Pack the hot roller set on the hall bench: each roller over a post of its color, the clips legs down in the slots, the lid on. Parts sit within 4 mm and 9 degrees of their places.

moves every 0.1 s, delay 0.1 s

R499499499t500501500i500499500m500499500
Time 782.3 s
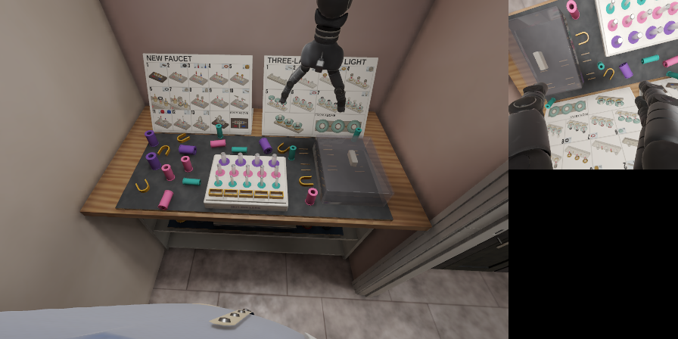C550 R544600406499600500406499534152t500408677i515590678m485590678e612483323 E520550

R499503499t500509500i500491500m500491500
R499510499t500512500i500488500m500488500
R498511500t500511499i500489499m500489499
R498505500t500508499i500490499m500490499
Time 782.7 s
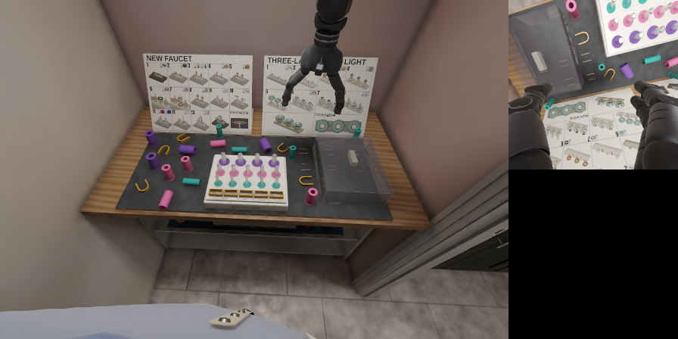C550 R544603406499600500406499534136t500420677i515578678m485578678e612485324 E520550

Rt500507500i500489500m500489500
Rt500506500i500488500m500488500
Rt500506500i500488500m500488500
Rt500507500i500488500m500488500
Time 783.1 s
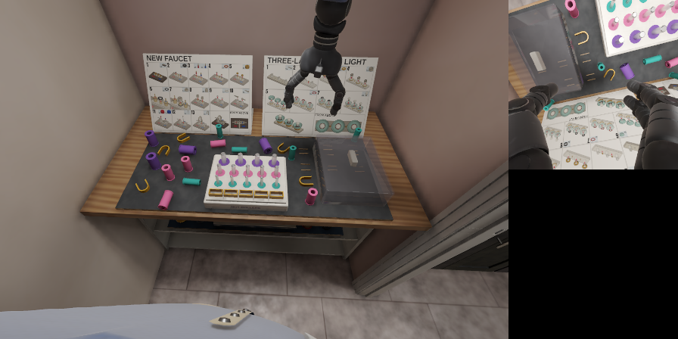C550 R544603406499600500406499534114t500428677i515564678m485564678e612485324 E520550

Rt500508500i500488500m500488500
R498499499t500508500i500488500m500488500
Rt500509500i500488500m500488500
R498498499t500509500i500488500m500488500
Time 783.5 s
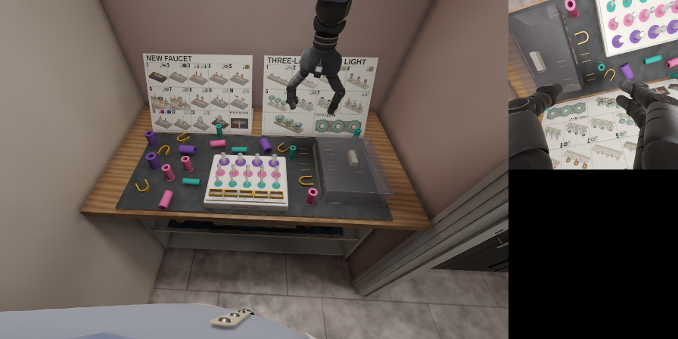C550 R544604406499600500406499534093t500436677i515552678m485552678e612485324 E520550

Rt500510500i500488500m500488500
Rt500510500i500488500m500488500
Rt500510500i500488500m500488500
R500499499t500512500i500495500m500495500
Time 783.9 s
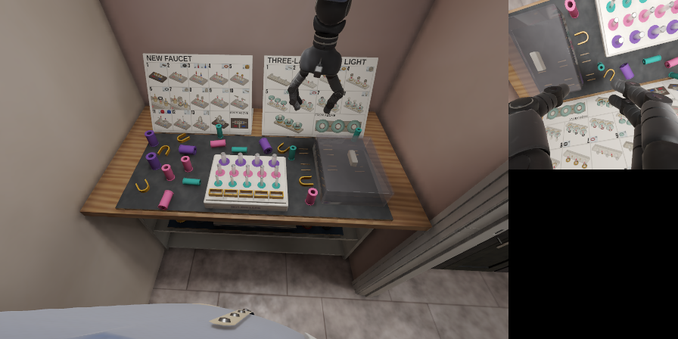C550 R544603406499600500406499534067t500448677i515538678m485538678e612485324 E520550

R502499499t500512500i500495500m500495500 B499501502
R505499499500501500500t500512500i500497500m500497500 B498501503
R507498499t500503500i500499500m500499500 B498502505
R511498499500501500500t500507498i500492498m500492498 B497502506
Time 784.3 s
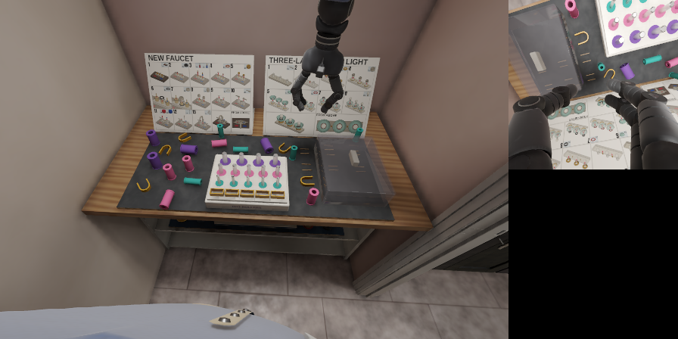C550 R546603405499600500406499535047t500462677i515532678m485532678e614485323 E520550

R513499499500502499500t500505500i500499500m500499500 B496503508
R517499498500502499500 B495504510
R519498498500502500500t500502500i500500501m500500501e511501494 B495504511
R522499498500503500500t500501500i500501500m500501500e513501493 B494504512
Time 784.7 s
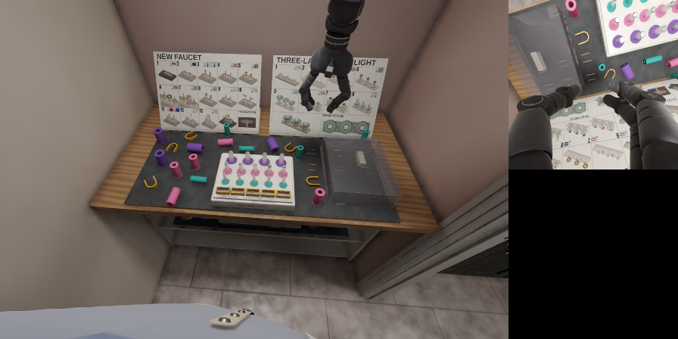C550 R553603405499600500407499537040t500467677i515530678m485530678e618485321 E520550

R525499498500503500500i500501500m500501500e515502492 B493505514
R528499497500503500500 B492506516
R528498497500503500500 B492506516
R530499496500504499500 B491507517
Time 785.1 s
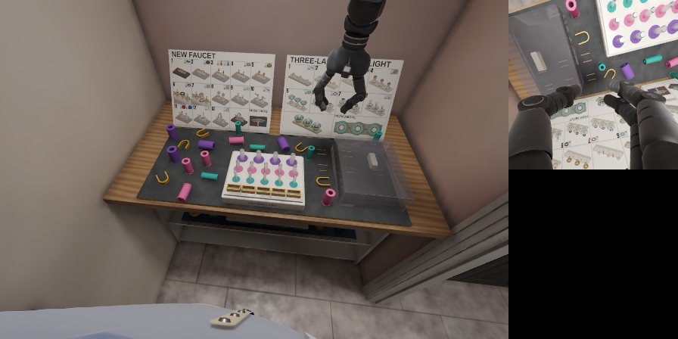C550 R564603405499600500409499541040t500468676i515530678m485530678e625485317 E520550

R533499495500504499500 B490507519
R535499495500504499500e519502487 B490507520
R537498494500504500500e519501485 B490507521
R539499493500504500500e520503485 B490508521
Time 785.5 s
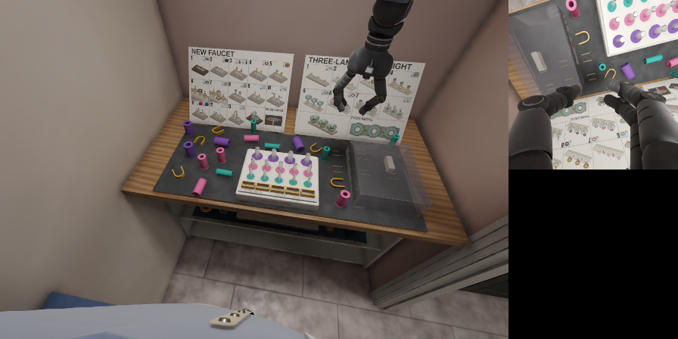C550 R579603403499600500412499547040t500468676i515530678m485530678e633486311 E520550

R540499492500505500500e521504484 B489508522
R541499491500505499500 B488509523
R541498490500505499500 B488509524
R542498489500505499500 B488509525
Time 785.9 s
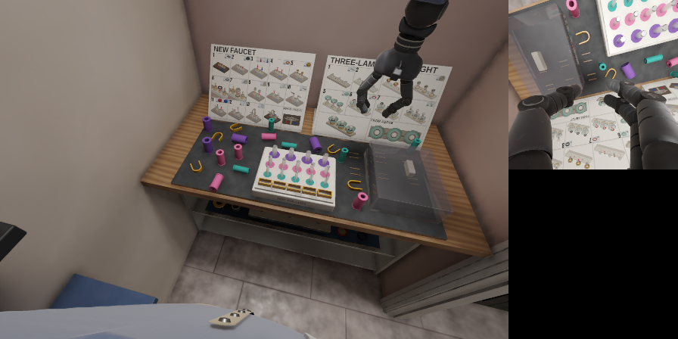C550 R597603400499600500415499553040t500468676i515530678m485530678e642486303 E520550

R543498488500505500500e520504482 B488509525
R543499487500505500500e519503481 B487509525
R543498486500505499500e519504480 B487509525
R542498485500505499500e519506481 B488509525
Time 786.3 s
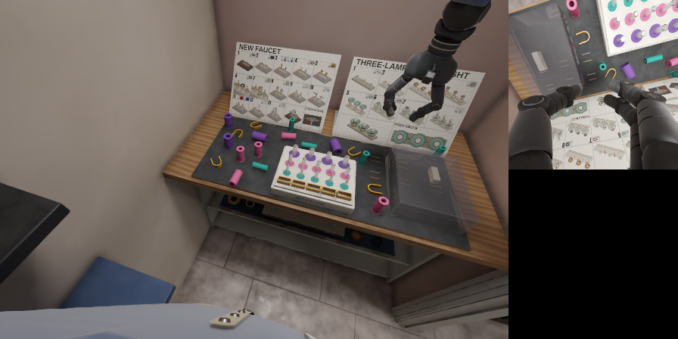C550 R618603394499600500420499560040t500468676i515530678m485530678e652488292 E520550

R542498485500505500500e518505481 B488509525
R543499485500505500500e518505480 B487509525
R541499484500505499500e517506480 B487509525
R540498482500505499500e515505481 B488509524
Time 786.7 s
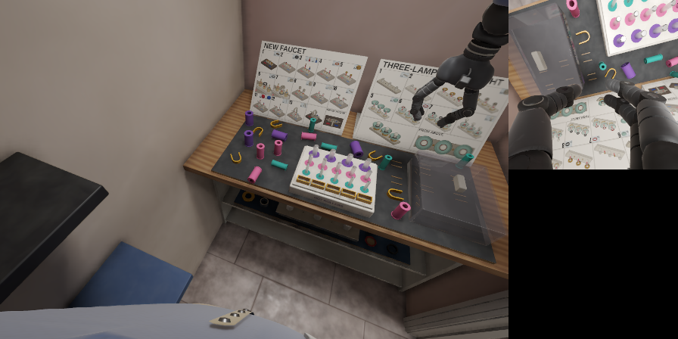C550 R635604389499600500424499565040t500468676i515530678m485530678e660489284 E520550

R539498482500505499500 B488509523
R538498482500505500500 B489509523
R536499482500505500500 B489508523
R534499483500504499500e511505484 B489508522
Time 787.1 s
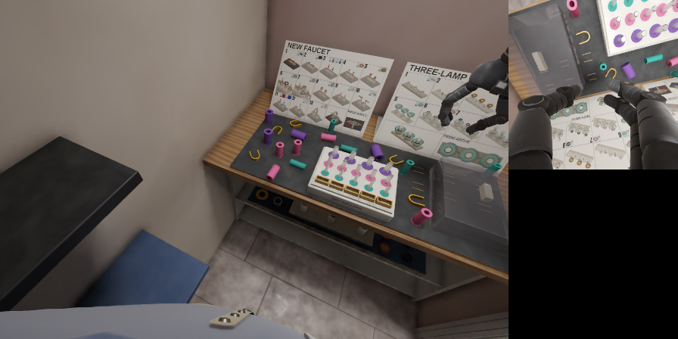C550 R654603381498600501430498571040t500468676i515530678m485530678e667491273 E520550

R533498482499504499500e509503485 B489508521
R531497482500504499500e509504485 B490507520
R530499482500504500500e510506485 B490507519
R528499483500504500500 B491507518
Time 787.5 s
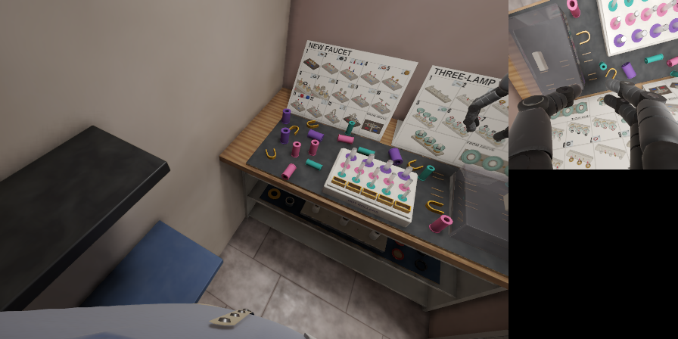C550 R667603374499600501433499574040t500468676i515530678m485530678e671492266 E520550

R525498484500503499500 B492506517
R523498486500503499500 B493506516
R521498486500503500500 B493505514
R518499487499503500500 B493505513
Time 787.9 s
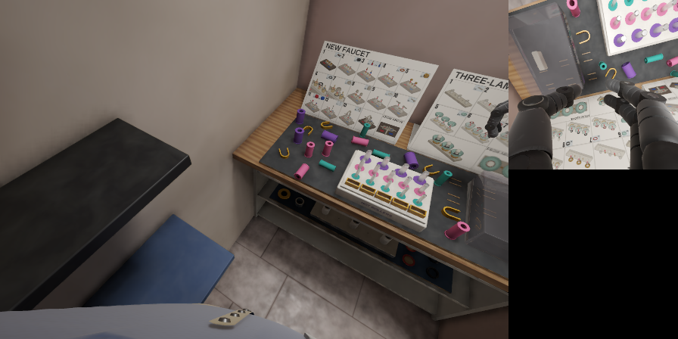C550 R678604368499600501437499578040t500468676i515530678m485530678e675494260 E520550

R516498487e503502494 B494504512
R513498489500502499500e503502495 B495504510
R511498492e503503495 B496503508
R509499493500501500500e502503497 B497503507
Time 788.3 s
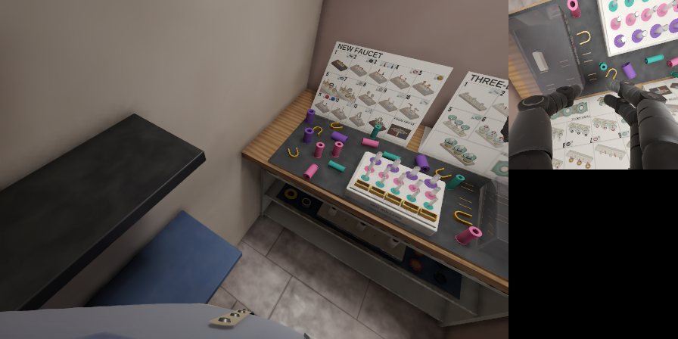C550 R685604363499600500440499580040t500468676i515530678m485530678e676495255 E520550

R507498494500501500500 B497502505
R504498496 B498501503
R501498497 B499500502
hold
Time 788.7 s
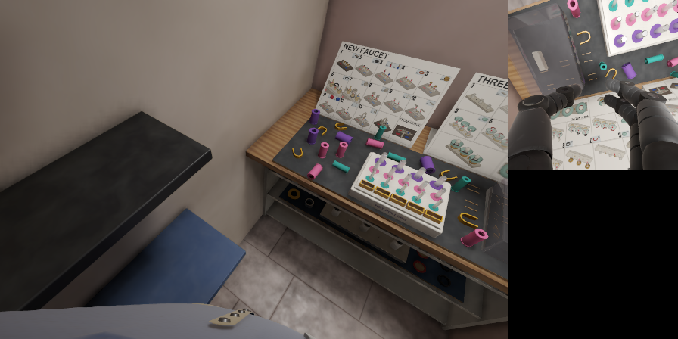C550 R688603361499600500440499580040t500468676i515530678m485530678e677495253 E520550

hold
hold
hold
E493499
E471496
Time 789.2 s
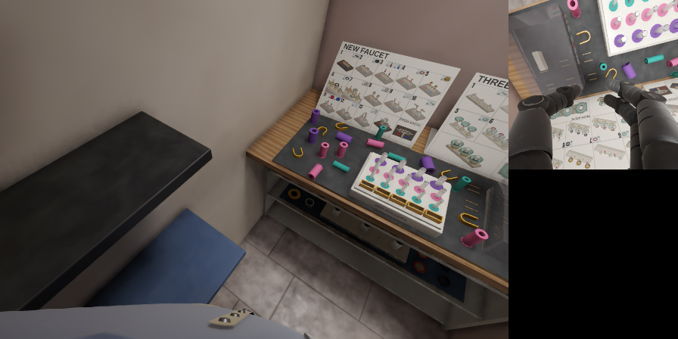C550 R688603362499600500440499580040t500468676i515530678m485530678e677495254 E520550

E439491
E406486
E383483
E377483
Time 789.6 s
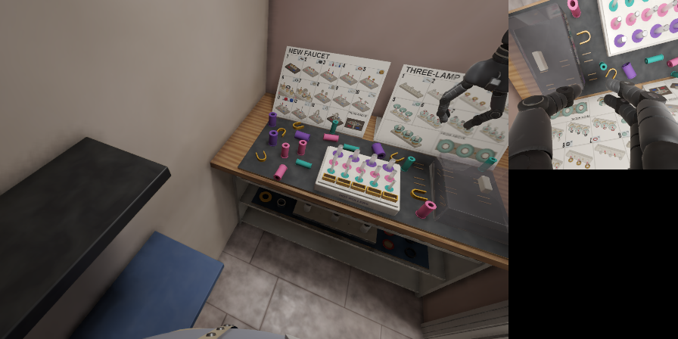C548 R647604406499600500421499562040t500468676i515530678m485530678e664495299 E505547

E389484
E418488
hold
hold
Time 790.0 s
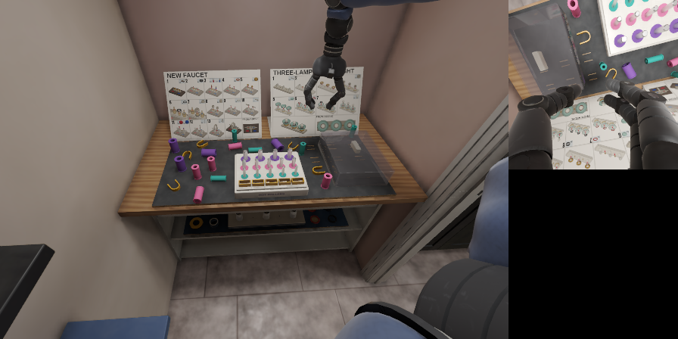C544 R557605451499600500402499522040t500468676i515530678m485530678e619497362 E479544

hold
hold
hold
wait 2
R502506486500503500500t500501500
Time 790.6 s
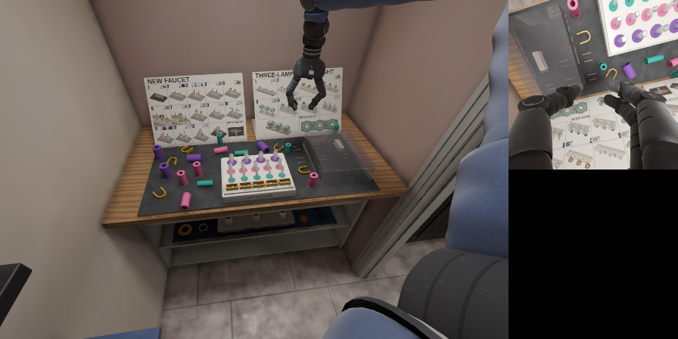C544 R547606454499600500402499518040t500468676i515530678m485530678e613497367 E477543

R505515473501507500500
R508524459501510501500
R509528452500511501500e537522486
R509532448500512501500t500503500i500497500m500497500e537523484
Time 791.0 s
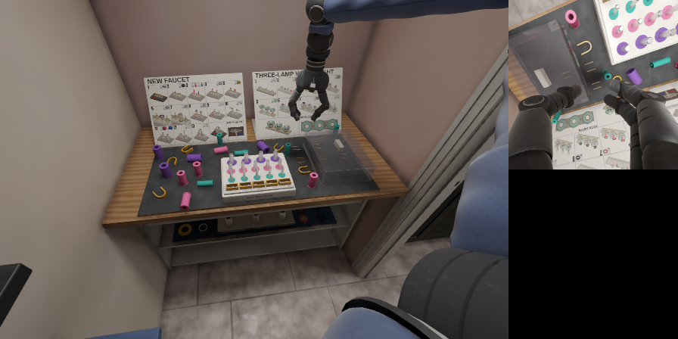C544 R550614441499600501404499528039t500469676i515530678m485530678e622502364 E477543

R508532448500513501500t500499500i500500501m500500501e535525484
R509532447500513501500t500500501i500499500m500499500e535528483
R509531447500513501500t500499500e532528483
R508530450500512501500e529529484
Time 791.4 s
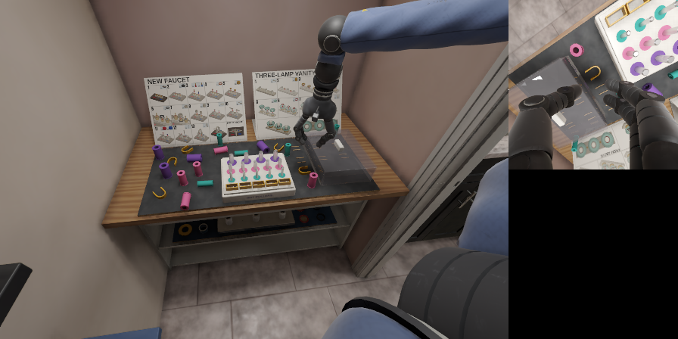C544 R553628420498600502411497546038t500469677i515530678m485530678e638511357 E477543

R507528455500511501500e529537485
R506524467500508501500e521532489
R504519480499505500500e511520495
R501510490499502500500e504508498
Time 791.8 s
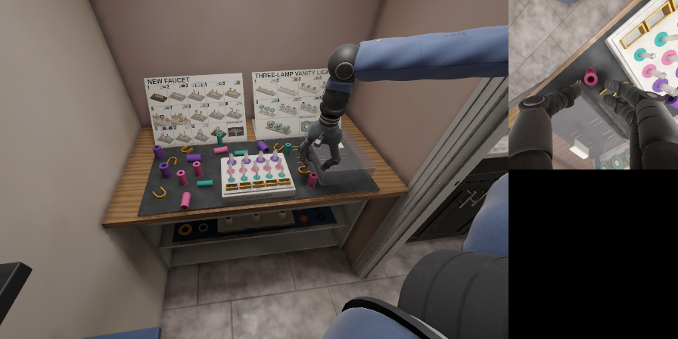C544 R556640404497600503419496558038t500469676i515529678m485529678e649524351 E477543

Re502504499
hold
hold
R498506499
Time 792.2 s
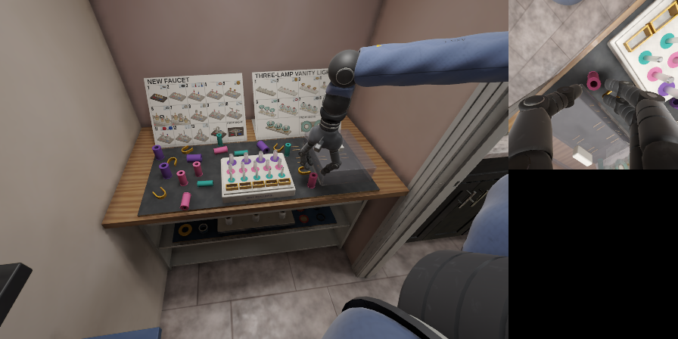C544 R557642402497600502419497559038t500469676i515529678m485529678e650526350 E477543

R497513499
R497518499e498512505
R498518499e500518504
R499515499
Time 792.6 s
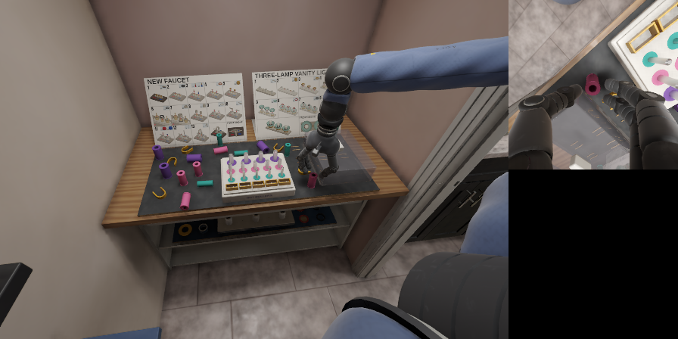C544 R556648402498600502419497559038t500469676i515529678m485529678e649528352 E477543

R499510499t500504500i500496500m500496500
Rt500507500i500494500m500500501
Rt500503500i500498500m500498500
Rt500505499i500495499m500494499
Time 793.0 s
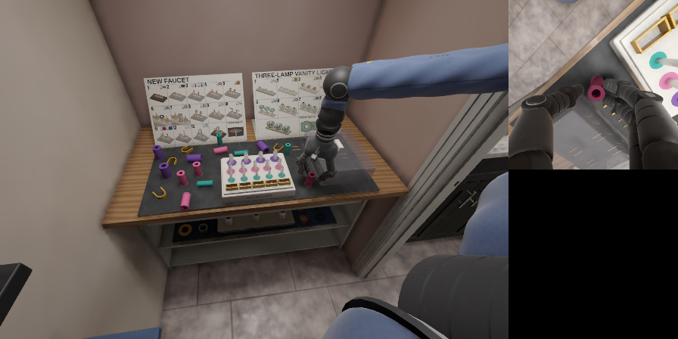C544 R555652402497600502419497559030t500474676i515525678m485528678e648532353 E477543

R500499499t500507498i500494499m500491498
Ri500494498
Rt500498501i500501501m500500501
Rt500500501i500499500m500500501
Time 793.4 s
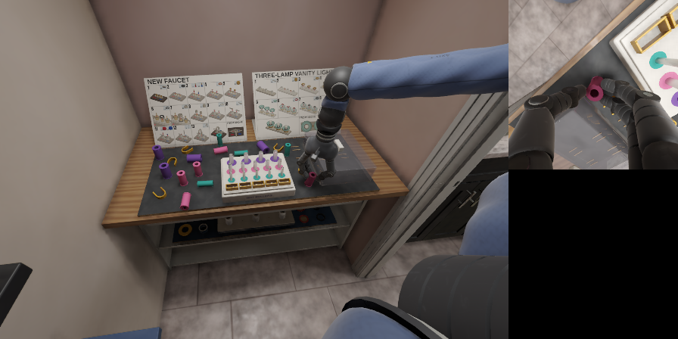C544 R556652402497600502419497559024t500476676i515523678m485523678e648532353 E477543

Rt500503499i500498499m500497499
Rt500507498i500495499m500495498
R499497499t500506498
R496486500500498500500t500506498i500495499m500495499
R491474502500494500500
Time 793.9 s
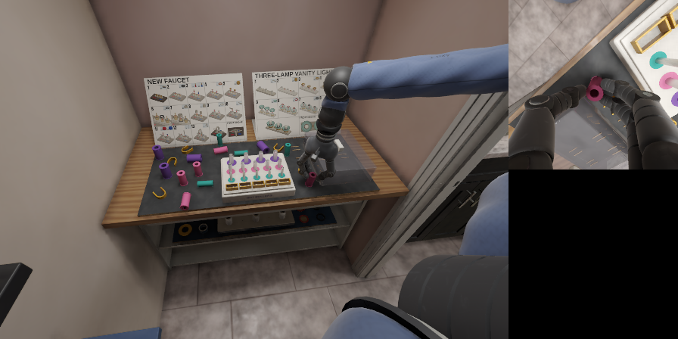C544 R556652402497600502419497559022t500478676i515522678m485522678e648532353 E477543

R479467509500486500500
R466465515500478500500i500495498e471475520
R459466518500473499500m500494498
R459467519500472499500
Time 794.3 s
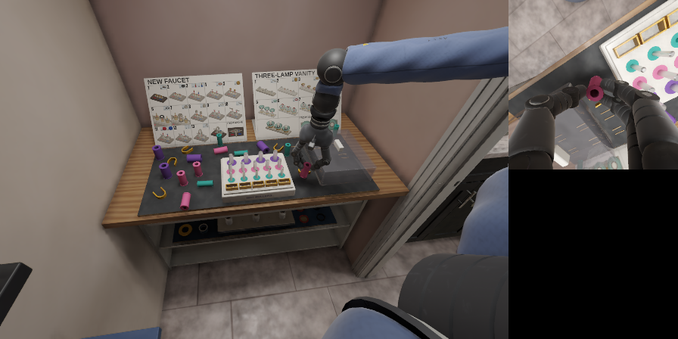C544 R547640406496600502409496542021t500478676i515521678m485522678e642525357 E477543

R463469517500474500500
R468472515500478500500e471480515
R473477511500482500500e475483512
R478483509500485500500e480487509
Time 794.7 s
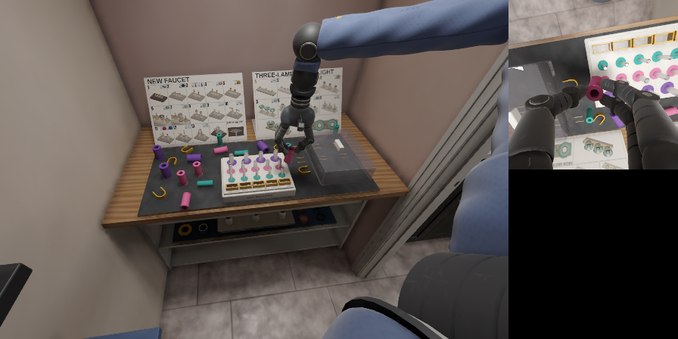C544 R530626415497600500400497502021t500478676i515521677m485522678e625512367 E477543

R484490507500489501500
R489496504500492501500
R495501501
R498503499
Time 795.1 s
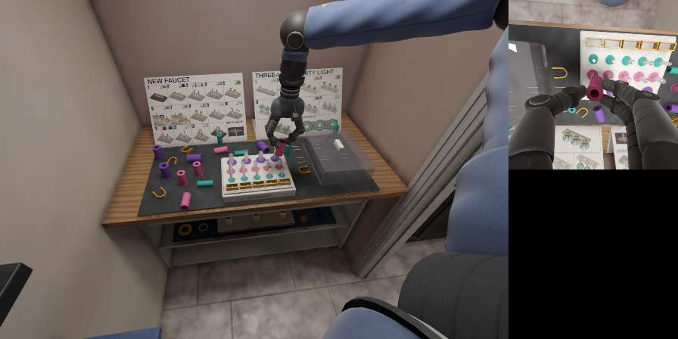C544 R525623417496600499401496487021t500478676i515521677m485522678e621510369 E477543

R499504499
R499503499
R499501498
hold
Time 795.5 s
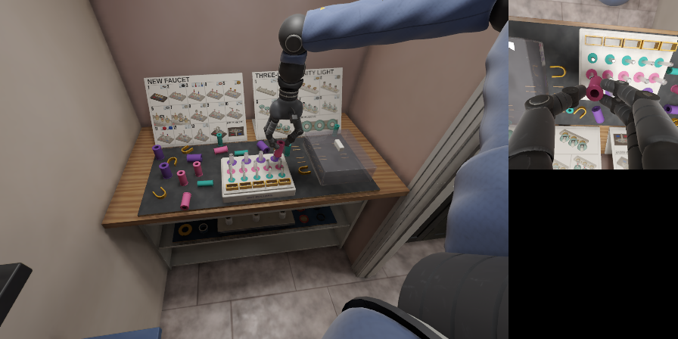C544 R524625418496600499401496487021t500478676i515521677m485522678e620511369 E477543

R500499498
hold
hold
hold
R500499498501500494500
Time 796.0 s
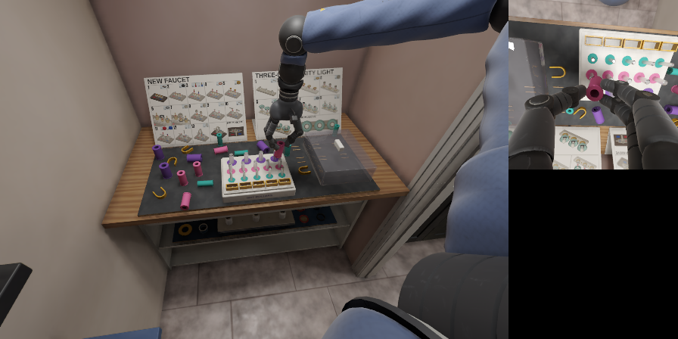C544 R524625418496600499401496487021t500478676i515521677m485522678e620511369 E477543

R501500498502500489500
R499501498502499490500
R499503499501500494500
R501506498500500497500
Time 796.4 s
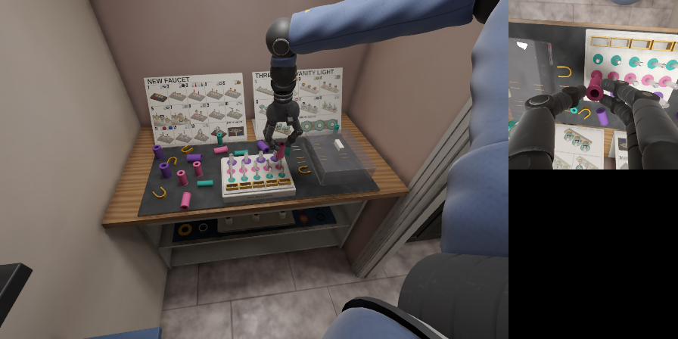C544 R525627417508600501401508487021t500478676i515521677m485522678e612507373 E477543

R501510498e495503504
R500518499
R499525499
R499524499
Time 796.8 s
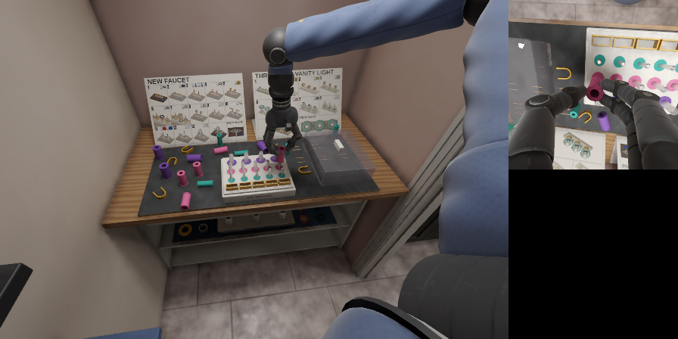C544 R525633418509600501401509486021t500478676i515521677m485521678e610509374 E477543

R499516499
R499508498
hold
hold
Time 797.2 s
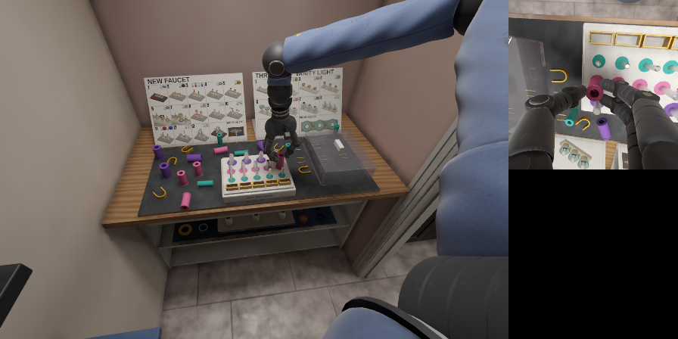C544 R525640417509600501401510486021t500478676i515521677m485521678e609513376 E477543

hold
Rt500504499i500496499m500496499
Rt500501500i500499500m500499500
Rt500499500i500501500m500501500
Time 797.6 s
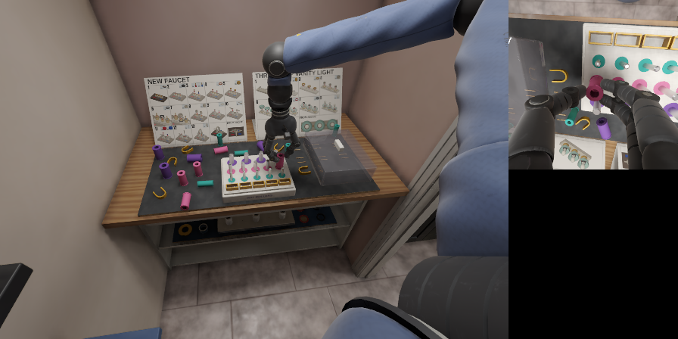C544 R525640417509600501401509486022t500477676i515521677m485522678e609513376 E477543

Rt500498500i500502500m500502500
Rt500497500i500503500m500503500
Rt500496500i500504500m500504500
Rm500504500
Rt500497500i500503500m500503500
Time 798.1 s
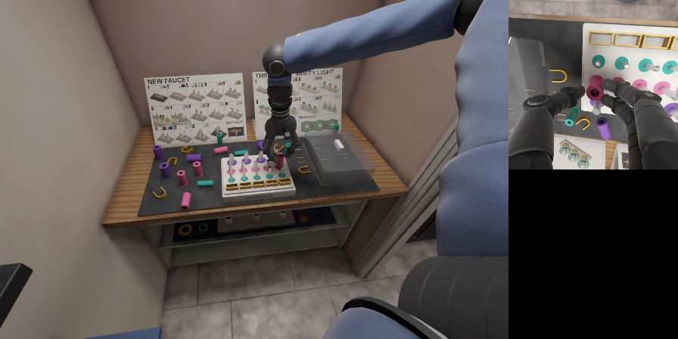C544 R525640417509600501401509486029t500473676i515525678m485525678e609513376 E477543

Rt500498500i500502500m500502500
Rt500498500i500502500
R500496499m500501500
R499485499e502494497
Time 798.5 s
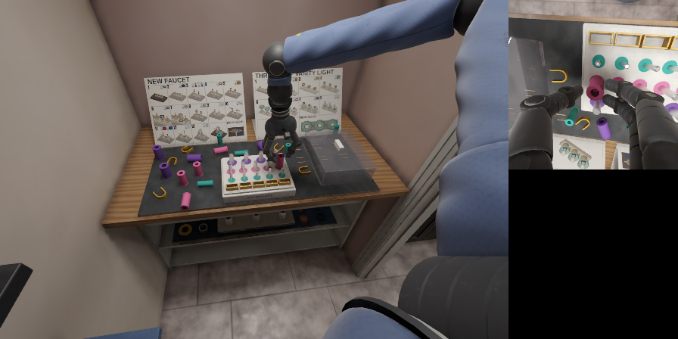C544 R525640417509600501401509486035t500471676i515528678m485528678e609513376 E477543

R495475498e499488496
R476478499500500501500e485488503
R456489499500499502500
R444498501
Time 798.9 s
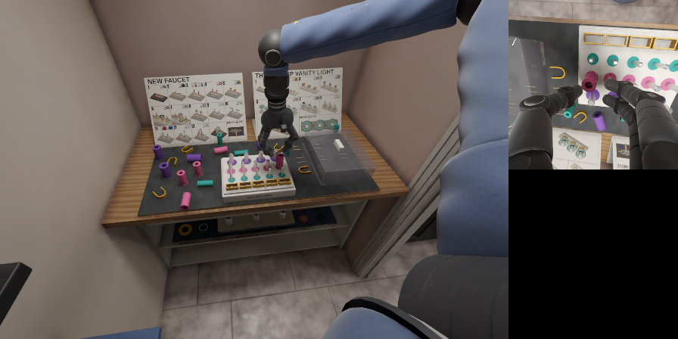C544 R515632418507600501401507486036t500470676i515528678m485528678e602508378 E477543

R442503501499499502500
R441504500499498503500e456504516
R443504499500498503500e456503514
R443503499501499503500e455506513
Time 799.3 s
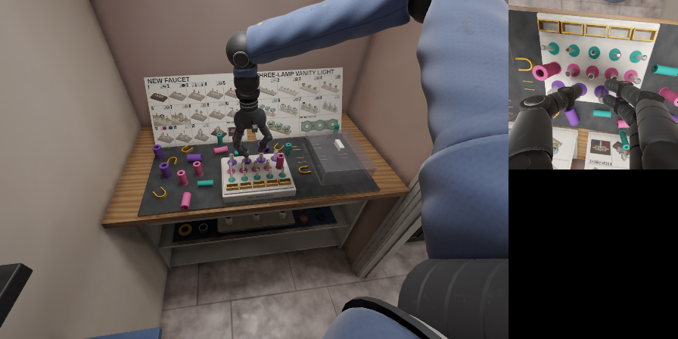C544 R494634418505600500401505484036t500470676i515528678m485528678e588509383 E477543

R443504499500499503500m500499500e456509512
R442504500500499503500t500503500i500498500m500497500e456508510
R443504500500498503500t500499500i500501500m500499500e456508508
R442504500500498504500t500502500i500498500m500498500e456510507
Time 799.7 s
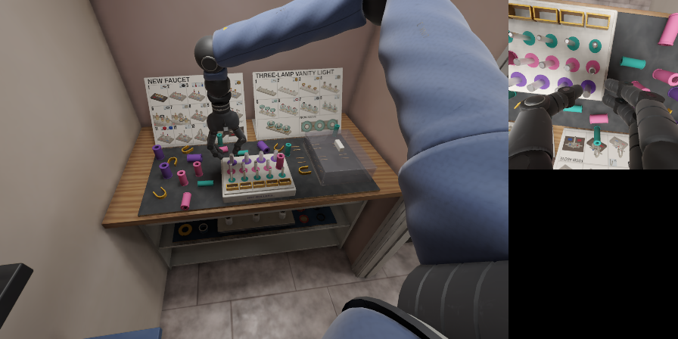C544 R470637418502600500402502482033t500471676i515528678m485527678e568510388 E477543

R443505500t500499500i500500501m500501500e456510505
R447507500500499503500
R453509499501499503500
R470513499
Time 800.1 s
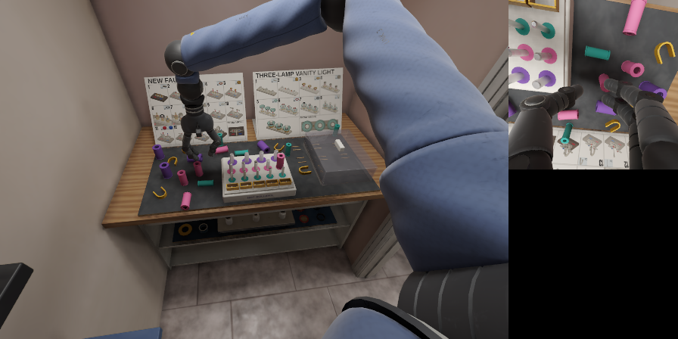C544 R446640418498600499402498480034t500471676i515528678m485527678e548513390 E477543

R485515499
R496511499500500501500
hold
hold
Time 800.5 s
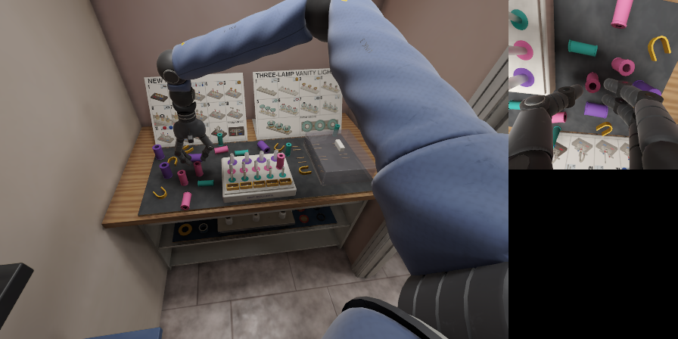C544 R440645418497600499402497480034t500471676i515528679m485528678e541519391 E477543

hold
R500507499
R501515499e497509502
R501518498
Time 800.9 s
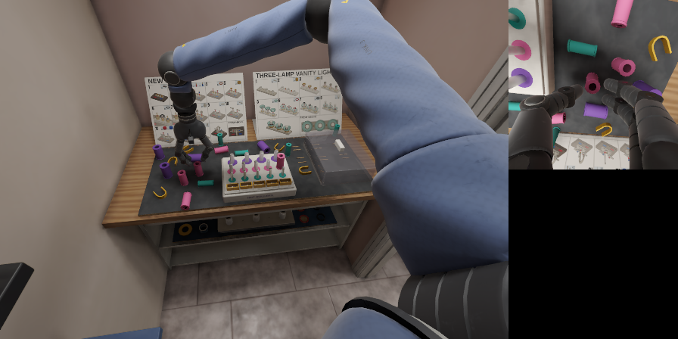C544 R440647419497600499402497480034t500471676i515528679m485528678e541519391 E477543

R500513498t500503501i500495500m500496500
R499506498t500504501i500494500m500495500
Rt500504500i500494499m500495500
Rt500506500i500495500m500495500
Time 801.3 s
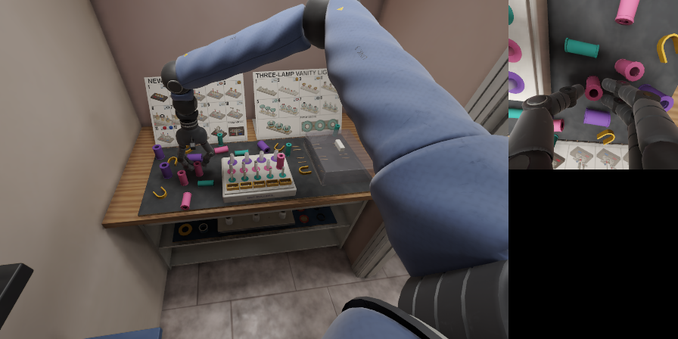C544 R441652418497600499402497480028t500473677i515523679m485524678e540522391 E477543

R500498499t500502499i500498499m500499499
Rt500505499i500496499m500497499
Rt500507497i500494498m500495498
Rt500508497
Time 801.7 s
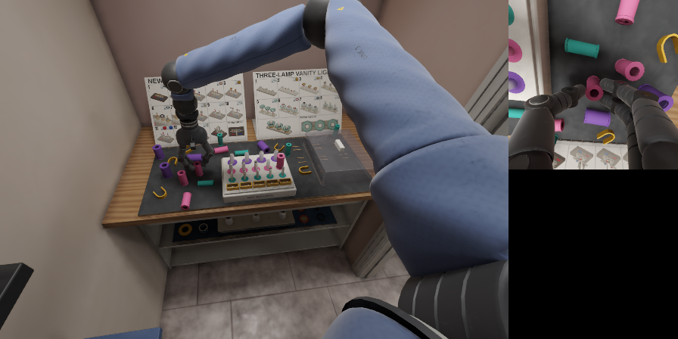C544 R441652418497600499402497480022t500476676i515521678m485522678e540522392 E477543

R500497498i500494498m500494498
R503486498500498500500
R509475497500495500500t500506498
R523467494500489500500
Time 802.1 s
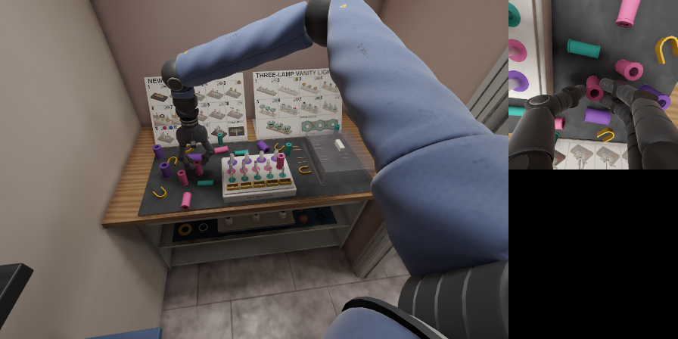C544 R442649418497600499403497478021t500478676i515520678m485521677e542521391 E477543

R537466490500484500500e536474494
R545464489500481500500e542471491
R545465489500480499500
R540470490499481499500
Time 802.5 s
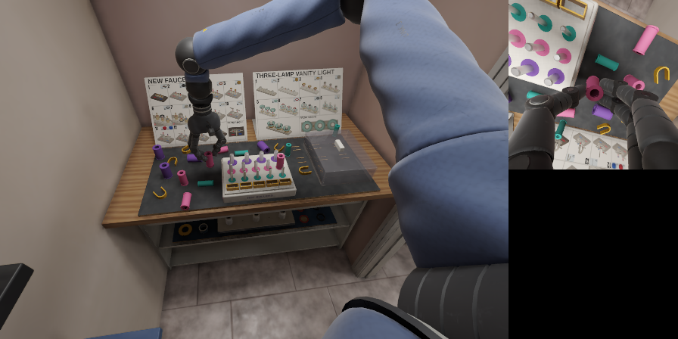C544 R459633414496600499412496452021t500478676i515520678m485521677e561507387 E477543

R535473491499483499500
R530478492499486499500
R525483494499489499500e521488492
R518490495500492499500
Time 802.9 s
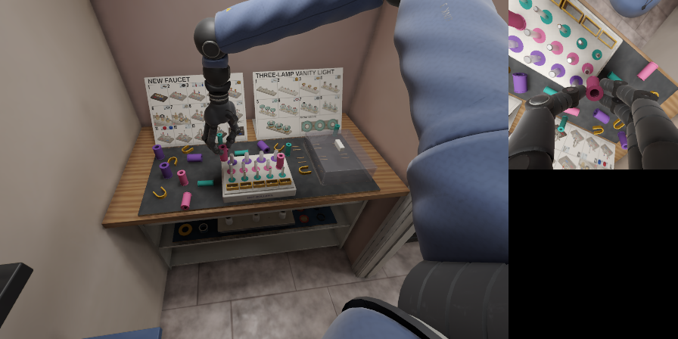C544 R473624412497600498424496435021t500478676i515520678m485521677e574500383 E477543

R511495496500494499500
R505501497
R501504499
R500505499
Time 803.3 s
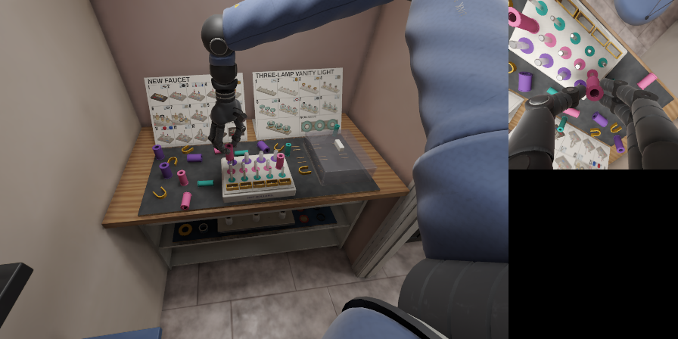C544 R476624411498600498428497431021t500478676i515520678m485521677e576499382 E477543

R500503499
hold
R499500499
hold
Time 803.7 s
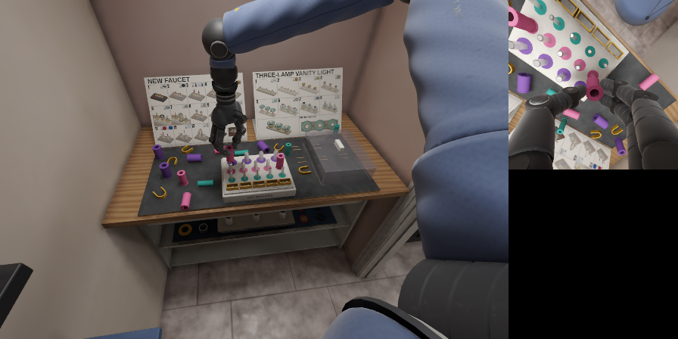C544 R476625411498600498428497431021t500478676i515520678m485521677e576500383 E477543

hold
hold
R499502499498500500500
R499506500497500500500
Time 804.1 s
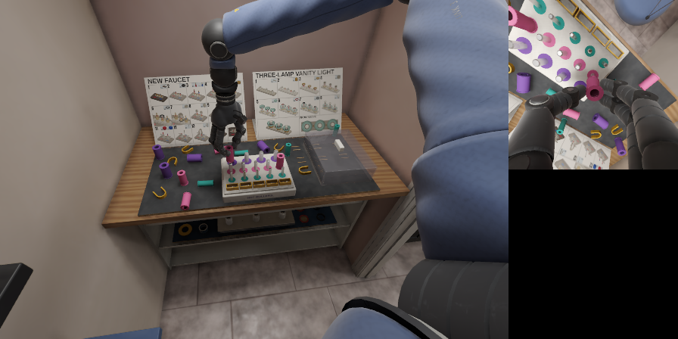C544 R476626411498600497428497431021t500478676i515520678m485521677e576500383 E477543

R499510500
R499512499
R499519498
R499526498e493516507
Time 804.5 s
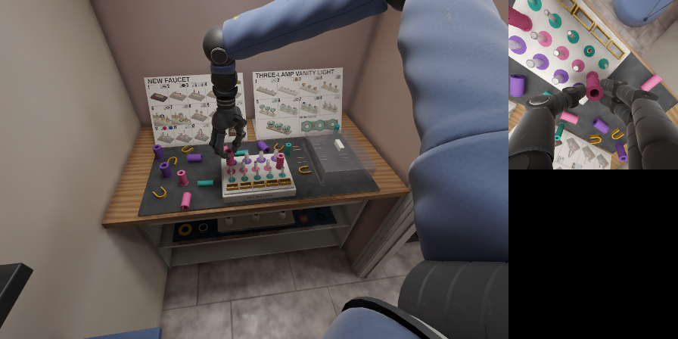C544 R476632411498600495428495431021t500478676i515520678m485521677e574505385 E477543

R499524499e494514506
R500518499
R500507498
R500501498
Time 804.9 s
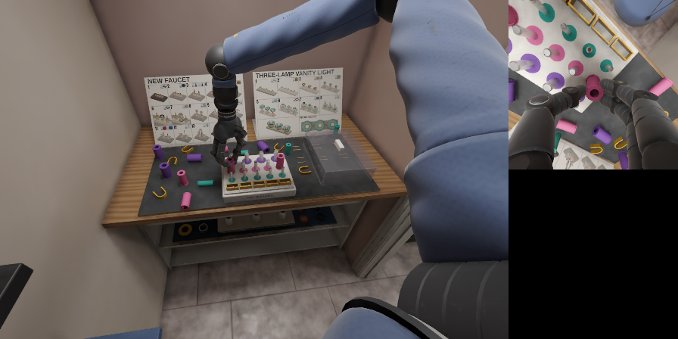C544 R476641411498600495428495431020t500477676i515520678m485521677e573509386 E477543

hold
R499499499
Rt500505499i500495499m500496500
Rt500502500i500498500m500499500
Rt500499500i500501500m500501500
Rt500498500i500502500m500502500
Rt500497500i500504500m500503500
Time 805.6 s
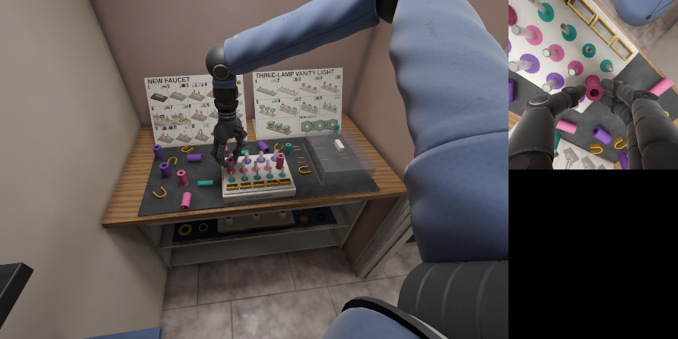C544 R476641411498600495428495431023t500476676i515521678m485522678e573509387 E477543

Rm500503500
hold
Rt500499500i500503500
R499496498t500499500m500501500
R499483498t500499500m500501500
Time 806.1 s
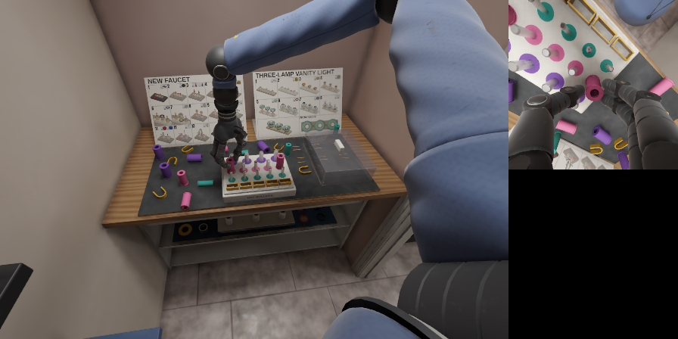C544 R476641411498600495428495431029t500474676i515525678m485525678e573509386 E477543

R495470499t500496500i500503500m500504500
R475472501500501500500i500503500e479488499
R454485502500503500500i500503500e456494504
R440499504501503499500
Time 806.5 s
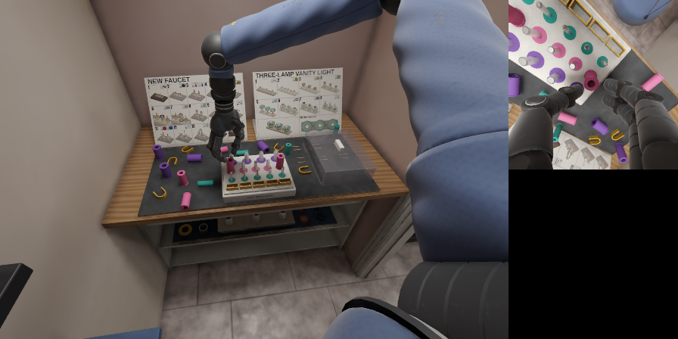C544 R471632412497600495427494432035t500470676i515528678m485528678e570505385 E477543

R436508504501503499500t500499500i500502500m500502500
R437512504501504500500t500499500i500501500
R439512504502504501500t500498500i500501500e442515502
R439512503502504501500t500499500i500501500e441516499
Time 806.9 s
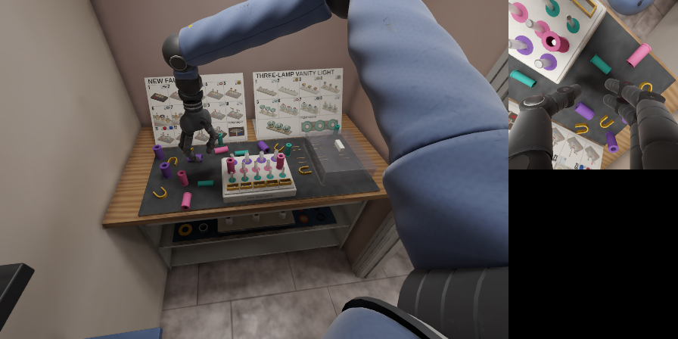C544 R446635414498600495424496435038t500469676i515530678m485530678e546508388 E477543

R439512503502504501500t500499500m500501500e440519497
R439512504502503501500i500501500e441521495
R445512504502503501500e445520493
R459513502
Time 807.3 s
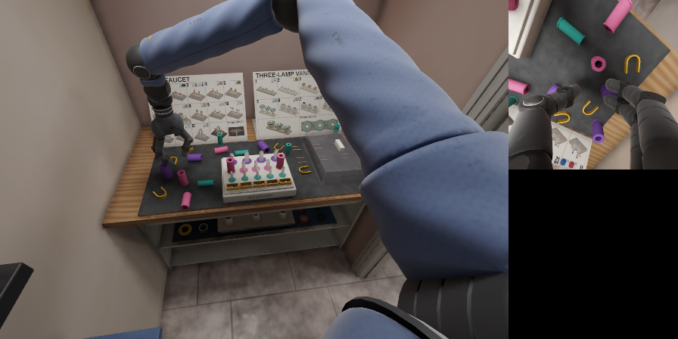C544 R417641416498600497420496440041t500468677i515531678m485531678e514516385 E477543

R475512501501502501500
R490507501501501501500
hold
hold
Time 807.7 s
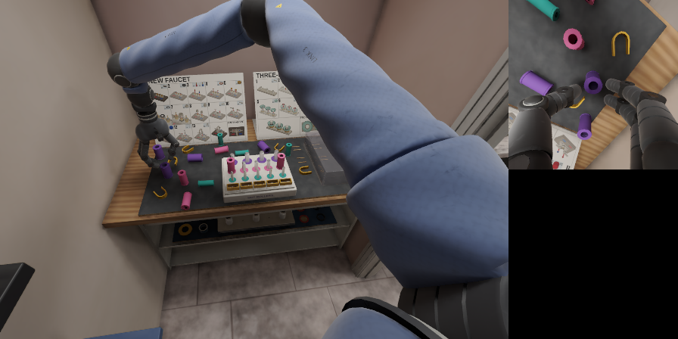C544 R408645417498600497419497442041t500468677i515531678m485531678e508519384 E477543

hold
R500507498
R501515498
R501517499
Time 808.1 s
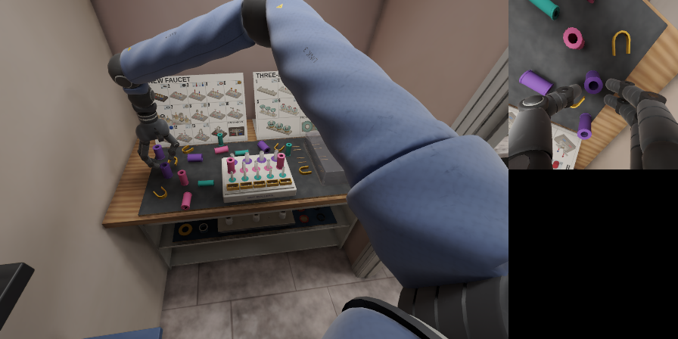C544 R408646417497600498419496442041t500468677i515531678m485531678e508520385 E477543

R500513499t500504500i500495500m500496500
R500507498t500505500
Rt500505500i500495500m500496500
Rt500505500i500495500m500496500
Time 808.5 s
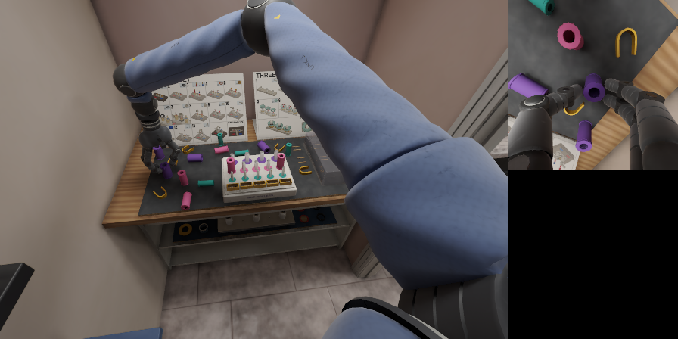C544 R408653416497600498419496442035t500471676i515528678m485529678e508524385 E477543

Rm500496500
Rt500501499i500499499m500501500
Rt500503499i500497499m500499500
Rt500505498i500495498m500498499
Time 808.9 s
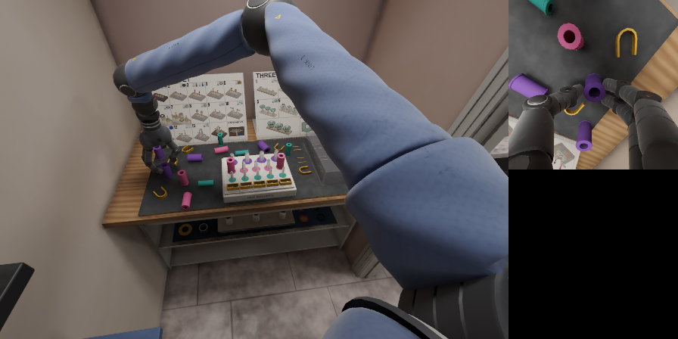C544 R408652417497600498419496442030t500473677i515526679m485526678e508524385 E477543

R501497499m500497499
R505487499t500505499i500494499m500496499
R512476500t500505499
R529473502500501500500e527480503
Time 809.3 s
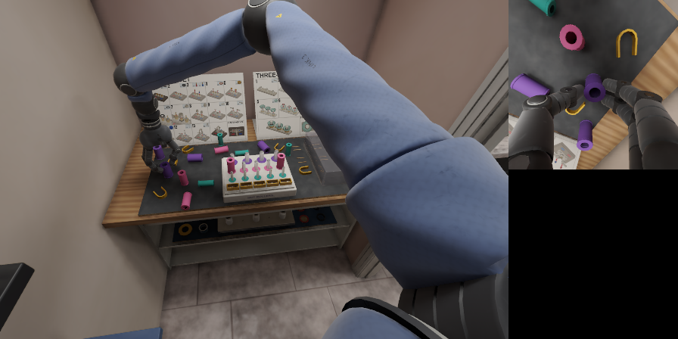C544 R409651417497600498419496442029t500474676i515525678m485525678e509523385 E477543

R546475503t500506498i500494498
R555476505500502500500
R556478505t500507498i500493498m500496499
R556479506499502499500t500508498e550485502
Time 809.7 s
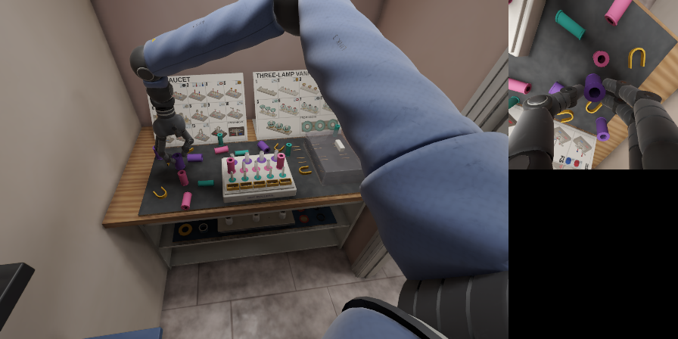C544 R426640419496600499418496443028t500474676i515525678m485525677e527514388 E477543

R555478505499502499500
R556477505
R555478505500501499500t500507498
R551480505500502499500e544488494
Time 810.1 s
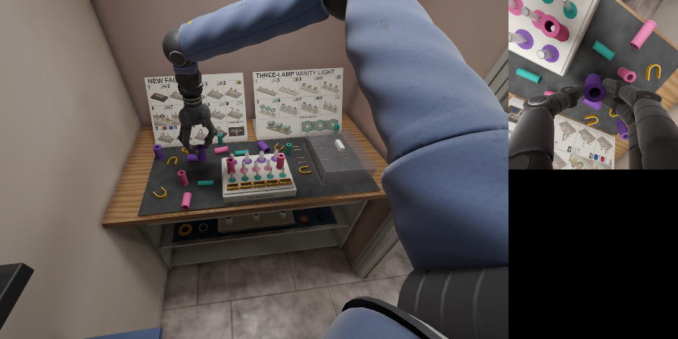C544 R453630422497600499417496445028t500475676i515525678m485525677e556506387 E477543

R544482504
R535485503499501499500
R530489502499501499500
R522494502
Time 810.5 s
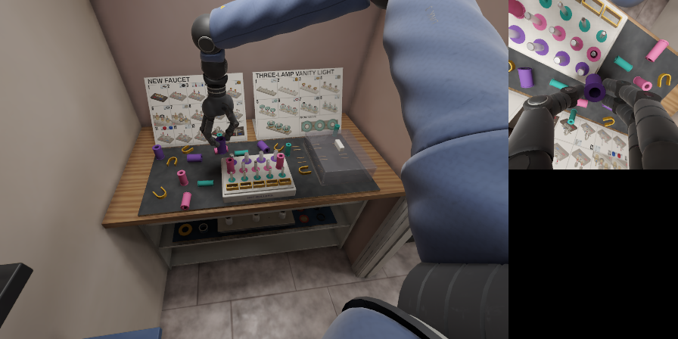C544 R469624424497600499416496447028t500475676i515525678m485525677e568503385 E477543

R513499500
R506503499
R501505499
R499504499
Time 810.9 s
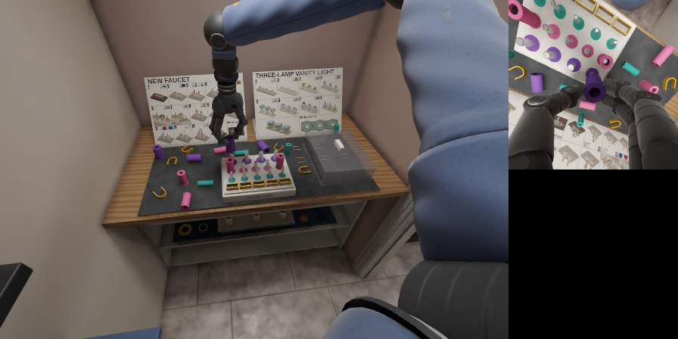C544 R476624425497600498415496447028t500475676i515525678m485525677e574503384 E477543

R499502498
R499500498
R500500498
hold
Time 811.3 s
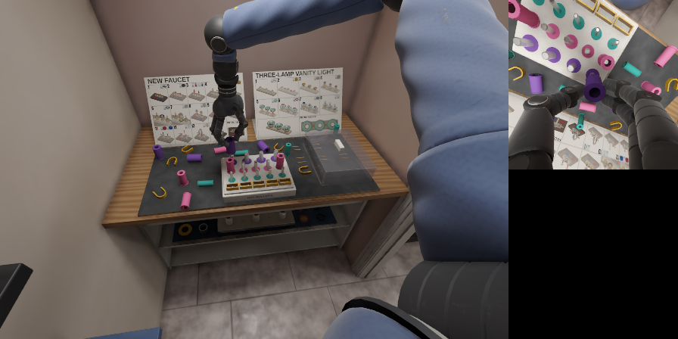C544 R476626424497600498415497447028t500475676i515525678m485525677e574504384 E477543

hold
R499498499
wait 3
R499501499501500501500
R499504500501500502500e506505501
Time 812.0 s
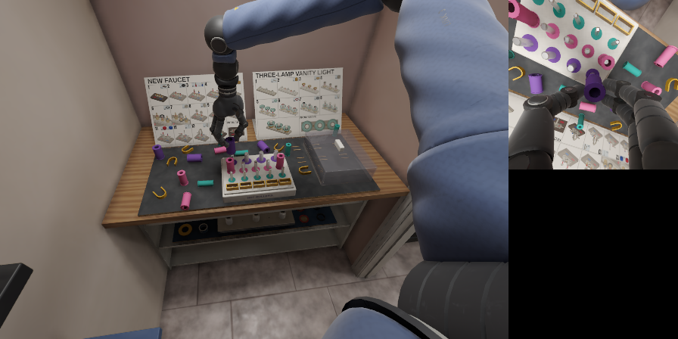C544 R476626425497600498415497447028t500475676i515525678m485525677e574504385 E477543

R500508499501500502500e503507502
R500511499e501508503
R500518499e499513505
R500525499e497517506
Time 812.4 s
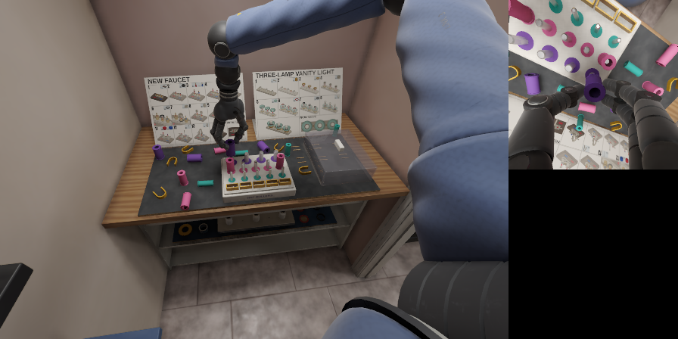C544 R475630425495600499415495447028t500475676i515525678m485525677e575506385 E477543

R500525499
R499517499
R500508498
R500501498
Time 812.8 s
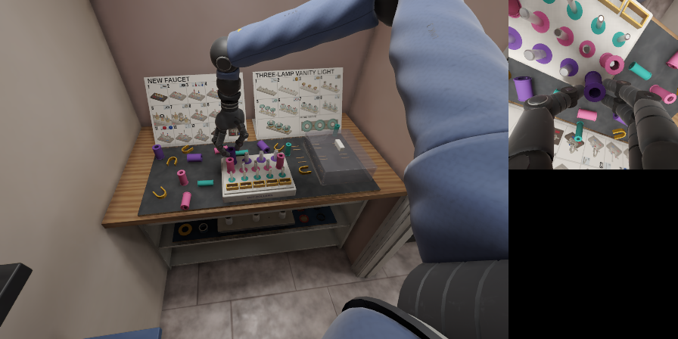C544 R476640425495600499415495447028t500475676i515525678m485525678e574512387 E477543

hold
hold
Rt500505498i500495498m500497499
Rt500502500i500498500m500499500
Rt500499500i500501500m500501500
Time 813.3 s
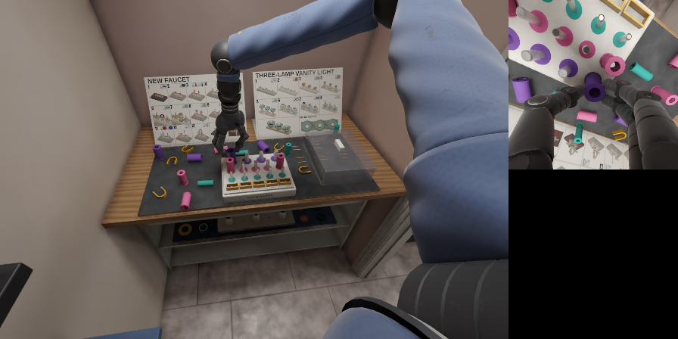C544 R476640425495600499415495447029t500474677i515525678m485525678e574512387 E477543

Rt500498500i500502500m500502500
Rt500497500i500503500m500504500
Rt500496500i500504500m500505500
Rt500495500i500505500m500505500
Rm500503500
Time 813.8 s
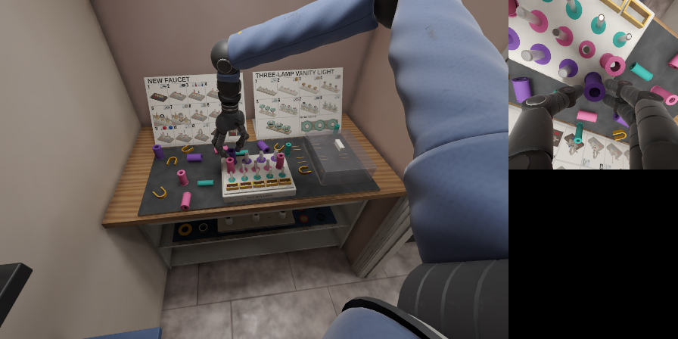C544 R476640425495600499415495447037t500470677i515529678m485529678e574512387 E477543

hold
Rt500499500
R499497499
R499485499
R495474499500501500500
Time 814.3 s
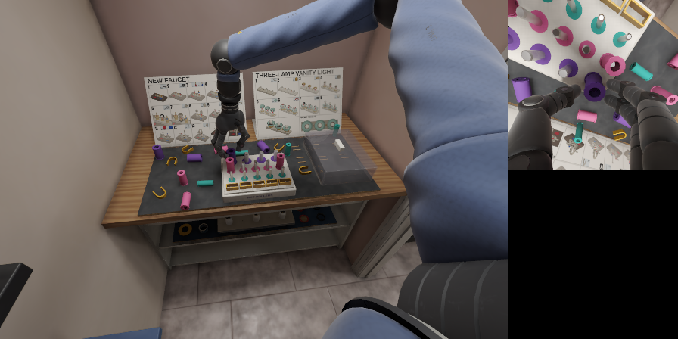C544 R476640425495600499415495447042t500467677i515532678m485531678e574511387 E477543

R478475503500503500500e480490500
R459485509500505499500e458496505
R445496512500506499500e444505508
R441505513500506499500e440513508
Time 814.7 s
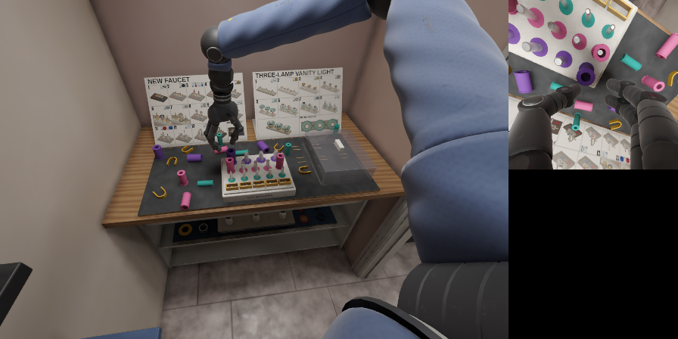C544 R467632427495600499413495451042t500467677i515532678m485531678e566508387 E477543

R443508513500507500500e440516506
R443507513500507500500i500499500e440514502
R443506513501507500500
R442507512501506500500
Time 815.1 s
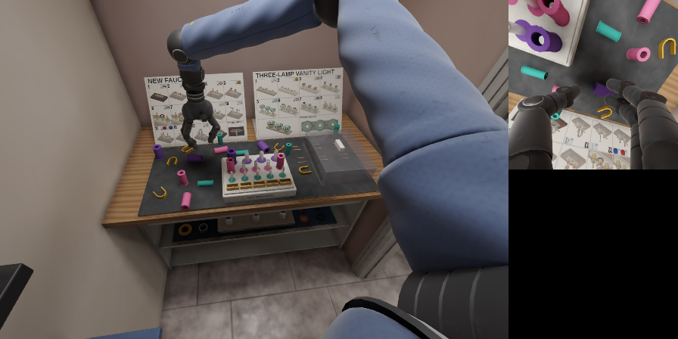C544 R443635433496600498409496460042t500467677i515532678m485531678e541512389 E477543

R442508512501506500500
R442508513501507500500
R443508513501507500500
R444508513501507500500e428527480
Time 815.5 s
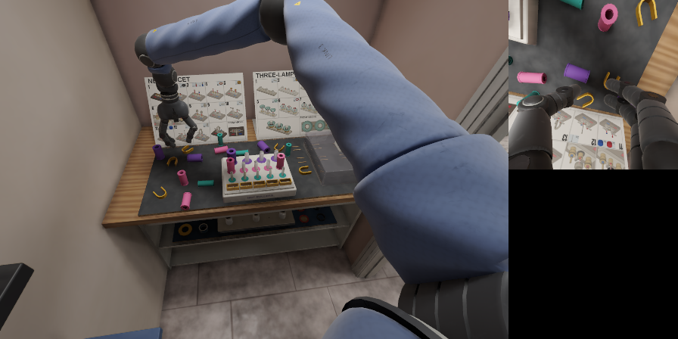C544 R419638439497600498405496469042t500467677i515531678m485531678e514520386 E477543

R448507512501506500500e428528475
R454505511502505500500
R465507507502504500500
R477509505502503501500
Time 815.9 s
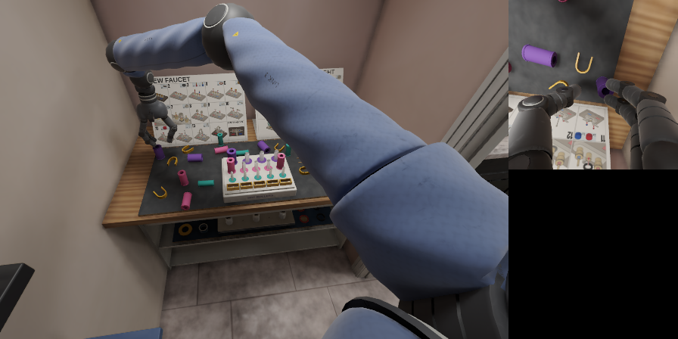C544 R397642444497600498403497477042t500467677i515531678m485531678e485531376 E477543

R490507503
hold
hold
hold
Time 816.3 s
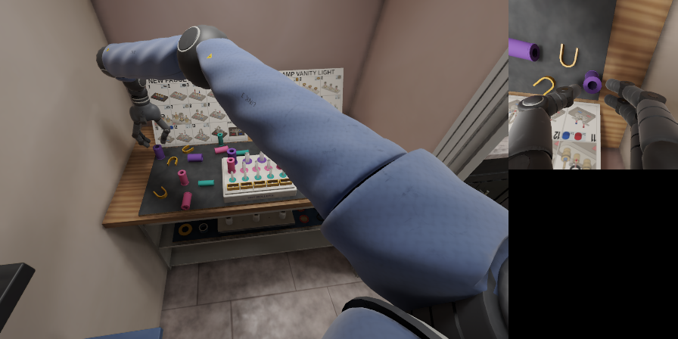C544 R391645446496600499402496480042t500467677i515531678m485531678e476537372 E477543

R500508498
R500517498500500499500
R501519498
R501513498t500505500i500495500m500496500
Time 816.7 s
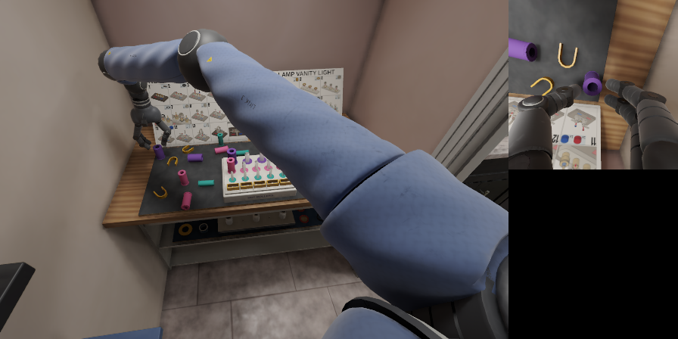C544 R391649447497600499402497480042t500467677i515531678m485531678e474540372 E477543

R502507498i500494500
R501501497t500505500i500494500m500496500
Rt500505500i500495500m500496500
Rt500501500i500499500m500496501
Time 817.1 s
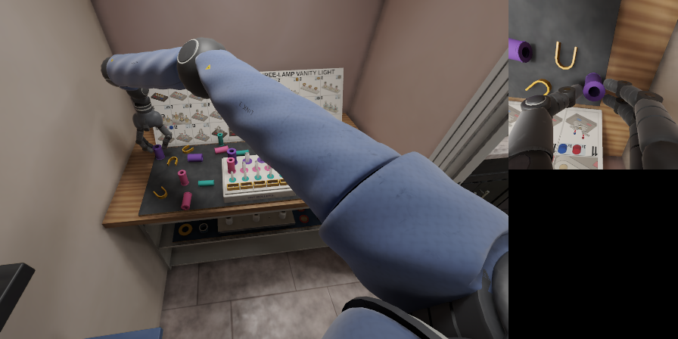C544 R391653446497600499402497480033t500472677i515526679m485527678e474542372 E477543

Rt500501499i500498499m500501500
Rt500504498i500495498m500499499
Rt500507498i500493498m500497499
R501497498t500509498i500492498m500495499
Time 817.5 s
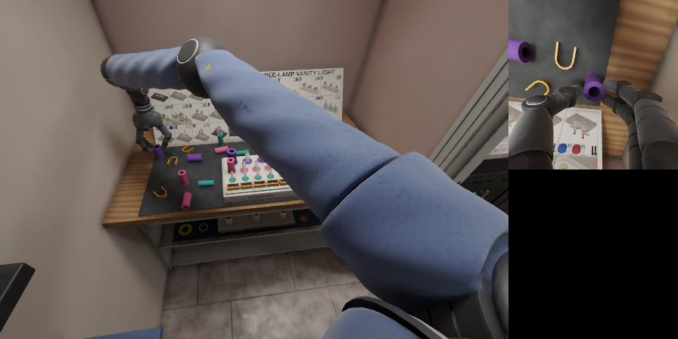C544 R391653446497600499402497480031t500473676i515526678m485526678e474542372 E477543

R502484497t500508498
R505469497i500491498m500497499
R515456496500498500500
R528453494500496500500e535461514
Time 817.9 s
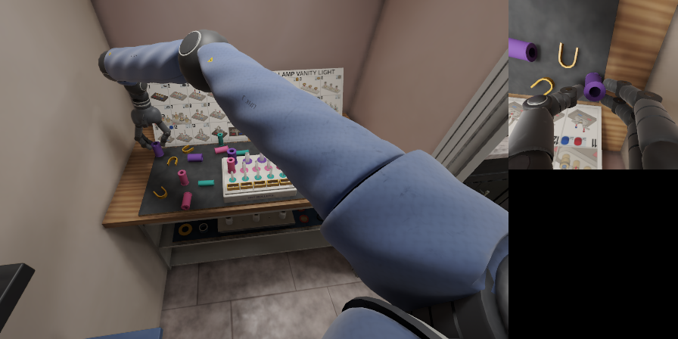C544 R392646446497600500402497480028t500474676i515526679m485524677e477537372 E477543

R541461492499495500500e550459518
R550472491499493500500e557469520
R555483490499492500500e560477519
R560488490499492499500e563480516
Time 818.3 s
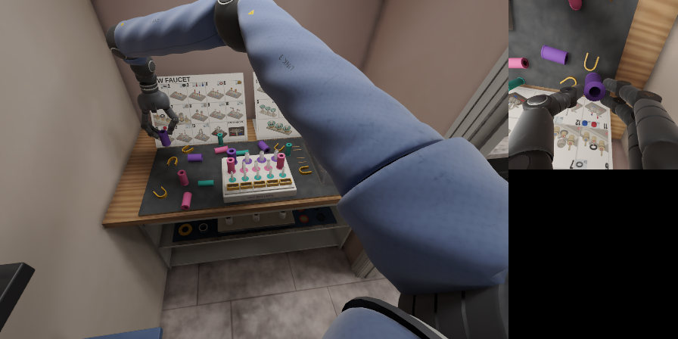C544 R407631444496600500404497472028t500474676i515526679m485523677e499519381 E477543

R562491489499492499500e562483513
R562491489499491500500e561485510
R563492489499491500500e560488507
R561492489499491499500e556490503
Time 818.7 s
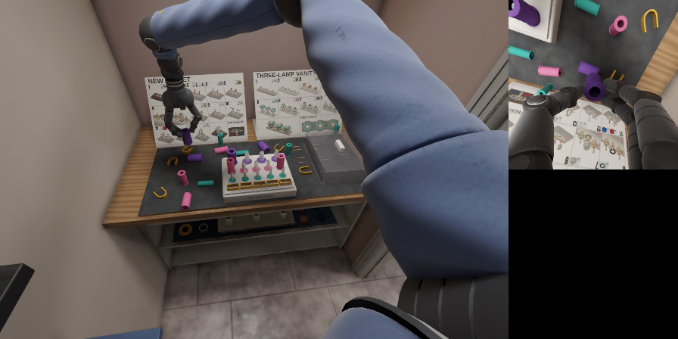C544 R432626440496600500408497461028t500474676i515526679m485523677e528510386 E477543

R561492489499491499500e554490500
R561492489498492499500e555491498
R561492489499492499500e555493496
R562491490499491499500e554492493
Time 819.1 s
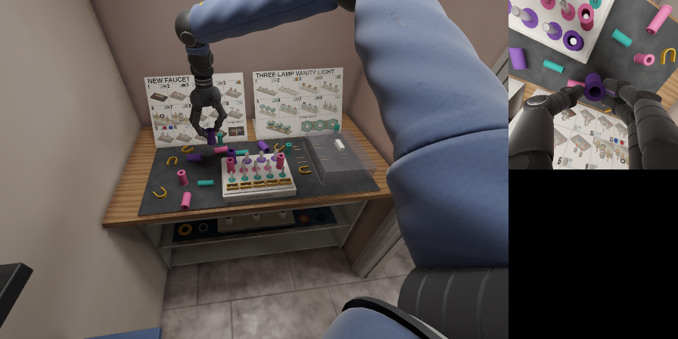C544 R458623436497600499414497449028t500474676i515526679m485523677e554504386 E477543

R561492489499491499500e554493490
R560491490499492499500e551495489
R556493490499493499500e548497488
R552493491499493499500e544499488
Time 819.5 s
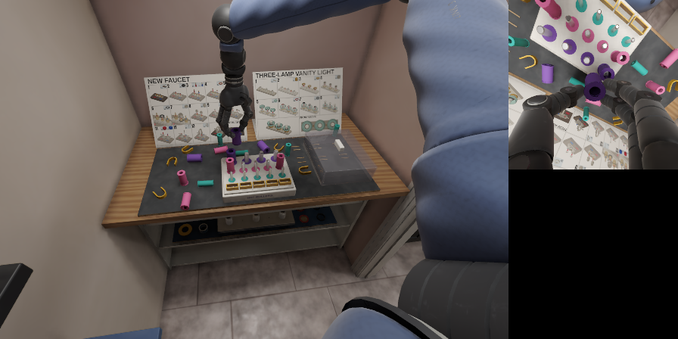C544 R484620432497600499421497439028t500474676i515526679m485523677e578500382 E477543

R543498492499494499500e536502490
R534504494499495499500e527504493
R521509496500497499500e515506497
R511511498e507508501
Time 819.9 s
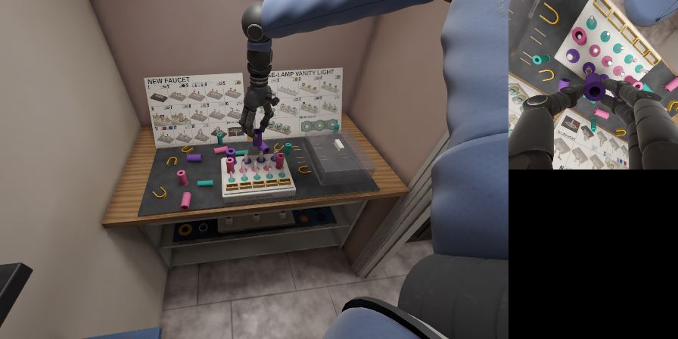C544 R504621429497600498427497431028t500474676i515526679m485523677e596500377 E477543

R503510498e501508503
R500507498e499506503
R499504498500499500500
R499502498
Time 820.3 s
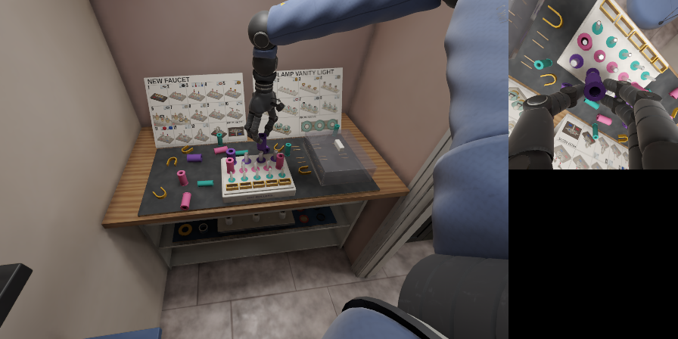C544 R506625429498600498428497431028t500474676i515526679m485523677e597502377 E477543

R500501499500500500500
R500500499
hold
R499499498
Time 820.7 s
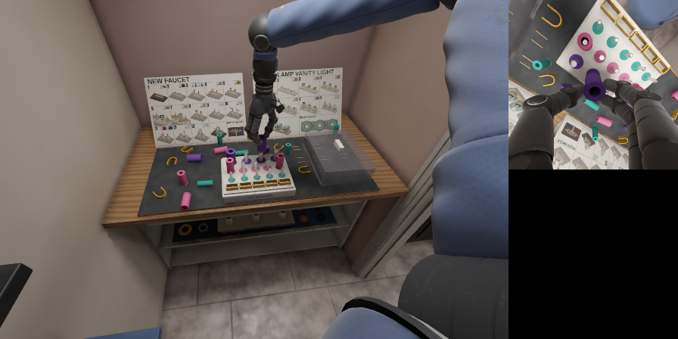C544 R506626429498600498428497431028t500474676i515526679m485523677e597502377 E477543

hold
hold
R498501500500500501500
R498505501499500502500e504515504
R499509500e505521506
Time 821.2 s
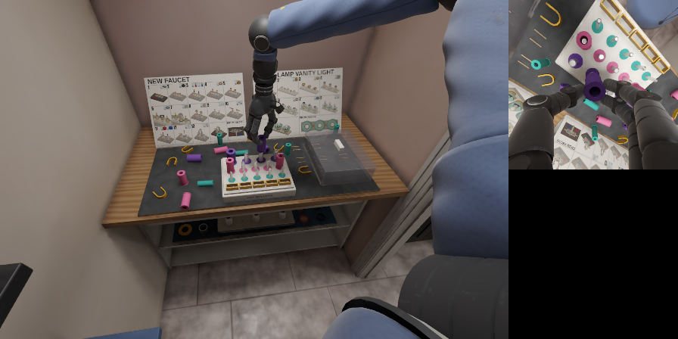C544 R505627429496600497428495431028t500474676i515526679m485523677e597505378 E477543

R500512499e504520506
R499518499
R498524499
R499523498
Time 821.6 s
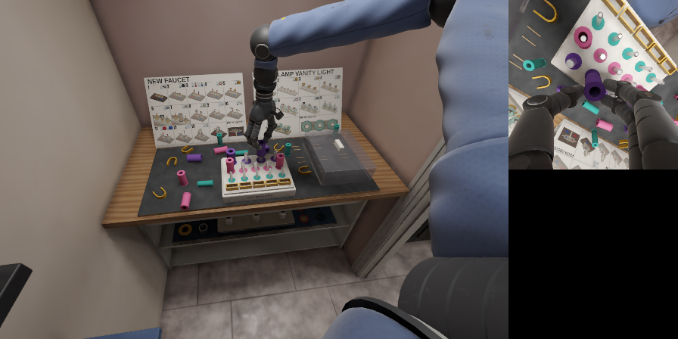C544 R505634429496600497428495431028t500474676i515526679m485523677e598510380 E477543

R499517499
R500508498
hold
hold
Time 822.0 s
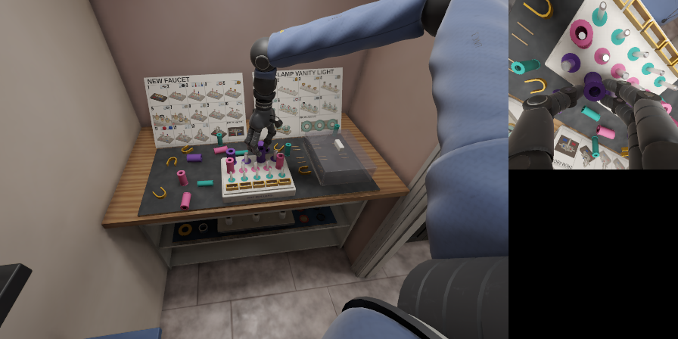C544 R505641429496600497428495431028t500474676i515526679m485523677e598515381 E477543

R499499499
Rt500505499i500493498
Rt500502500i500498500m500499500
Rt500499500i500501500m500501500
Rt500498500i500502500m500502500
Rt500497500i500503500m500504500
Rt500496500i500505500m500505500
Rt500495500i500506500m500506501
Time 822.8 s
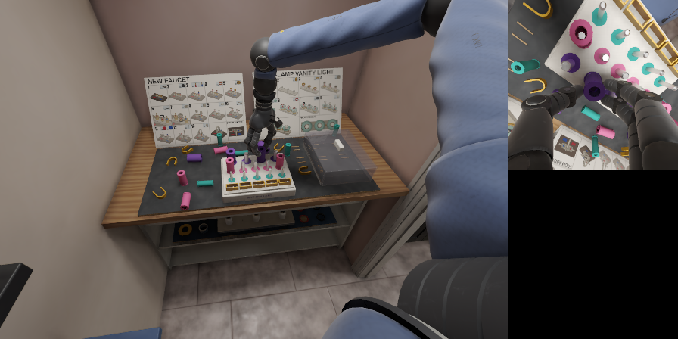C544 R505641429496600497428495431032t500471677i515528679m485525677e598515382 E477543

Ri500504500m500505501
hold
Ri500500499m500502500
R499496499
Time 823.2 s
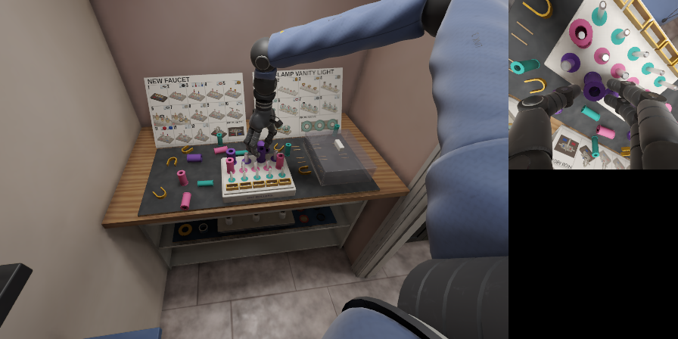C544 R505641429496600497428495431043t500467677i515533679m485531678e598515381 E477543

R499485499
R496474497t500501500i500499500
R480473492t500504499i500497499m500497499e486487501
R461480487500499499500t500503500i500497500m500498500e471487506
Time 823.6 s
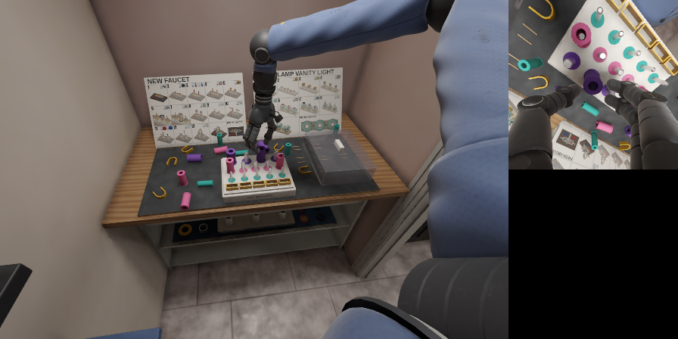C544 R504634429496600497428495431043t500467677i515532678m485532678e598512380 E477543

R447490484500498499500i500498500e459493511
R444499483m500499500e457500512
R445502483500499500500t500503500i500499500m500499500e456501511
R444502482501498500500t500501500
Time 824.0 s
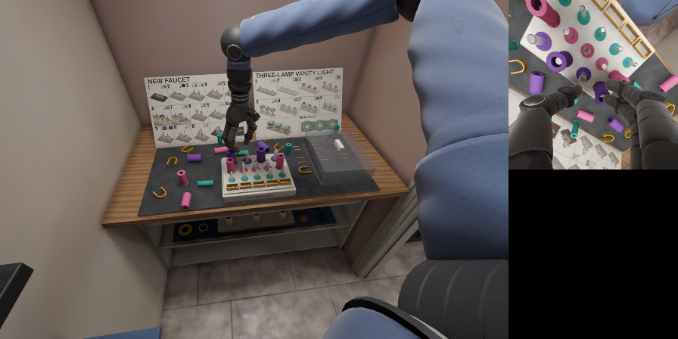C544 R480631422497600497429496430037t500470677i515529678m485530678e578508385 E477543

R444501481t500503499i500498500m500498500
R444501481500499500500t500499500i500501500m500501500
R444501482500499500500t500499500i500499500m500499500e451503505
R444502482500498500500e449503503
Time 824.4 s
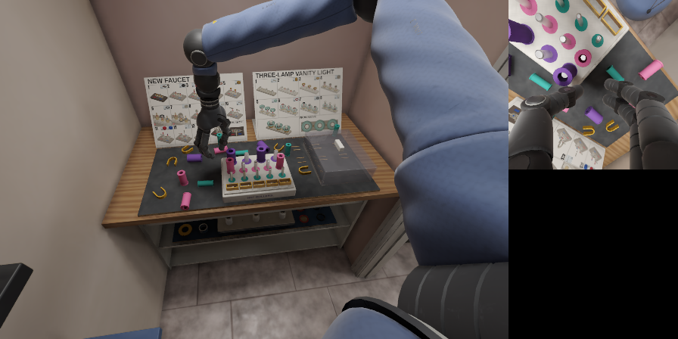C544 R456633414498600497431496428035t500471676i515529678m485529678e557509388 E477543

R444503482e450505502
R446505483501499500500e451509501
R453514485501499500500e456514501
R462522487e462518501
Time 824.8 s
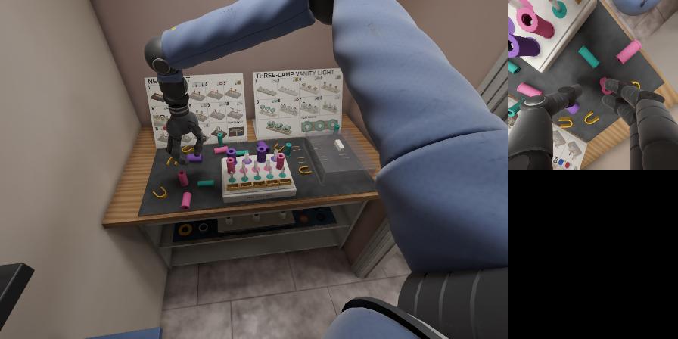C544 R434636408498600497432497427035t500471676i515528678m485528678e536511388 E477543

R478524492500499501500
R490520496
R498511499
hold
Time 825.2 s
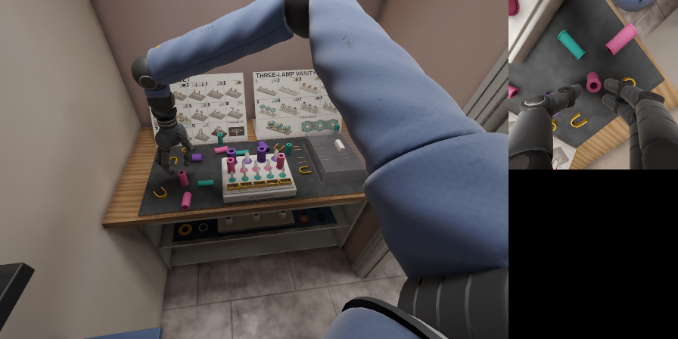C544 R428645406498600497433496426035t500471676i515528678m485528678e530516389 E477543

hold
hold
R500508499
R500516499
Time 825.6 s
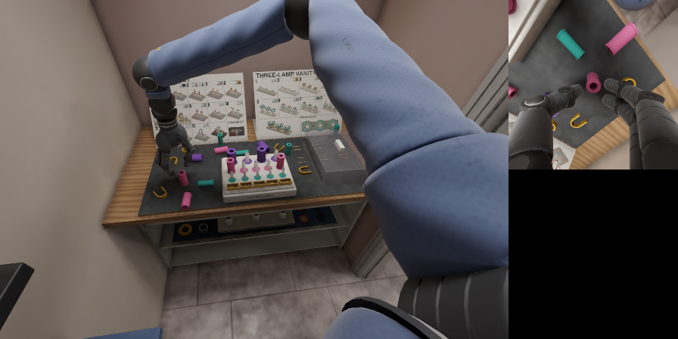C544 R428645406498600497433496426035t500471676i515528678m485528678e530517389 E477543

R500518499
R499513499t500504500i500497500m500497500
R499506498i500496500m500496500
Rt500504500i500496500
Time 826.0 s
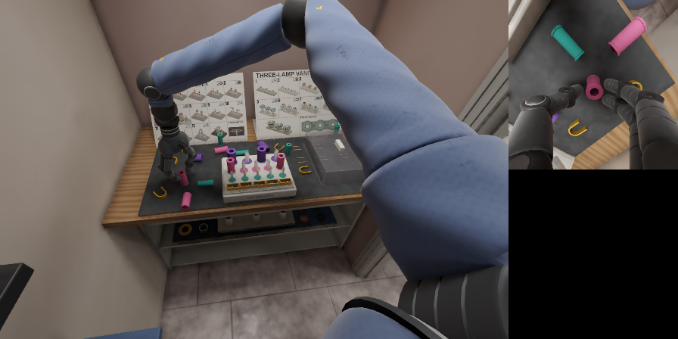C544 R428652406498600497433496426032t500472676i515527678m485527678e529522390 E477543

R500499499t500504500i500496500m500496500
Rt500504500i500496500m500496500
R500499499t500504500i500496500m500496500
Rt500500501i500501500m500501500
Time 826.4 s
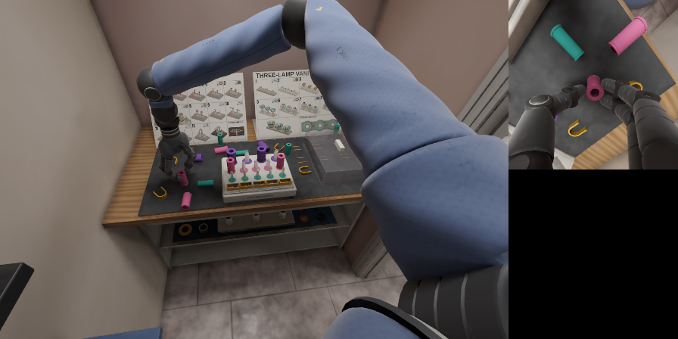C544 R428652406498600497433496426023t500477677i515523678m485522678e529522390 E477543

Rt500503499i500498500m500499500
Rt500506498i500496499m500497499
Rt500507497i500494498m500495498
R500496499
R500484499t500507498i500493498m500494499
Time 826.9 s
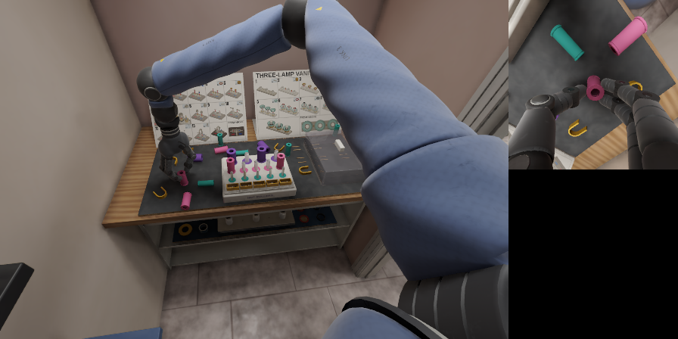C544 R428652406498600497433496426021t500478676i515522678m485522677e529522390 E477543

R503470499501499500500m500495499e504481496
R512456500501497500500
R524450501500494500500
R538456503499490500500
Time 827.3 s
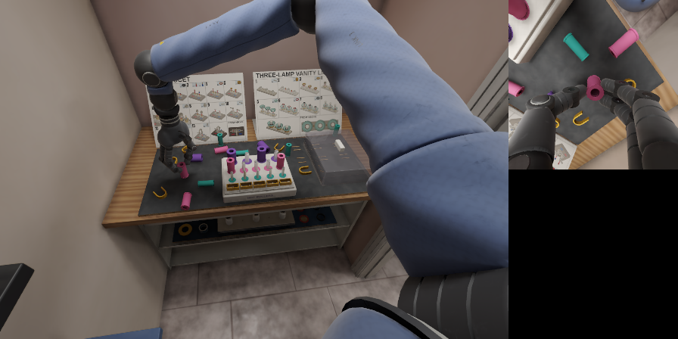C544 R431639406497600498435497424021t500478676i515522678m485521678e533514389 E477543

R548465505499487499500e543474494
R555476506500485499500e546479494
R557482506500484499500e549485494
R558485506499484499500e549489493
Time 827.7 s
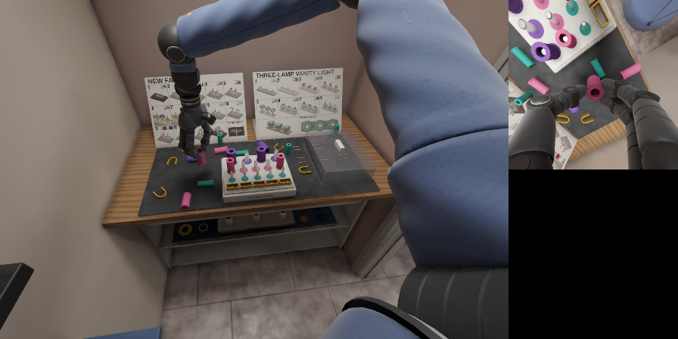C544 R452626409498600498451497413021t500478676i515522678m485521678e552503386 E477543

R557486506499485499500e548489491
R554486505500486499500e545491490
R548489504500487499500e539494490
R539495503499489499500e531499493
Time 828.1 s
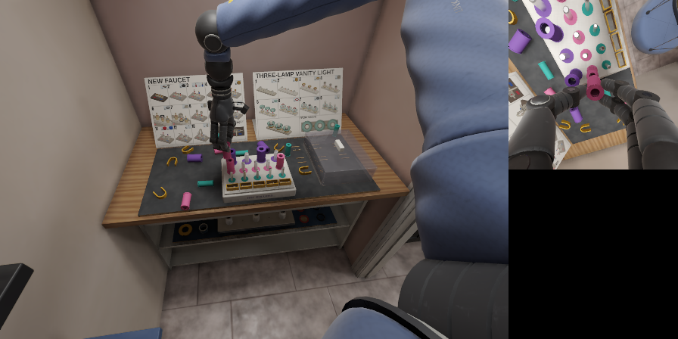C544 R478620412498600497474497404021t500478676i515522678m485521678e577497381 E477543

R531502503499492499500e523502496
R518508501500495499500
R509511500
R502509499
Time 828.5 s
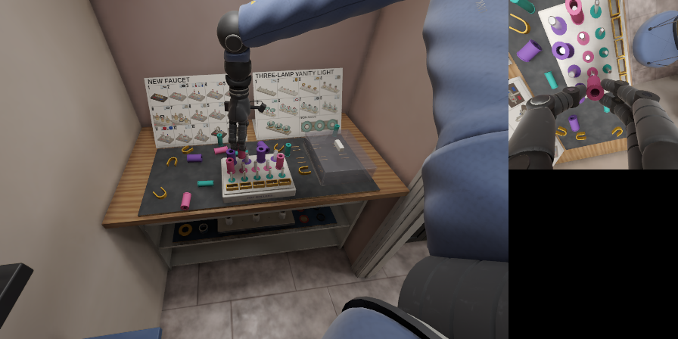C544 R487623413499600496482496402021t500478676i515522678m485521678e584497380 E477543

R500506499
R499504498
R499502498
R499501498
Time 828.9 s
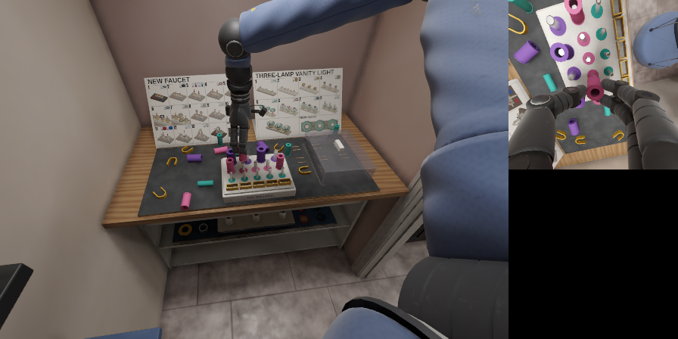C544 R487626413499600497482496402021t500478676i515522678m485521678e584499380 E477543

hold
hold
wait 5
R499500499500499499500
R499503499
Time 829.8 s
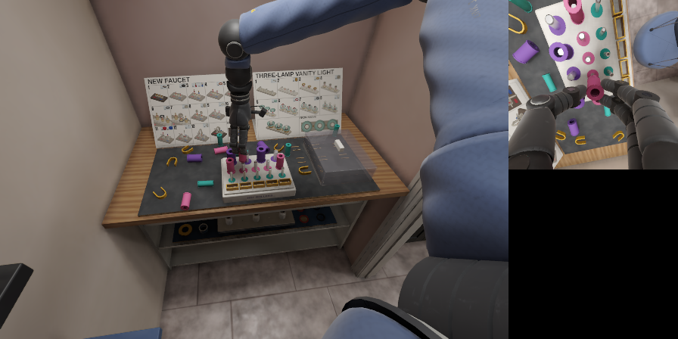C544 R487626413499600497482497402021t500478676i515522678m485521678e584500381 E477543

R498507499500500499500
R499510499
R500518499
R500525499
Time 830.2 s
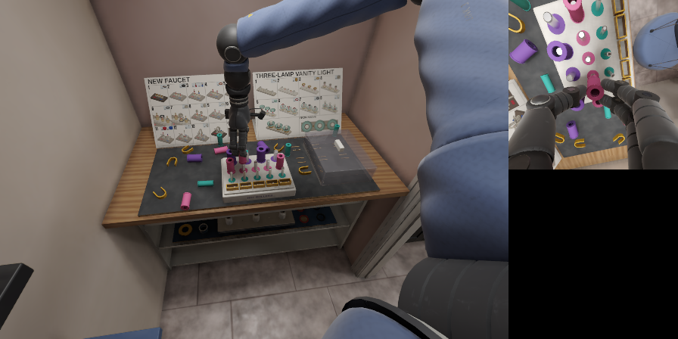C544 R487630413501600496482497402021t500478676i515522678m485521678e582501382 E477543

R500524498e499523508
R499517499e503525508
R500508499e504518505
R500502498e501510503
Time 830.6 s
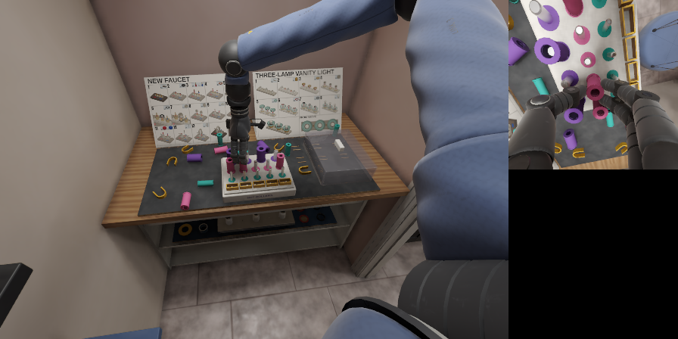C544 R487639413501600496482496402021t500478676i515522678m485521678e582509385 E477543

Re500504501
hold
Rt500505498i500495498m500497499
Rt500502500i500498500m500499500
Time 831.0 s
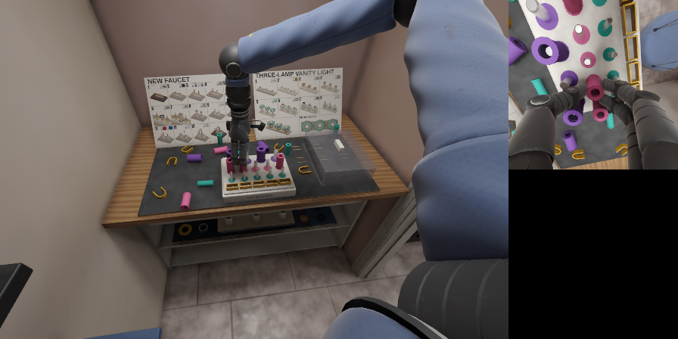C544 R487640413501600496482497402021t500478676i515522678m485521678e582511385 E477543

Rt500499500i500501500m500501500
Rt500498500i500502500m500502500
Rt500497500i500504500m500504500
Rt500496500i500505500m500505500
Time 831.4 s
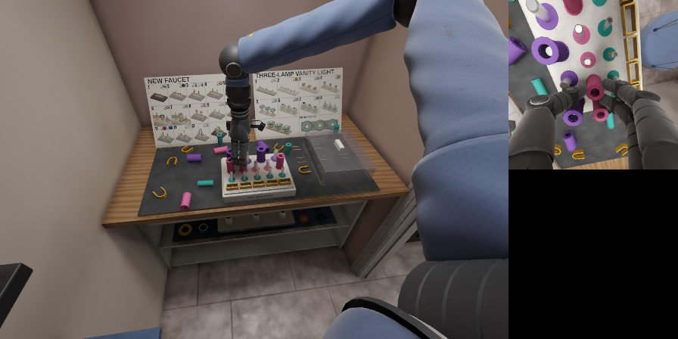C544 R487640413501600496482497402024t500477677i515523678m485522678e582511385 E477543

Rt500495500
Ri500502500
hold
hold
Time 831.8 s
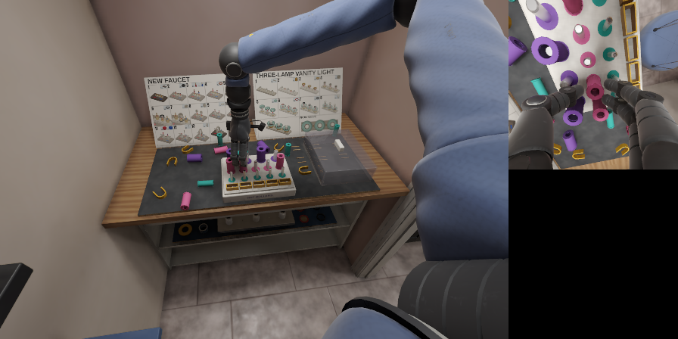C544 R487640413501600496482497402034t500471677i515528678m485527678e582511385 E477543

R499496499
R499485499
R497474496500502500500m500501500
R484473486500509500500
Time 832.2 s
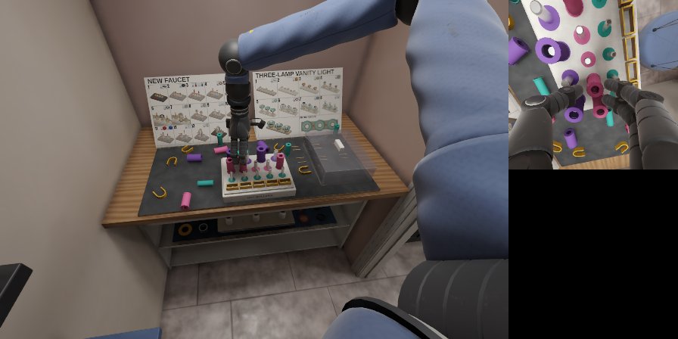C544 R487637413501600496482497402034t500471677i515528678m485527678e583510384 E477543

R468481474501517500500e480495503
R458494467501522499500e470501507
R454503464501525500500e466507509
R455509464501526500500e465511509
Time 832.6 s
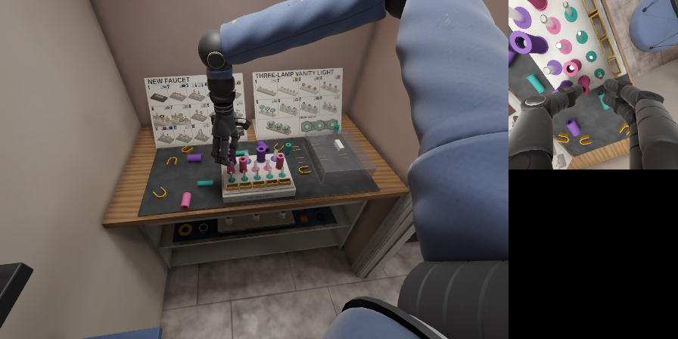C544 R473631403500600498457498410034t500471677i515528678m485528678e576507385 E477543

R455508464501526501500t500499500i500501500e463511508
R455508463500526501500e462513508
R455507464500526501500e461514507
R455511464501526501500e458516506
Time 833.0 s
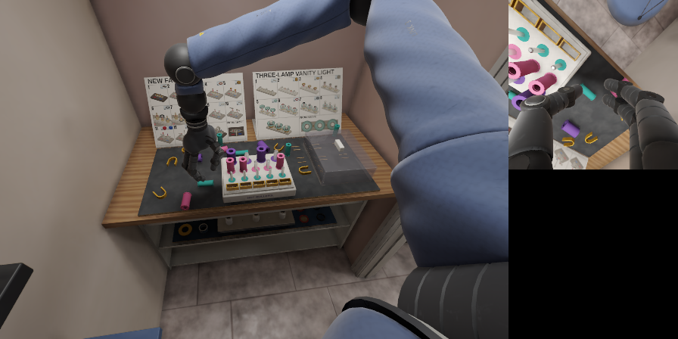C544 R454635388499600499426498433036t500470677i515528678m485528678e559510389 E477543

R457516466501524502500e460520505
R465526471500520502500e464525505
R475532480500514501500
R487530489500508501500
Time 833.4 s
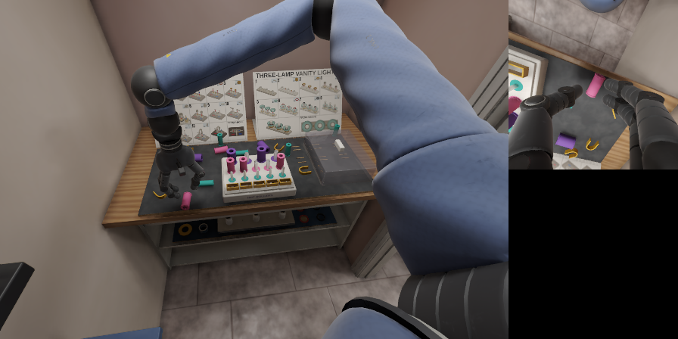C544 R438644375498600500409498460036t500470677i515528678m485528678e542517391 E477543

R494523494
R499511498
hold
hold
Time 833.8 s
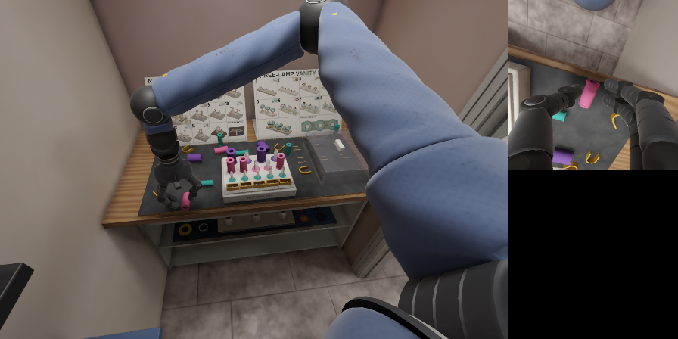C544 R436653373498600500407498464036t500470677i515528678m485528678e536525392 E477543

R499499499
R499502499
R500504499
R500504498
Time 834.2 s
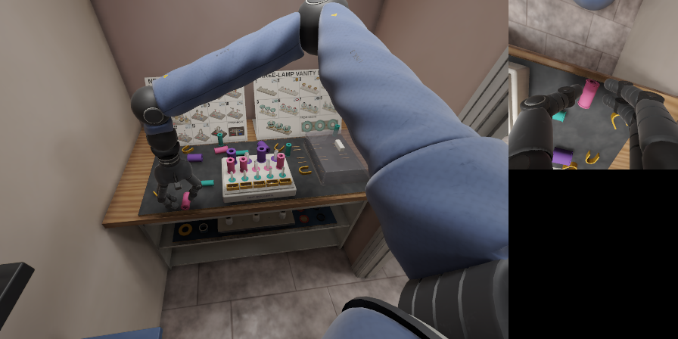C544 R436653373497600500407497464036t500470677i515528678m485528678e536526392 E477543

R500504498500501500500
R500505498
R500505499
R499504499
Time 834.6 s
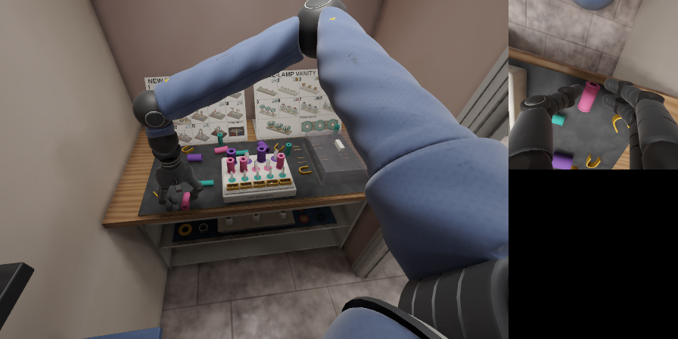C544 R436656373497600500406497465036t500470677i515528678m485528678e536527392 E477543

R499504498
R500505498
R500505498
R500504499
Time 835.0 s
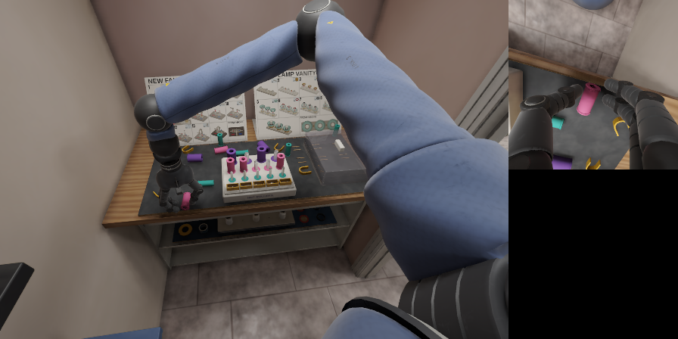C544 R436659372497600500406497465036t500470677i515528678m485528678e536530393 E477543

R500504498
R500505498
R499505498
R499505499e497502500
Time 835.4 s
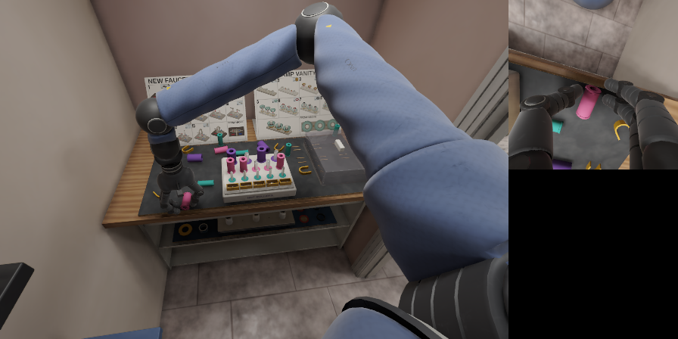C544 R436661372497600500406497465036t500470677i515528678m485528678e535531393 E477543

R499505499
R500504499
R500505498
R499499499
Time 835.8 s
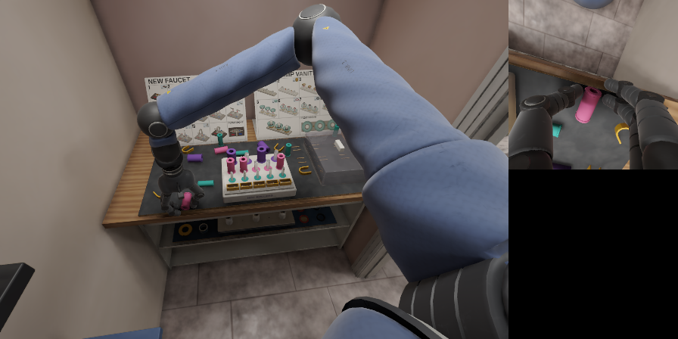C544 R436663372497600500406498465035t500471676i515528678m485528678e535532393 E477543

hold
hold
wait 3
R500497498
R500496498t500504500i500496500m500496500
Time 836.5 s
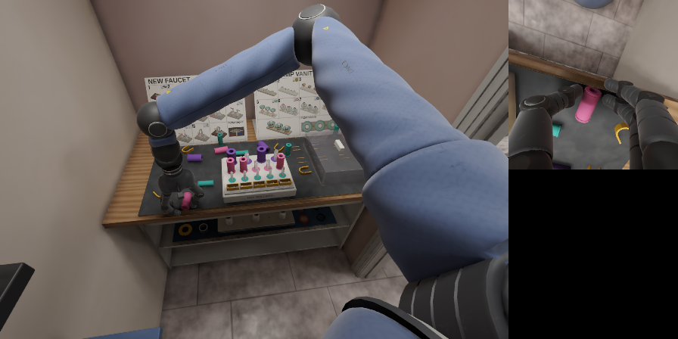C544 R436663372497600500406498465036t500470677i515528678m485528678e534532393 E477543

Rt500505500i500495500m500495500
Rt500505500i500495500
Rt500505500i500495500m500495500
Rt500503499i500498499m500498499
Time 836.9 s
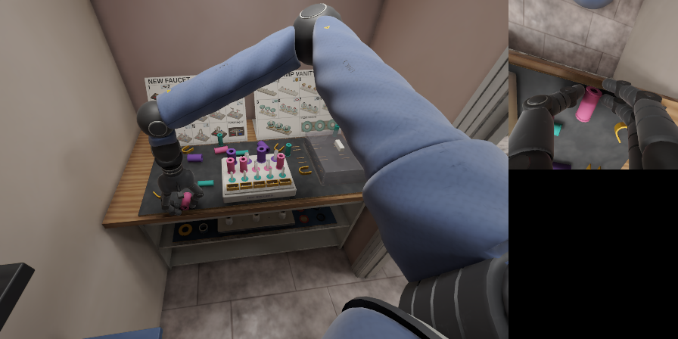C544 R436662372497600500407497465027t500474677i515524678m485524678e535532393 E477543

Rt500506498i500496499m500496499
Rt500509497i500494498m500493498
Rm500492498
R499496499i500495499m500491498
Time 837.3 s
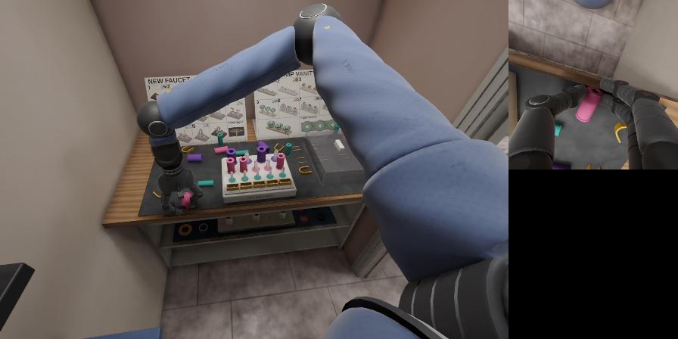C544 R436662372497600500407497465022t500478676i515520677m485524678e535532393 E477543

R500482499t500507498i500497499m500489497
R501466500499501500500
R507452504496502502500t500507498i500498500e528476498
R514444509493504505500e545473497
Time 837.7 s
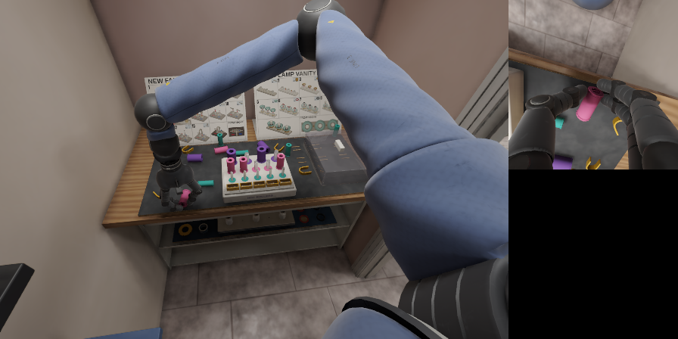C544 R436655372497600499406497465018t500479676i515515676m485524678e537528392 E477543

R523450514488506508500e563481497
R528460518484508510500e574497497
R532471522481509511500e579516497
R535479524478510512500e578526494
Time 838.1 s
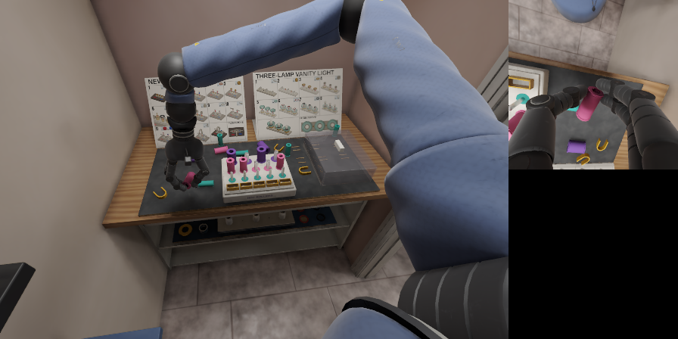C544 R444635378486598485405482474018t500479676i515514676m485524678e561519391 E477543

R537485524476510511500t500508498m500488497
R538488525475510511500
R536490524477509510500
R530493520480507508500
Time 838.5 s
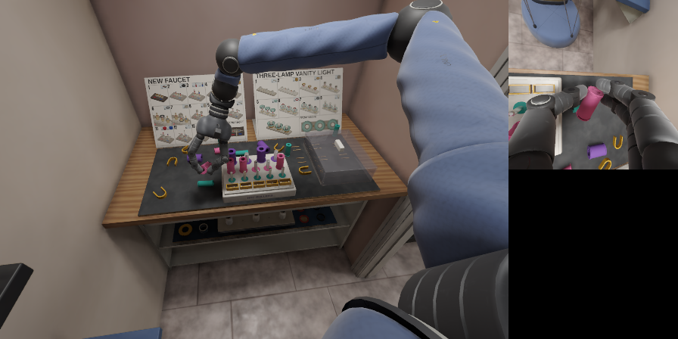C544 R459627388467584458407462498017t500479676i515514676m485524679e591531388 E477543

R519495513486505505500
R508498505493502502500e509506499
R501498500
R499498498500500500500
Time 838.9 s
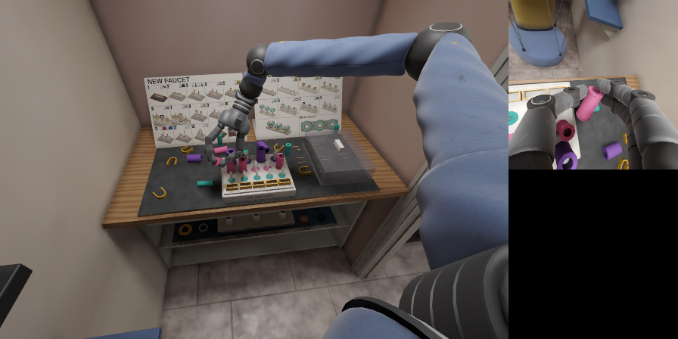C544 R468625394456571445411456513017t500479676i515514676m485524679e601538385 E477543

hold
R505499501498501501500
R513498507492502503500
R522499513486504505500
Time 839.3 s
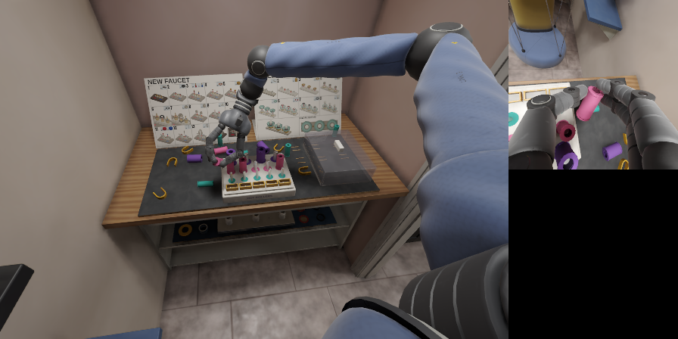C544 R469625394456570444412455514017t500479676i515514676m485524679e602539385 E477543

R531500519480505507500
R537500522477505508500
R538500523475505508500
R537500522475504507500m500487496
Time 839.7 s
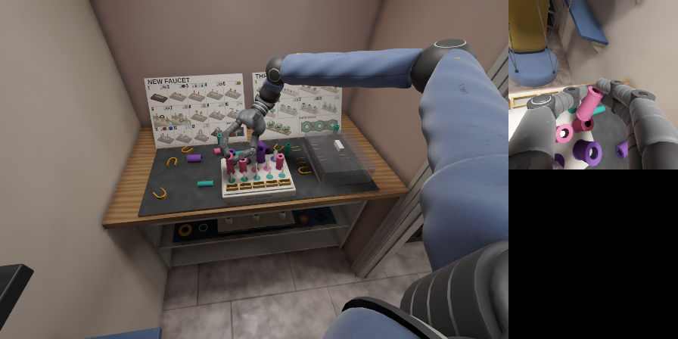C544 R481625402446549431417454531017t500479676i515514676m485524679e608547383 E477543

R533500519477502507500e481500508
R527500516480502506500e476495510
R523500513483501505500e474493510
R517501510488500503500
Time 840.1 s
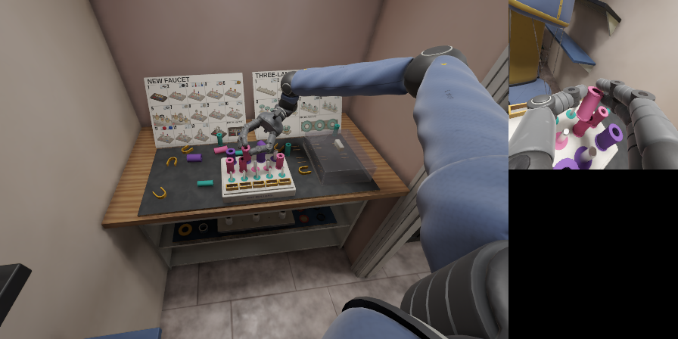C544 R495624410439519423424459550017t500479676i515514676m485524679e605550384 E477543

R512504506492500502500
R506505502495500501500
R502507499
R499505499
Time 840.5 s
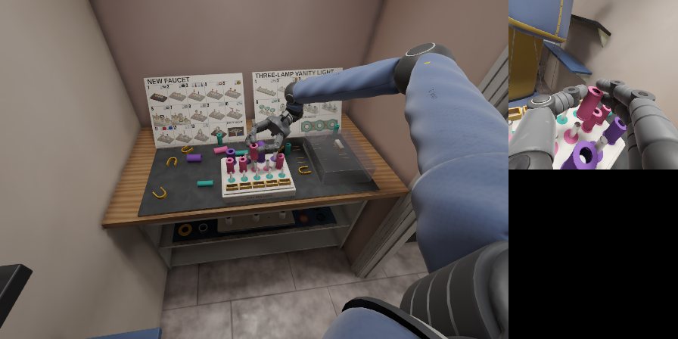C544 R501626414438506422426464556017t500479676i515514676m485524679e600549386 E477543

R499503498
R499501498
R499500498
hold
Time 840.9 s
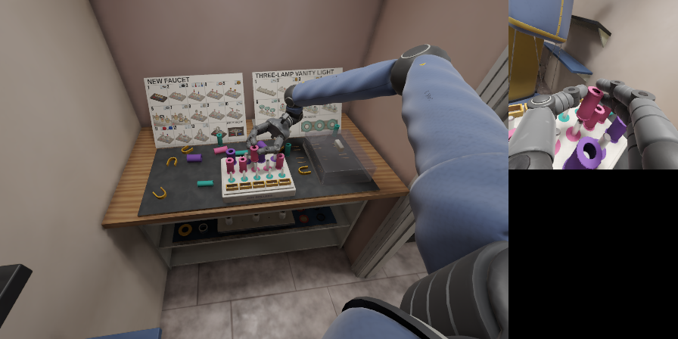C544 R502628414439505421425464556017t500479676i515514676m485524679e599550386 E477543

R499499498
hold
hold
R501498500499500501500
R503498501e495501502
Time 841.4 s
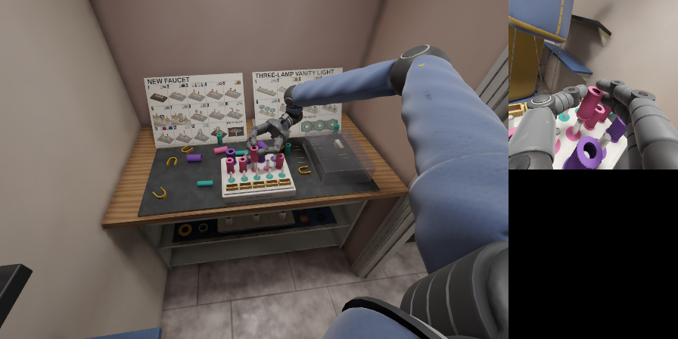C544 R502628415439505421425464556017t500479676i515514676m485524679e598550387 E477543

R502500501e498503500
R501503499e499505501
R500506498e495506502
R500508499e492506503
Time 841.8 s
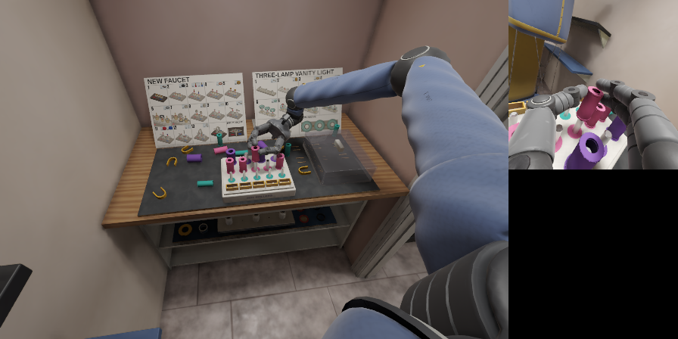C544 R503630415439504421426464556017t500479676i515514676m485524679e599551387 E477543

R499511498506500495500e496497502
R499513497512500490500e499487500
R499510497517500487500
R498508496519500486500
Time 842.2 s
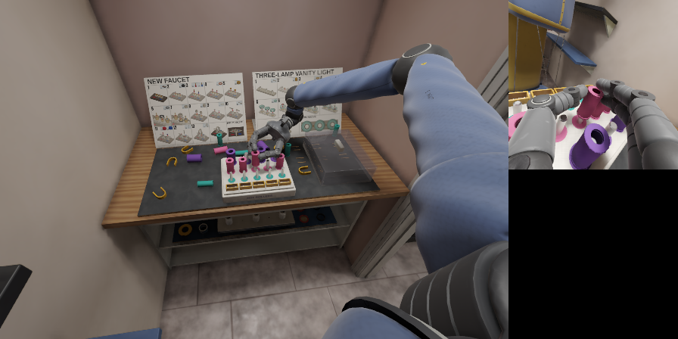C544 R502635415440518422422465552017t500479677i515514676m485524679e599549386 E477543

R499508496520500485500
R499508497519500485500
R499506497517500487500
R499504497514500490500t500506498
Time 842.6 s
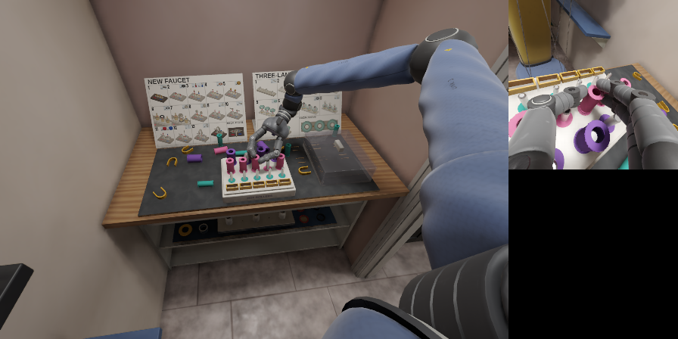C544 R502640414448554433415470542017t500479677i515514676m485524679e607539383 E477543

R499502498508500495500
hold
hold
hold
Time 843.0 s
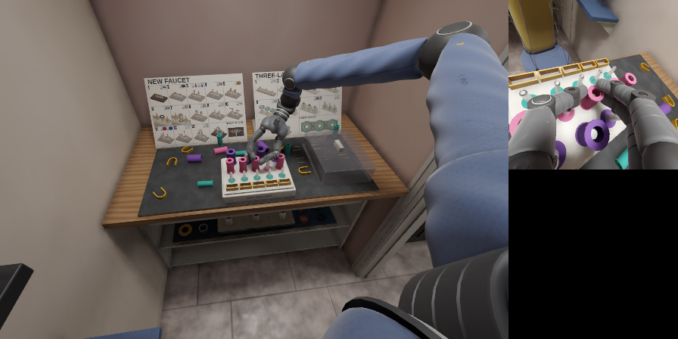C544 R502641415451560437413471540017t500479677i515514676m485524679e608538382 E477543

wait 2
Rm500486495
hold
Rt500505498m500488496
Rt500502499m500495499
Rt500499500m500501500
Rt500499500i500502500m500502500
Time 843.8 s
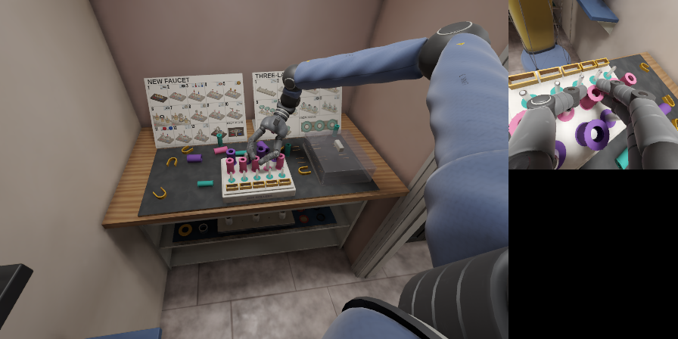C544 R502641414451560437413471540018t500478677i515514676m485524679e608538382 E477543

Rt500497500i500504500m500503500
Rt500496500i500505500m500504500
Rt500491500i500511501m500506499
R500498499t500491500i500510502m500503500
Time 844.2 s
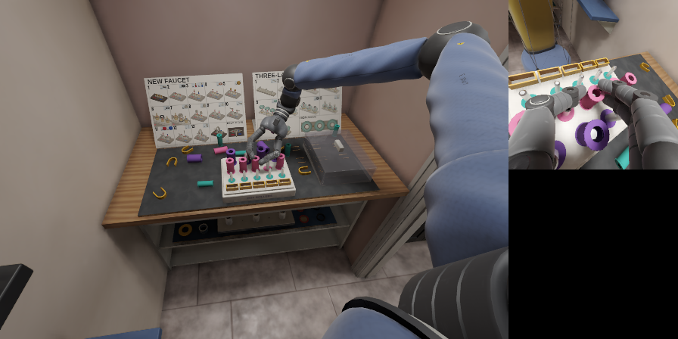C544 R502641414451561437413471540024t500476677i515518676m485528679e608538382 E477543

Rt500491500i500508502m500500499
Ri500505501
R500498498t500496500
R499488498t500498500m500499500
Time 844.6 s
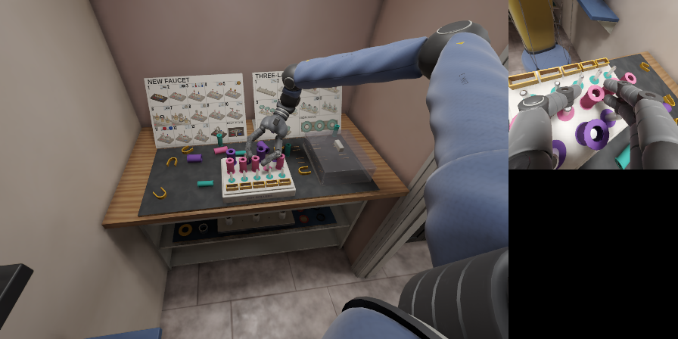C544 R502641415451561438413472540038t500467677i515527678m485530678e608537382 E477543

R498474498500500500500
R487468507503503494500t500502500
R473472518507506485500t500504500
R461483526509510480500e456477514
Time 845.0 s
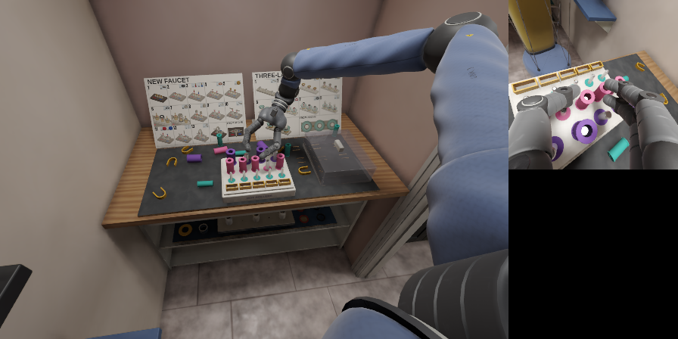C544 R496631418455568443413478543038t500468677i515528678m485529678e604531382 E477543

R457497530511512478500e450480515
R458505531513514478500e445486515
R457506532514515479500e443486513
R456506532515516480500
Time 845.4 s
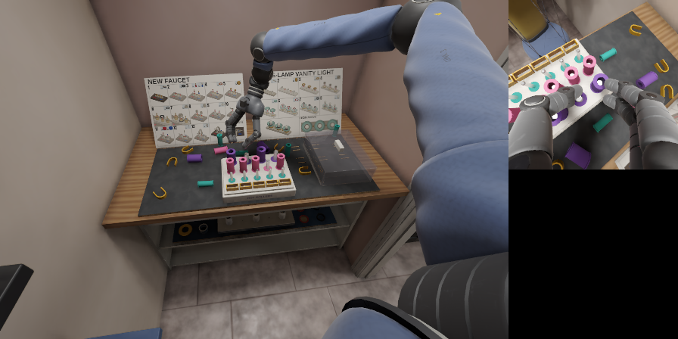C544 R479632432470588463419497558036t500470677i515528678m485529678e583523388 E477543

R457506531516516481500
R456510531518517481500
R457515530518517483500
R462525526516514486500e433509504
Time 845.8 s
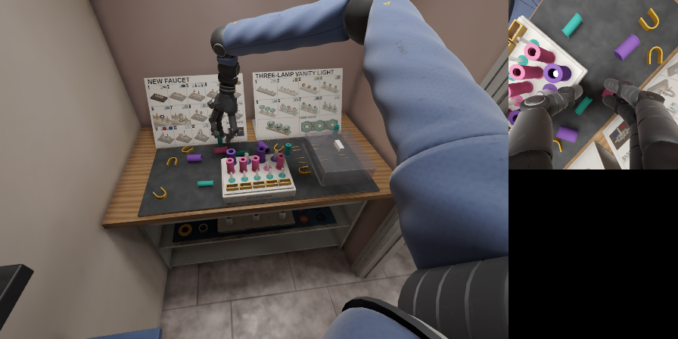C544 R464636445487598486433502574036t500470677i515528678m485529678e563520391 E477543

R471534520513511490500e443516503
R483535511509507494500
R493528505
R500516501
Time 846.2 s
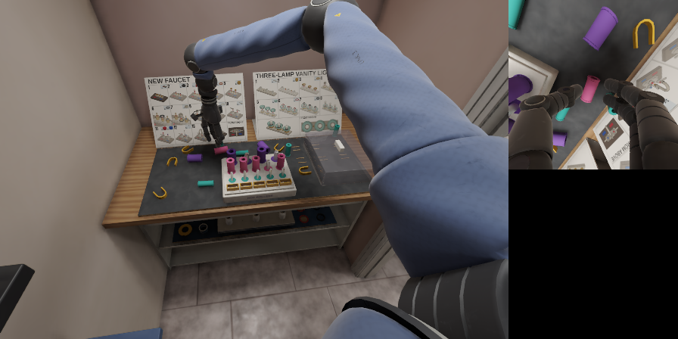C544 R455650453499600501444499583036t500470677i515528678m485529678e541525392 E477543

R500505499
R499499498501500500500
hold
R499499498
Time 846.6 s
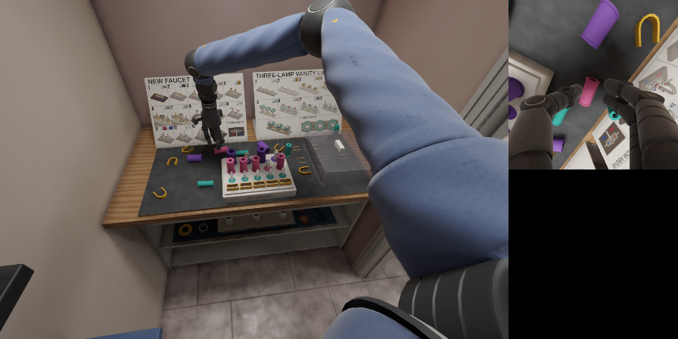C544 R454653454499600502444498583036t500470677i515528678m485529678e540528392 E477543

R499501498
R499503498
R498504498
R498504497501499500500
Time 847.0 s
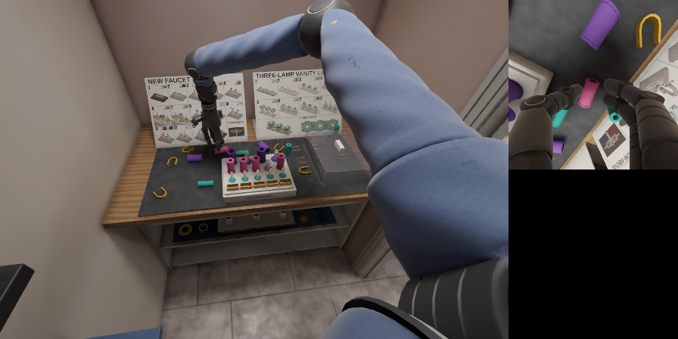C544 R454654453499600502444498583036t500470677i515528678m485529678e540528393 E477543

R498504497
R498504497500499500500
R498504497
R498504497500499500500
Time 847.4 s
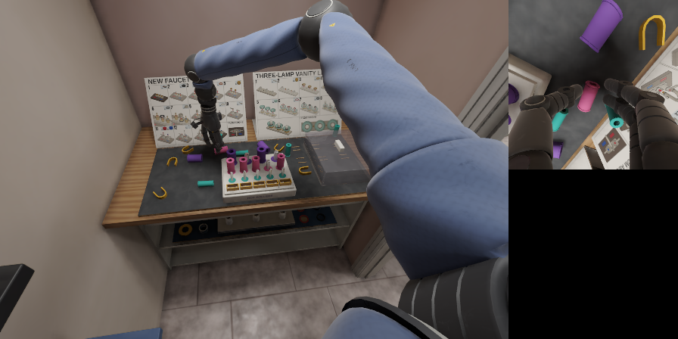C544 R453657453499600503443497582036t500470677i515528678m485529678e539530393 E477543

R500497499500500500500
hold
hold
hold
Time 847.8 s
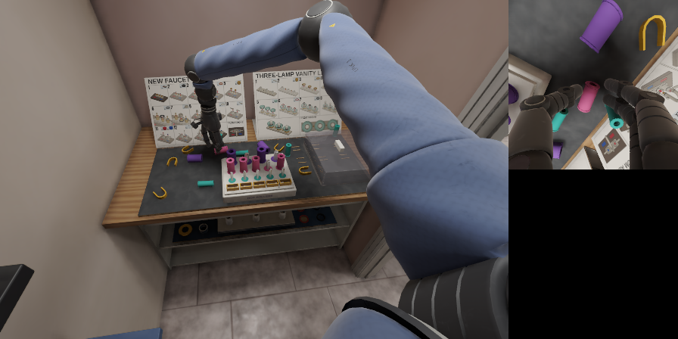C544 R453657453499600502443497582036t500470677i515528678m485529678e539530393 E477543

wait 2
R500497498
R500496498t500504500i500496500m500496500
R500496499t500505500i500495500m500495500
Rt500505500m500495500
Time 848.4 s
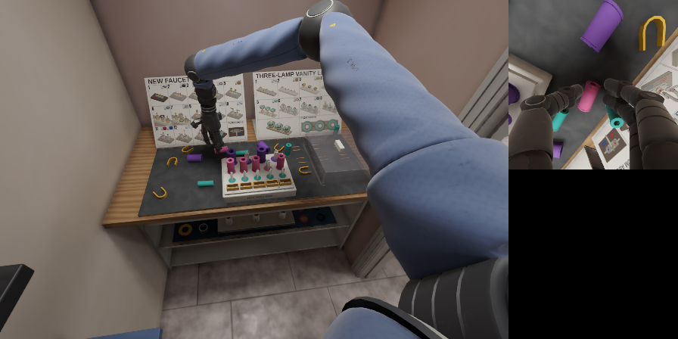C544 R453656453499600503443497582033t500472677i515527678m485527678e540530393 E477543

R499498499t500505500i500495500m500495500
Rt500501500i500499500m500499500
Rt500504499i500496499m500497499
Rt500501500i500499500m500499500
Rt500505499i500497499m500496499
R500496498t500502501i500498501m500498501
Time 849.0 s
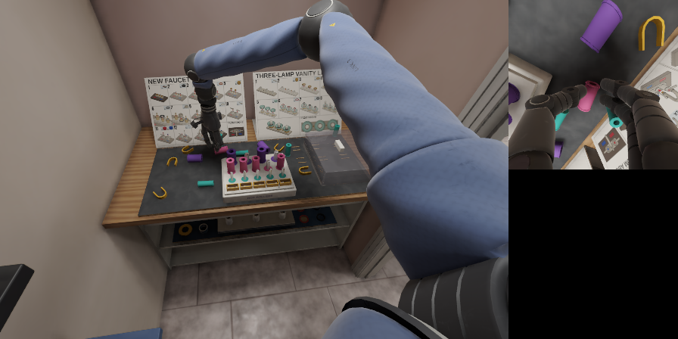C544 R453656453499600502443498582021t500478676i515521678m485522678e539530393 E477543

R500483498t500501500i500499500m500499500
R502467497501500501500t500504499i500496499m500497499
R508452494501501506500t500502500i500499500m500499500e532477497
R516447490501503510500t500504499i500497499m500497499e553477496
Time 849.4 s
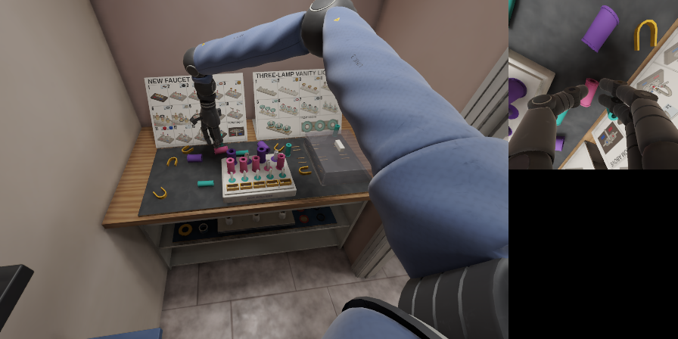C544 R454647452498600503443496582014t500482676i515518677m485519677e547523392 E477543

R523455487500504514500t500498501i500500501m500500501e568483494
R524469486500504516500e574495492
R524476486500504517500i500501501
R523482485500504517500
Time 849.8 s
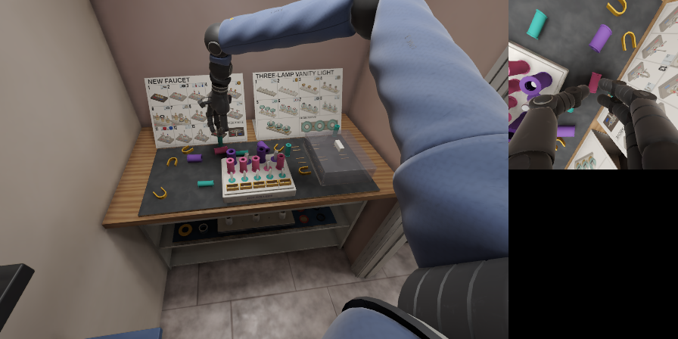C544 R461631448481598505449485584014t500481676i515518678m485518678e570517390 E477543

R525487485500504518500
R526490484499504518500
R526490484499504519500
R527492483499504520500e573532471
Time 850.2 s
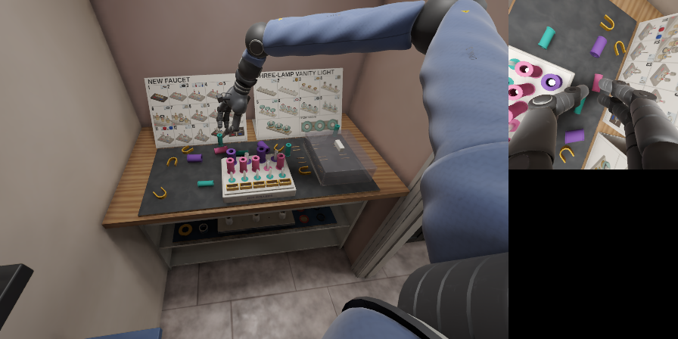C544 R471625442458590508459473587015t500481677i515518678m485519678e601525383 E477543

R528493483499504520500e569531467
R525493485498503518500
R521494487498503516500
R511496492499501510500
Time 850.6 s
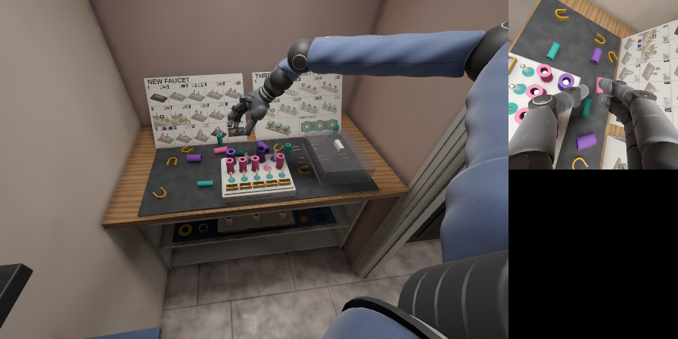C544 R482620436433574510474464590015t500481677i515518678m485519678e633539367 E477543

hold
hold
hold
R501499499
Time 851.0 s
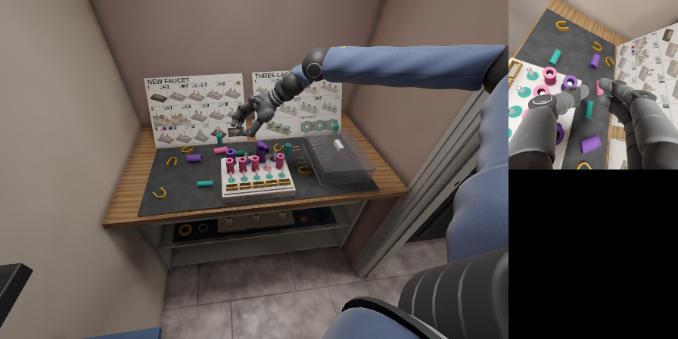C544 R484620435429570510477464590015t500481677i515518678m485519678e635540366 E477543

hold
R501499499
R501499499
hold
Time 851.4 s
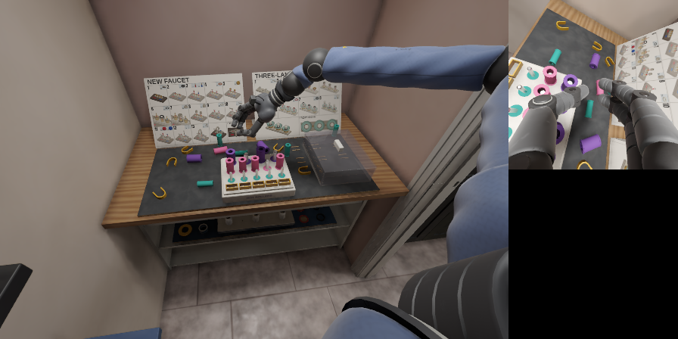C544 R484620435429570510477464590015t500481677i515518678m485519678e636541365 E477543

hold
R498500499500500499500t500499500i500501500
R492505502501499495500t500494500i500505500m500505500
R483511507501498489500t500496500i500504500m500504500
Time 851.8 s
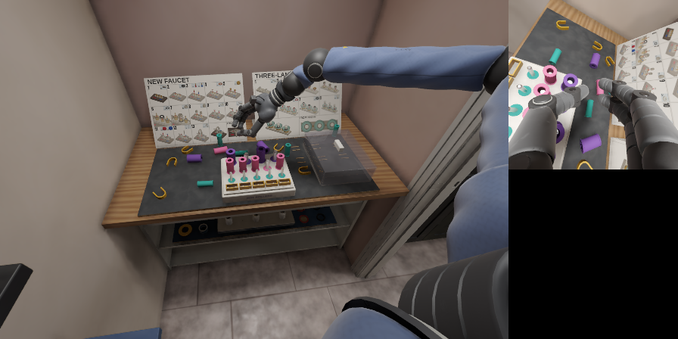C544 R484621435430571510476464590016t500480677i515519678m485519678e634540367 E477543

R474517512501497483500t500495500i500506500m500506500e448493534
R469522516501496480500i500503500m500503500e435502539
R468524515501495479500t500496500i500504500m500504500e427510539
R469523515501495478500e423514536
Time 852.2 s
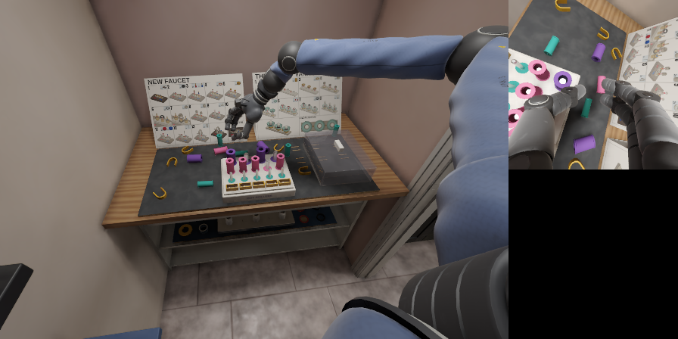C544 R474630441448585507463470588027t500474677i515524678m485524678e609540382 E477543

R471521513501496479500t500497500i500503500m500503500e424514530
R472521512501496481500e420509525
R472520512500496481500t500498500i500502500m500502500e420497519
R474518512500496482500
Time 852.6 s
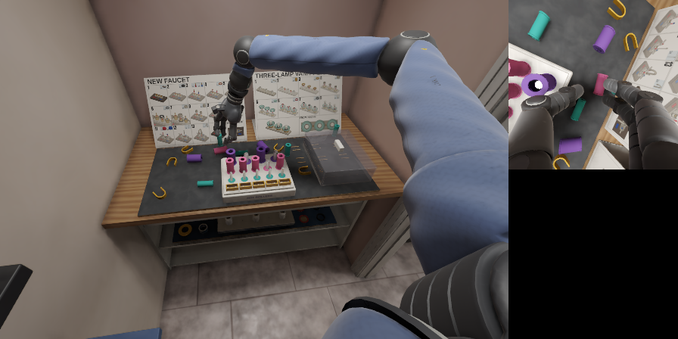C544 R463641447473596504451482585034t500471677i515527678m485527678e577542392 E477543

R475519511500496483500
R478516510500496485500
R483516507500497488500e438494500
R490513504501498492500e456491498
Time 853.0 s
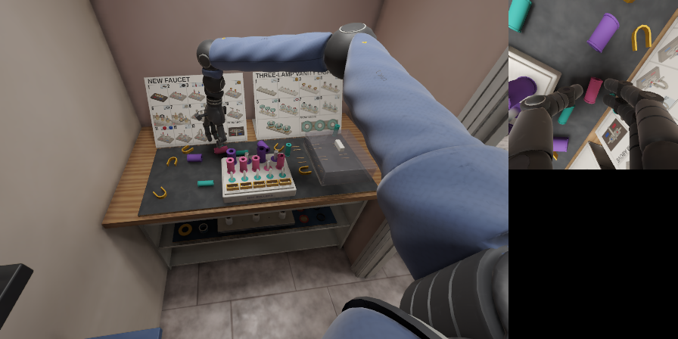C544 R455649451495600502443496582036t500470677i515528678m485528678e548539394 E477543

R496505502
hold
hold
hold
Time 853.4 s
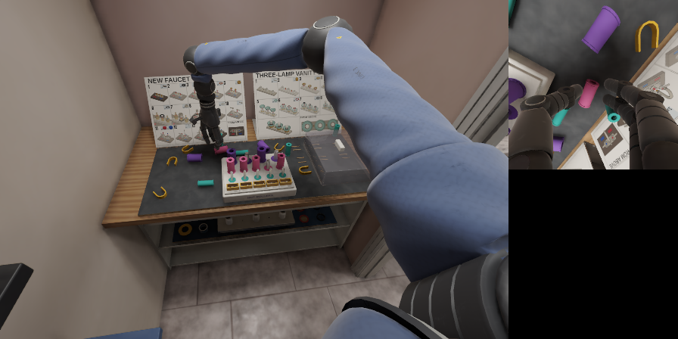C544 R453652453499600502442498581036t500470677i515528678m485528678e543537394 E477543

R499499498
hold
R500500499
R500503499e495501500
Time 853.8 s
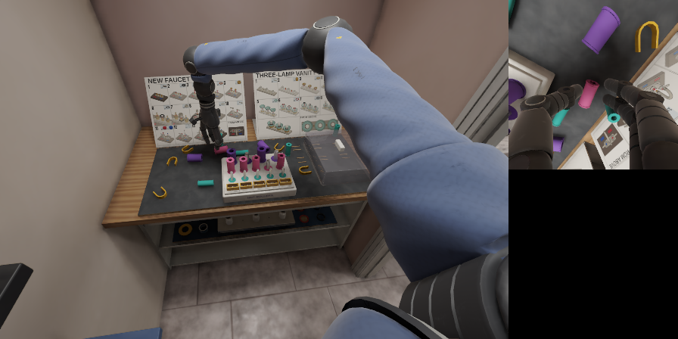C544 R453652452499600503442498581036t500470677i515528678m485528678e543537394 E477543

R500505498
R499504498
R499504498e495503500
R499504498e493502500
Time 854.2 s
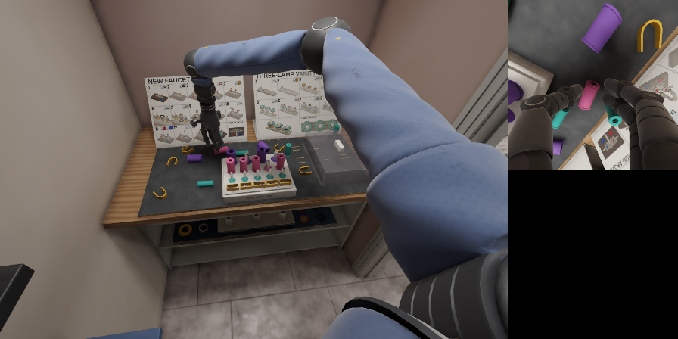C544 R453655452500600502442498581036t500470677i515528678m485528678e542538394 E477543

R500504498e494502500
R500504498e495502500
R500504499
R499504498
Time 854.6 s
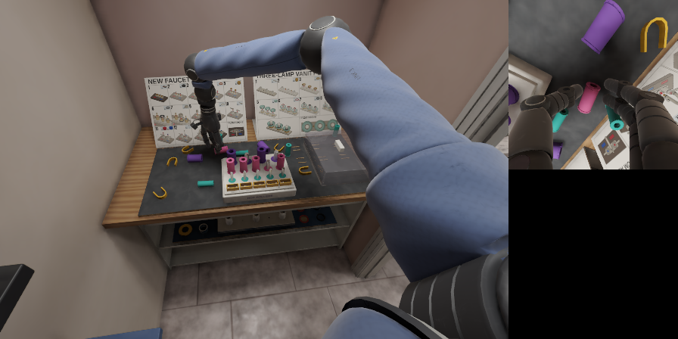C544 R453657452500600502442498581036t500470677i515528678m485528678e541537394 E477543

R500505498
R500504498
R500504499
R500504499
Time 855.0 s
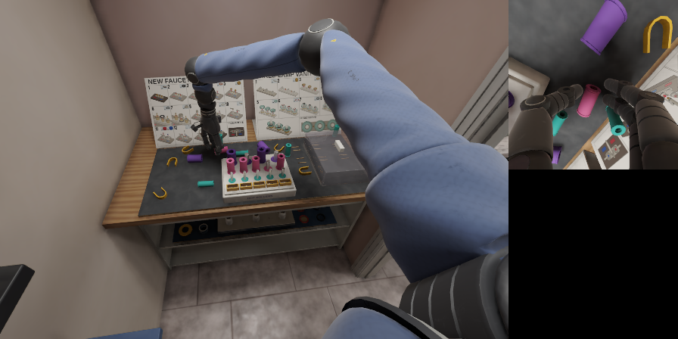C544 R453660452499600503442498581036t500470677i515528678m485528678e541539394 E477543

R500504498
R500504498
R499504499
R499503499
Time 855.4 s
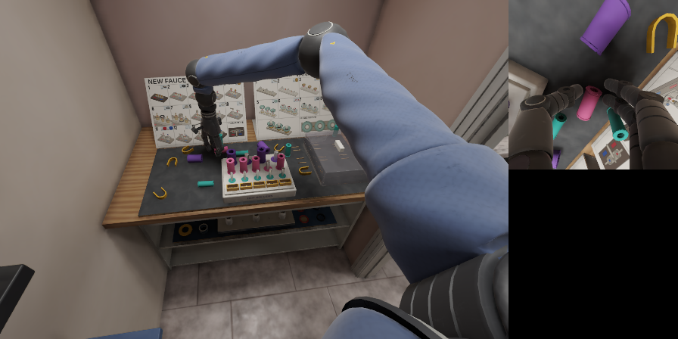C544 R453662452499600502442498581036t500470677i515528678m485528678e541540394 E477543

R500502499
R500501499
R500502499
R500498499
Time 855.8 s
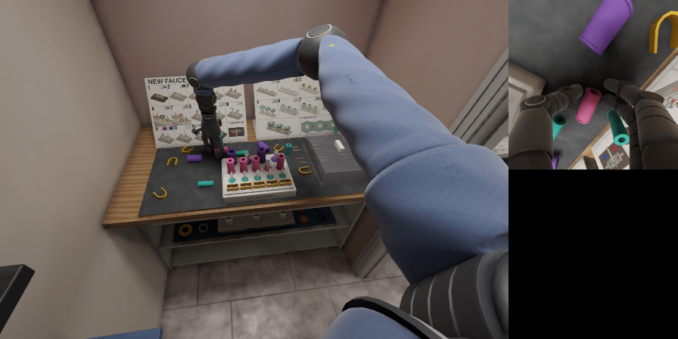C544 R453664452499600502442498581036t500470677i515528678m485528678e541541394 E477543

hold
hold
hold
hold
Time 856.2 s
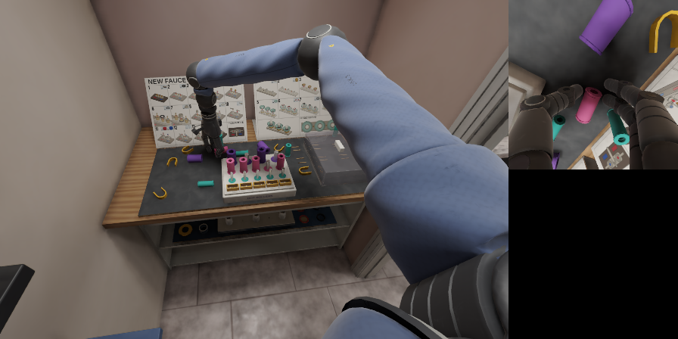C544 R453664452500600502442498581036t500470677i515528678m485528678e541541394 E477543

hold
R499496498
R499495498t500504500i500495500m500495500
Rt500505500i500494500
R500497499t500505500m500494500
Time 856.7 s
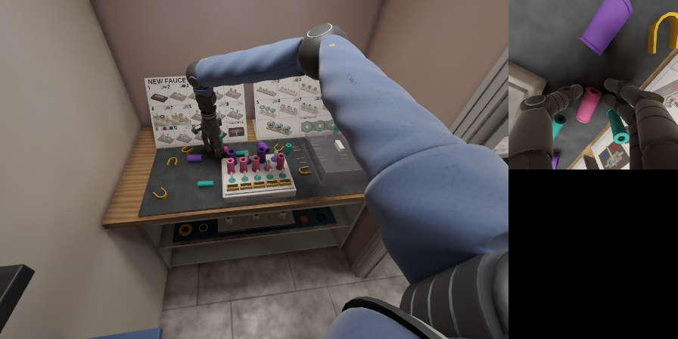C544 R453663452499600503442498581034t500471677i515527678m485528678e541541394 E477543

Rt500505500i500496500m500495500
Rt500503499i500497499m500497499
Rt500506498i500495498m500495498
R499496499t500509497i500493498m500492497
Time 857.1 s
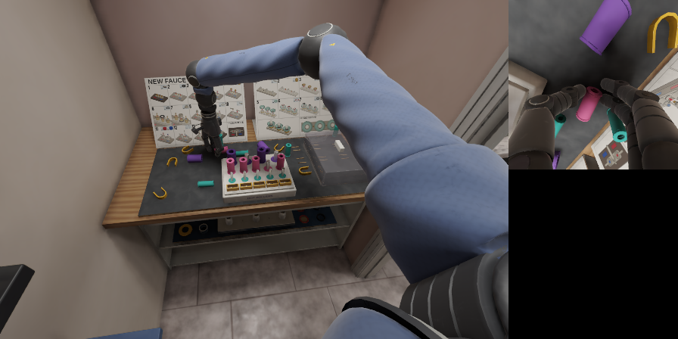C544 R453662452499600503442498581024t500476677i515521678m485523678e541541394 E477543

R500483498
R502467497500500501500t500508497i500496499m500491497
R508452494500501506500i500497499m500490497e530479499
R514447490501502510500m500489497e552476497
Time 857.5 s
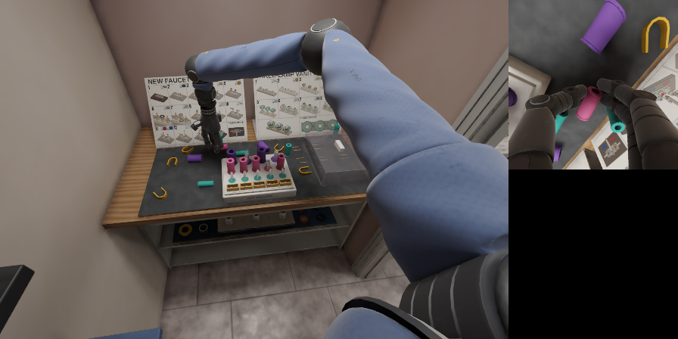C544 R454654451498600503442497581018t500478676i515515676m485523678e548534394 E477543

R521454488501504513500t500507498e565483495
R523467485500504515500e572494492
R524475485500504517500
R524481485500504518500
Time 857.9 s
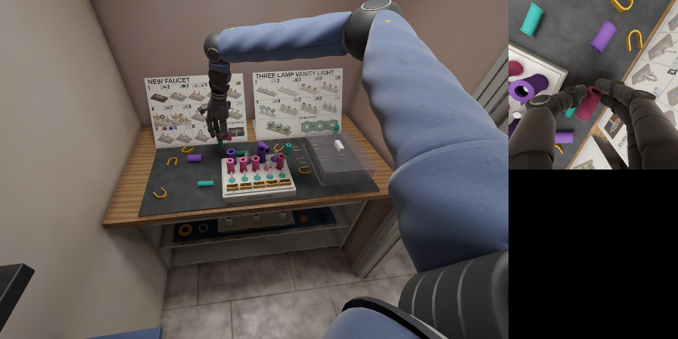C544 R460638448482598505447486584018t500478676i515513676m485523678e570529392 E477543

R525487485500504518500
R525490484499504518500
R526491483499504519500
R527492482499504520500e573527468
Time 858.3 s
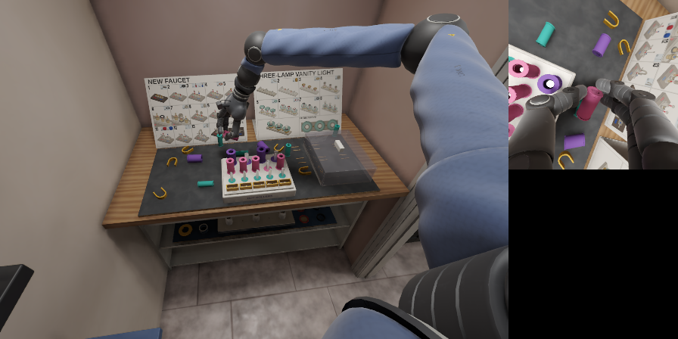C544 R470631442458590508458473587017t500478676i515513676m485523678e602536384 E477543

R528492483498504521500
R526493484498504519500
R521495487499503516500
R511497492
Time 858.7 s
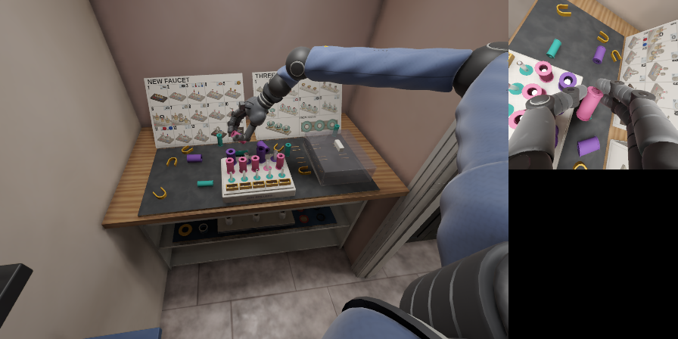C544 R482626435434574510474464590017t500478676i515513676m485523678e633548368 E477543

hold
R498499499499500501500
hold
hold
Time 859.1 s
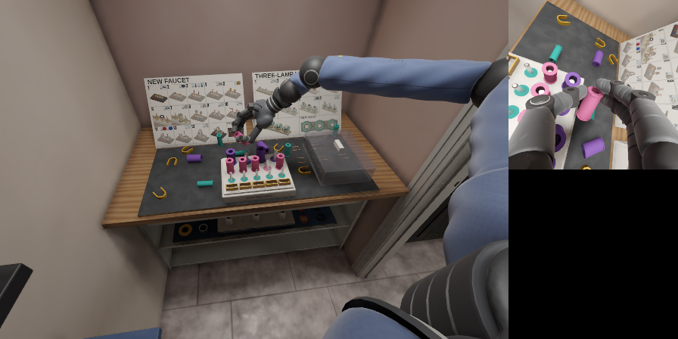C544 R483626434430571510476464590017t500478676i515513676m485523678e636549366 E477543

hold
hold
R498498499
R497498499
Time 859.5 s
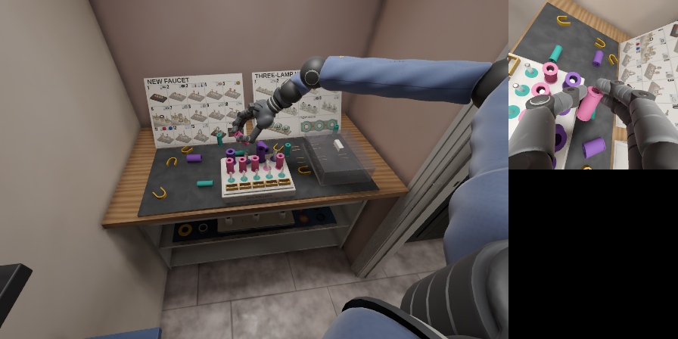C544 R483626434430570510476464590017t500478676i515513676m485523678e636549366 E477543

hold
hold
hold
R508493493500500505500
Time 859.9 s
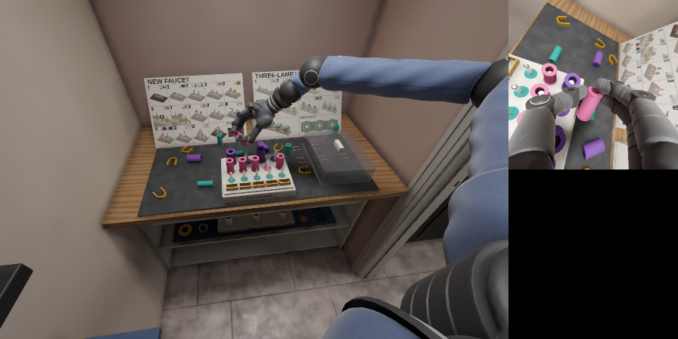C544 R483626434430570510476464590017t500478676i515513676m485523678e635549367 E477543

R517489488500501511500
R528490482499503518500
R534494477498503523500
R538496476498503525500
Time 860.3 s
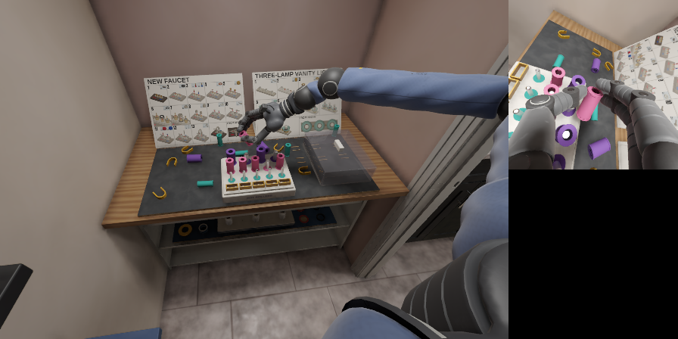C544 R491623429418557512486461591017t500478676i515513676m485523678e647553357 E477543

R537497476498503526500
R533497478498502524500
R530498479498501522500
R525500483498500519500
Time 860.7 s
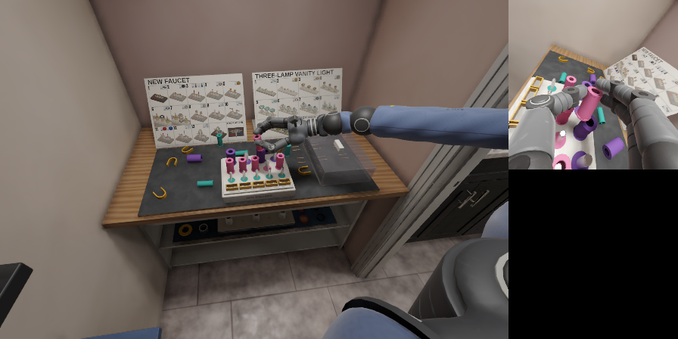C544 R505621420405527514503462592017t500478676i515513676m485523678e664560337 E477543

R521504486498500515500
R514507490499500510500
R507510494500500506500
R502510497500500503500e497502505
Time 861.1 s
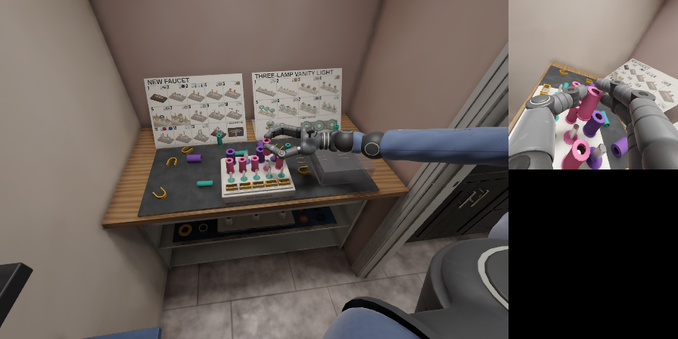C544 R513623415401509514510465593017t500478676i515513676m485523678e668562330 E477543

R500507498
R499503499
R499503498
Rm500488496
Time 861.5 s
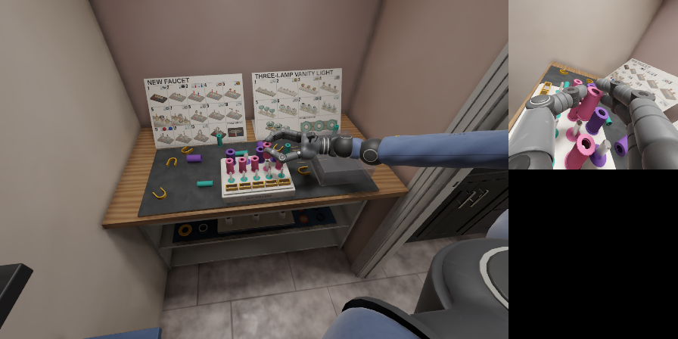C544 R513626415401508514510465593017t500478676i515513676m485523678e667563331 E477543

R500500499
hold
hold
hold
R501503498500500502500
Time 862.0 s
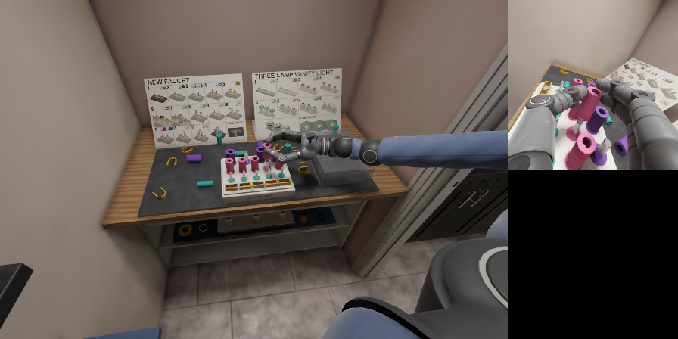C544 R514627415401508514510465593017t500478676i515513676m485523678e667563331 E477543

R503507498499500503500
R503511499
R500511500500500500500
R498512499499500493500
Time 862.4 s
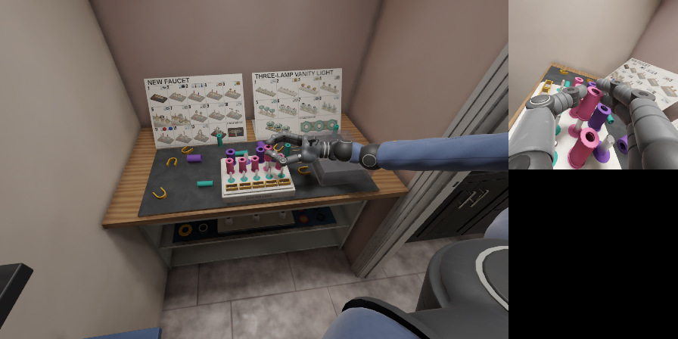C544 R515630415401505514511466593017t500478676i515513676m485523678e667564332 E477543

R497512499498500485500
R498509499498500479500
R497507499497500476500
R497507499496500475500
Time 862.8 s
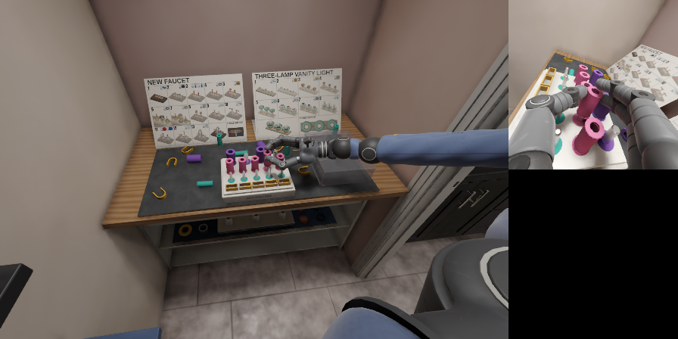C544 R514636415404523514505467594017t500478676i515513676m485523678e667562332 E477543

R497506499497500475500
R498505499497500478500
R498503499498500482500
R499502499499500489500
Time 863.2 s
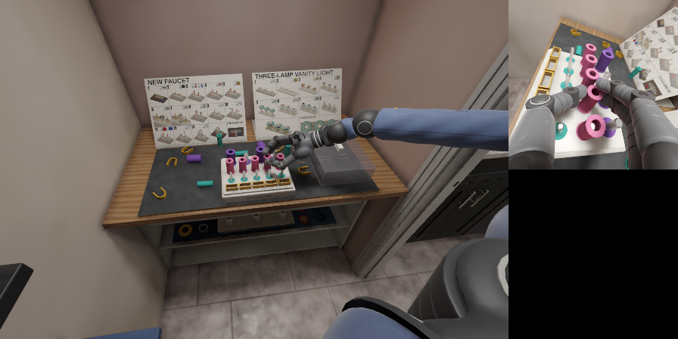C544 R513641415418556512495472596017t500478676i515513676m485523678e664559337 E477543

hold
R500499498
hold
Rt500505498m500491497
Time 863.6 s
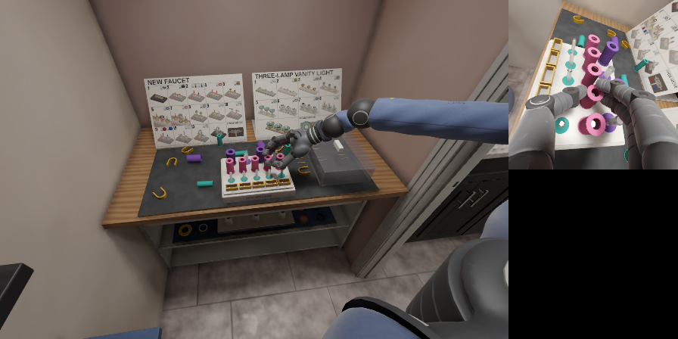C544 R513641415422561512493473596017t500478676i515513676m485523678e663558338 E477543

Rt500502499m500497499
Rt500499500i500501500m500501500
Rt500498500i500502500m500502500
Rt500497500i500504500m500503500
Rt500496500i500505500m500504500
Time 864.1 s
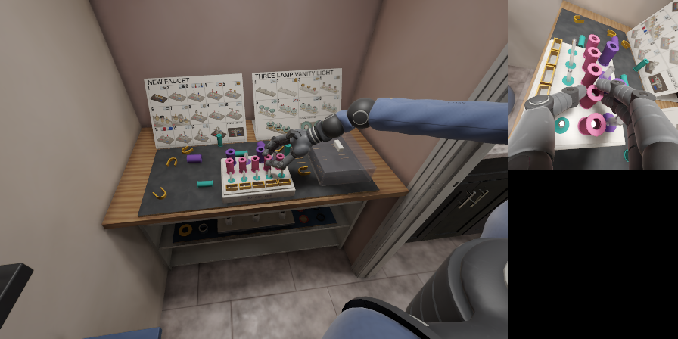C544 R513641415422561512493473596020t500477676i515514676m485525678e663558338 E477543

Rt500494501i500510502m500505500
Ri500510502m500502500
Rt500497500i500509502
Rt500499500
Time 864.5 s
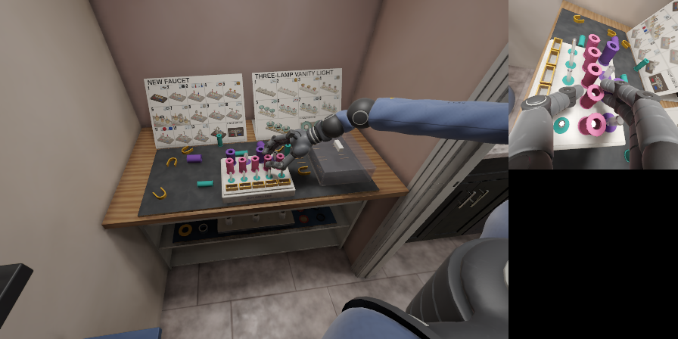C544 R513641415422561511493473596032t500471677i515523677m485529678e663558338 E477543

R499496499
R499485499
R496473499500499499500t500498500i500503500m500501500e500493502
R480471503500499494500e486491519
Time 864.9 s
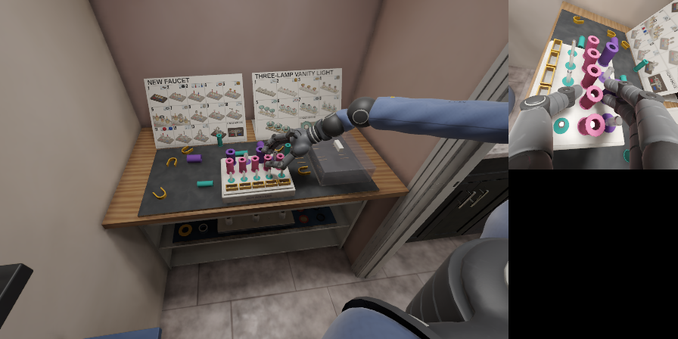C544 R513637415422561511493473596036t500470677i515528678m485529678e663557338 E477543

R461476509500499489500t500498500e468489542
R450488513500499485500m500501500e453490556
R448496514500499484500e444495557
R450500512500499485500e442496554
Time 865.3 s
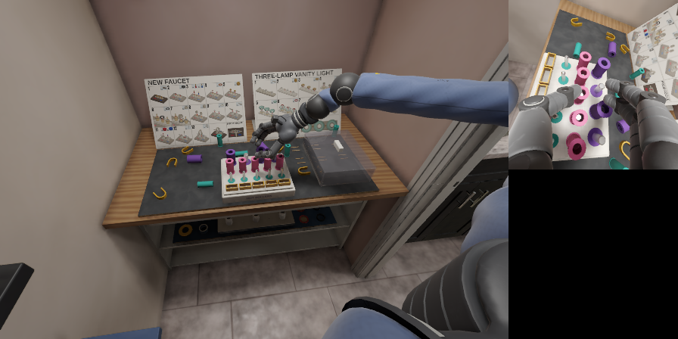C544 R500630419430571510488474596039t500468677i515530678m485530678e651554352 E477543

R451501511500499485500e438493552
R452499511500499486500t500499500i500501500m500501500e432488548
R451500511500499485500
R452501511500499485500e427496540
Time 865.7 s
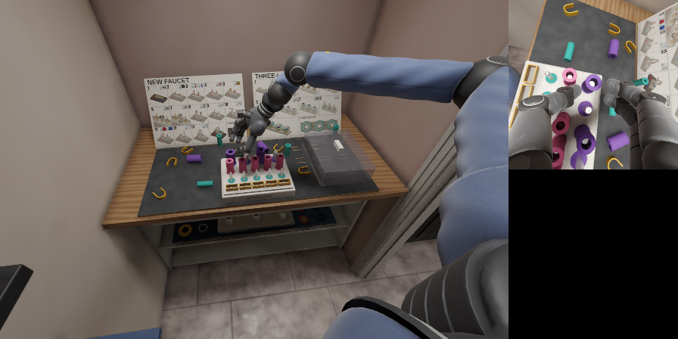C544 R477634425448585508480479596040t500468677i515531678m485531678e617551378 E477543

R452503510500499486500i500501500e425499534
R455501511500499487500e425493528
R455498511500498487500
R455500509500499486500
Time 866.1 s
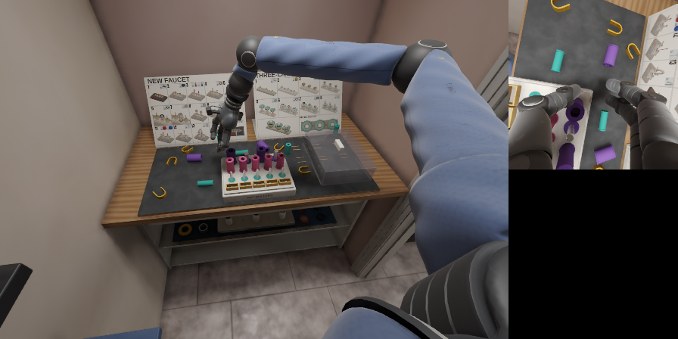C544 R459633430465594506475485595042t500467677i515532678m485531679e586545390 E477543

R455502509500499486500
R456503510500499487500
R459507510500499488500e418491504
R460510509499499488500e417492499
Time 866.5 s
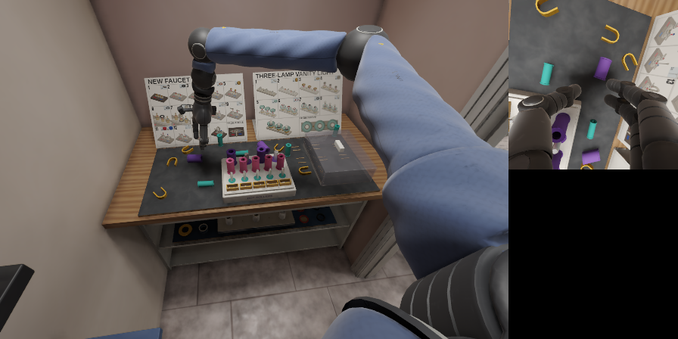C544 R443634434481598504471491595042t500467677i515532678m485531679e561541394 E477543

R463518508500499489500e421490494
R467528507500499491500e425488490
R479530505501499494500e445489490
R490525502501499497500e470495493
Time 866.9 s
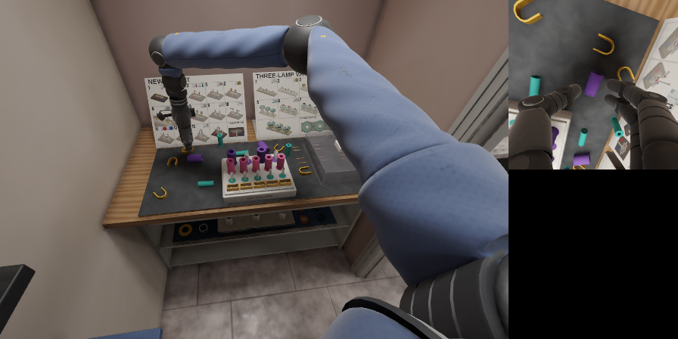C544 R427645438498600501468498595042t500467677i515532678m485531679e523535391 E477543

R499516500e487500497
hold
hold
hold
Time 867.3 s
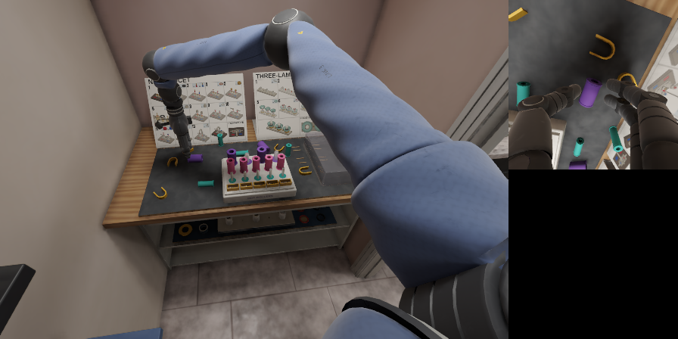C544 R426651439500600502467498594042t500467677i515532678m485531679e520533390 E477543

R498506499501502500500
R497514500
R498520500500502500500
R499520500
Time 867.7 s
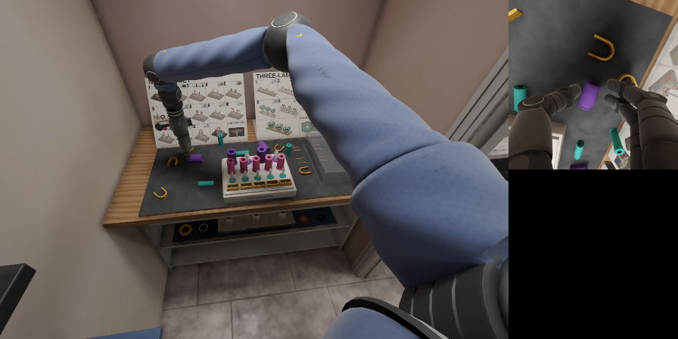C544 R425654439500600503469497595042t500467677i515532678m485531679e519536391 E477543

R500516499
R500511499t500504500i500496500m500495500
R500505499t500505500i500495500m500494500
Rt500505500m500494500
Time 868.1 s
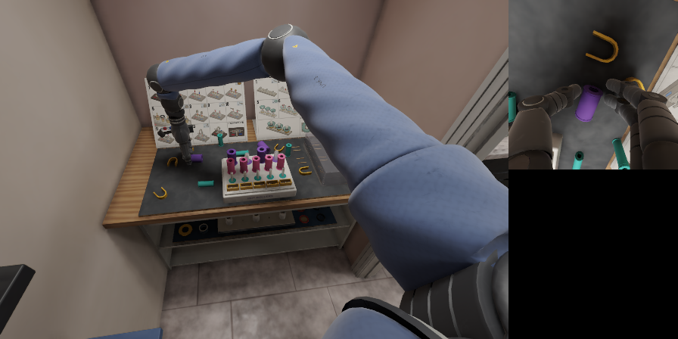C544 R425662439500600502470498595038t500469677i515530678m485529679e518541391 E477543

Rt500504500i500495500
Rt500502499i500499500m500498499
Rt500505498i500497499m500495498
Rt500508497i500496498m500492497
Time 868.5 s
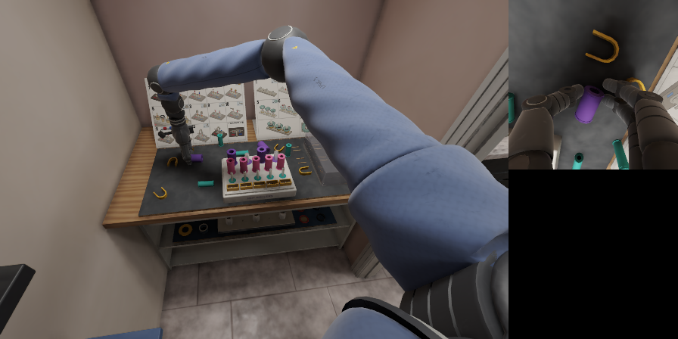C544 R425662439500600502470498595031t500472677i515526678m485527679e519541391 E477543

Rt500509497i500495498m500491497
R499496498i500496499
R499483498m500490497e495490498
R500468499t500507498
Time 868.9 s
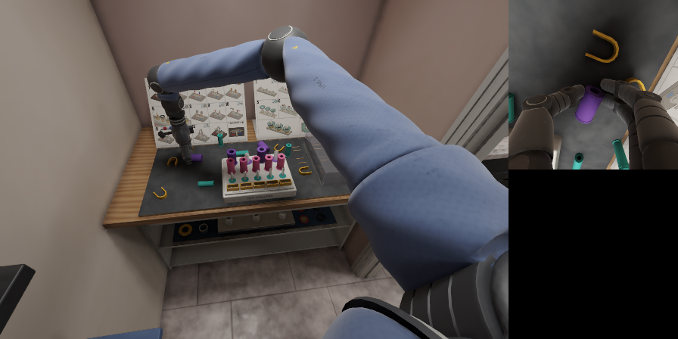C544 R425661439500600502470498595027t500474676i515521676m485527678e519539391 E477543

R504451498499499502500i500499500
R510444497496498505500m500489497e524473501
R522444497492495510500e546472503
R531453495488492515500e562486506
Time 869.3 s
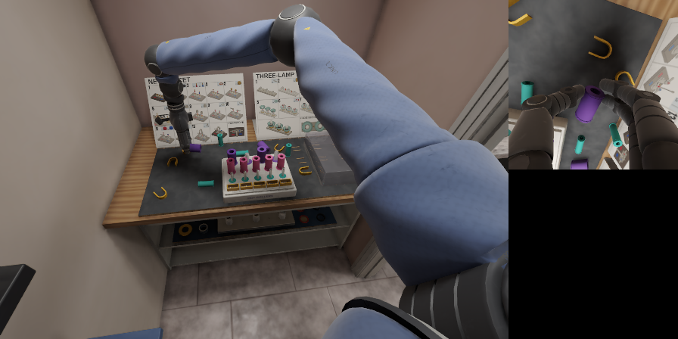C544 R427644439496600501468498595026t500474676i515520676m485526678e526530391 E477543

R537466495486491519500e574504507
R539479495486491520500e575515504
R539488494486491522500e572523501
R538490493487490523500
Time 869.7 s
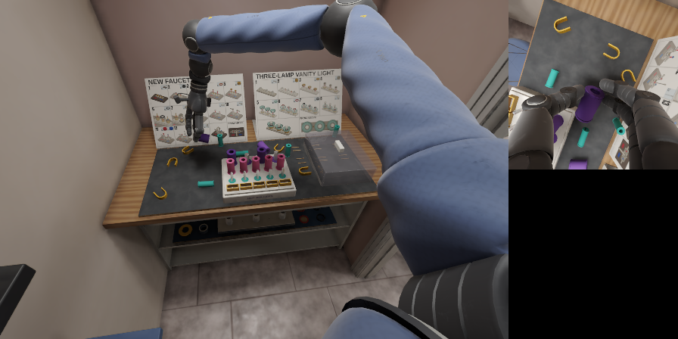C544 R440629437473595482457505590026t500474676i515520676m485526678e555527393 E477543

R540492493487491524500
R539492493488491524500
R539493494488492525500
R539493494489493525500
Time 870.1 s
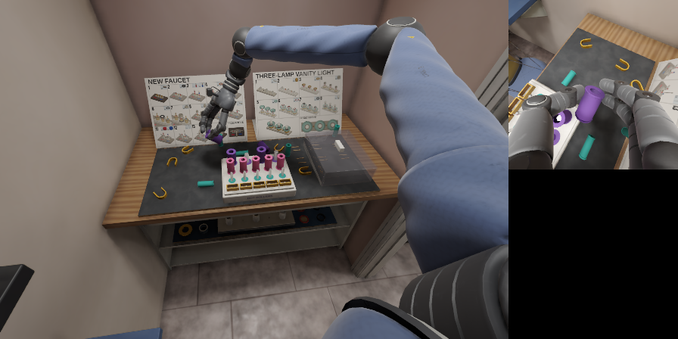C544 R458624434446573459442502581026t500474676i515520676m485526678e589542389 E477543

R540494493490494525500
R539493493490494526500
R539493493490495527500
R538494493491496526500
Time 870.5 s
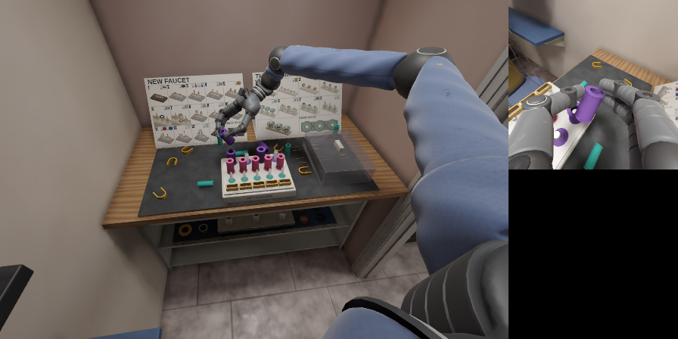C544 R474620431428544446436490577026t500474676i515520676m485526678e606556383 E477543

R536496493492497525500
R532497493492497523500
R527505494493498519500
R520512495495499515500
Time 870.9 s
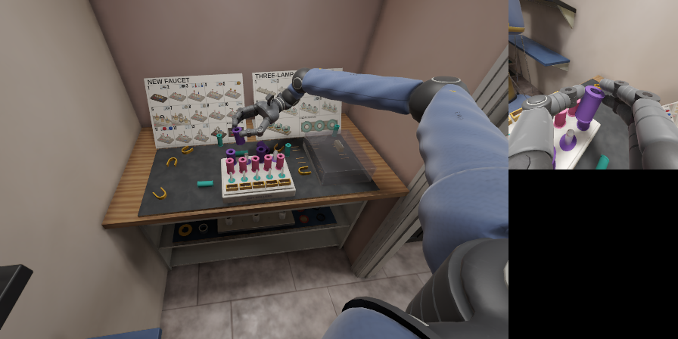C544 R487618429422516440438479575026t500474676i515520676m485526678e615566379 E477543

R512516497497500510500
R505515498498500505500
R501511498
R500507498
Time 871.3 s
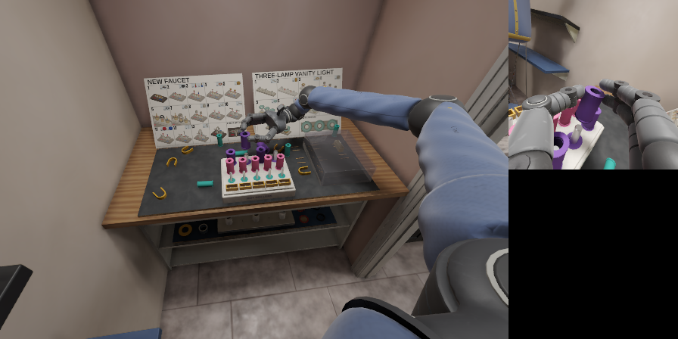C544 R493624428421501439441473576026t500474676i515520676m485526678e616576376 E477543

R500505498
R499503498
hold
R499500498
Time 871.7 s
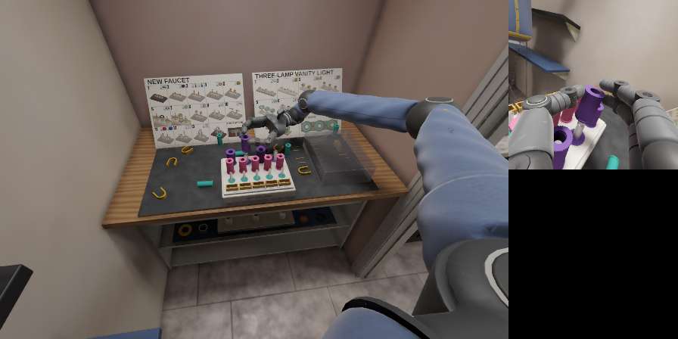C544 R493627428421500439441473576026t500474676i515520676m485526678e616577377 E477543

hold
hold
hold
R499502497503500500500
R499506496506500501500
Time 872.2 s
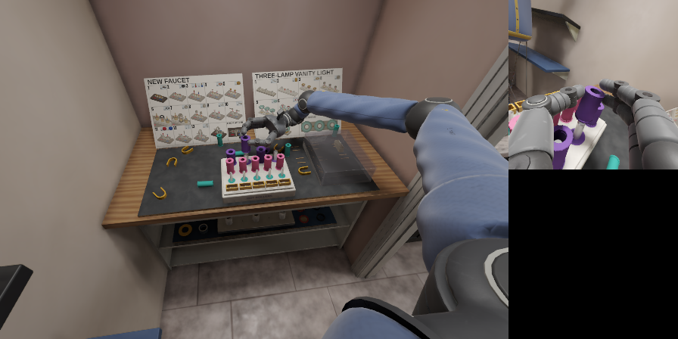C544 R493627428421500439441473576026t500474676i515520676m485526678e616577377 E477543

R499509496
R499511497503501499500
R499511498505501494500
R499510498509500488500
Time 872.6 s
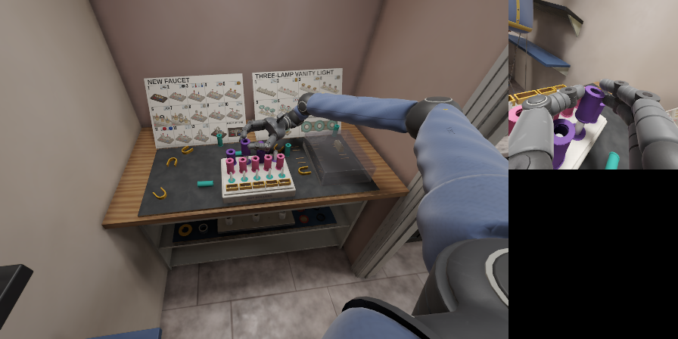C544 R493631427421504439441469575026t500474676i515520676m485526678e616577377 E477543

R498506497513500483500
R497503496515500481500
R498501497515500480500
R498502497515499479500
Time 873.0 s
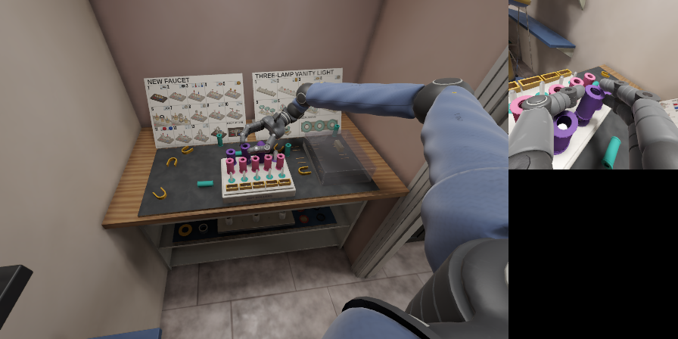C544 R492636427425533443434470569026t500474676i515520676m485526678e616559379 E477543

R498503497516499479500
R497503496516500480500
R497503496515500480500
R498503496514500480500
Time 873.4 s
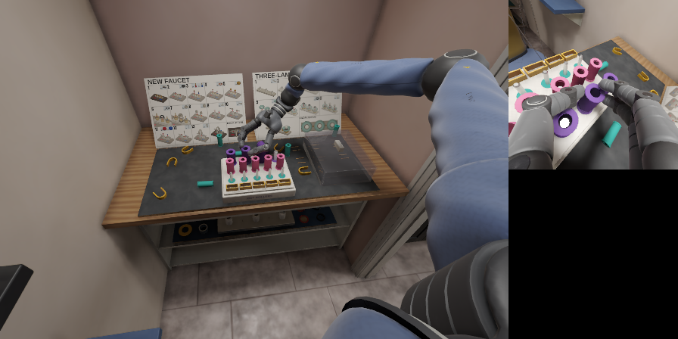C544 R492639426437561453427475564026t500474676i515520676m485527678e615549379 E477543

R497502497513499483500e484474506
R498502497510499486500
R499500498506500492500t500507499m500488497
hold
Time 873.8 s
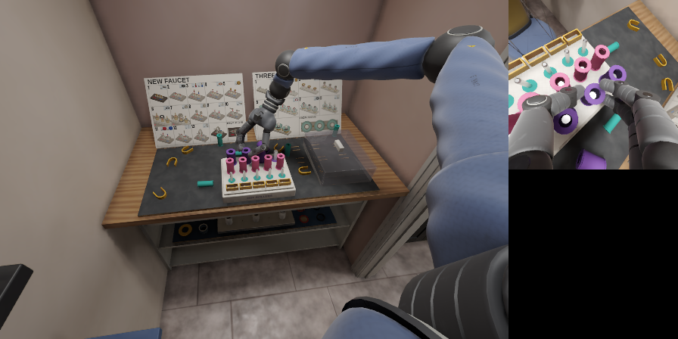C544 R491641426455583466422482559026t500475676i515520676m485527678e610538381 E477543

hold
Rt500508498i500499500m500487496
R499498499
hold
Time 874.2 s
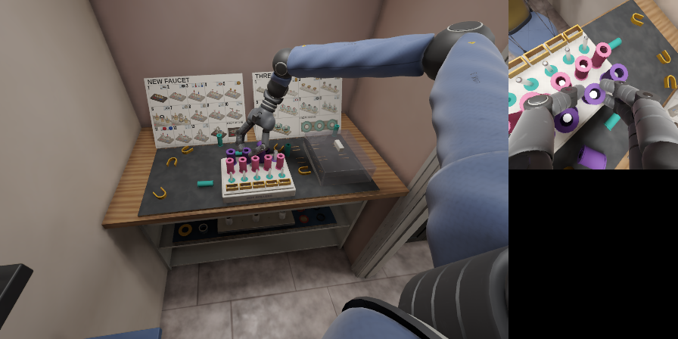C544 R491641426456584467422482560026t500475676i515520676m485527678e610537381 E477543

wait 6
Rt500507498
Rt500503499m500494498
Rt500499500i500501500m500501500
Rt500498500i500502500m500502500
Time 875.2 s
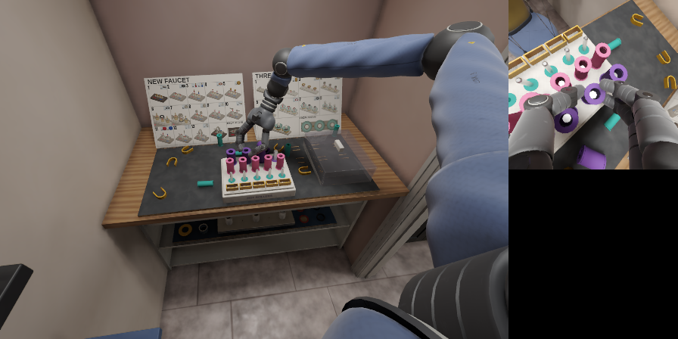C544 R491641426456583467422482560027t500474677i515520676m485527678e610537381 E477543

Rt500497500i500503500m500503500
Rt500497500i500504500m500503500
hold
Ri500503501
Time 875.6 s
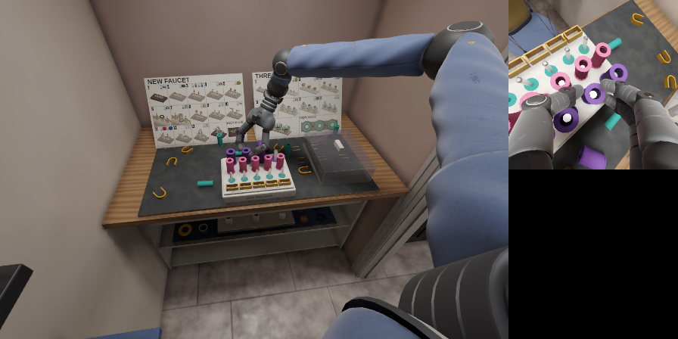C544 R491641426456584467422482560032t500471677i515522676m485530679e610537381 E477543

Ri500503501m500499500
R499490498i500502501m500499500
R498476498
R486469503502499498500t500497500i500504501m500501500
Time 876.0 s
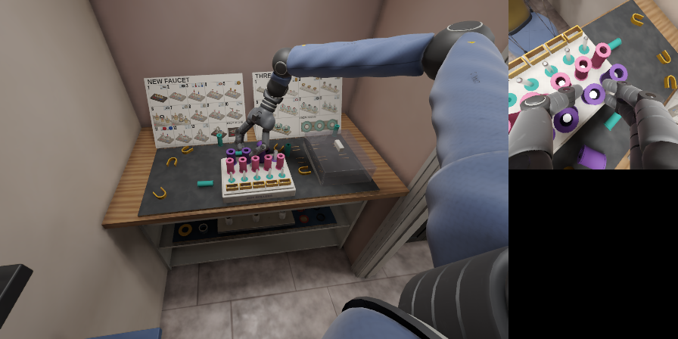C544 R491640426456584467422482560035t500470677i515525676m485530679e610537381 E477543

R467473511505498494500t500499500i500503501m500499500
R449485517508498492500t500497500i500506501m500502500e439477520
R441497520509498491500t500499500i500503501m500500499
R440504522509498490500t500497500i500504501m500502500
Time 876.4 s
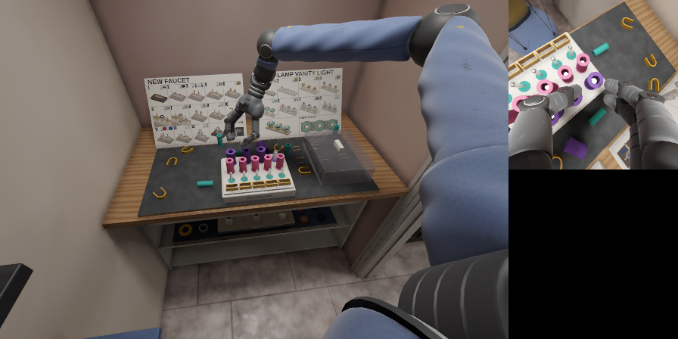C544 R479630431462588471419484557038t500468677i515528677m485530679e596529385 E477543

R442506521510497490500t500499500i500501501m500501500
R443506521510497491500t500498500i500503500m500502500
R445506520510498491500m500502500
R446506518509498491500
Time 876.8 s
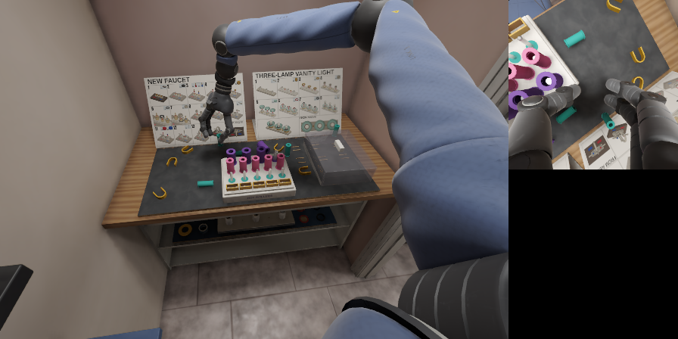C544 R453633441477596483415489551044t500466677i515532678m485532678e556524392 E477543

R447507518509498492500
R451509517509498492500
R453515516508498492500
R455522516508498492500
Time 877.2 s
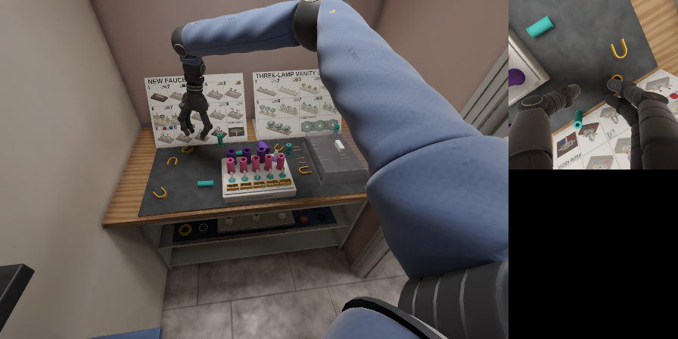C544 R434636449488599492413493548045t500465677i515533678m485533678e531524391 E477543

R461532514507498494500
R470541510506499495500
R484540506504499497500
R493532501
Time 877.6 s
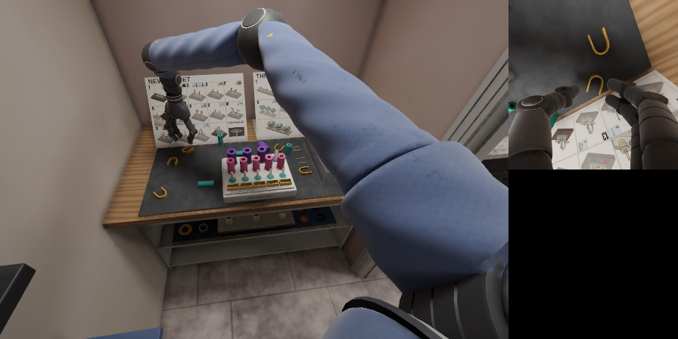C544 R419650455497600499411498545045t500465677i515533678m485533678e503534385 E477543

R499518500502500500500
R500506498
R500500498
hold
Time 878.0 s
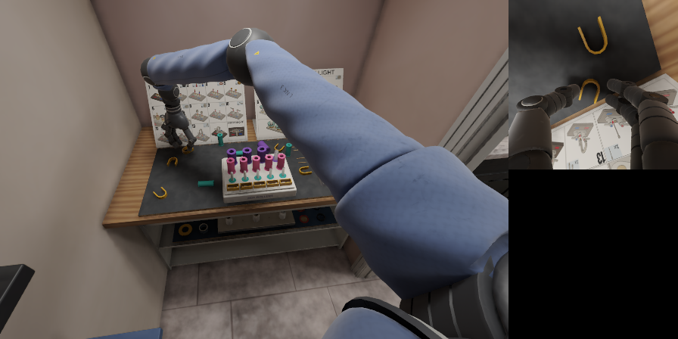C544 R417659456498600501411498545045t500465677i515533678m485533678e499541384 E477543

hold
hold
hold
R501499499
hold
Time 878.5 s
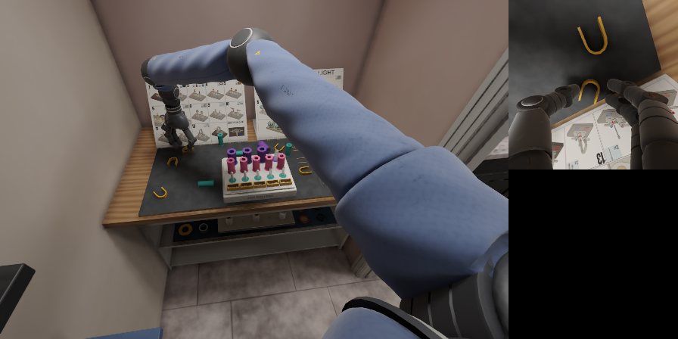C544 R417659456498600502411498545045t500465677i515533678m485533678e499541385 E477543

hold
hold
R501499498500499500500
R501500496500497500500
R501502495500496500500
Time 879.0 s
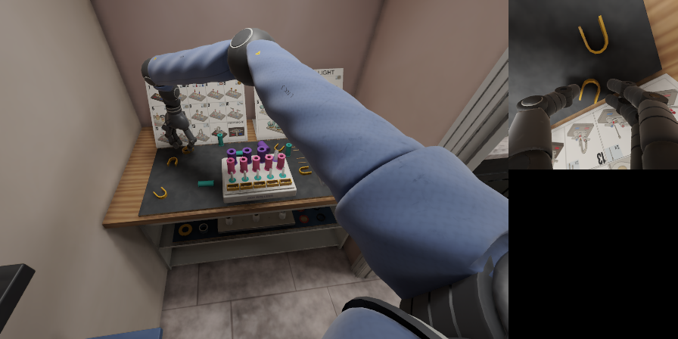C544 R417659456498600501410498544045t500465677i515533678m485533678e500541385 E477543

R501503496500497500500
R500504497
R500505498
R500504498
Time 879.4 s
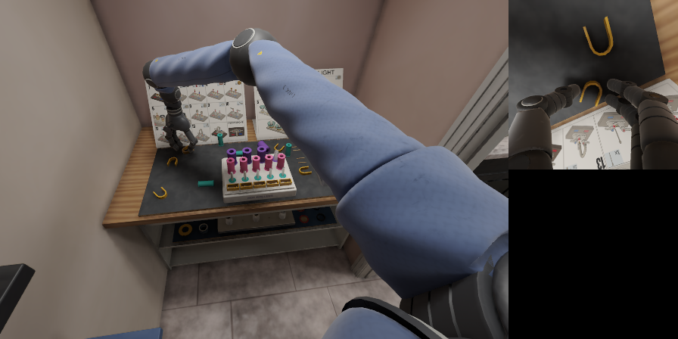C544 R417661455498600501409498541045t500465677i515533678m485533678e500541385 E477543

R500503499
R500502499
R500502498
R500502498
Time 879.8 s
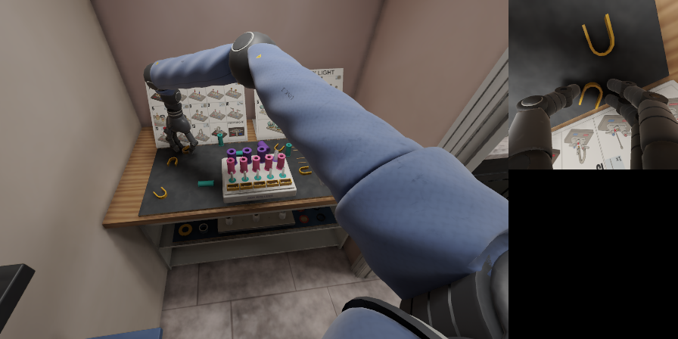C544 R417663455498600501409498541045t500465677i515533678m485533678e500543385 E477543

R500502498
R500498498
hold
hold
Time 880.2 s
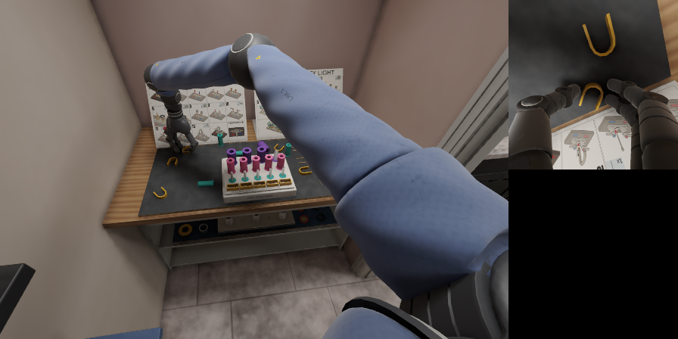C544 R417663455498600501409498541045t500466677i515533678m485533678e500543385 E477543

hold
hold
hold
Rt500501500i500499500m500499500
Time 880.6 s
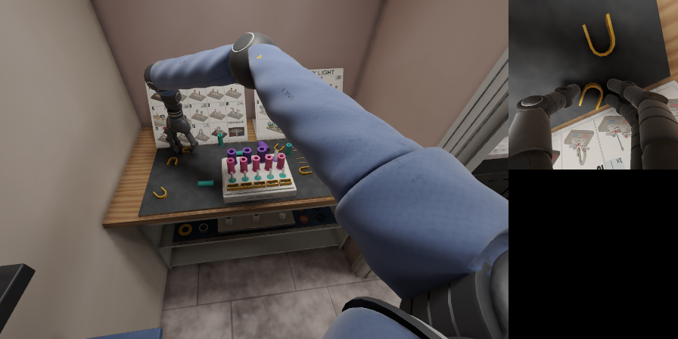C544 R417663455498600501409498541045t500465677i515533678m485533678e500543385 E477543

Rt500505500i500495500m500495500
hold
Rt500505500i500495500m500495500
Rt500502500i500499500m500498500
Rt500504499i500498499m500497499
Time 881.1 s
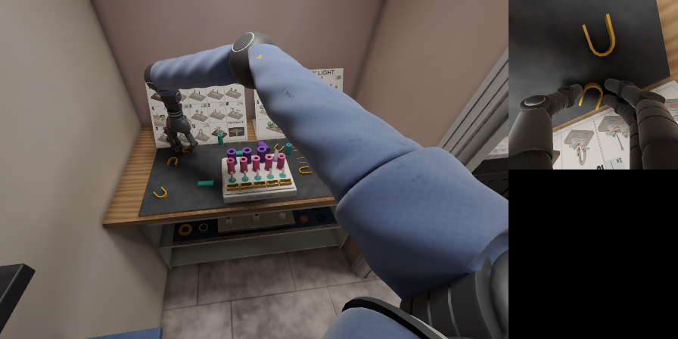C544 R417663455498600501409498541036t500470677i515529678m485529678e500543385 E477543

Rt500502500i500499500
Rt500504499i500498500m500497499
Rt500503499
R501492495498499501500i500498500m500497500
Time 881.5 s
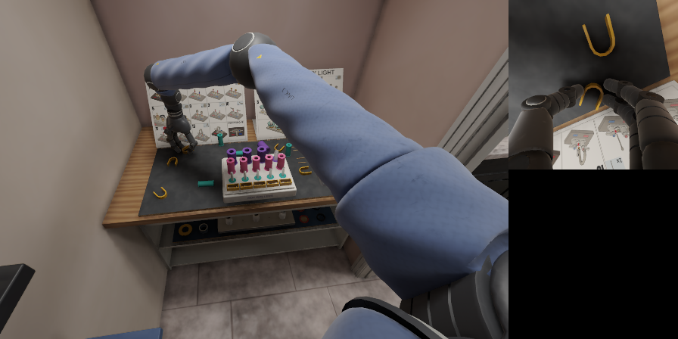C544 R417663455498600501409498541033t500472677i515527678m485528678e500543385 E477543

R504482491494499504500
R509480484488499508500
R513487477482498511500m500495499
R515495472479498514500i500499500
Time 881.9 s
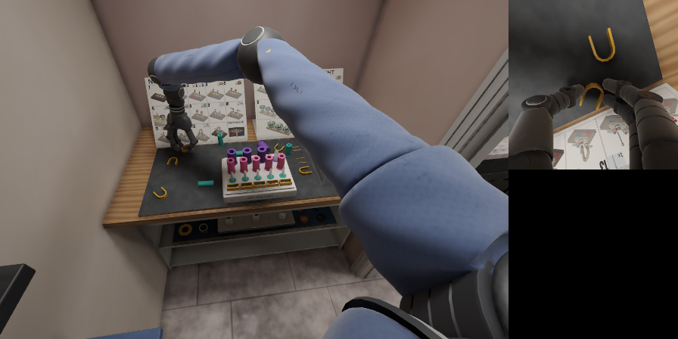C544 R419658452492599493408496540031t500473676i515525678m485528678e507541388 E477543

R515498471477498515500
R516498470476498515500
R514498469477498516500
R515497469477498516500e521525504
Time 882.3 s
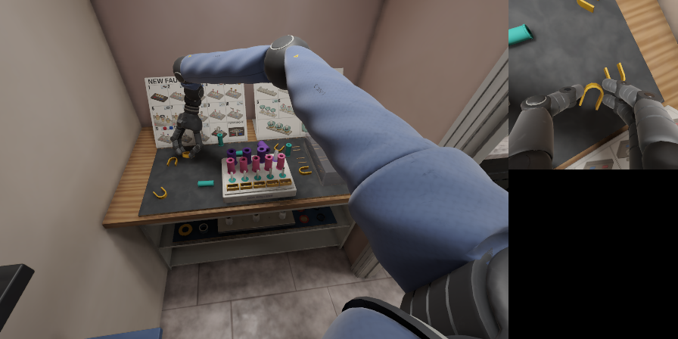C544 R424656439474589463408489539031t500473676i515525678m485528678e522547392 E477543

R516498469477498516500
R514499473479498514500
R511500477483499512500
R506499484489499508500
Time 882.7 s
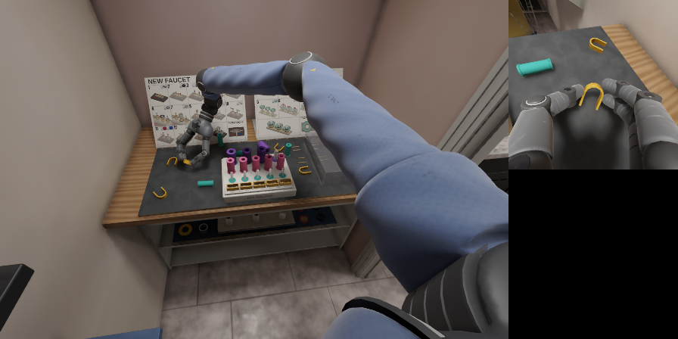C544 R430655427458566438411482541031t500473676i515525678m485528678e533557394 E477543

R504499491494500504500
hold
hold
hold
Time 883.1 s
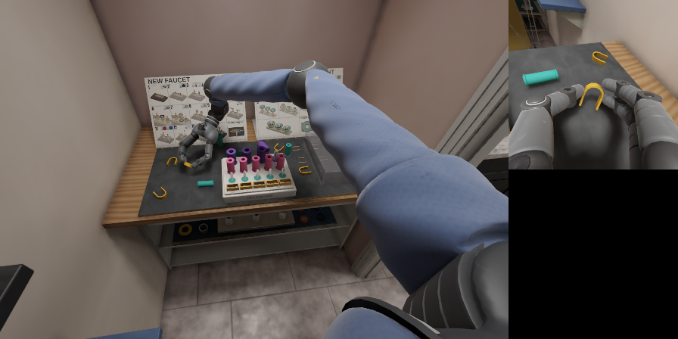C544 R432655424454556431412479543031t500473676i515525678m485528678e536561394 E477543

hold
hold
R499499497
R499499496
hold
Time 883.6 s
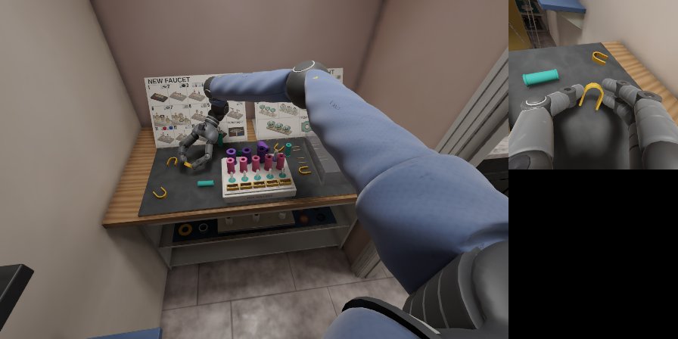C544 R432655424454556431412479543031t500473676i515525678m485528678e535561394 E477543

hold
R500499497499499501500
R503499492495499504500
R507500486492500508500
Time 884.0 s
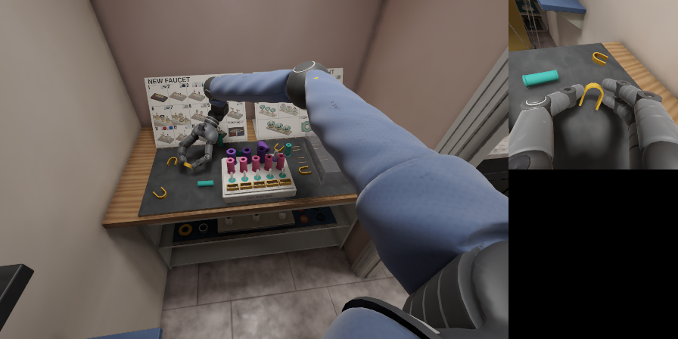C544 R432655423454554430412479542031t500473676i515525678m485528678e535562394 E477543

R509505484490501510500
R508508485491500509500
R504510490494500505500
R501510496498500502500
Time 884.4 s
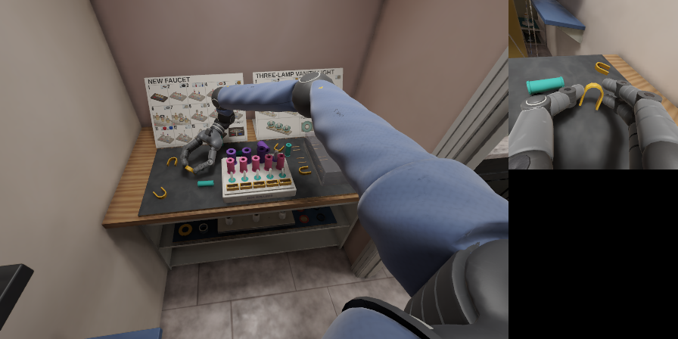C544 R435657417448539424415474545031t500473676i515525678m485528678e540570394 E477543

R502508502
R505505506t500502500m500497499
R504502504t500501500m500499500
R501500501t500499500i500501500m500501500
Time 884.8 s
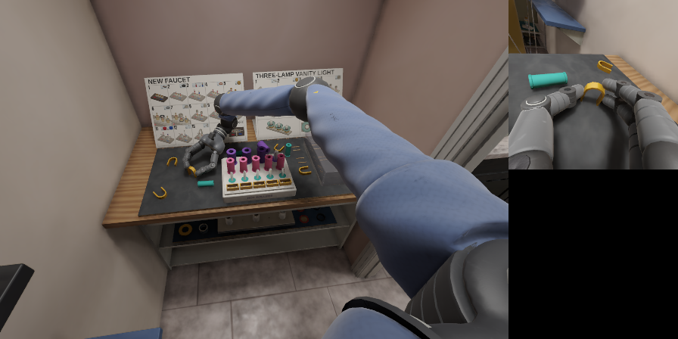C544 R436660419447538424415473546031t500473676i515525678m485527678e538570394 E477543

Rt500498500i500502500m500502500
Rt500496500i500503500m500503500
Rt500495500i500505500m500505500
Ri500507500
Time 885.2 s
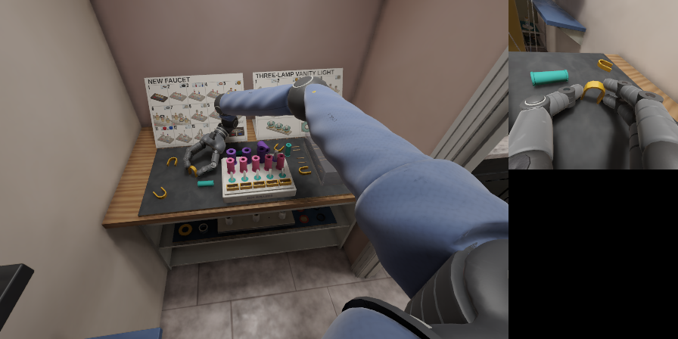C544 R437660420447538424415473546035t500470676i515527678m485530679e537570394 E477543

Rt500497500
Ri500503500
hold
R499496498m500500499
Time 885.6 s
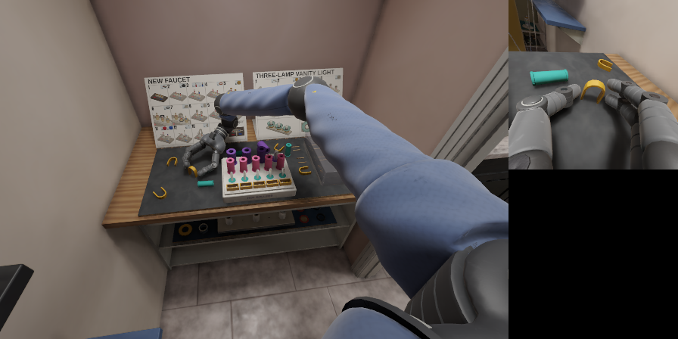C544 R437661420447538424415473545045t500466676i515533678m485534679e537570393 E477543

R499483498501500500500
R499470497504499500500t500504500i500496500m500495499
R500465497513496500500t500505500m500495500
R499470497521493499500i500496500
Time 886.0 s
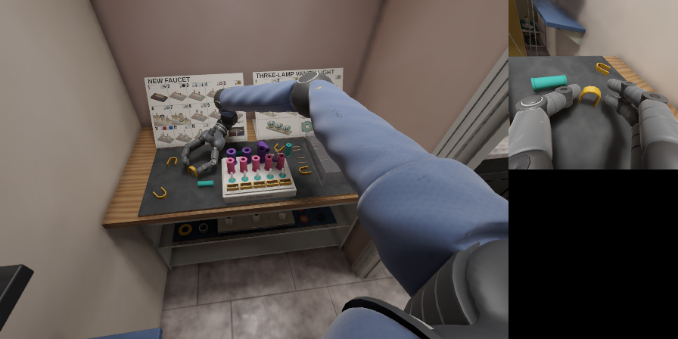C544 R437653419448542425415471543041t500468676i515532678m485532678e544564394 E477543

R497480497526491499500t500504500i500496500m500496500
R496489497528489498500t500504500i500496500m500496500
R497493498528488497500i500496500m500496500
R497494498527487497500i500499500m500499500e498462498
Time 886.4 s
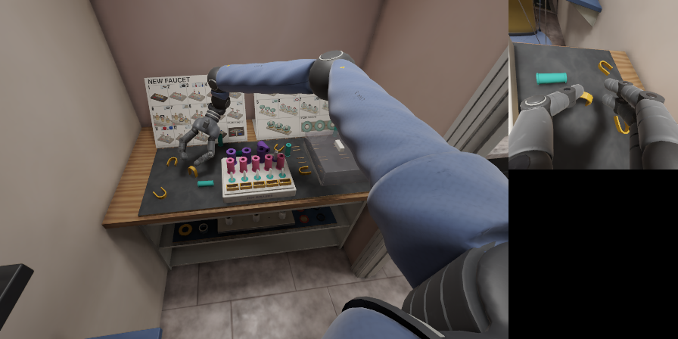C544 R436647419457565437410461521032t500472676i515527678m485527678e550553395 E477543

R497494497526485496500t500503500i500498500m500498500
R496493497525484494500t500503500i500496500m500496500
R496494497525484493500t500503500
R497495497524484492500i500499500m500499500
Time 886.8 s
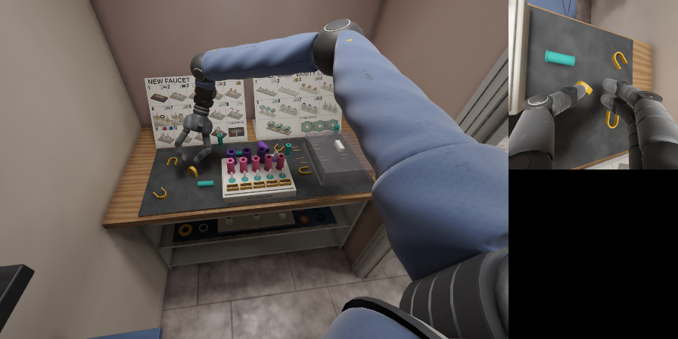C544 R435646419473587459407465487026t500476676i515525678m485524678e548537394 E477543

R497496497522484491500t500503499i500499499m500498499
R497498497519485491500t500501500i500500501m500499500
R497506497514489492500t500502500i500498500m500498500
R498513498508493495500t500501500
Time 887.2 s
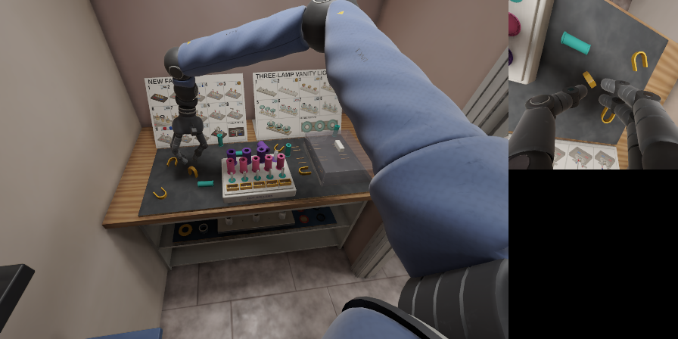C544 R434645420490598485411484457021t500478676i515522677m485521677e539523392 E477543

R499511499504497498500t500499501i500498500
Re494500499
hold
hold
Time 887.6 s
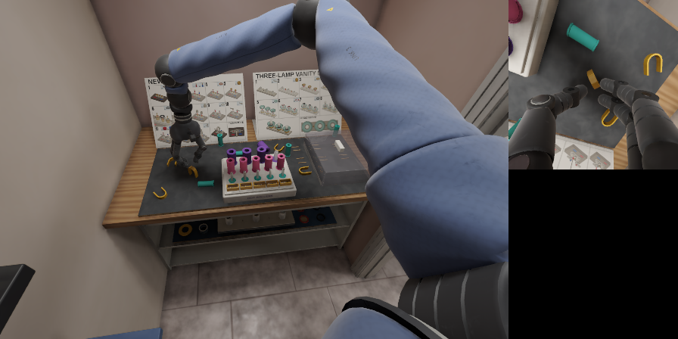C544 R434649420495600492414492450020t500478677i515521678m485520678e535522391 E477543

hold
hold
hold
R500498500
hold
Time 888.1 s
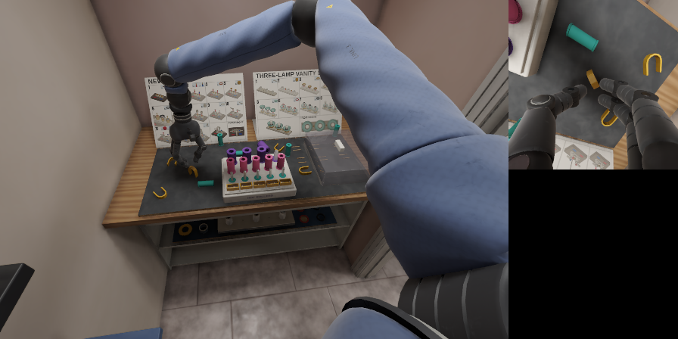C544 R434649420495600492414492450020t500478677i515520678m485520678e534521391 E477543

hold
hold
R498506497500498500500
R497512496500497500500
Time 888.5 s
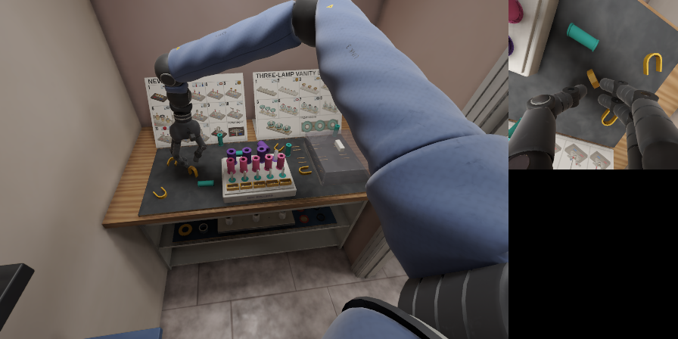C544 R434649420495600492414492450020t500478677i515520678m485520678e534522391 E477543

R498514497
R499511498500499500500t500505500i500496500m500497501
R500506498t500506500i500495500m500496501
Rt500506499i500495500m500496500
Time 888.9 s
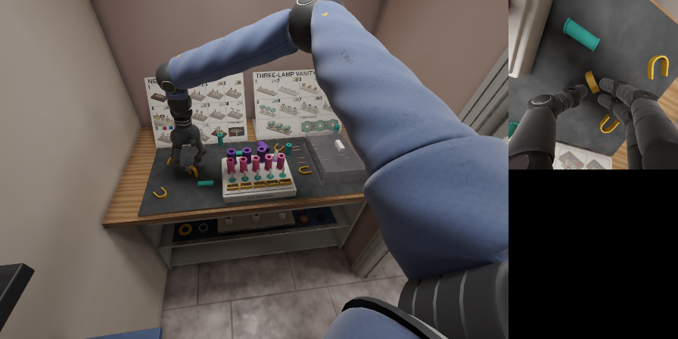C544 R433655419495600492415491448017t500480677i515519678m485519678e533524391 E477543

Rt500506500i500495500m500494500
Rt500506500i500495500m500494500
Rt500500499i500499500m500495500
Rt500499499i500500499m500494499
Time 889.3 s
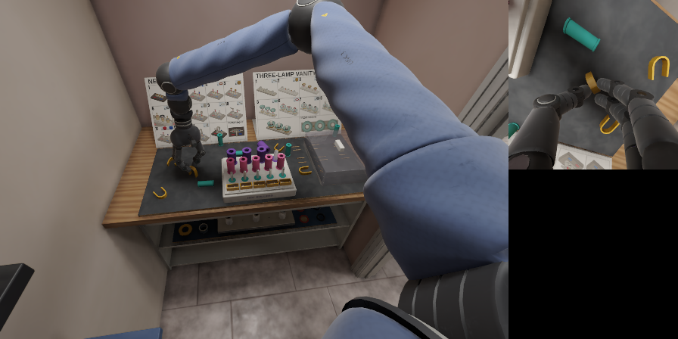C544 R433655419495600492415491448006t500486677i515515679m485513678e533525391 E477543

Rt500502499i500498499m500499499
Rt500507499i500496499m500498499
Ri500495499
R499496499
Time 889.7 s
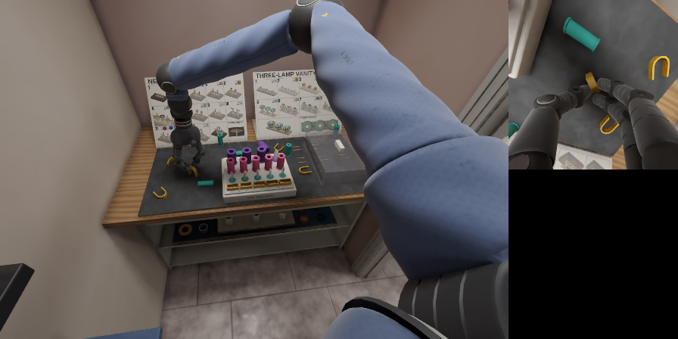C544 R433655419495600492415491448004t500487677i515516679m485510677e533525391 E477543

R499483499i500493498
R501468498
R506453497499499500500i500494498e508474495
R513446495498497500500e515470494
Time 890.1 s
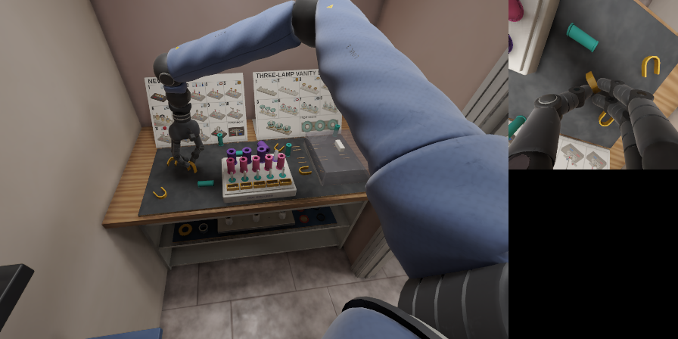C544 R434646419495600492415491448003t500487677i515516679m485509677e535521391 E477543

R527449492497493501500e529471494
R541459489495490502500e543478495
R553472488494488503500e553485496
R558485486493487503500e555493496
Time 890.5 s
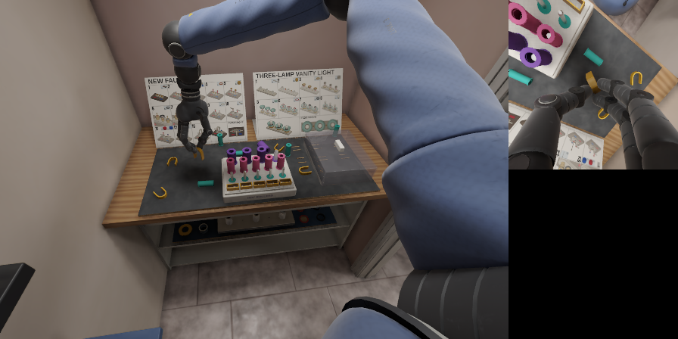C544 R450626415493599486423485437003t500487677i515516679m485509677e554507388 E477543

R561493485492486504500e557499495
R560497485492486504500e557501493
R561498485493486505500e555502491
R561499484493486505500
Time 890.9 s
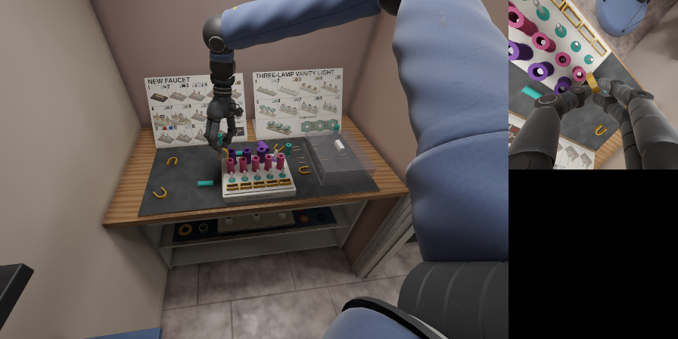C544 R472624410490597476437476427003t500487677i515516679m485509677e573506385 E477543

R562499484493487505500
R561499485493487506500
R561499485493486506500e546504484
R561499485493486506500e542502483
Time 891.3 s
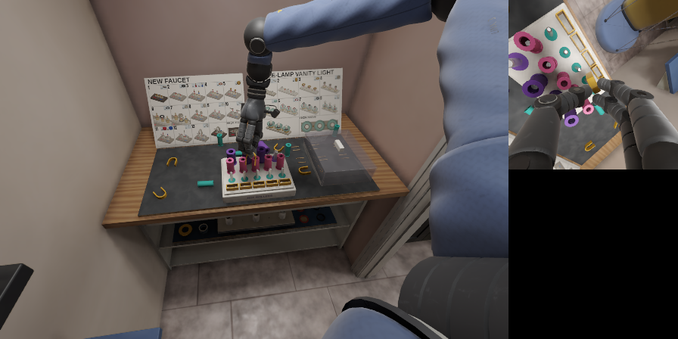C544 R498623404487593465455463419003t500487677i515516679m485509677e597508379 E477543

R556501486494488506500e537504484
R549504487495490505500
R539511490496492504500
R527516493497494503500
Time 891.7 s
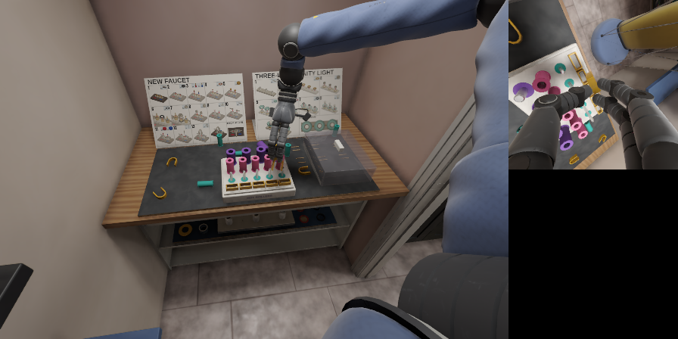C544 R520625399485589457472454416003t500487677i515516679m485509677e615509372 E477543

R515518495498496501500
R506514497
R501510498
R500507498
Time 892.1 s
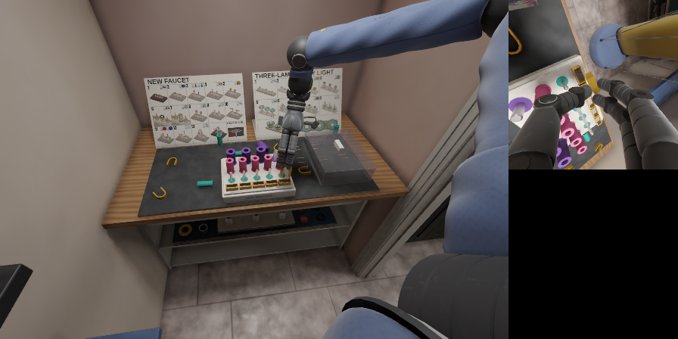C544 R526632397485587454477451416003t500487677i515516679m485509677e619513370 E477543

R500504498
R500502499
R499501499
R499500499
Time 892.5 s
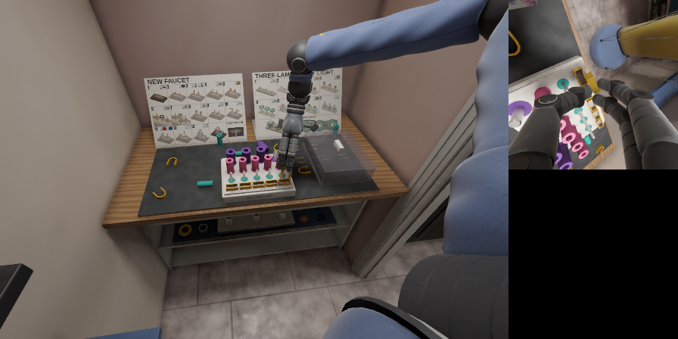C544 R527634397485587454477452416003t500487677i515516679m485509677e619515371 E477543

hold
hold
R499503504499503497500
R498508508499505495500e482500510
R497510508499504496500
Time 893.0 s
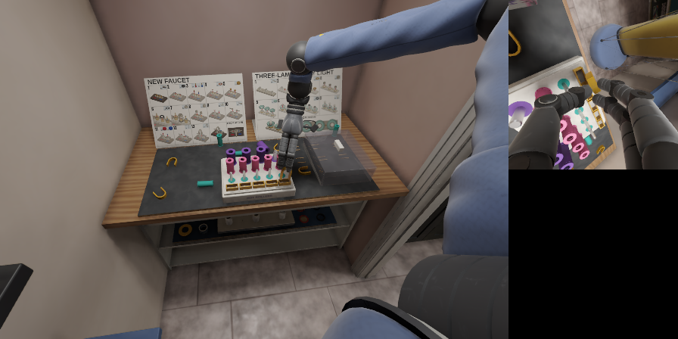C544 R526635398486587454475452416003t500487677i515516679m485509677e618515372 E477543

R499508504
R502505503
R504503504501500500500
R504502503502501500500
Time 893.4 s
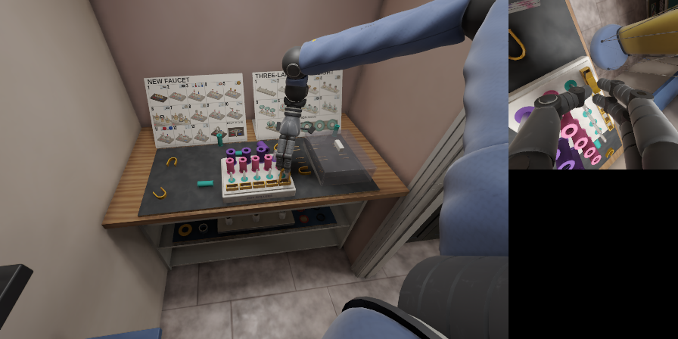C544 R527639401488587453470451418003t500487677i515516679m485509677e614515374 E477543

R504502500503502500500
R502502496507505498500e518511493
R498502491513507495500e525515490
R495504485521505491500t500503498m500498499e519508491
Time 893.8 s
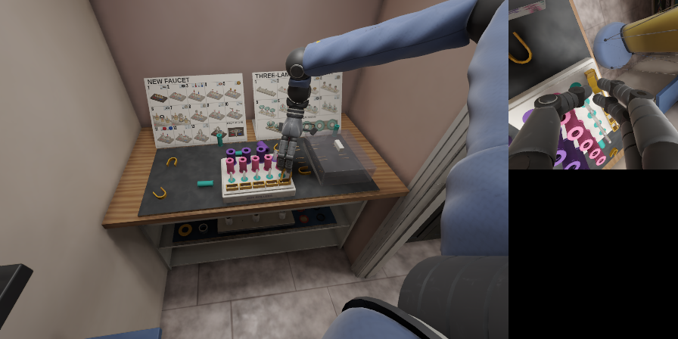C544 R528641402487590458467456417003t500487677i515516679m485510677e618517372 E477543

R493506482525502489500i500494498e505497496
R494505487517501493500m500497499
R496501495507500498500t500503499m500499500
hold
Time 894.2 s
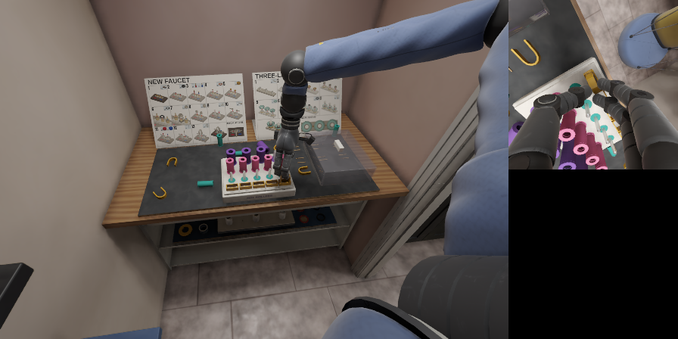C544 R526643398496599485459485410003t500487676i515516679m485509677e622518371 E477543

hold
Ri500496499
Rt500501500i500498500
Rt500499500i500501500m500501500
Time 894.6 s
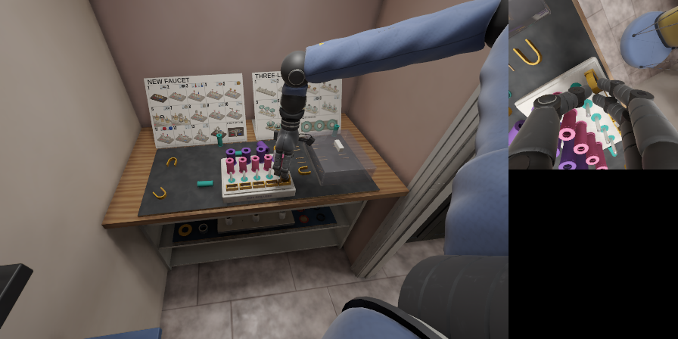C544 R526643397496599486459486410003t500487677i515516679m485509677e622518370 E477543

Rt500498500i500502500m500502500
Rt500496500i500503500m500504500
Rt500495500i500504500m500505500
Rt500493500i500506500m500509501
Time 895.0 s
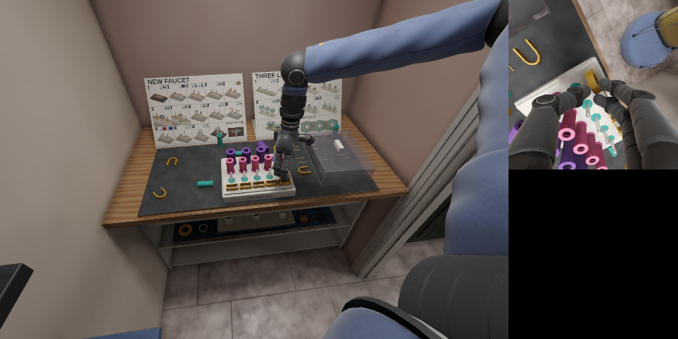C544 R526643397496599486459486410009t500484677i515518679m485511677e622518370 E477543

Ri500502500
Ri500501500
Ri500499499m500503500
R500496499
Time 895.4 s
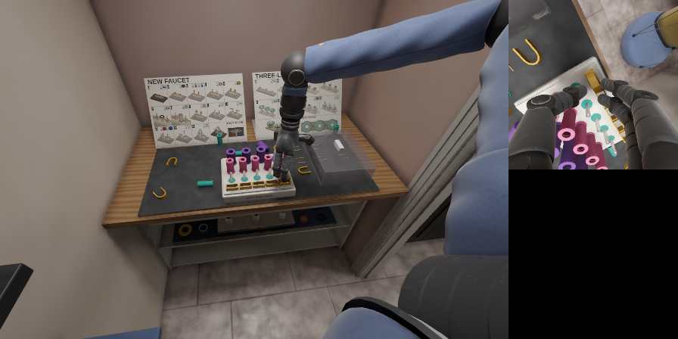C544 R526643397496599486459486410020t500478677i515521679m485519678e622518370 E477543

R500485499
R500473502t500498500i500502500m500502500
R503471518501501499500m500502500
R507477537502502499500t500498500i500502500m500502500e494489500
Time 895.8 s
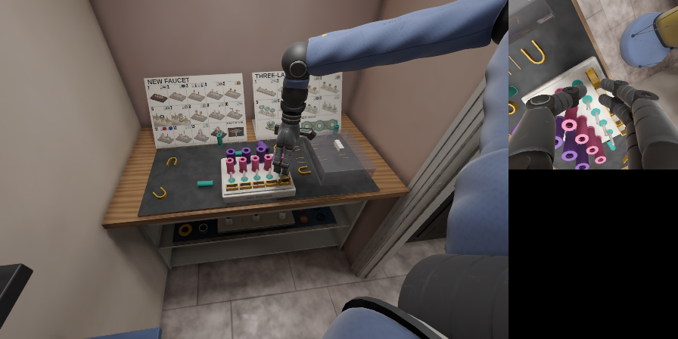C544 R526636399496599487459486410022t500477677i515522678m485521678e624516369 E477543

R509489549503503499500e489493504
R510496555503503499500t500499500i500501500m500502500e487497507
R511499555504503499500i500501500e485500509
R511499556504503499500
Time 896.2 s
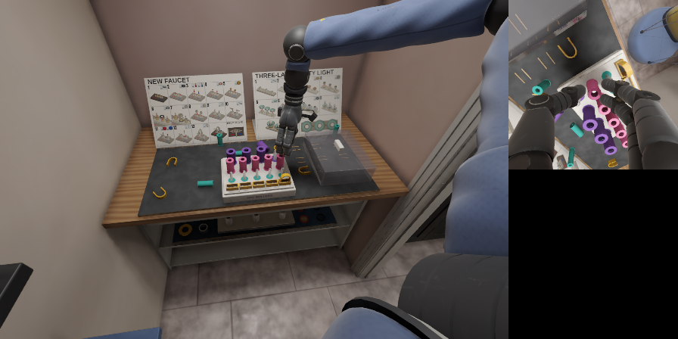C544 R531632423497599490455490411025t500475677i515523678m485523678e618512371 E477543

R511501555504503499500
R511505554504503499500
R509515547505503499500
R507524536504502499500
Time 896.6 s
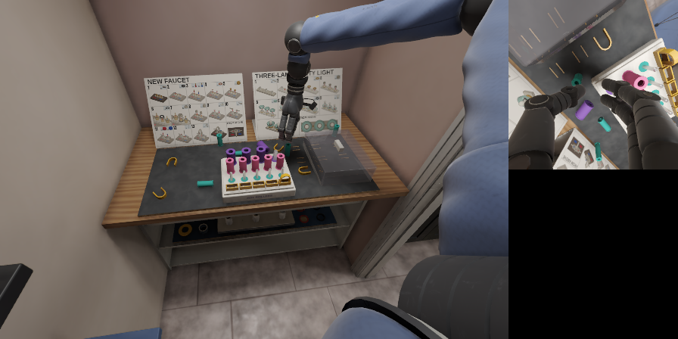C544 R535634444497600494451493413026t500475677i515523678m485524678e612513374 E477543

R504526520503501499500
R501522507e497523508
R500512500e502519504
hold
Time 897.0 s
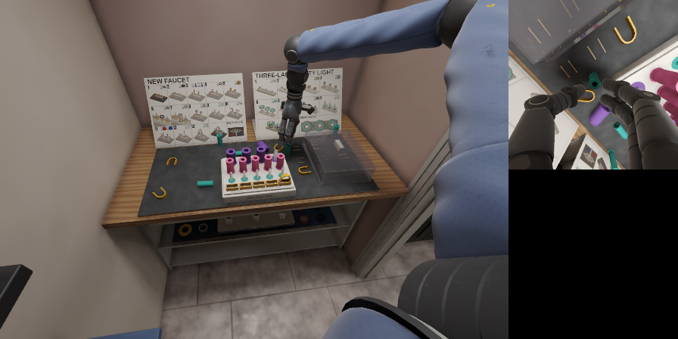C544 R537644452498600496450496414026t500475677i515524678m485524678e608520378 E477543

hold
hold
R499499499
hold
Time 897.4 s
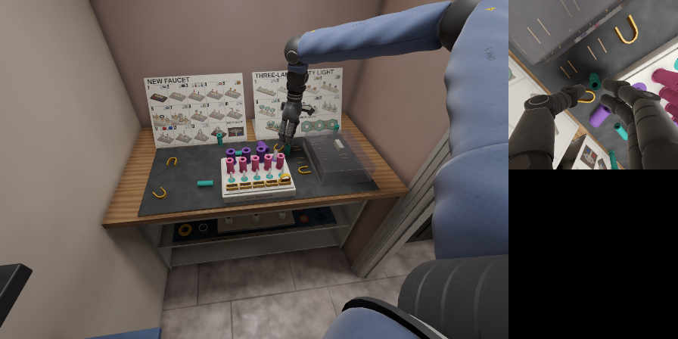C544 R537644452498600497450496414026t500475677i515524678m485524678e609521378 E477543

R500504498
R500512497
R499516497
R499515497
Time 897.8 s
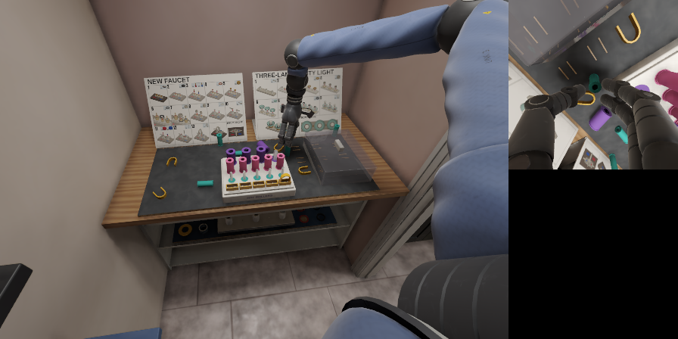C544 R537648452498600497450497414026t500475677i515524678m485524678e609523379 E477543

R499510498t500506500i500495500m500495500
hold
R500499498t500506500i500495500m500495500
Rt500504500i500495500m500495500
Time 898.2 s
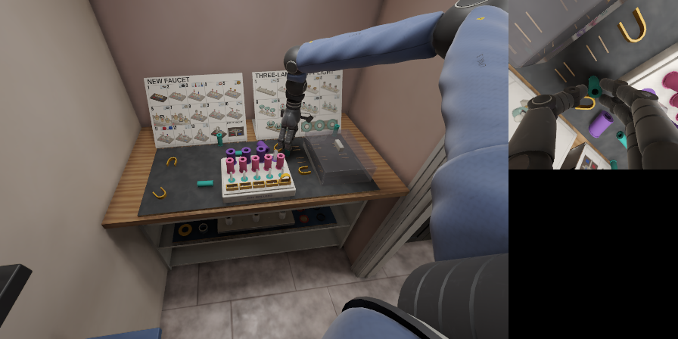C544 R537652452498600497450497414017t500480677i515520678m485519678e609525379 E477543

Rt500503499i500498499m500499499
Rt500505498i500496498m500498499
R499491499i500496498
R499476498t500506498i500494498m500496499
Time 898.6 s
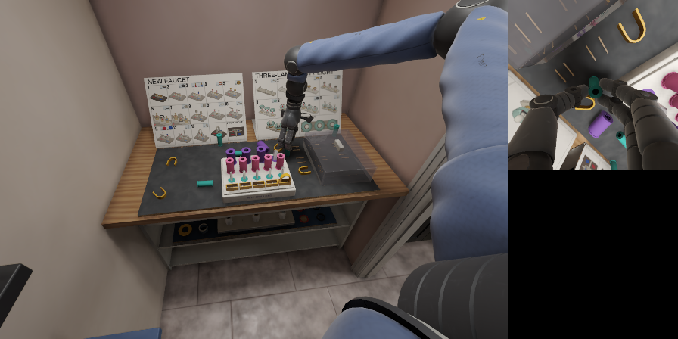C544 R537652451498600497450496414015t500482677i515520678m485518678e609525379 E477543

R498460493e503484495
R496447485500501500500e507477491
R493446472i500493498e511477488
R491453460499502500500t500507498e514482487
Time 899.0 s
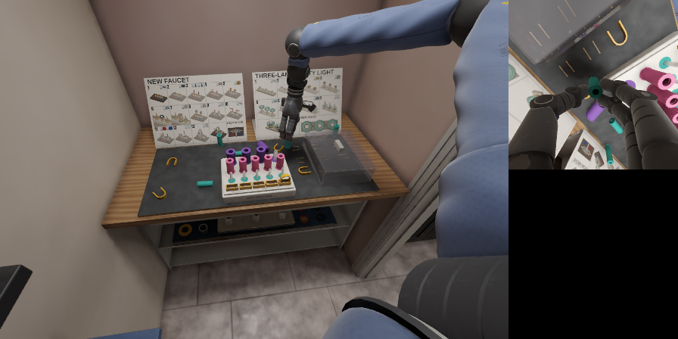C544 R536635447498600498449497414014t500482677i515519678m485517677e612519376 E477543

R488464451499503499500t500507497i500492498m500496499
R486474444t500508497
R486483442499502500500
R486487445499502500500e513498491
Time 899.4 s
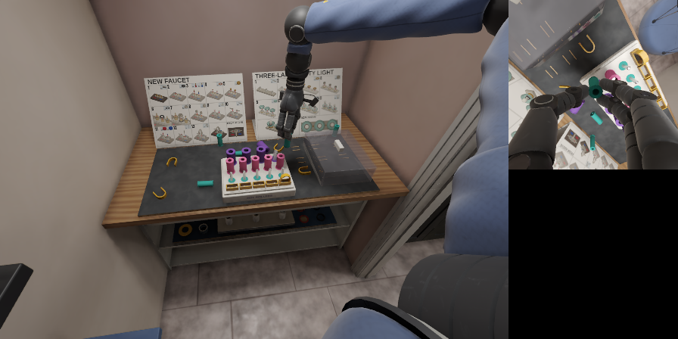C544 R530621424498600498446497416013t500483676i515519678m485517678e622512369 E477543

R488494453499502500500e508498494
R490502462498502500500e504502498
R493509473
R496512486499501500500
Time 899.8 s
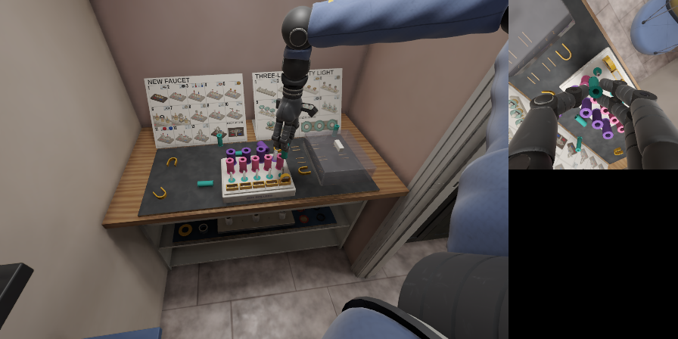C544 R527621409498600498444497417013t500483676i515519678m485517678e624511367 E477543

R498512494t500506498
R499509497t500505498i500493498m500497499
R499505498
R500502498
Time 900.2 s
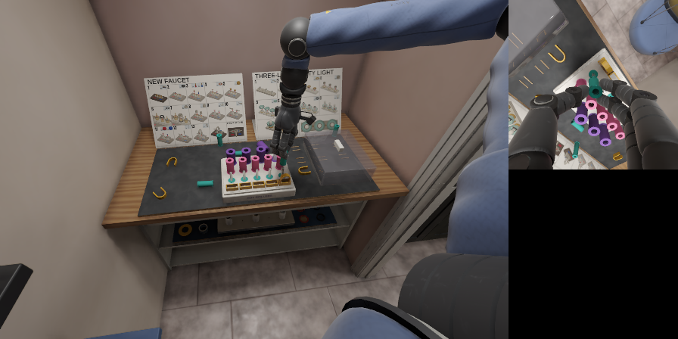C544 R526626407498600497444497417013t500482677i515519678m485517678e624514368 E477543

R500501498
R500501498
hold
R499499499
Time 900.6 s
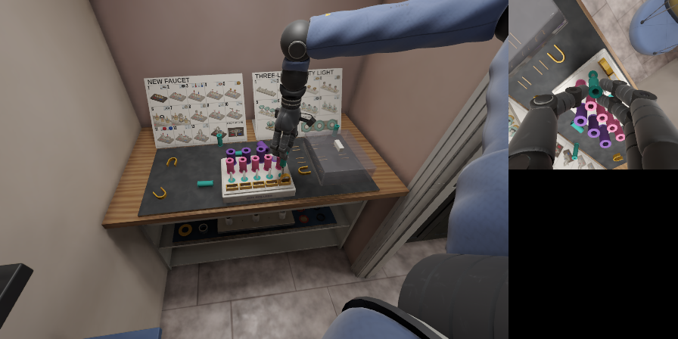C544 R526627407498600497444496417013t500482677i515519678m485517678e624514368 E477543

hold
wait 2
R500500499498500500500
R500503500497500499500
R499506500497500499500
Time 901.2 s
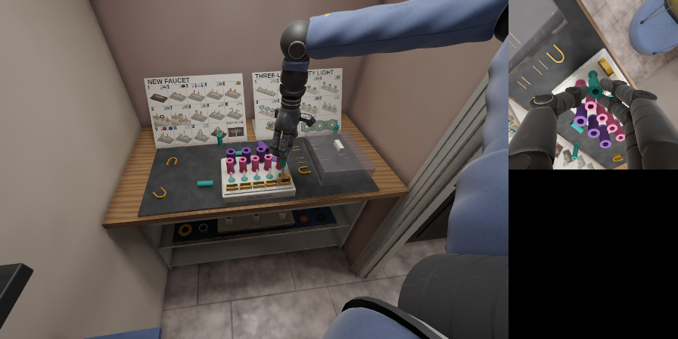C544 R526627407498600496444496418013t500482677i515519678m485517678e624515368 E477543

R499509500
R499517499
R499524498e497510505
R499524498
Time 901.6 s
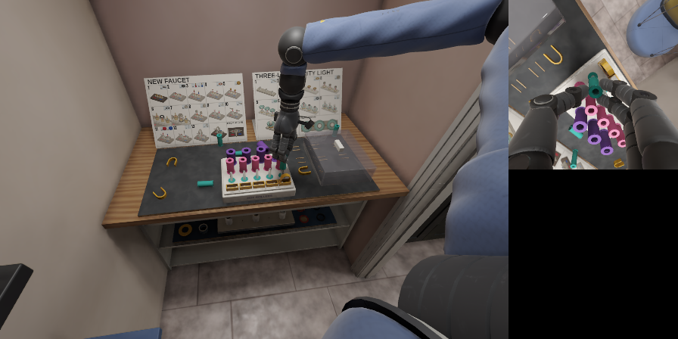C544 R526634407499600493444494418013t500482677i515519678m485517678e621518371 E477543

R499517499
R500508498
R500501498
R499498499501500500500
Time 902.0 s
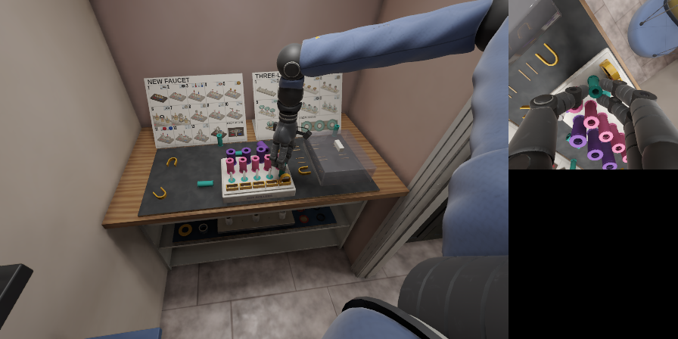C544 R526640407499600493444494418013t500482677i515519678m485517678e621520372 E477543

R499498499t500505498
Rt500504498i500495498m500498499
Rt500501500i500498500m500499500
Rt500499500i500501500m500501500
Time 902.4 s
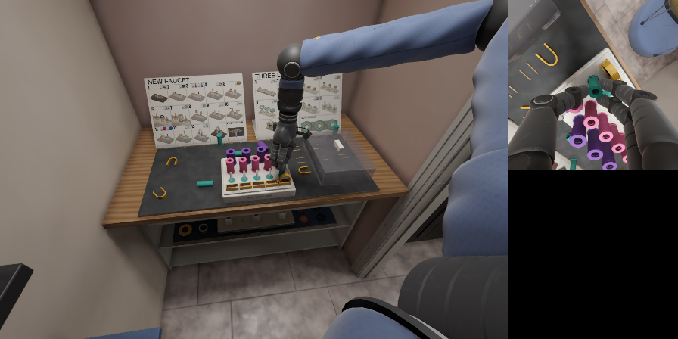C544 R526640407499600494444494418014t500482677i515519678m485517678e621520372 E477543

Rt500498500i500502500m500503500
Rt500497500i500504500m500504500
Rt500496500i500505500m500505500
Rt500494500i500505500m500506501
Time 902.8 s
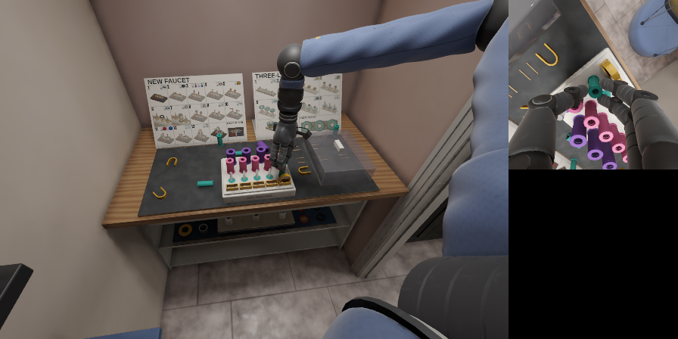C544 R526640407499600494444494418020t500479677i515522679m485520678e621520372 E477543

Ri500503499m500504500
Ri500501499m500503500
hold
R499496499
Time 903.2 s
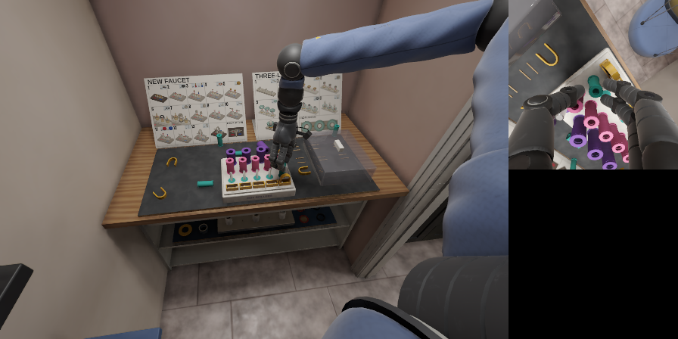C544 R526640407499600494444494418029t500474677i515525678m485524678e621520372 E477543

R499484499
R499473502500497500500t500496500i500504500m500504500
R499473519501484501500e494486499
R498482539501470501500m500504500e482483505
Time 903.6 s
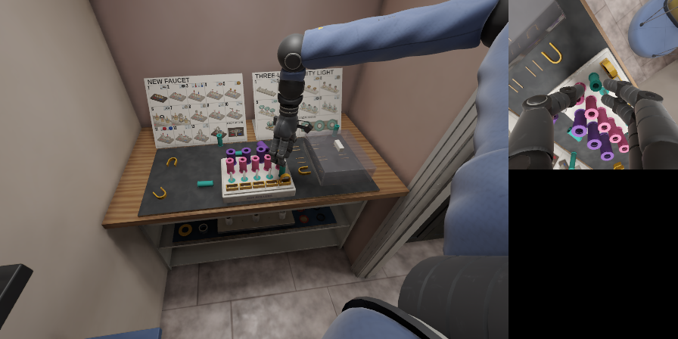C544 R526633408499600494448494415033t500472677i515527678m485527678e621518371 E477543

R498494549501463501500t500495500i500504500m500505500e473484510
R498505552502461500500t500498500i500501500m500502500e469489513
R498510552502460501500t500496500i500504500m500504500e465489514
R498512551502460501500e465493514
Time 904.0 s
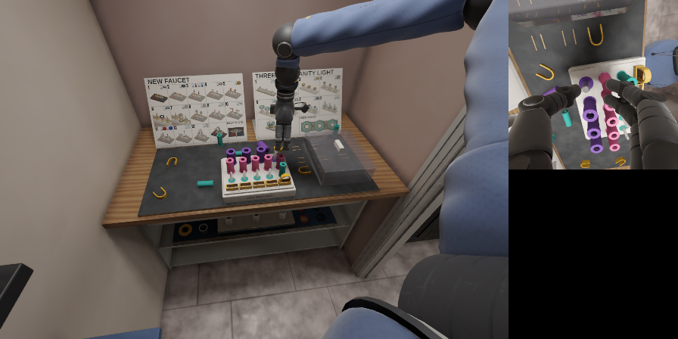C544 R525633430500600495499495400041t500467677i515531678m485531678e611510374 E477543

R498516551503460501500e464500516
R499524550503461500500e462508518
R499533544503467500500e468522519
R499541532502475500500e482543519
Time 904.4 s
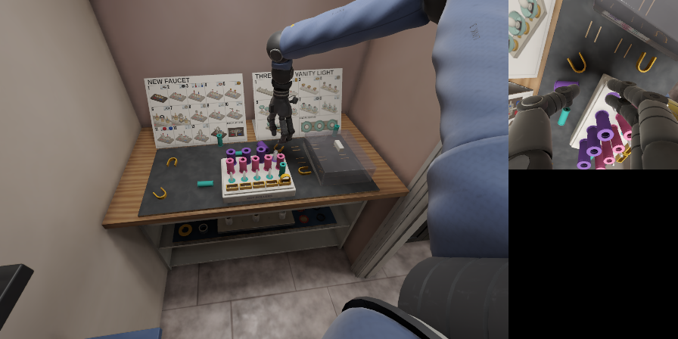C544 R525641452502600497554496416046t500465677i515533678m485533678e596509380 E477543

R500541519502484500500e495549515
R501533508502493500500e502544510
R500520500e504530505
R499508497
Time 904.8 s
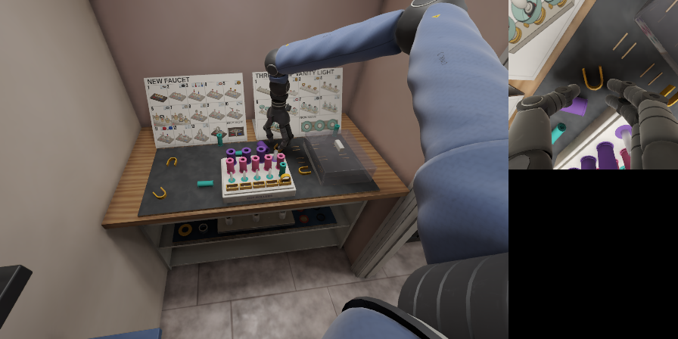C544 R525657459502600498569497428046t500465677i515533678m485533678e591525386 E477543

hold
R499498499
hold
R500500499
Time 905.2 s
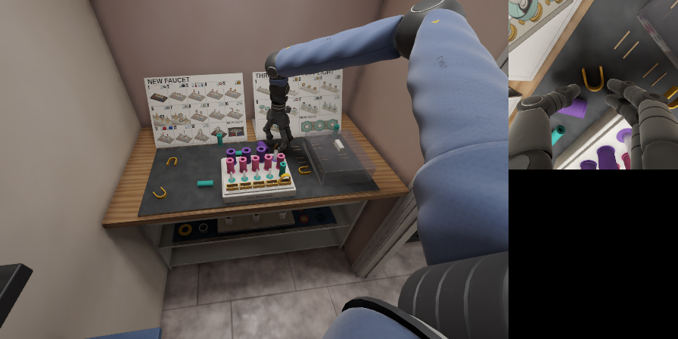C544 R525658459502600499569498428046t500465677i515533678m485533678e592527386 E477543

R500502498500501500500
R500503498
R500504499
R500504499e501513502
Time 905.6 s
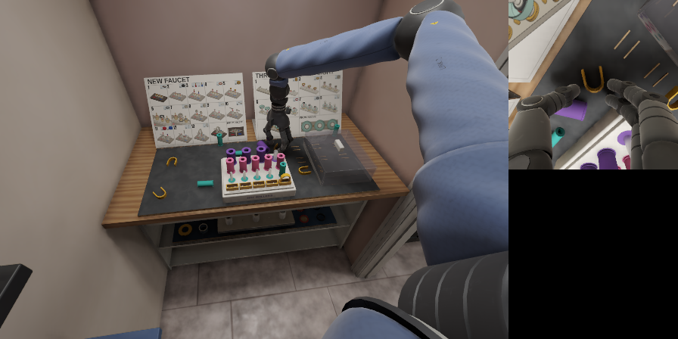C544 R525659459502600499568498427046t500465677i515533678m485533678e592528386 E477543

R500504499e500516503
R500504499e501515502
R500504498e499512502
R499502498
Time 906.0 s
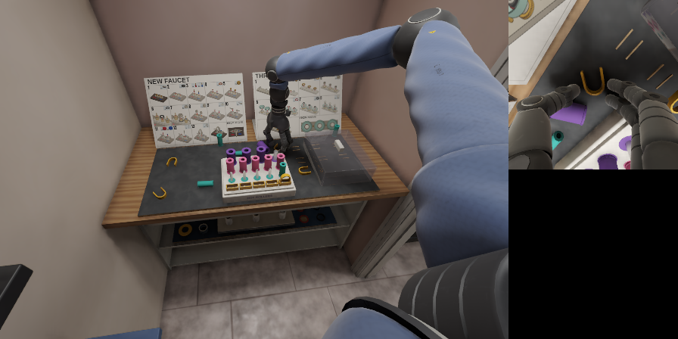C544 R525662459502600499568498427046t500465677i515533678m485533678e593533387 E477543

R499501499
R499501499
R500502499
R500498499t500499500
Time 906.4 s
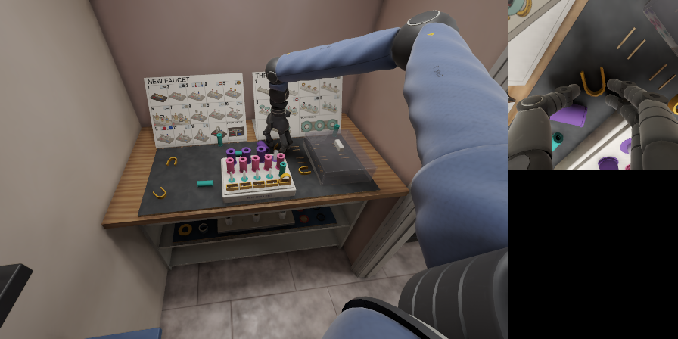C544 R525663459502600499568498427045t500466677i515533678m485533678e593534387 E477543

hold
hold
hold
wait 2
R500498498
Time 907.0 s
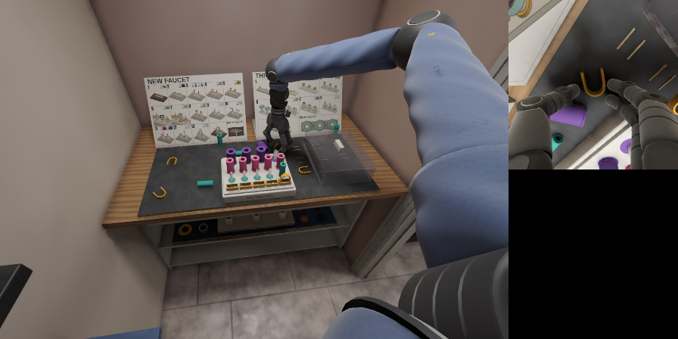C544 R525663459502600499568498427046t500465677i515533678m485533678e593534387 E477543

Rt500504500i500496500m500496500
Rt500505500i500495500m500495500
Rt500505500m500495500
Rt500505500i500495500m500495500
Ri500498500m500498500
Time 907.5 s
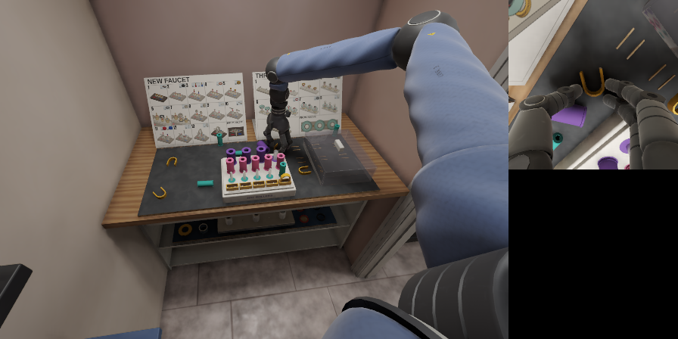C544 R525663459502600499568498427037t500470677i515529678m485529678e593534387 E477543

Rt500502500i500498500m500498500
Rt500502499
Rt500503499i500498499m500498499
R499496499t500504499i500496499m500498499
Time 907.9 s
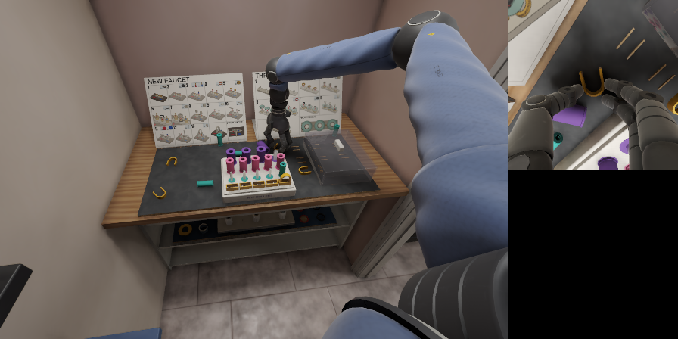C544 R525663459502600499568498427032t500472676i515528678m485526678e593534387 E477543

R499483499
R498466498m500499500
R493450495498500502500t500502499
R486443492495500503500
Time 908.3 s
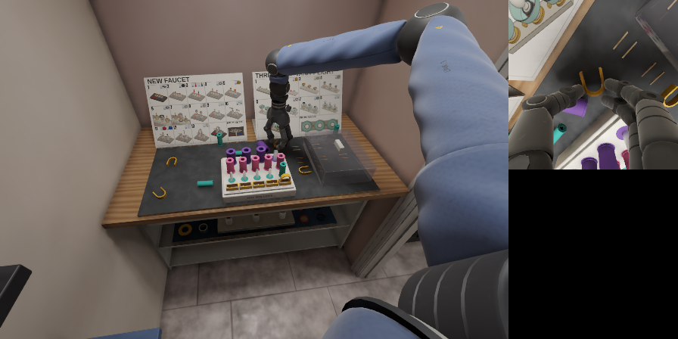C544 R524654459502600499568498427031t500473676i515528678m485525677e594530386 E477543

R473447487491500505500e482480502
R459456481487500507500e470477504
R449470477483500509500e462485507
R444482474482500511500e458495510
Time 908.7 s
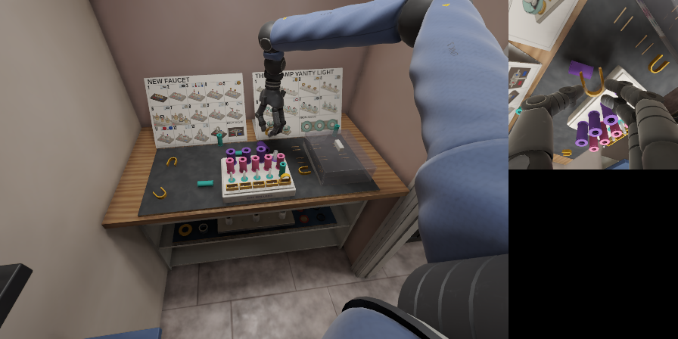C544 R511634453493599485569494428031t500473676i515528678m485525677e590520386 E477543

R442492473481500512500e458504511
R443495473481500512500
R451498477484500510500
R461499481487500508500
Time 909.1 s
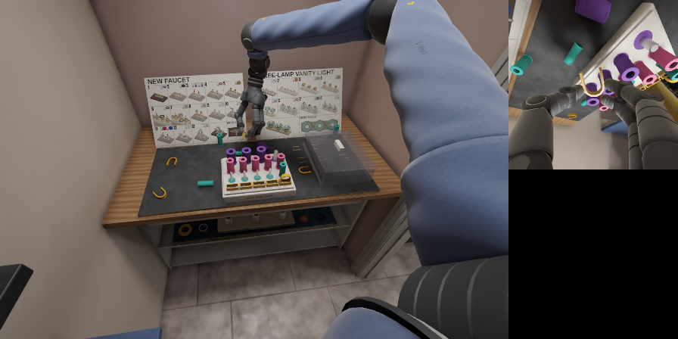C544 R488630442478589460570486430031t500473676i515528678m485525677e575520389 E477543

R478499488493500505500
R492499494497500503500
hold
hold
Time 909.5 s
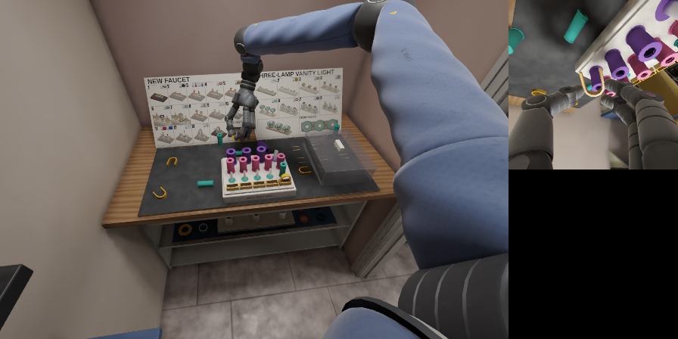C544 R480630438473584452571484432031t500473676i515528678m485525677e569524391 E477543

R489492495497500502500e486493500
R478488489493500503500e476493501
R463494482489500505500
R453506478485500508500
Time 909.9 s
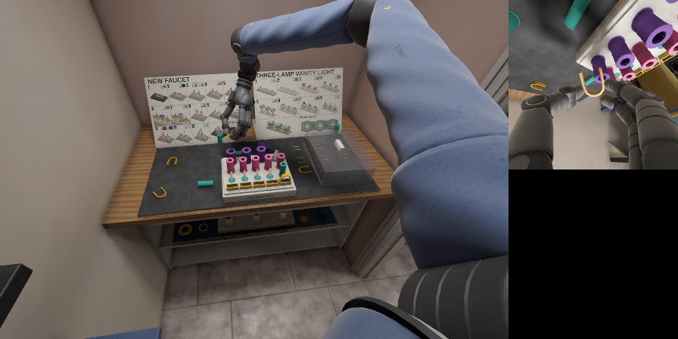C544 R474627435470579447572482433031t500473676i515528678m485525677e565522391 E477543

R448514476483499509500
R447518475483500509500
R448523475484500509500
R454530477485500509500
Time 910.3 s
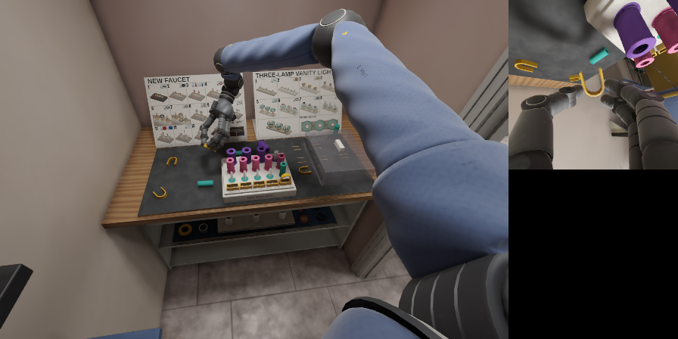C544 R452633425462560430575475439031t500473676i515528678m485525677e548534394 E477543

R462539480488500508500
R473544486492501505500
R486540492495501503500
R494531495e480529496
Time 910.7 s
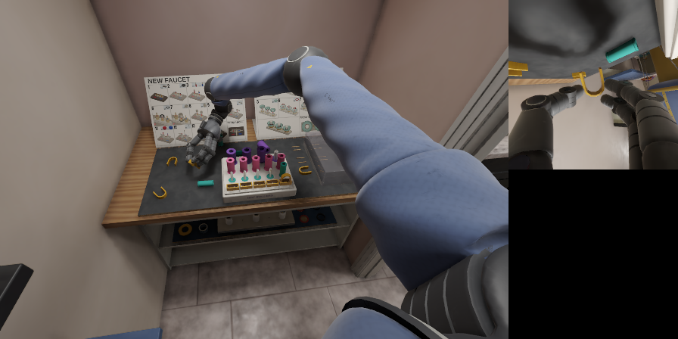C544 R437651418458543420578473444031t500473676i515528678m485525677e531556393 E477543

R500520498
R501512500
R504507505
R506504508t500501500i500497499
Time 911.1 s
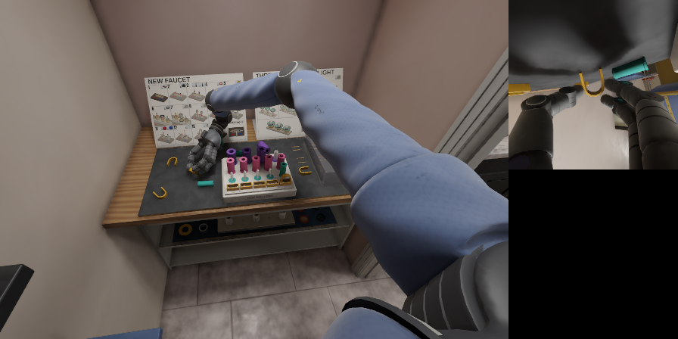C544 R437658419457543420578473443031t500473676i515528678m485525677e527561393 E477543

R505502506i500499500
Rt500499500i500501500m500501500
Rt500498500i500502500m500503500
Rt500496500i500503500m500504500
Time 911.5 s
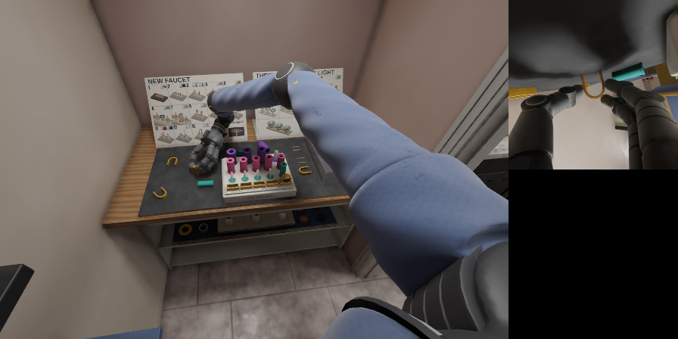C544 R439659421457543421578473443032t500472676i515529678m485525677e527561393 E477543

Rt500495500i500504500m500505500
Rm500505500
Rt500497500
R499496498m500503501
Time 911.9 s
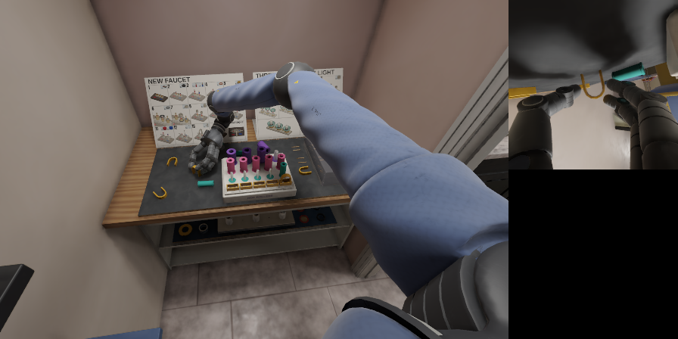C544 R439659421457543421578473443042t500467676i515533678m485530677e527561393 E477543

R499483498501500500500
R500470497504498501500t500503501i500496500m500497501
R501467497514494504500t500504500i500495500m500495500
R501473495523490506500t500504500i500495500m500495500
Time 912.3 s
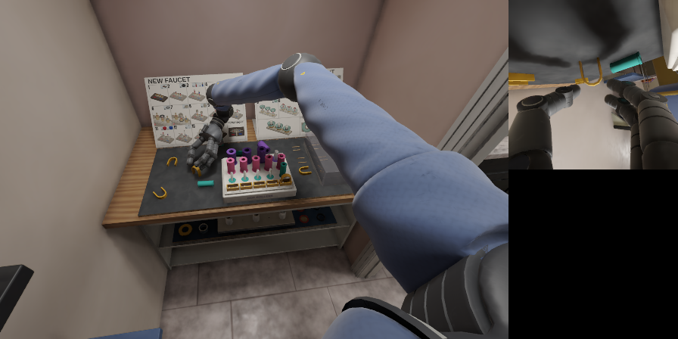C544 R439650420459549423581480444039t500468677i515530678m485530678e533552394 E477543

R500482495528487506500t500501500i500499500m500499500e527470502
R499490495529484505500t500504499i500498499m500497499
R499495495528482504500t500503500i500497500m500497500
R499496494528482503500t500501500i500498500m500498500
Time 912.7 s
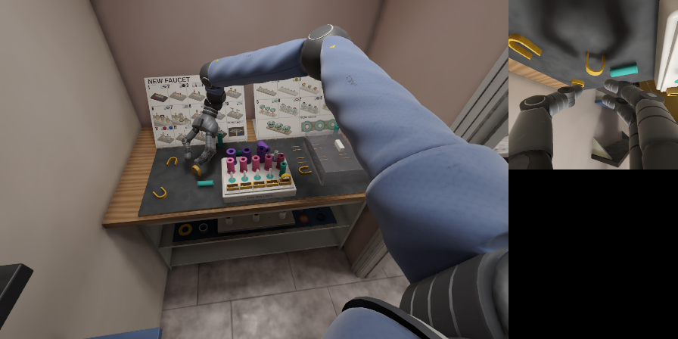C544 R439646420469574441592508461032t500472676i515527678m485526678e544538394 E477543

R499495494527480502500t500502500i500498500m500498500
R500495495526479500500t500501500i500499500m500500501
R499496495525478498500t500503500i500498500m500498500
R499496494524478497500i500497500m500497500
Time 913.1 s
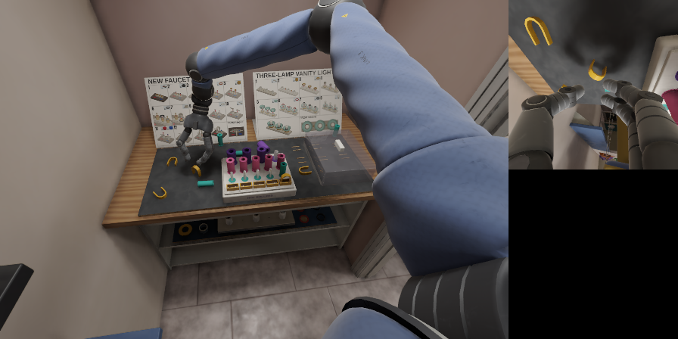C544 R439645419480591462598518491030t500473676i515526678m485525678e545525392 E477543

R499496494524477495500t500501500i500499500m500498499
R499496495523476493500t500502499i500498499m500497499e477479492
R499497494521476492500t500500501i500499500m500499500e474486493
R499500494518479491500t500502500i500498500m500498500e477494495
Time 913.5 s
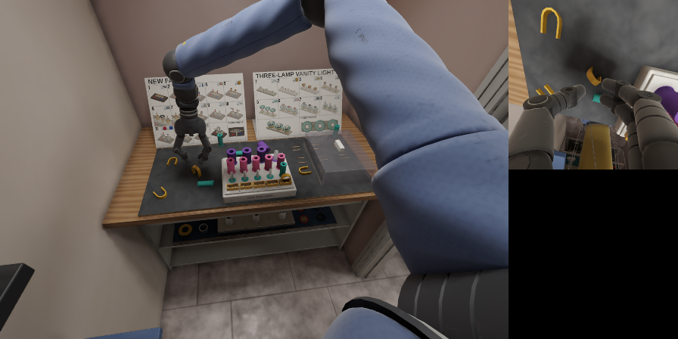C544 R439645418495599491595507530025t500475676i515523677m485523678e538511389 E477543

R499505496513485492500e479503498
R499511497508490495500t500502500i500498500e482507500
R500509498504495497500t500502500i500499500e489505500
Rt500503500i500499500m500498500
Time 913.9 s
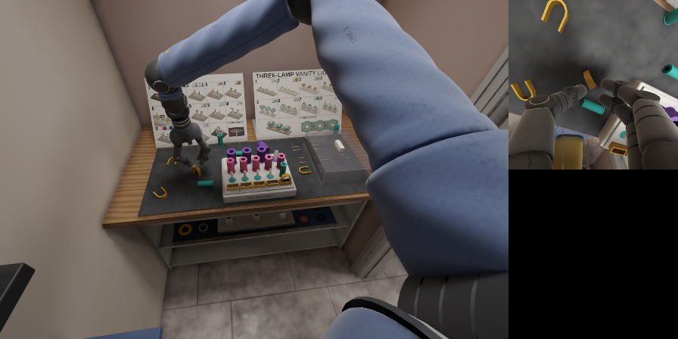C544 R439648417505600507587492549022t500477676i515522678m485521678e530510387 E477543

Rt500501500m500499500
Rt500502500i500498500m500498500
Rt500499500i500499500m500501500
hold
R498503499
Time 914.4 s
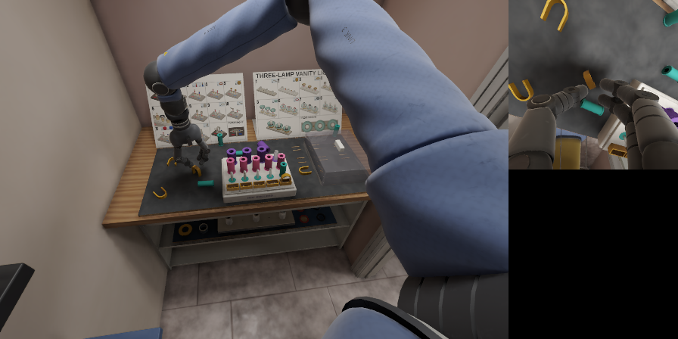C544 R439648417505600508587492549019t500479676i515520678m485520678e529510387 E477543

R496510498500501500500
R495514498
R497513498
R499508498t500504500i500496500m500496500
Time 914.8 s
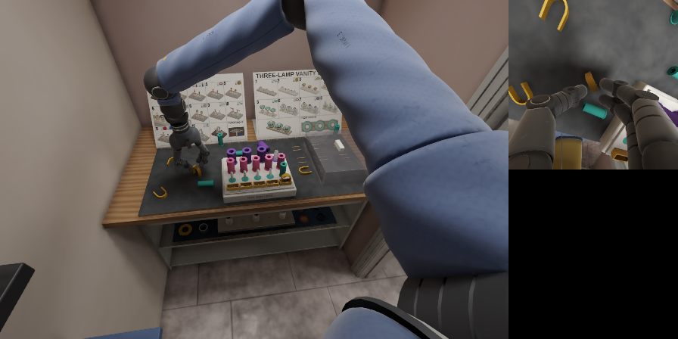C544 R438652417505600508587492549020t500478676i515520678m485521678e527513387 E477543

hold
Rt500504500m500496500
R500498499t500504500i500496500m500496500
Rt500504500i500496500m500496500
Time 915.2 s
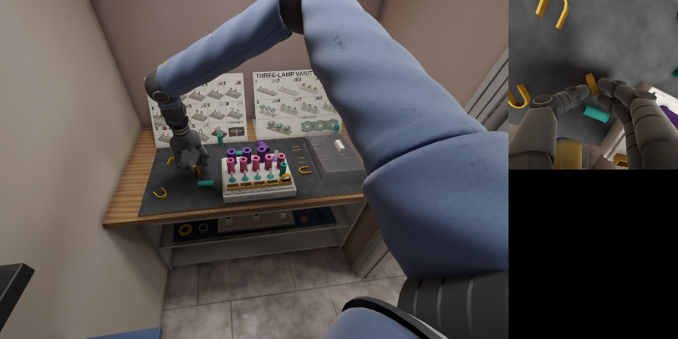C544 R438655416505600508587492549013t500482676i515517678m485517678e527514388 E477543

Rt500504500m500496500
Rt500499500i500501500m500496500
Rm500496500
Rm500495500
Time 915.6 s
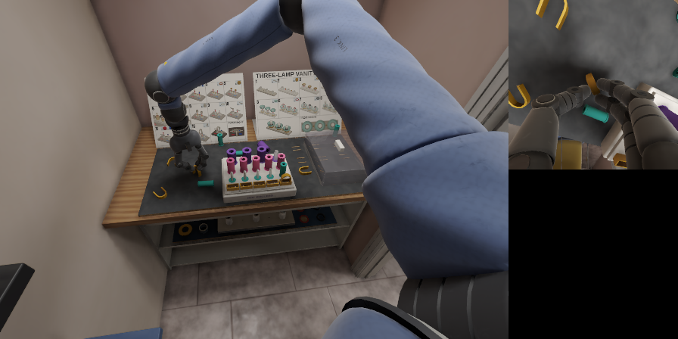C544 R438655417505600508587492549008t500484677i515515678m485514678e527514388 E477543

Rm500495500
Rm500500499
Rt500504499i500497499m500499499
R500490499m500499499
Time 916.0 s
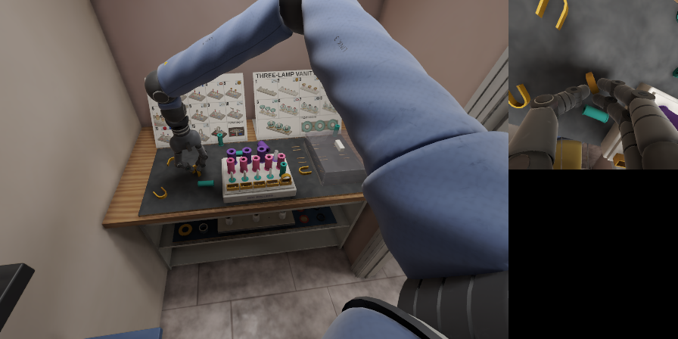C544 R438655417505600508587492549007t500483676i515516678m485509678e527514388 E477543

R500475499t500504500i500496500m500497501
R501458498500502500500t500501500i500499500m500501500
R504445497499504501500t500502499i500498499m500500499
R513443495498512502500m500500499e524472493
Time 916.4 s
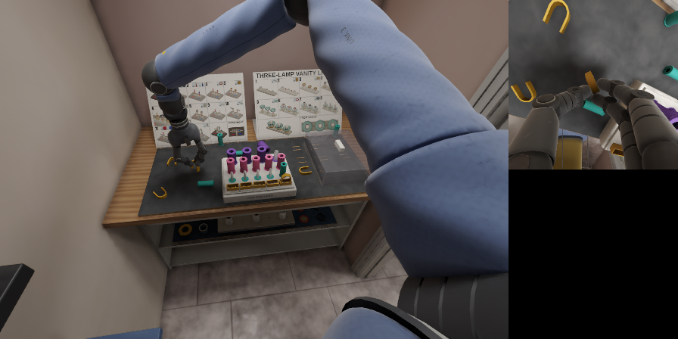C544 R438645416505600508588492548004t500485677i515515678m485508678e529509386 E477543

R527447492495524503500t500504499i500495499m500498500
R539461489492534503500m500498500
R547477488490541503500
R550491487489544501500
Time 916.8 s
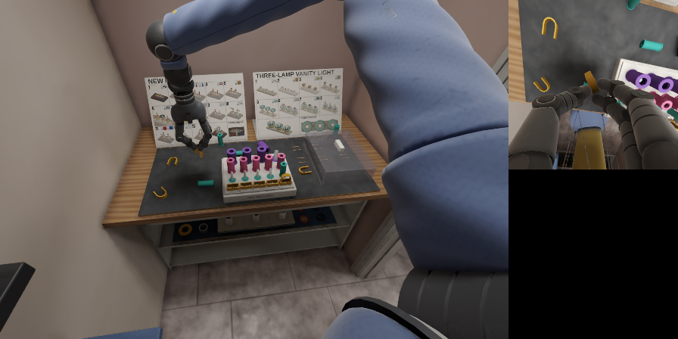C544 R449624414502600501598498519003t500486676i515515678m485507677e547499385 E477543

R550498486488545500500e559521504
R549501485488544498500e557522501
R550502485488544496500e553511495
R550503485487544495500e550509492
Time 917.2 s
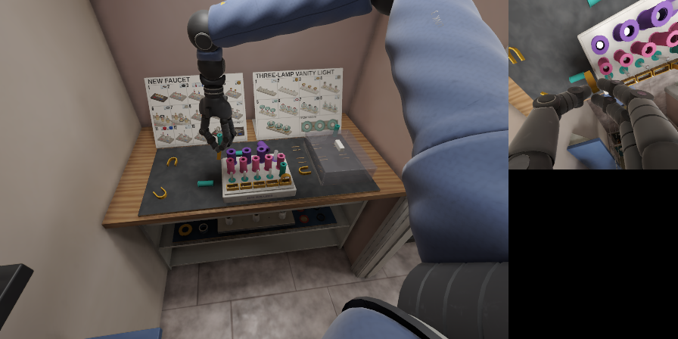C544 R472622407496599484586495449003t500486676i515515679m485507677e578507385 E477543

R549501486486542494500e549517493
R550503486485542492500e549524493
R550503486484542490500e546515489
R547503487485539489500e538507487
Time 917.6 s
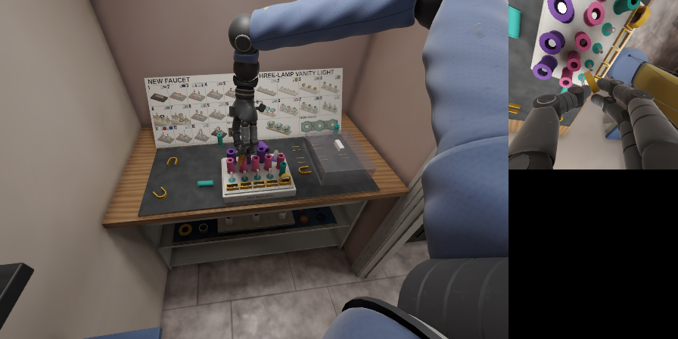C544 R493623402490594469539475411003t500486676i515515679m485507677e600513380 E477543

R543502487486536488500e534510488
R537507488487531489500e530516491
R530514491489523491500
R519518494493515493500
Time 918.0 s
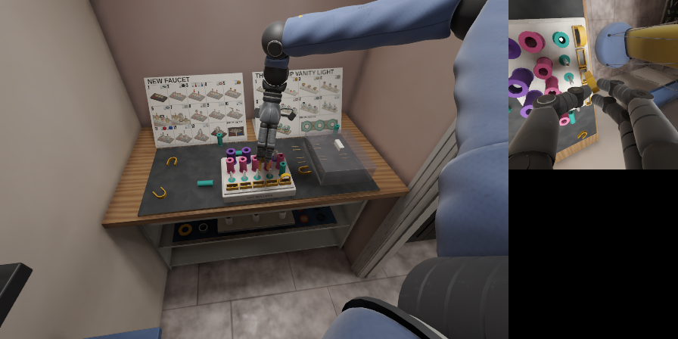C544 R508624397486589458492456410003t500486676i515515679m485507677e611516376 E477543

R509517496496508496500
R502512498
R500509498500500499500
R500506498
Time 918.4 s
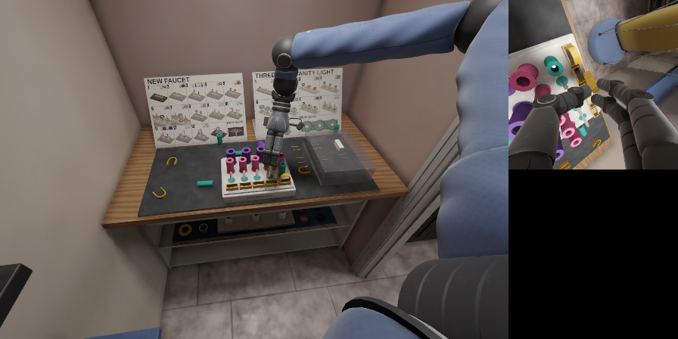C544 R514632396485587453477451416003t500486676i515515679m485507677e614522376 E477543

R499503499
R499501499
R499500499
R500500499
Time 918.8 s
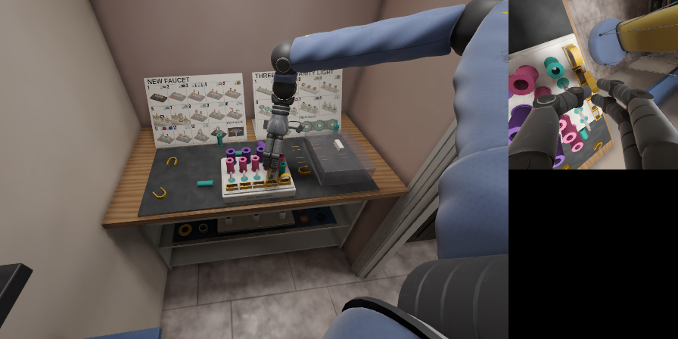C544 R514634396485587454477451416003t500486676i515515679m485507677e614523376 E477543

hold
hold
hold
R500502503496502501500
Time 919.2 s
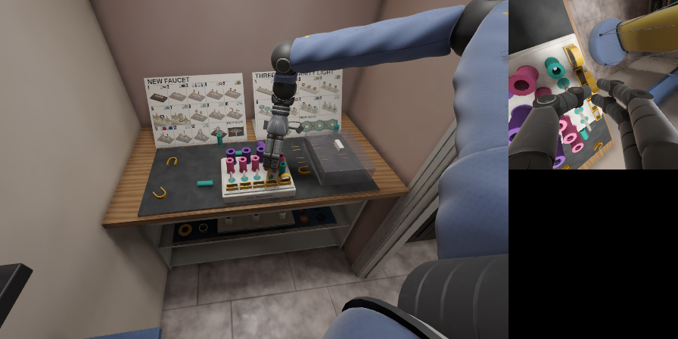C544 R514634396485587454477451416003t500486676i515515679m485507677e614523376 E477543

R501506507493503502500
R501508507494502502500
R500507504
R501505503
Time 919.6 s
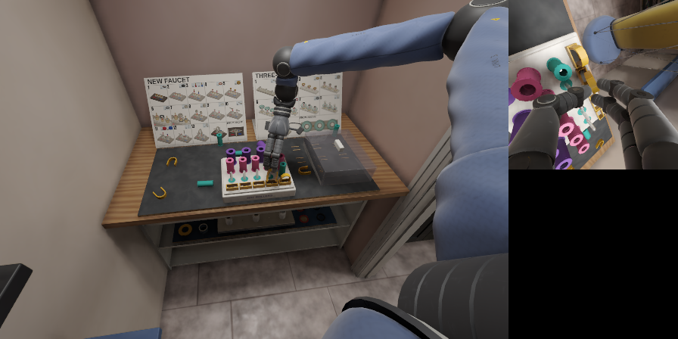C544 R514637399482583448476444420003t500486676i515515679m485507677e612526378 E477543

R502503503
R504502503502501500500
R505503501503503500500
R503502496508505498500
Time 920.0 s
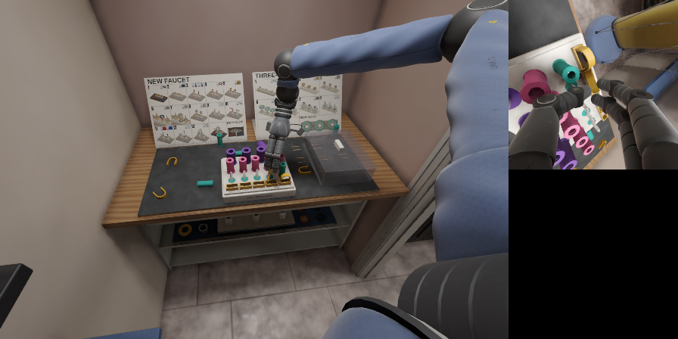C544 R516640401481584450474446420003t500486677i515515679m485507677e614527377 E477543

R499502490513507495500t500502499i500495498
R494504485521506491500t500501499i500496498e513493491
R492506482525503489500t500502499m500497499
R493504487518500493500m500496499
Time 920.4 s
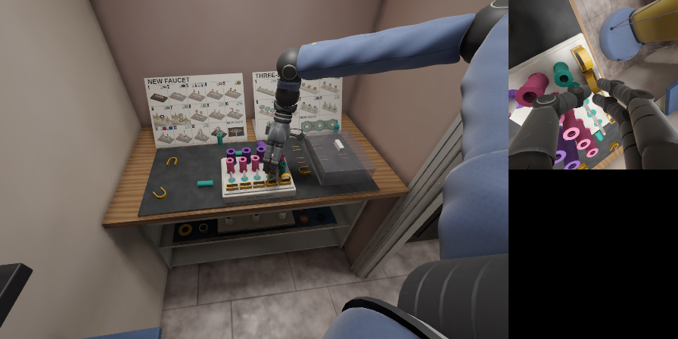C544 R515641397486594470464467413003t500486676i515515678m485508677e619526374 E477543

Ri500495498m500498499
hold
Rt500503499
Rt500502499i500496499
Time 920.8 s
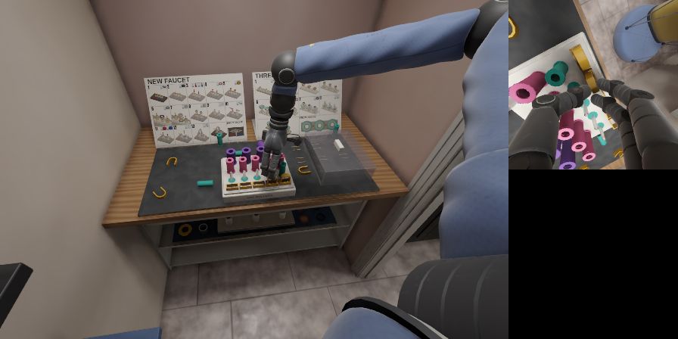C544 R514642396490598481464478409002t500485676i515514678m485506677e619524374 E477543

Rt500501500i500499500
Rt500499500i500501500m500501500
Rt500498500i500502500m500502500
Rt500496500i500503500m500504501
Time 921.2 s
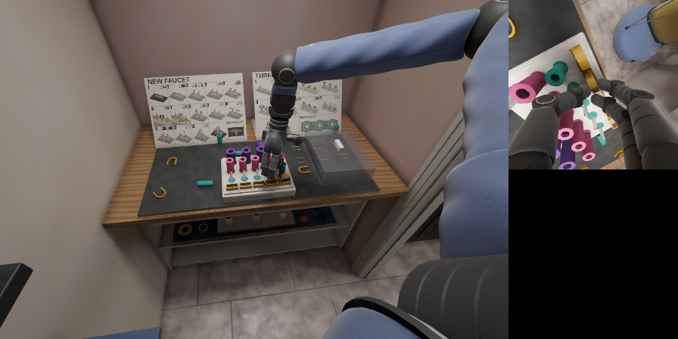C544 R514642396490598481464478409004t500485676i515516678m485507676e619524374 E477543

Rt500495500i500504500m500505500
Rt500494500i500506500m500511501
Rt500496500i500503500m500510501
Rt500498500i500501500m500508501
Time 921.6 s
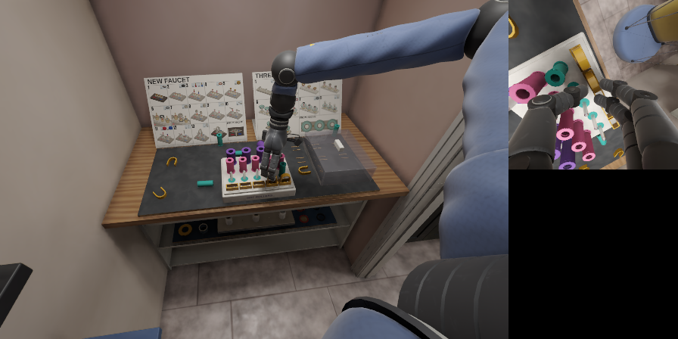C544 R514642395490598481464478409016t500479676i515520678m485514677e619524374 E477543

hold
R500496498m500502500
R500483499
R499470503500501499500t500496500i500504500m500505500
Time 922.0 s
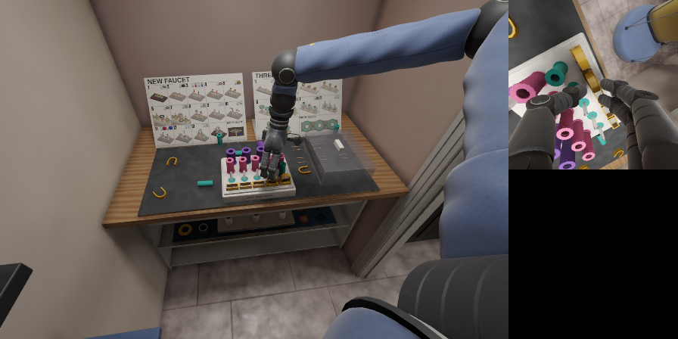C544 R514641395490598480464478409020t500478677i515521678m485520678e619524374 E477543

R499468522501505499500t500494500i500506500m500506500e495486499
R499475542501509500500t500496500i500504500m500504500e491489502
R499485557501511500500t500494500i500506500m500506500e485495507
R499496561501512500500t500496500i500504500e482501510
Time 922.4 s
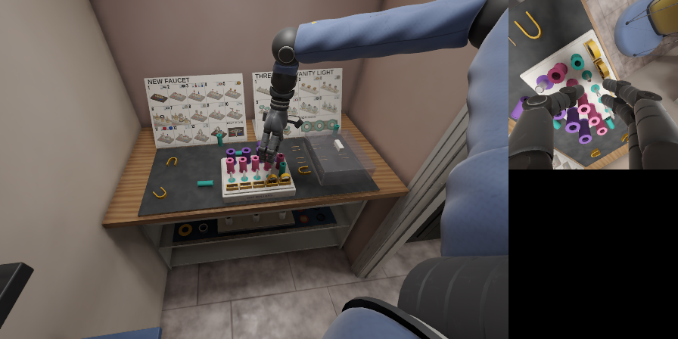C544 R514630408488598482456479413030t500473677i515525678m485525678e618519373 E477543

R499500563502512500500t500494500i500506500m500506500e479503512
R500501561503512500500e479505512
R499507560503512500500m500503500e476509514
R499517556503511500500e474514515
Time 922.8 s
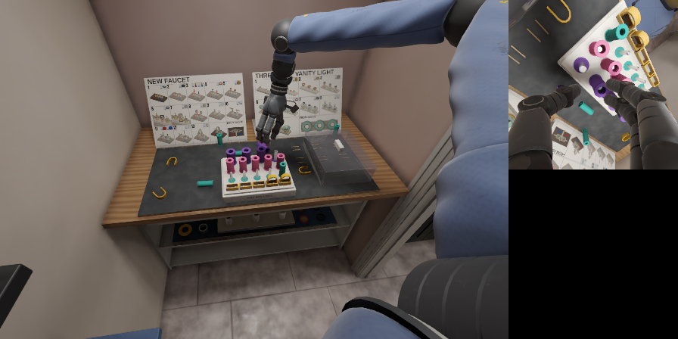C544 R514630435485598486441480422042t500467677i515531678m485531678e609519378 E477543

R499530546502509500500e476520515
R499540533502507500500e481524513
R500537517502504500500
R500528505
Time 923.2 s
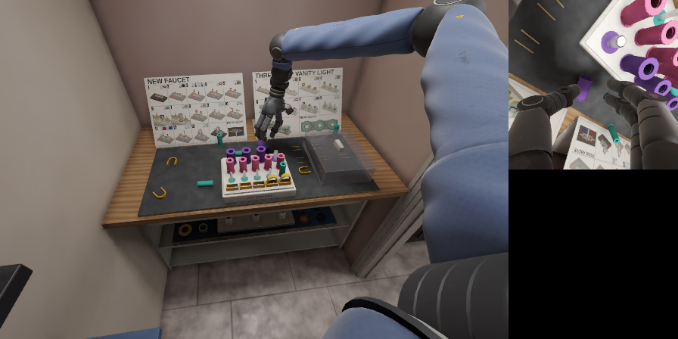C544 R513646454484598489432480430043t500466677i515532678m485532678e598527384 E477543

R500515499
hold
hold
hold
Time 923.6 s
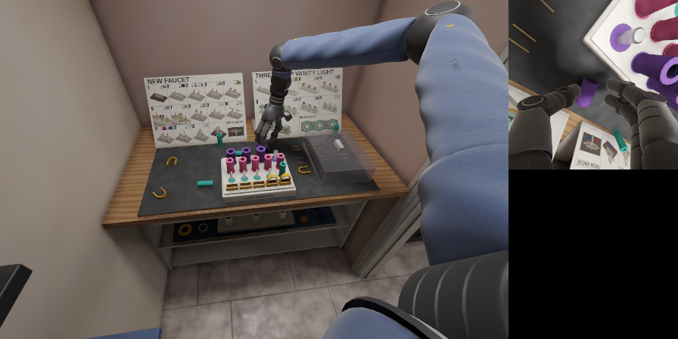C544 R513650454483598490432481430043t500466677i515532678m485532678e598530385 E477543

hold
R499506498500501500500
R499514498500502500500
R499519498
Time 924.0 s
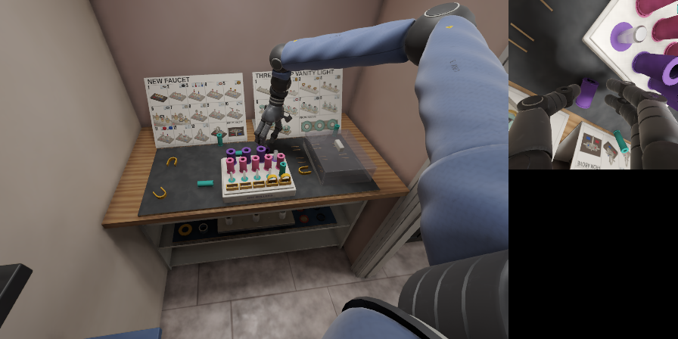C544 R513653454483598490431481431043t500466677i515532678m485532678e598531385 E477543

R499520498
R500516498
R500510498t500504500i500496500m500496500
R500505498t500505500i500495500m500495500
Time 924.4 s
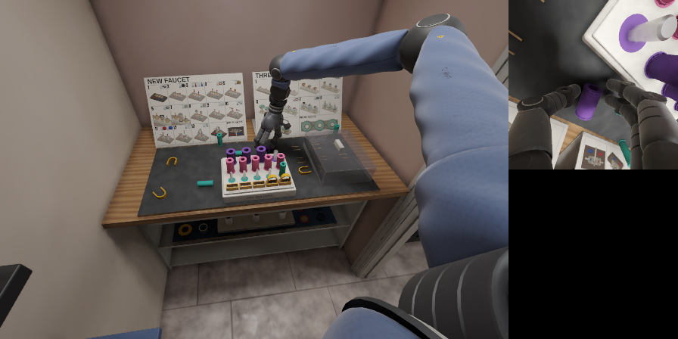C544 R513660454483598490430481431043t500467677i515532678m485532678e597535386 E477543

Rt500505500i500495500
Rt500505500i500495500m500495500
Rt500502500i500499500m500499500
Rt500505499i500497499m500496499
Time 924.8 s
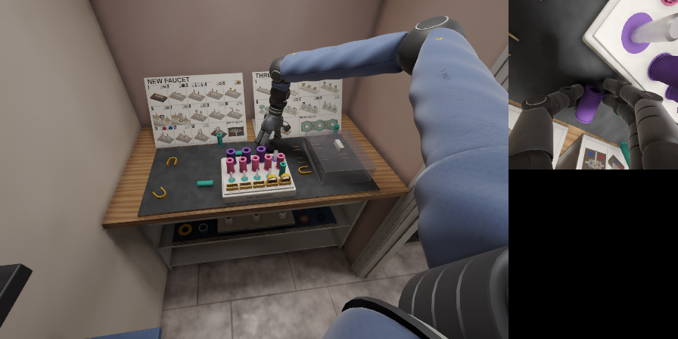C544 R513661454483598490430481431032t500472677i515526678m485527678e598536386 E477543

Rt500508497i500495498m500493498
Rt500509497i500494498m500492498
R500496499500501501500t500509497i500494498m500491497
R500485498499503502500e504496498
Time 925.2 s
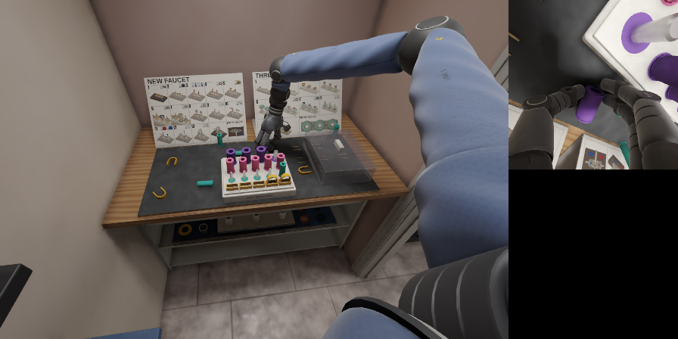C544 R513661454483598490430481431027t500474676i515521676m485527678e598536386 E477543

R502475495497507505500i500498500m500490497
R503474492492514509500
R506479489487521513500
R507481488484523515500
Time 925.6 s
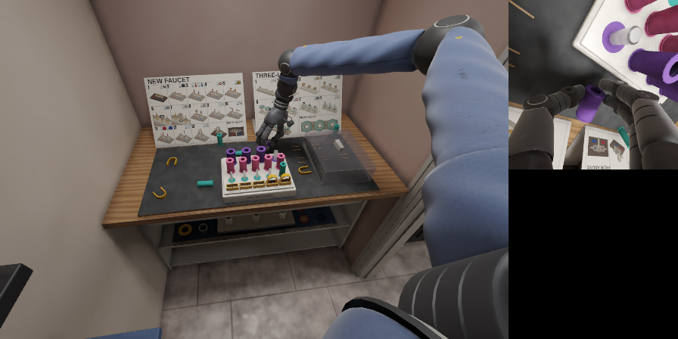C544 R515651451469594484421465449026t500475676i515518676m485528678e609537382 E477543

R508482487482523515500
R507482487480523515500
R506482487478522515500
R506482487477520514500e525523486
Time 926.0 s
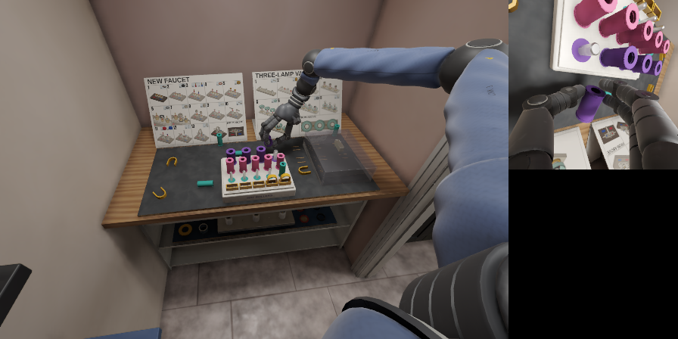C544 R517644446443579475421440490026t500475676i515518676m485528678e624547374 E477543

R507483487476519513500e523523485
R506483487474518513500e521525486
R507483487472516513500e518528487
R506483487472514512500
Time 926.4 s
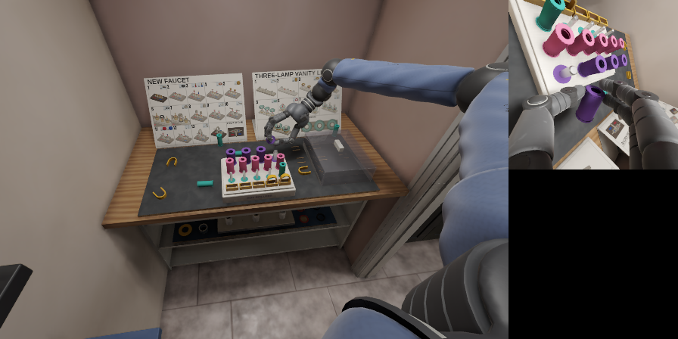C544 R519637442426559468433431528026t500475676i515518676m485528678e632554369 E477543

R506484487472512511500
R505484487471510511500
R504485488471509511500e513528486
R504486489472507510500e512525485
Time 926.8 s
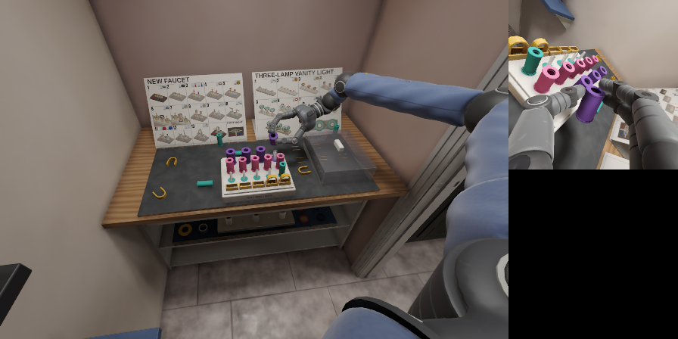C544 R521630437413532463451442565026t500475676i515518676m485528678e639565363 E477543

R504487489475505509500e512524486
R503489490479503507500e508525487
R502491491481502506500e505528489
R501494493485501505500t500507498i500499500m500488497
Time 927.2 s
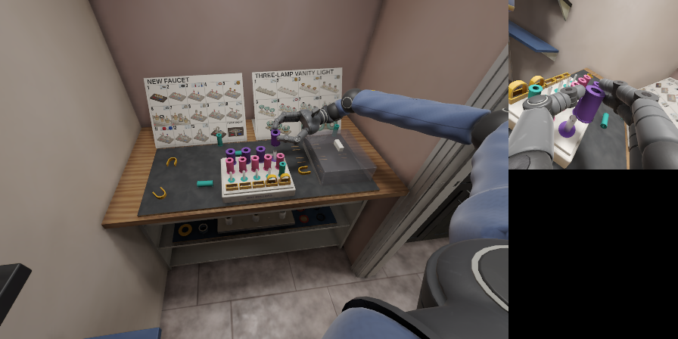C544 R523624433408510461460463584025t500475676i515518676m485528678e645573356 E477543

R501500495490501504500
R500503496494501503500
R500505497
R499504498
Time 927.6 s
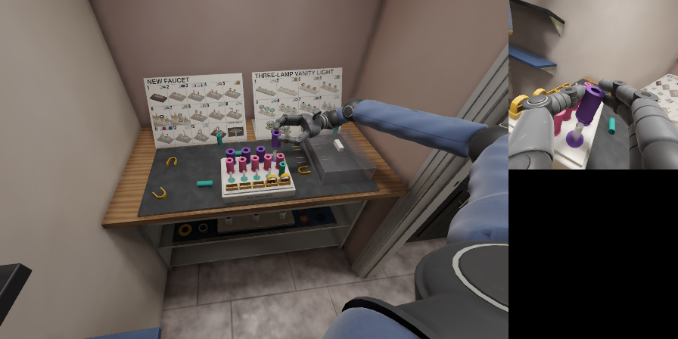C544 R524625432408500462463473589025t500475676i515517676m485527678e646582353 E477543

R499503499
hold
R499500498
hold
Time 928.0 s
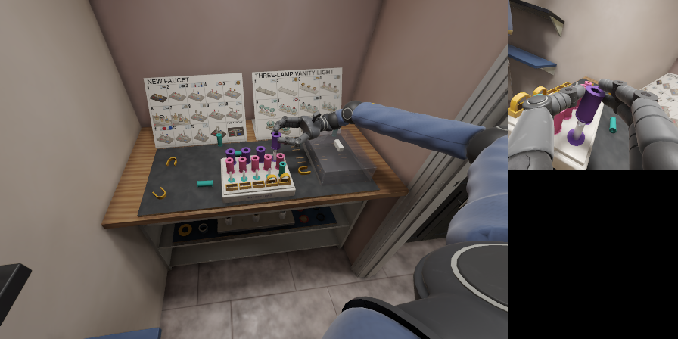C544 R524626432408500462463473589025t500475676i515517676m485527678e646583353 E477543

hold
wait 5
R500502497502500500500
R500506496505500500500
R500509496
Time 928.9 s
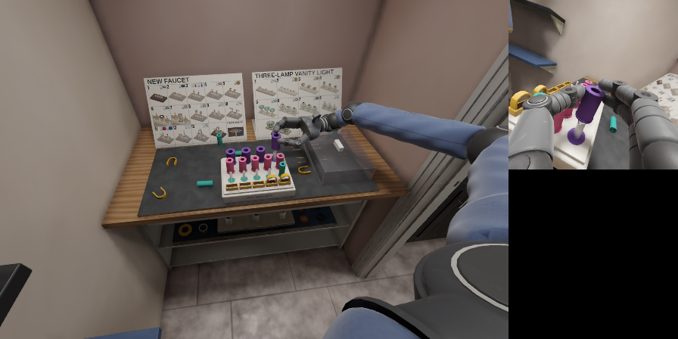C544 R524628431408501462463472588025t500475676i515517676m485527678e646583353 E477543

R499510497
R499511498502499495500
R499509499504498490500
R499507499506498488500e490477516
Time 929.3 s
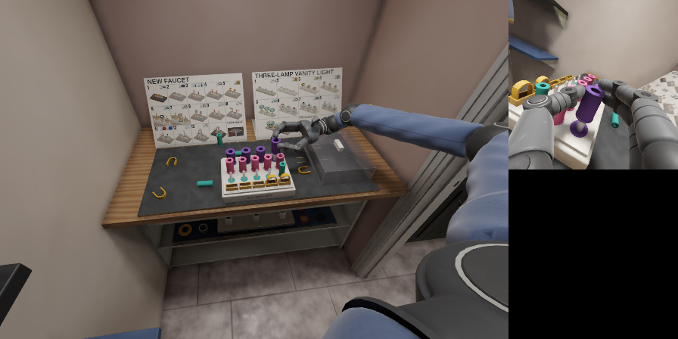C544 R523633431408506461461470587025t500475676i515517676m485527678e645582354 E477543

R498505498506497489500e487481518
R498503498505495490500e482478519
R499502499505494490500
R499501499505494490500
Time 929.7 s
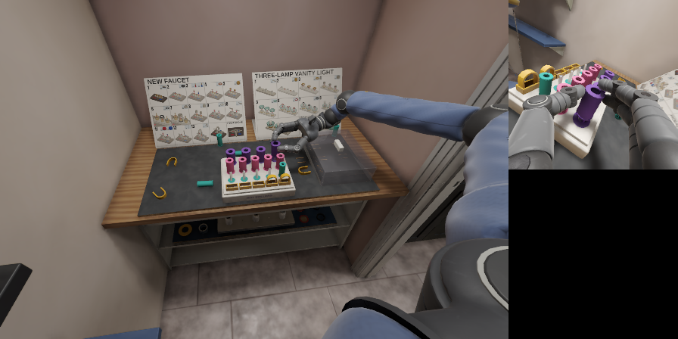C544 R523636431413524457451470582025t500475676i515517676m485527678e640570361 E477543

R498501499505493490500
R498501499505492490500
R497501499506491490500
R497502498506489489500
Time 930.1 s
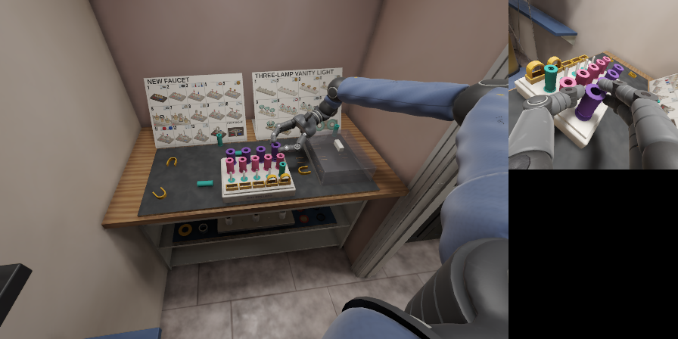C544 R523638431421537451441471575025t500475676i515517676m485527678e633562367 E477543

R497502499507486489500
R497502499508485489500
R497502499508486490500e449459525
R498501498506488492500
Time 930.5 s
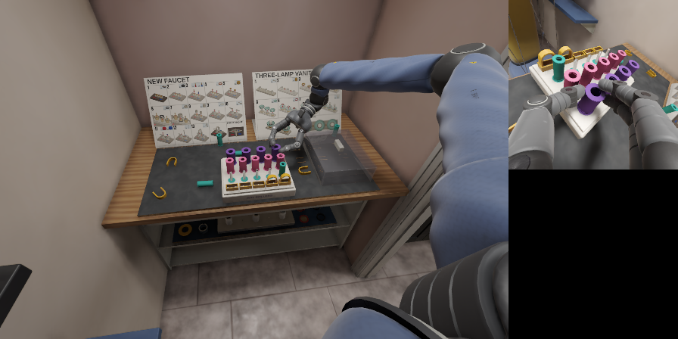C544 R523640430439554442422474557025t500475676i515517676m485527678e614543379 E477543

R499500498504492496500
R499499498502497498500
hold
hold
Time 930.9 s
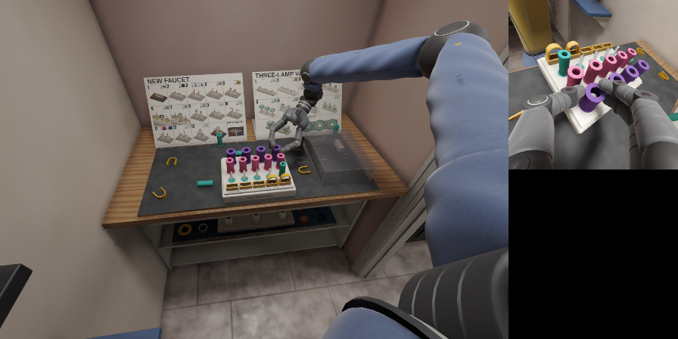C544 R523640431445559441418475551025t500475676i515517676m485528678e608537382 E477543

R499499498t500505499m500491498
Rt500501500m500497500
Rt500499500i500501500m500501500
Rt500498500i500503500m500502500
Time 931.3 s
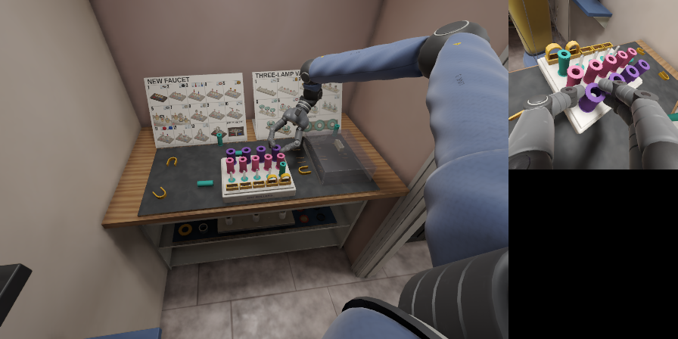C544 R523641431445559440418475551026t500474676i515517676m485528679e608537382 E477543

Rt500497499i500504500m500503499
Rt500496500i500506501m500504500
Rt500494500i500511501m500505499
Rt500495501i500511502m500502500
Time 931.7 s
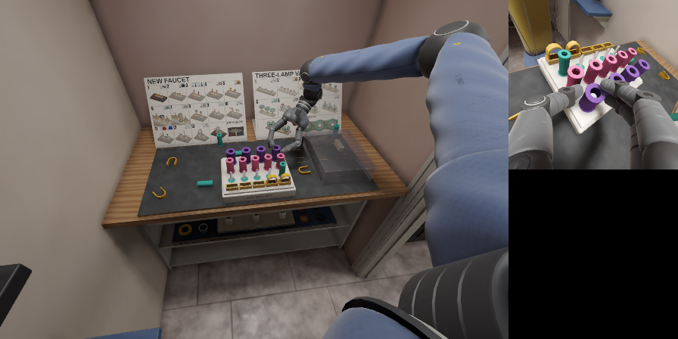C544 R523641431445559440418475551034t500471676i515522676m485532678e608537382 E477543

Rt500496500
Rt500498500
R499496498i500502500
R499484498
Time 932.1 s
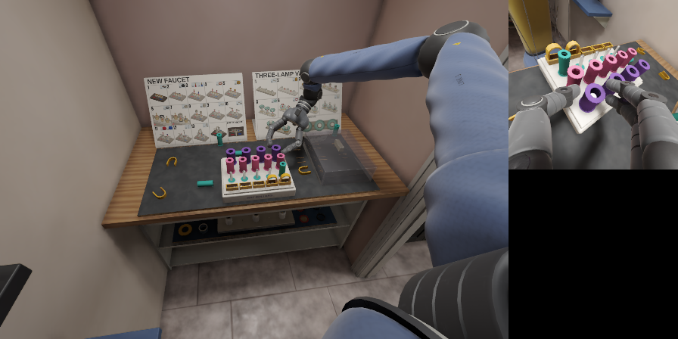C544 R523640431445559440418475551044t500466676i515532678m485533678e608537382 E477543

R496473499500501498500t500503500i500497500m500496500
R484472504503504490500t500502500i500497500m500497500
R470479509506507482500t500503500i500497500m500496500
R462491511508509478500
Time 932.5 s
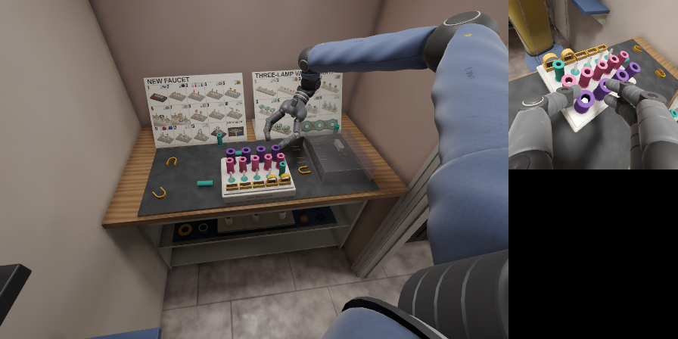C544 R518632432449565444418481554040t500468676i515530678m485531678e608533381 E477543

R458500513509510477500t500505499i500497499m500496499e469488511
R459505514510512477500t500500501i500499500m500499500
R458505514512513477500t500503499i500497499m500497499
R459506513513514478500t500502501i500497501m500497501
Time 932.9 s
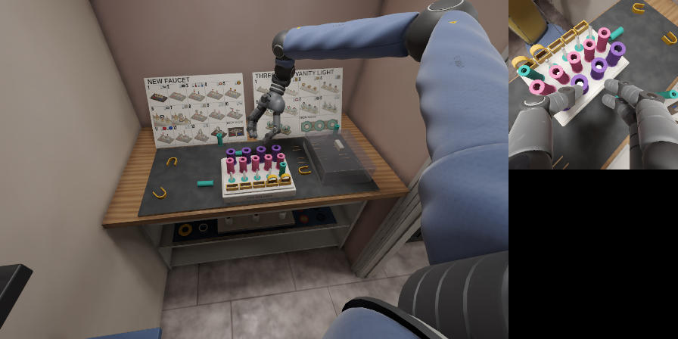C544 R502633439467586461424501565035t500471676i515528678m485528678e598528385 E477543

R459507513513514479500t500503500i500499500m500498500
R459512513514514480500t500506499i500497499m500496499
R460519513514514481500t500501500i500499500m500498500e442497510
R468529510513512485500m500500501e448506509
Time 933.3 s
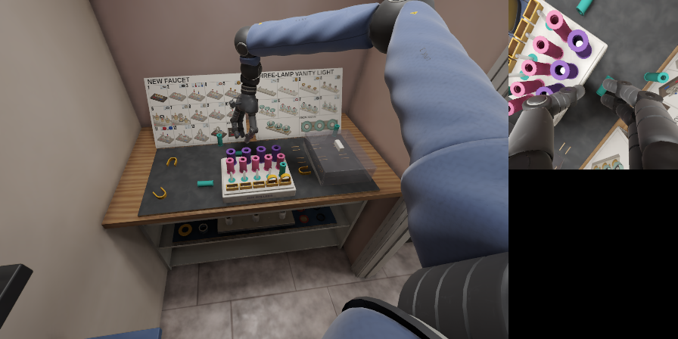C544 R485638446489598482441508580027t500475676i515525677m485524677e578525390 E477543

R478535507510508490500m500501501e460516508
R489534503506504495500e476519506
R496525500503502498500
R500511499
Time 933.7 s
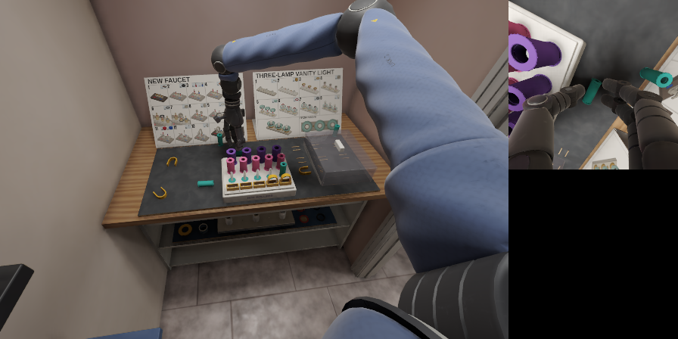C544 R478652449501600493451506587028t500474676i515525678m485525678e561528392 E477543

R500502498
hold
hold
hold
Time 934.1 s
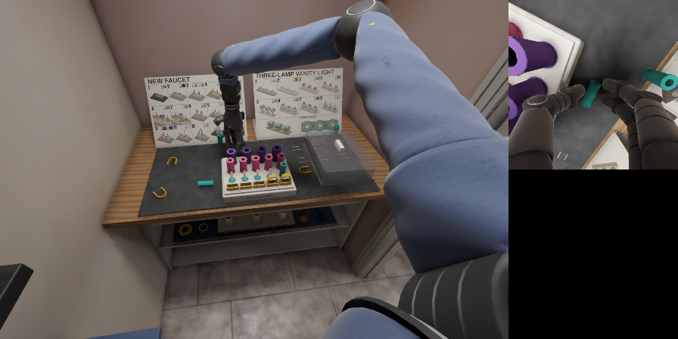C544 R478654449501600494451505587029t500474676i515525678m485525678e561530393 E477543

R500499499
R501499499
R501499499
hold
hold
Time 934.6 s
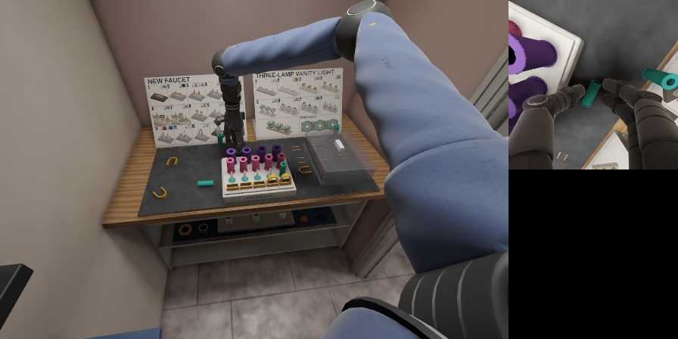C544 R478654449501600494451505587029t500474676i515525678m485525678e561530393 E477543

R497508499
R495516499500501500500
R496518499
R498513499t500504500i500496500m500495499
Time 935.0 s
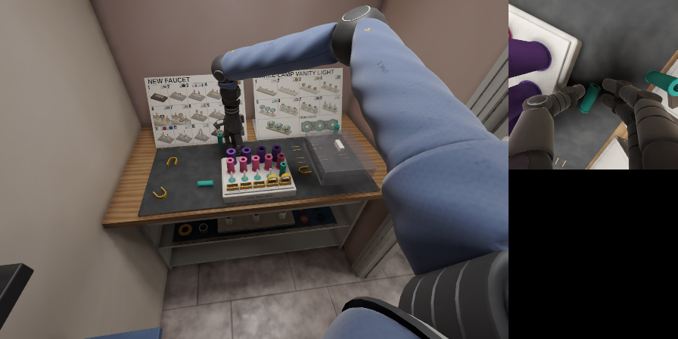C544 R477659449501600494452506587029t500474676i515525678m485525678e559533393 E477543

R500507498m500494499
Rt500504500i500496500m500495500
Rt500504500i500496500m500496500
Rt500504500i500496500m500497500
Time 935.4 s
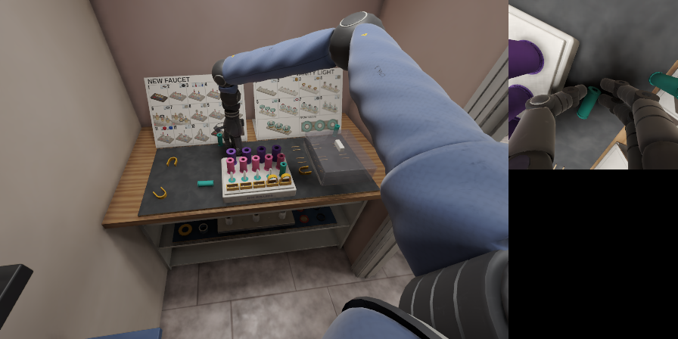C544 R477662449501600494452506587020t500478676i515521678m485520678e559535394 E477543

Rt500503499i500499499m500498499
Rt500505498i500497499m500495498
Rt500508496i500496498m500493497
R500496498t500507497
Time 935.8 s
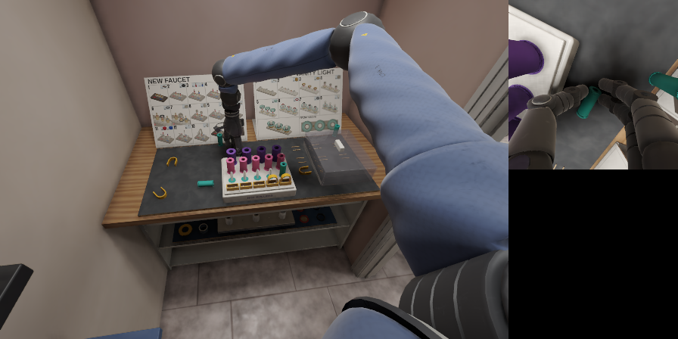C544 R477662449501600494452505587016t500480676i515518677m485520678e559535394 E477543

R500483498t500508498i500496499m500491498
R500468499t500507498m500491497e499484498
R501452497499499501500e503475496
R504443494496498503500i500498500m500489497e510473494
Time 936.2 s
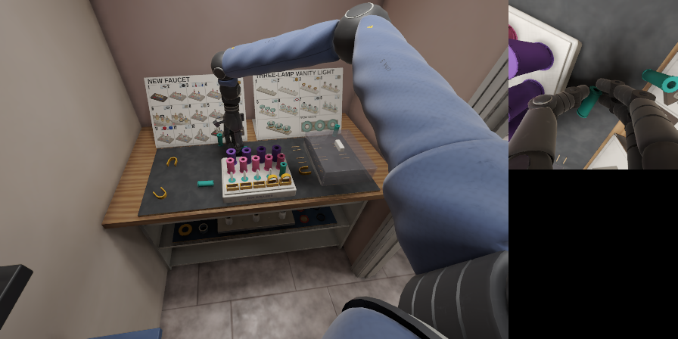C544 R477654449501600494452505587013t500482676i515514676m485520678e560531393 E477543

R510441489491495508500e522476493
R517448483486492512500e528475491
R522463479484490515500e532486492
R524475477482489518500e534501494
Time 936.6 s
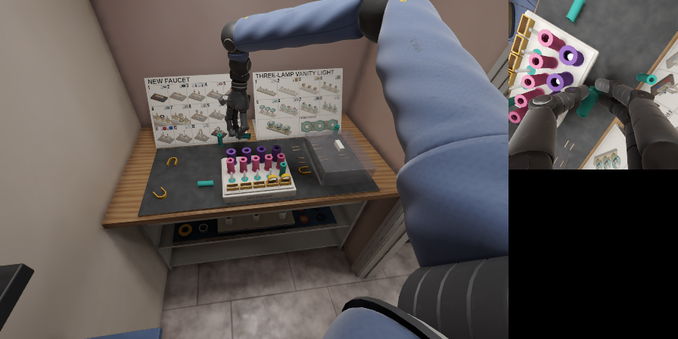C544 R483629442486596477441510580012t500482676i515512676m485520678e574517389 E477543

R524486477482489520500
R524490476482489521500
R524492476483489522500
R524493476484490522500
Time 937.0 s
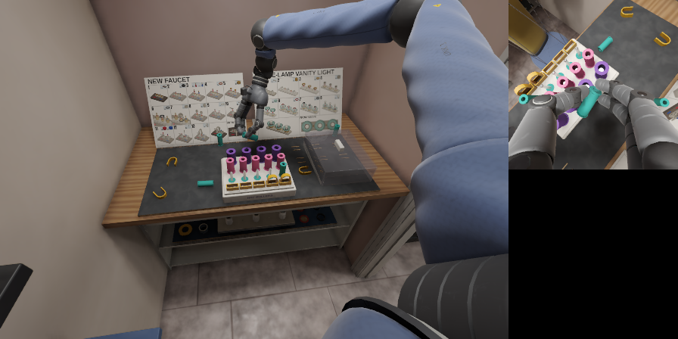C544 R491624433468583455428509569012t500482676i515512676m485520679e586521387 E477543

R524493475484491523500
R524494474484492524500e512515499
R523494475485493524500e509510499
R522494475486494524500
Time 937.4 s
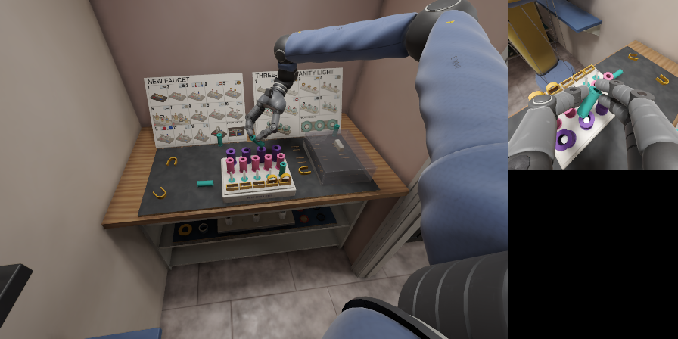C544 R501621423451557434418497558012t500482676i515512676m485520679e597528385 E477543

R523494474486495525500
R523494474486496525500
R521496476488497524500
R518499478489498522500e516518496
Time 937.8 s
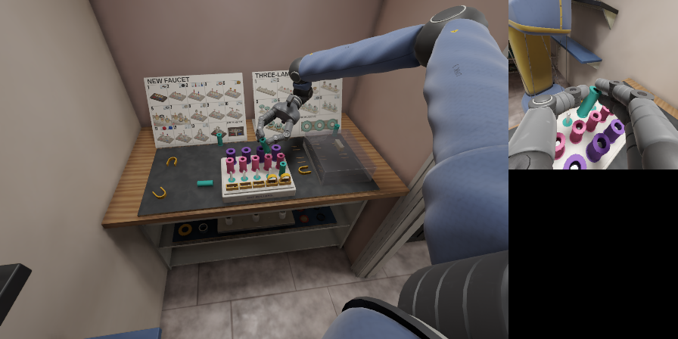C544 R512617412441521422420476555012t500482676i515512676m485520679e605532382 E477543

R514507481491499518500e521528495
R512515485493500513500e516531496
R506517490496500508500e508526498
R502515495e505519499
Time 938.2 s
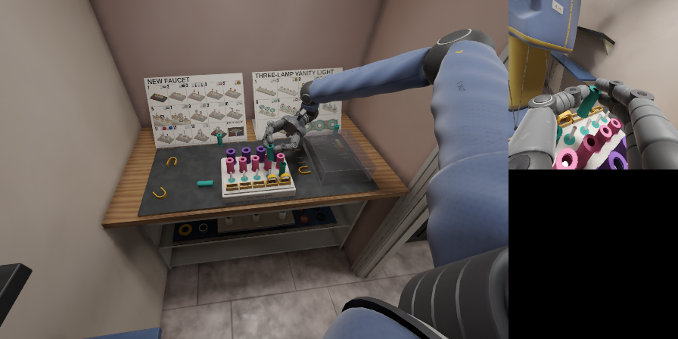C544 R516621407439502420425466556012t500482676i515512676m485520679e611541380 E477543

R500511497499500501500t500507498i500499500m500488496e500513501
R500507498
R500504499
R499502499
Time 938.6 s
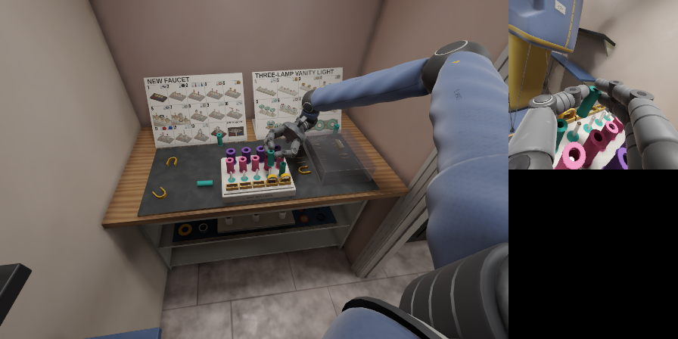C544 R517626406440499420425465557011t500481676i515511676m485519678e613546380 E477543

R499501498t500509497
R499500498
hold
hold
hold
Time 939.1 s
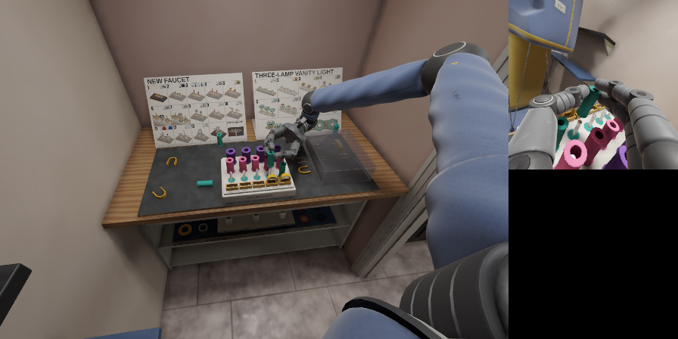C544 R517626406440500420425465557011t500482676i515511676m485519678e613547380 E477543

hold
hold
R499498498
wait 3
R499502499504501501500
R498506499507501501500
R499509498506501501500
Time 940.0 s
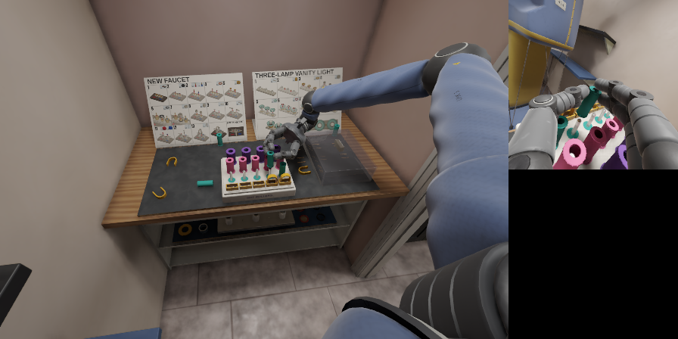C544 R517628406439502421426463556011t500482676i515511676m485519678e614547380 E477543

R499511498503500499500
R499511498506500495500
R498508498512500491500
R499504496517500488500
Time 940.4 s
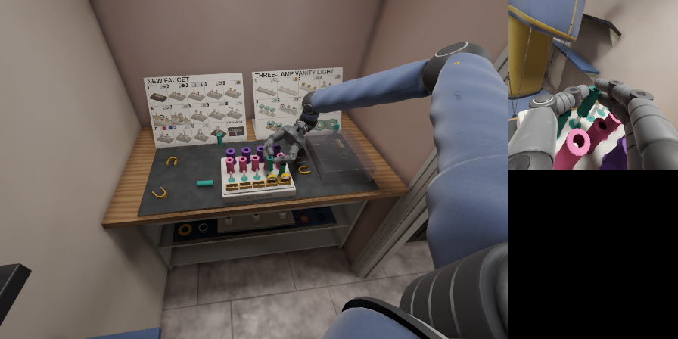C544 R516633406439511421425461553011t500482676i515511676m485519678e614547379 E477543

R498501496519500486500
R498500497519500484500e505475495
R498501497520500484500e507484493
R498501496520500485500e510492492
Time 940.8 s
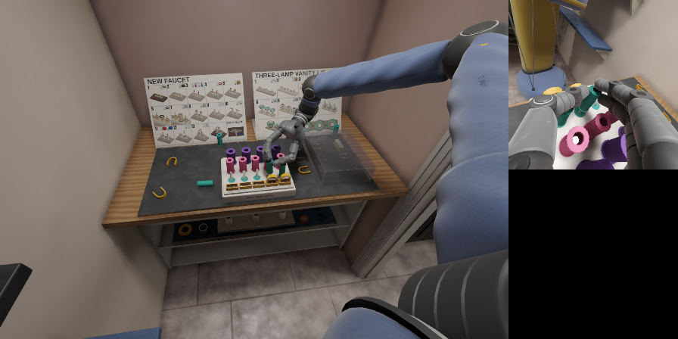C544 R516635405444543429417465543011t500482676i515511676m485519678e618536377 E477543

R498501496520499485500e511496493
R498501496519499484500e507493495
R497502495519500484500e504487495
R496501495520500485500
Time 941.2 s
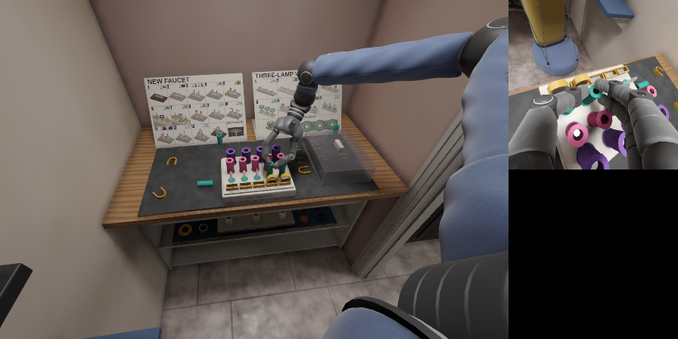C544 R515638404459575448409474533011t500482676i515511676m485519678e624532372 E477543

R497502495520499485500
R497504495519499484500
R497505495519500484500
R497505495516500487500
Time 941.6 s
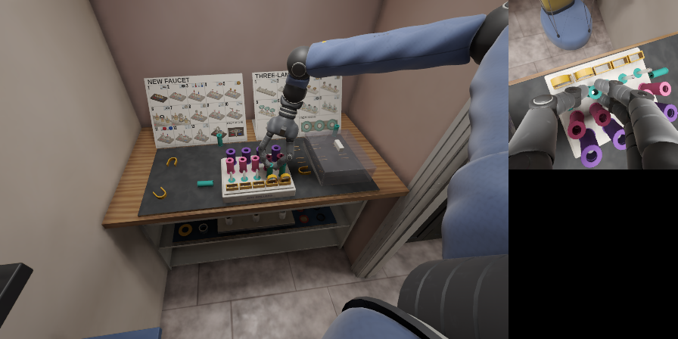C544 R514639404476592468405484527011t500481677i515510674m485518679e623526372 E477543

R498505495513500490500e486489505
R499506496507500494500t500510496i500503504
R500506497503500497500t500511496i500501504m500492497
R501505498
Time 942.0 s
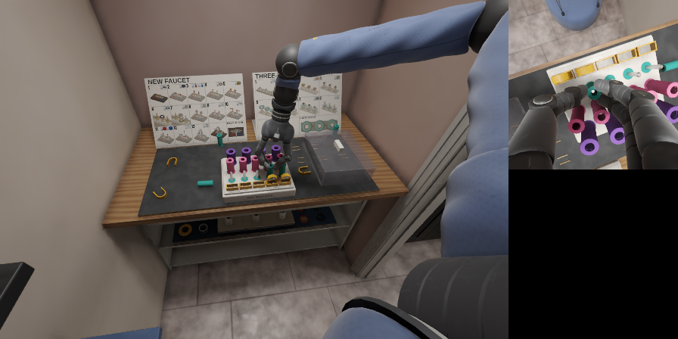C544 R514640404486598483404491526011t500480677i515510673m485517678e620521373 E477543

hold
R499499499500500500500
hold
Ri500500501m500491497
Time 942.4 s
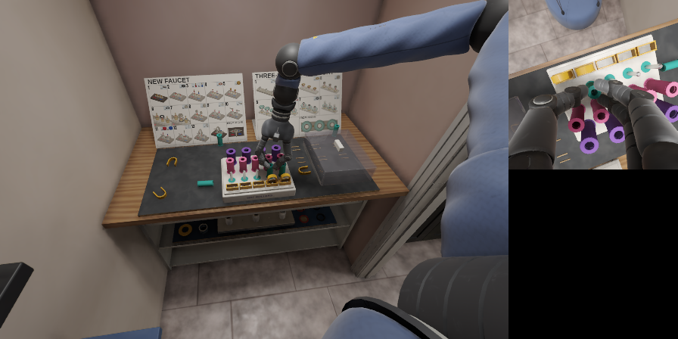C544 R514639404486598483404491526011t500480677i515510674m485518679e619521373 E477543

hold
R499498498
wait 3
Rt500510496i500499501m500492497
Rt500505498m500496498
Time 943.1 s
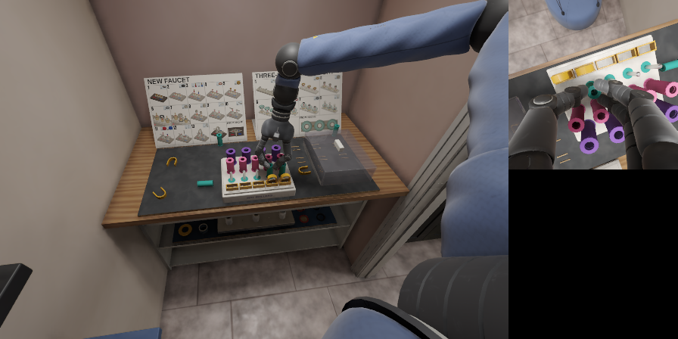C544 R514639404486598483404491526011t500480677i515510674m485518679e619520373 E477543

Rt500499500i500501500m500501500
Rt500498500i500502500m500502500
Rt500498500i500504500m500503500
R500499499t500497500i500505501m500504500
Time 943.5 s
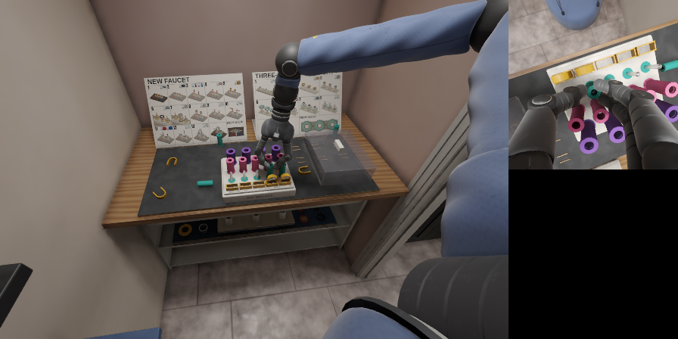C544 R514639404486598483404491526014t500478678i515510674m485519679e619520373 E477543

Rt500496499i500510502m500506499
Ri500510503m500504499
Ri500508503
hold
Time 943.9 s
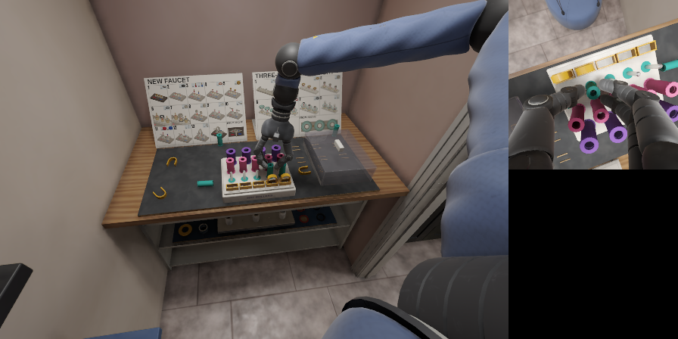C544 R514639404486598483404491526026t500474677i515521677m485524678e619520373 E477543

Ri500503501
R500493498500500499500i500502501
R501484497t500499500i500503501m500501500
R509475502500506498500t500497500i500504500m500503500
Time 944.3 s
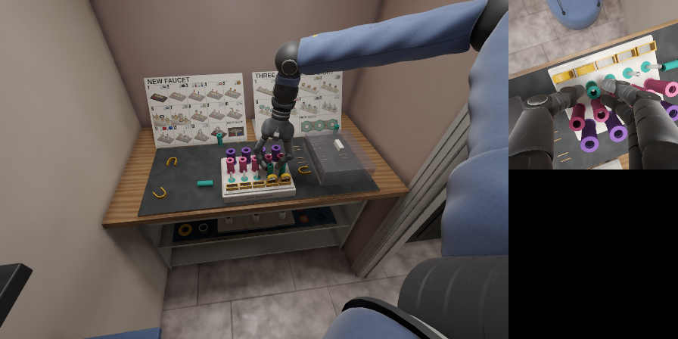C544 R514636403487598483404492526028t500474677i515524678m485525678e620519372 E477543

R523470510502516495500t500499500i500502500m500501500
R536476517503525492500t500492500i500509500m500508500e519494486
R544491522504531491500e521499486
R548505524505534491500e522506487
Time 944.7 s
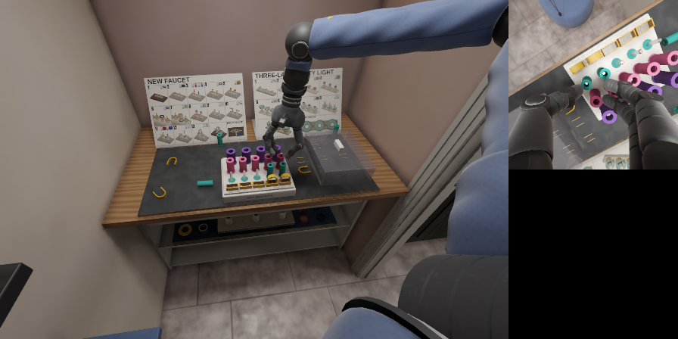C544 R526628409491599489414497550038t500469677i515529678m485529678e625517368 E477543

R547514524506534492500e521513489
R541526521506530494500e516518493
R532539516505523495500e511521498
R521546510504515497500e503521503
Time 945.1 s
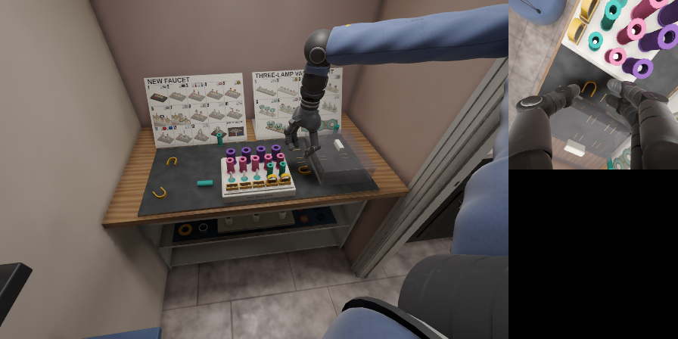C544 R544636420497600499445499583046t500465677i515534678m485533678e634521363 E477543

R511549505503509498500e500520505
R504541501
R501530499
R500516498
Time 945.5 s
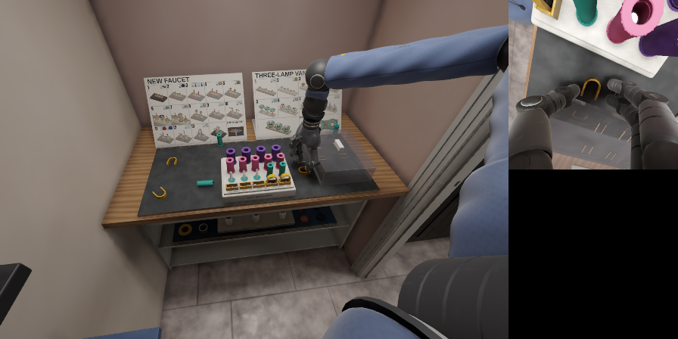C544 R549655422500600501455499589046t500465677i515534678m485533678e634529365 E477543

R499506498
hold
hold
hold
R499499499
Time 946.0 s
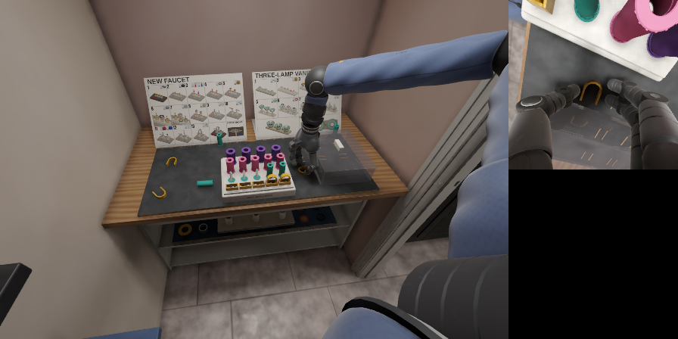C544 R549658422499600502455498589046t500465677i515534678m485533678e634531366 E477543

R497501498500501500500
R497502498
R498503498
R499504499
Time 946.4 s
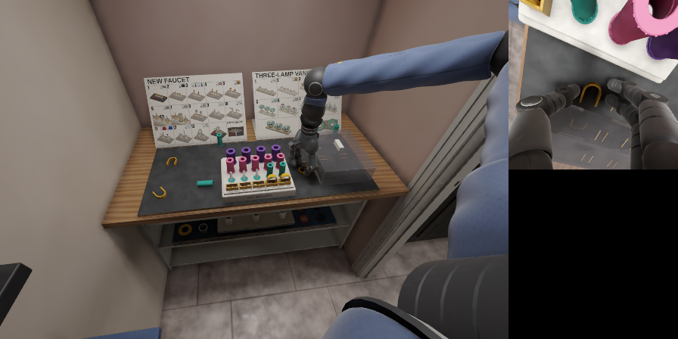C544 R548659422499600502455498589046t500465677i515534678m485533678e633531366 E477543

R499505499
R499504499
R500503499
R500502499e502508500
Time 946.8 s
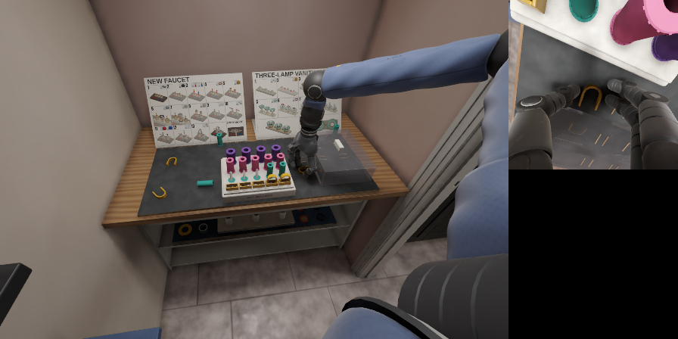C544 R548662422499600502455498589046t500465677i515534678m485533678e633532367 E477543

R500501498e503513500
R500502498e503512500
R499502499
R499498499
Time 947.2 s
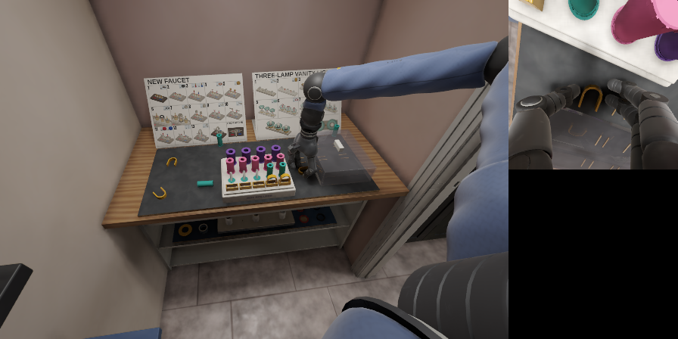C544 R548663422499600502455498589046t500465676i515534678m485533678e634536367 E477543

hold
hold
hold
hold
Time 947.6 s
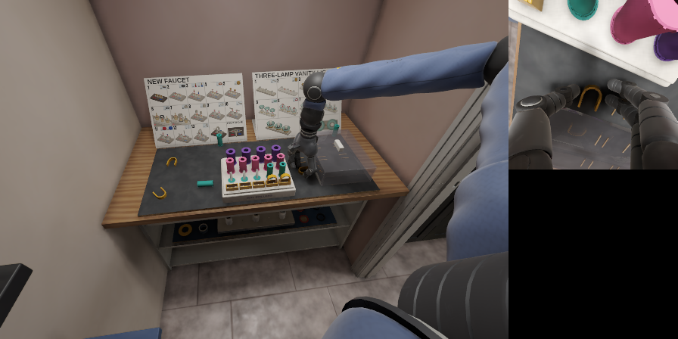C544 R548663422499600502455498589046t500465676i515534678m485533678e634536367 E477543

hold
Rt500504500i500496500m500496500
Rt500505500i500495500m500495500
Ri500495500m500495500
Rt500504500i500495500m500496500
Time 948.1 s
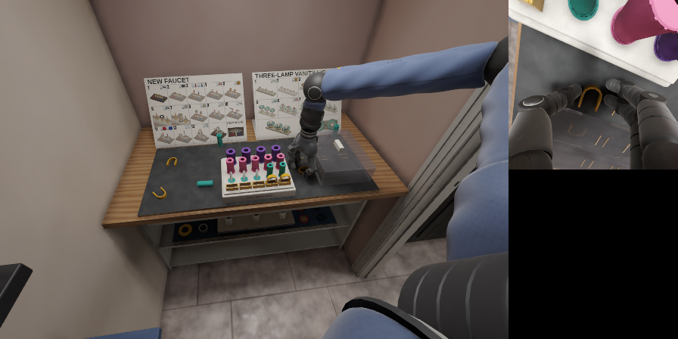C544 R548663422499600502455498589039t500469676i515530678m485530678e634536367 E477543

Ri500498500
Rt500503499i500498499m500497499
R500496498t500504499i500498499m500497499
R499483498t500503500
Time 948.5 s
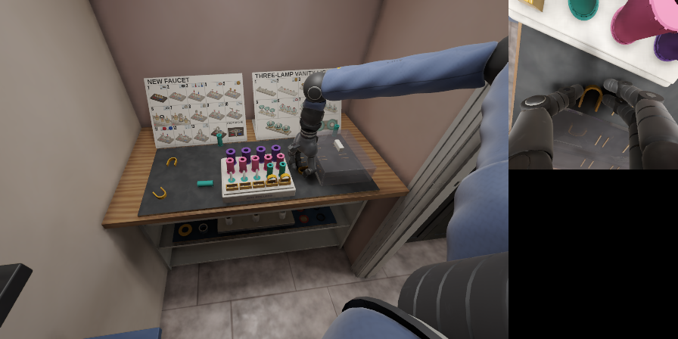C544 R548663422499600502455498589033t500472676i515527678m485527678e634536367 E477543

R499467499t500502500i500499500
R496451501499500501500e504483494
R492442503498499503500e501480495
R483442508494496508500t500502499i500499500e498483498
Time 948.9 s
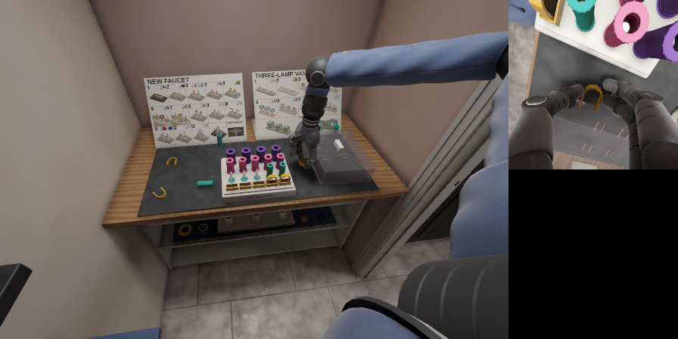C544 R546644422497600501455498589032t500472676i515526677m485527678e636529364 E477543

R475450513490494513500t500503499m500497499e493489503
R466464519488492517500e486496510
R461478522487491520500e479502516
R459488523486490523500e475509520
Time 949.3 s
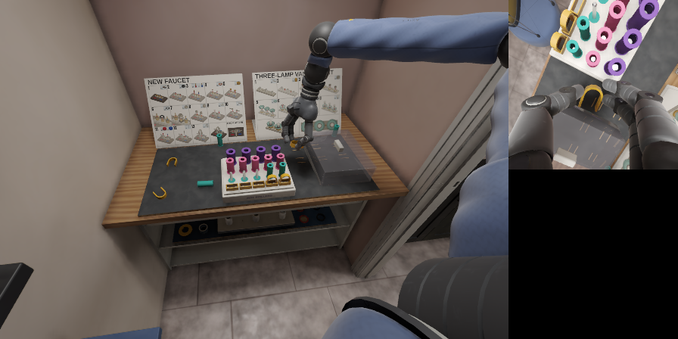C544 R535630428479597486447500585031t500473676i515525677m485527678e633526365 E477543

R460494522488491523500e473514521
R467498518491493520500e475516519
R474499513493495516500e481516515
R486499506496498510500e490510508
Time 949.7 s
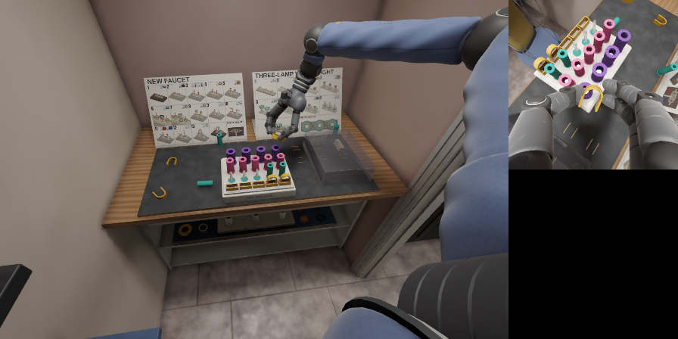C544 R520627436455583467437497578031t500473676i515525677m485527678e622530373 E477543

R495499501e496504503
Re499503501
hold
hold
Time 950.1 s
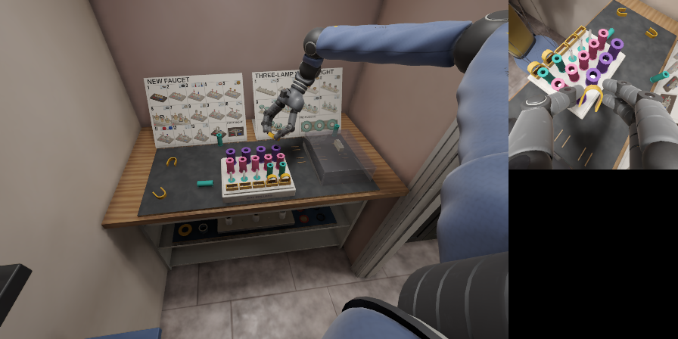C544 R517627438450579465437495577031t500473676i515525677m485527678e620531375 E477543

hold
hold
R492501502498498504500
R484506507496496509500
R475517512494495515500
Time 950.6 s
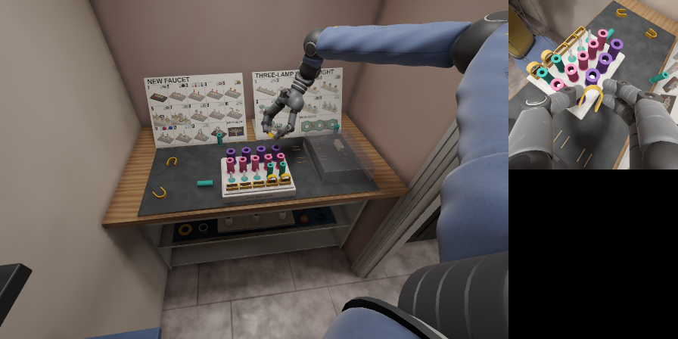C544 R516627438449578463436494577031t500473676i515525677m485527678e619532375 E477543

R470526516493494519500
R468532517493494522500
R467534517494495522500
R471538514495496520500
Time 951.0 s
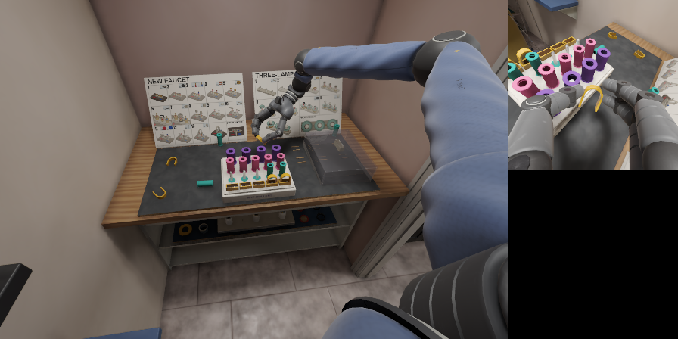C544 R503639445434555450432483571031t500473676i515525677m485527678e600549386 E477543

R476538510496497516500
R485532505497499510500
R493525501499500505500
R499517499
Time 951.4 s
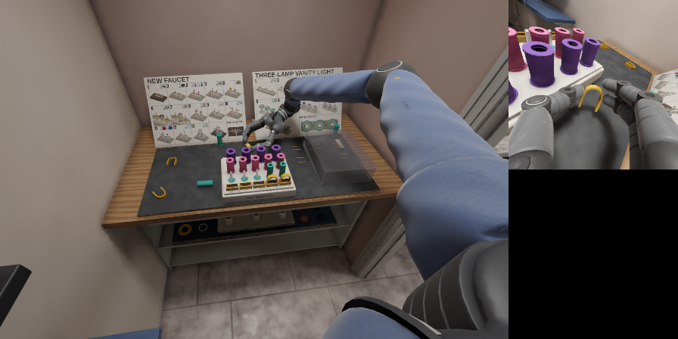C544 R494653449427538444433474569031t500473676i515525677m485527678e586563390 E477543

R501511500
R505507503
R507504505t500502500m500497500
R506503504t500501500m500499500
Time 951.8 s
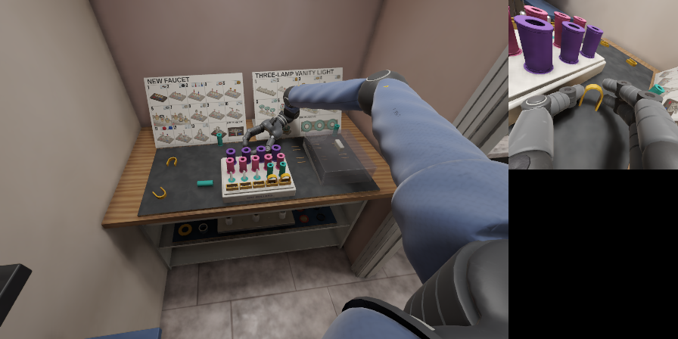C544 R495658450426538444433473569031t500473676i515525677m485527678e584565391 E477543

Rt500499500i500501500m500501500
Rt500497500i500503500m500502500
Rt500496500i500504500m500503500
Rt500495500i500505500m500504500
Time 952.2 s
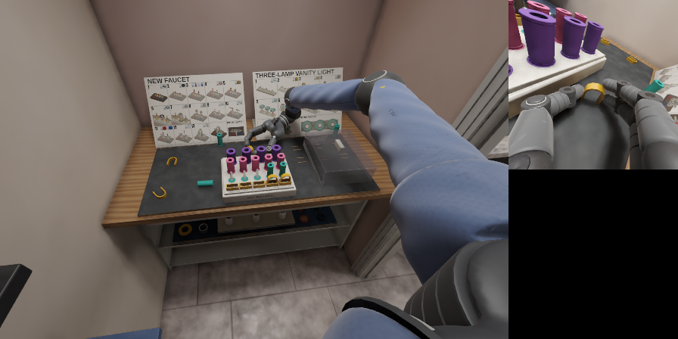C544 R497659452426538444433473569034t500471676i515526677m485530678e583566391 E477543

Rt500496500i500505501
Rt500497500
R499496498
R499484498501500500500
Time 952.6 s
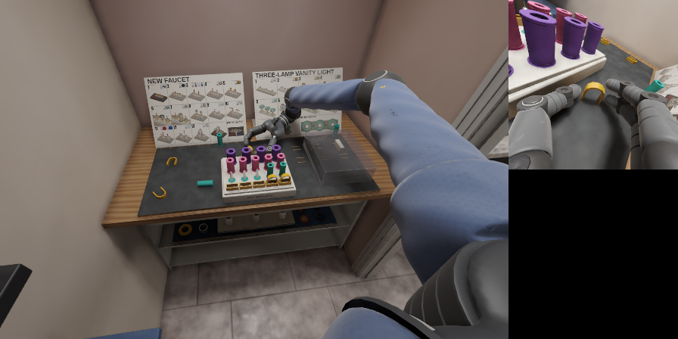C544 R497659452426538444433473569043t500466676i515531678m485533678e583565391 E477543

R499471498503499499500t500504500i500496500m500496500
R499467498512497496500i500495500m500495500
R498471498521494492500t500505500i500495500m500495500
R497480498525491490500t500501500i500499500m500499500e507453498
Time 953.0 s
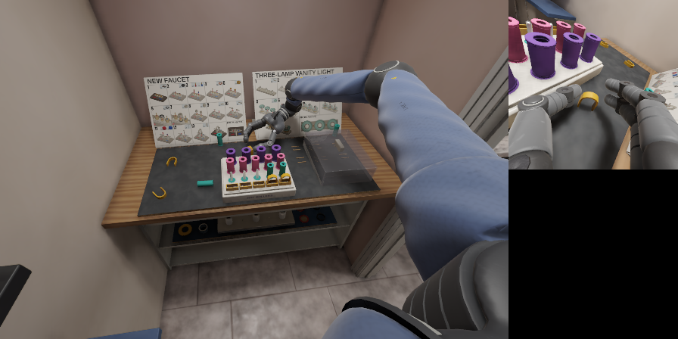C544 R496650451428544446431469566038t500469676i515529678m485530678e588557389 E477543

R496489498525489489500t500503499i500498499m500498499e497454499
R496494499525488488500t500503500i500497500m500497500
R497494499525487487500t500501500i500499500m500499500
R497494498523486487500t500502500i500498500m500498500e486471500
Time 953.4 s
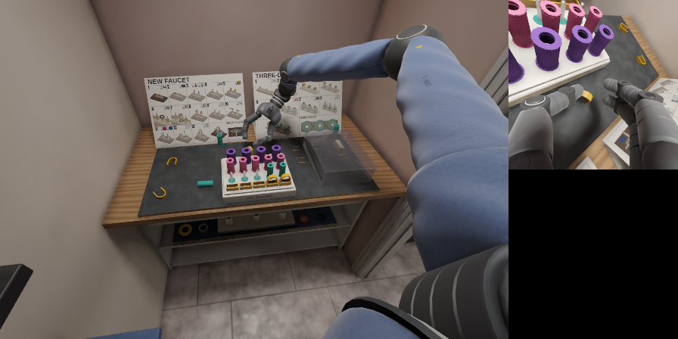C544 R495646452444571458418460541032t500472676i515526678m485527678e591538388 E477543

R496494498522486486500t500504500i500496500m500495500e486481501
R496494498521485485500e484486502
R496494498520484484500t500504500i500496500m500496500e479485503
R495496498518484484500t500501500i500499500m500499500e473485504
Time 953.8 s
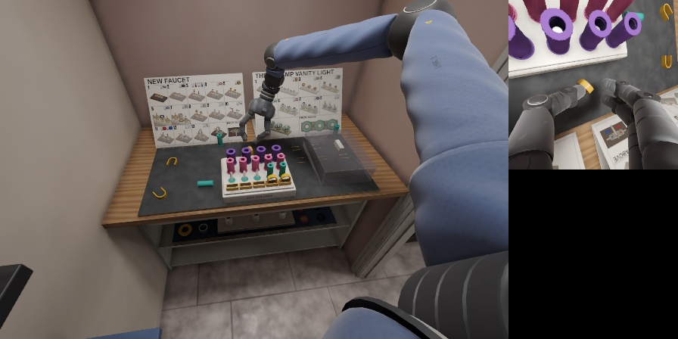C544 R495645453467591475406469511025t500476676i515523678m485523678e588527388 E477543

R495499497515485485500t500502499i500498499m500498499e475491504
R496506498511489488500t500500501i500499500m500499500e478500505
R498512498506494492500t500502500i500498500m500498500
R500510498503497496500
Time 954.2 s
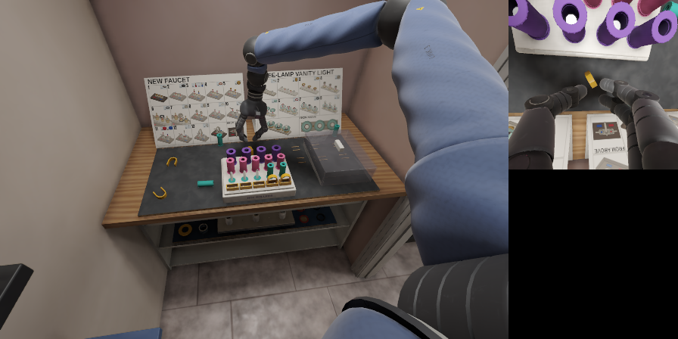C544 R494647453491599493402490485021t500478676i515520677m485521677e579523389 E477543

R500503498t500499500i500501500m500501500
Rt500499500m500500501
hold
hold
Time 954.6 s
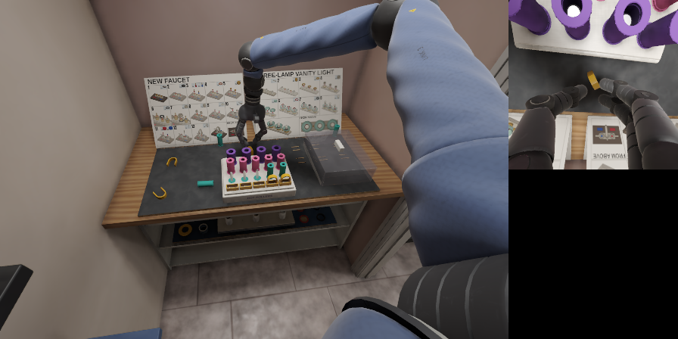C544 R494649453493600494402492483020t500478676i515520678m485521678e578523389 E477543

hold
R497505499500499500500
R495512498500498501500
R495514498500498501500
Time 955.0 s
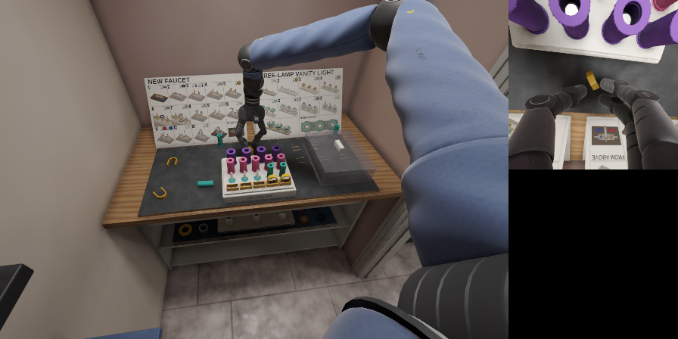C544 R493650453493600494402492482021t500478676i515521678m485520679e578523389 E477543

R498510499500499500500t500503500i500497500m500495499
R500505498t500504500i500496500m500494499
R500500498
Rt500504500i500496500m500495500
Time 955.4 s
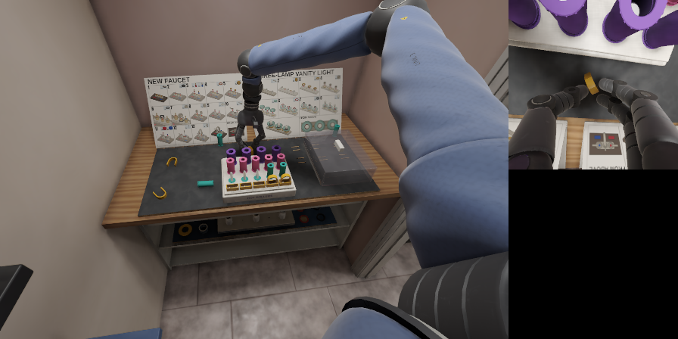C544 R493655452493600494402492481013t500481676i515518678m485516678e577527390 E477543

Rt500504500i500496500m500496500
Rt500504500i500496500m500496500
Rt500504500i500496500m500495500
Rt500499500i500501500
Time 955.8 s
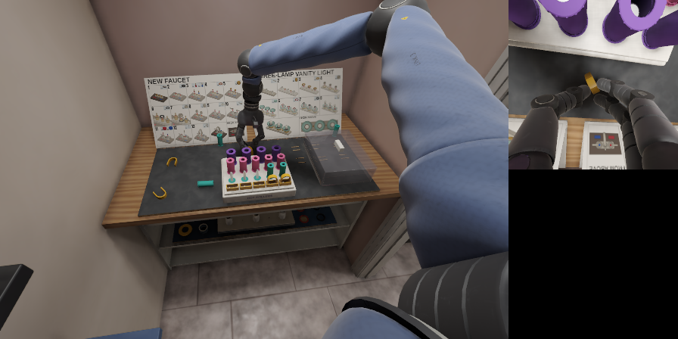C544 R493655452493600494402492481006t500484676i515515678m485512678e577526390 E477543

Rt500501500i500499500m500499500
Rt500503499i500497499m500499499
R499497499t500505499i500496499
R499485499m500499499
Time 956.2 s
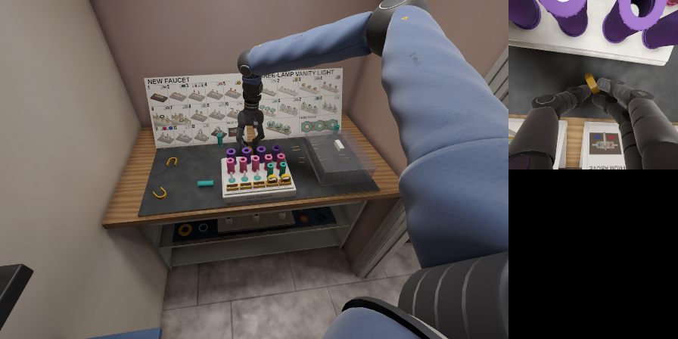C544 R493654452493600494402492481004t500485676i515515678m485509677e576526390 E477543

R500470498i500496499
R500455497500499500500i500495499m500499500e501479495
R501447493499497500500i500494498e502473493
R502446482497491501500e506472491
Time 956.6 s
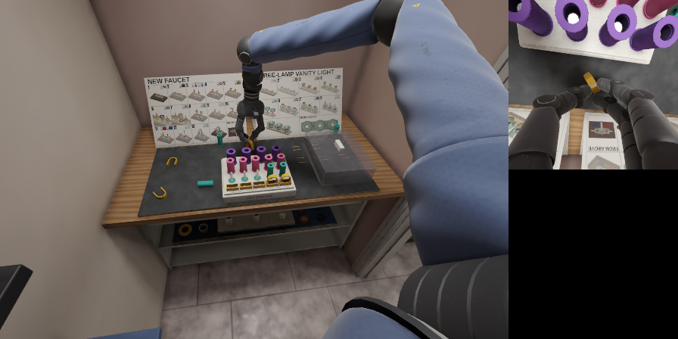C544 R493641452492600494402491480003t500486677i515515679m485508677e578521388 E477543

R504452470495484503500e511474490
R506466458493477504500
R508478449491472506500
R509491443490470508500
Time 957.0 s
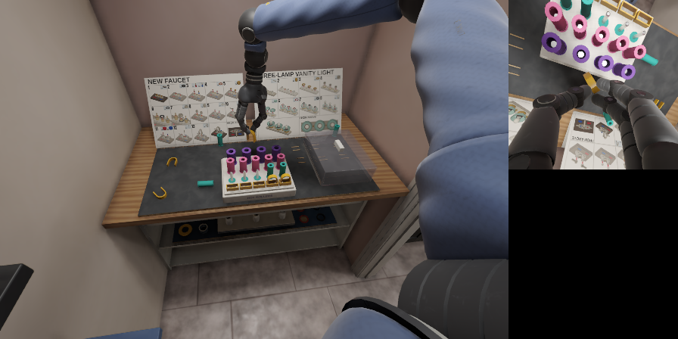C544 R495623435490598483414483451003t500486677i515515678m485507677e588508383 E477543

R509498442490470509500e520499493
R509502442490470510500e519501494
R508504443490470512500e519505495
R508505448492473512500e518507496
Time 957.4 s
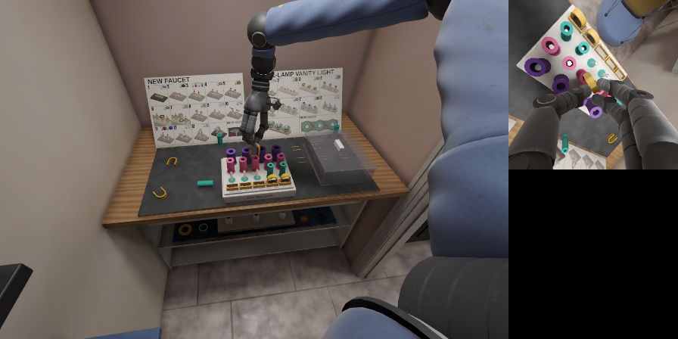C544 R499623414487594468441467426003t500486677i515515678m485507677e595507380 E477543

R507507454493477511500e516509497
R505511465494483509500e510512500
R503516475495488507500e505513502
R501517485497493504500
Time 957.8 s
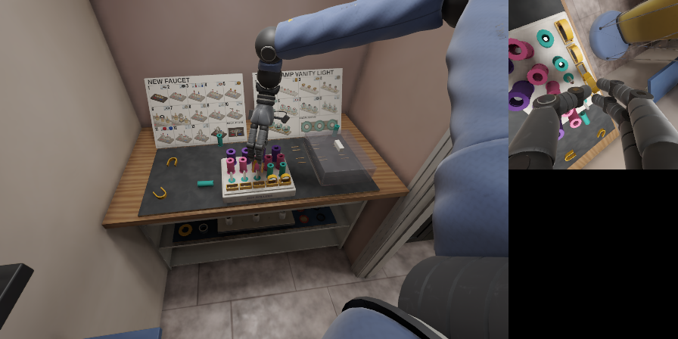C544 R502627397485589456472454416003t500486677i515515678m485507677e603510378 E477543

R500514492499497502500
R500510496
R500506498e500514504
R500504499500500500500e502516504
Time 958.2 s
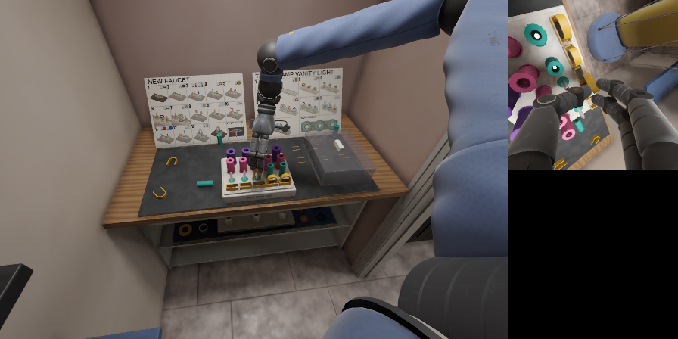C544 R502633394485587454477452416003t500486677i515515678m485507677e604513379 E477543

R500503498e502514503
R499501498e500508502
R499500498e497504502
Re498504502
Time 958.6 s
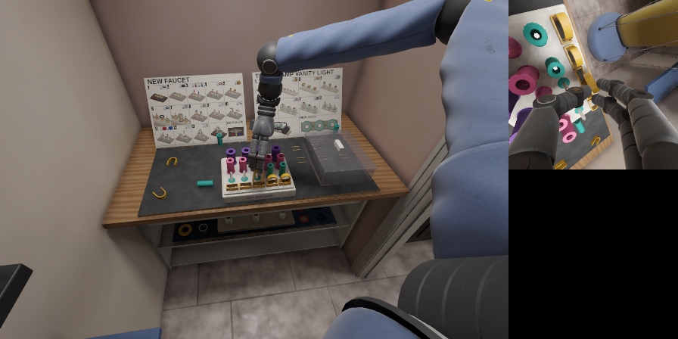C544 R502634394485587454477451416003t500486677i515515678m485507677e605518379 E477543

R500499499
hold
hold
R499500501495502497500
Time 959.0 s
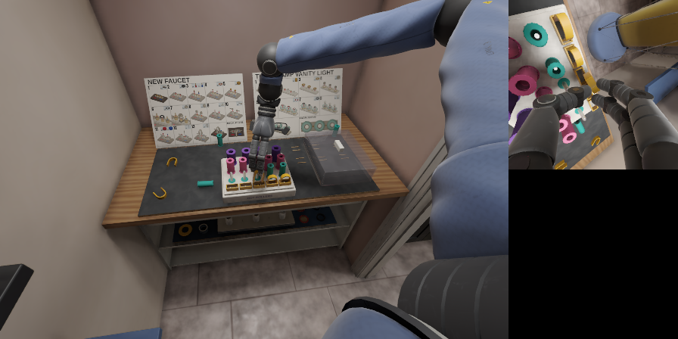C544 R502635394485587454477451416003t500486677i515515678m485507677e605519380 E477543

R499502503491505495500
R498504505492505496500
R500505505496503497500
R500506503
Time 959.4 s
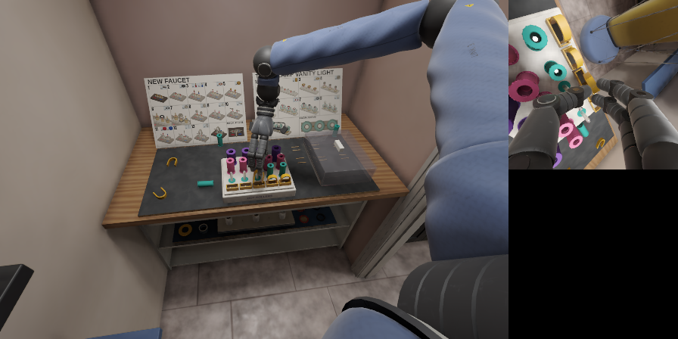C544 R502636396487583446469445423003t500486677i515515678m485507677e599521383 E477543

R500506502
R501505503500500500500
R503504505
R504503503501501500500
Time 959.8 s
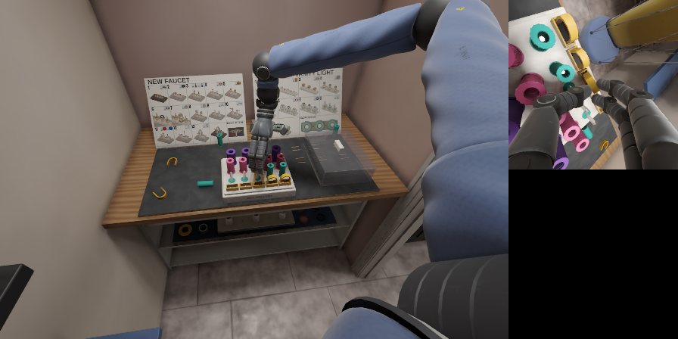C544 R502639398487583446469444423003t500486677i515515678m485507677e598522384 E477543

R504502500503502500500
R502501495508505498500
R499502491514507495500
R495504485520505492500t500503499i500496499e511490493
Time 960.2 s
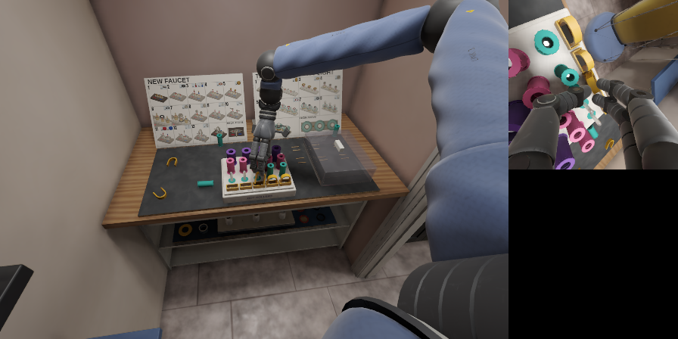C544 R504640398486587453464451421003t500486677i515514678m485509677e602523382 E477543

R492506483524503490500
R494504487518501492500m500496499
R497500495i500494498m500499500
Rt500503499m500499500
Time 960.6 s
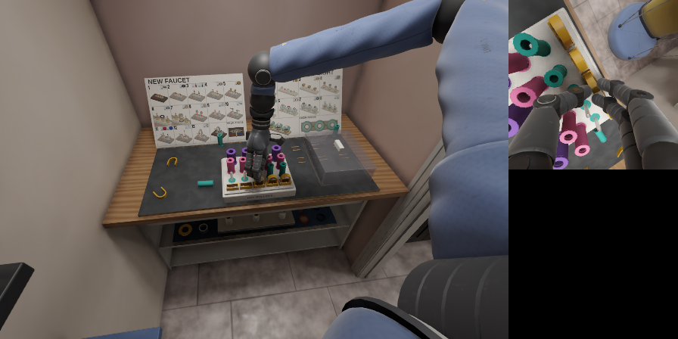C544 R502642394495597478457478413003t500486677i515515679m485507677e603518381 E477543

hold
Rt500502499i500496498
Rt500501500i500498500
Rt500499500i500501500m500501500
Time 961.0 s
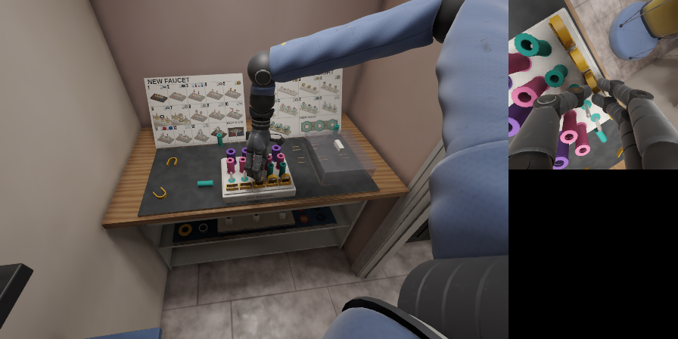C544 R502642394495597478457478413003t500486677i515515679m485508677e603517380 E477543

Rt500498500i500502500m500502500
Rt500496500i500503500m500504500
Rt500495500i500504500m500505500
Rt500493500i500506499m500510500
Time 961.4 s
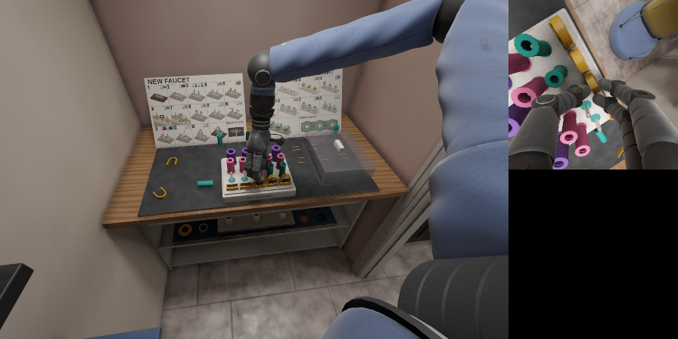C544 R502643394495597478457478413008t500483677i515518679m485510677e603517380 E477543

Rt500495500i500503499m500509500
hold
Ri500499500m500504501
R499496499
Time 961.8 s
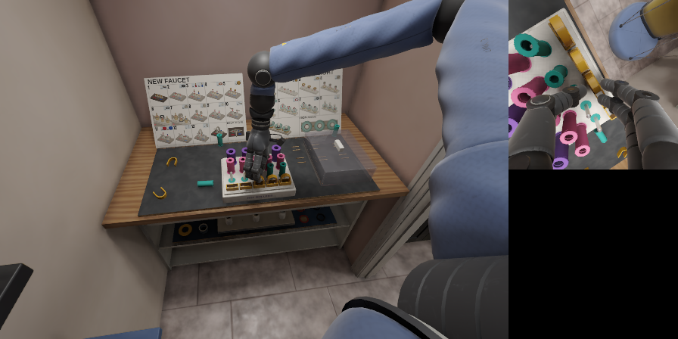C544 R502643394495597478457478413020t500478677i515522678m485519677e603517380 E477543

R499484499
R496472499500503499500t500498500i500502500m500503500
R483472500501518496500e489489501
R468482502502533492500t500498500e475493508
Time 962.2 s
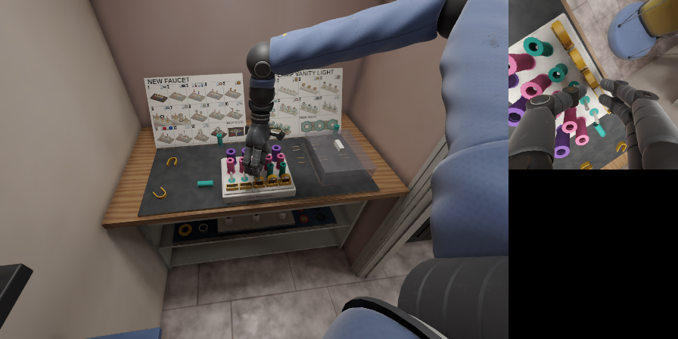C544 R500635394495597478452478415022t500477677i515522678m485522678e603515379 E477543

R460494504503541491500e466501513
R459502505503543491500t500499500i500501500m500501500e464506514
R460505504504543493500i500501500m500501500e465508513
R461505503504543494500t500499500i500502500m500501500e465509512
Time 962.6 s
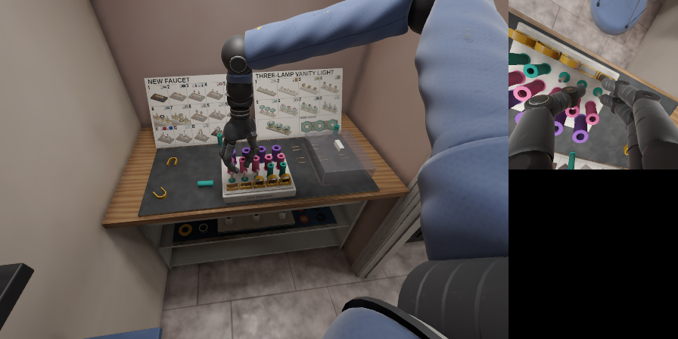C544 R482634397497599486407492464026t500475677i515523678m485523678e586514385 E477543

R461503503504543495500m500501500e465510511
R460505503504543495500t500499500m500501500e462512511
R459505503505544496500m500501500e462511509
R458505504505545496500e460513509
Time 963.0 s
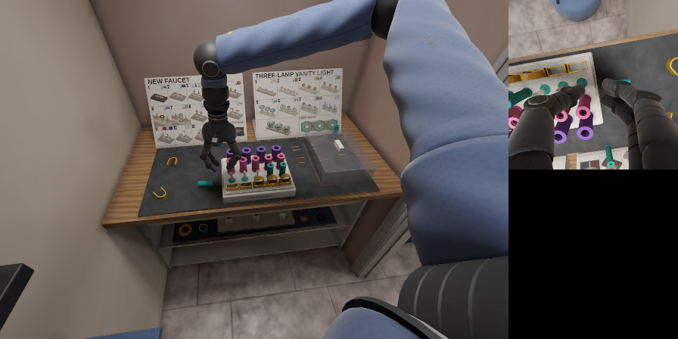C544 R468637398498600491402500518028t500474677i515525678m485524678e574517389 E477543

R458506504505546497500e460515508
R459509504505545498500e459514506
R462520503506542499500e459508503
R468531502505535500500e461509502
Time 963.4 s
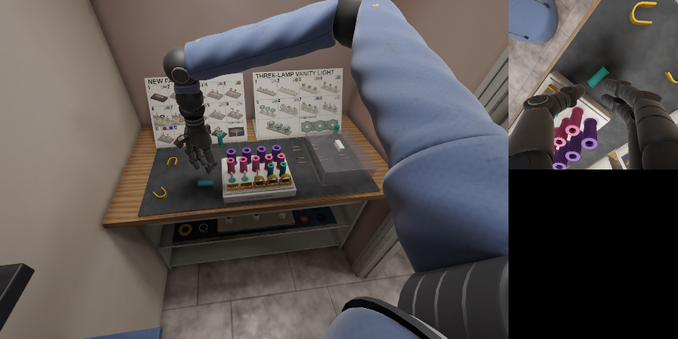C544 R450640401500600499434501575028t500474677i515525678m485525678e556521392 E477543

R479534501504523501500
R491528501502510501500
R499518499501503501500
hold
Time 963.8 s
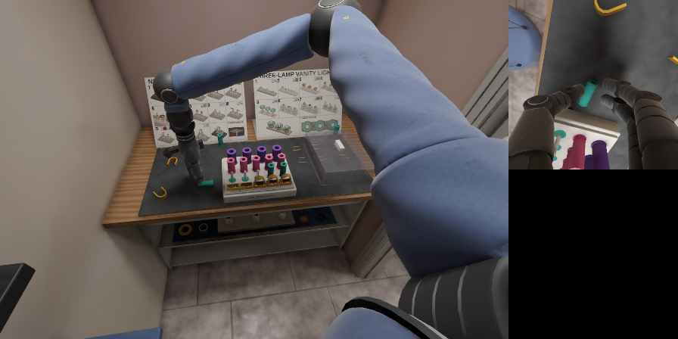C544 R443654402500600502458498591028t500474677i515525678m485525678e544527393 E477543

hold
hold
R499508498
R499517497500501500500
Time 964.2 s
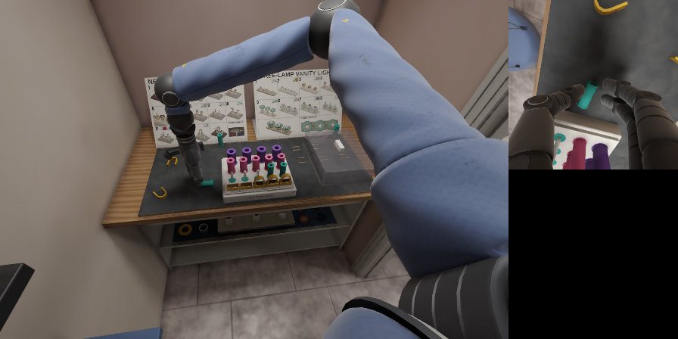C544 R443655402500600503458497591028t500474677i515525678m485525678e544528393 E477543

R499520497e496514502
R499515498t500505500i500496500m500495500e495509501
R500507498t500506500i500495500
R500501498i500495500m500495500
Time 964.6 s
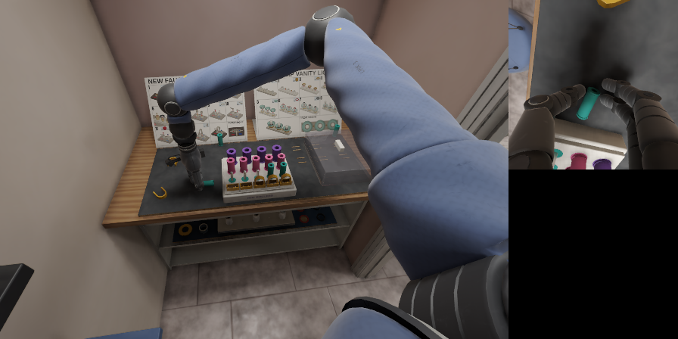C544 R443663401500600503459497591022t500478677i515522678m485522678e542533394 E477543

Rt500504500i500495500m500495500
Rt500504499i500498499m500497499
Rt500507497i500496498m500494498
R500496499t500509496i500495498m500492497
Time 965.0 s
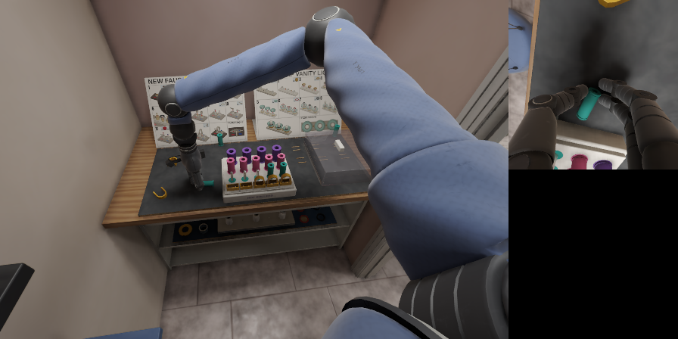C544 R443663401500600503459497591016t500480677i515518677m485520679e542533394 E477543

R500484499
R500469499t500508497i500496499m500490497
R502453498501501501500e512474496
R506444498502502504500e523467494
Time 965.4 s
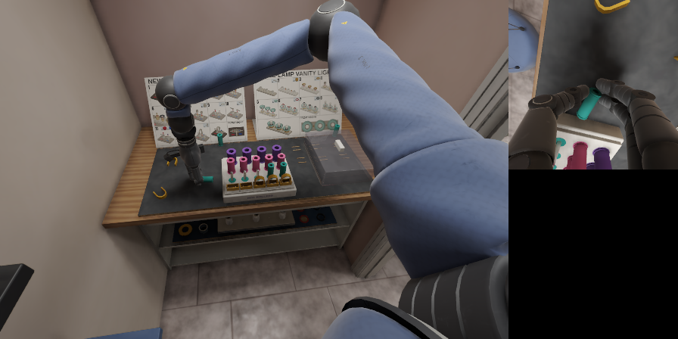C544 R443654401499600503459497591013t500482676i515514676m485521679e544530393 E477543

R514445498503503509500e547469493
R523452498504504514500e569481492
R528465498505504517500e581497491
R528478498505504518500e582513490
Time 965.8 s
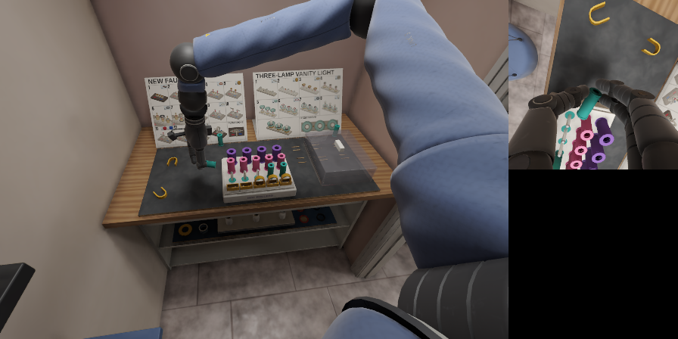C544 R450633401484598509465486593012t500482676i515513676m485521679e563517390 E477543

R526487498505505518500m500489496e581521487
R525491498505505519500e579525482
R526493497504504519500
R527493497504504519500
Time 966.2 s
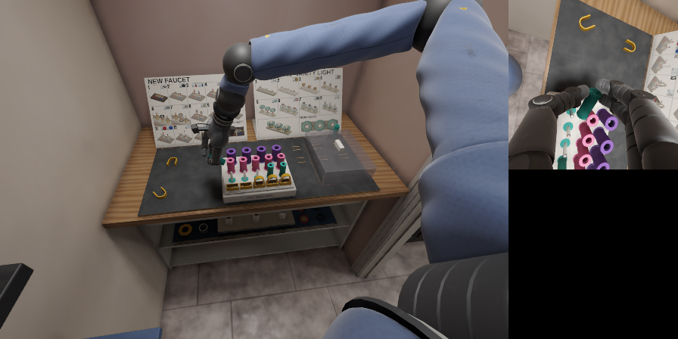C544 R462627401457588520479469593012t500482676i515513676m485521679e604525382 E477543

R527495498504504519500
R526495499503504518500
R526495498503504519500
R526495498503503520500
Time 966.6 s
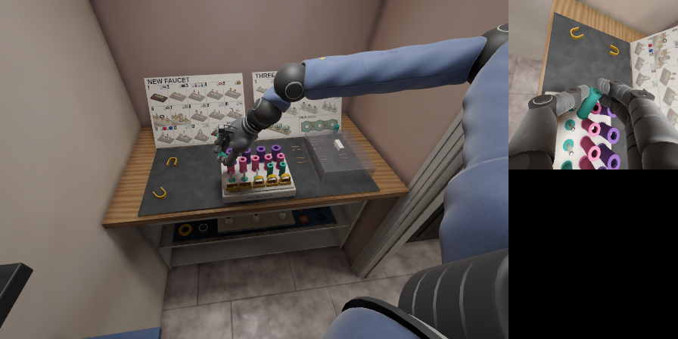C544 R471624401439575526493462592012t500482676i515513676m485521679e626536372 E477543

R527496498503503521500
R529495498503503523500e560531445
R531495498504503524500
R534494499504502526500
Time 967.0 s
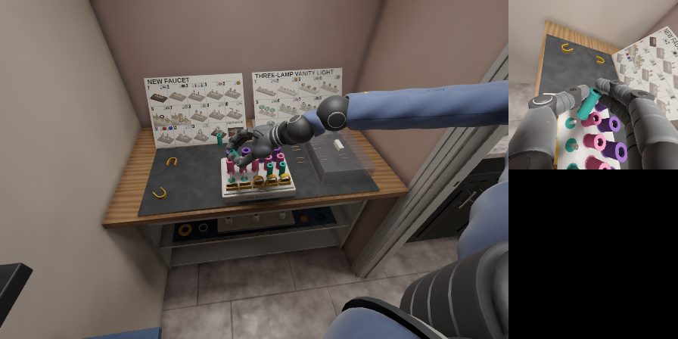C544 R484621401420549534512458590012t500482676i515513676m485521678e656553347 E477543

R535495499503502527500
R533495499503501525500
R529497499503501523500
R524503500503501520500
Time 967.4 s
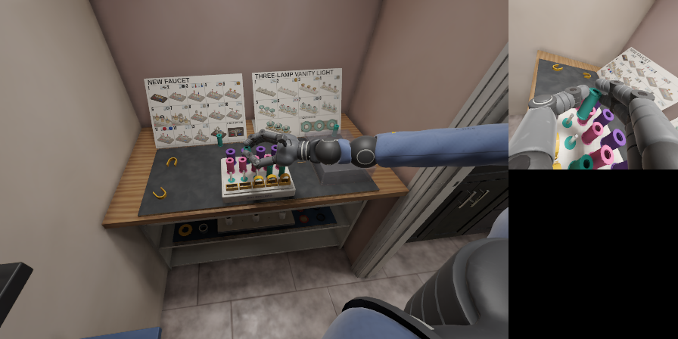C544 R496619402410521537527461588012t500482676i515513676m485521678e667558333 E477543

R519510499502500517500
R512514499501499511500
R505515498501500506500
R500512498t500507498m500488496
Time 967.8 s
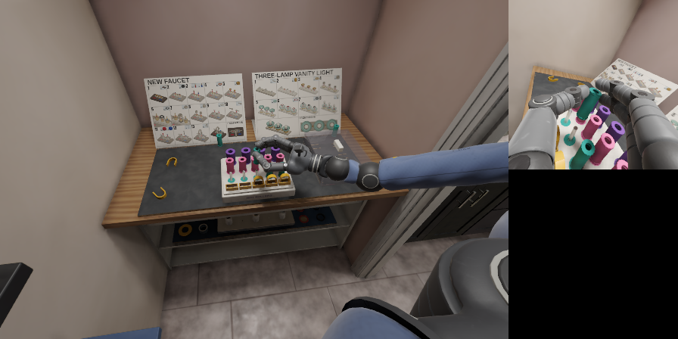C544 R504622402407502538535465587012t500482676i515513676m485521678e668562330 E477543

R499509498
R499506499
R499504499
hold
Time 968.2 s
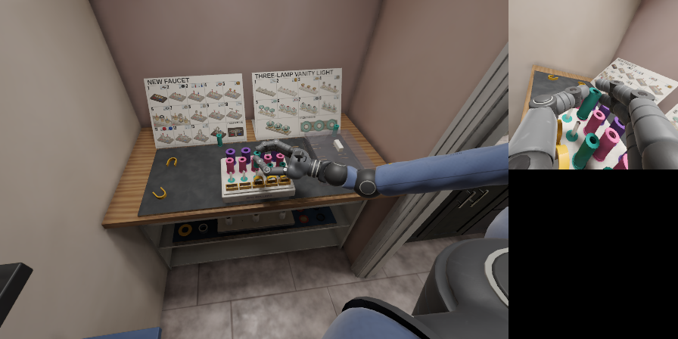C544 R504626402408500538536465587012t500482676i515513676m485521678e667564332 E477543

R499500499
hold
hold
hold
R499502497502500498500
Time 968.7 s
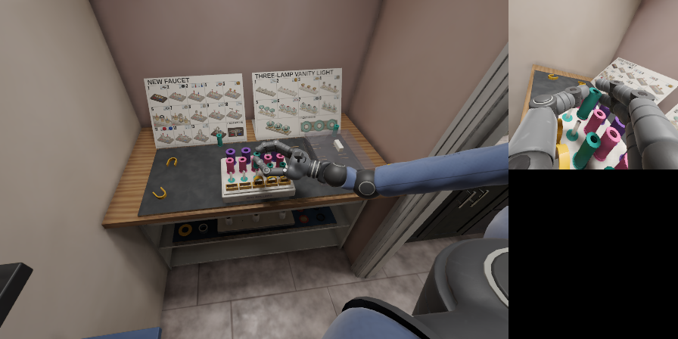C544 R504627402408500538536465587012t500482676i515513676m485521678e667564332 E477543

R499505496503500495500
R499508497503501496500
R499510498501500497500
R498511499497500493500
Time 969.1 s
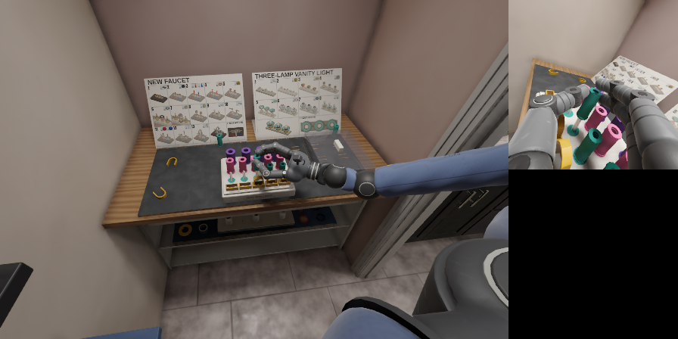C544 R503630401408503539535461585012t500482676i515513676m485521678e667564333 E477543

R498510499494500487500
R498507499492500481500
R497503499491500478500
R497501500491500476500
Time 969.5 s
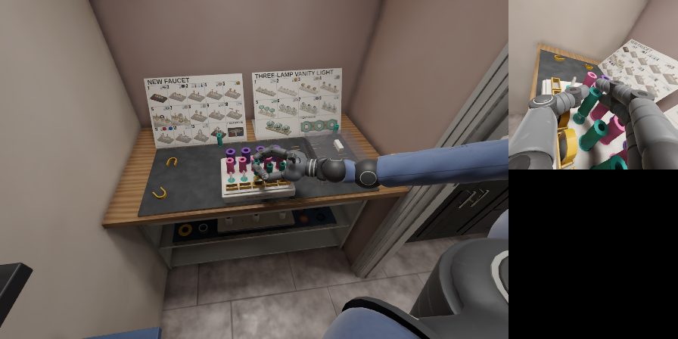C544 R503635401411525538527463589012t500482676i515513676m485521678e668562331 E477543

R497502500490500476500e494486511
R498503500490500477500
R497503500490499476500
R497503500490499476500e471483539
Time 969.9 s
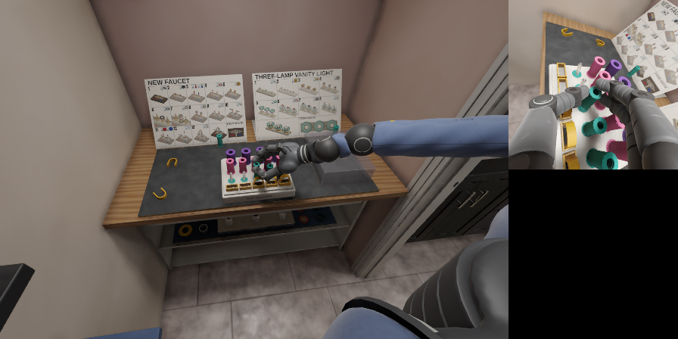C544 R502639402427561530514469594012t500482676i515513676m485521678e663556338 E477543

R496502500491500476500
R496501501492500479500
R497501500493500484500
R498500499496500490500
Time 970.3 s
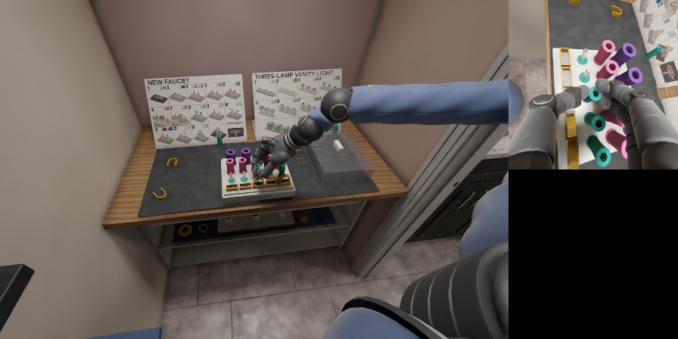C544 R502640402445580523506477597012t500482676i515513676m485520678e653550351 E477543

hold
hold
hold
Rt500505499m500490497
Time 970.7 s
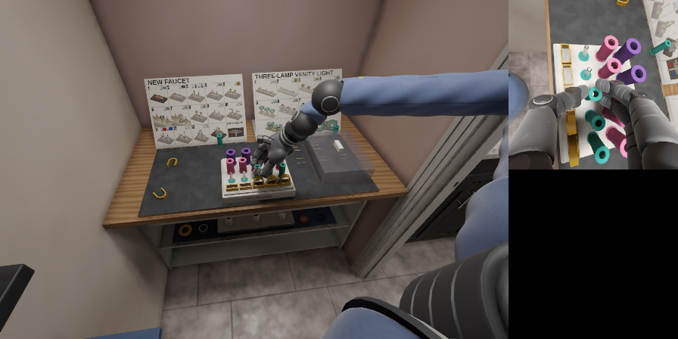C544 R501641402449584521505479598012t500482676i515513676m485520678e648548356 E477543

Rt500502500m500497499
Rt500499500i500501500m500501500
Rt500498499i500503500m500502500
Rt500497499i500504500m500503500
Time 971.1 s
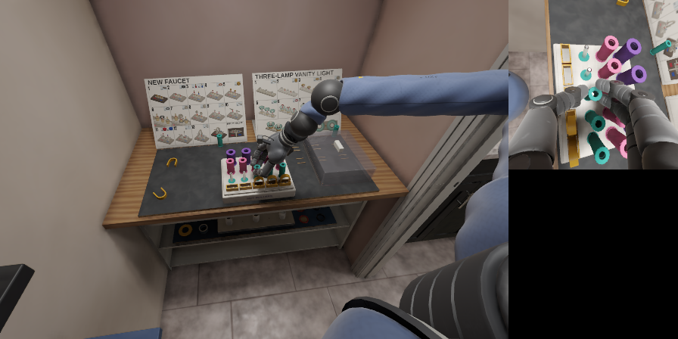C544 R501641402450584521505479598015t500480677i515513676m485522679e647548356 E477543

Rt500496500i500505501m500504500
Rt500497500i500504500
Rt500497500i500505501m500500499
R500496499i500505501
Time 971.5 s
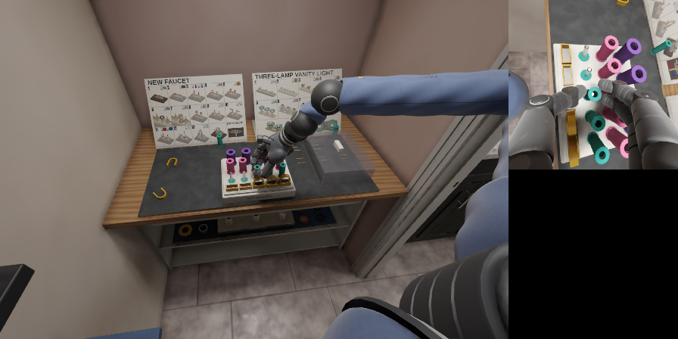C544 R501641402450584521505479598023t500476676i515518676m485525679e647548356 E477543

R500484499e502493497
R496472500t500495500i500507501m500503500e500489499
R481468506502494496500i500506501e481482516
R464473513505488491500t500496500i500506501m500504500e458479535
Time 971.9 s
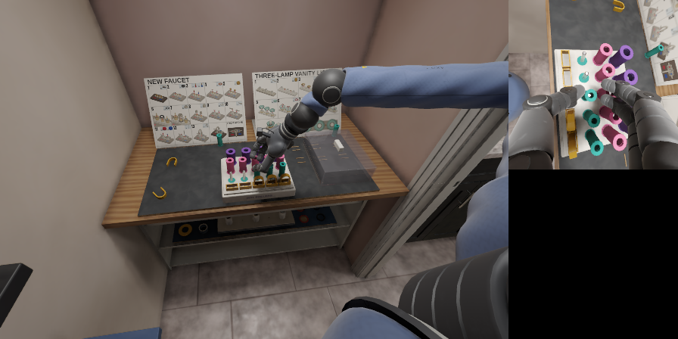C544 R500633402450584521504478598029t500473676i515524677m485525678e647544356 E477543

R451485519506484488500t500497500i500504501m500503500e442490546
R448498520505483488500i500504500m500503500e437511546
R447503520505482488500t500498500i500503500e433522544
R449504519505482489500i500501500e431516538
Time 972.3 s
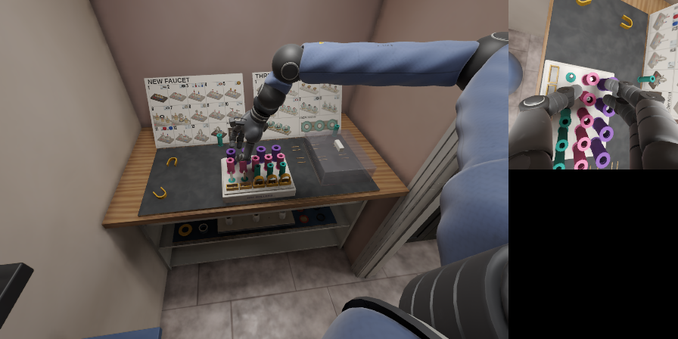C544 R478629411460591515473473592038t500469676i515530678m485529678e618543378 E477543

R448502519505481489500t500498500i500502500m500502500e429500533
R446502519505480489500e426488528
R445503520504480489500t500498500i500502500m500502500
R447503520503480489500
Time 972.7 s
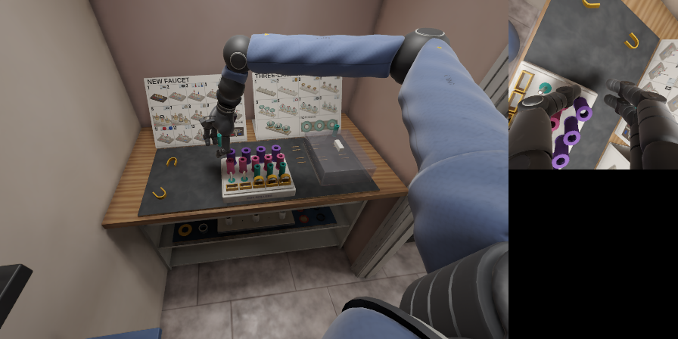C544 R459631419470595511447474581041t500467676i515531678m485531678e594541388 E477543

R448503520503481490500t500498500i500502500m500502500
R451503519502481490500
R452504519502481491500e422489504
R452505518501482492500e424489499
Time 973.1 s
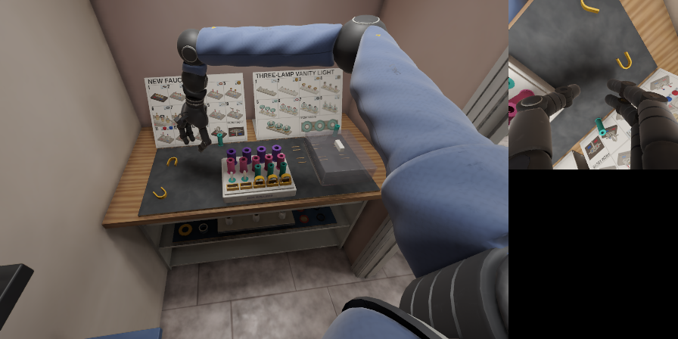C544 R435634428483598505420483558045t500465676i515533678m485533678e553535394 E477543

R453506518501482492500e420494495
R455512517501483492500e420501491
R458520516500484493500
R464528514500486494500e429513485
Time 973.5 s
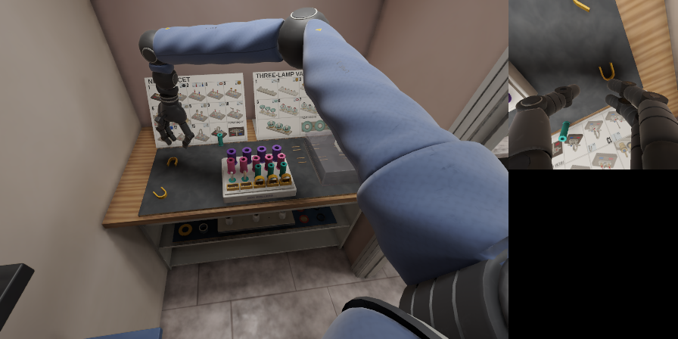C544 R419638435492600501408492538046t500465676i515533678m485533678e528533392 E477543

R471536511500489496500e438514484
R480539508501492497500e452518486
R491534504501496499500e473519492
R498523501e488517497
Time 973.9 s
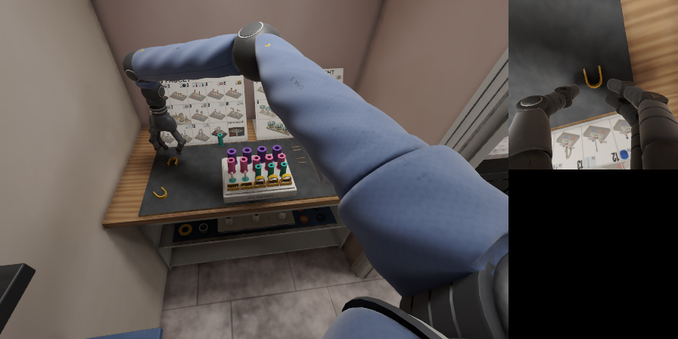C544 R408653440498600499403499524046t500465676i515533678m485533678e503538386 E477543

R501511500
R500502499501500500500
hold
R499499498
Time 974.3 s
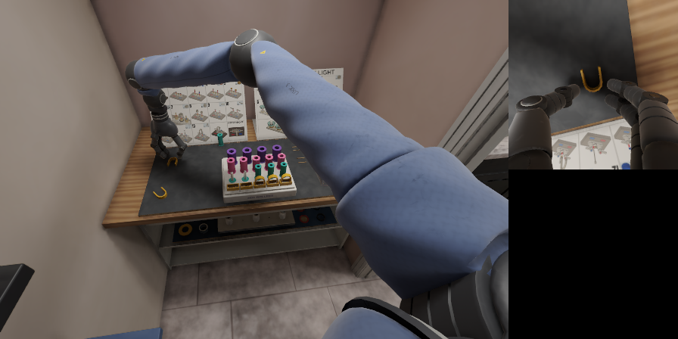C544 R408658440498600499403498523046t500465676i515533678m485533678e500542385 E477543

hold
hold
R501499499
R501499499
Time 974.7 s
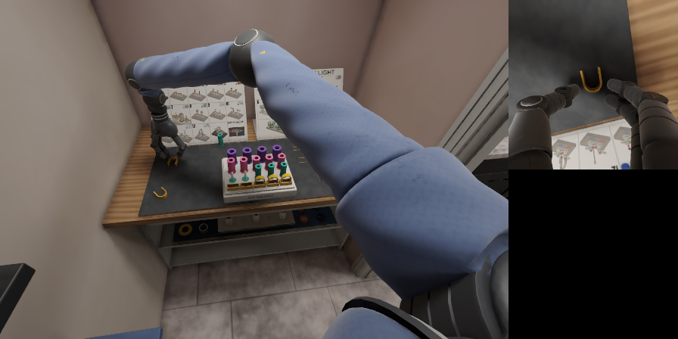C544 R408658440498600500403498523046t500465676i515533678m485533678e500542385 E477543

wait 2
R500499499
R500500499500501500500
R500502499
R500504498
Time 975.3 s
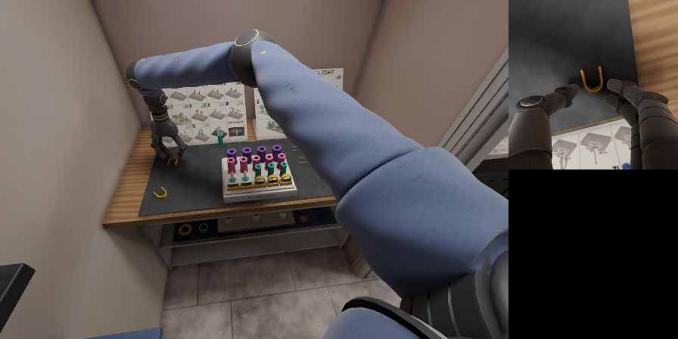C544 R408659440498600500403498524046t500465676i515533678m485533678e500542385 E477543

R500505498
R500505498
R500504498
R500504498
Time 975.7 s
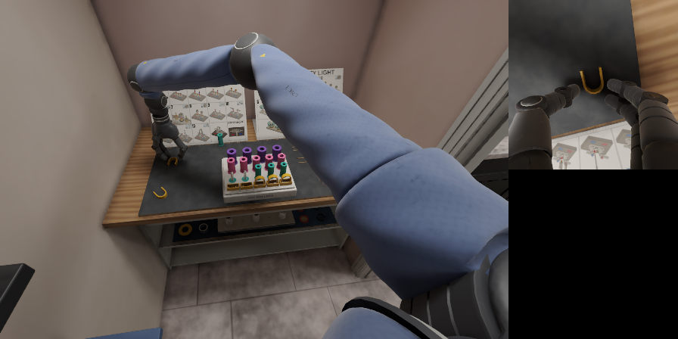C544 R408661440498600500403498524046t500465676i515533678m485533678e500544385 E477543

R499503499
R499502499
R500501499
R500502499
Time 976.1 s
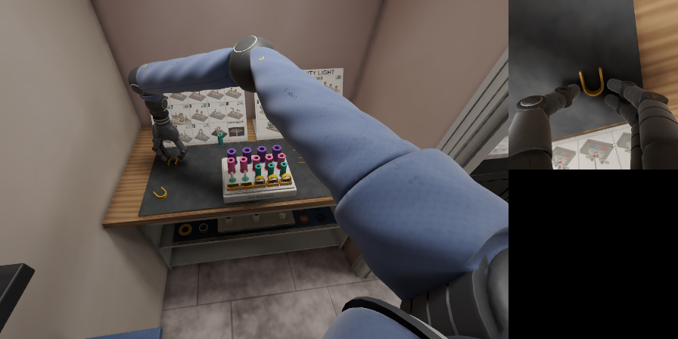C544 R408663440498600500403498524046t500465676i515533678m485533678e500545385 E477543

R500502498
R500498498
hold
hold
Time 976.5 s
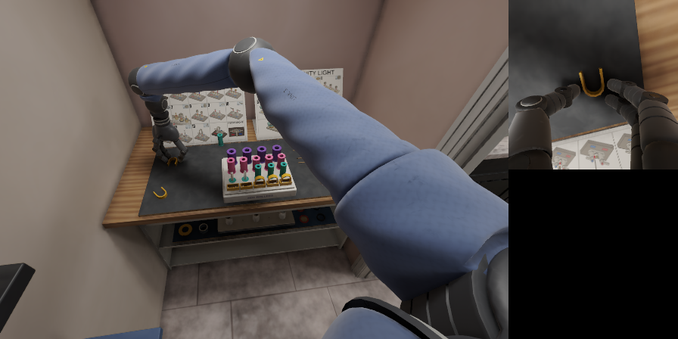C544 R408663440498600500403498524046t500465676i515533678m485533678e500545385 E477543

hold
hold
hold
Rt500504500i500495500m500495500
hold
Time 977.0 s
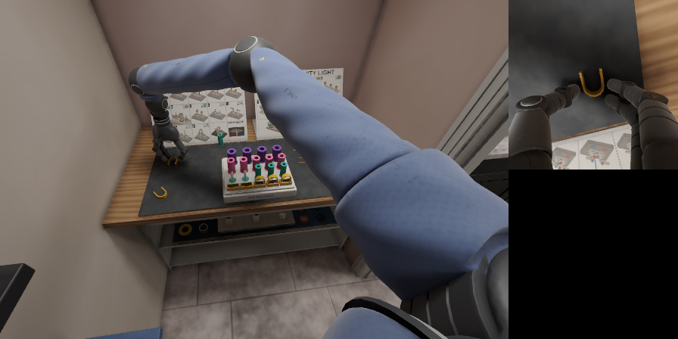C544 R408663440498600500403498524046t500465676i515533678m485533678e500545385 E477543

Rt500504500i500495500m500495500
Rt500504500i500496500m500496500
Rt500502500i500498500
Rt500500501m500499500
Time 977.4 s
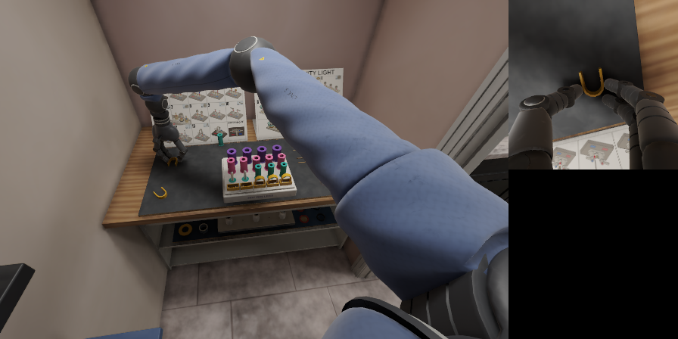C544 R408663440498600500403498524035t500470676i515528678m485527678e500545385 E477543

Rt500501500i500499500m500499500
Rt500503499i500497499m500498499
R500495497501499501500
R502485494502496504500t500503499i500497499m500497499
R505477490504492507500
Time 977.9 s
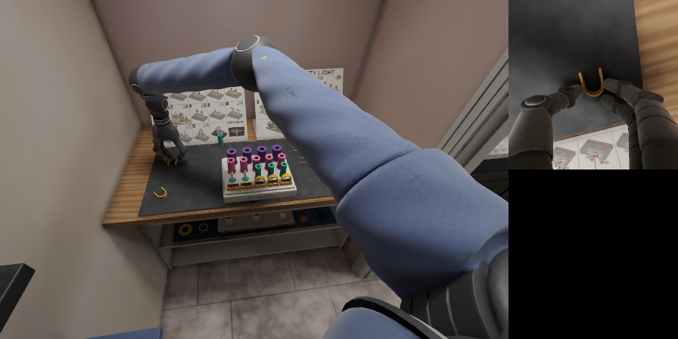C544 R408662439497600500403497523032t500472676i515527678m485525677e501545386 E477543

R508482485506487511500m500499500
R508491479507484514500e563493515
R509495476510481516500e570494513
R510496473513478517500e574500510
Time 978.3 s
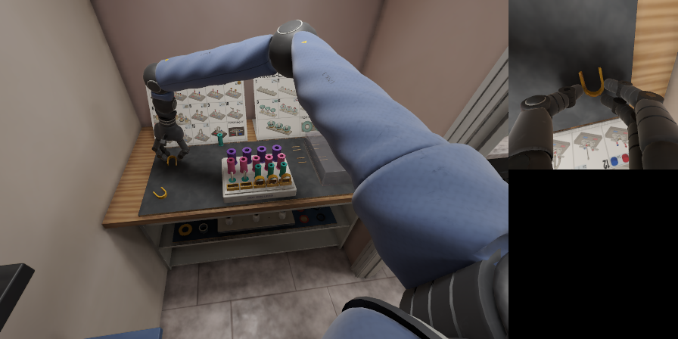C544 R410656433480598508402479502031t500472676i515527678m485524677e523539392 E477543

R511498470515477518500e574508507
R511498470517477519500e573512503
R511497471519479518500
R511498470520480517500
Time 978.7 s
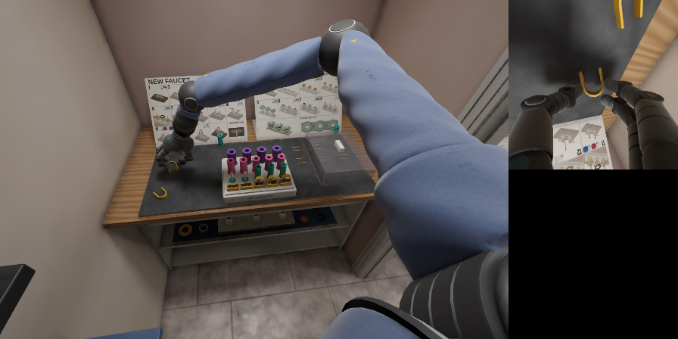C544 R414655422452585519415460464031t500472676i515527678m485524677e553539395 E477543

R509497473519483515500
R508498479516487512500
R505499486511491508500
hold
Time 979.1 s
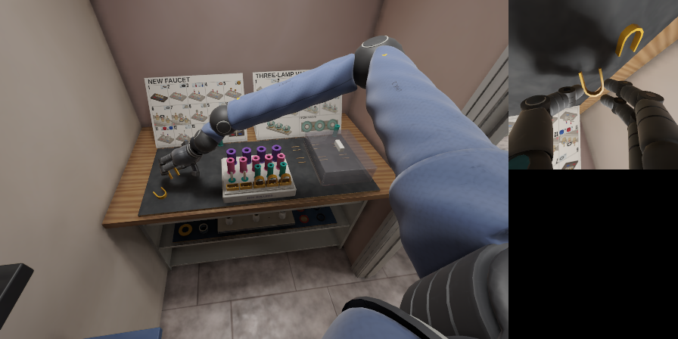C544 R417653412432569526434459437031t500472676i515527678m485524677e574547393 E477543

hold
hold
hold
hold
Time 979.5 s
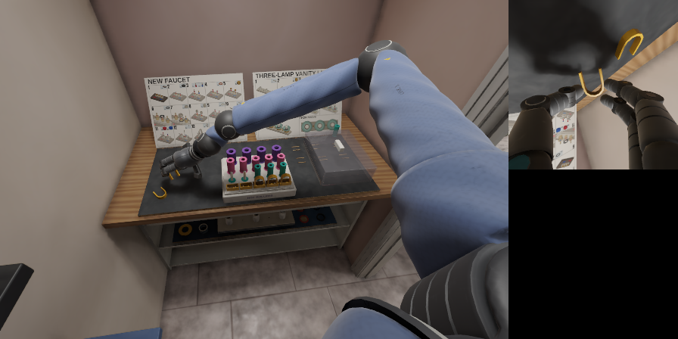C544 R417653412431567526436459435031t500472676i515527678m485524677e577549393 E477543

R499499498
hold
hold
R499499499
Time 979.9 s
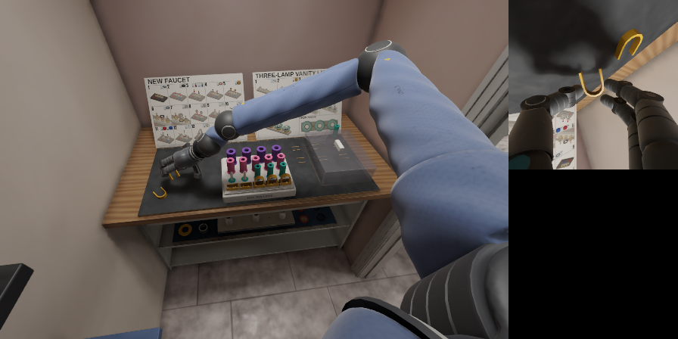C544 R417653412431567526436459435031t500472676i515527678m485524677e577549393 E477543

hold
R500499497502499501500
R502499492506496503500e509507499
R504500486511493506500e517513497
R506502481516491509500
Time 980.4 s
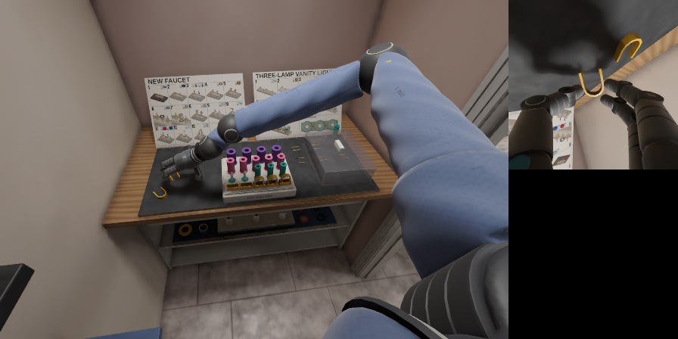C544 R418653409426562528441462428031t500472676i515527678m485524677e581551392 E477543

R508505478519490510500
R507506481517491509500
R505509487512494507500e512526495
R502510493506497504500
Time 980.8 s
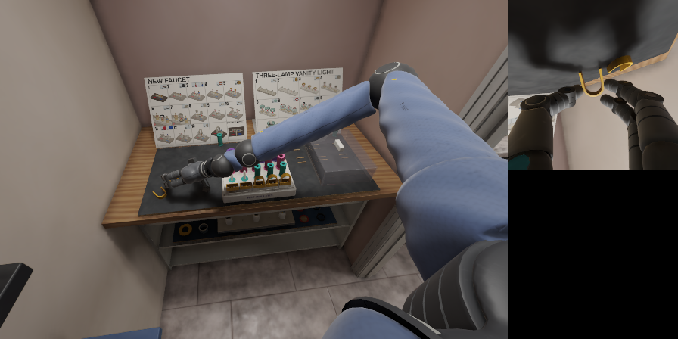C544 R420655402417547531453473416031t500472676i515527678m485524677e588560390 E477543

R502509496
R507507495
R511506494t500501500
R508503496i500499500
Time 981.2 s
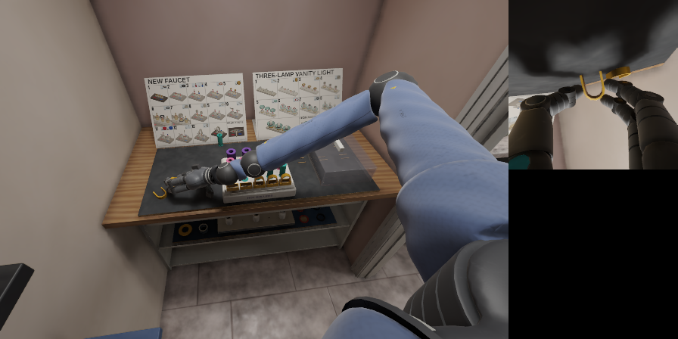C544 R423659401416544531455475414031t500472676i515527678m485524677e590565389 E477543

R502501498t500499500i500501500m500501500
Rt500498500i500502500m500502500
Rt500496500i500504500m500504500
Rt500495500i500504500m500505500
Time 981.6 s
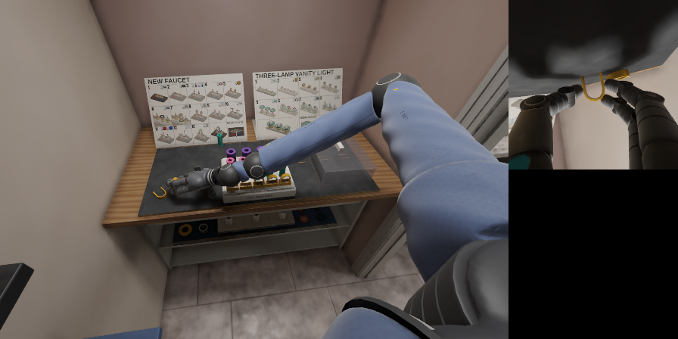C544 R424660400416544531455475414034t500470676i515529678m485525677e592566389 E477543

Rt500497500m500504500
hold
R499495499m500503501
R499481499501500499500
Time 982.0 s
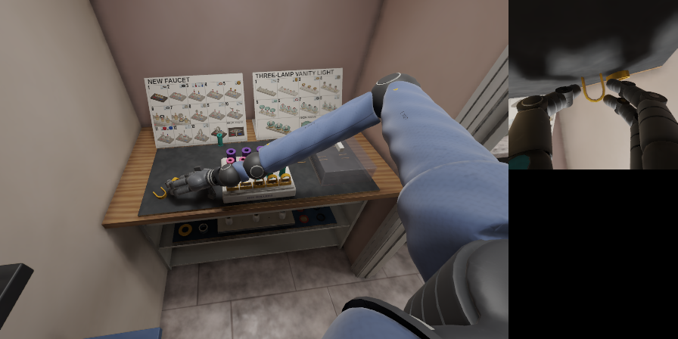C544 R424660400416544531455475414042t500467676i515532678m485530677e592566389 E477543

R499469499502499496500t500504500i500495500m500497501
R498469498506495488500e501471502
R497474498509491480500t500504500i500495500m500495500e494473504
R497483499510487474500t500501500i500499500m500499500
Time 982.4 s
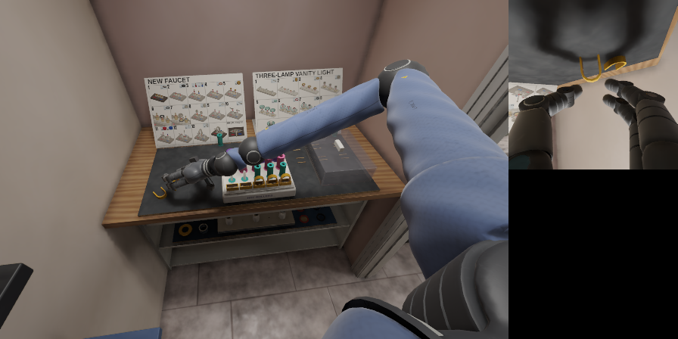C544 R423648400421554529459488410035t500470676i515528678m485527678e591556389 E477543

R497490499509485472500t500503499i500498499m500497499
R495494500509483471500t500500501i500499500m500499500
R496496500508482471500t500502500i500498500m500498500
R496495499506481472500t500500501i500499500
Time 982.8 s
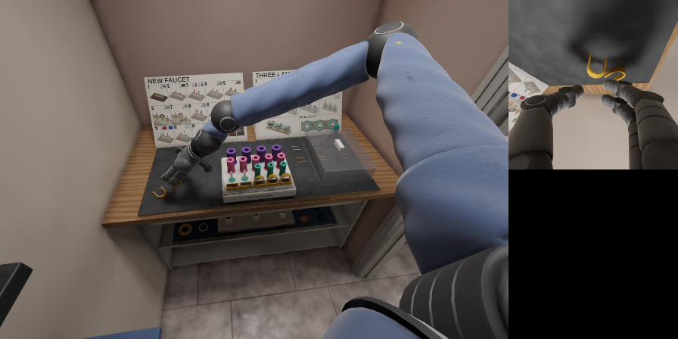C544 R422646400438575522479511403032t500471676i515526678m485526678e579540392 E477543

R496495499504480472500t500501500
R496495500503478472500t500503499i500498499m500498499e430455495
R495496500501477473500t500505500i500496500m500496500
R494496499499477475500t500503500i500499500m500498500
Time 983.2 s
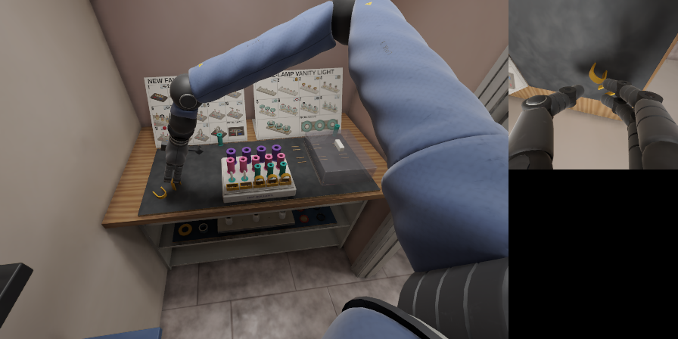C544 R422646400465593512516519403029t500473676i515525677m485524678e554521392 E477543

R495497499498476475500t500500501i500500501m500500501
R495497499496476477500t500501500i500500501m500499500
R495498498495478479500t500503499i500498500m500498500e428485480
R496504499495483484500t500501500i500499500m500499500
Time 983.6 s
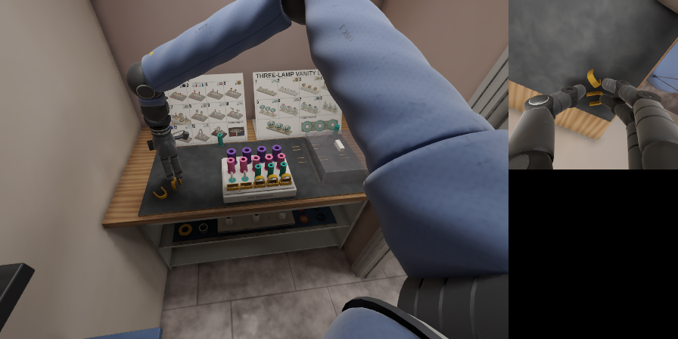C544 R421645400495600501552503415025t500476677i515524678m485523678e526509386 E477543

R497509499497489489500t500503499i500498499m500498499
R499509499498495494500t500500501i500498500m500499500
R499504498500498498500t500501500
Rt500502500i500498500m500498500
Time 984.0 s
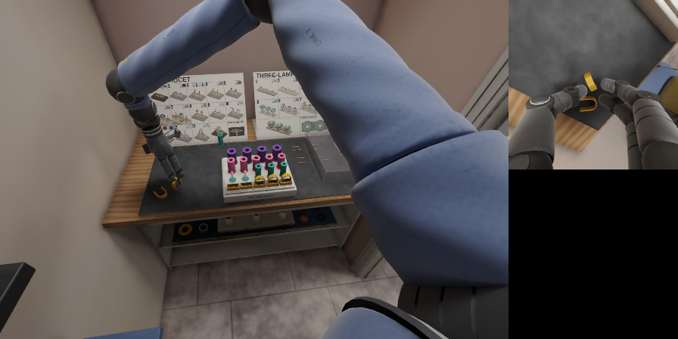C544 R421649400509600496563492423021t500478676i515522678m485521678e509508381 E477543

Rt500501500i500499500m500500501
R499498499t500499500
Rt500499500m500501500
hold
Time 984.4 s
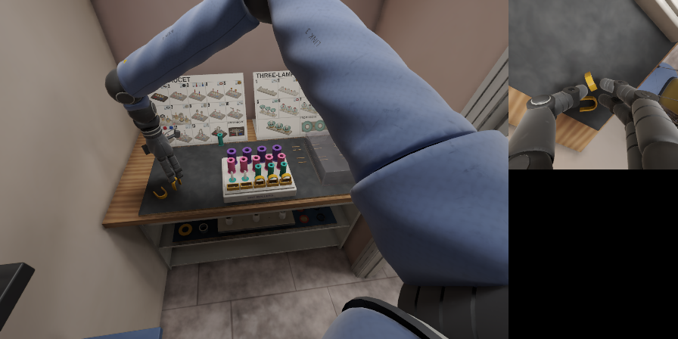C544 R421649399508600497564492423020t500478676i515521678m485521678e508508381 E477543

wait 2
R498505499
R496512500500501499500
R496514499
R498510499t500504500i500496500m500496500
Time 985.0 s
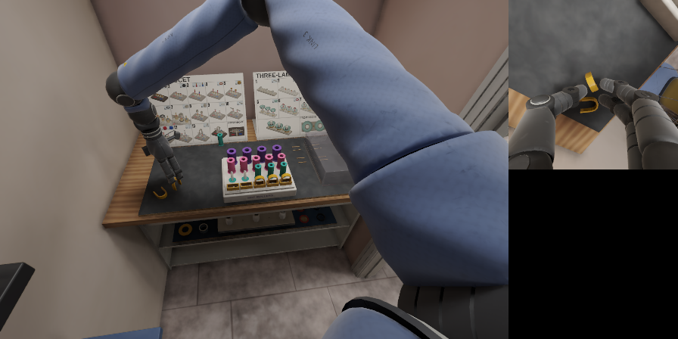C544 R420651400509600497563492423020t500478676i515521678m485521678e507510381 E477543

R500505499m500495500
R501500499500500501500t500504500i500495500
Rt500504500i500495500m500495500
Rt500504500i500495500m500495500
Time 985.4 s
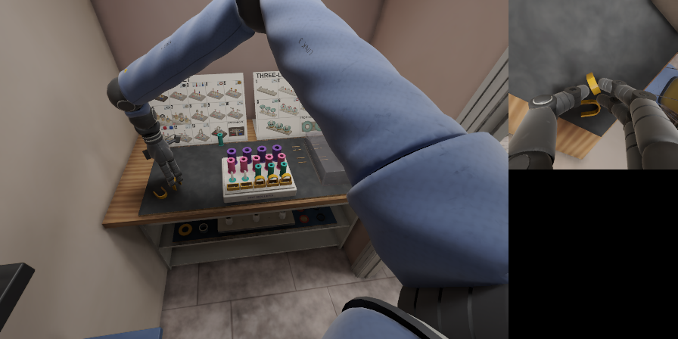C544 R420654400509600497563492423012t500482676i515516678m485516678e507512382 E477543

R499499498t500504500i500495500m500495500
Rt500499500i500501500m500495500
Ri500501500m500495500
Rt500502499i500498499m500499499
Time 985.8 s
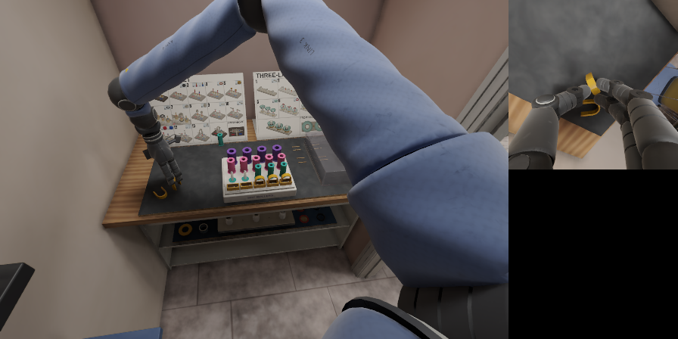C544 R420654400509600497563492423007t500484677i515514679m485512678e506512382 E477543

Rt500505499i500495499m500498499
R500497499i500496499m500499499
R503485499500501500500
R509473498499504500500i500496499
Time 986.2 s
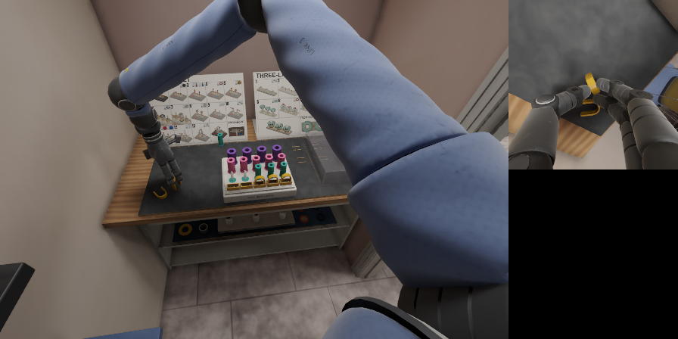C544 R420654400508600496563492423005t500485677i515514679m485510678e507512382 E477543

R527469496496511502500e537486507
R546474495492518503500
R558479496490522503500
R559485495490523502500i500495498
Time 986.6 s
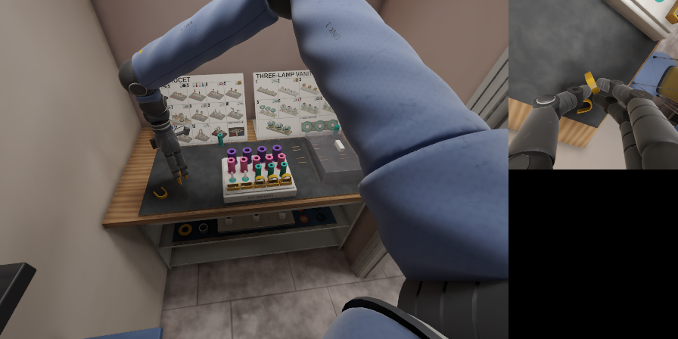C544 R431643399505599490551489415005t500485677i515514679m485510678e524506385 E477543

R559486494489523501500t500504499i500494498m500499500e577510509
R559486493488523501500e575510504
R560486493487523499500
R561486493487523498500
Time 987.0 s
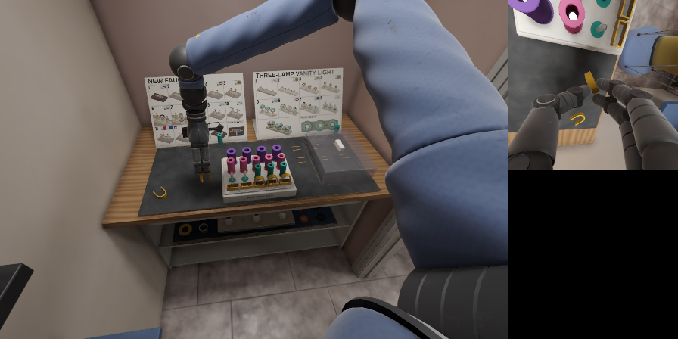C544 R455637396496597475521477405004t500485677i515514679m485509678e556509388 E477543

R555487494487521498500
R551488495488519498500
R543490495489515497500e544508491
R535493496491512497500
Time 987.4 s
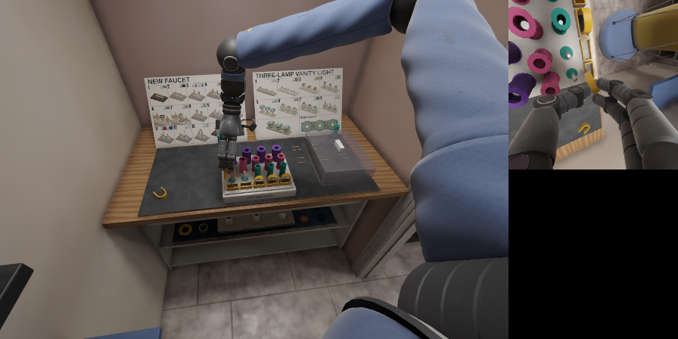C544 R481631394487591460489459410004t500485677i515514679m485509678e590515384 E477543

R523499497494508497500
R514504498496505498500
R506506498
R502506499
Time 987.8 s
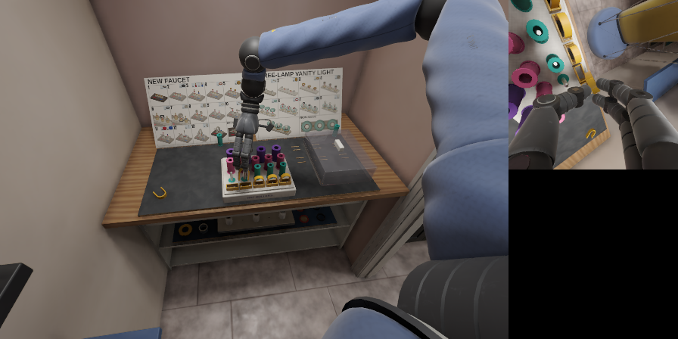C544 R489631393485588455478452415004t500485677i515514679m485509678e596517383 E477543

R500505499
R499503498
R499501498
hold
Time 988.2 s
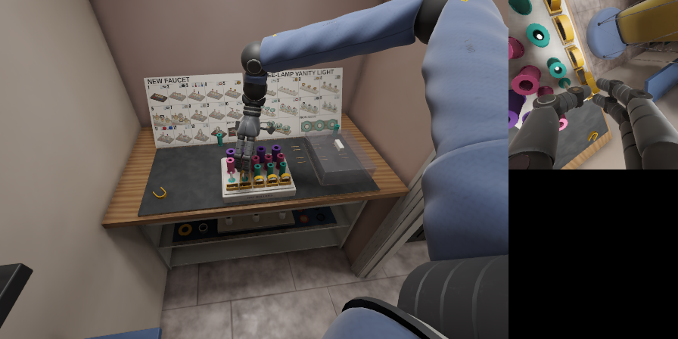C544 R490634393485588454478452415004t500485677i515514679m485509678e596519383 E477543

hold
R500499499
hold
R499501500499502500500
R500505503497504500500
R500508504497504500500
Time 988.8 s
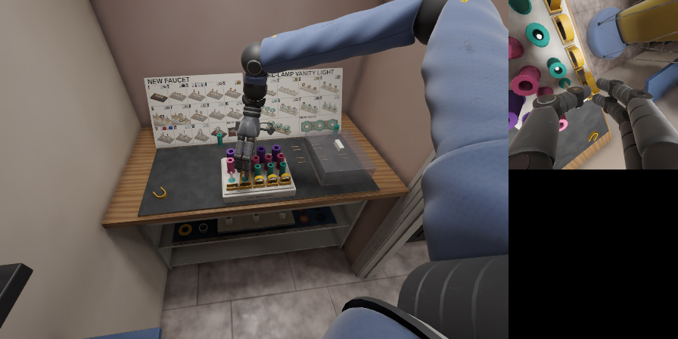C544 R490635394484587453476451416004t500485677i515514679m485509678e596520384 E477543

R500508504
R500506503500501500500
R502504503
R503503504501501500500
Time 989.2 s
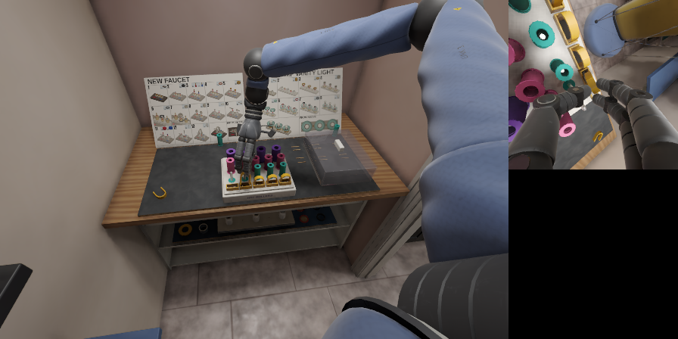C544 R490638395483586452473449418004t500485677i515514679m485509678e596522384 E477543

R505502503502501501500
R504502499505503500500
R501501493510507497500
R496502488516507494500m500499499e508492495
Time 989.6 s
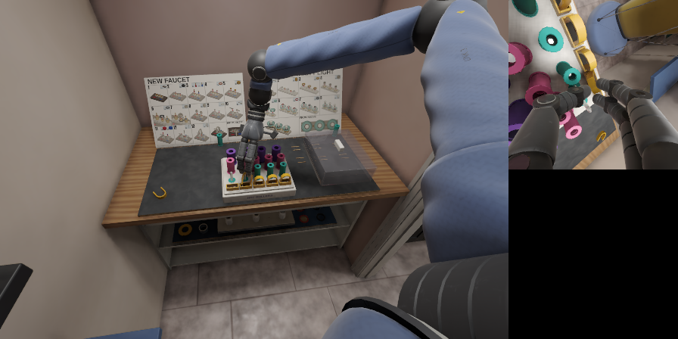C544 R492640397481588457470453417005t500485677i515514679m485510678e601523383 E477543

R493505483523504490500m500497498e493484499
R492506483523502490500e484484502
Rm500497499
R499500497504500499500m500499500
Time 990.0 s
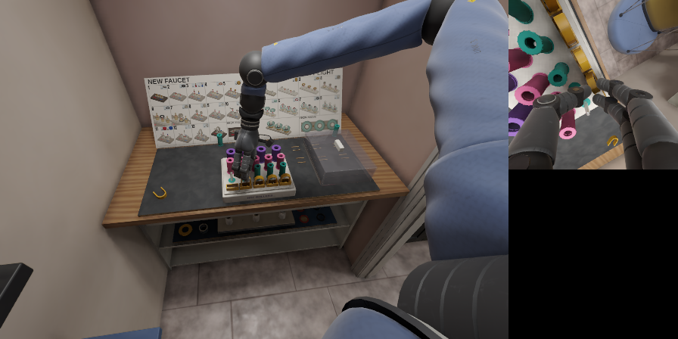C544 R490642392490598482462479410003t500486677i515514679m485509677e598518383 E477543

hold
hold
Rt500502499i500497499m500499500
Rt500501500i500499500
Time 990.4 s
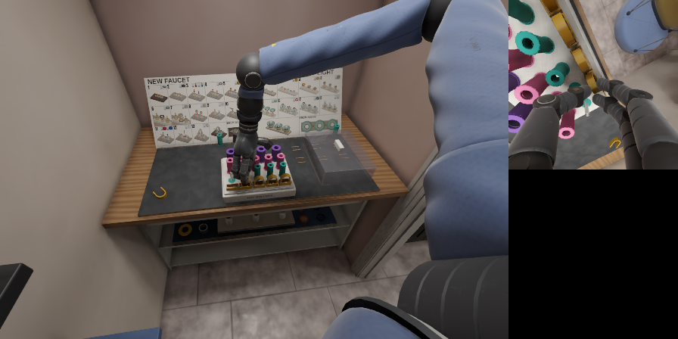C544 R490642392490598486461483409004t500486677i515514679m485509677e597517382 E477543

Rt500499500i500501500m500501500
Rt500497500i500503500m500503500
Rt500496500i500504500m500504500
Rt500492500i500507499m500509500
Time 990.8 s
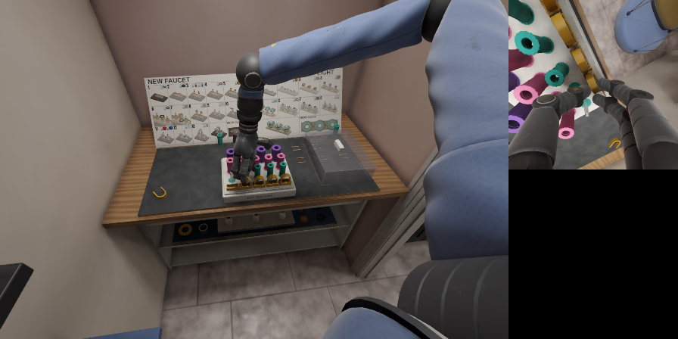C544 R490642392491598485461483409007t500484677i515517679m485510677e597517383 E477543

Rt500494499i500504499m500508500
Rt500497500m500507501
hold
hold
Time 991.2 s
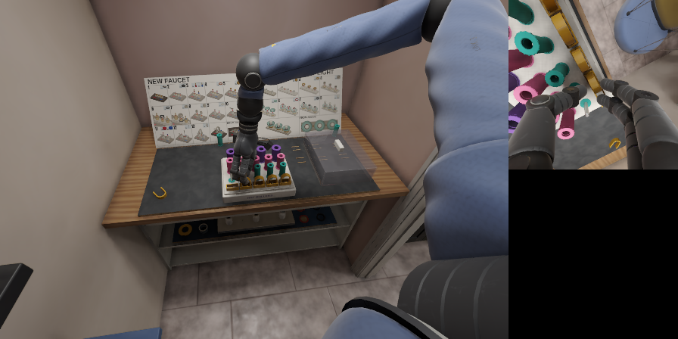C544 R490642392491598485461483409020t500478676i515521678m485518677e597517383 E477543

R499492499500500499500m500501500
R499479499
R505468504500501500500t500499500i500501500m500502500
R519466515500504499500
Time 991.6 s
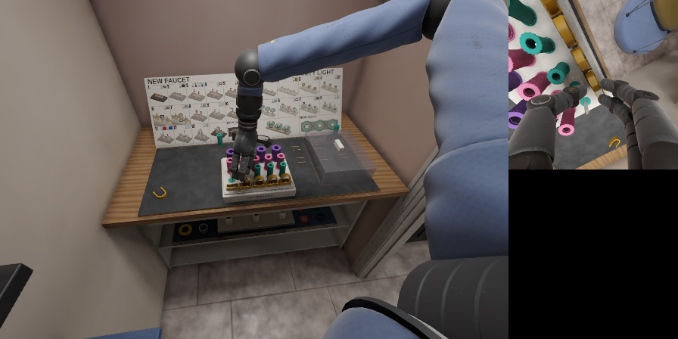C544 R490637392491599485461483409020t500478677i515521678m485520678e599514381 E477543

R532474526500506498500t500498500i500501500m500502500e524490487
R541487534501507498500e526496487
R545498537501508498500e526504489
R545502538501509498500e523507491
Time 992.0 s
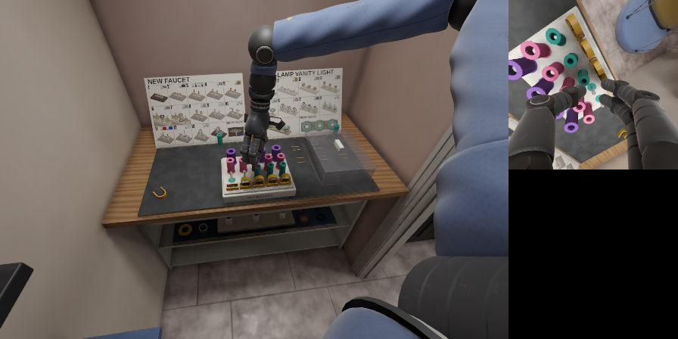C544 R502628403491599486454484412023t500476677i515522678m485522678e607511377 E477543

R545502539501509497500e521507492
R545501538502509497500e518508493
R545502538502509497500i500501500m500501500e517507493
R545502538502509498500e513506494
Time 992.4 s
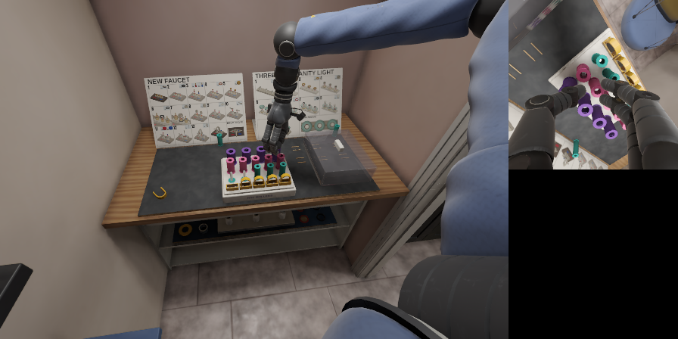C544 R521630419492599488443486419024t500476677i515522678m485522678e617514372 E477543

R545502538502508498500e510506496
R545502538502508498500e508506497
R545502538502509497500
R545502538502509497500
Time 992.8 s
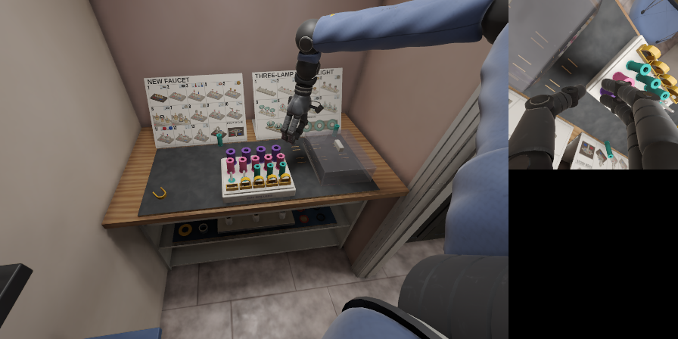C544 R541631436493599490433488427025t500476677i515523678m485523678e622516370 E477543

R544501538502509498500t500499500
R545502538502509498500e497506504
R545502538502509498500e494504505
R545501539502509498500e491505507
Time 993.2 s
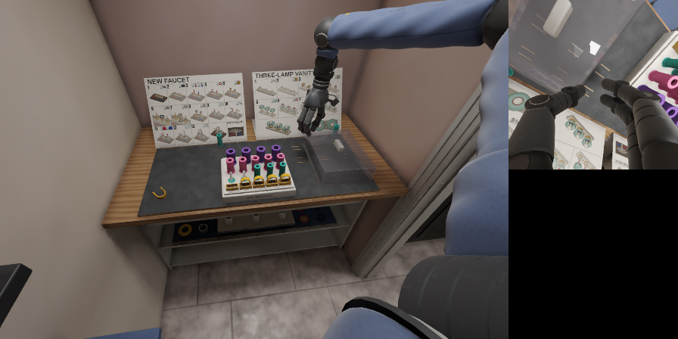C544 R560633453494600492424490436025t500475677i515523678m485523678e623519370 E477543

R545501539502509498500i500501500m500501500e488507509
R544501538503508498500e485509512
R545502538503509497500e481511514
R545502538502509498500e475513517
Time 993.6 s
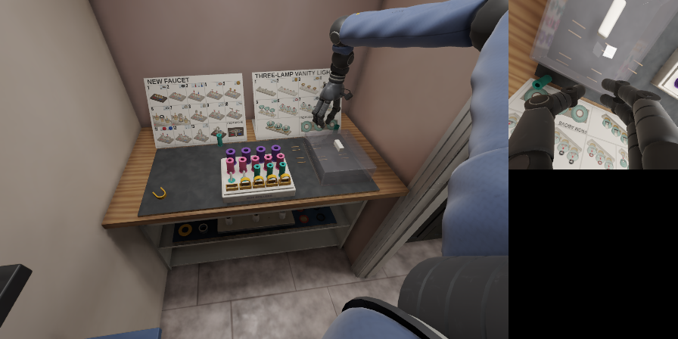C544 R580634470494600495416493446026t500475677i515524678m485524678e619521372 E477543

R542505537502508498500
R538512533502507498500
R528519525502506498500
R515522514
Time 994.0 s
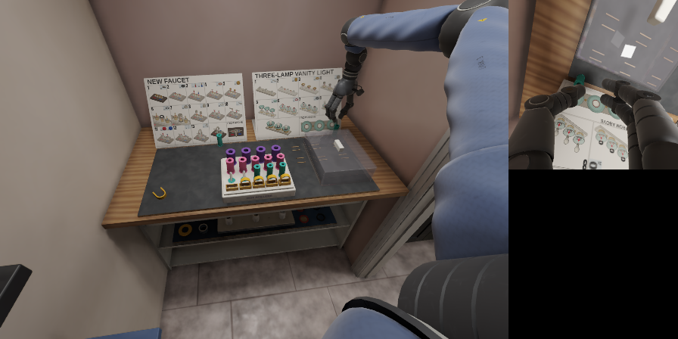C544 R600639487496600497409495458026t500475677i515524678m485524678e607529381 E477543

R505517505502501499500
R500508499
R499500498
hold
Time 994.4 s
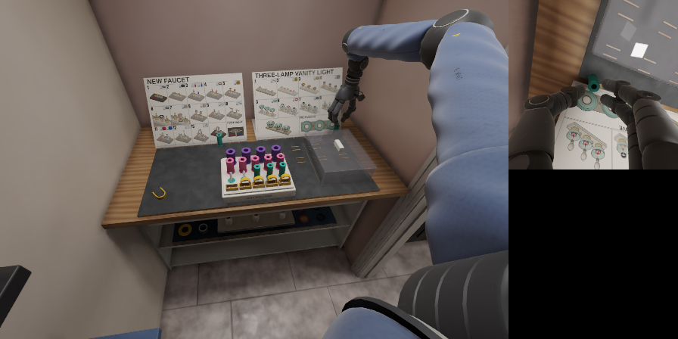C544 R603645490496600498409496460026t500475677i515524678m485524678e606532381 E477543

hold
hold
hold
R499498496
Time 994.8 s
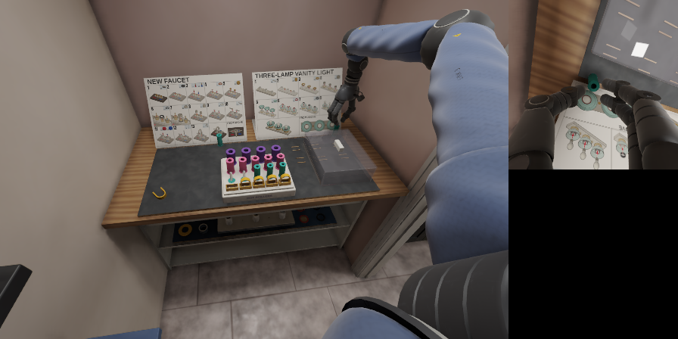C544 R603645490497600498409496460026t500475677i515524678m485524678e606532382 E477543

hold
hold
hold
R499507498
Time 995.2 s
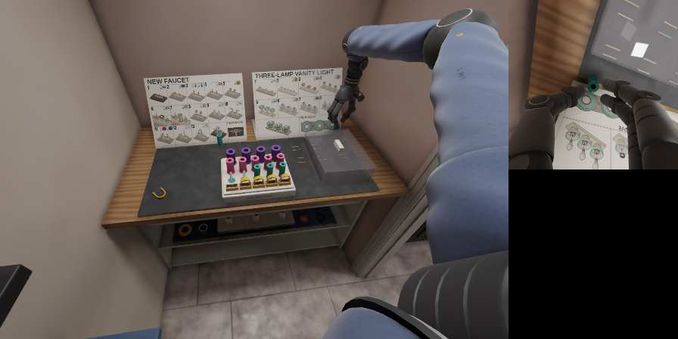C544 R603645490496600499409496460026t500475677i515524678m485524678e607532381 E477543

R500515499
R501517498
R500512498t500505500i500495500m500496500
Rt500506500m500495500
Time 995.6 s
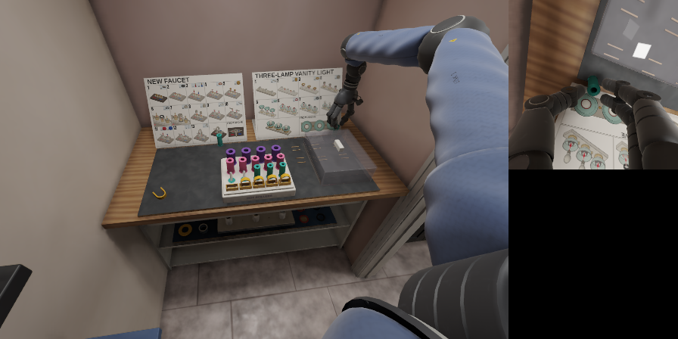C544 R603651490497600498409496460026t500475677i515524678m485524678e606535382 E477543

R499499498t500506500i500495500m500495500
Rt500504500i500495500m500495500
Rt500503499i500498499m500498499
Rt500505498i500497499m500497499
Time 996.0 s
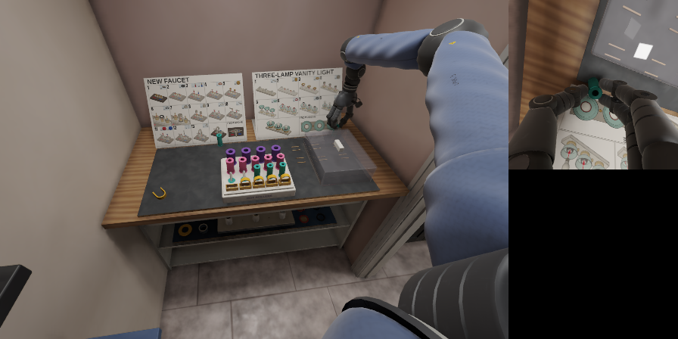C544 R603652490496600498409496460017t500480677i515519678m485520679e606536382 E477543

R500496498m500497498
R500483498t500505498i500497499m500496499
R498466497m500496498
R493450493t500506498i500496499m500494499
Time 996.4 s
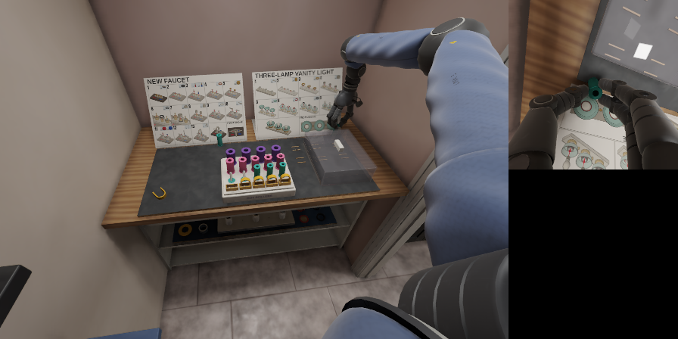C544 R603648490496600499409496460015t500481677i515518678m485520678e607533381 E477543

R486444487500499500500
R475449478500498500500
R464460470499497499500t500507497i500495498m500494497
R456474463499496499500t500508497m500493497e513482488
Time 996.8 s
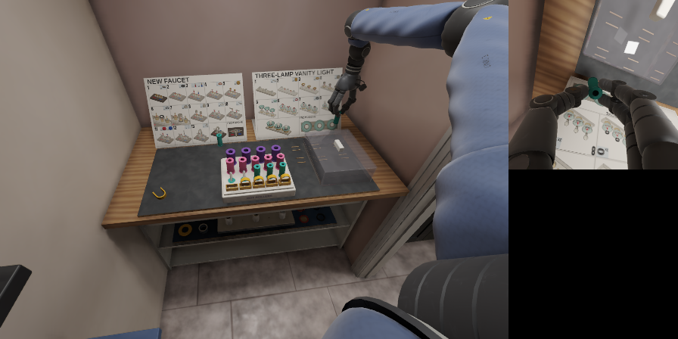C544 R597629485496600500409497458014t500482677i515518678m485519679e613523376 E477543

R450485461499495500500
R449494459499495501500
R448497459498495501500
R448499458498496501500e503499498
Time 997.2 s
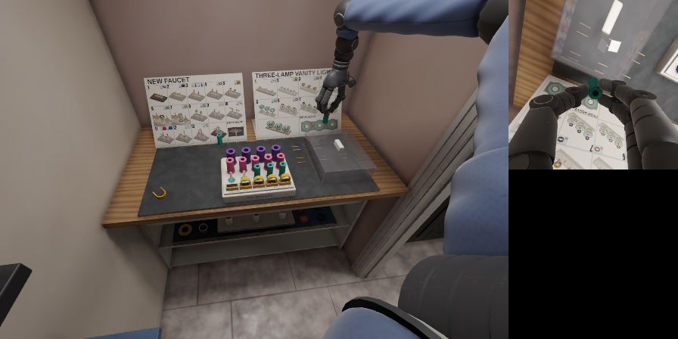C544 R577621470497600500412498453014t500482676i515517678m485519678e621516370 E477543

R448498459499496501500e500496499
R447498459499495501500e497497501
R448498458499495500500e494498503
R448499459499496500500e492500505
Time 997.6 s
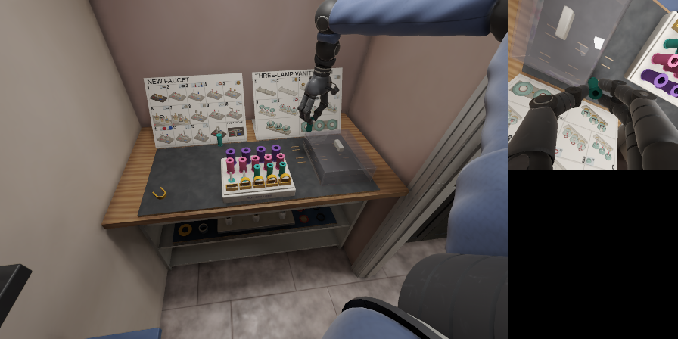C544 R556621453497600499415497447014t500482676i515517678m485519678e623514368 E477543

R448499459499496501500e490499506
R449499459499495501500e487497507
R448498459499495501500e483497509
R447498459499495501500e479498511
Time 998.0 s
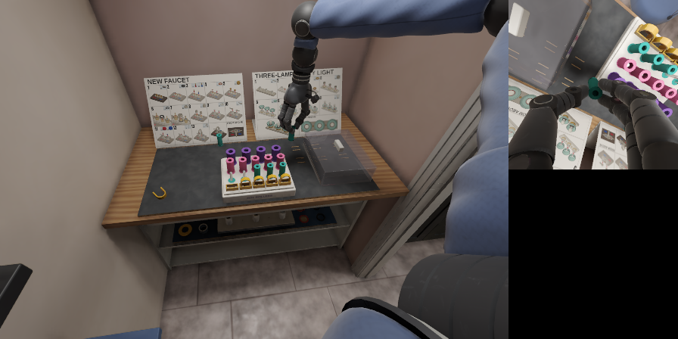C544 R534621436498600499419498442014t500482676i515517678m485519678e619512370 E477543

R448499459499496501500e478497511
R448499459499496501500e475497512
R449498460499495501500e473496512
R451498462499495501500e471497512
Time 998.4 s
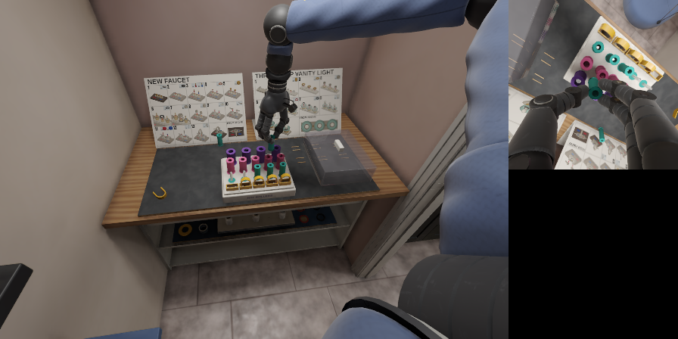C544 R510620418498600499423497436014t500482676i515517678m485519678e607509376 E477543

R456499465499496501500e473498511
R463501470499497501500e476500510
R471503476499498500500e481500508
R482507485t500507498i500496499m500494498
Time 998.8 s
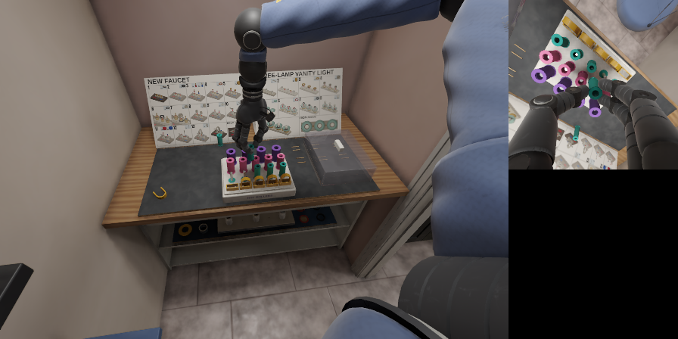C544 R495620406497600499427497432014t500482676i515517678m485519678e598507379 E477543

R489510491499499501500t500506498m500495498
R495509495t500505498i500497499
R499507497m500495499
R500504499
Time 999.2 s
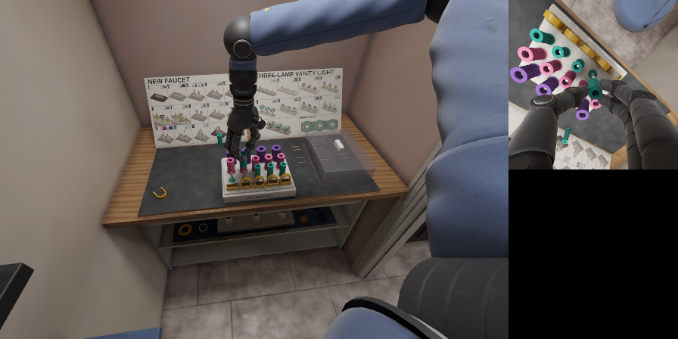C544 R489624401497600497428496431014t500482677i515518678m485519678e594508381 E477543

R499502499
R499501499
hold
hold
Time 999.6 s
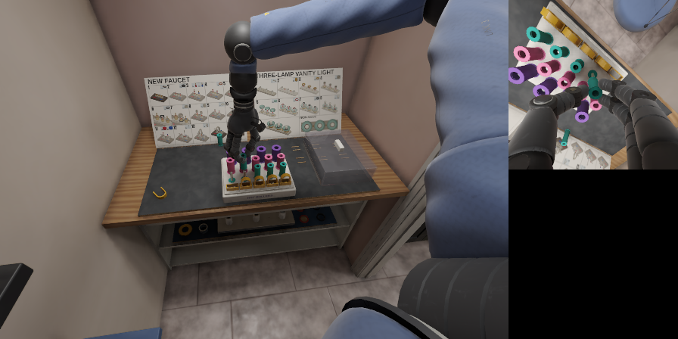C544 R489626401497600497428496431014t500482677i515518678m485519678e594510381 E477543

R499499498
hold
hold
R501501498498500501500
R502503498496500502500
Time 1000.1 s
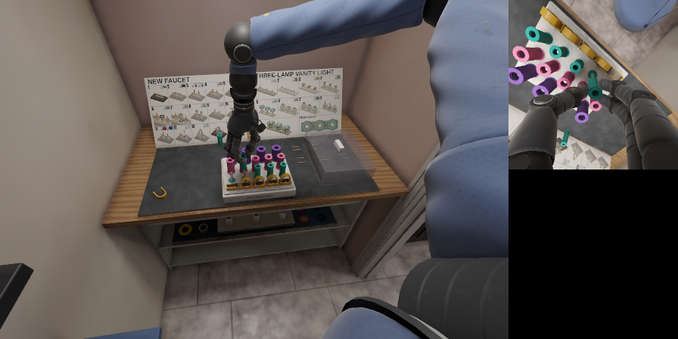C544 R490627401496600496428495431014t500482677i515518678m485519678e595510381 E477543

R502507498
R500510499
R499518499
R499524499e498514505
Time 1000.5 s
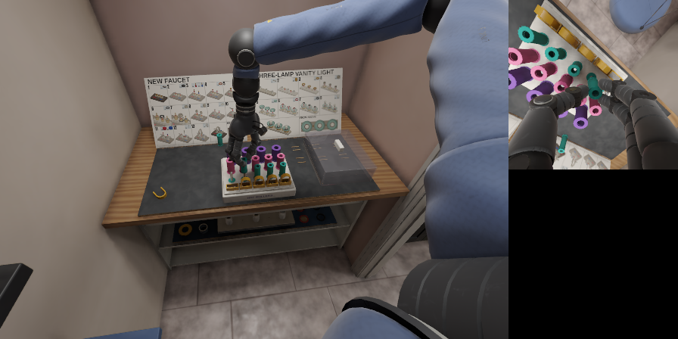C544 R490631401495600494428492431014t500482677i515518678m485519678e595513382 E477543

R500524498e499512504
R499517498
R500508498m500495498
hold
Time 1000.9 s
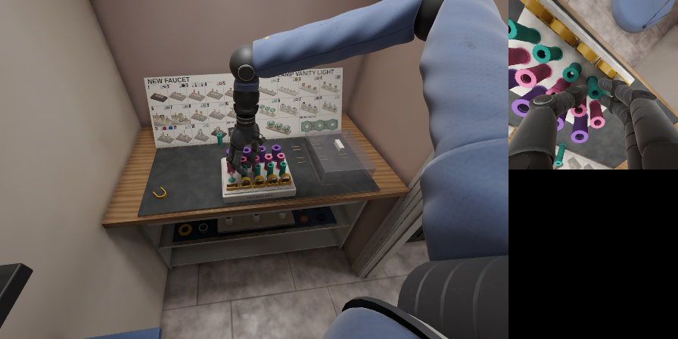C544 R490640401495600494428492431014t500481677i515518678m485519678e594517383 E477543

hold
hold
R499499499t500504499i500498500m500496499
Rt500501500i500499500m500499500
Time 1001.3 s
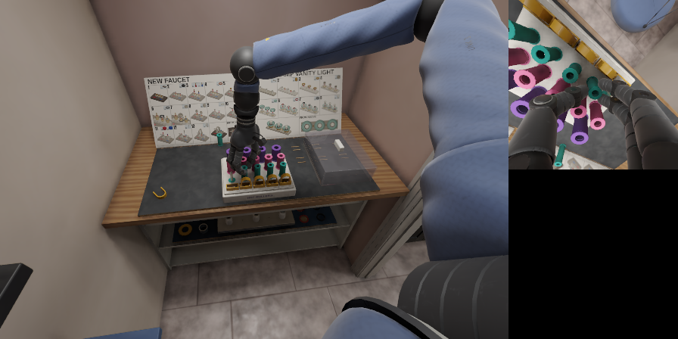C544 R490640401495600494428492431014t500481677i515518678m485519678e594517384 E477543

Rt500499500i500501500m500501500
Rt500498500i500502500m500502500
Rt500497500i500504500m500504500
Rt500496500i500505500m500505500
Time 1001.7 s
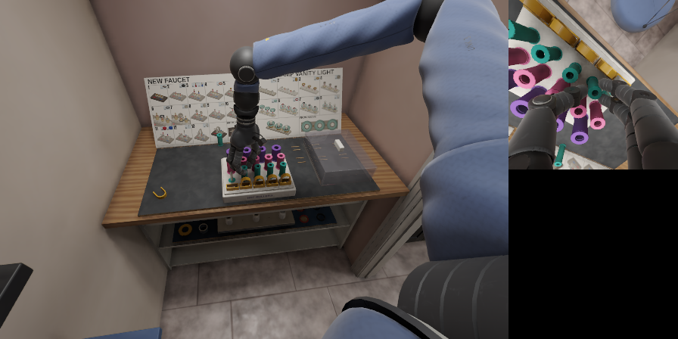C544 R490640401495600494428492431018t500479677i515519678m485520678e594517384 E477543

Rt500494500i500505500m500505500
Rt500496500m500502500
Rm500501500
Ri500501500
R499496499
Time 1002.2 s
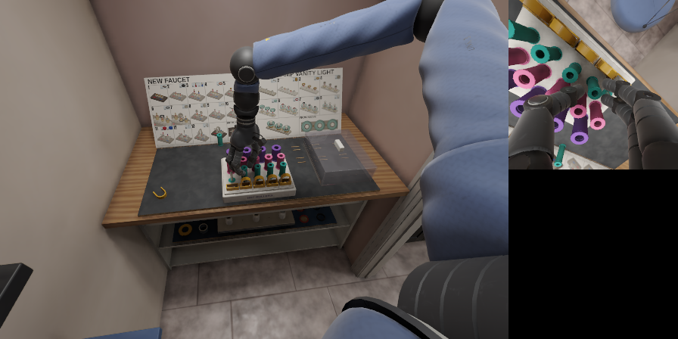C544 R490640401495600494428492431028t500474677i515524678m485525678e594518384 E477543

R499484499
R496473498t500497500i500504500m500503500
R480472495501498500500t500496500m500504500
R460480492501496500500m500503500e465487507
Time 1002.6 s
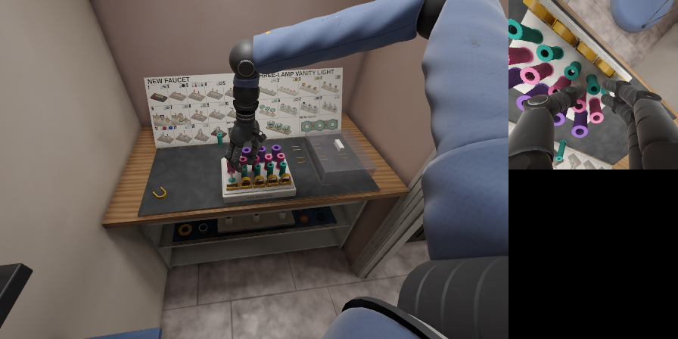C544 R489635401495600494428492431030t500473677i515525678m485525678e595515383 E477543

R447496491501495499500t500497500i500503500m500503500e449492512
R442508491501495499500t500497500i500503500m500503500e443501514
R442515490501495499500e442507513
R443514490502494500500t500498500i500503500m500503500e443508510
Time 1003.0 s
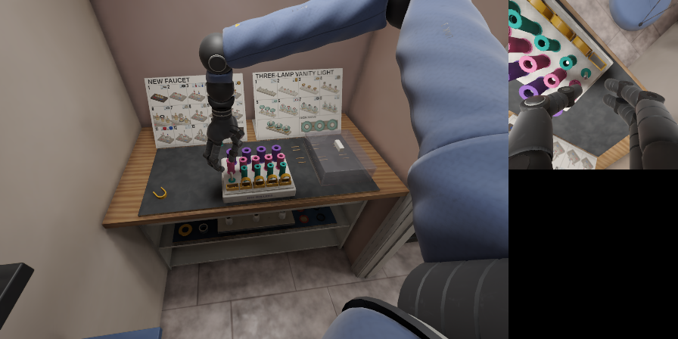C544 R470632398496600495432493427038t500469677i515529678m485529678e575512387 E477543

R444514489502494500500i500502500e443509507
R442514489502495500500t500498500i500502500m500502500e442511505
R443515490501495500500e442511502
R442514490501495500500t500498500i500502500m500502500
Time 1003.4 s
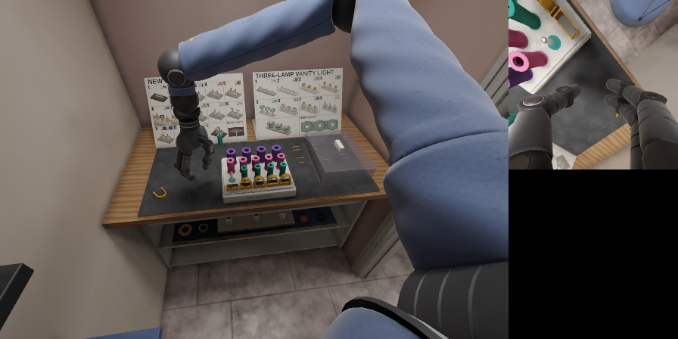C544 R445639394498600496438495421043t500467677i515532678m485532678e549514390 E477543

R442515490502495500500
R443516490502495500500
R450521491502495501500e449517494
R460526492502496501500e457519494
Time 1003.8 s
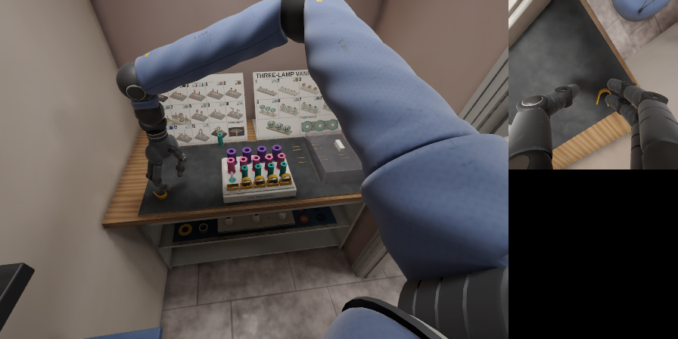C544 R421646390499600497445497417046t500465677i515534678m485534679e524519389 E477543

R476525495501497501500e473520497
R490522498e487518500
R498512500
hold
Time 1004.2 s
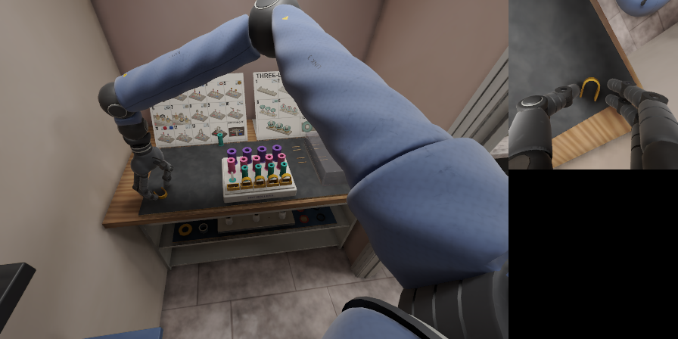C544 R410657388499600498448498414047t500465677i515534678m485534679e511526387 E477543

hold
hold
hold
hold
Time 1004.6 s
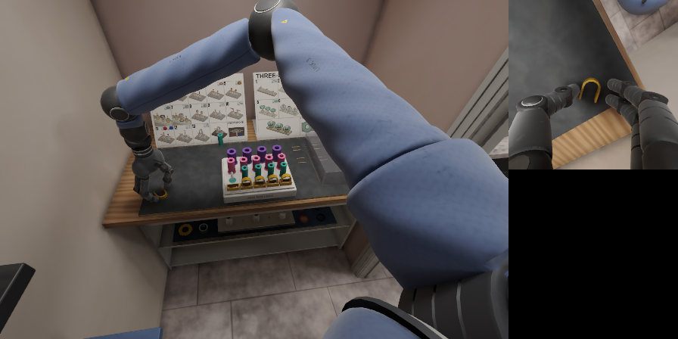C544 R409658388498600498448497414047t500465677i515534678m485534679e511527387 E477543

R501499500
hold
hold
hold
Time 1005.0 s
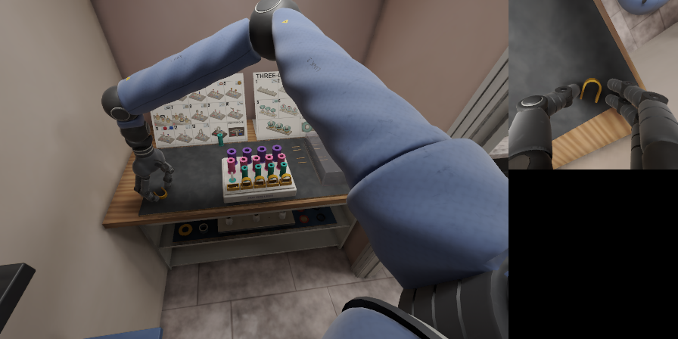C544 R410658388498600498448497414047t500465677i515534678m485534679e511527387 E477543

R500499499
R502500499500498499500
R505502499500496500500
R504503499
R502503499501499500500
R500504499
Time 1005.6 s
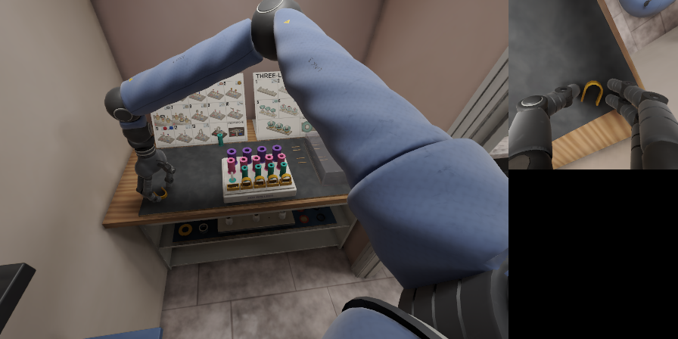C544 R411660389498600498451497413047t500465677i515534678m485534679e513527388 E477543

R499505499
R500505499
R500504499
R500503499
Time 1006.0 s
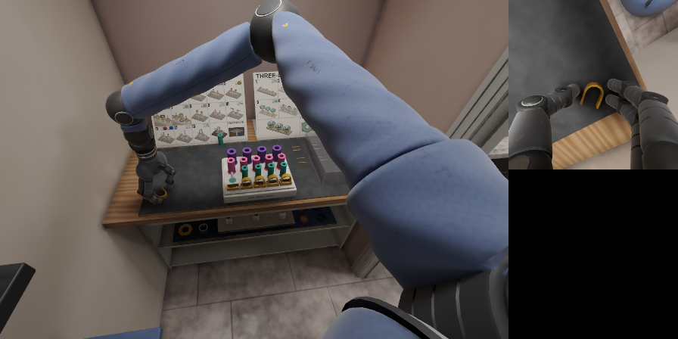C544 R411662389498600499452498412047t500465677i515534678m485534679e512529388 E477543

R500502499
R500502499
R500502499
R500499499t500499500
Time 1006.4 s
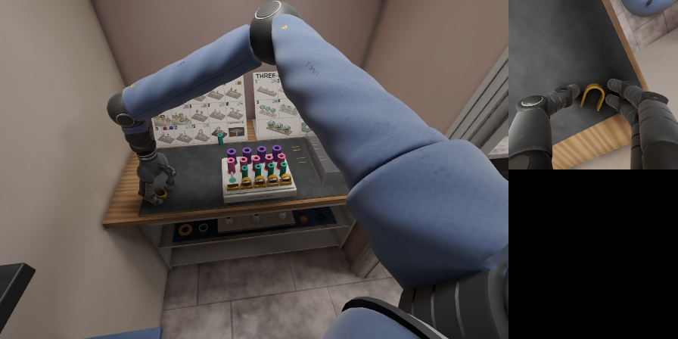C544 R411663389498600499452498412046t500465677i515534678m485534679e511530388 E477543

hold
R499499498
hold
hold
R500499499
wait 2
Rt500504500i500496500m500496500
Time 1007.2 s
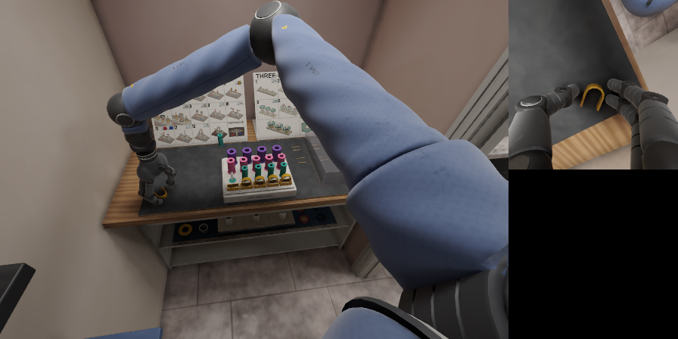C544 R411663389498600499452498412047t500464677i515534678m485534679e512530388 E477543

Rt500506500i500494500m500494500
hold
Rt500506500i500495500m500495500
Rt500504499i500497499m500497499
Rt500505499i500497499m500496499
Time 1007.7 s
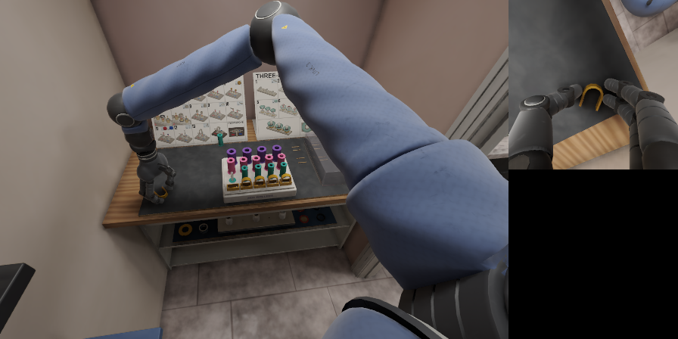C544 R411663389498600499452498412035t500470677i515528678m485528678e512530388 E477543

R500498498499500500500i500497499m500496499
R502488499497504502500
R504478500494509504500
R509479501488516506500m500496499
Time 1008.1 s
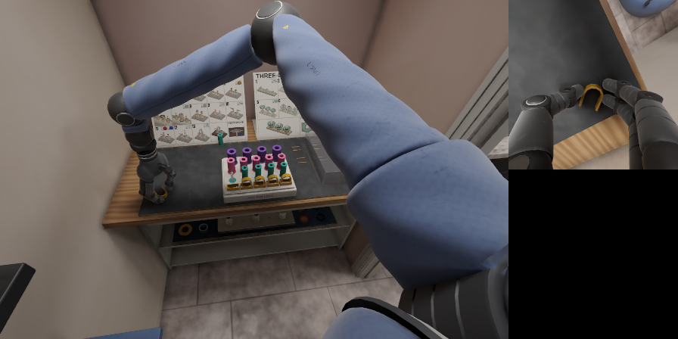C544 R412662389497600497450496413031t500472676i515525677m485527678e514530388 E477543

R513489502482522507500
R515496503478525507500i500499500
R515497503477526506500e550537510
R514496502475525504500e545538507
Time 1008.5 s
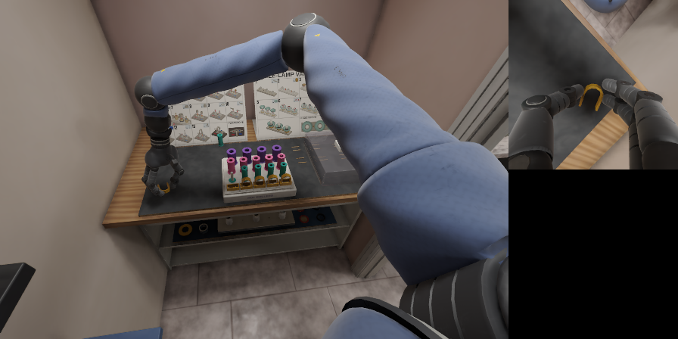C544 R416656389485596477429473435031t500472676i515524677m485527678e533538394 E477543

R514496502474524503500e542539504
R514497501474523501500
R514497501474521500500
R511498501476517499500
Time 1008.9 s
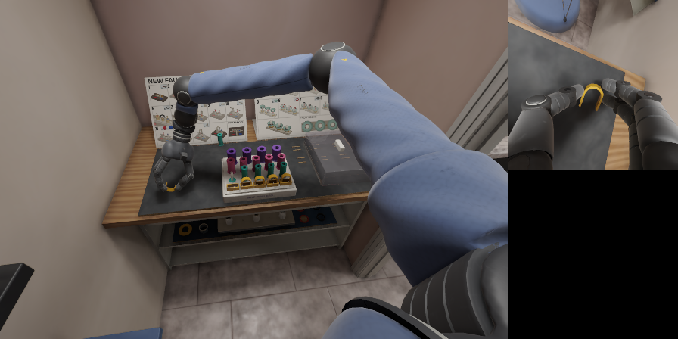C544 R422654390469582453414454478031t500472676i515524677m485527678e551552395 E477543

R509499501480513498500
R504499499489507499500
R502499499
R499498498499500500500
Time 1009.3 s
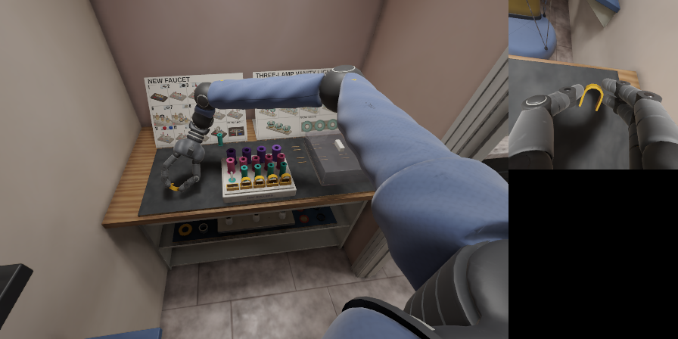C544 R426653390459568439412454508031t500472676i515524677m485527678e559564394 E477543

hold
hold
hold
hold
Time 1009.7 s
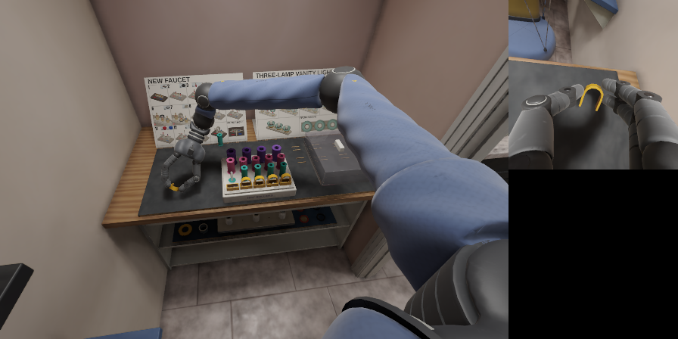C544 R426653390459567438412454508031t500472676i515524677m485527678e559564395 E477543

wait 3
R503499499493504499500
R507500499485509498500
R512503501477511496500
R513504501473512495500
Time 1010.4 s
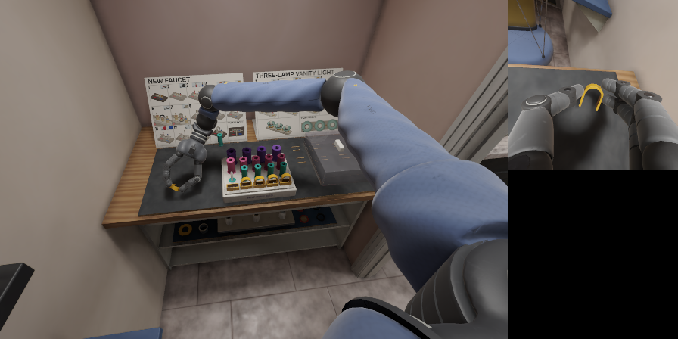C544 R427653390457562434412457518031t500472676i515524677m485527678e561569394 E477543

R511507501476510495500
R508509500482506496500
R504509499490503498500
R502510499
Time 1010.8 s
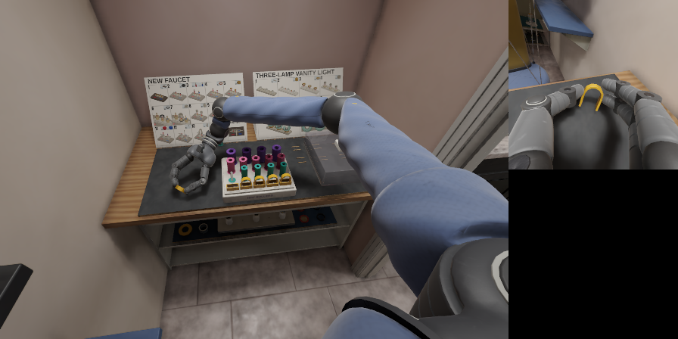C544 R431656391450541423413473542031t500472676i515524677m485527678e562581392 E477543

R503507504
R505505508
R504503505t500501500m500499500
R501501501t500499500i500501500m500501500
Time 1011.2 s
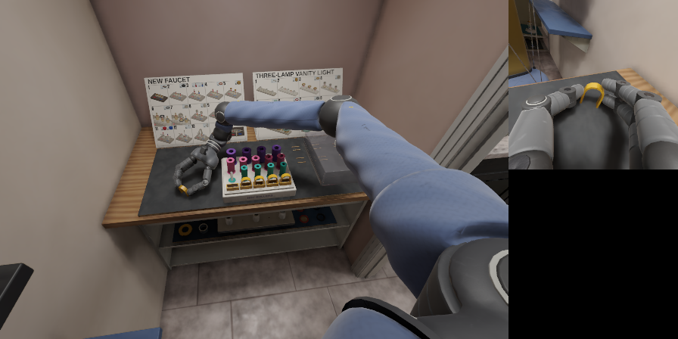C544 R433659393450539423414475544031t500472676i515524677m485527678e561582392 E477543

Rt500497500i500502500m500502500e496496500
Rt500496500i500504500m500503500
Rt500495500i500505500m500504500
Rt500496500i500507500m500504500
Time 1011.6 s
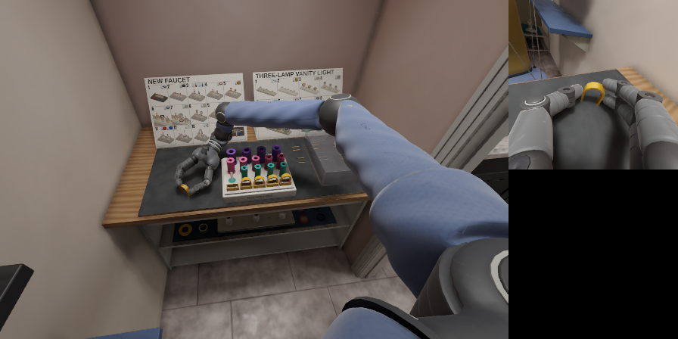C544 R434660394450539423414475544037t500469677i515526677m485530678e561582392 E477543

hold
Ri500504501
hold
R500496498
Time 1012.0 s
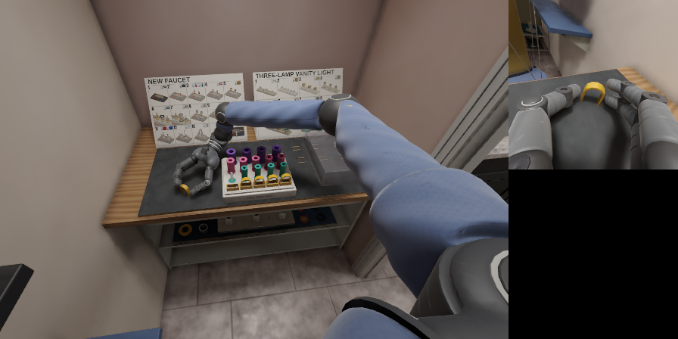C544 R434660394450539423414475544044t500466677i515533678m485533678e561582392 E477543

R500484498501500500500
R499471498504499500500t500504500i500496500m500495500
R499467498513496500500t500505500i500495500m500494500
R498471498522493500500t500505500i500495500
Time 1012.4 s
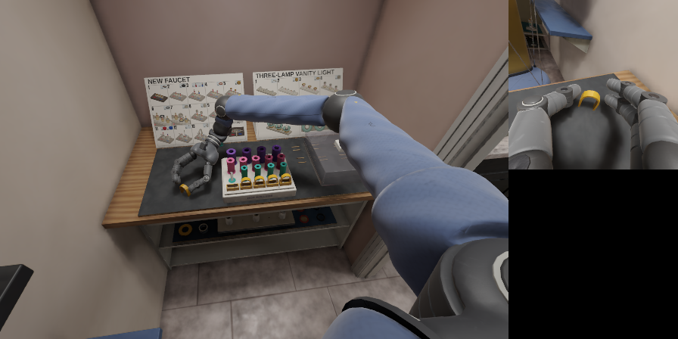C544 R434652393451542424413473542041t500468677i515532678m485531678e563579392 E477543

R497480498526491500500t500501500i500499500m500499500
R497489498527489499500t500504499i500497499m500497499e493457505
R497494498527488498500t500503500i500496500m500496500e489457504
R496494498527487497500t500502500i500498500m500498500
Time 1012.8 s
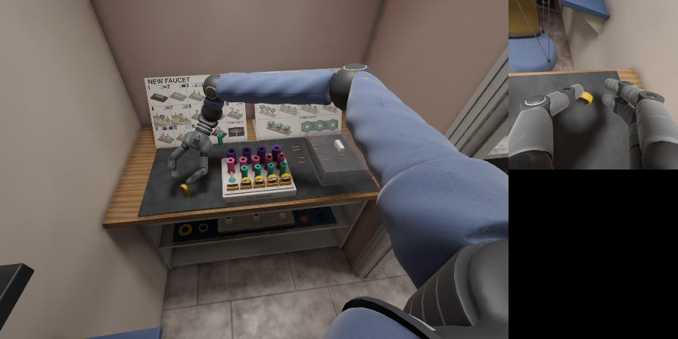C544 R433646394460568439409462517033t500472676i515528678m485527678e565562394 E477543

R497495497527486496500t500502500i500498500m500498500
R497495497526485495500t500501500
R496494497525484494500t500503499i500498499m500497499
R496495497524483492500t500503500i500497500m500497500
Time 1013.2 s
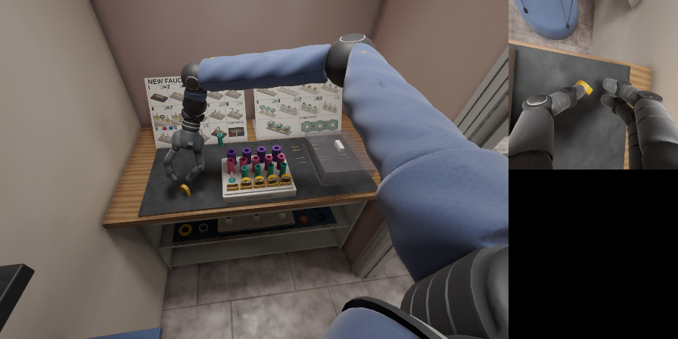C544 R432646394475589463407467483028t500474676i515525678m485525678e558546395 E477543

R496496497522484491500t500504500i500496500m500496500
R497498497520485491500e463469495
R498506497514489493500i500499500
R498512498508494496500i500499500
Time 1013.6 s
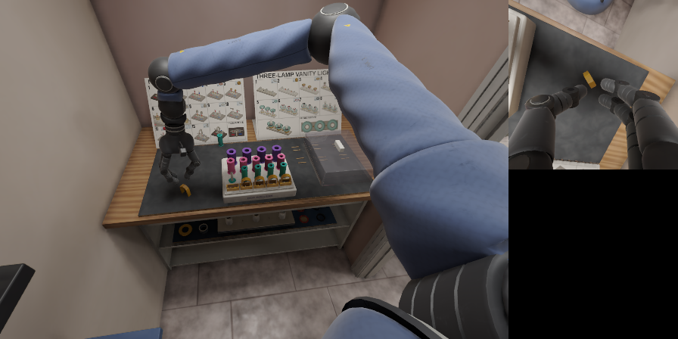C544 R431645394492599488412487455021t500478676i515522678m485521678e545531394 E477543

R499510499504497498500t500502500i500499500m500498500
Rt500500501m500500501
hold
Rt500499500m500501500
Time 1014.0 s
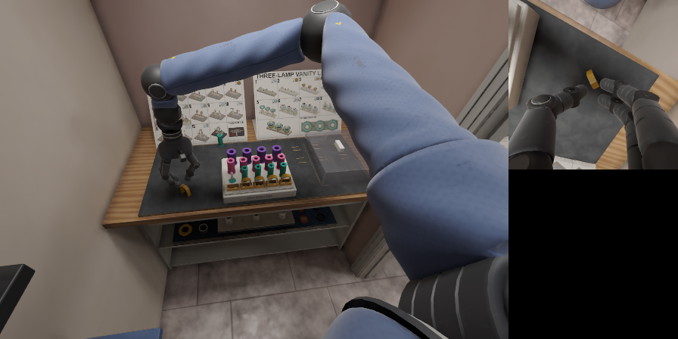C544 R431649394495600492413492451019t500479677i515521678m485520678e540530393 E477543

R499499498
hold
R499503498
R498509497500498500500
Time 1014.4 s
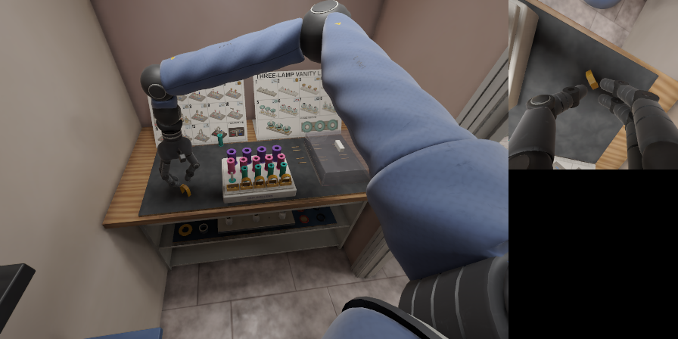C544 R431649394495600492413492451020t500478676i515521678m485521678e539530393 E477543

R498513496
R499512497500498500500
R500508498t500504500i500496500m500495500
R500503499
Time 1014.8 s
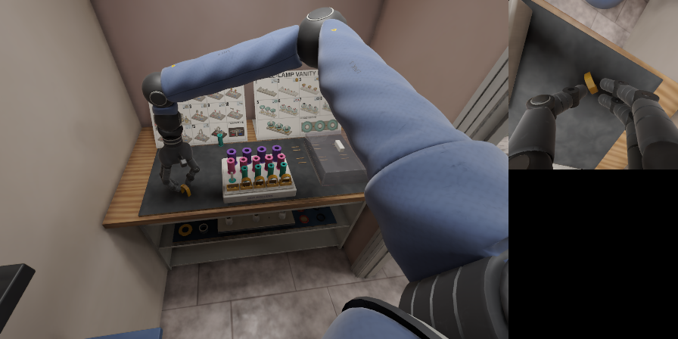C544 R431654393495600492415491448020t500478676i515521678m485521678e538533393 E477543

Rt500504500i500496500m500495500
Rt500504500i500496500m500495500
Rt500504500i500496500m500495500
Rt500504500i500496500m500495500
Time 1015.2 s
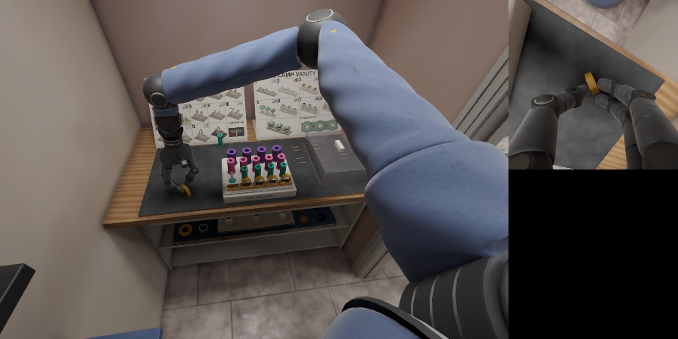C544 R431655393495600492415491448009t500483676i515516678m485514678e538534394 E477543

Rt500499500i500501500m500495500
Rt500499500i500501500m500495500
Rt500503499i500498499m500499499
Rt500505499i500496499m500499499
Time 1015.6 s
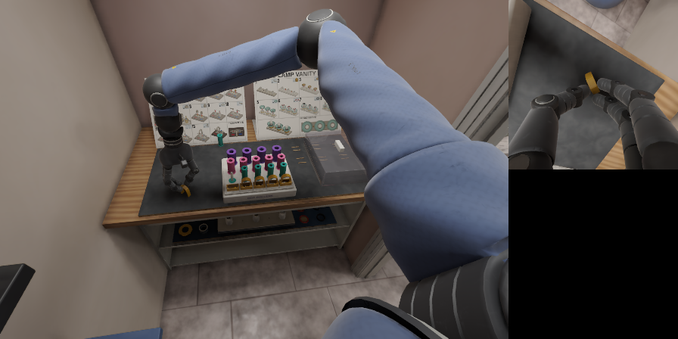C544 R431655393495600492415491448006t500483677i515516678m485509678e538534394 E477543

R503492498499499500500t500504499m500500499e501494499
R509480498498496500500
R522471499495490503500
R541471498491482506500
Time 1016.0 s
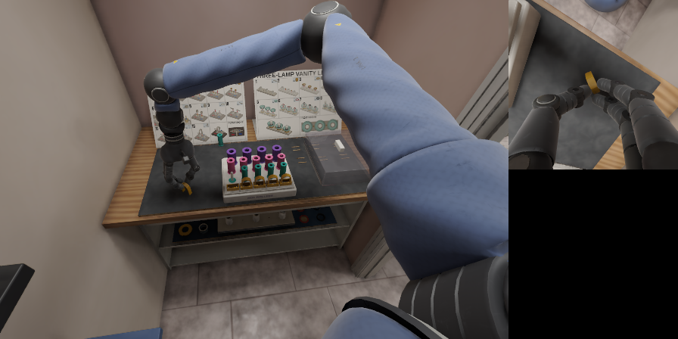C544 R434650392495599490417490445004t500486676i515515678m485509677e540530393 E477543

R555475498489476508500
R559476498488474509500e563493495
R556477497488475510500e558492492
R551478497489477510500t500503499i500496499e551493491
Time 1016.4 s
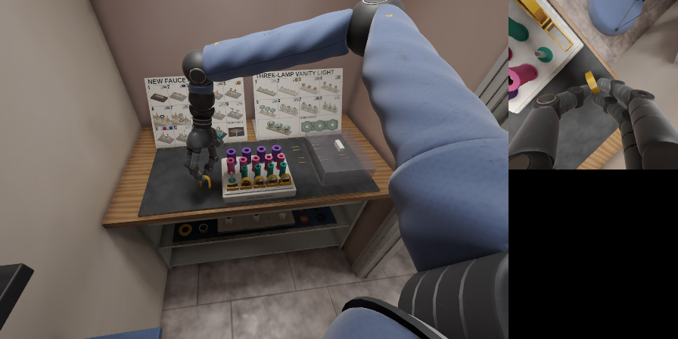C544 R456639392489595472442471424004t500486676i515515678m485509677e565526392 E477543

R545481497490480510500m500499500e542496491
R538484498492483509500
R529490498494487507500i500495499
R519496498496491504500
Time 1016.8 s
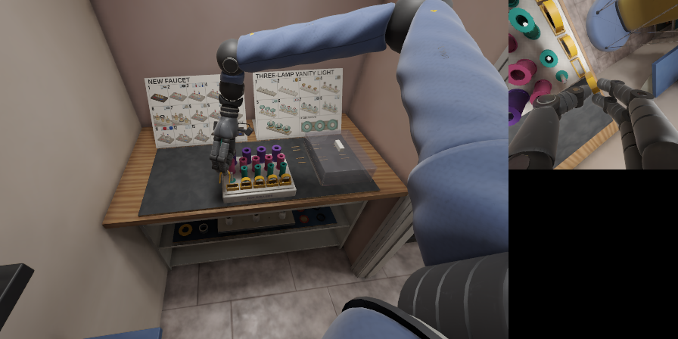C544 R473632391485589458470455416003t500486676i515515678m485508677e585524388 E477543

R511501498497495502500
R504504499
R500505499
R499504499
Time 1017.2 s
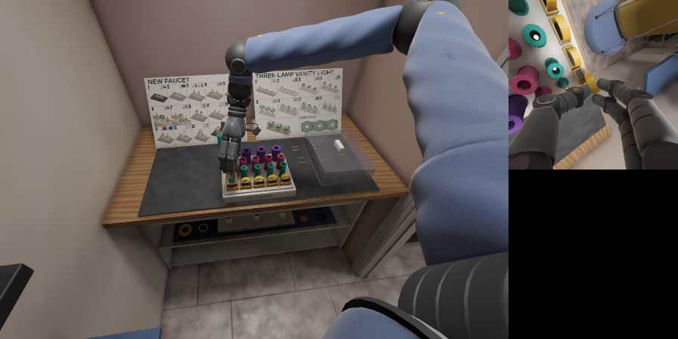C544 R478633391485587454477451416003t500486676i515515679m485508677e589525387 E477543

R500502498
R500500498
hold
R499499499
hold
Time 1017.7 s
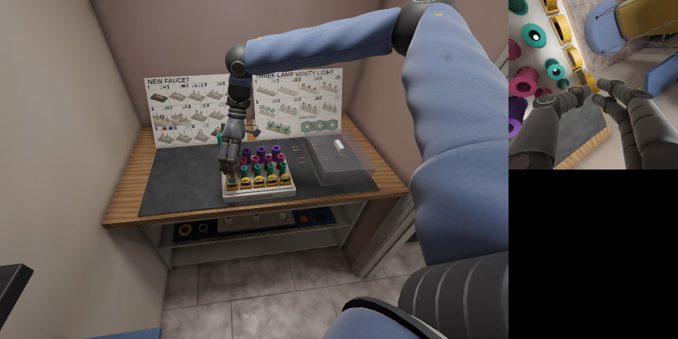C544 R478634391485587454477451416003t500486676i515515679m485508677e589525387 E477543

hold
hold
R498504502499501499500
R497509506497502498500
R497510505
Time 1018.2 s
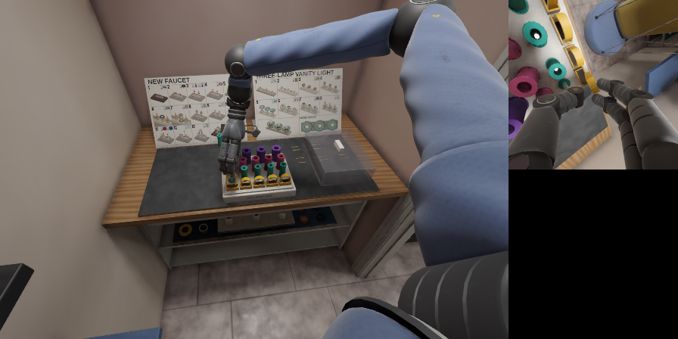C544 R477636392485586452475450417003t500486676i515515679m485508677e586527388 E477543

R499508504
R502505503
R504503504
R505503503501501500500
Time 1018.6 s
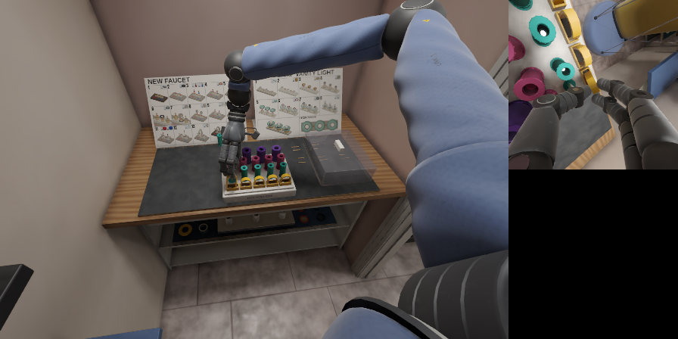C544 R478639394486586451474449418003t500486676i515515679m485508677e585528389 E477543

R504503501503502500500
R502502496508505498500
R498502491514507496500i500495498
R494504485521506492500m500498499e497487498
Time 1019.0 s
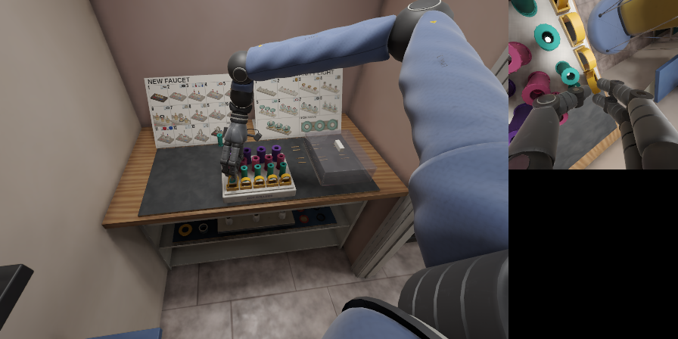C544 R479641394485590459469456416004t500486677i515515678m485509678e588529388 E477543

R493506482525503489500m500497499
R494505487518500492500m500498499
hold
hold
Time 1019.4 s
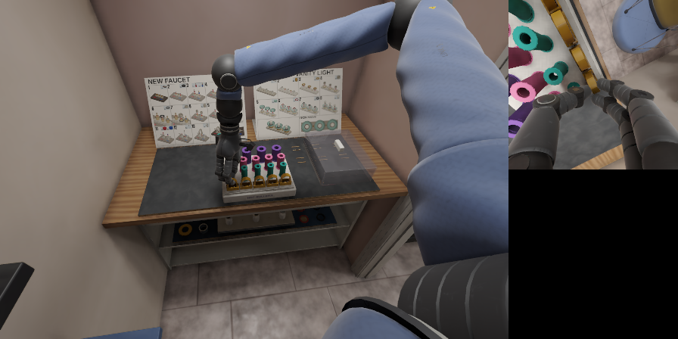C544 R477643390494599485463484409003t500486676i515515678m485508677e584522388 E477543

hold
Ri500496499
Rt500501500i500499500
Rt500499500i500501500m500501500
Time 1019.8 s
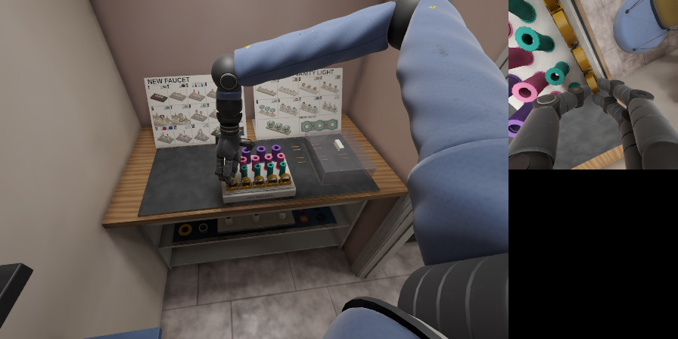C544 R477643390494599485463484409003t500486676i515515678m485508677e584522388 E477543

R499499498t500498500i500502500m500502500
Rt500496500i500503500m500504500
Rt500495500i500504500m500505500
Rt500494500i500506500m500510501
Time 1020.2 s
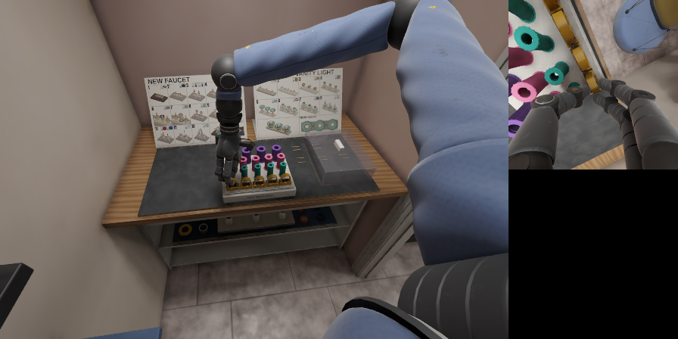C544 R477643390494599485463484409010t500482677i515518678m485511677e584522388 E477543

Ri500503500
Ri500501500
Rm500503500
R499496499
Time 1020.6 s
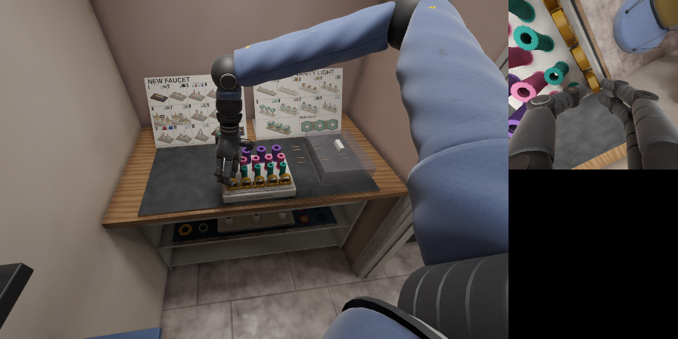C544 R477643390494599485463484409020t500478676i515521678m485519678e584522388 E477543

R499485499
R499473502t500498500i500501500m500502500
R495468517501501499500
R490471535501502499500t500498500m500502500e487483499
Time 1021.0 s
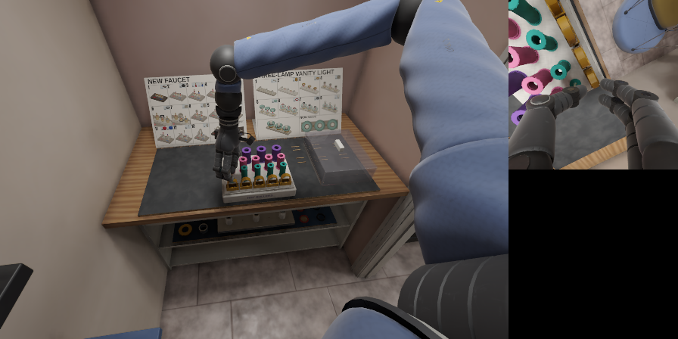C544 R477636391494599485463484409021t500477676i515521678m485521678e585519387 E477543

R486484549502503499500e476490503
R486495555503503498500t500499500i500501499m500501500e472497505
R486501557503503498500m500501500e468501506
R486501557503503499500t500499500m500501500e467502506
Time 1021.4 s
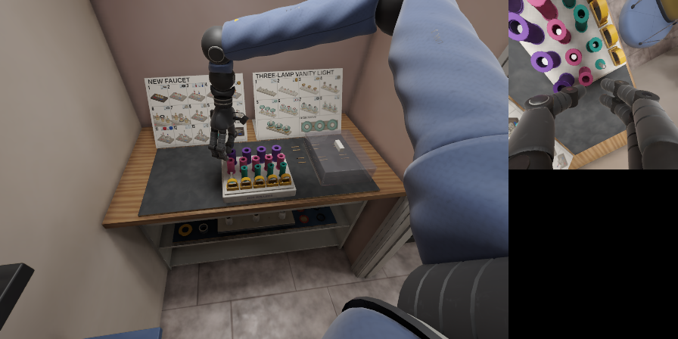C544 R471631413495599487459487410024t500476677i515522678m485522678e576515388 E477543

R485500557504503499500i500501500
R485500556504503499500t500499500m500501500
R485501556504503499500
R485501557504503499500e454509504
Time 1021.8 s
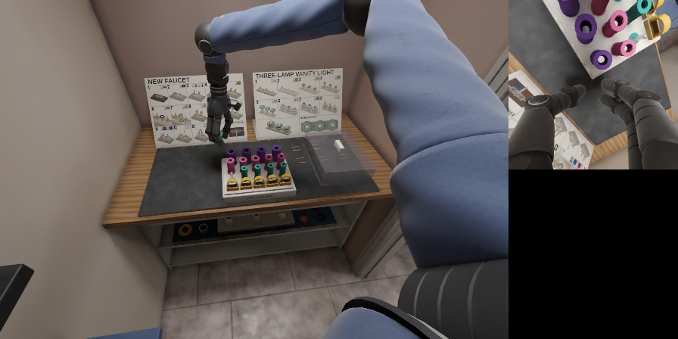C544 R465632438496599490455490411026t500475677i515523678m485523678e561516390 E477543

R485503557505503498500e449510502
R486506555505503498500e445516502
R488516548504503499500e449524502
R490525539
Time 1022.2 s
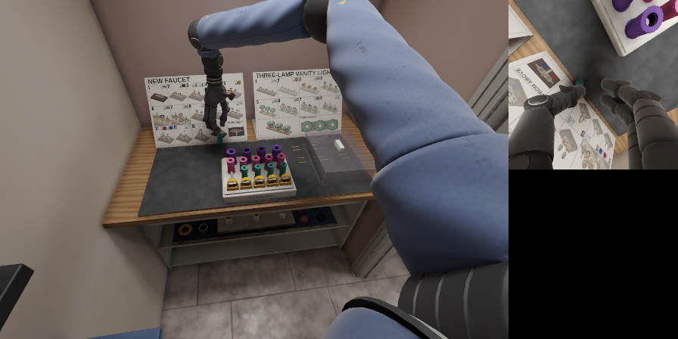C544 R459634462498600494451494413026t500475677i515523678m485524678e541519391 E477543

R494529523503501500500
R498523509
R500513501
hold
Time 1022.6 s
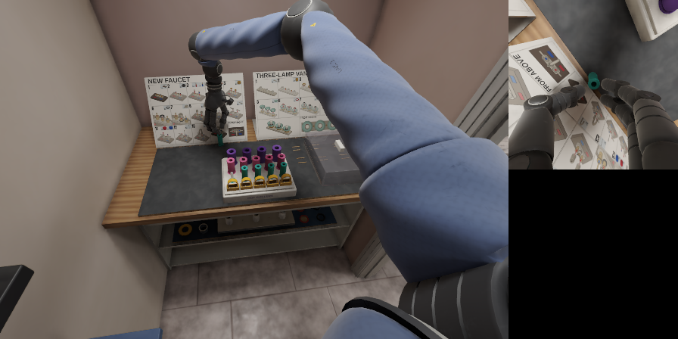C544 R457645471498600496450496414026t500475677i515523678m485524678e529529391 E477543

hold
hold
R501508498
R502516498
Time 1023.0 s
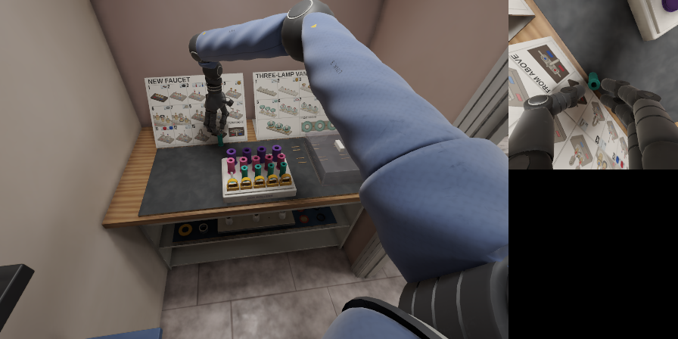C544 R457645471498600497450496414026t500475677i515523678m485524678e530529392 E477543

R502517498
R500512498t500504500i500497500m500496500
R500506498t500505500i500496500m500495500
Rt500505500
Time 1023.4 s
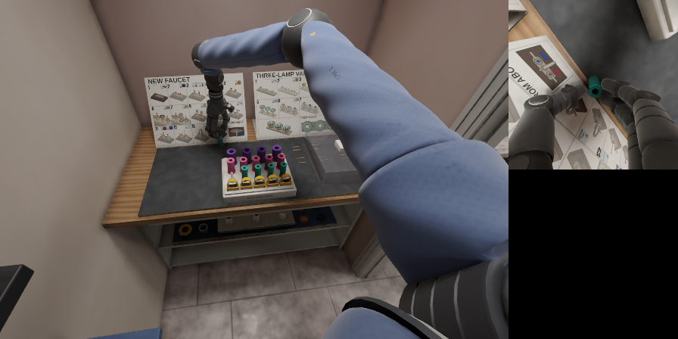C544 R458652470498600497450496414023t500477677i515522678m485522678e530533392 E477543

Rt500505500i500496500m500495500
Rt500504500i500496500m500496500
Rt500501500i500499500m500499500
Rt500504498i500498499m500498499
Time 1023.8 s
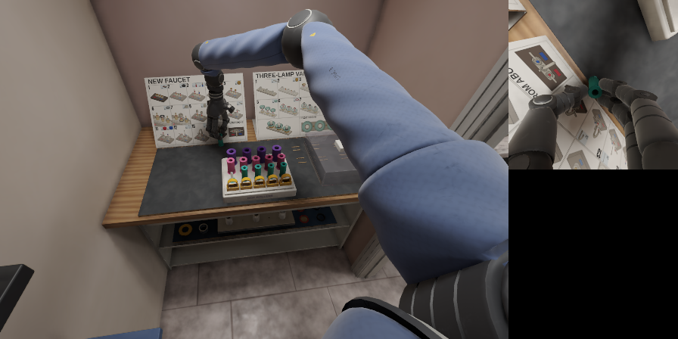C544 R458652471498600497450496414016t500480677i515519678m485518678e530534392 E477543

Rt500507497i500496498m500496498
R499496498i500495498m500495498
R500483498t500507497i500494498m500494498
R500468496m500494498
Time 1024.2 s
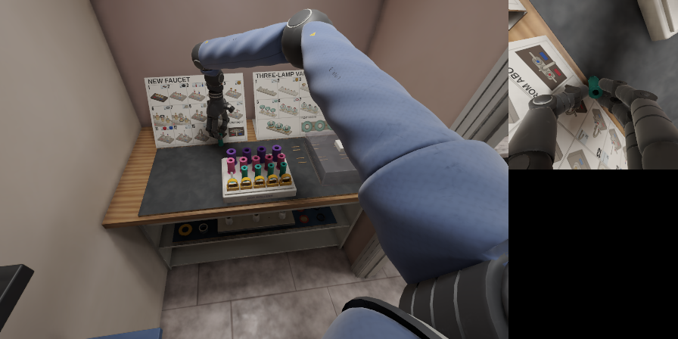C544 R458652470498600497450496414014t500481676i515518678m485518678e530534392 E477543

R503453488500501499500
R505447478e515467495
R509450466500501500500e530464495
R513460454
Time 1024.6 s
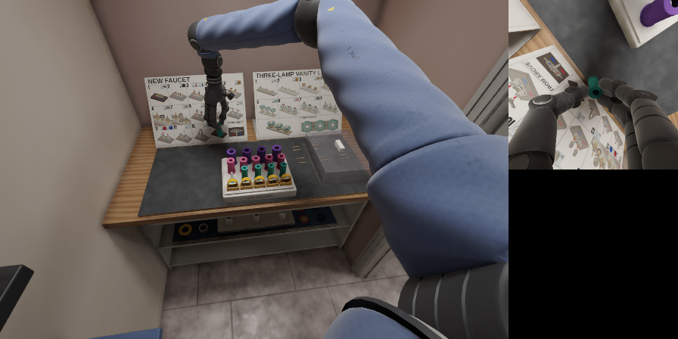C544 R460630463498600498449497414014t500482676i515518678m485518678e541517390 E477543

R515472445499501500500
R515481441499502500500e541475492
R516488439498502499500e536477491
R516490437498502499500e536485492
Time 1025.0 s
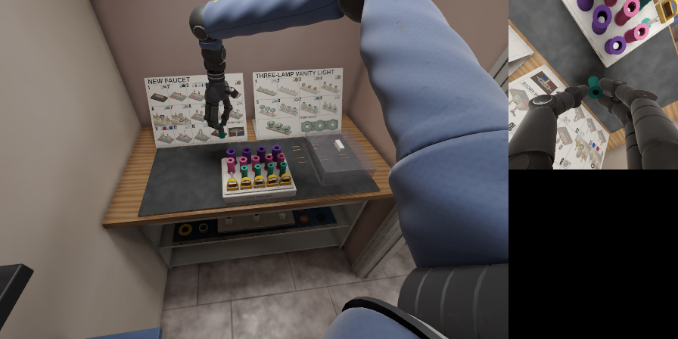C544 R465622442498600499447498415014t500482676i515518678m485518678e556509388 E477543

R516492436e537494494
R516492439498501500500e535497494
R515493443498502500500e531498494
R513496448e524500495
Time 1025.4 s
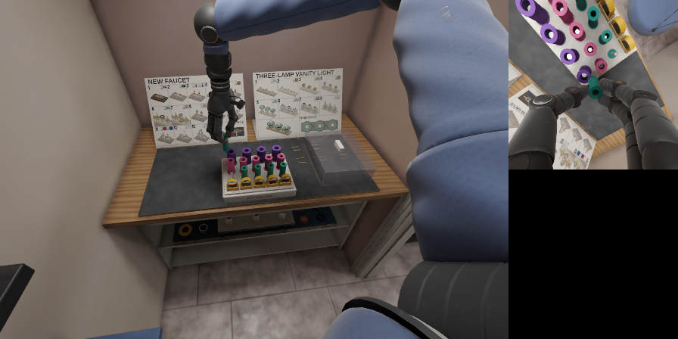C544 R473619417498600498445497416014t500482676i515518678m485518678e572503385 E477543

R510503457e517504498
R507510468498501500500e511509501
R504514481
R502514491
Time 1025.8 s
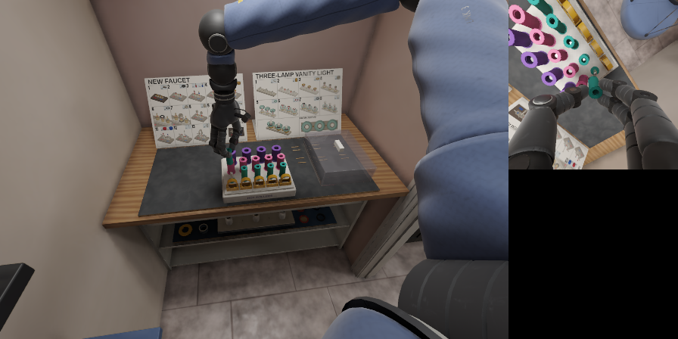C544 R477621401498600497444497418014t500482676i515518678m485518678e581503383 E477543

R500511496
R500507498
R499504498
R500502498
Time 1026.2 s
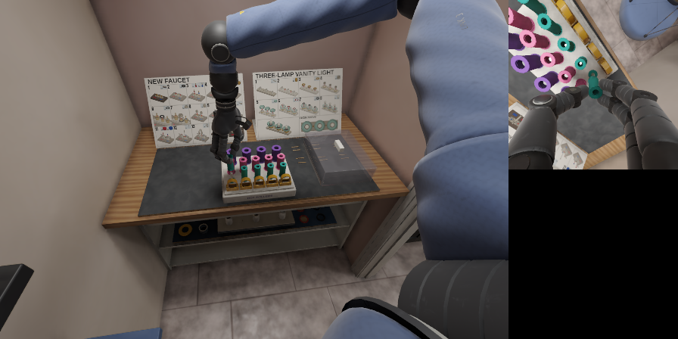C544 R477626400498600496444496418014t500482676i515518678m485518678e581507384 E477543

R500501499
R500500499
hold
R499499498
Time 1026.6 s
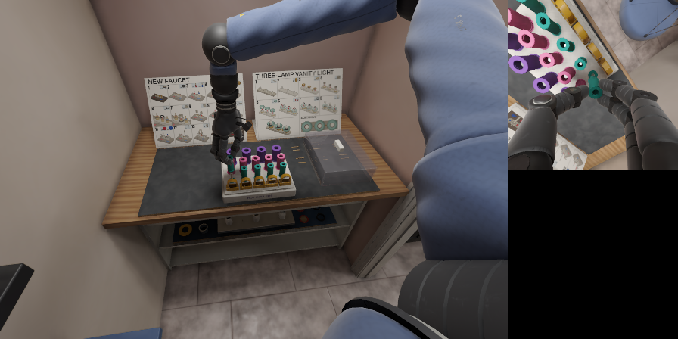C544 R477627400498600496444496418014t500482676i515518678m485518678e581507384 E477543

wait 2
R499501499500500501500
R499505498499500502500
R500508498
R500510499
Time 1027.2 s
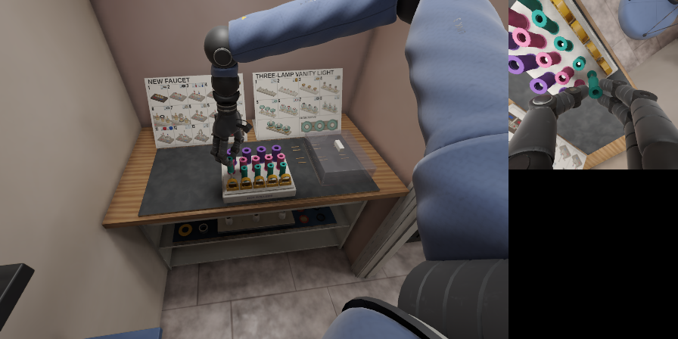C544 R477628400496600495444494418014t500482676i515518678m485518678e582509385 E477543

R499518499
R499526499e496514505
R500524499
R499516499
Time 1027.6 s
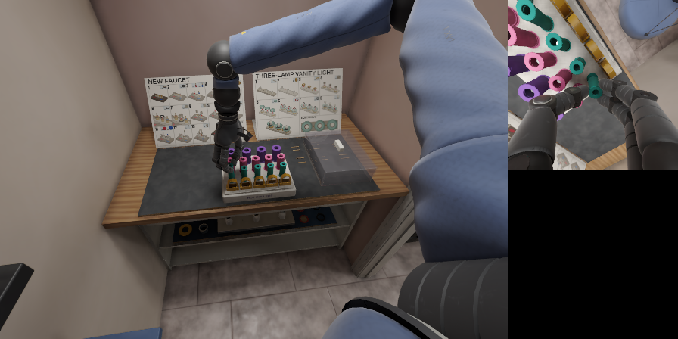C544 R477638400496600495444494418014t500482676i515518677m485518678e581514386 E477543

R500508498
hold
hold
hold
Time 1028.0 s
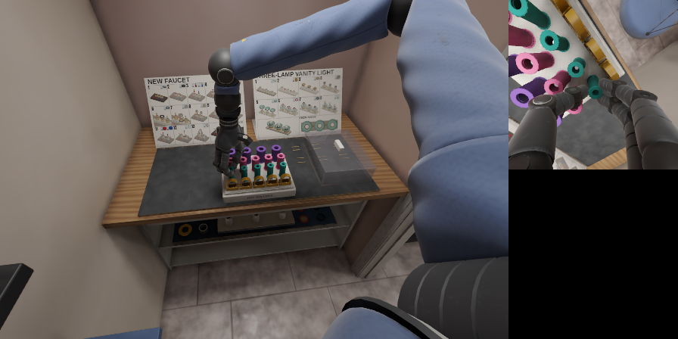C544 R477640400496600495444494418014t500482676i515518677m485517678e581515387 E477543

Rt500505499i500496499m500495499
Rt500502500i500499500m500498500
Rt500499500i500501500m500501500
Rt500498500i500502500m500502500
Rt500497500i500504500m500504500
Rt500496500i500505500m500505500
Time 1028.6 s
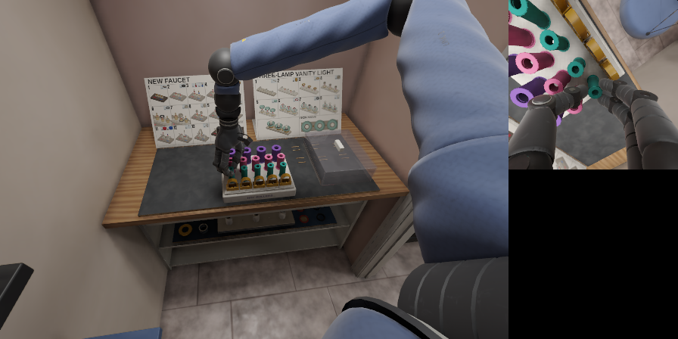C544 R477640400496600495444494418016t500480676i515519677m485518678e581515387 E477543

hold
Rt500497500i500502500m500503500
R499496499t500498500m500502500
R500484499t500498500
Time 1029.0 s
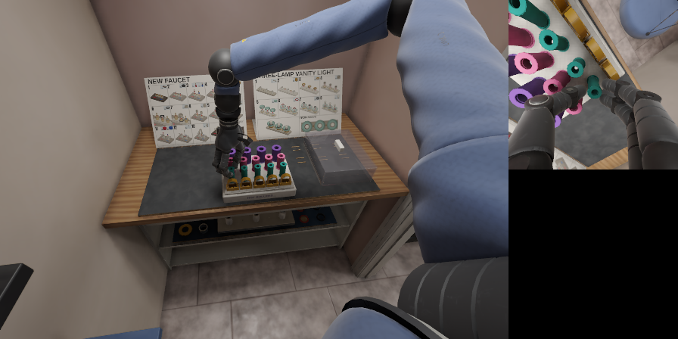C544 R477641400496600495444494418025t500476676i515524678m485523678e581515387 E477543

R504473500500501500500t500498500i500502500m500502500
R521472506500505500500
R540480513500509499500e538495488
R553490517500511499500e545500486
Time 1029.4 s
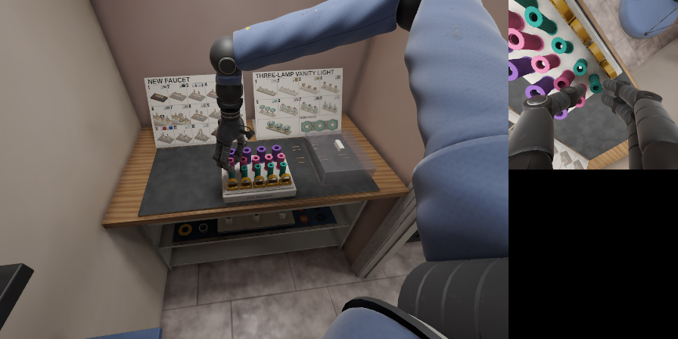C544 R483632402496600496440494420029t500474676i515525678m485525678e591511383 E477543

R556497518500512499500e547506485
R556500518500513499500e546509484
R555500518500513499500t500499500e543510483
R555499519501513499500e542510482
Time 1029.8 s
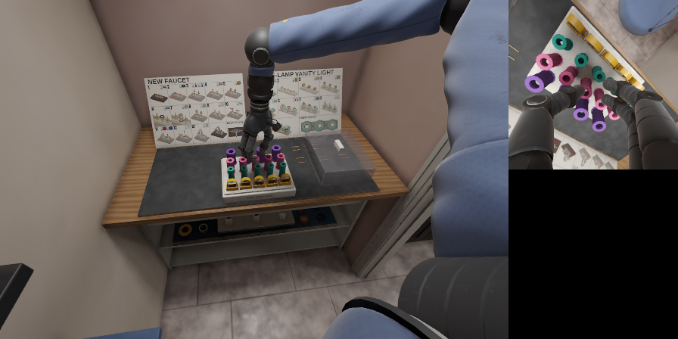C544 R504631409496600496428494431029t500474676i515525678m485526678e606513378 E477543

R556499519501513499500e539512482
R557499519500512498500e537512482
R557500518500512498500e535512481
R556500519501513499500e534512480
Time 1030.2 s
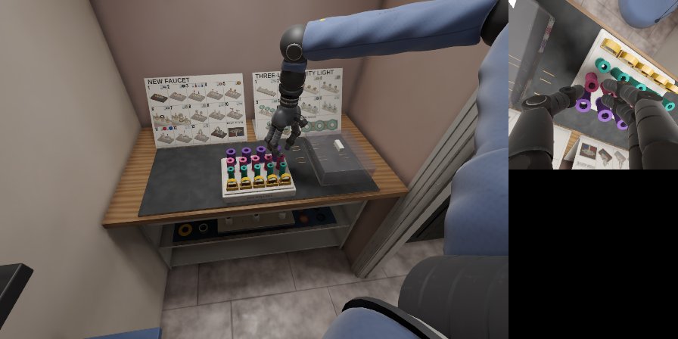C544 R528631418496600497416495446030t500473676i515525678m485526678e623518370 E477543

R556500519501513499500i500501500m500501500e531512481
R556499519501513499500e527511482
R556499519501513499500
R556500518501512499500
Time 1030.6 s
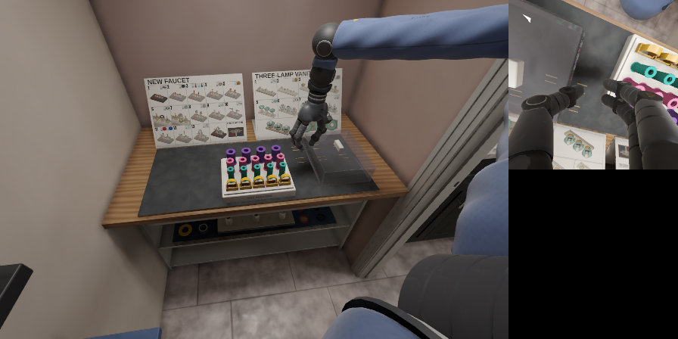C544 R552632427496600498407495463031t500473676i515526678m485526678e637522360 E477543

R555500518500512498500
R552499517500512498500e515508488
R547500516501511499500e513507489
R535503512501508499500e508505493
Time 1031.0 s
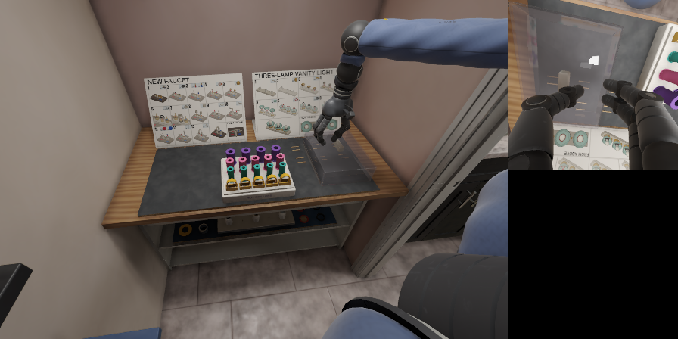C544 R576632435496600498402496480031t500473676i515526678m485526678e646527353 E477543

R522506507501505499500
R509503503
R502500500
hold
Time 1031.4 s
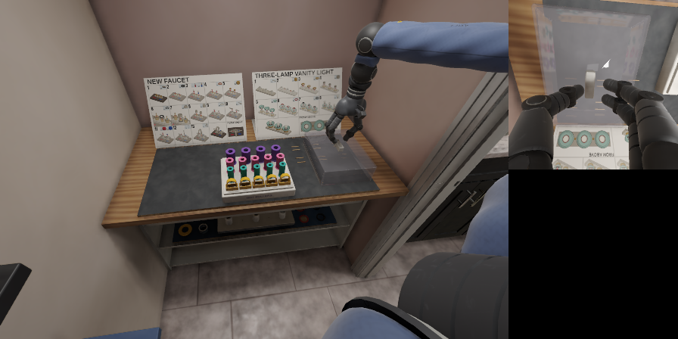C544 R587634439496600499401496488031t500473676i515526678m485526678e650529351 E477543

hold
R501506498500501499500
R503513499
R503515499
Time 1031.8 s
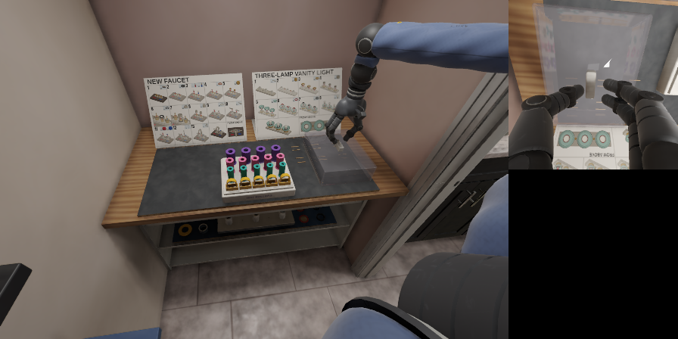C544 R588637439497600499401497489031t500473676i515526678m485526678e649530351 E477543

R501511500t500504500i500497500m500495500
R499506499t500511500i500489500m500488500
Rt500511500m500488500
Rt500504500i500490500m500494499
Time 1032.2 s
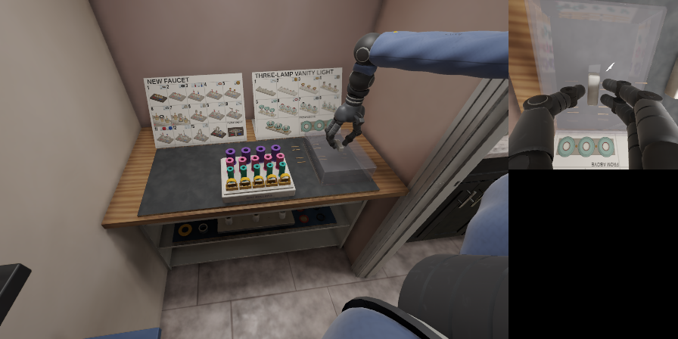C544 R588641439497600499401497489024t500477676i515523678m485522678e649531351 E477543

Ri500501500m500498499
Rt500510496i500495498m500492497
Rt500519492i500488495m500485494
Rt500525488i500482492m500480491
R500495498m500480492
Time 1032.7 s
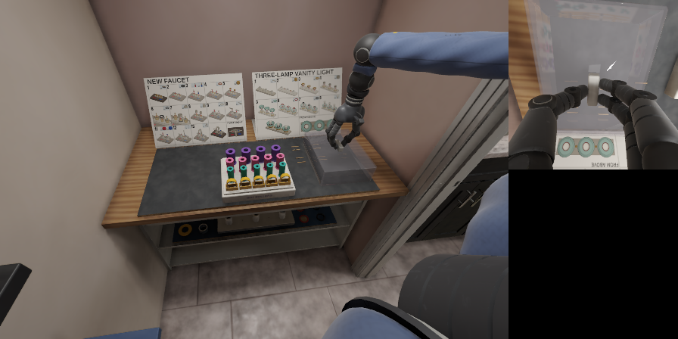C544 R588641439497600499401497489014t500481676i515518678m485518678e649531351 E477543

R499483498
R498468498
R493454497500497500500e498486499
R487447494500493500500e494479501
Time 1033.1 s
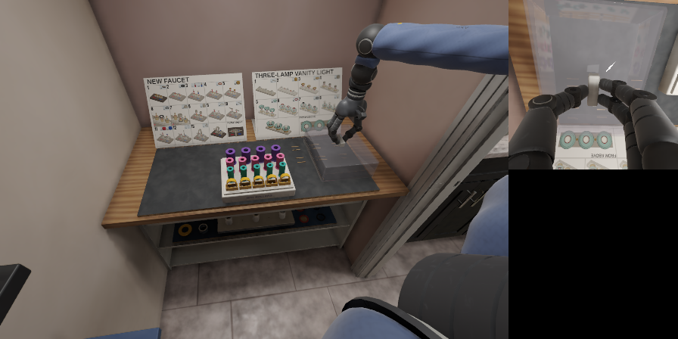C544 R588633439497600500401497489014t500481676i515518678m485518678e650530350 E477543

R473447491500487500500e488471504
R462455488500481499500e481466508
R452467485500476499500e477469512
R446477483499473499500e475476515
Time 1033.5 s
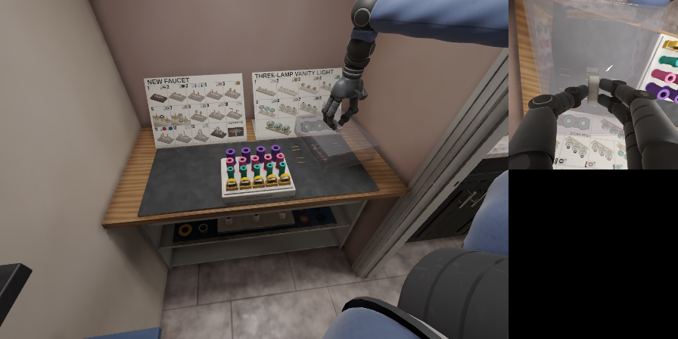C544 R572612435498600500407498462014t500482676i515518678m485518678e644515352 E477543

R444486482499471500500e474481516
R443490481499471500500e472483517
R443491480500470500500e470482517
R442492481500470500500e469485518
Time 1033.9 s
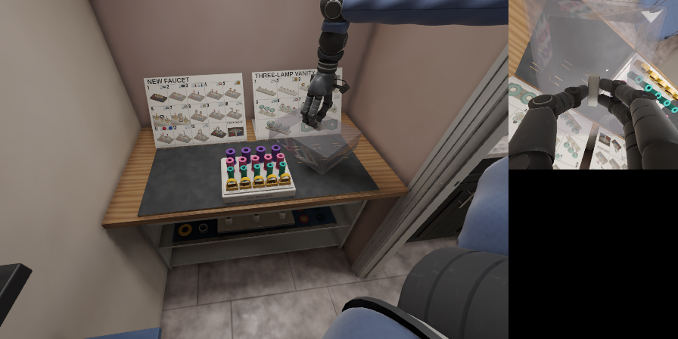C544 R552608428499600499428499431014t500482676i515518678m485518678e635508357 E477543

R442492481499470501500e466485518
R441492481499470501500e464484517
R442491481499471501500e461484517
R444492481499472500500e462486516
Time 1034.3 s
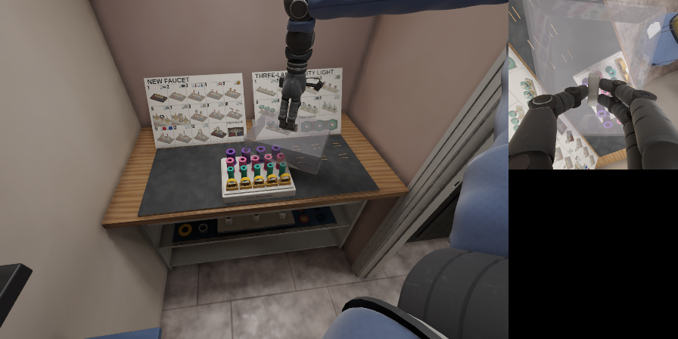C544 R527606420500600498465498406014t500482676i515518678m485518678e620500364 E477543

R449493483499474501500e464488514
R455494485500477501500e468490511
R463499487500480501500e473495510
R472504489499485501500e478500509
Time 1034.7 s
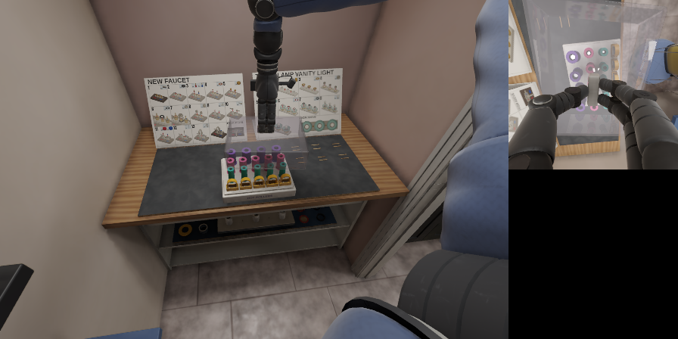C544 R507604414501600498501498400014t500482676i515518678m485518678e604494370 E477543

R482508494499491501500
R491509497500496501500
R497508498
R500506498
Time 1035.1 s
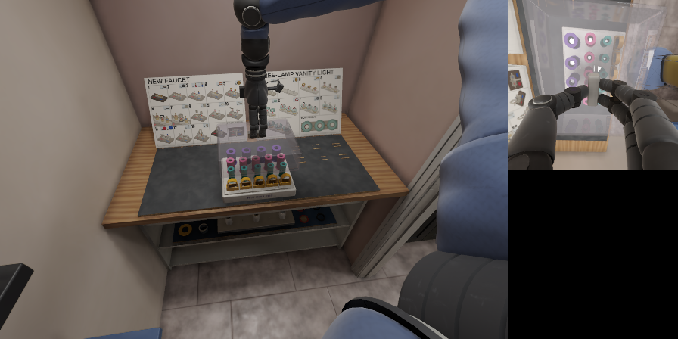C544 R500608412501600497513497401014t500482676i515518678m485518678e597493373 E477543

R500503498
R499501499
R499500499
hold
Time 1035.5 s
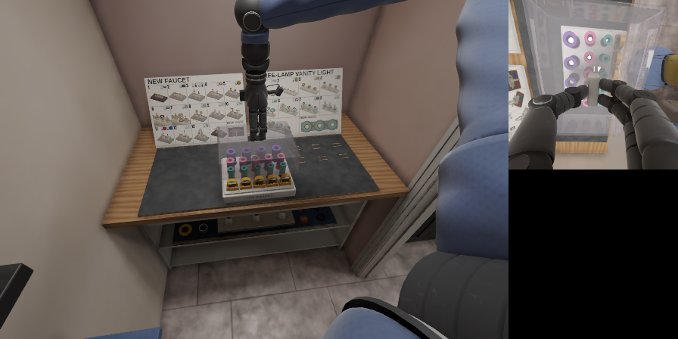C544 R500610412500600497513497401014t500482676i515518678m485518678e597495374 E477543

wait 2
R499498498
hold
R499500498499500499500
R499505498
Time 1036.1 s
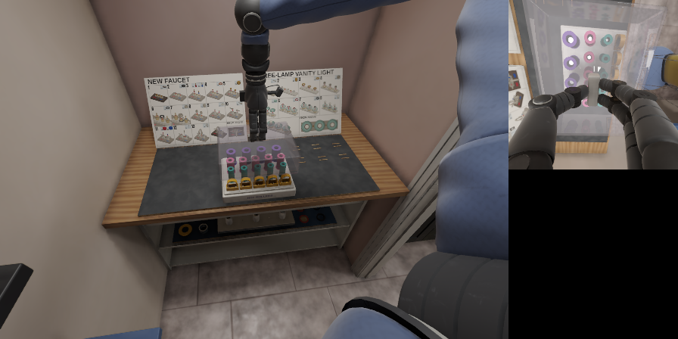C544 R500611411500600497513497401014t500482676i515518678m485518678e597495374 E477543

R499519498
R499533498e497517509
R500536498
R499530499
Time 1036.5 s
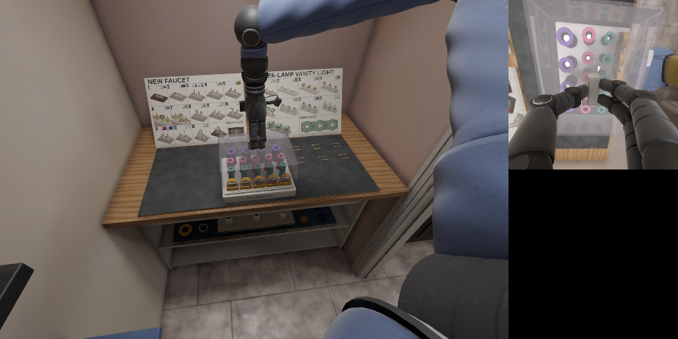C544 R500621411501600496513496401014t500482676i515518678m485518678e596499377 E477543

R500520499
R500512498
R500506498
R499504498
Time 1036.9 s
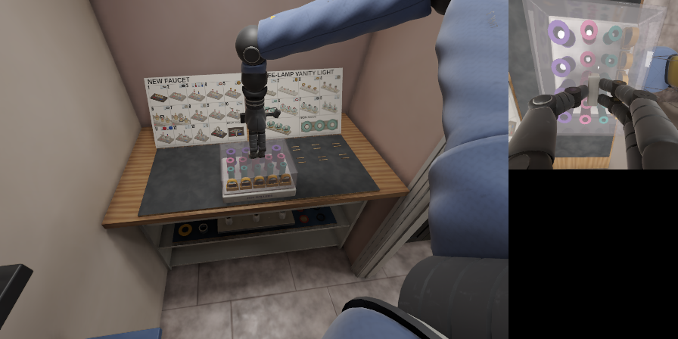C544 R500630411501600496513496401014t500482676i515518678m485518678e595505379 E477543

R499503499
R499502499
hold
R500500498t500522490i500482492
hold
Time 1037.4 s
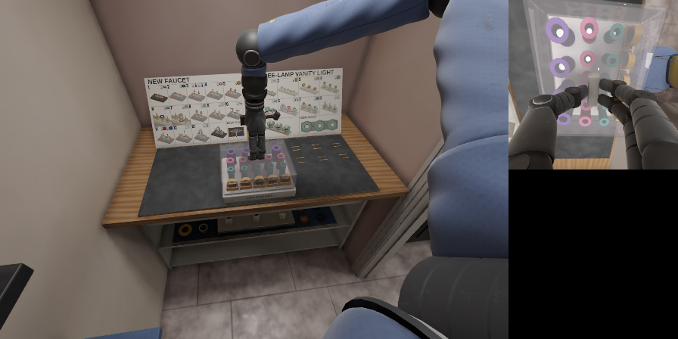C544 R500632411501600496513496401014t500482676i515518677m485518678e595506380 E477543

hold
R499498499
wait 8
Rt500511496i500491497m500489497
Rt500501500i500499500m500499500
Rt500499500i500501500m500501500
Rt500498500i500503500m500503500
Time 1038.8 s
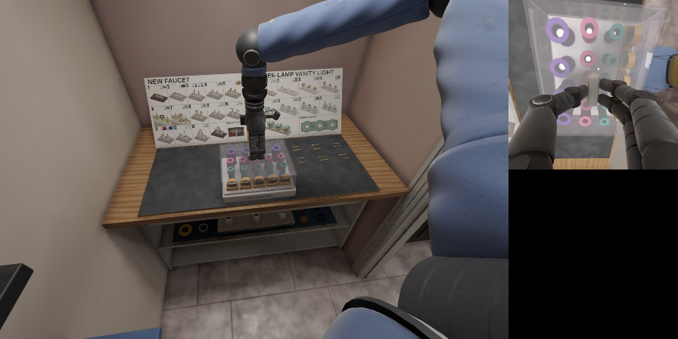C544 R500632411501600496513496401016t500480677i515519678m485519679e595506380 E477543

Rt500497499i500504499m500504499
Rt500493500i500507500m500508500
Rt500493500i500505500m500506500
Rm500504500
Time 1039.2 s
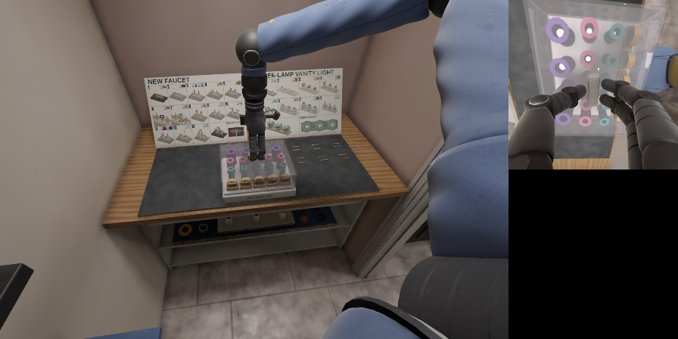C544 R500632411501600496513496401027t500475676i515524678m485524678e594506380 E477543

Rt500499500
Ri500501500
R500491499
R500478498
R500464498
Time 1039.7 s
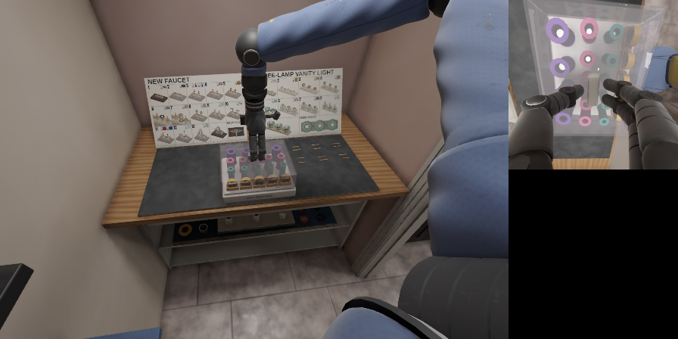C544 R500631411501600496513496401031t500472676i515526678m485527678e595505379 E477543

R499451498e503479490
R499451498e502477489
R499461499e500482492
R499477499
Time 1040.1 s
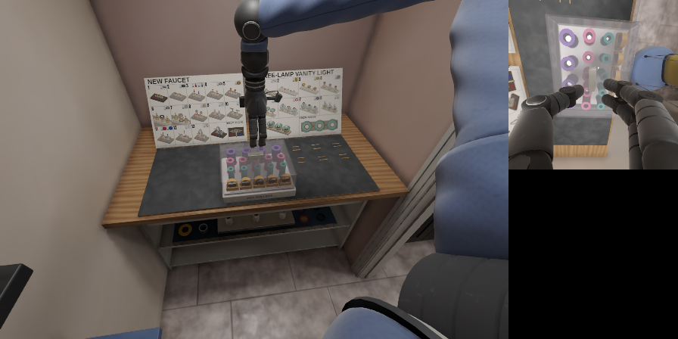C544 R500613411501600496513496401032t500472676i515526678m485527678e597497375 E477543

R499489500
R500497499
hold
hold
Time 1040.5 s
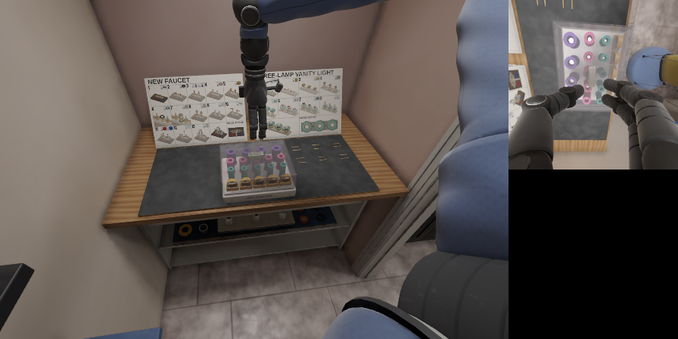C544 R500607411501600496513496401032t500472676i515526678m485527678e597494374 E477543

hold
hold
hold
hold
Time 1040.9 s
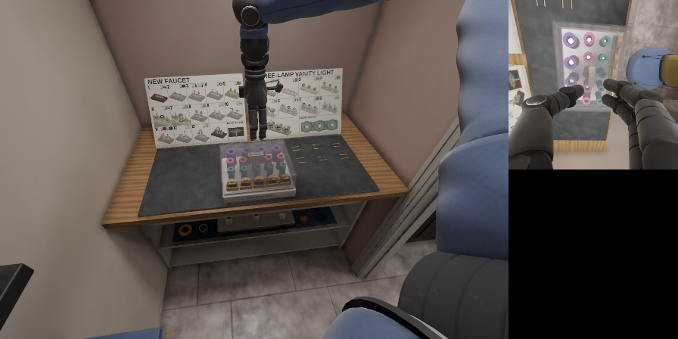C544 R500608411501600496513496401032t500472676i515526678m485527678e597494374 E477543

hold
hold
hold
hold
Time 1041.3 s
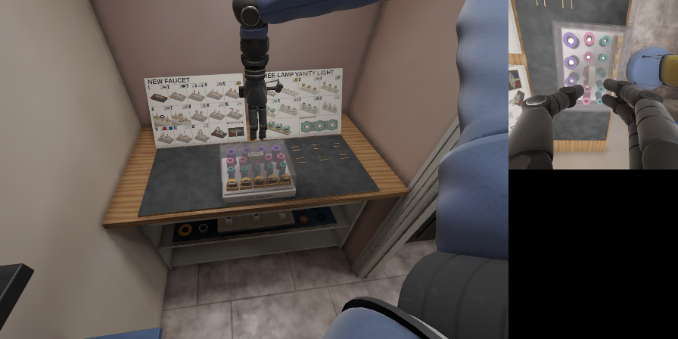C544 R500608411501600496513496401032t500472676i515526678m485527678e597494374 E477543

done
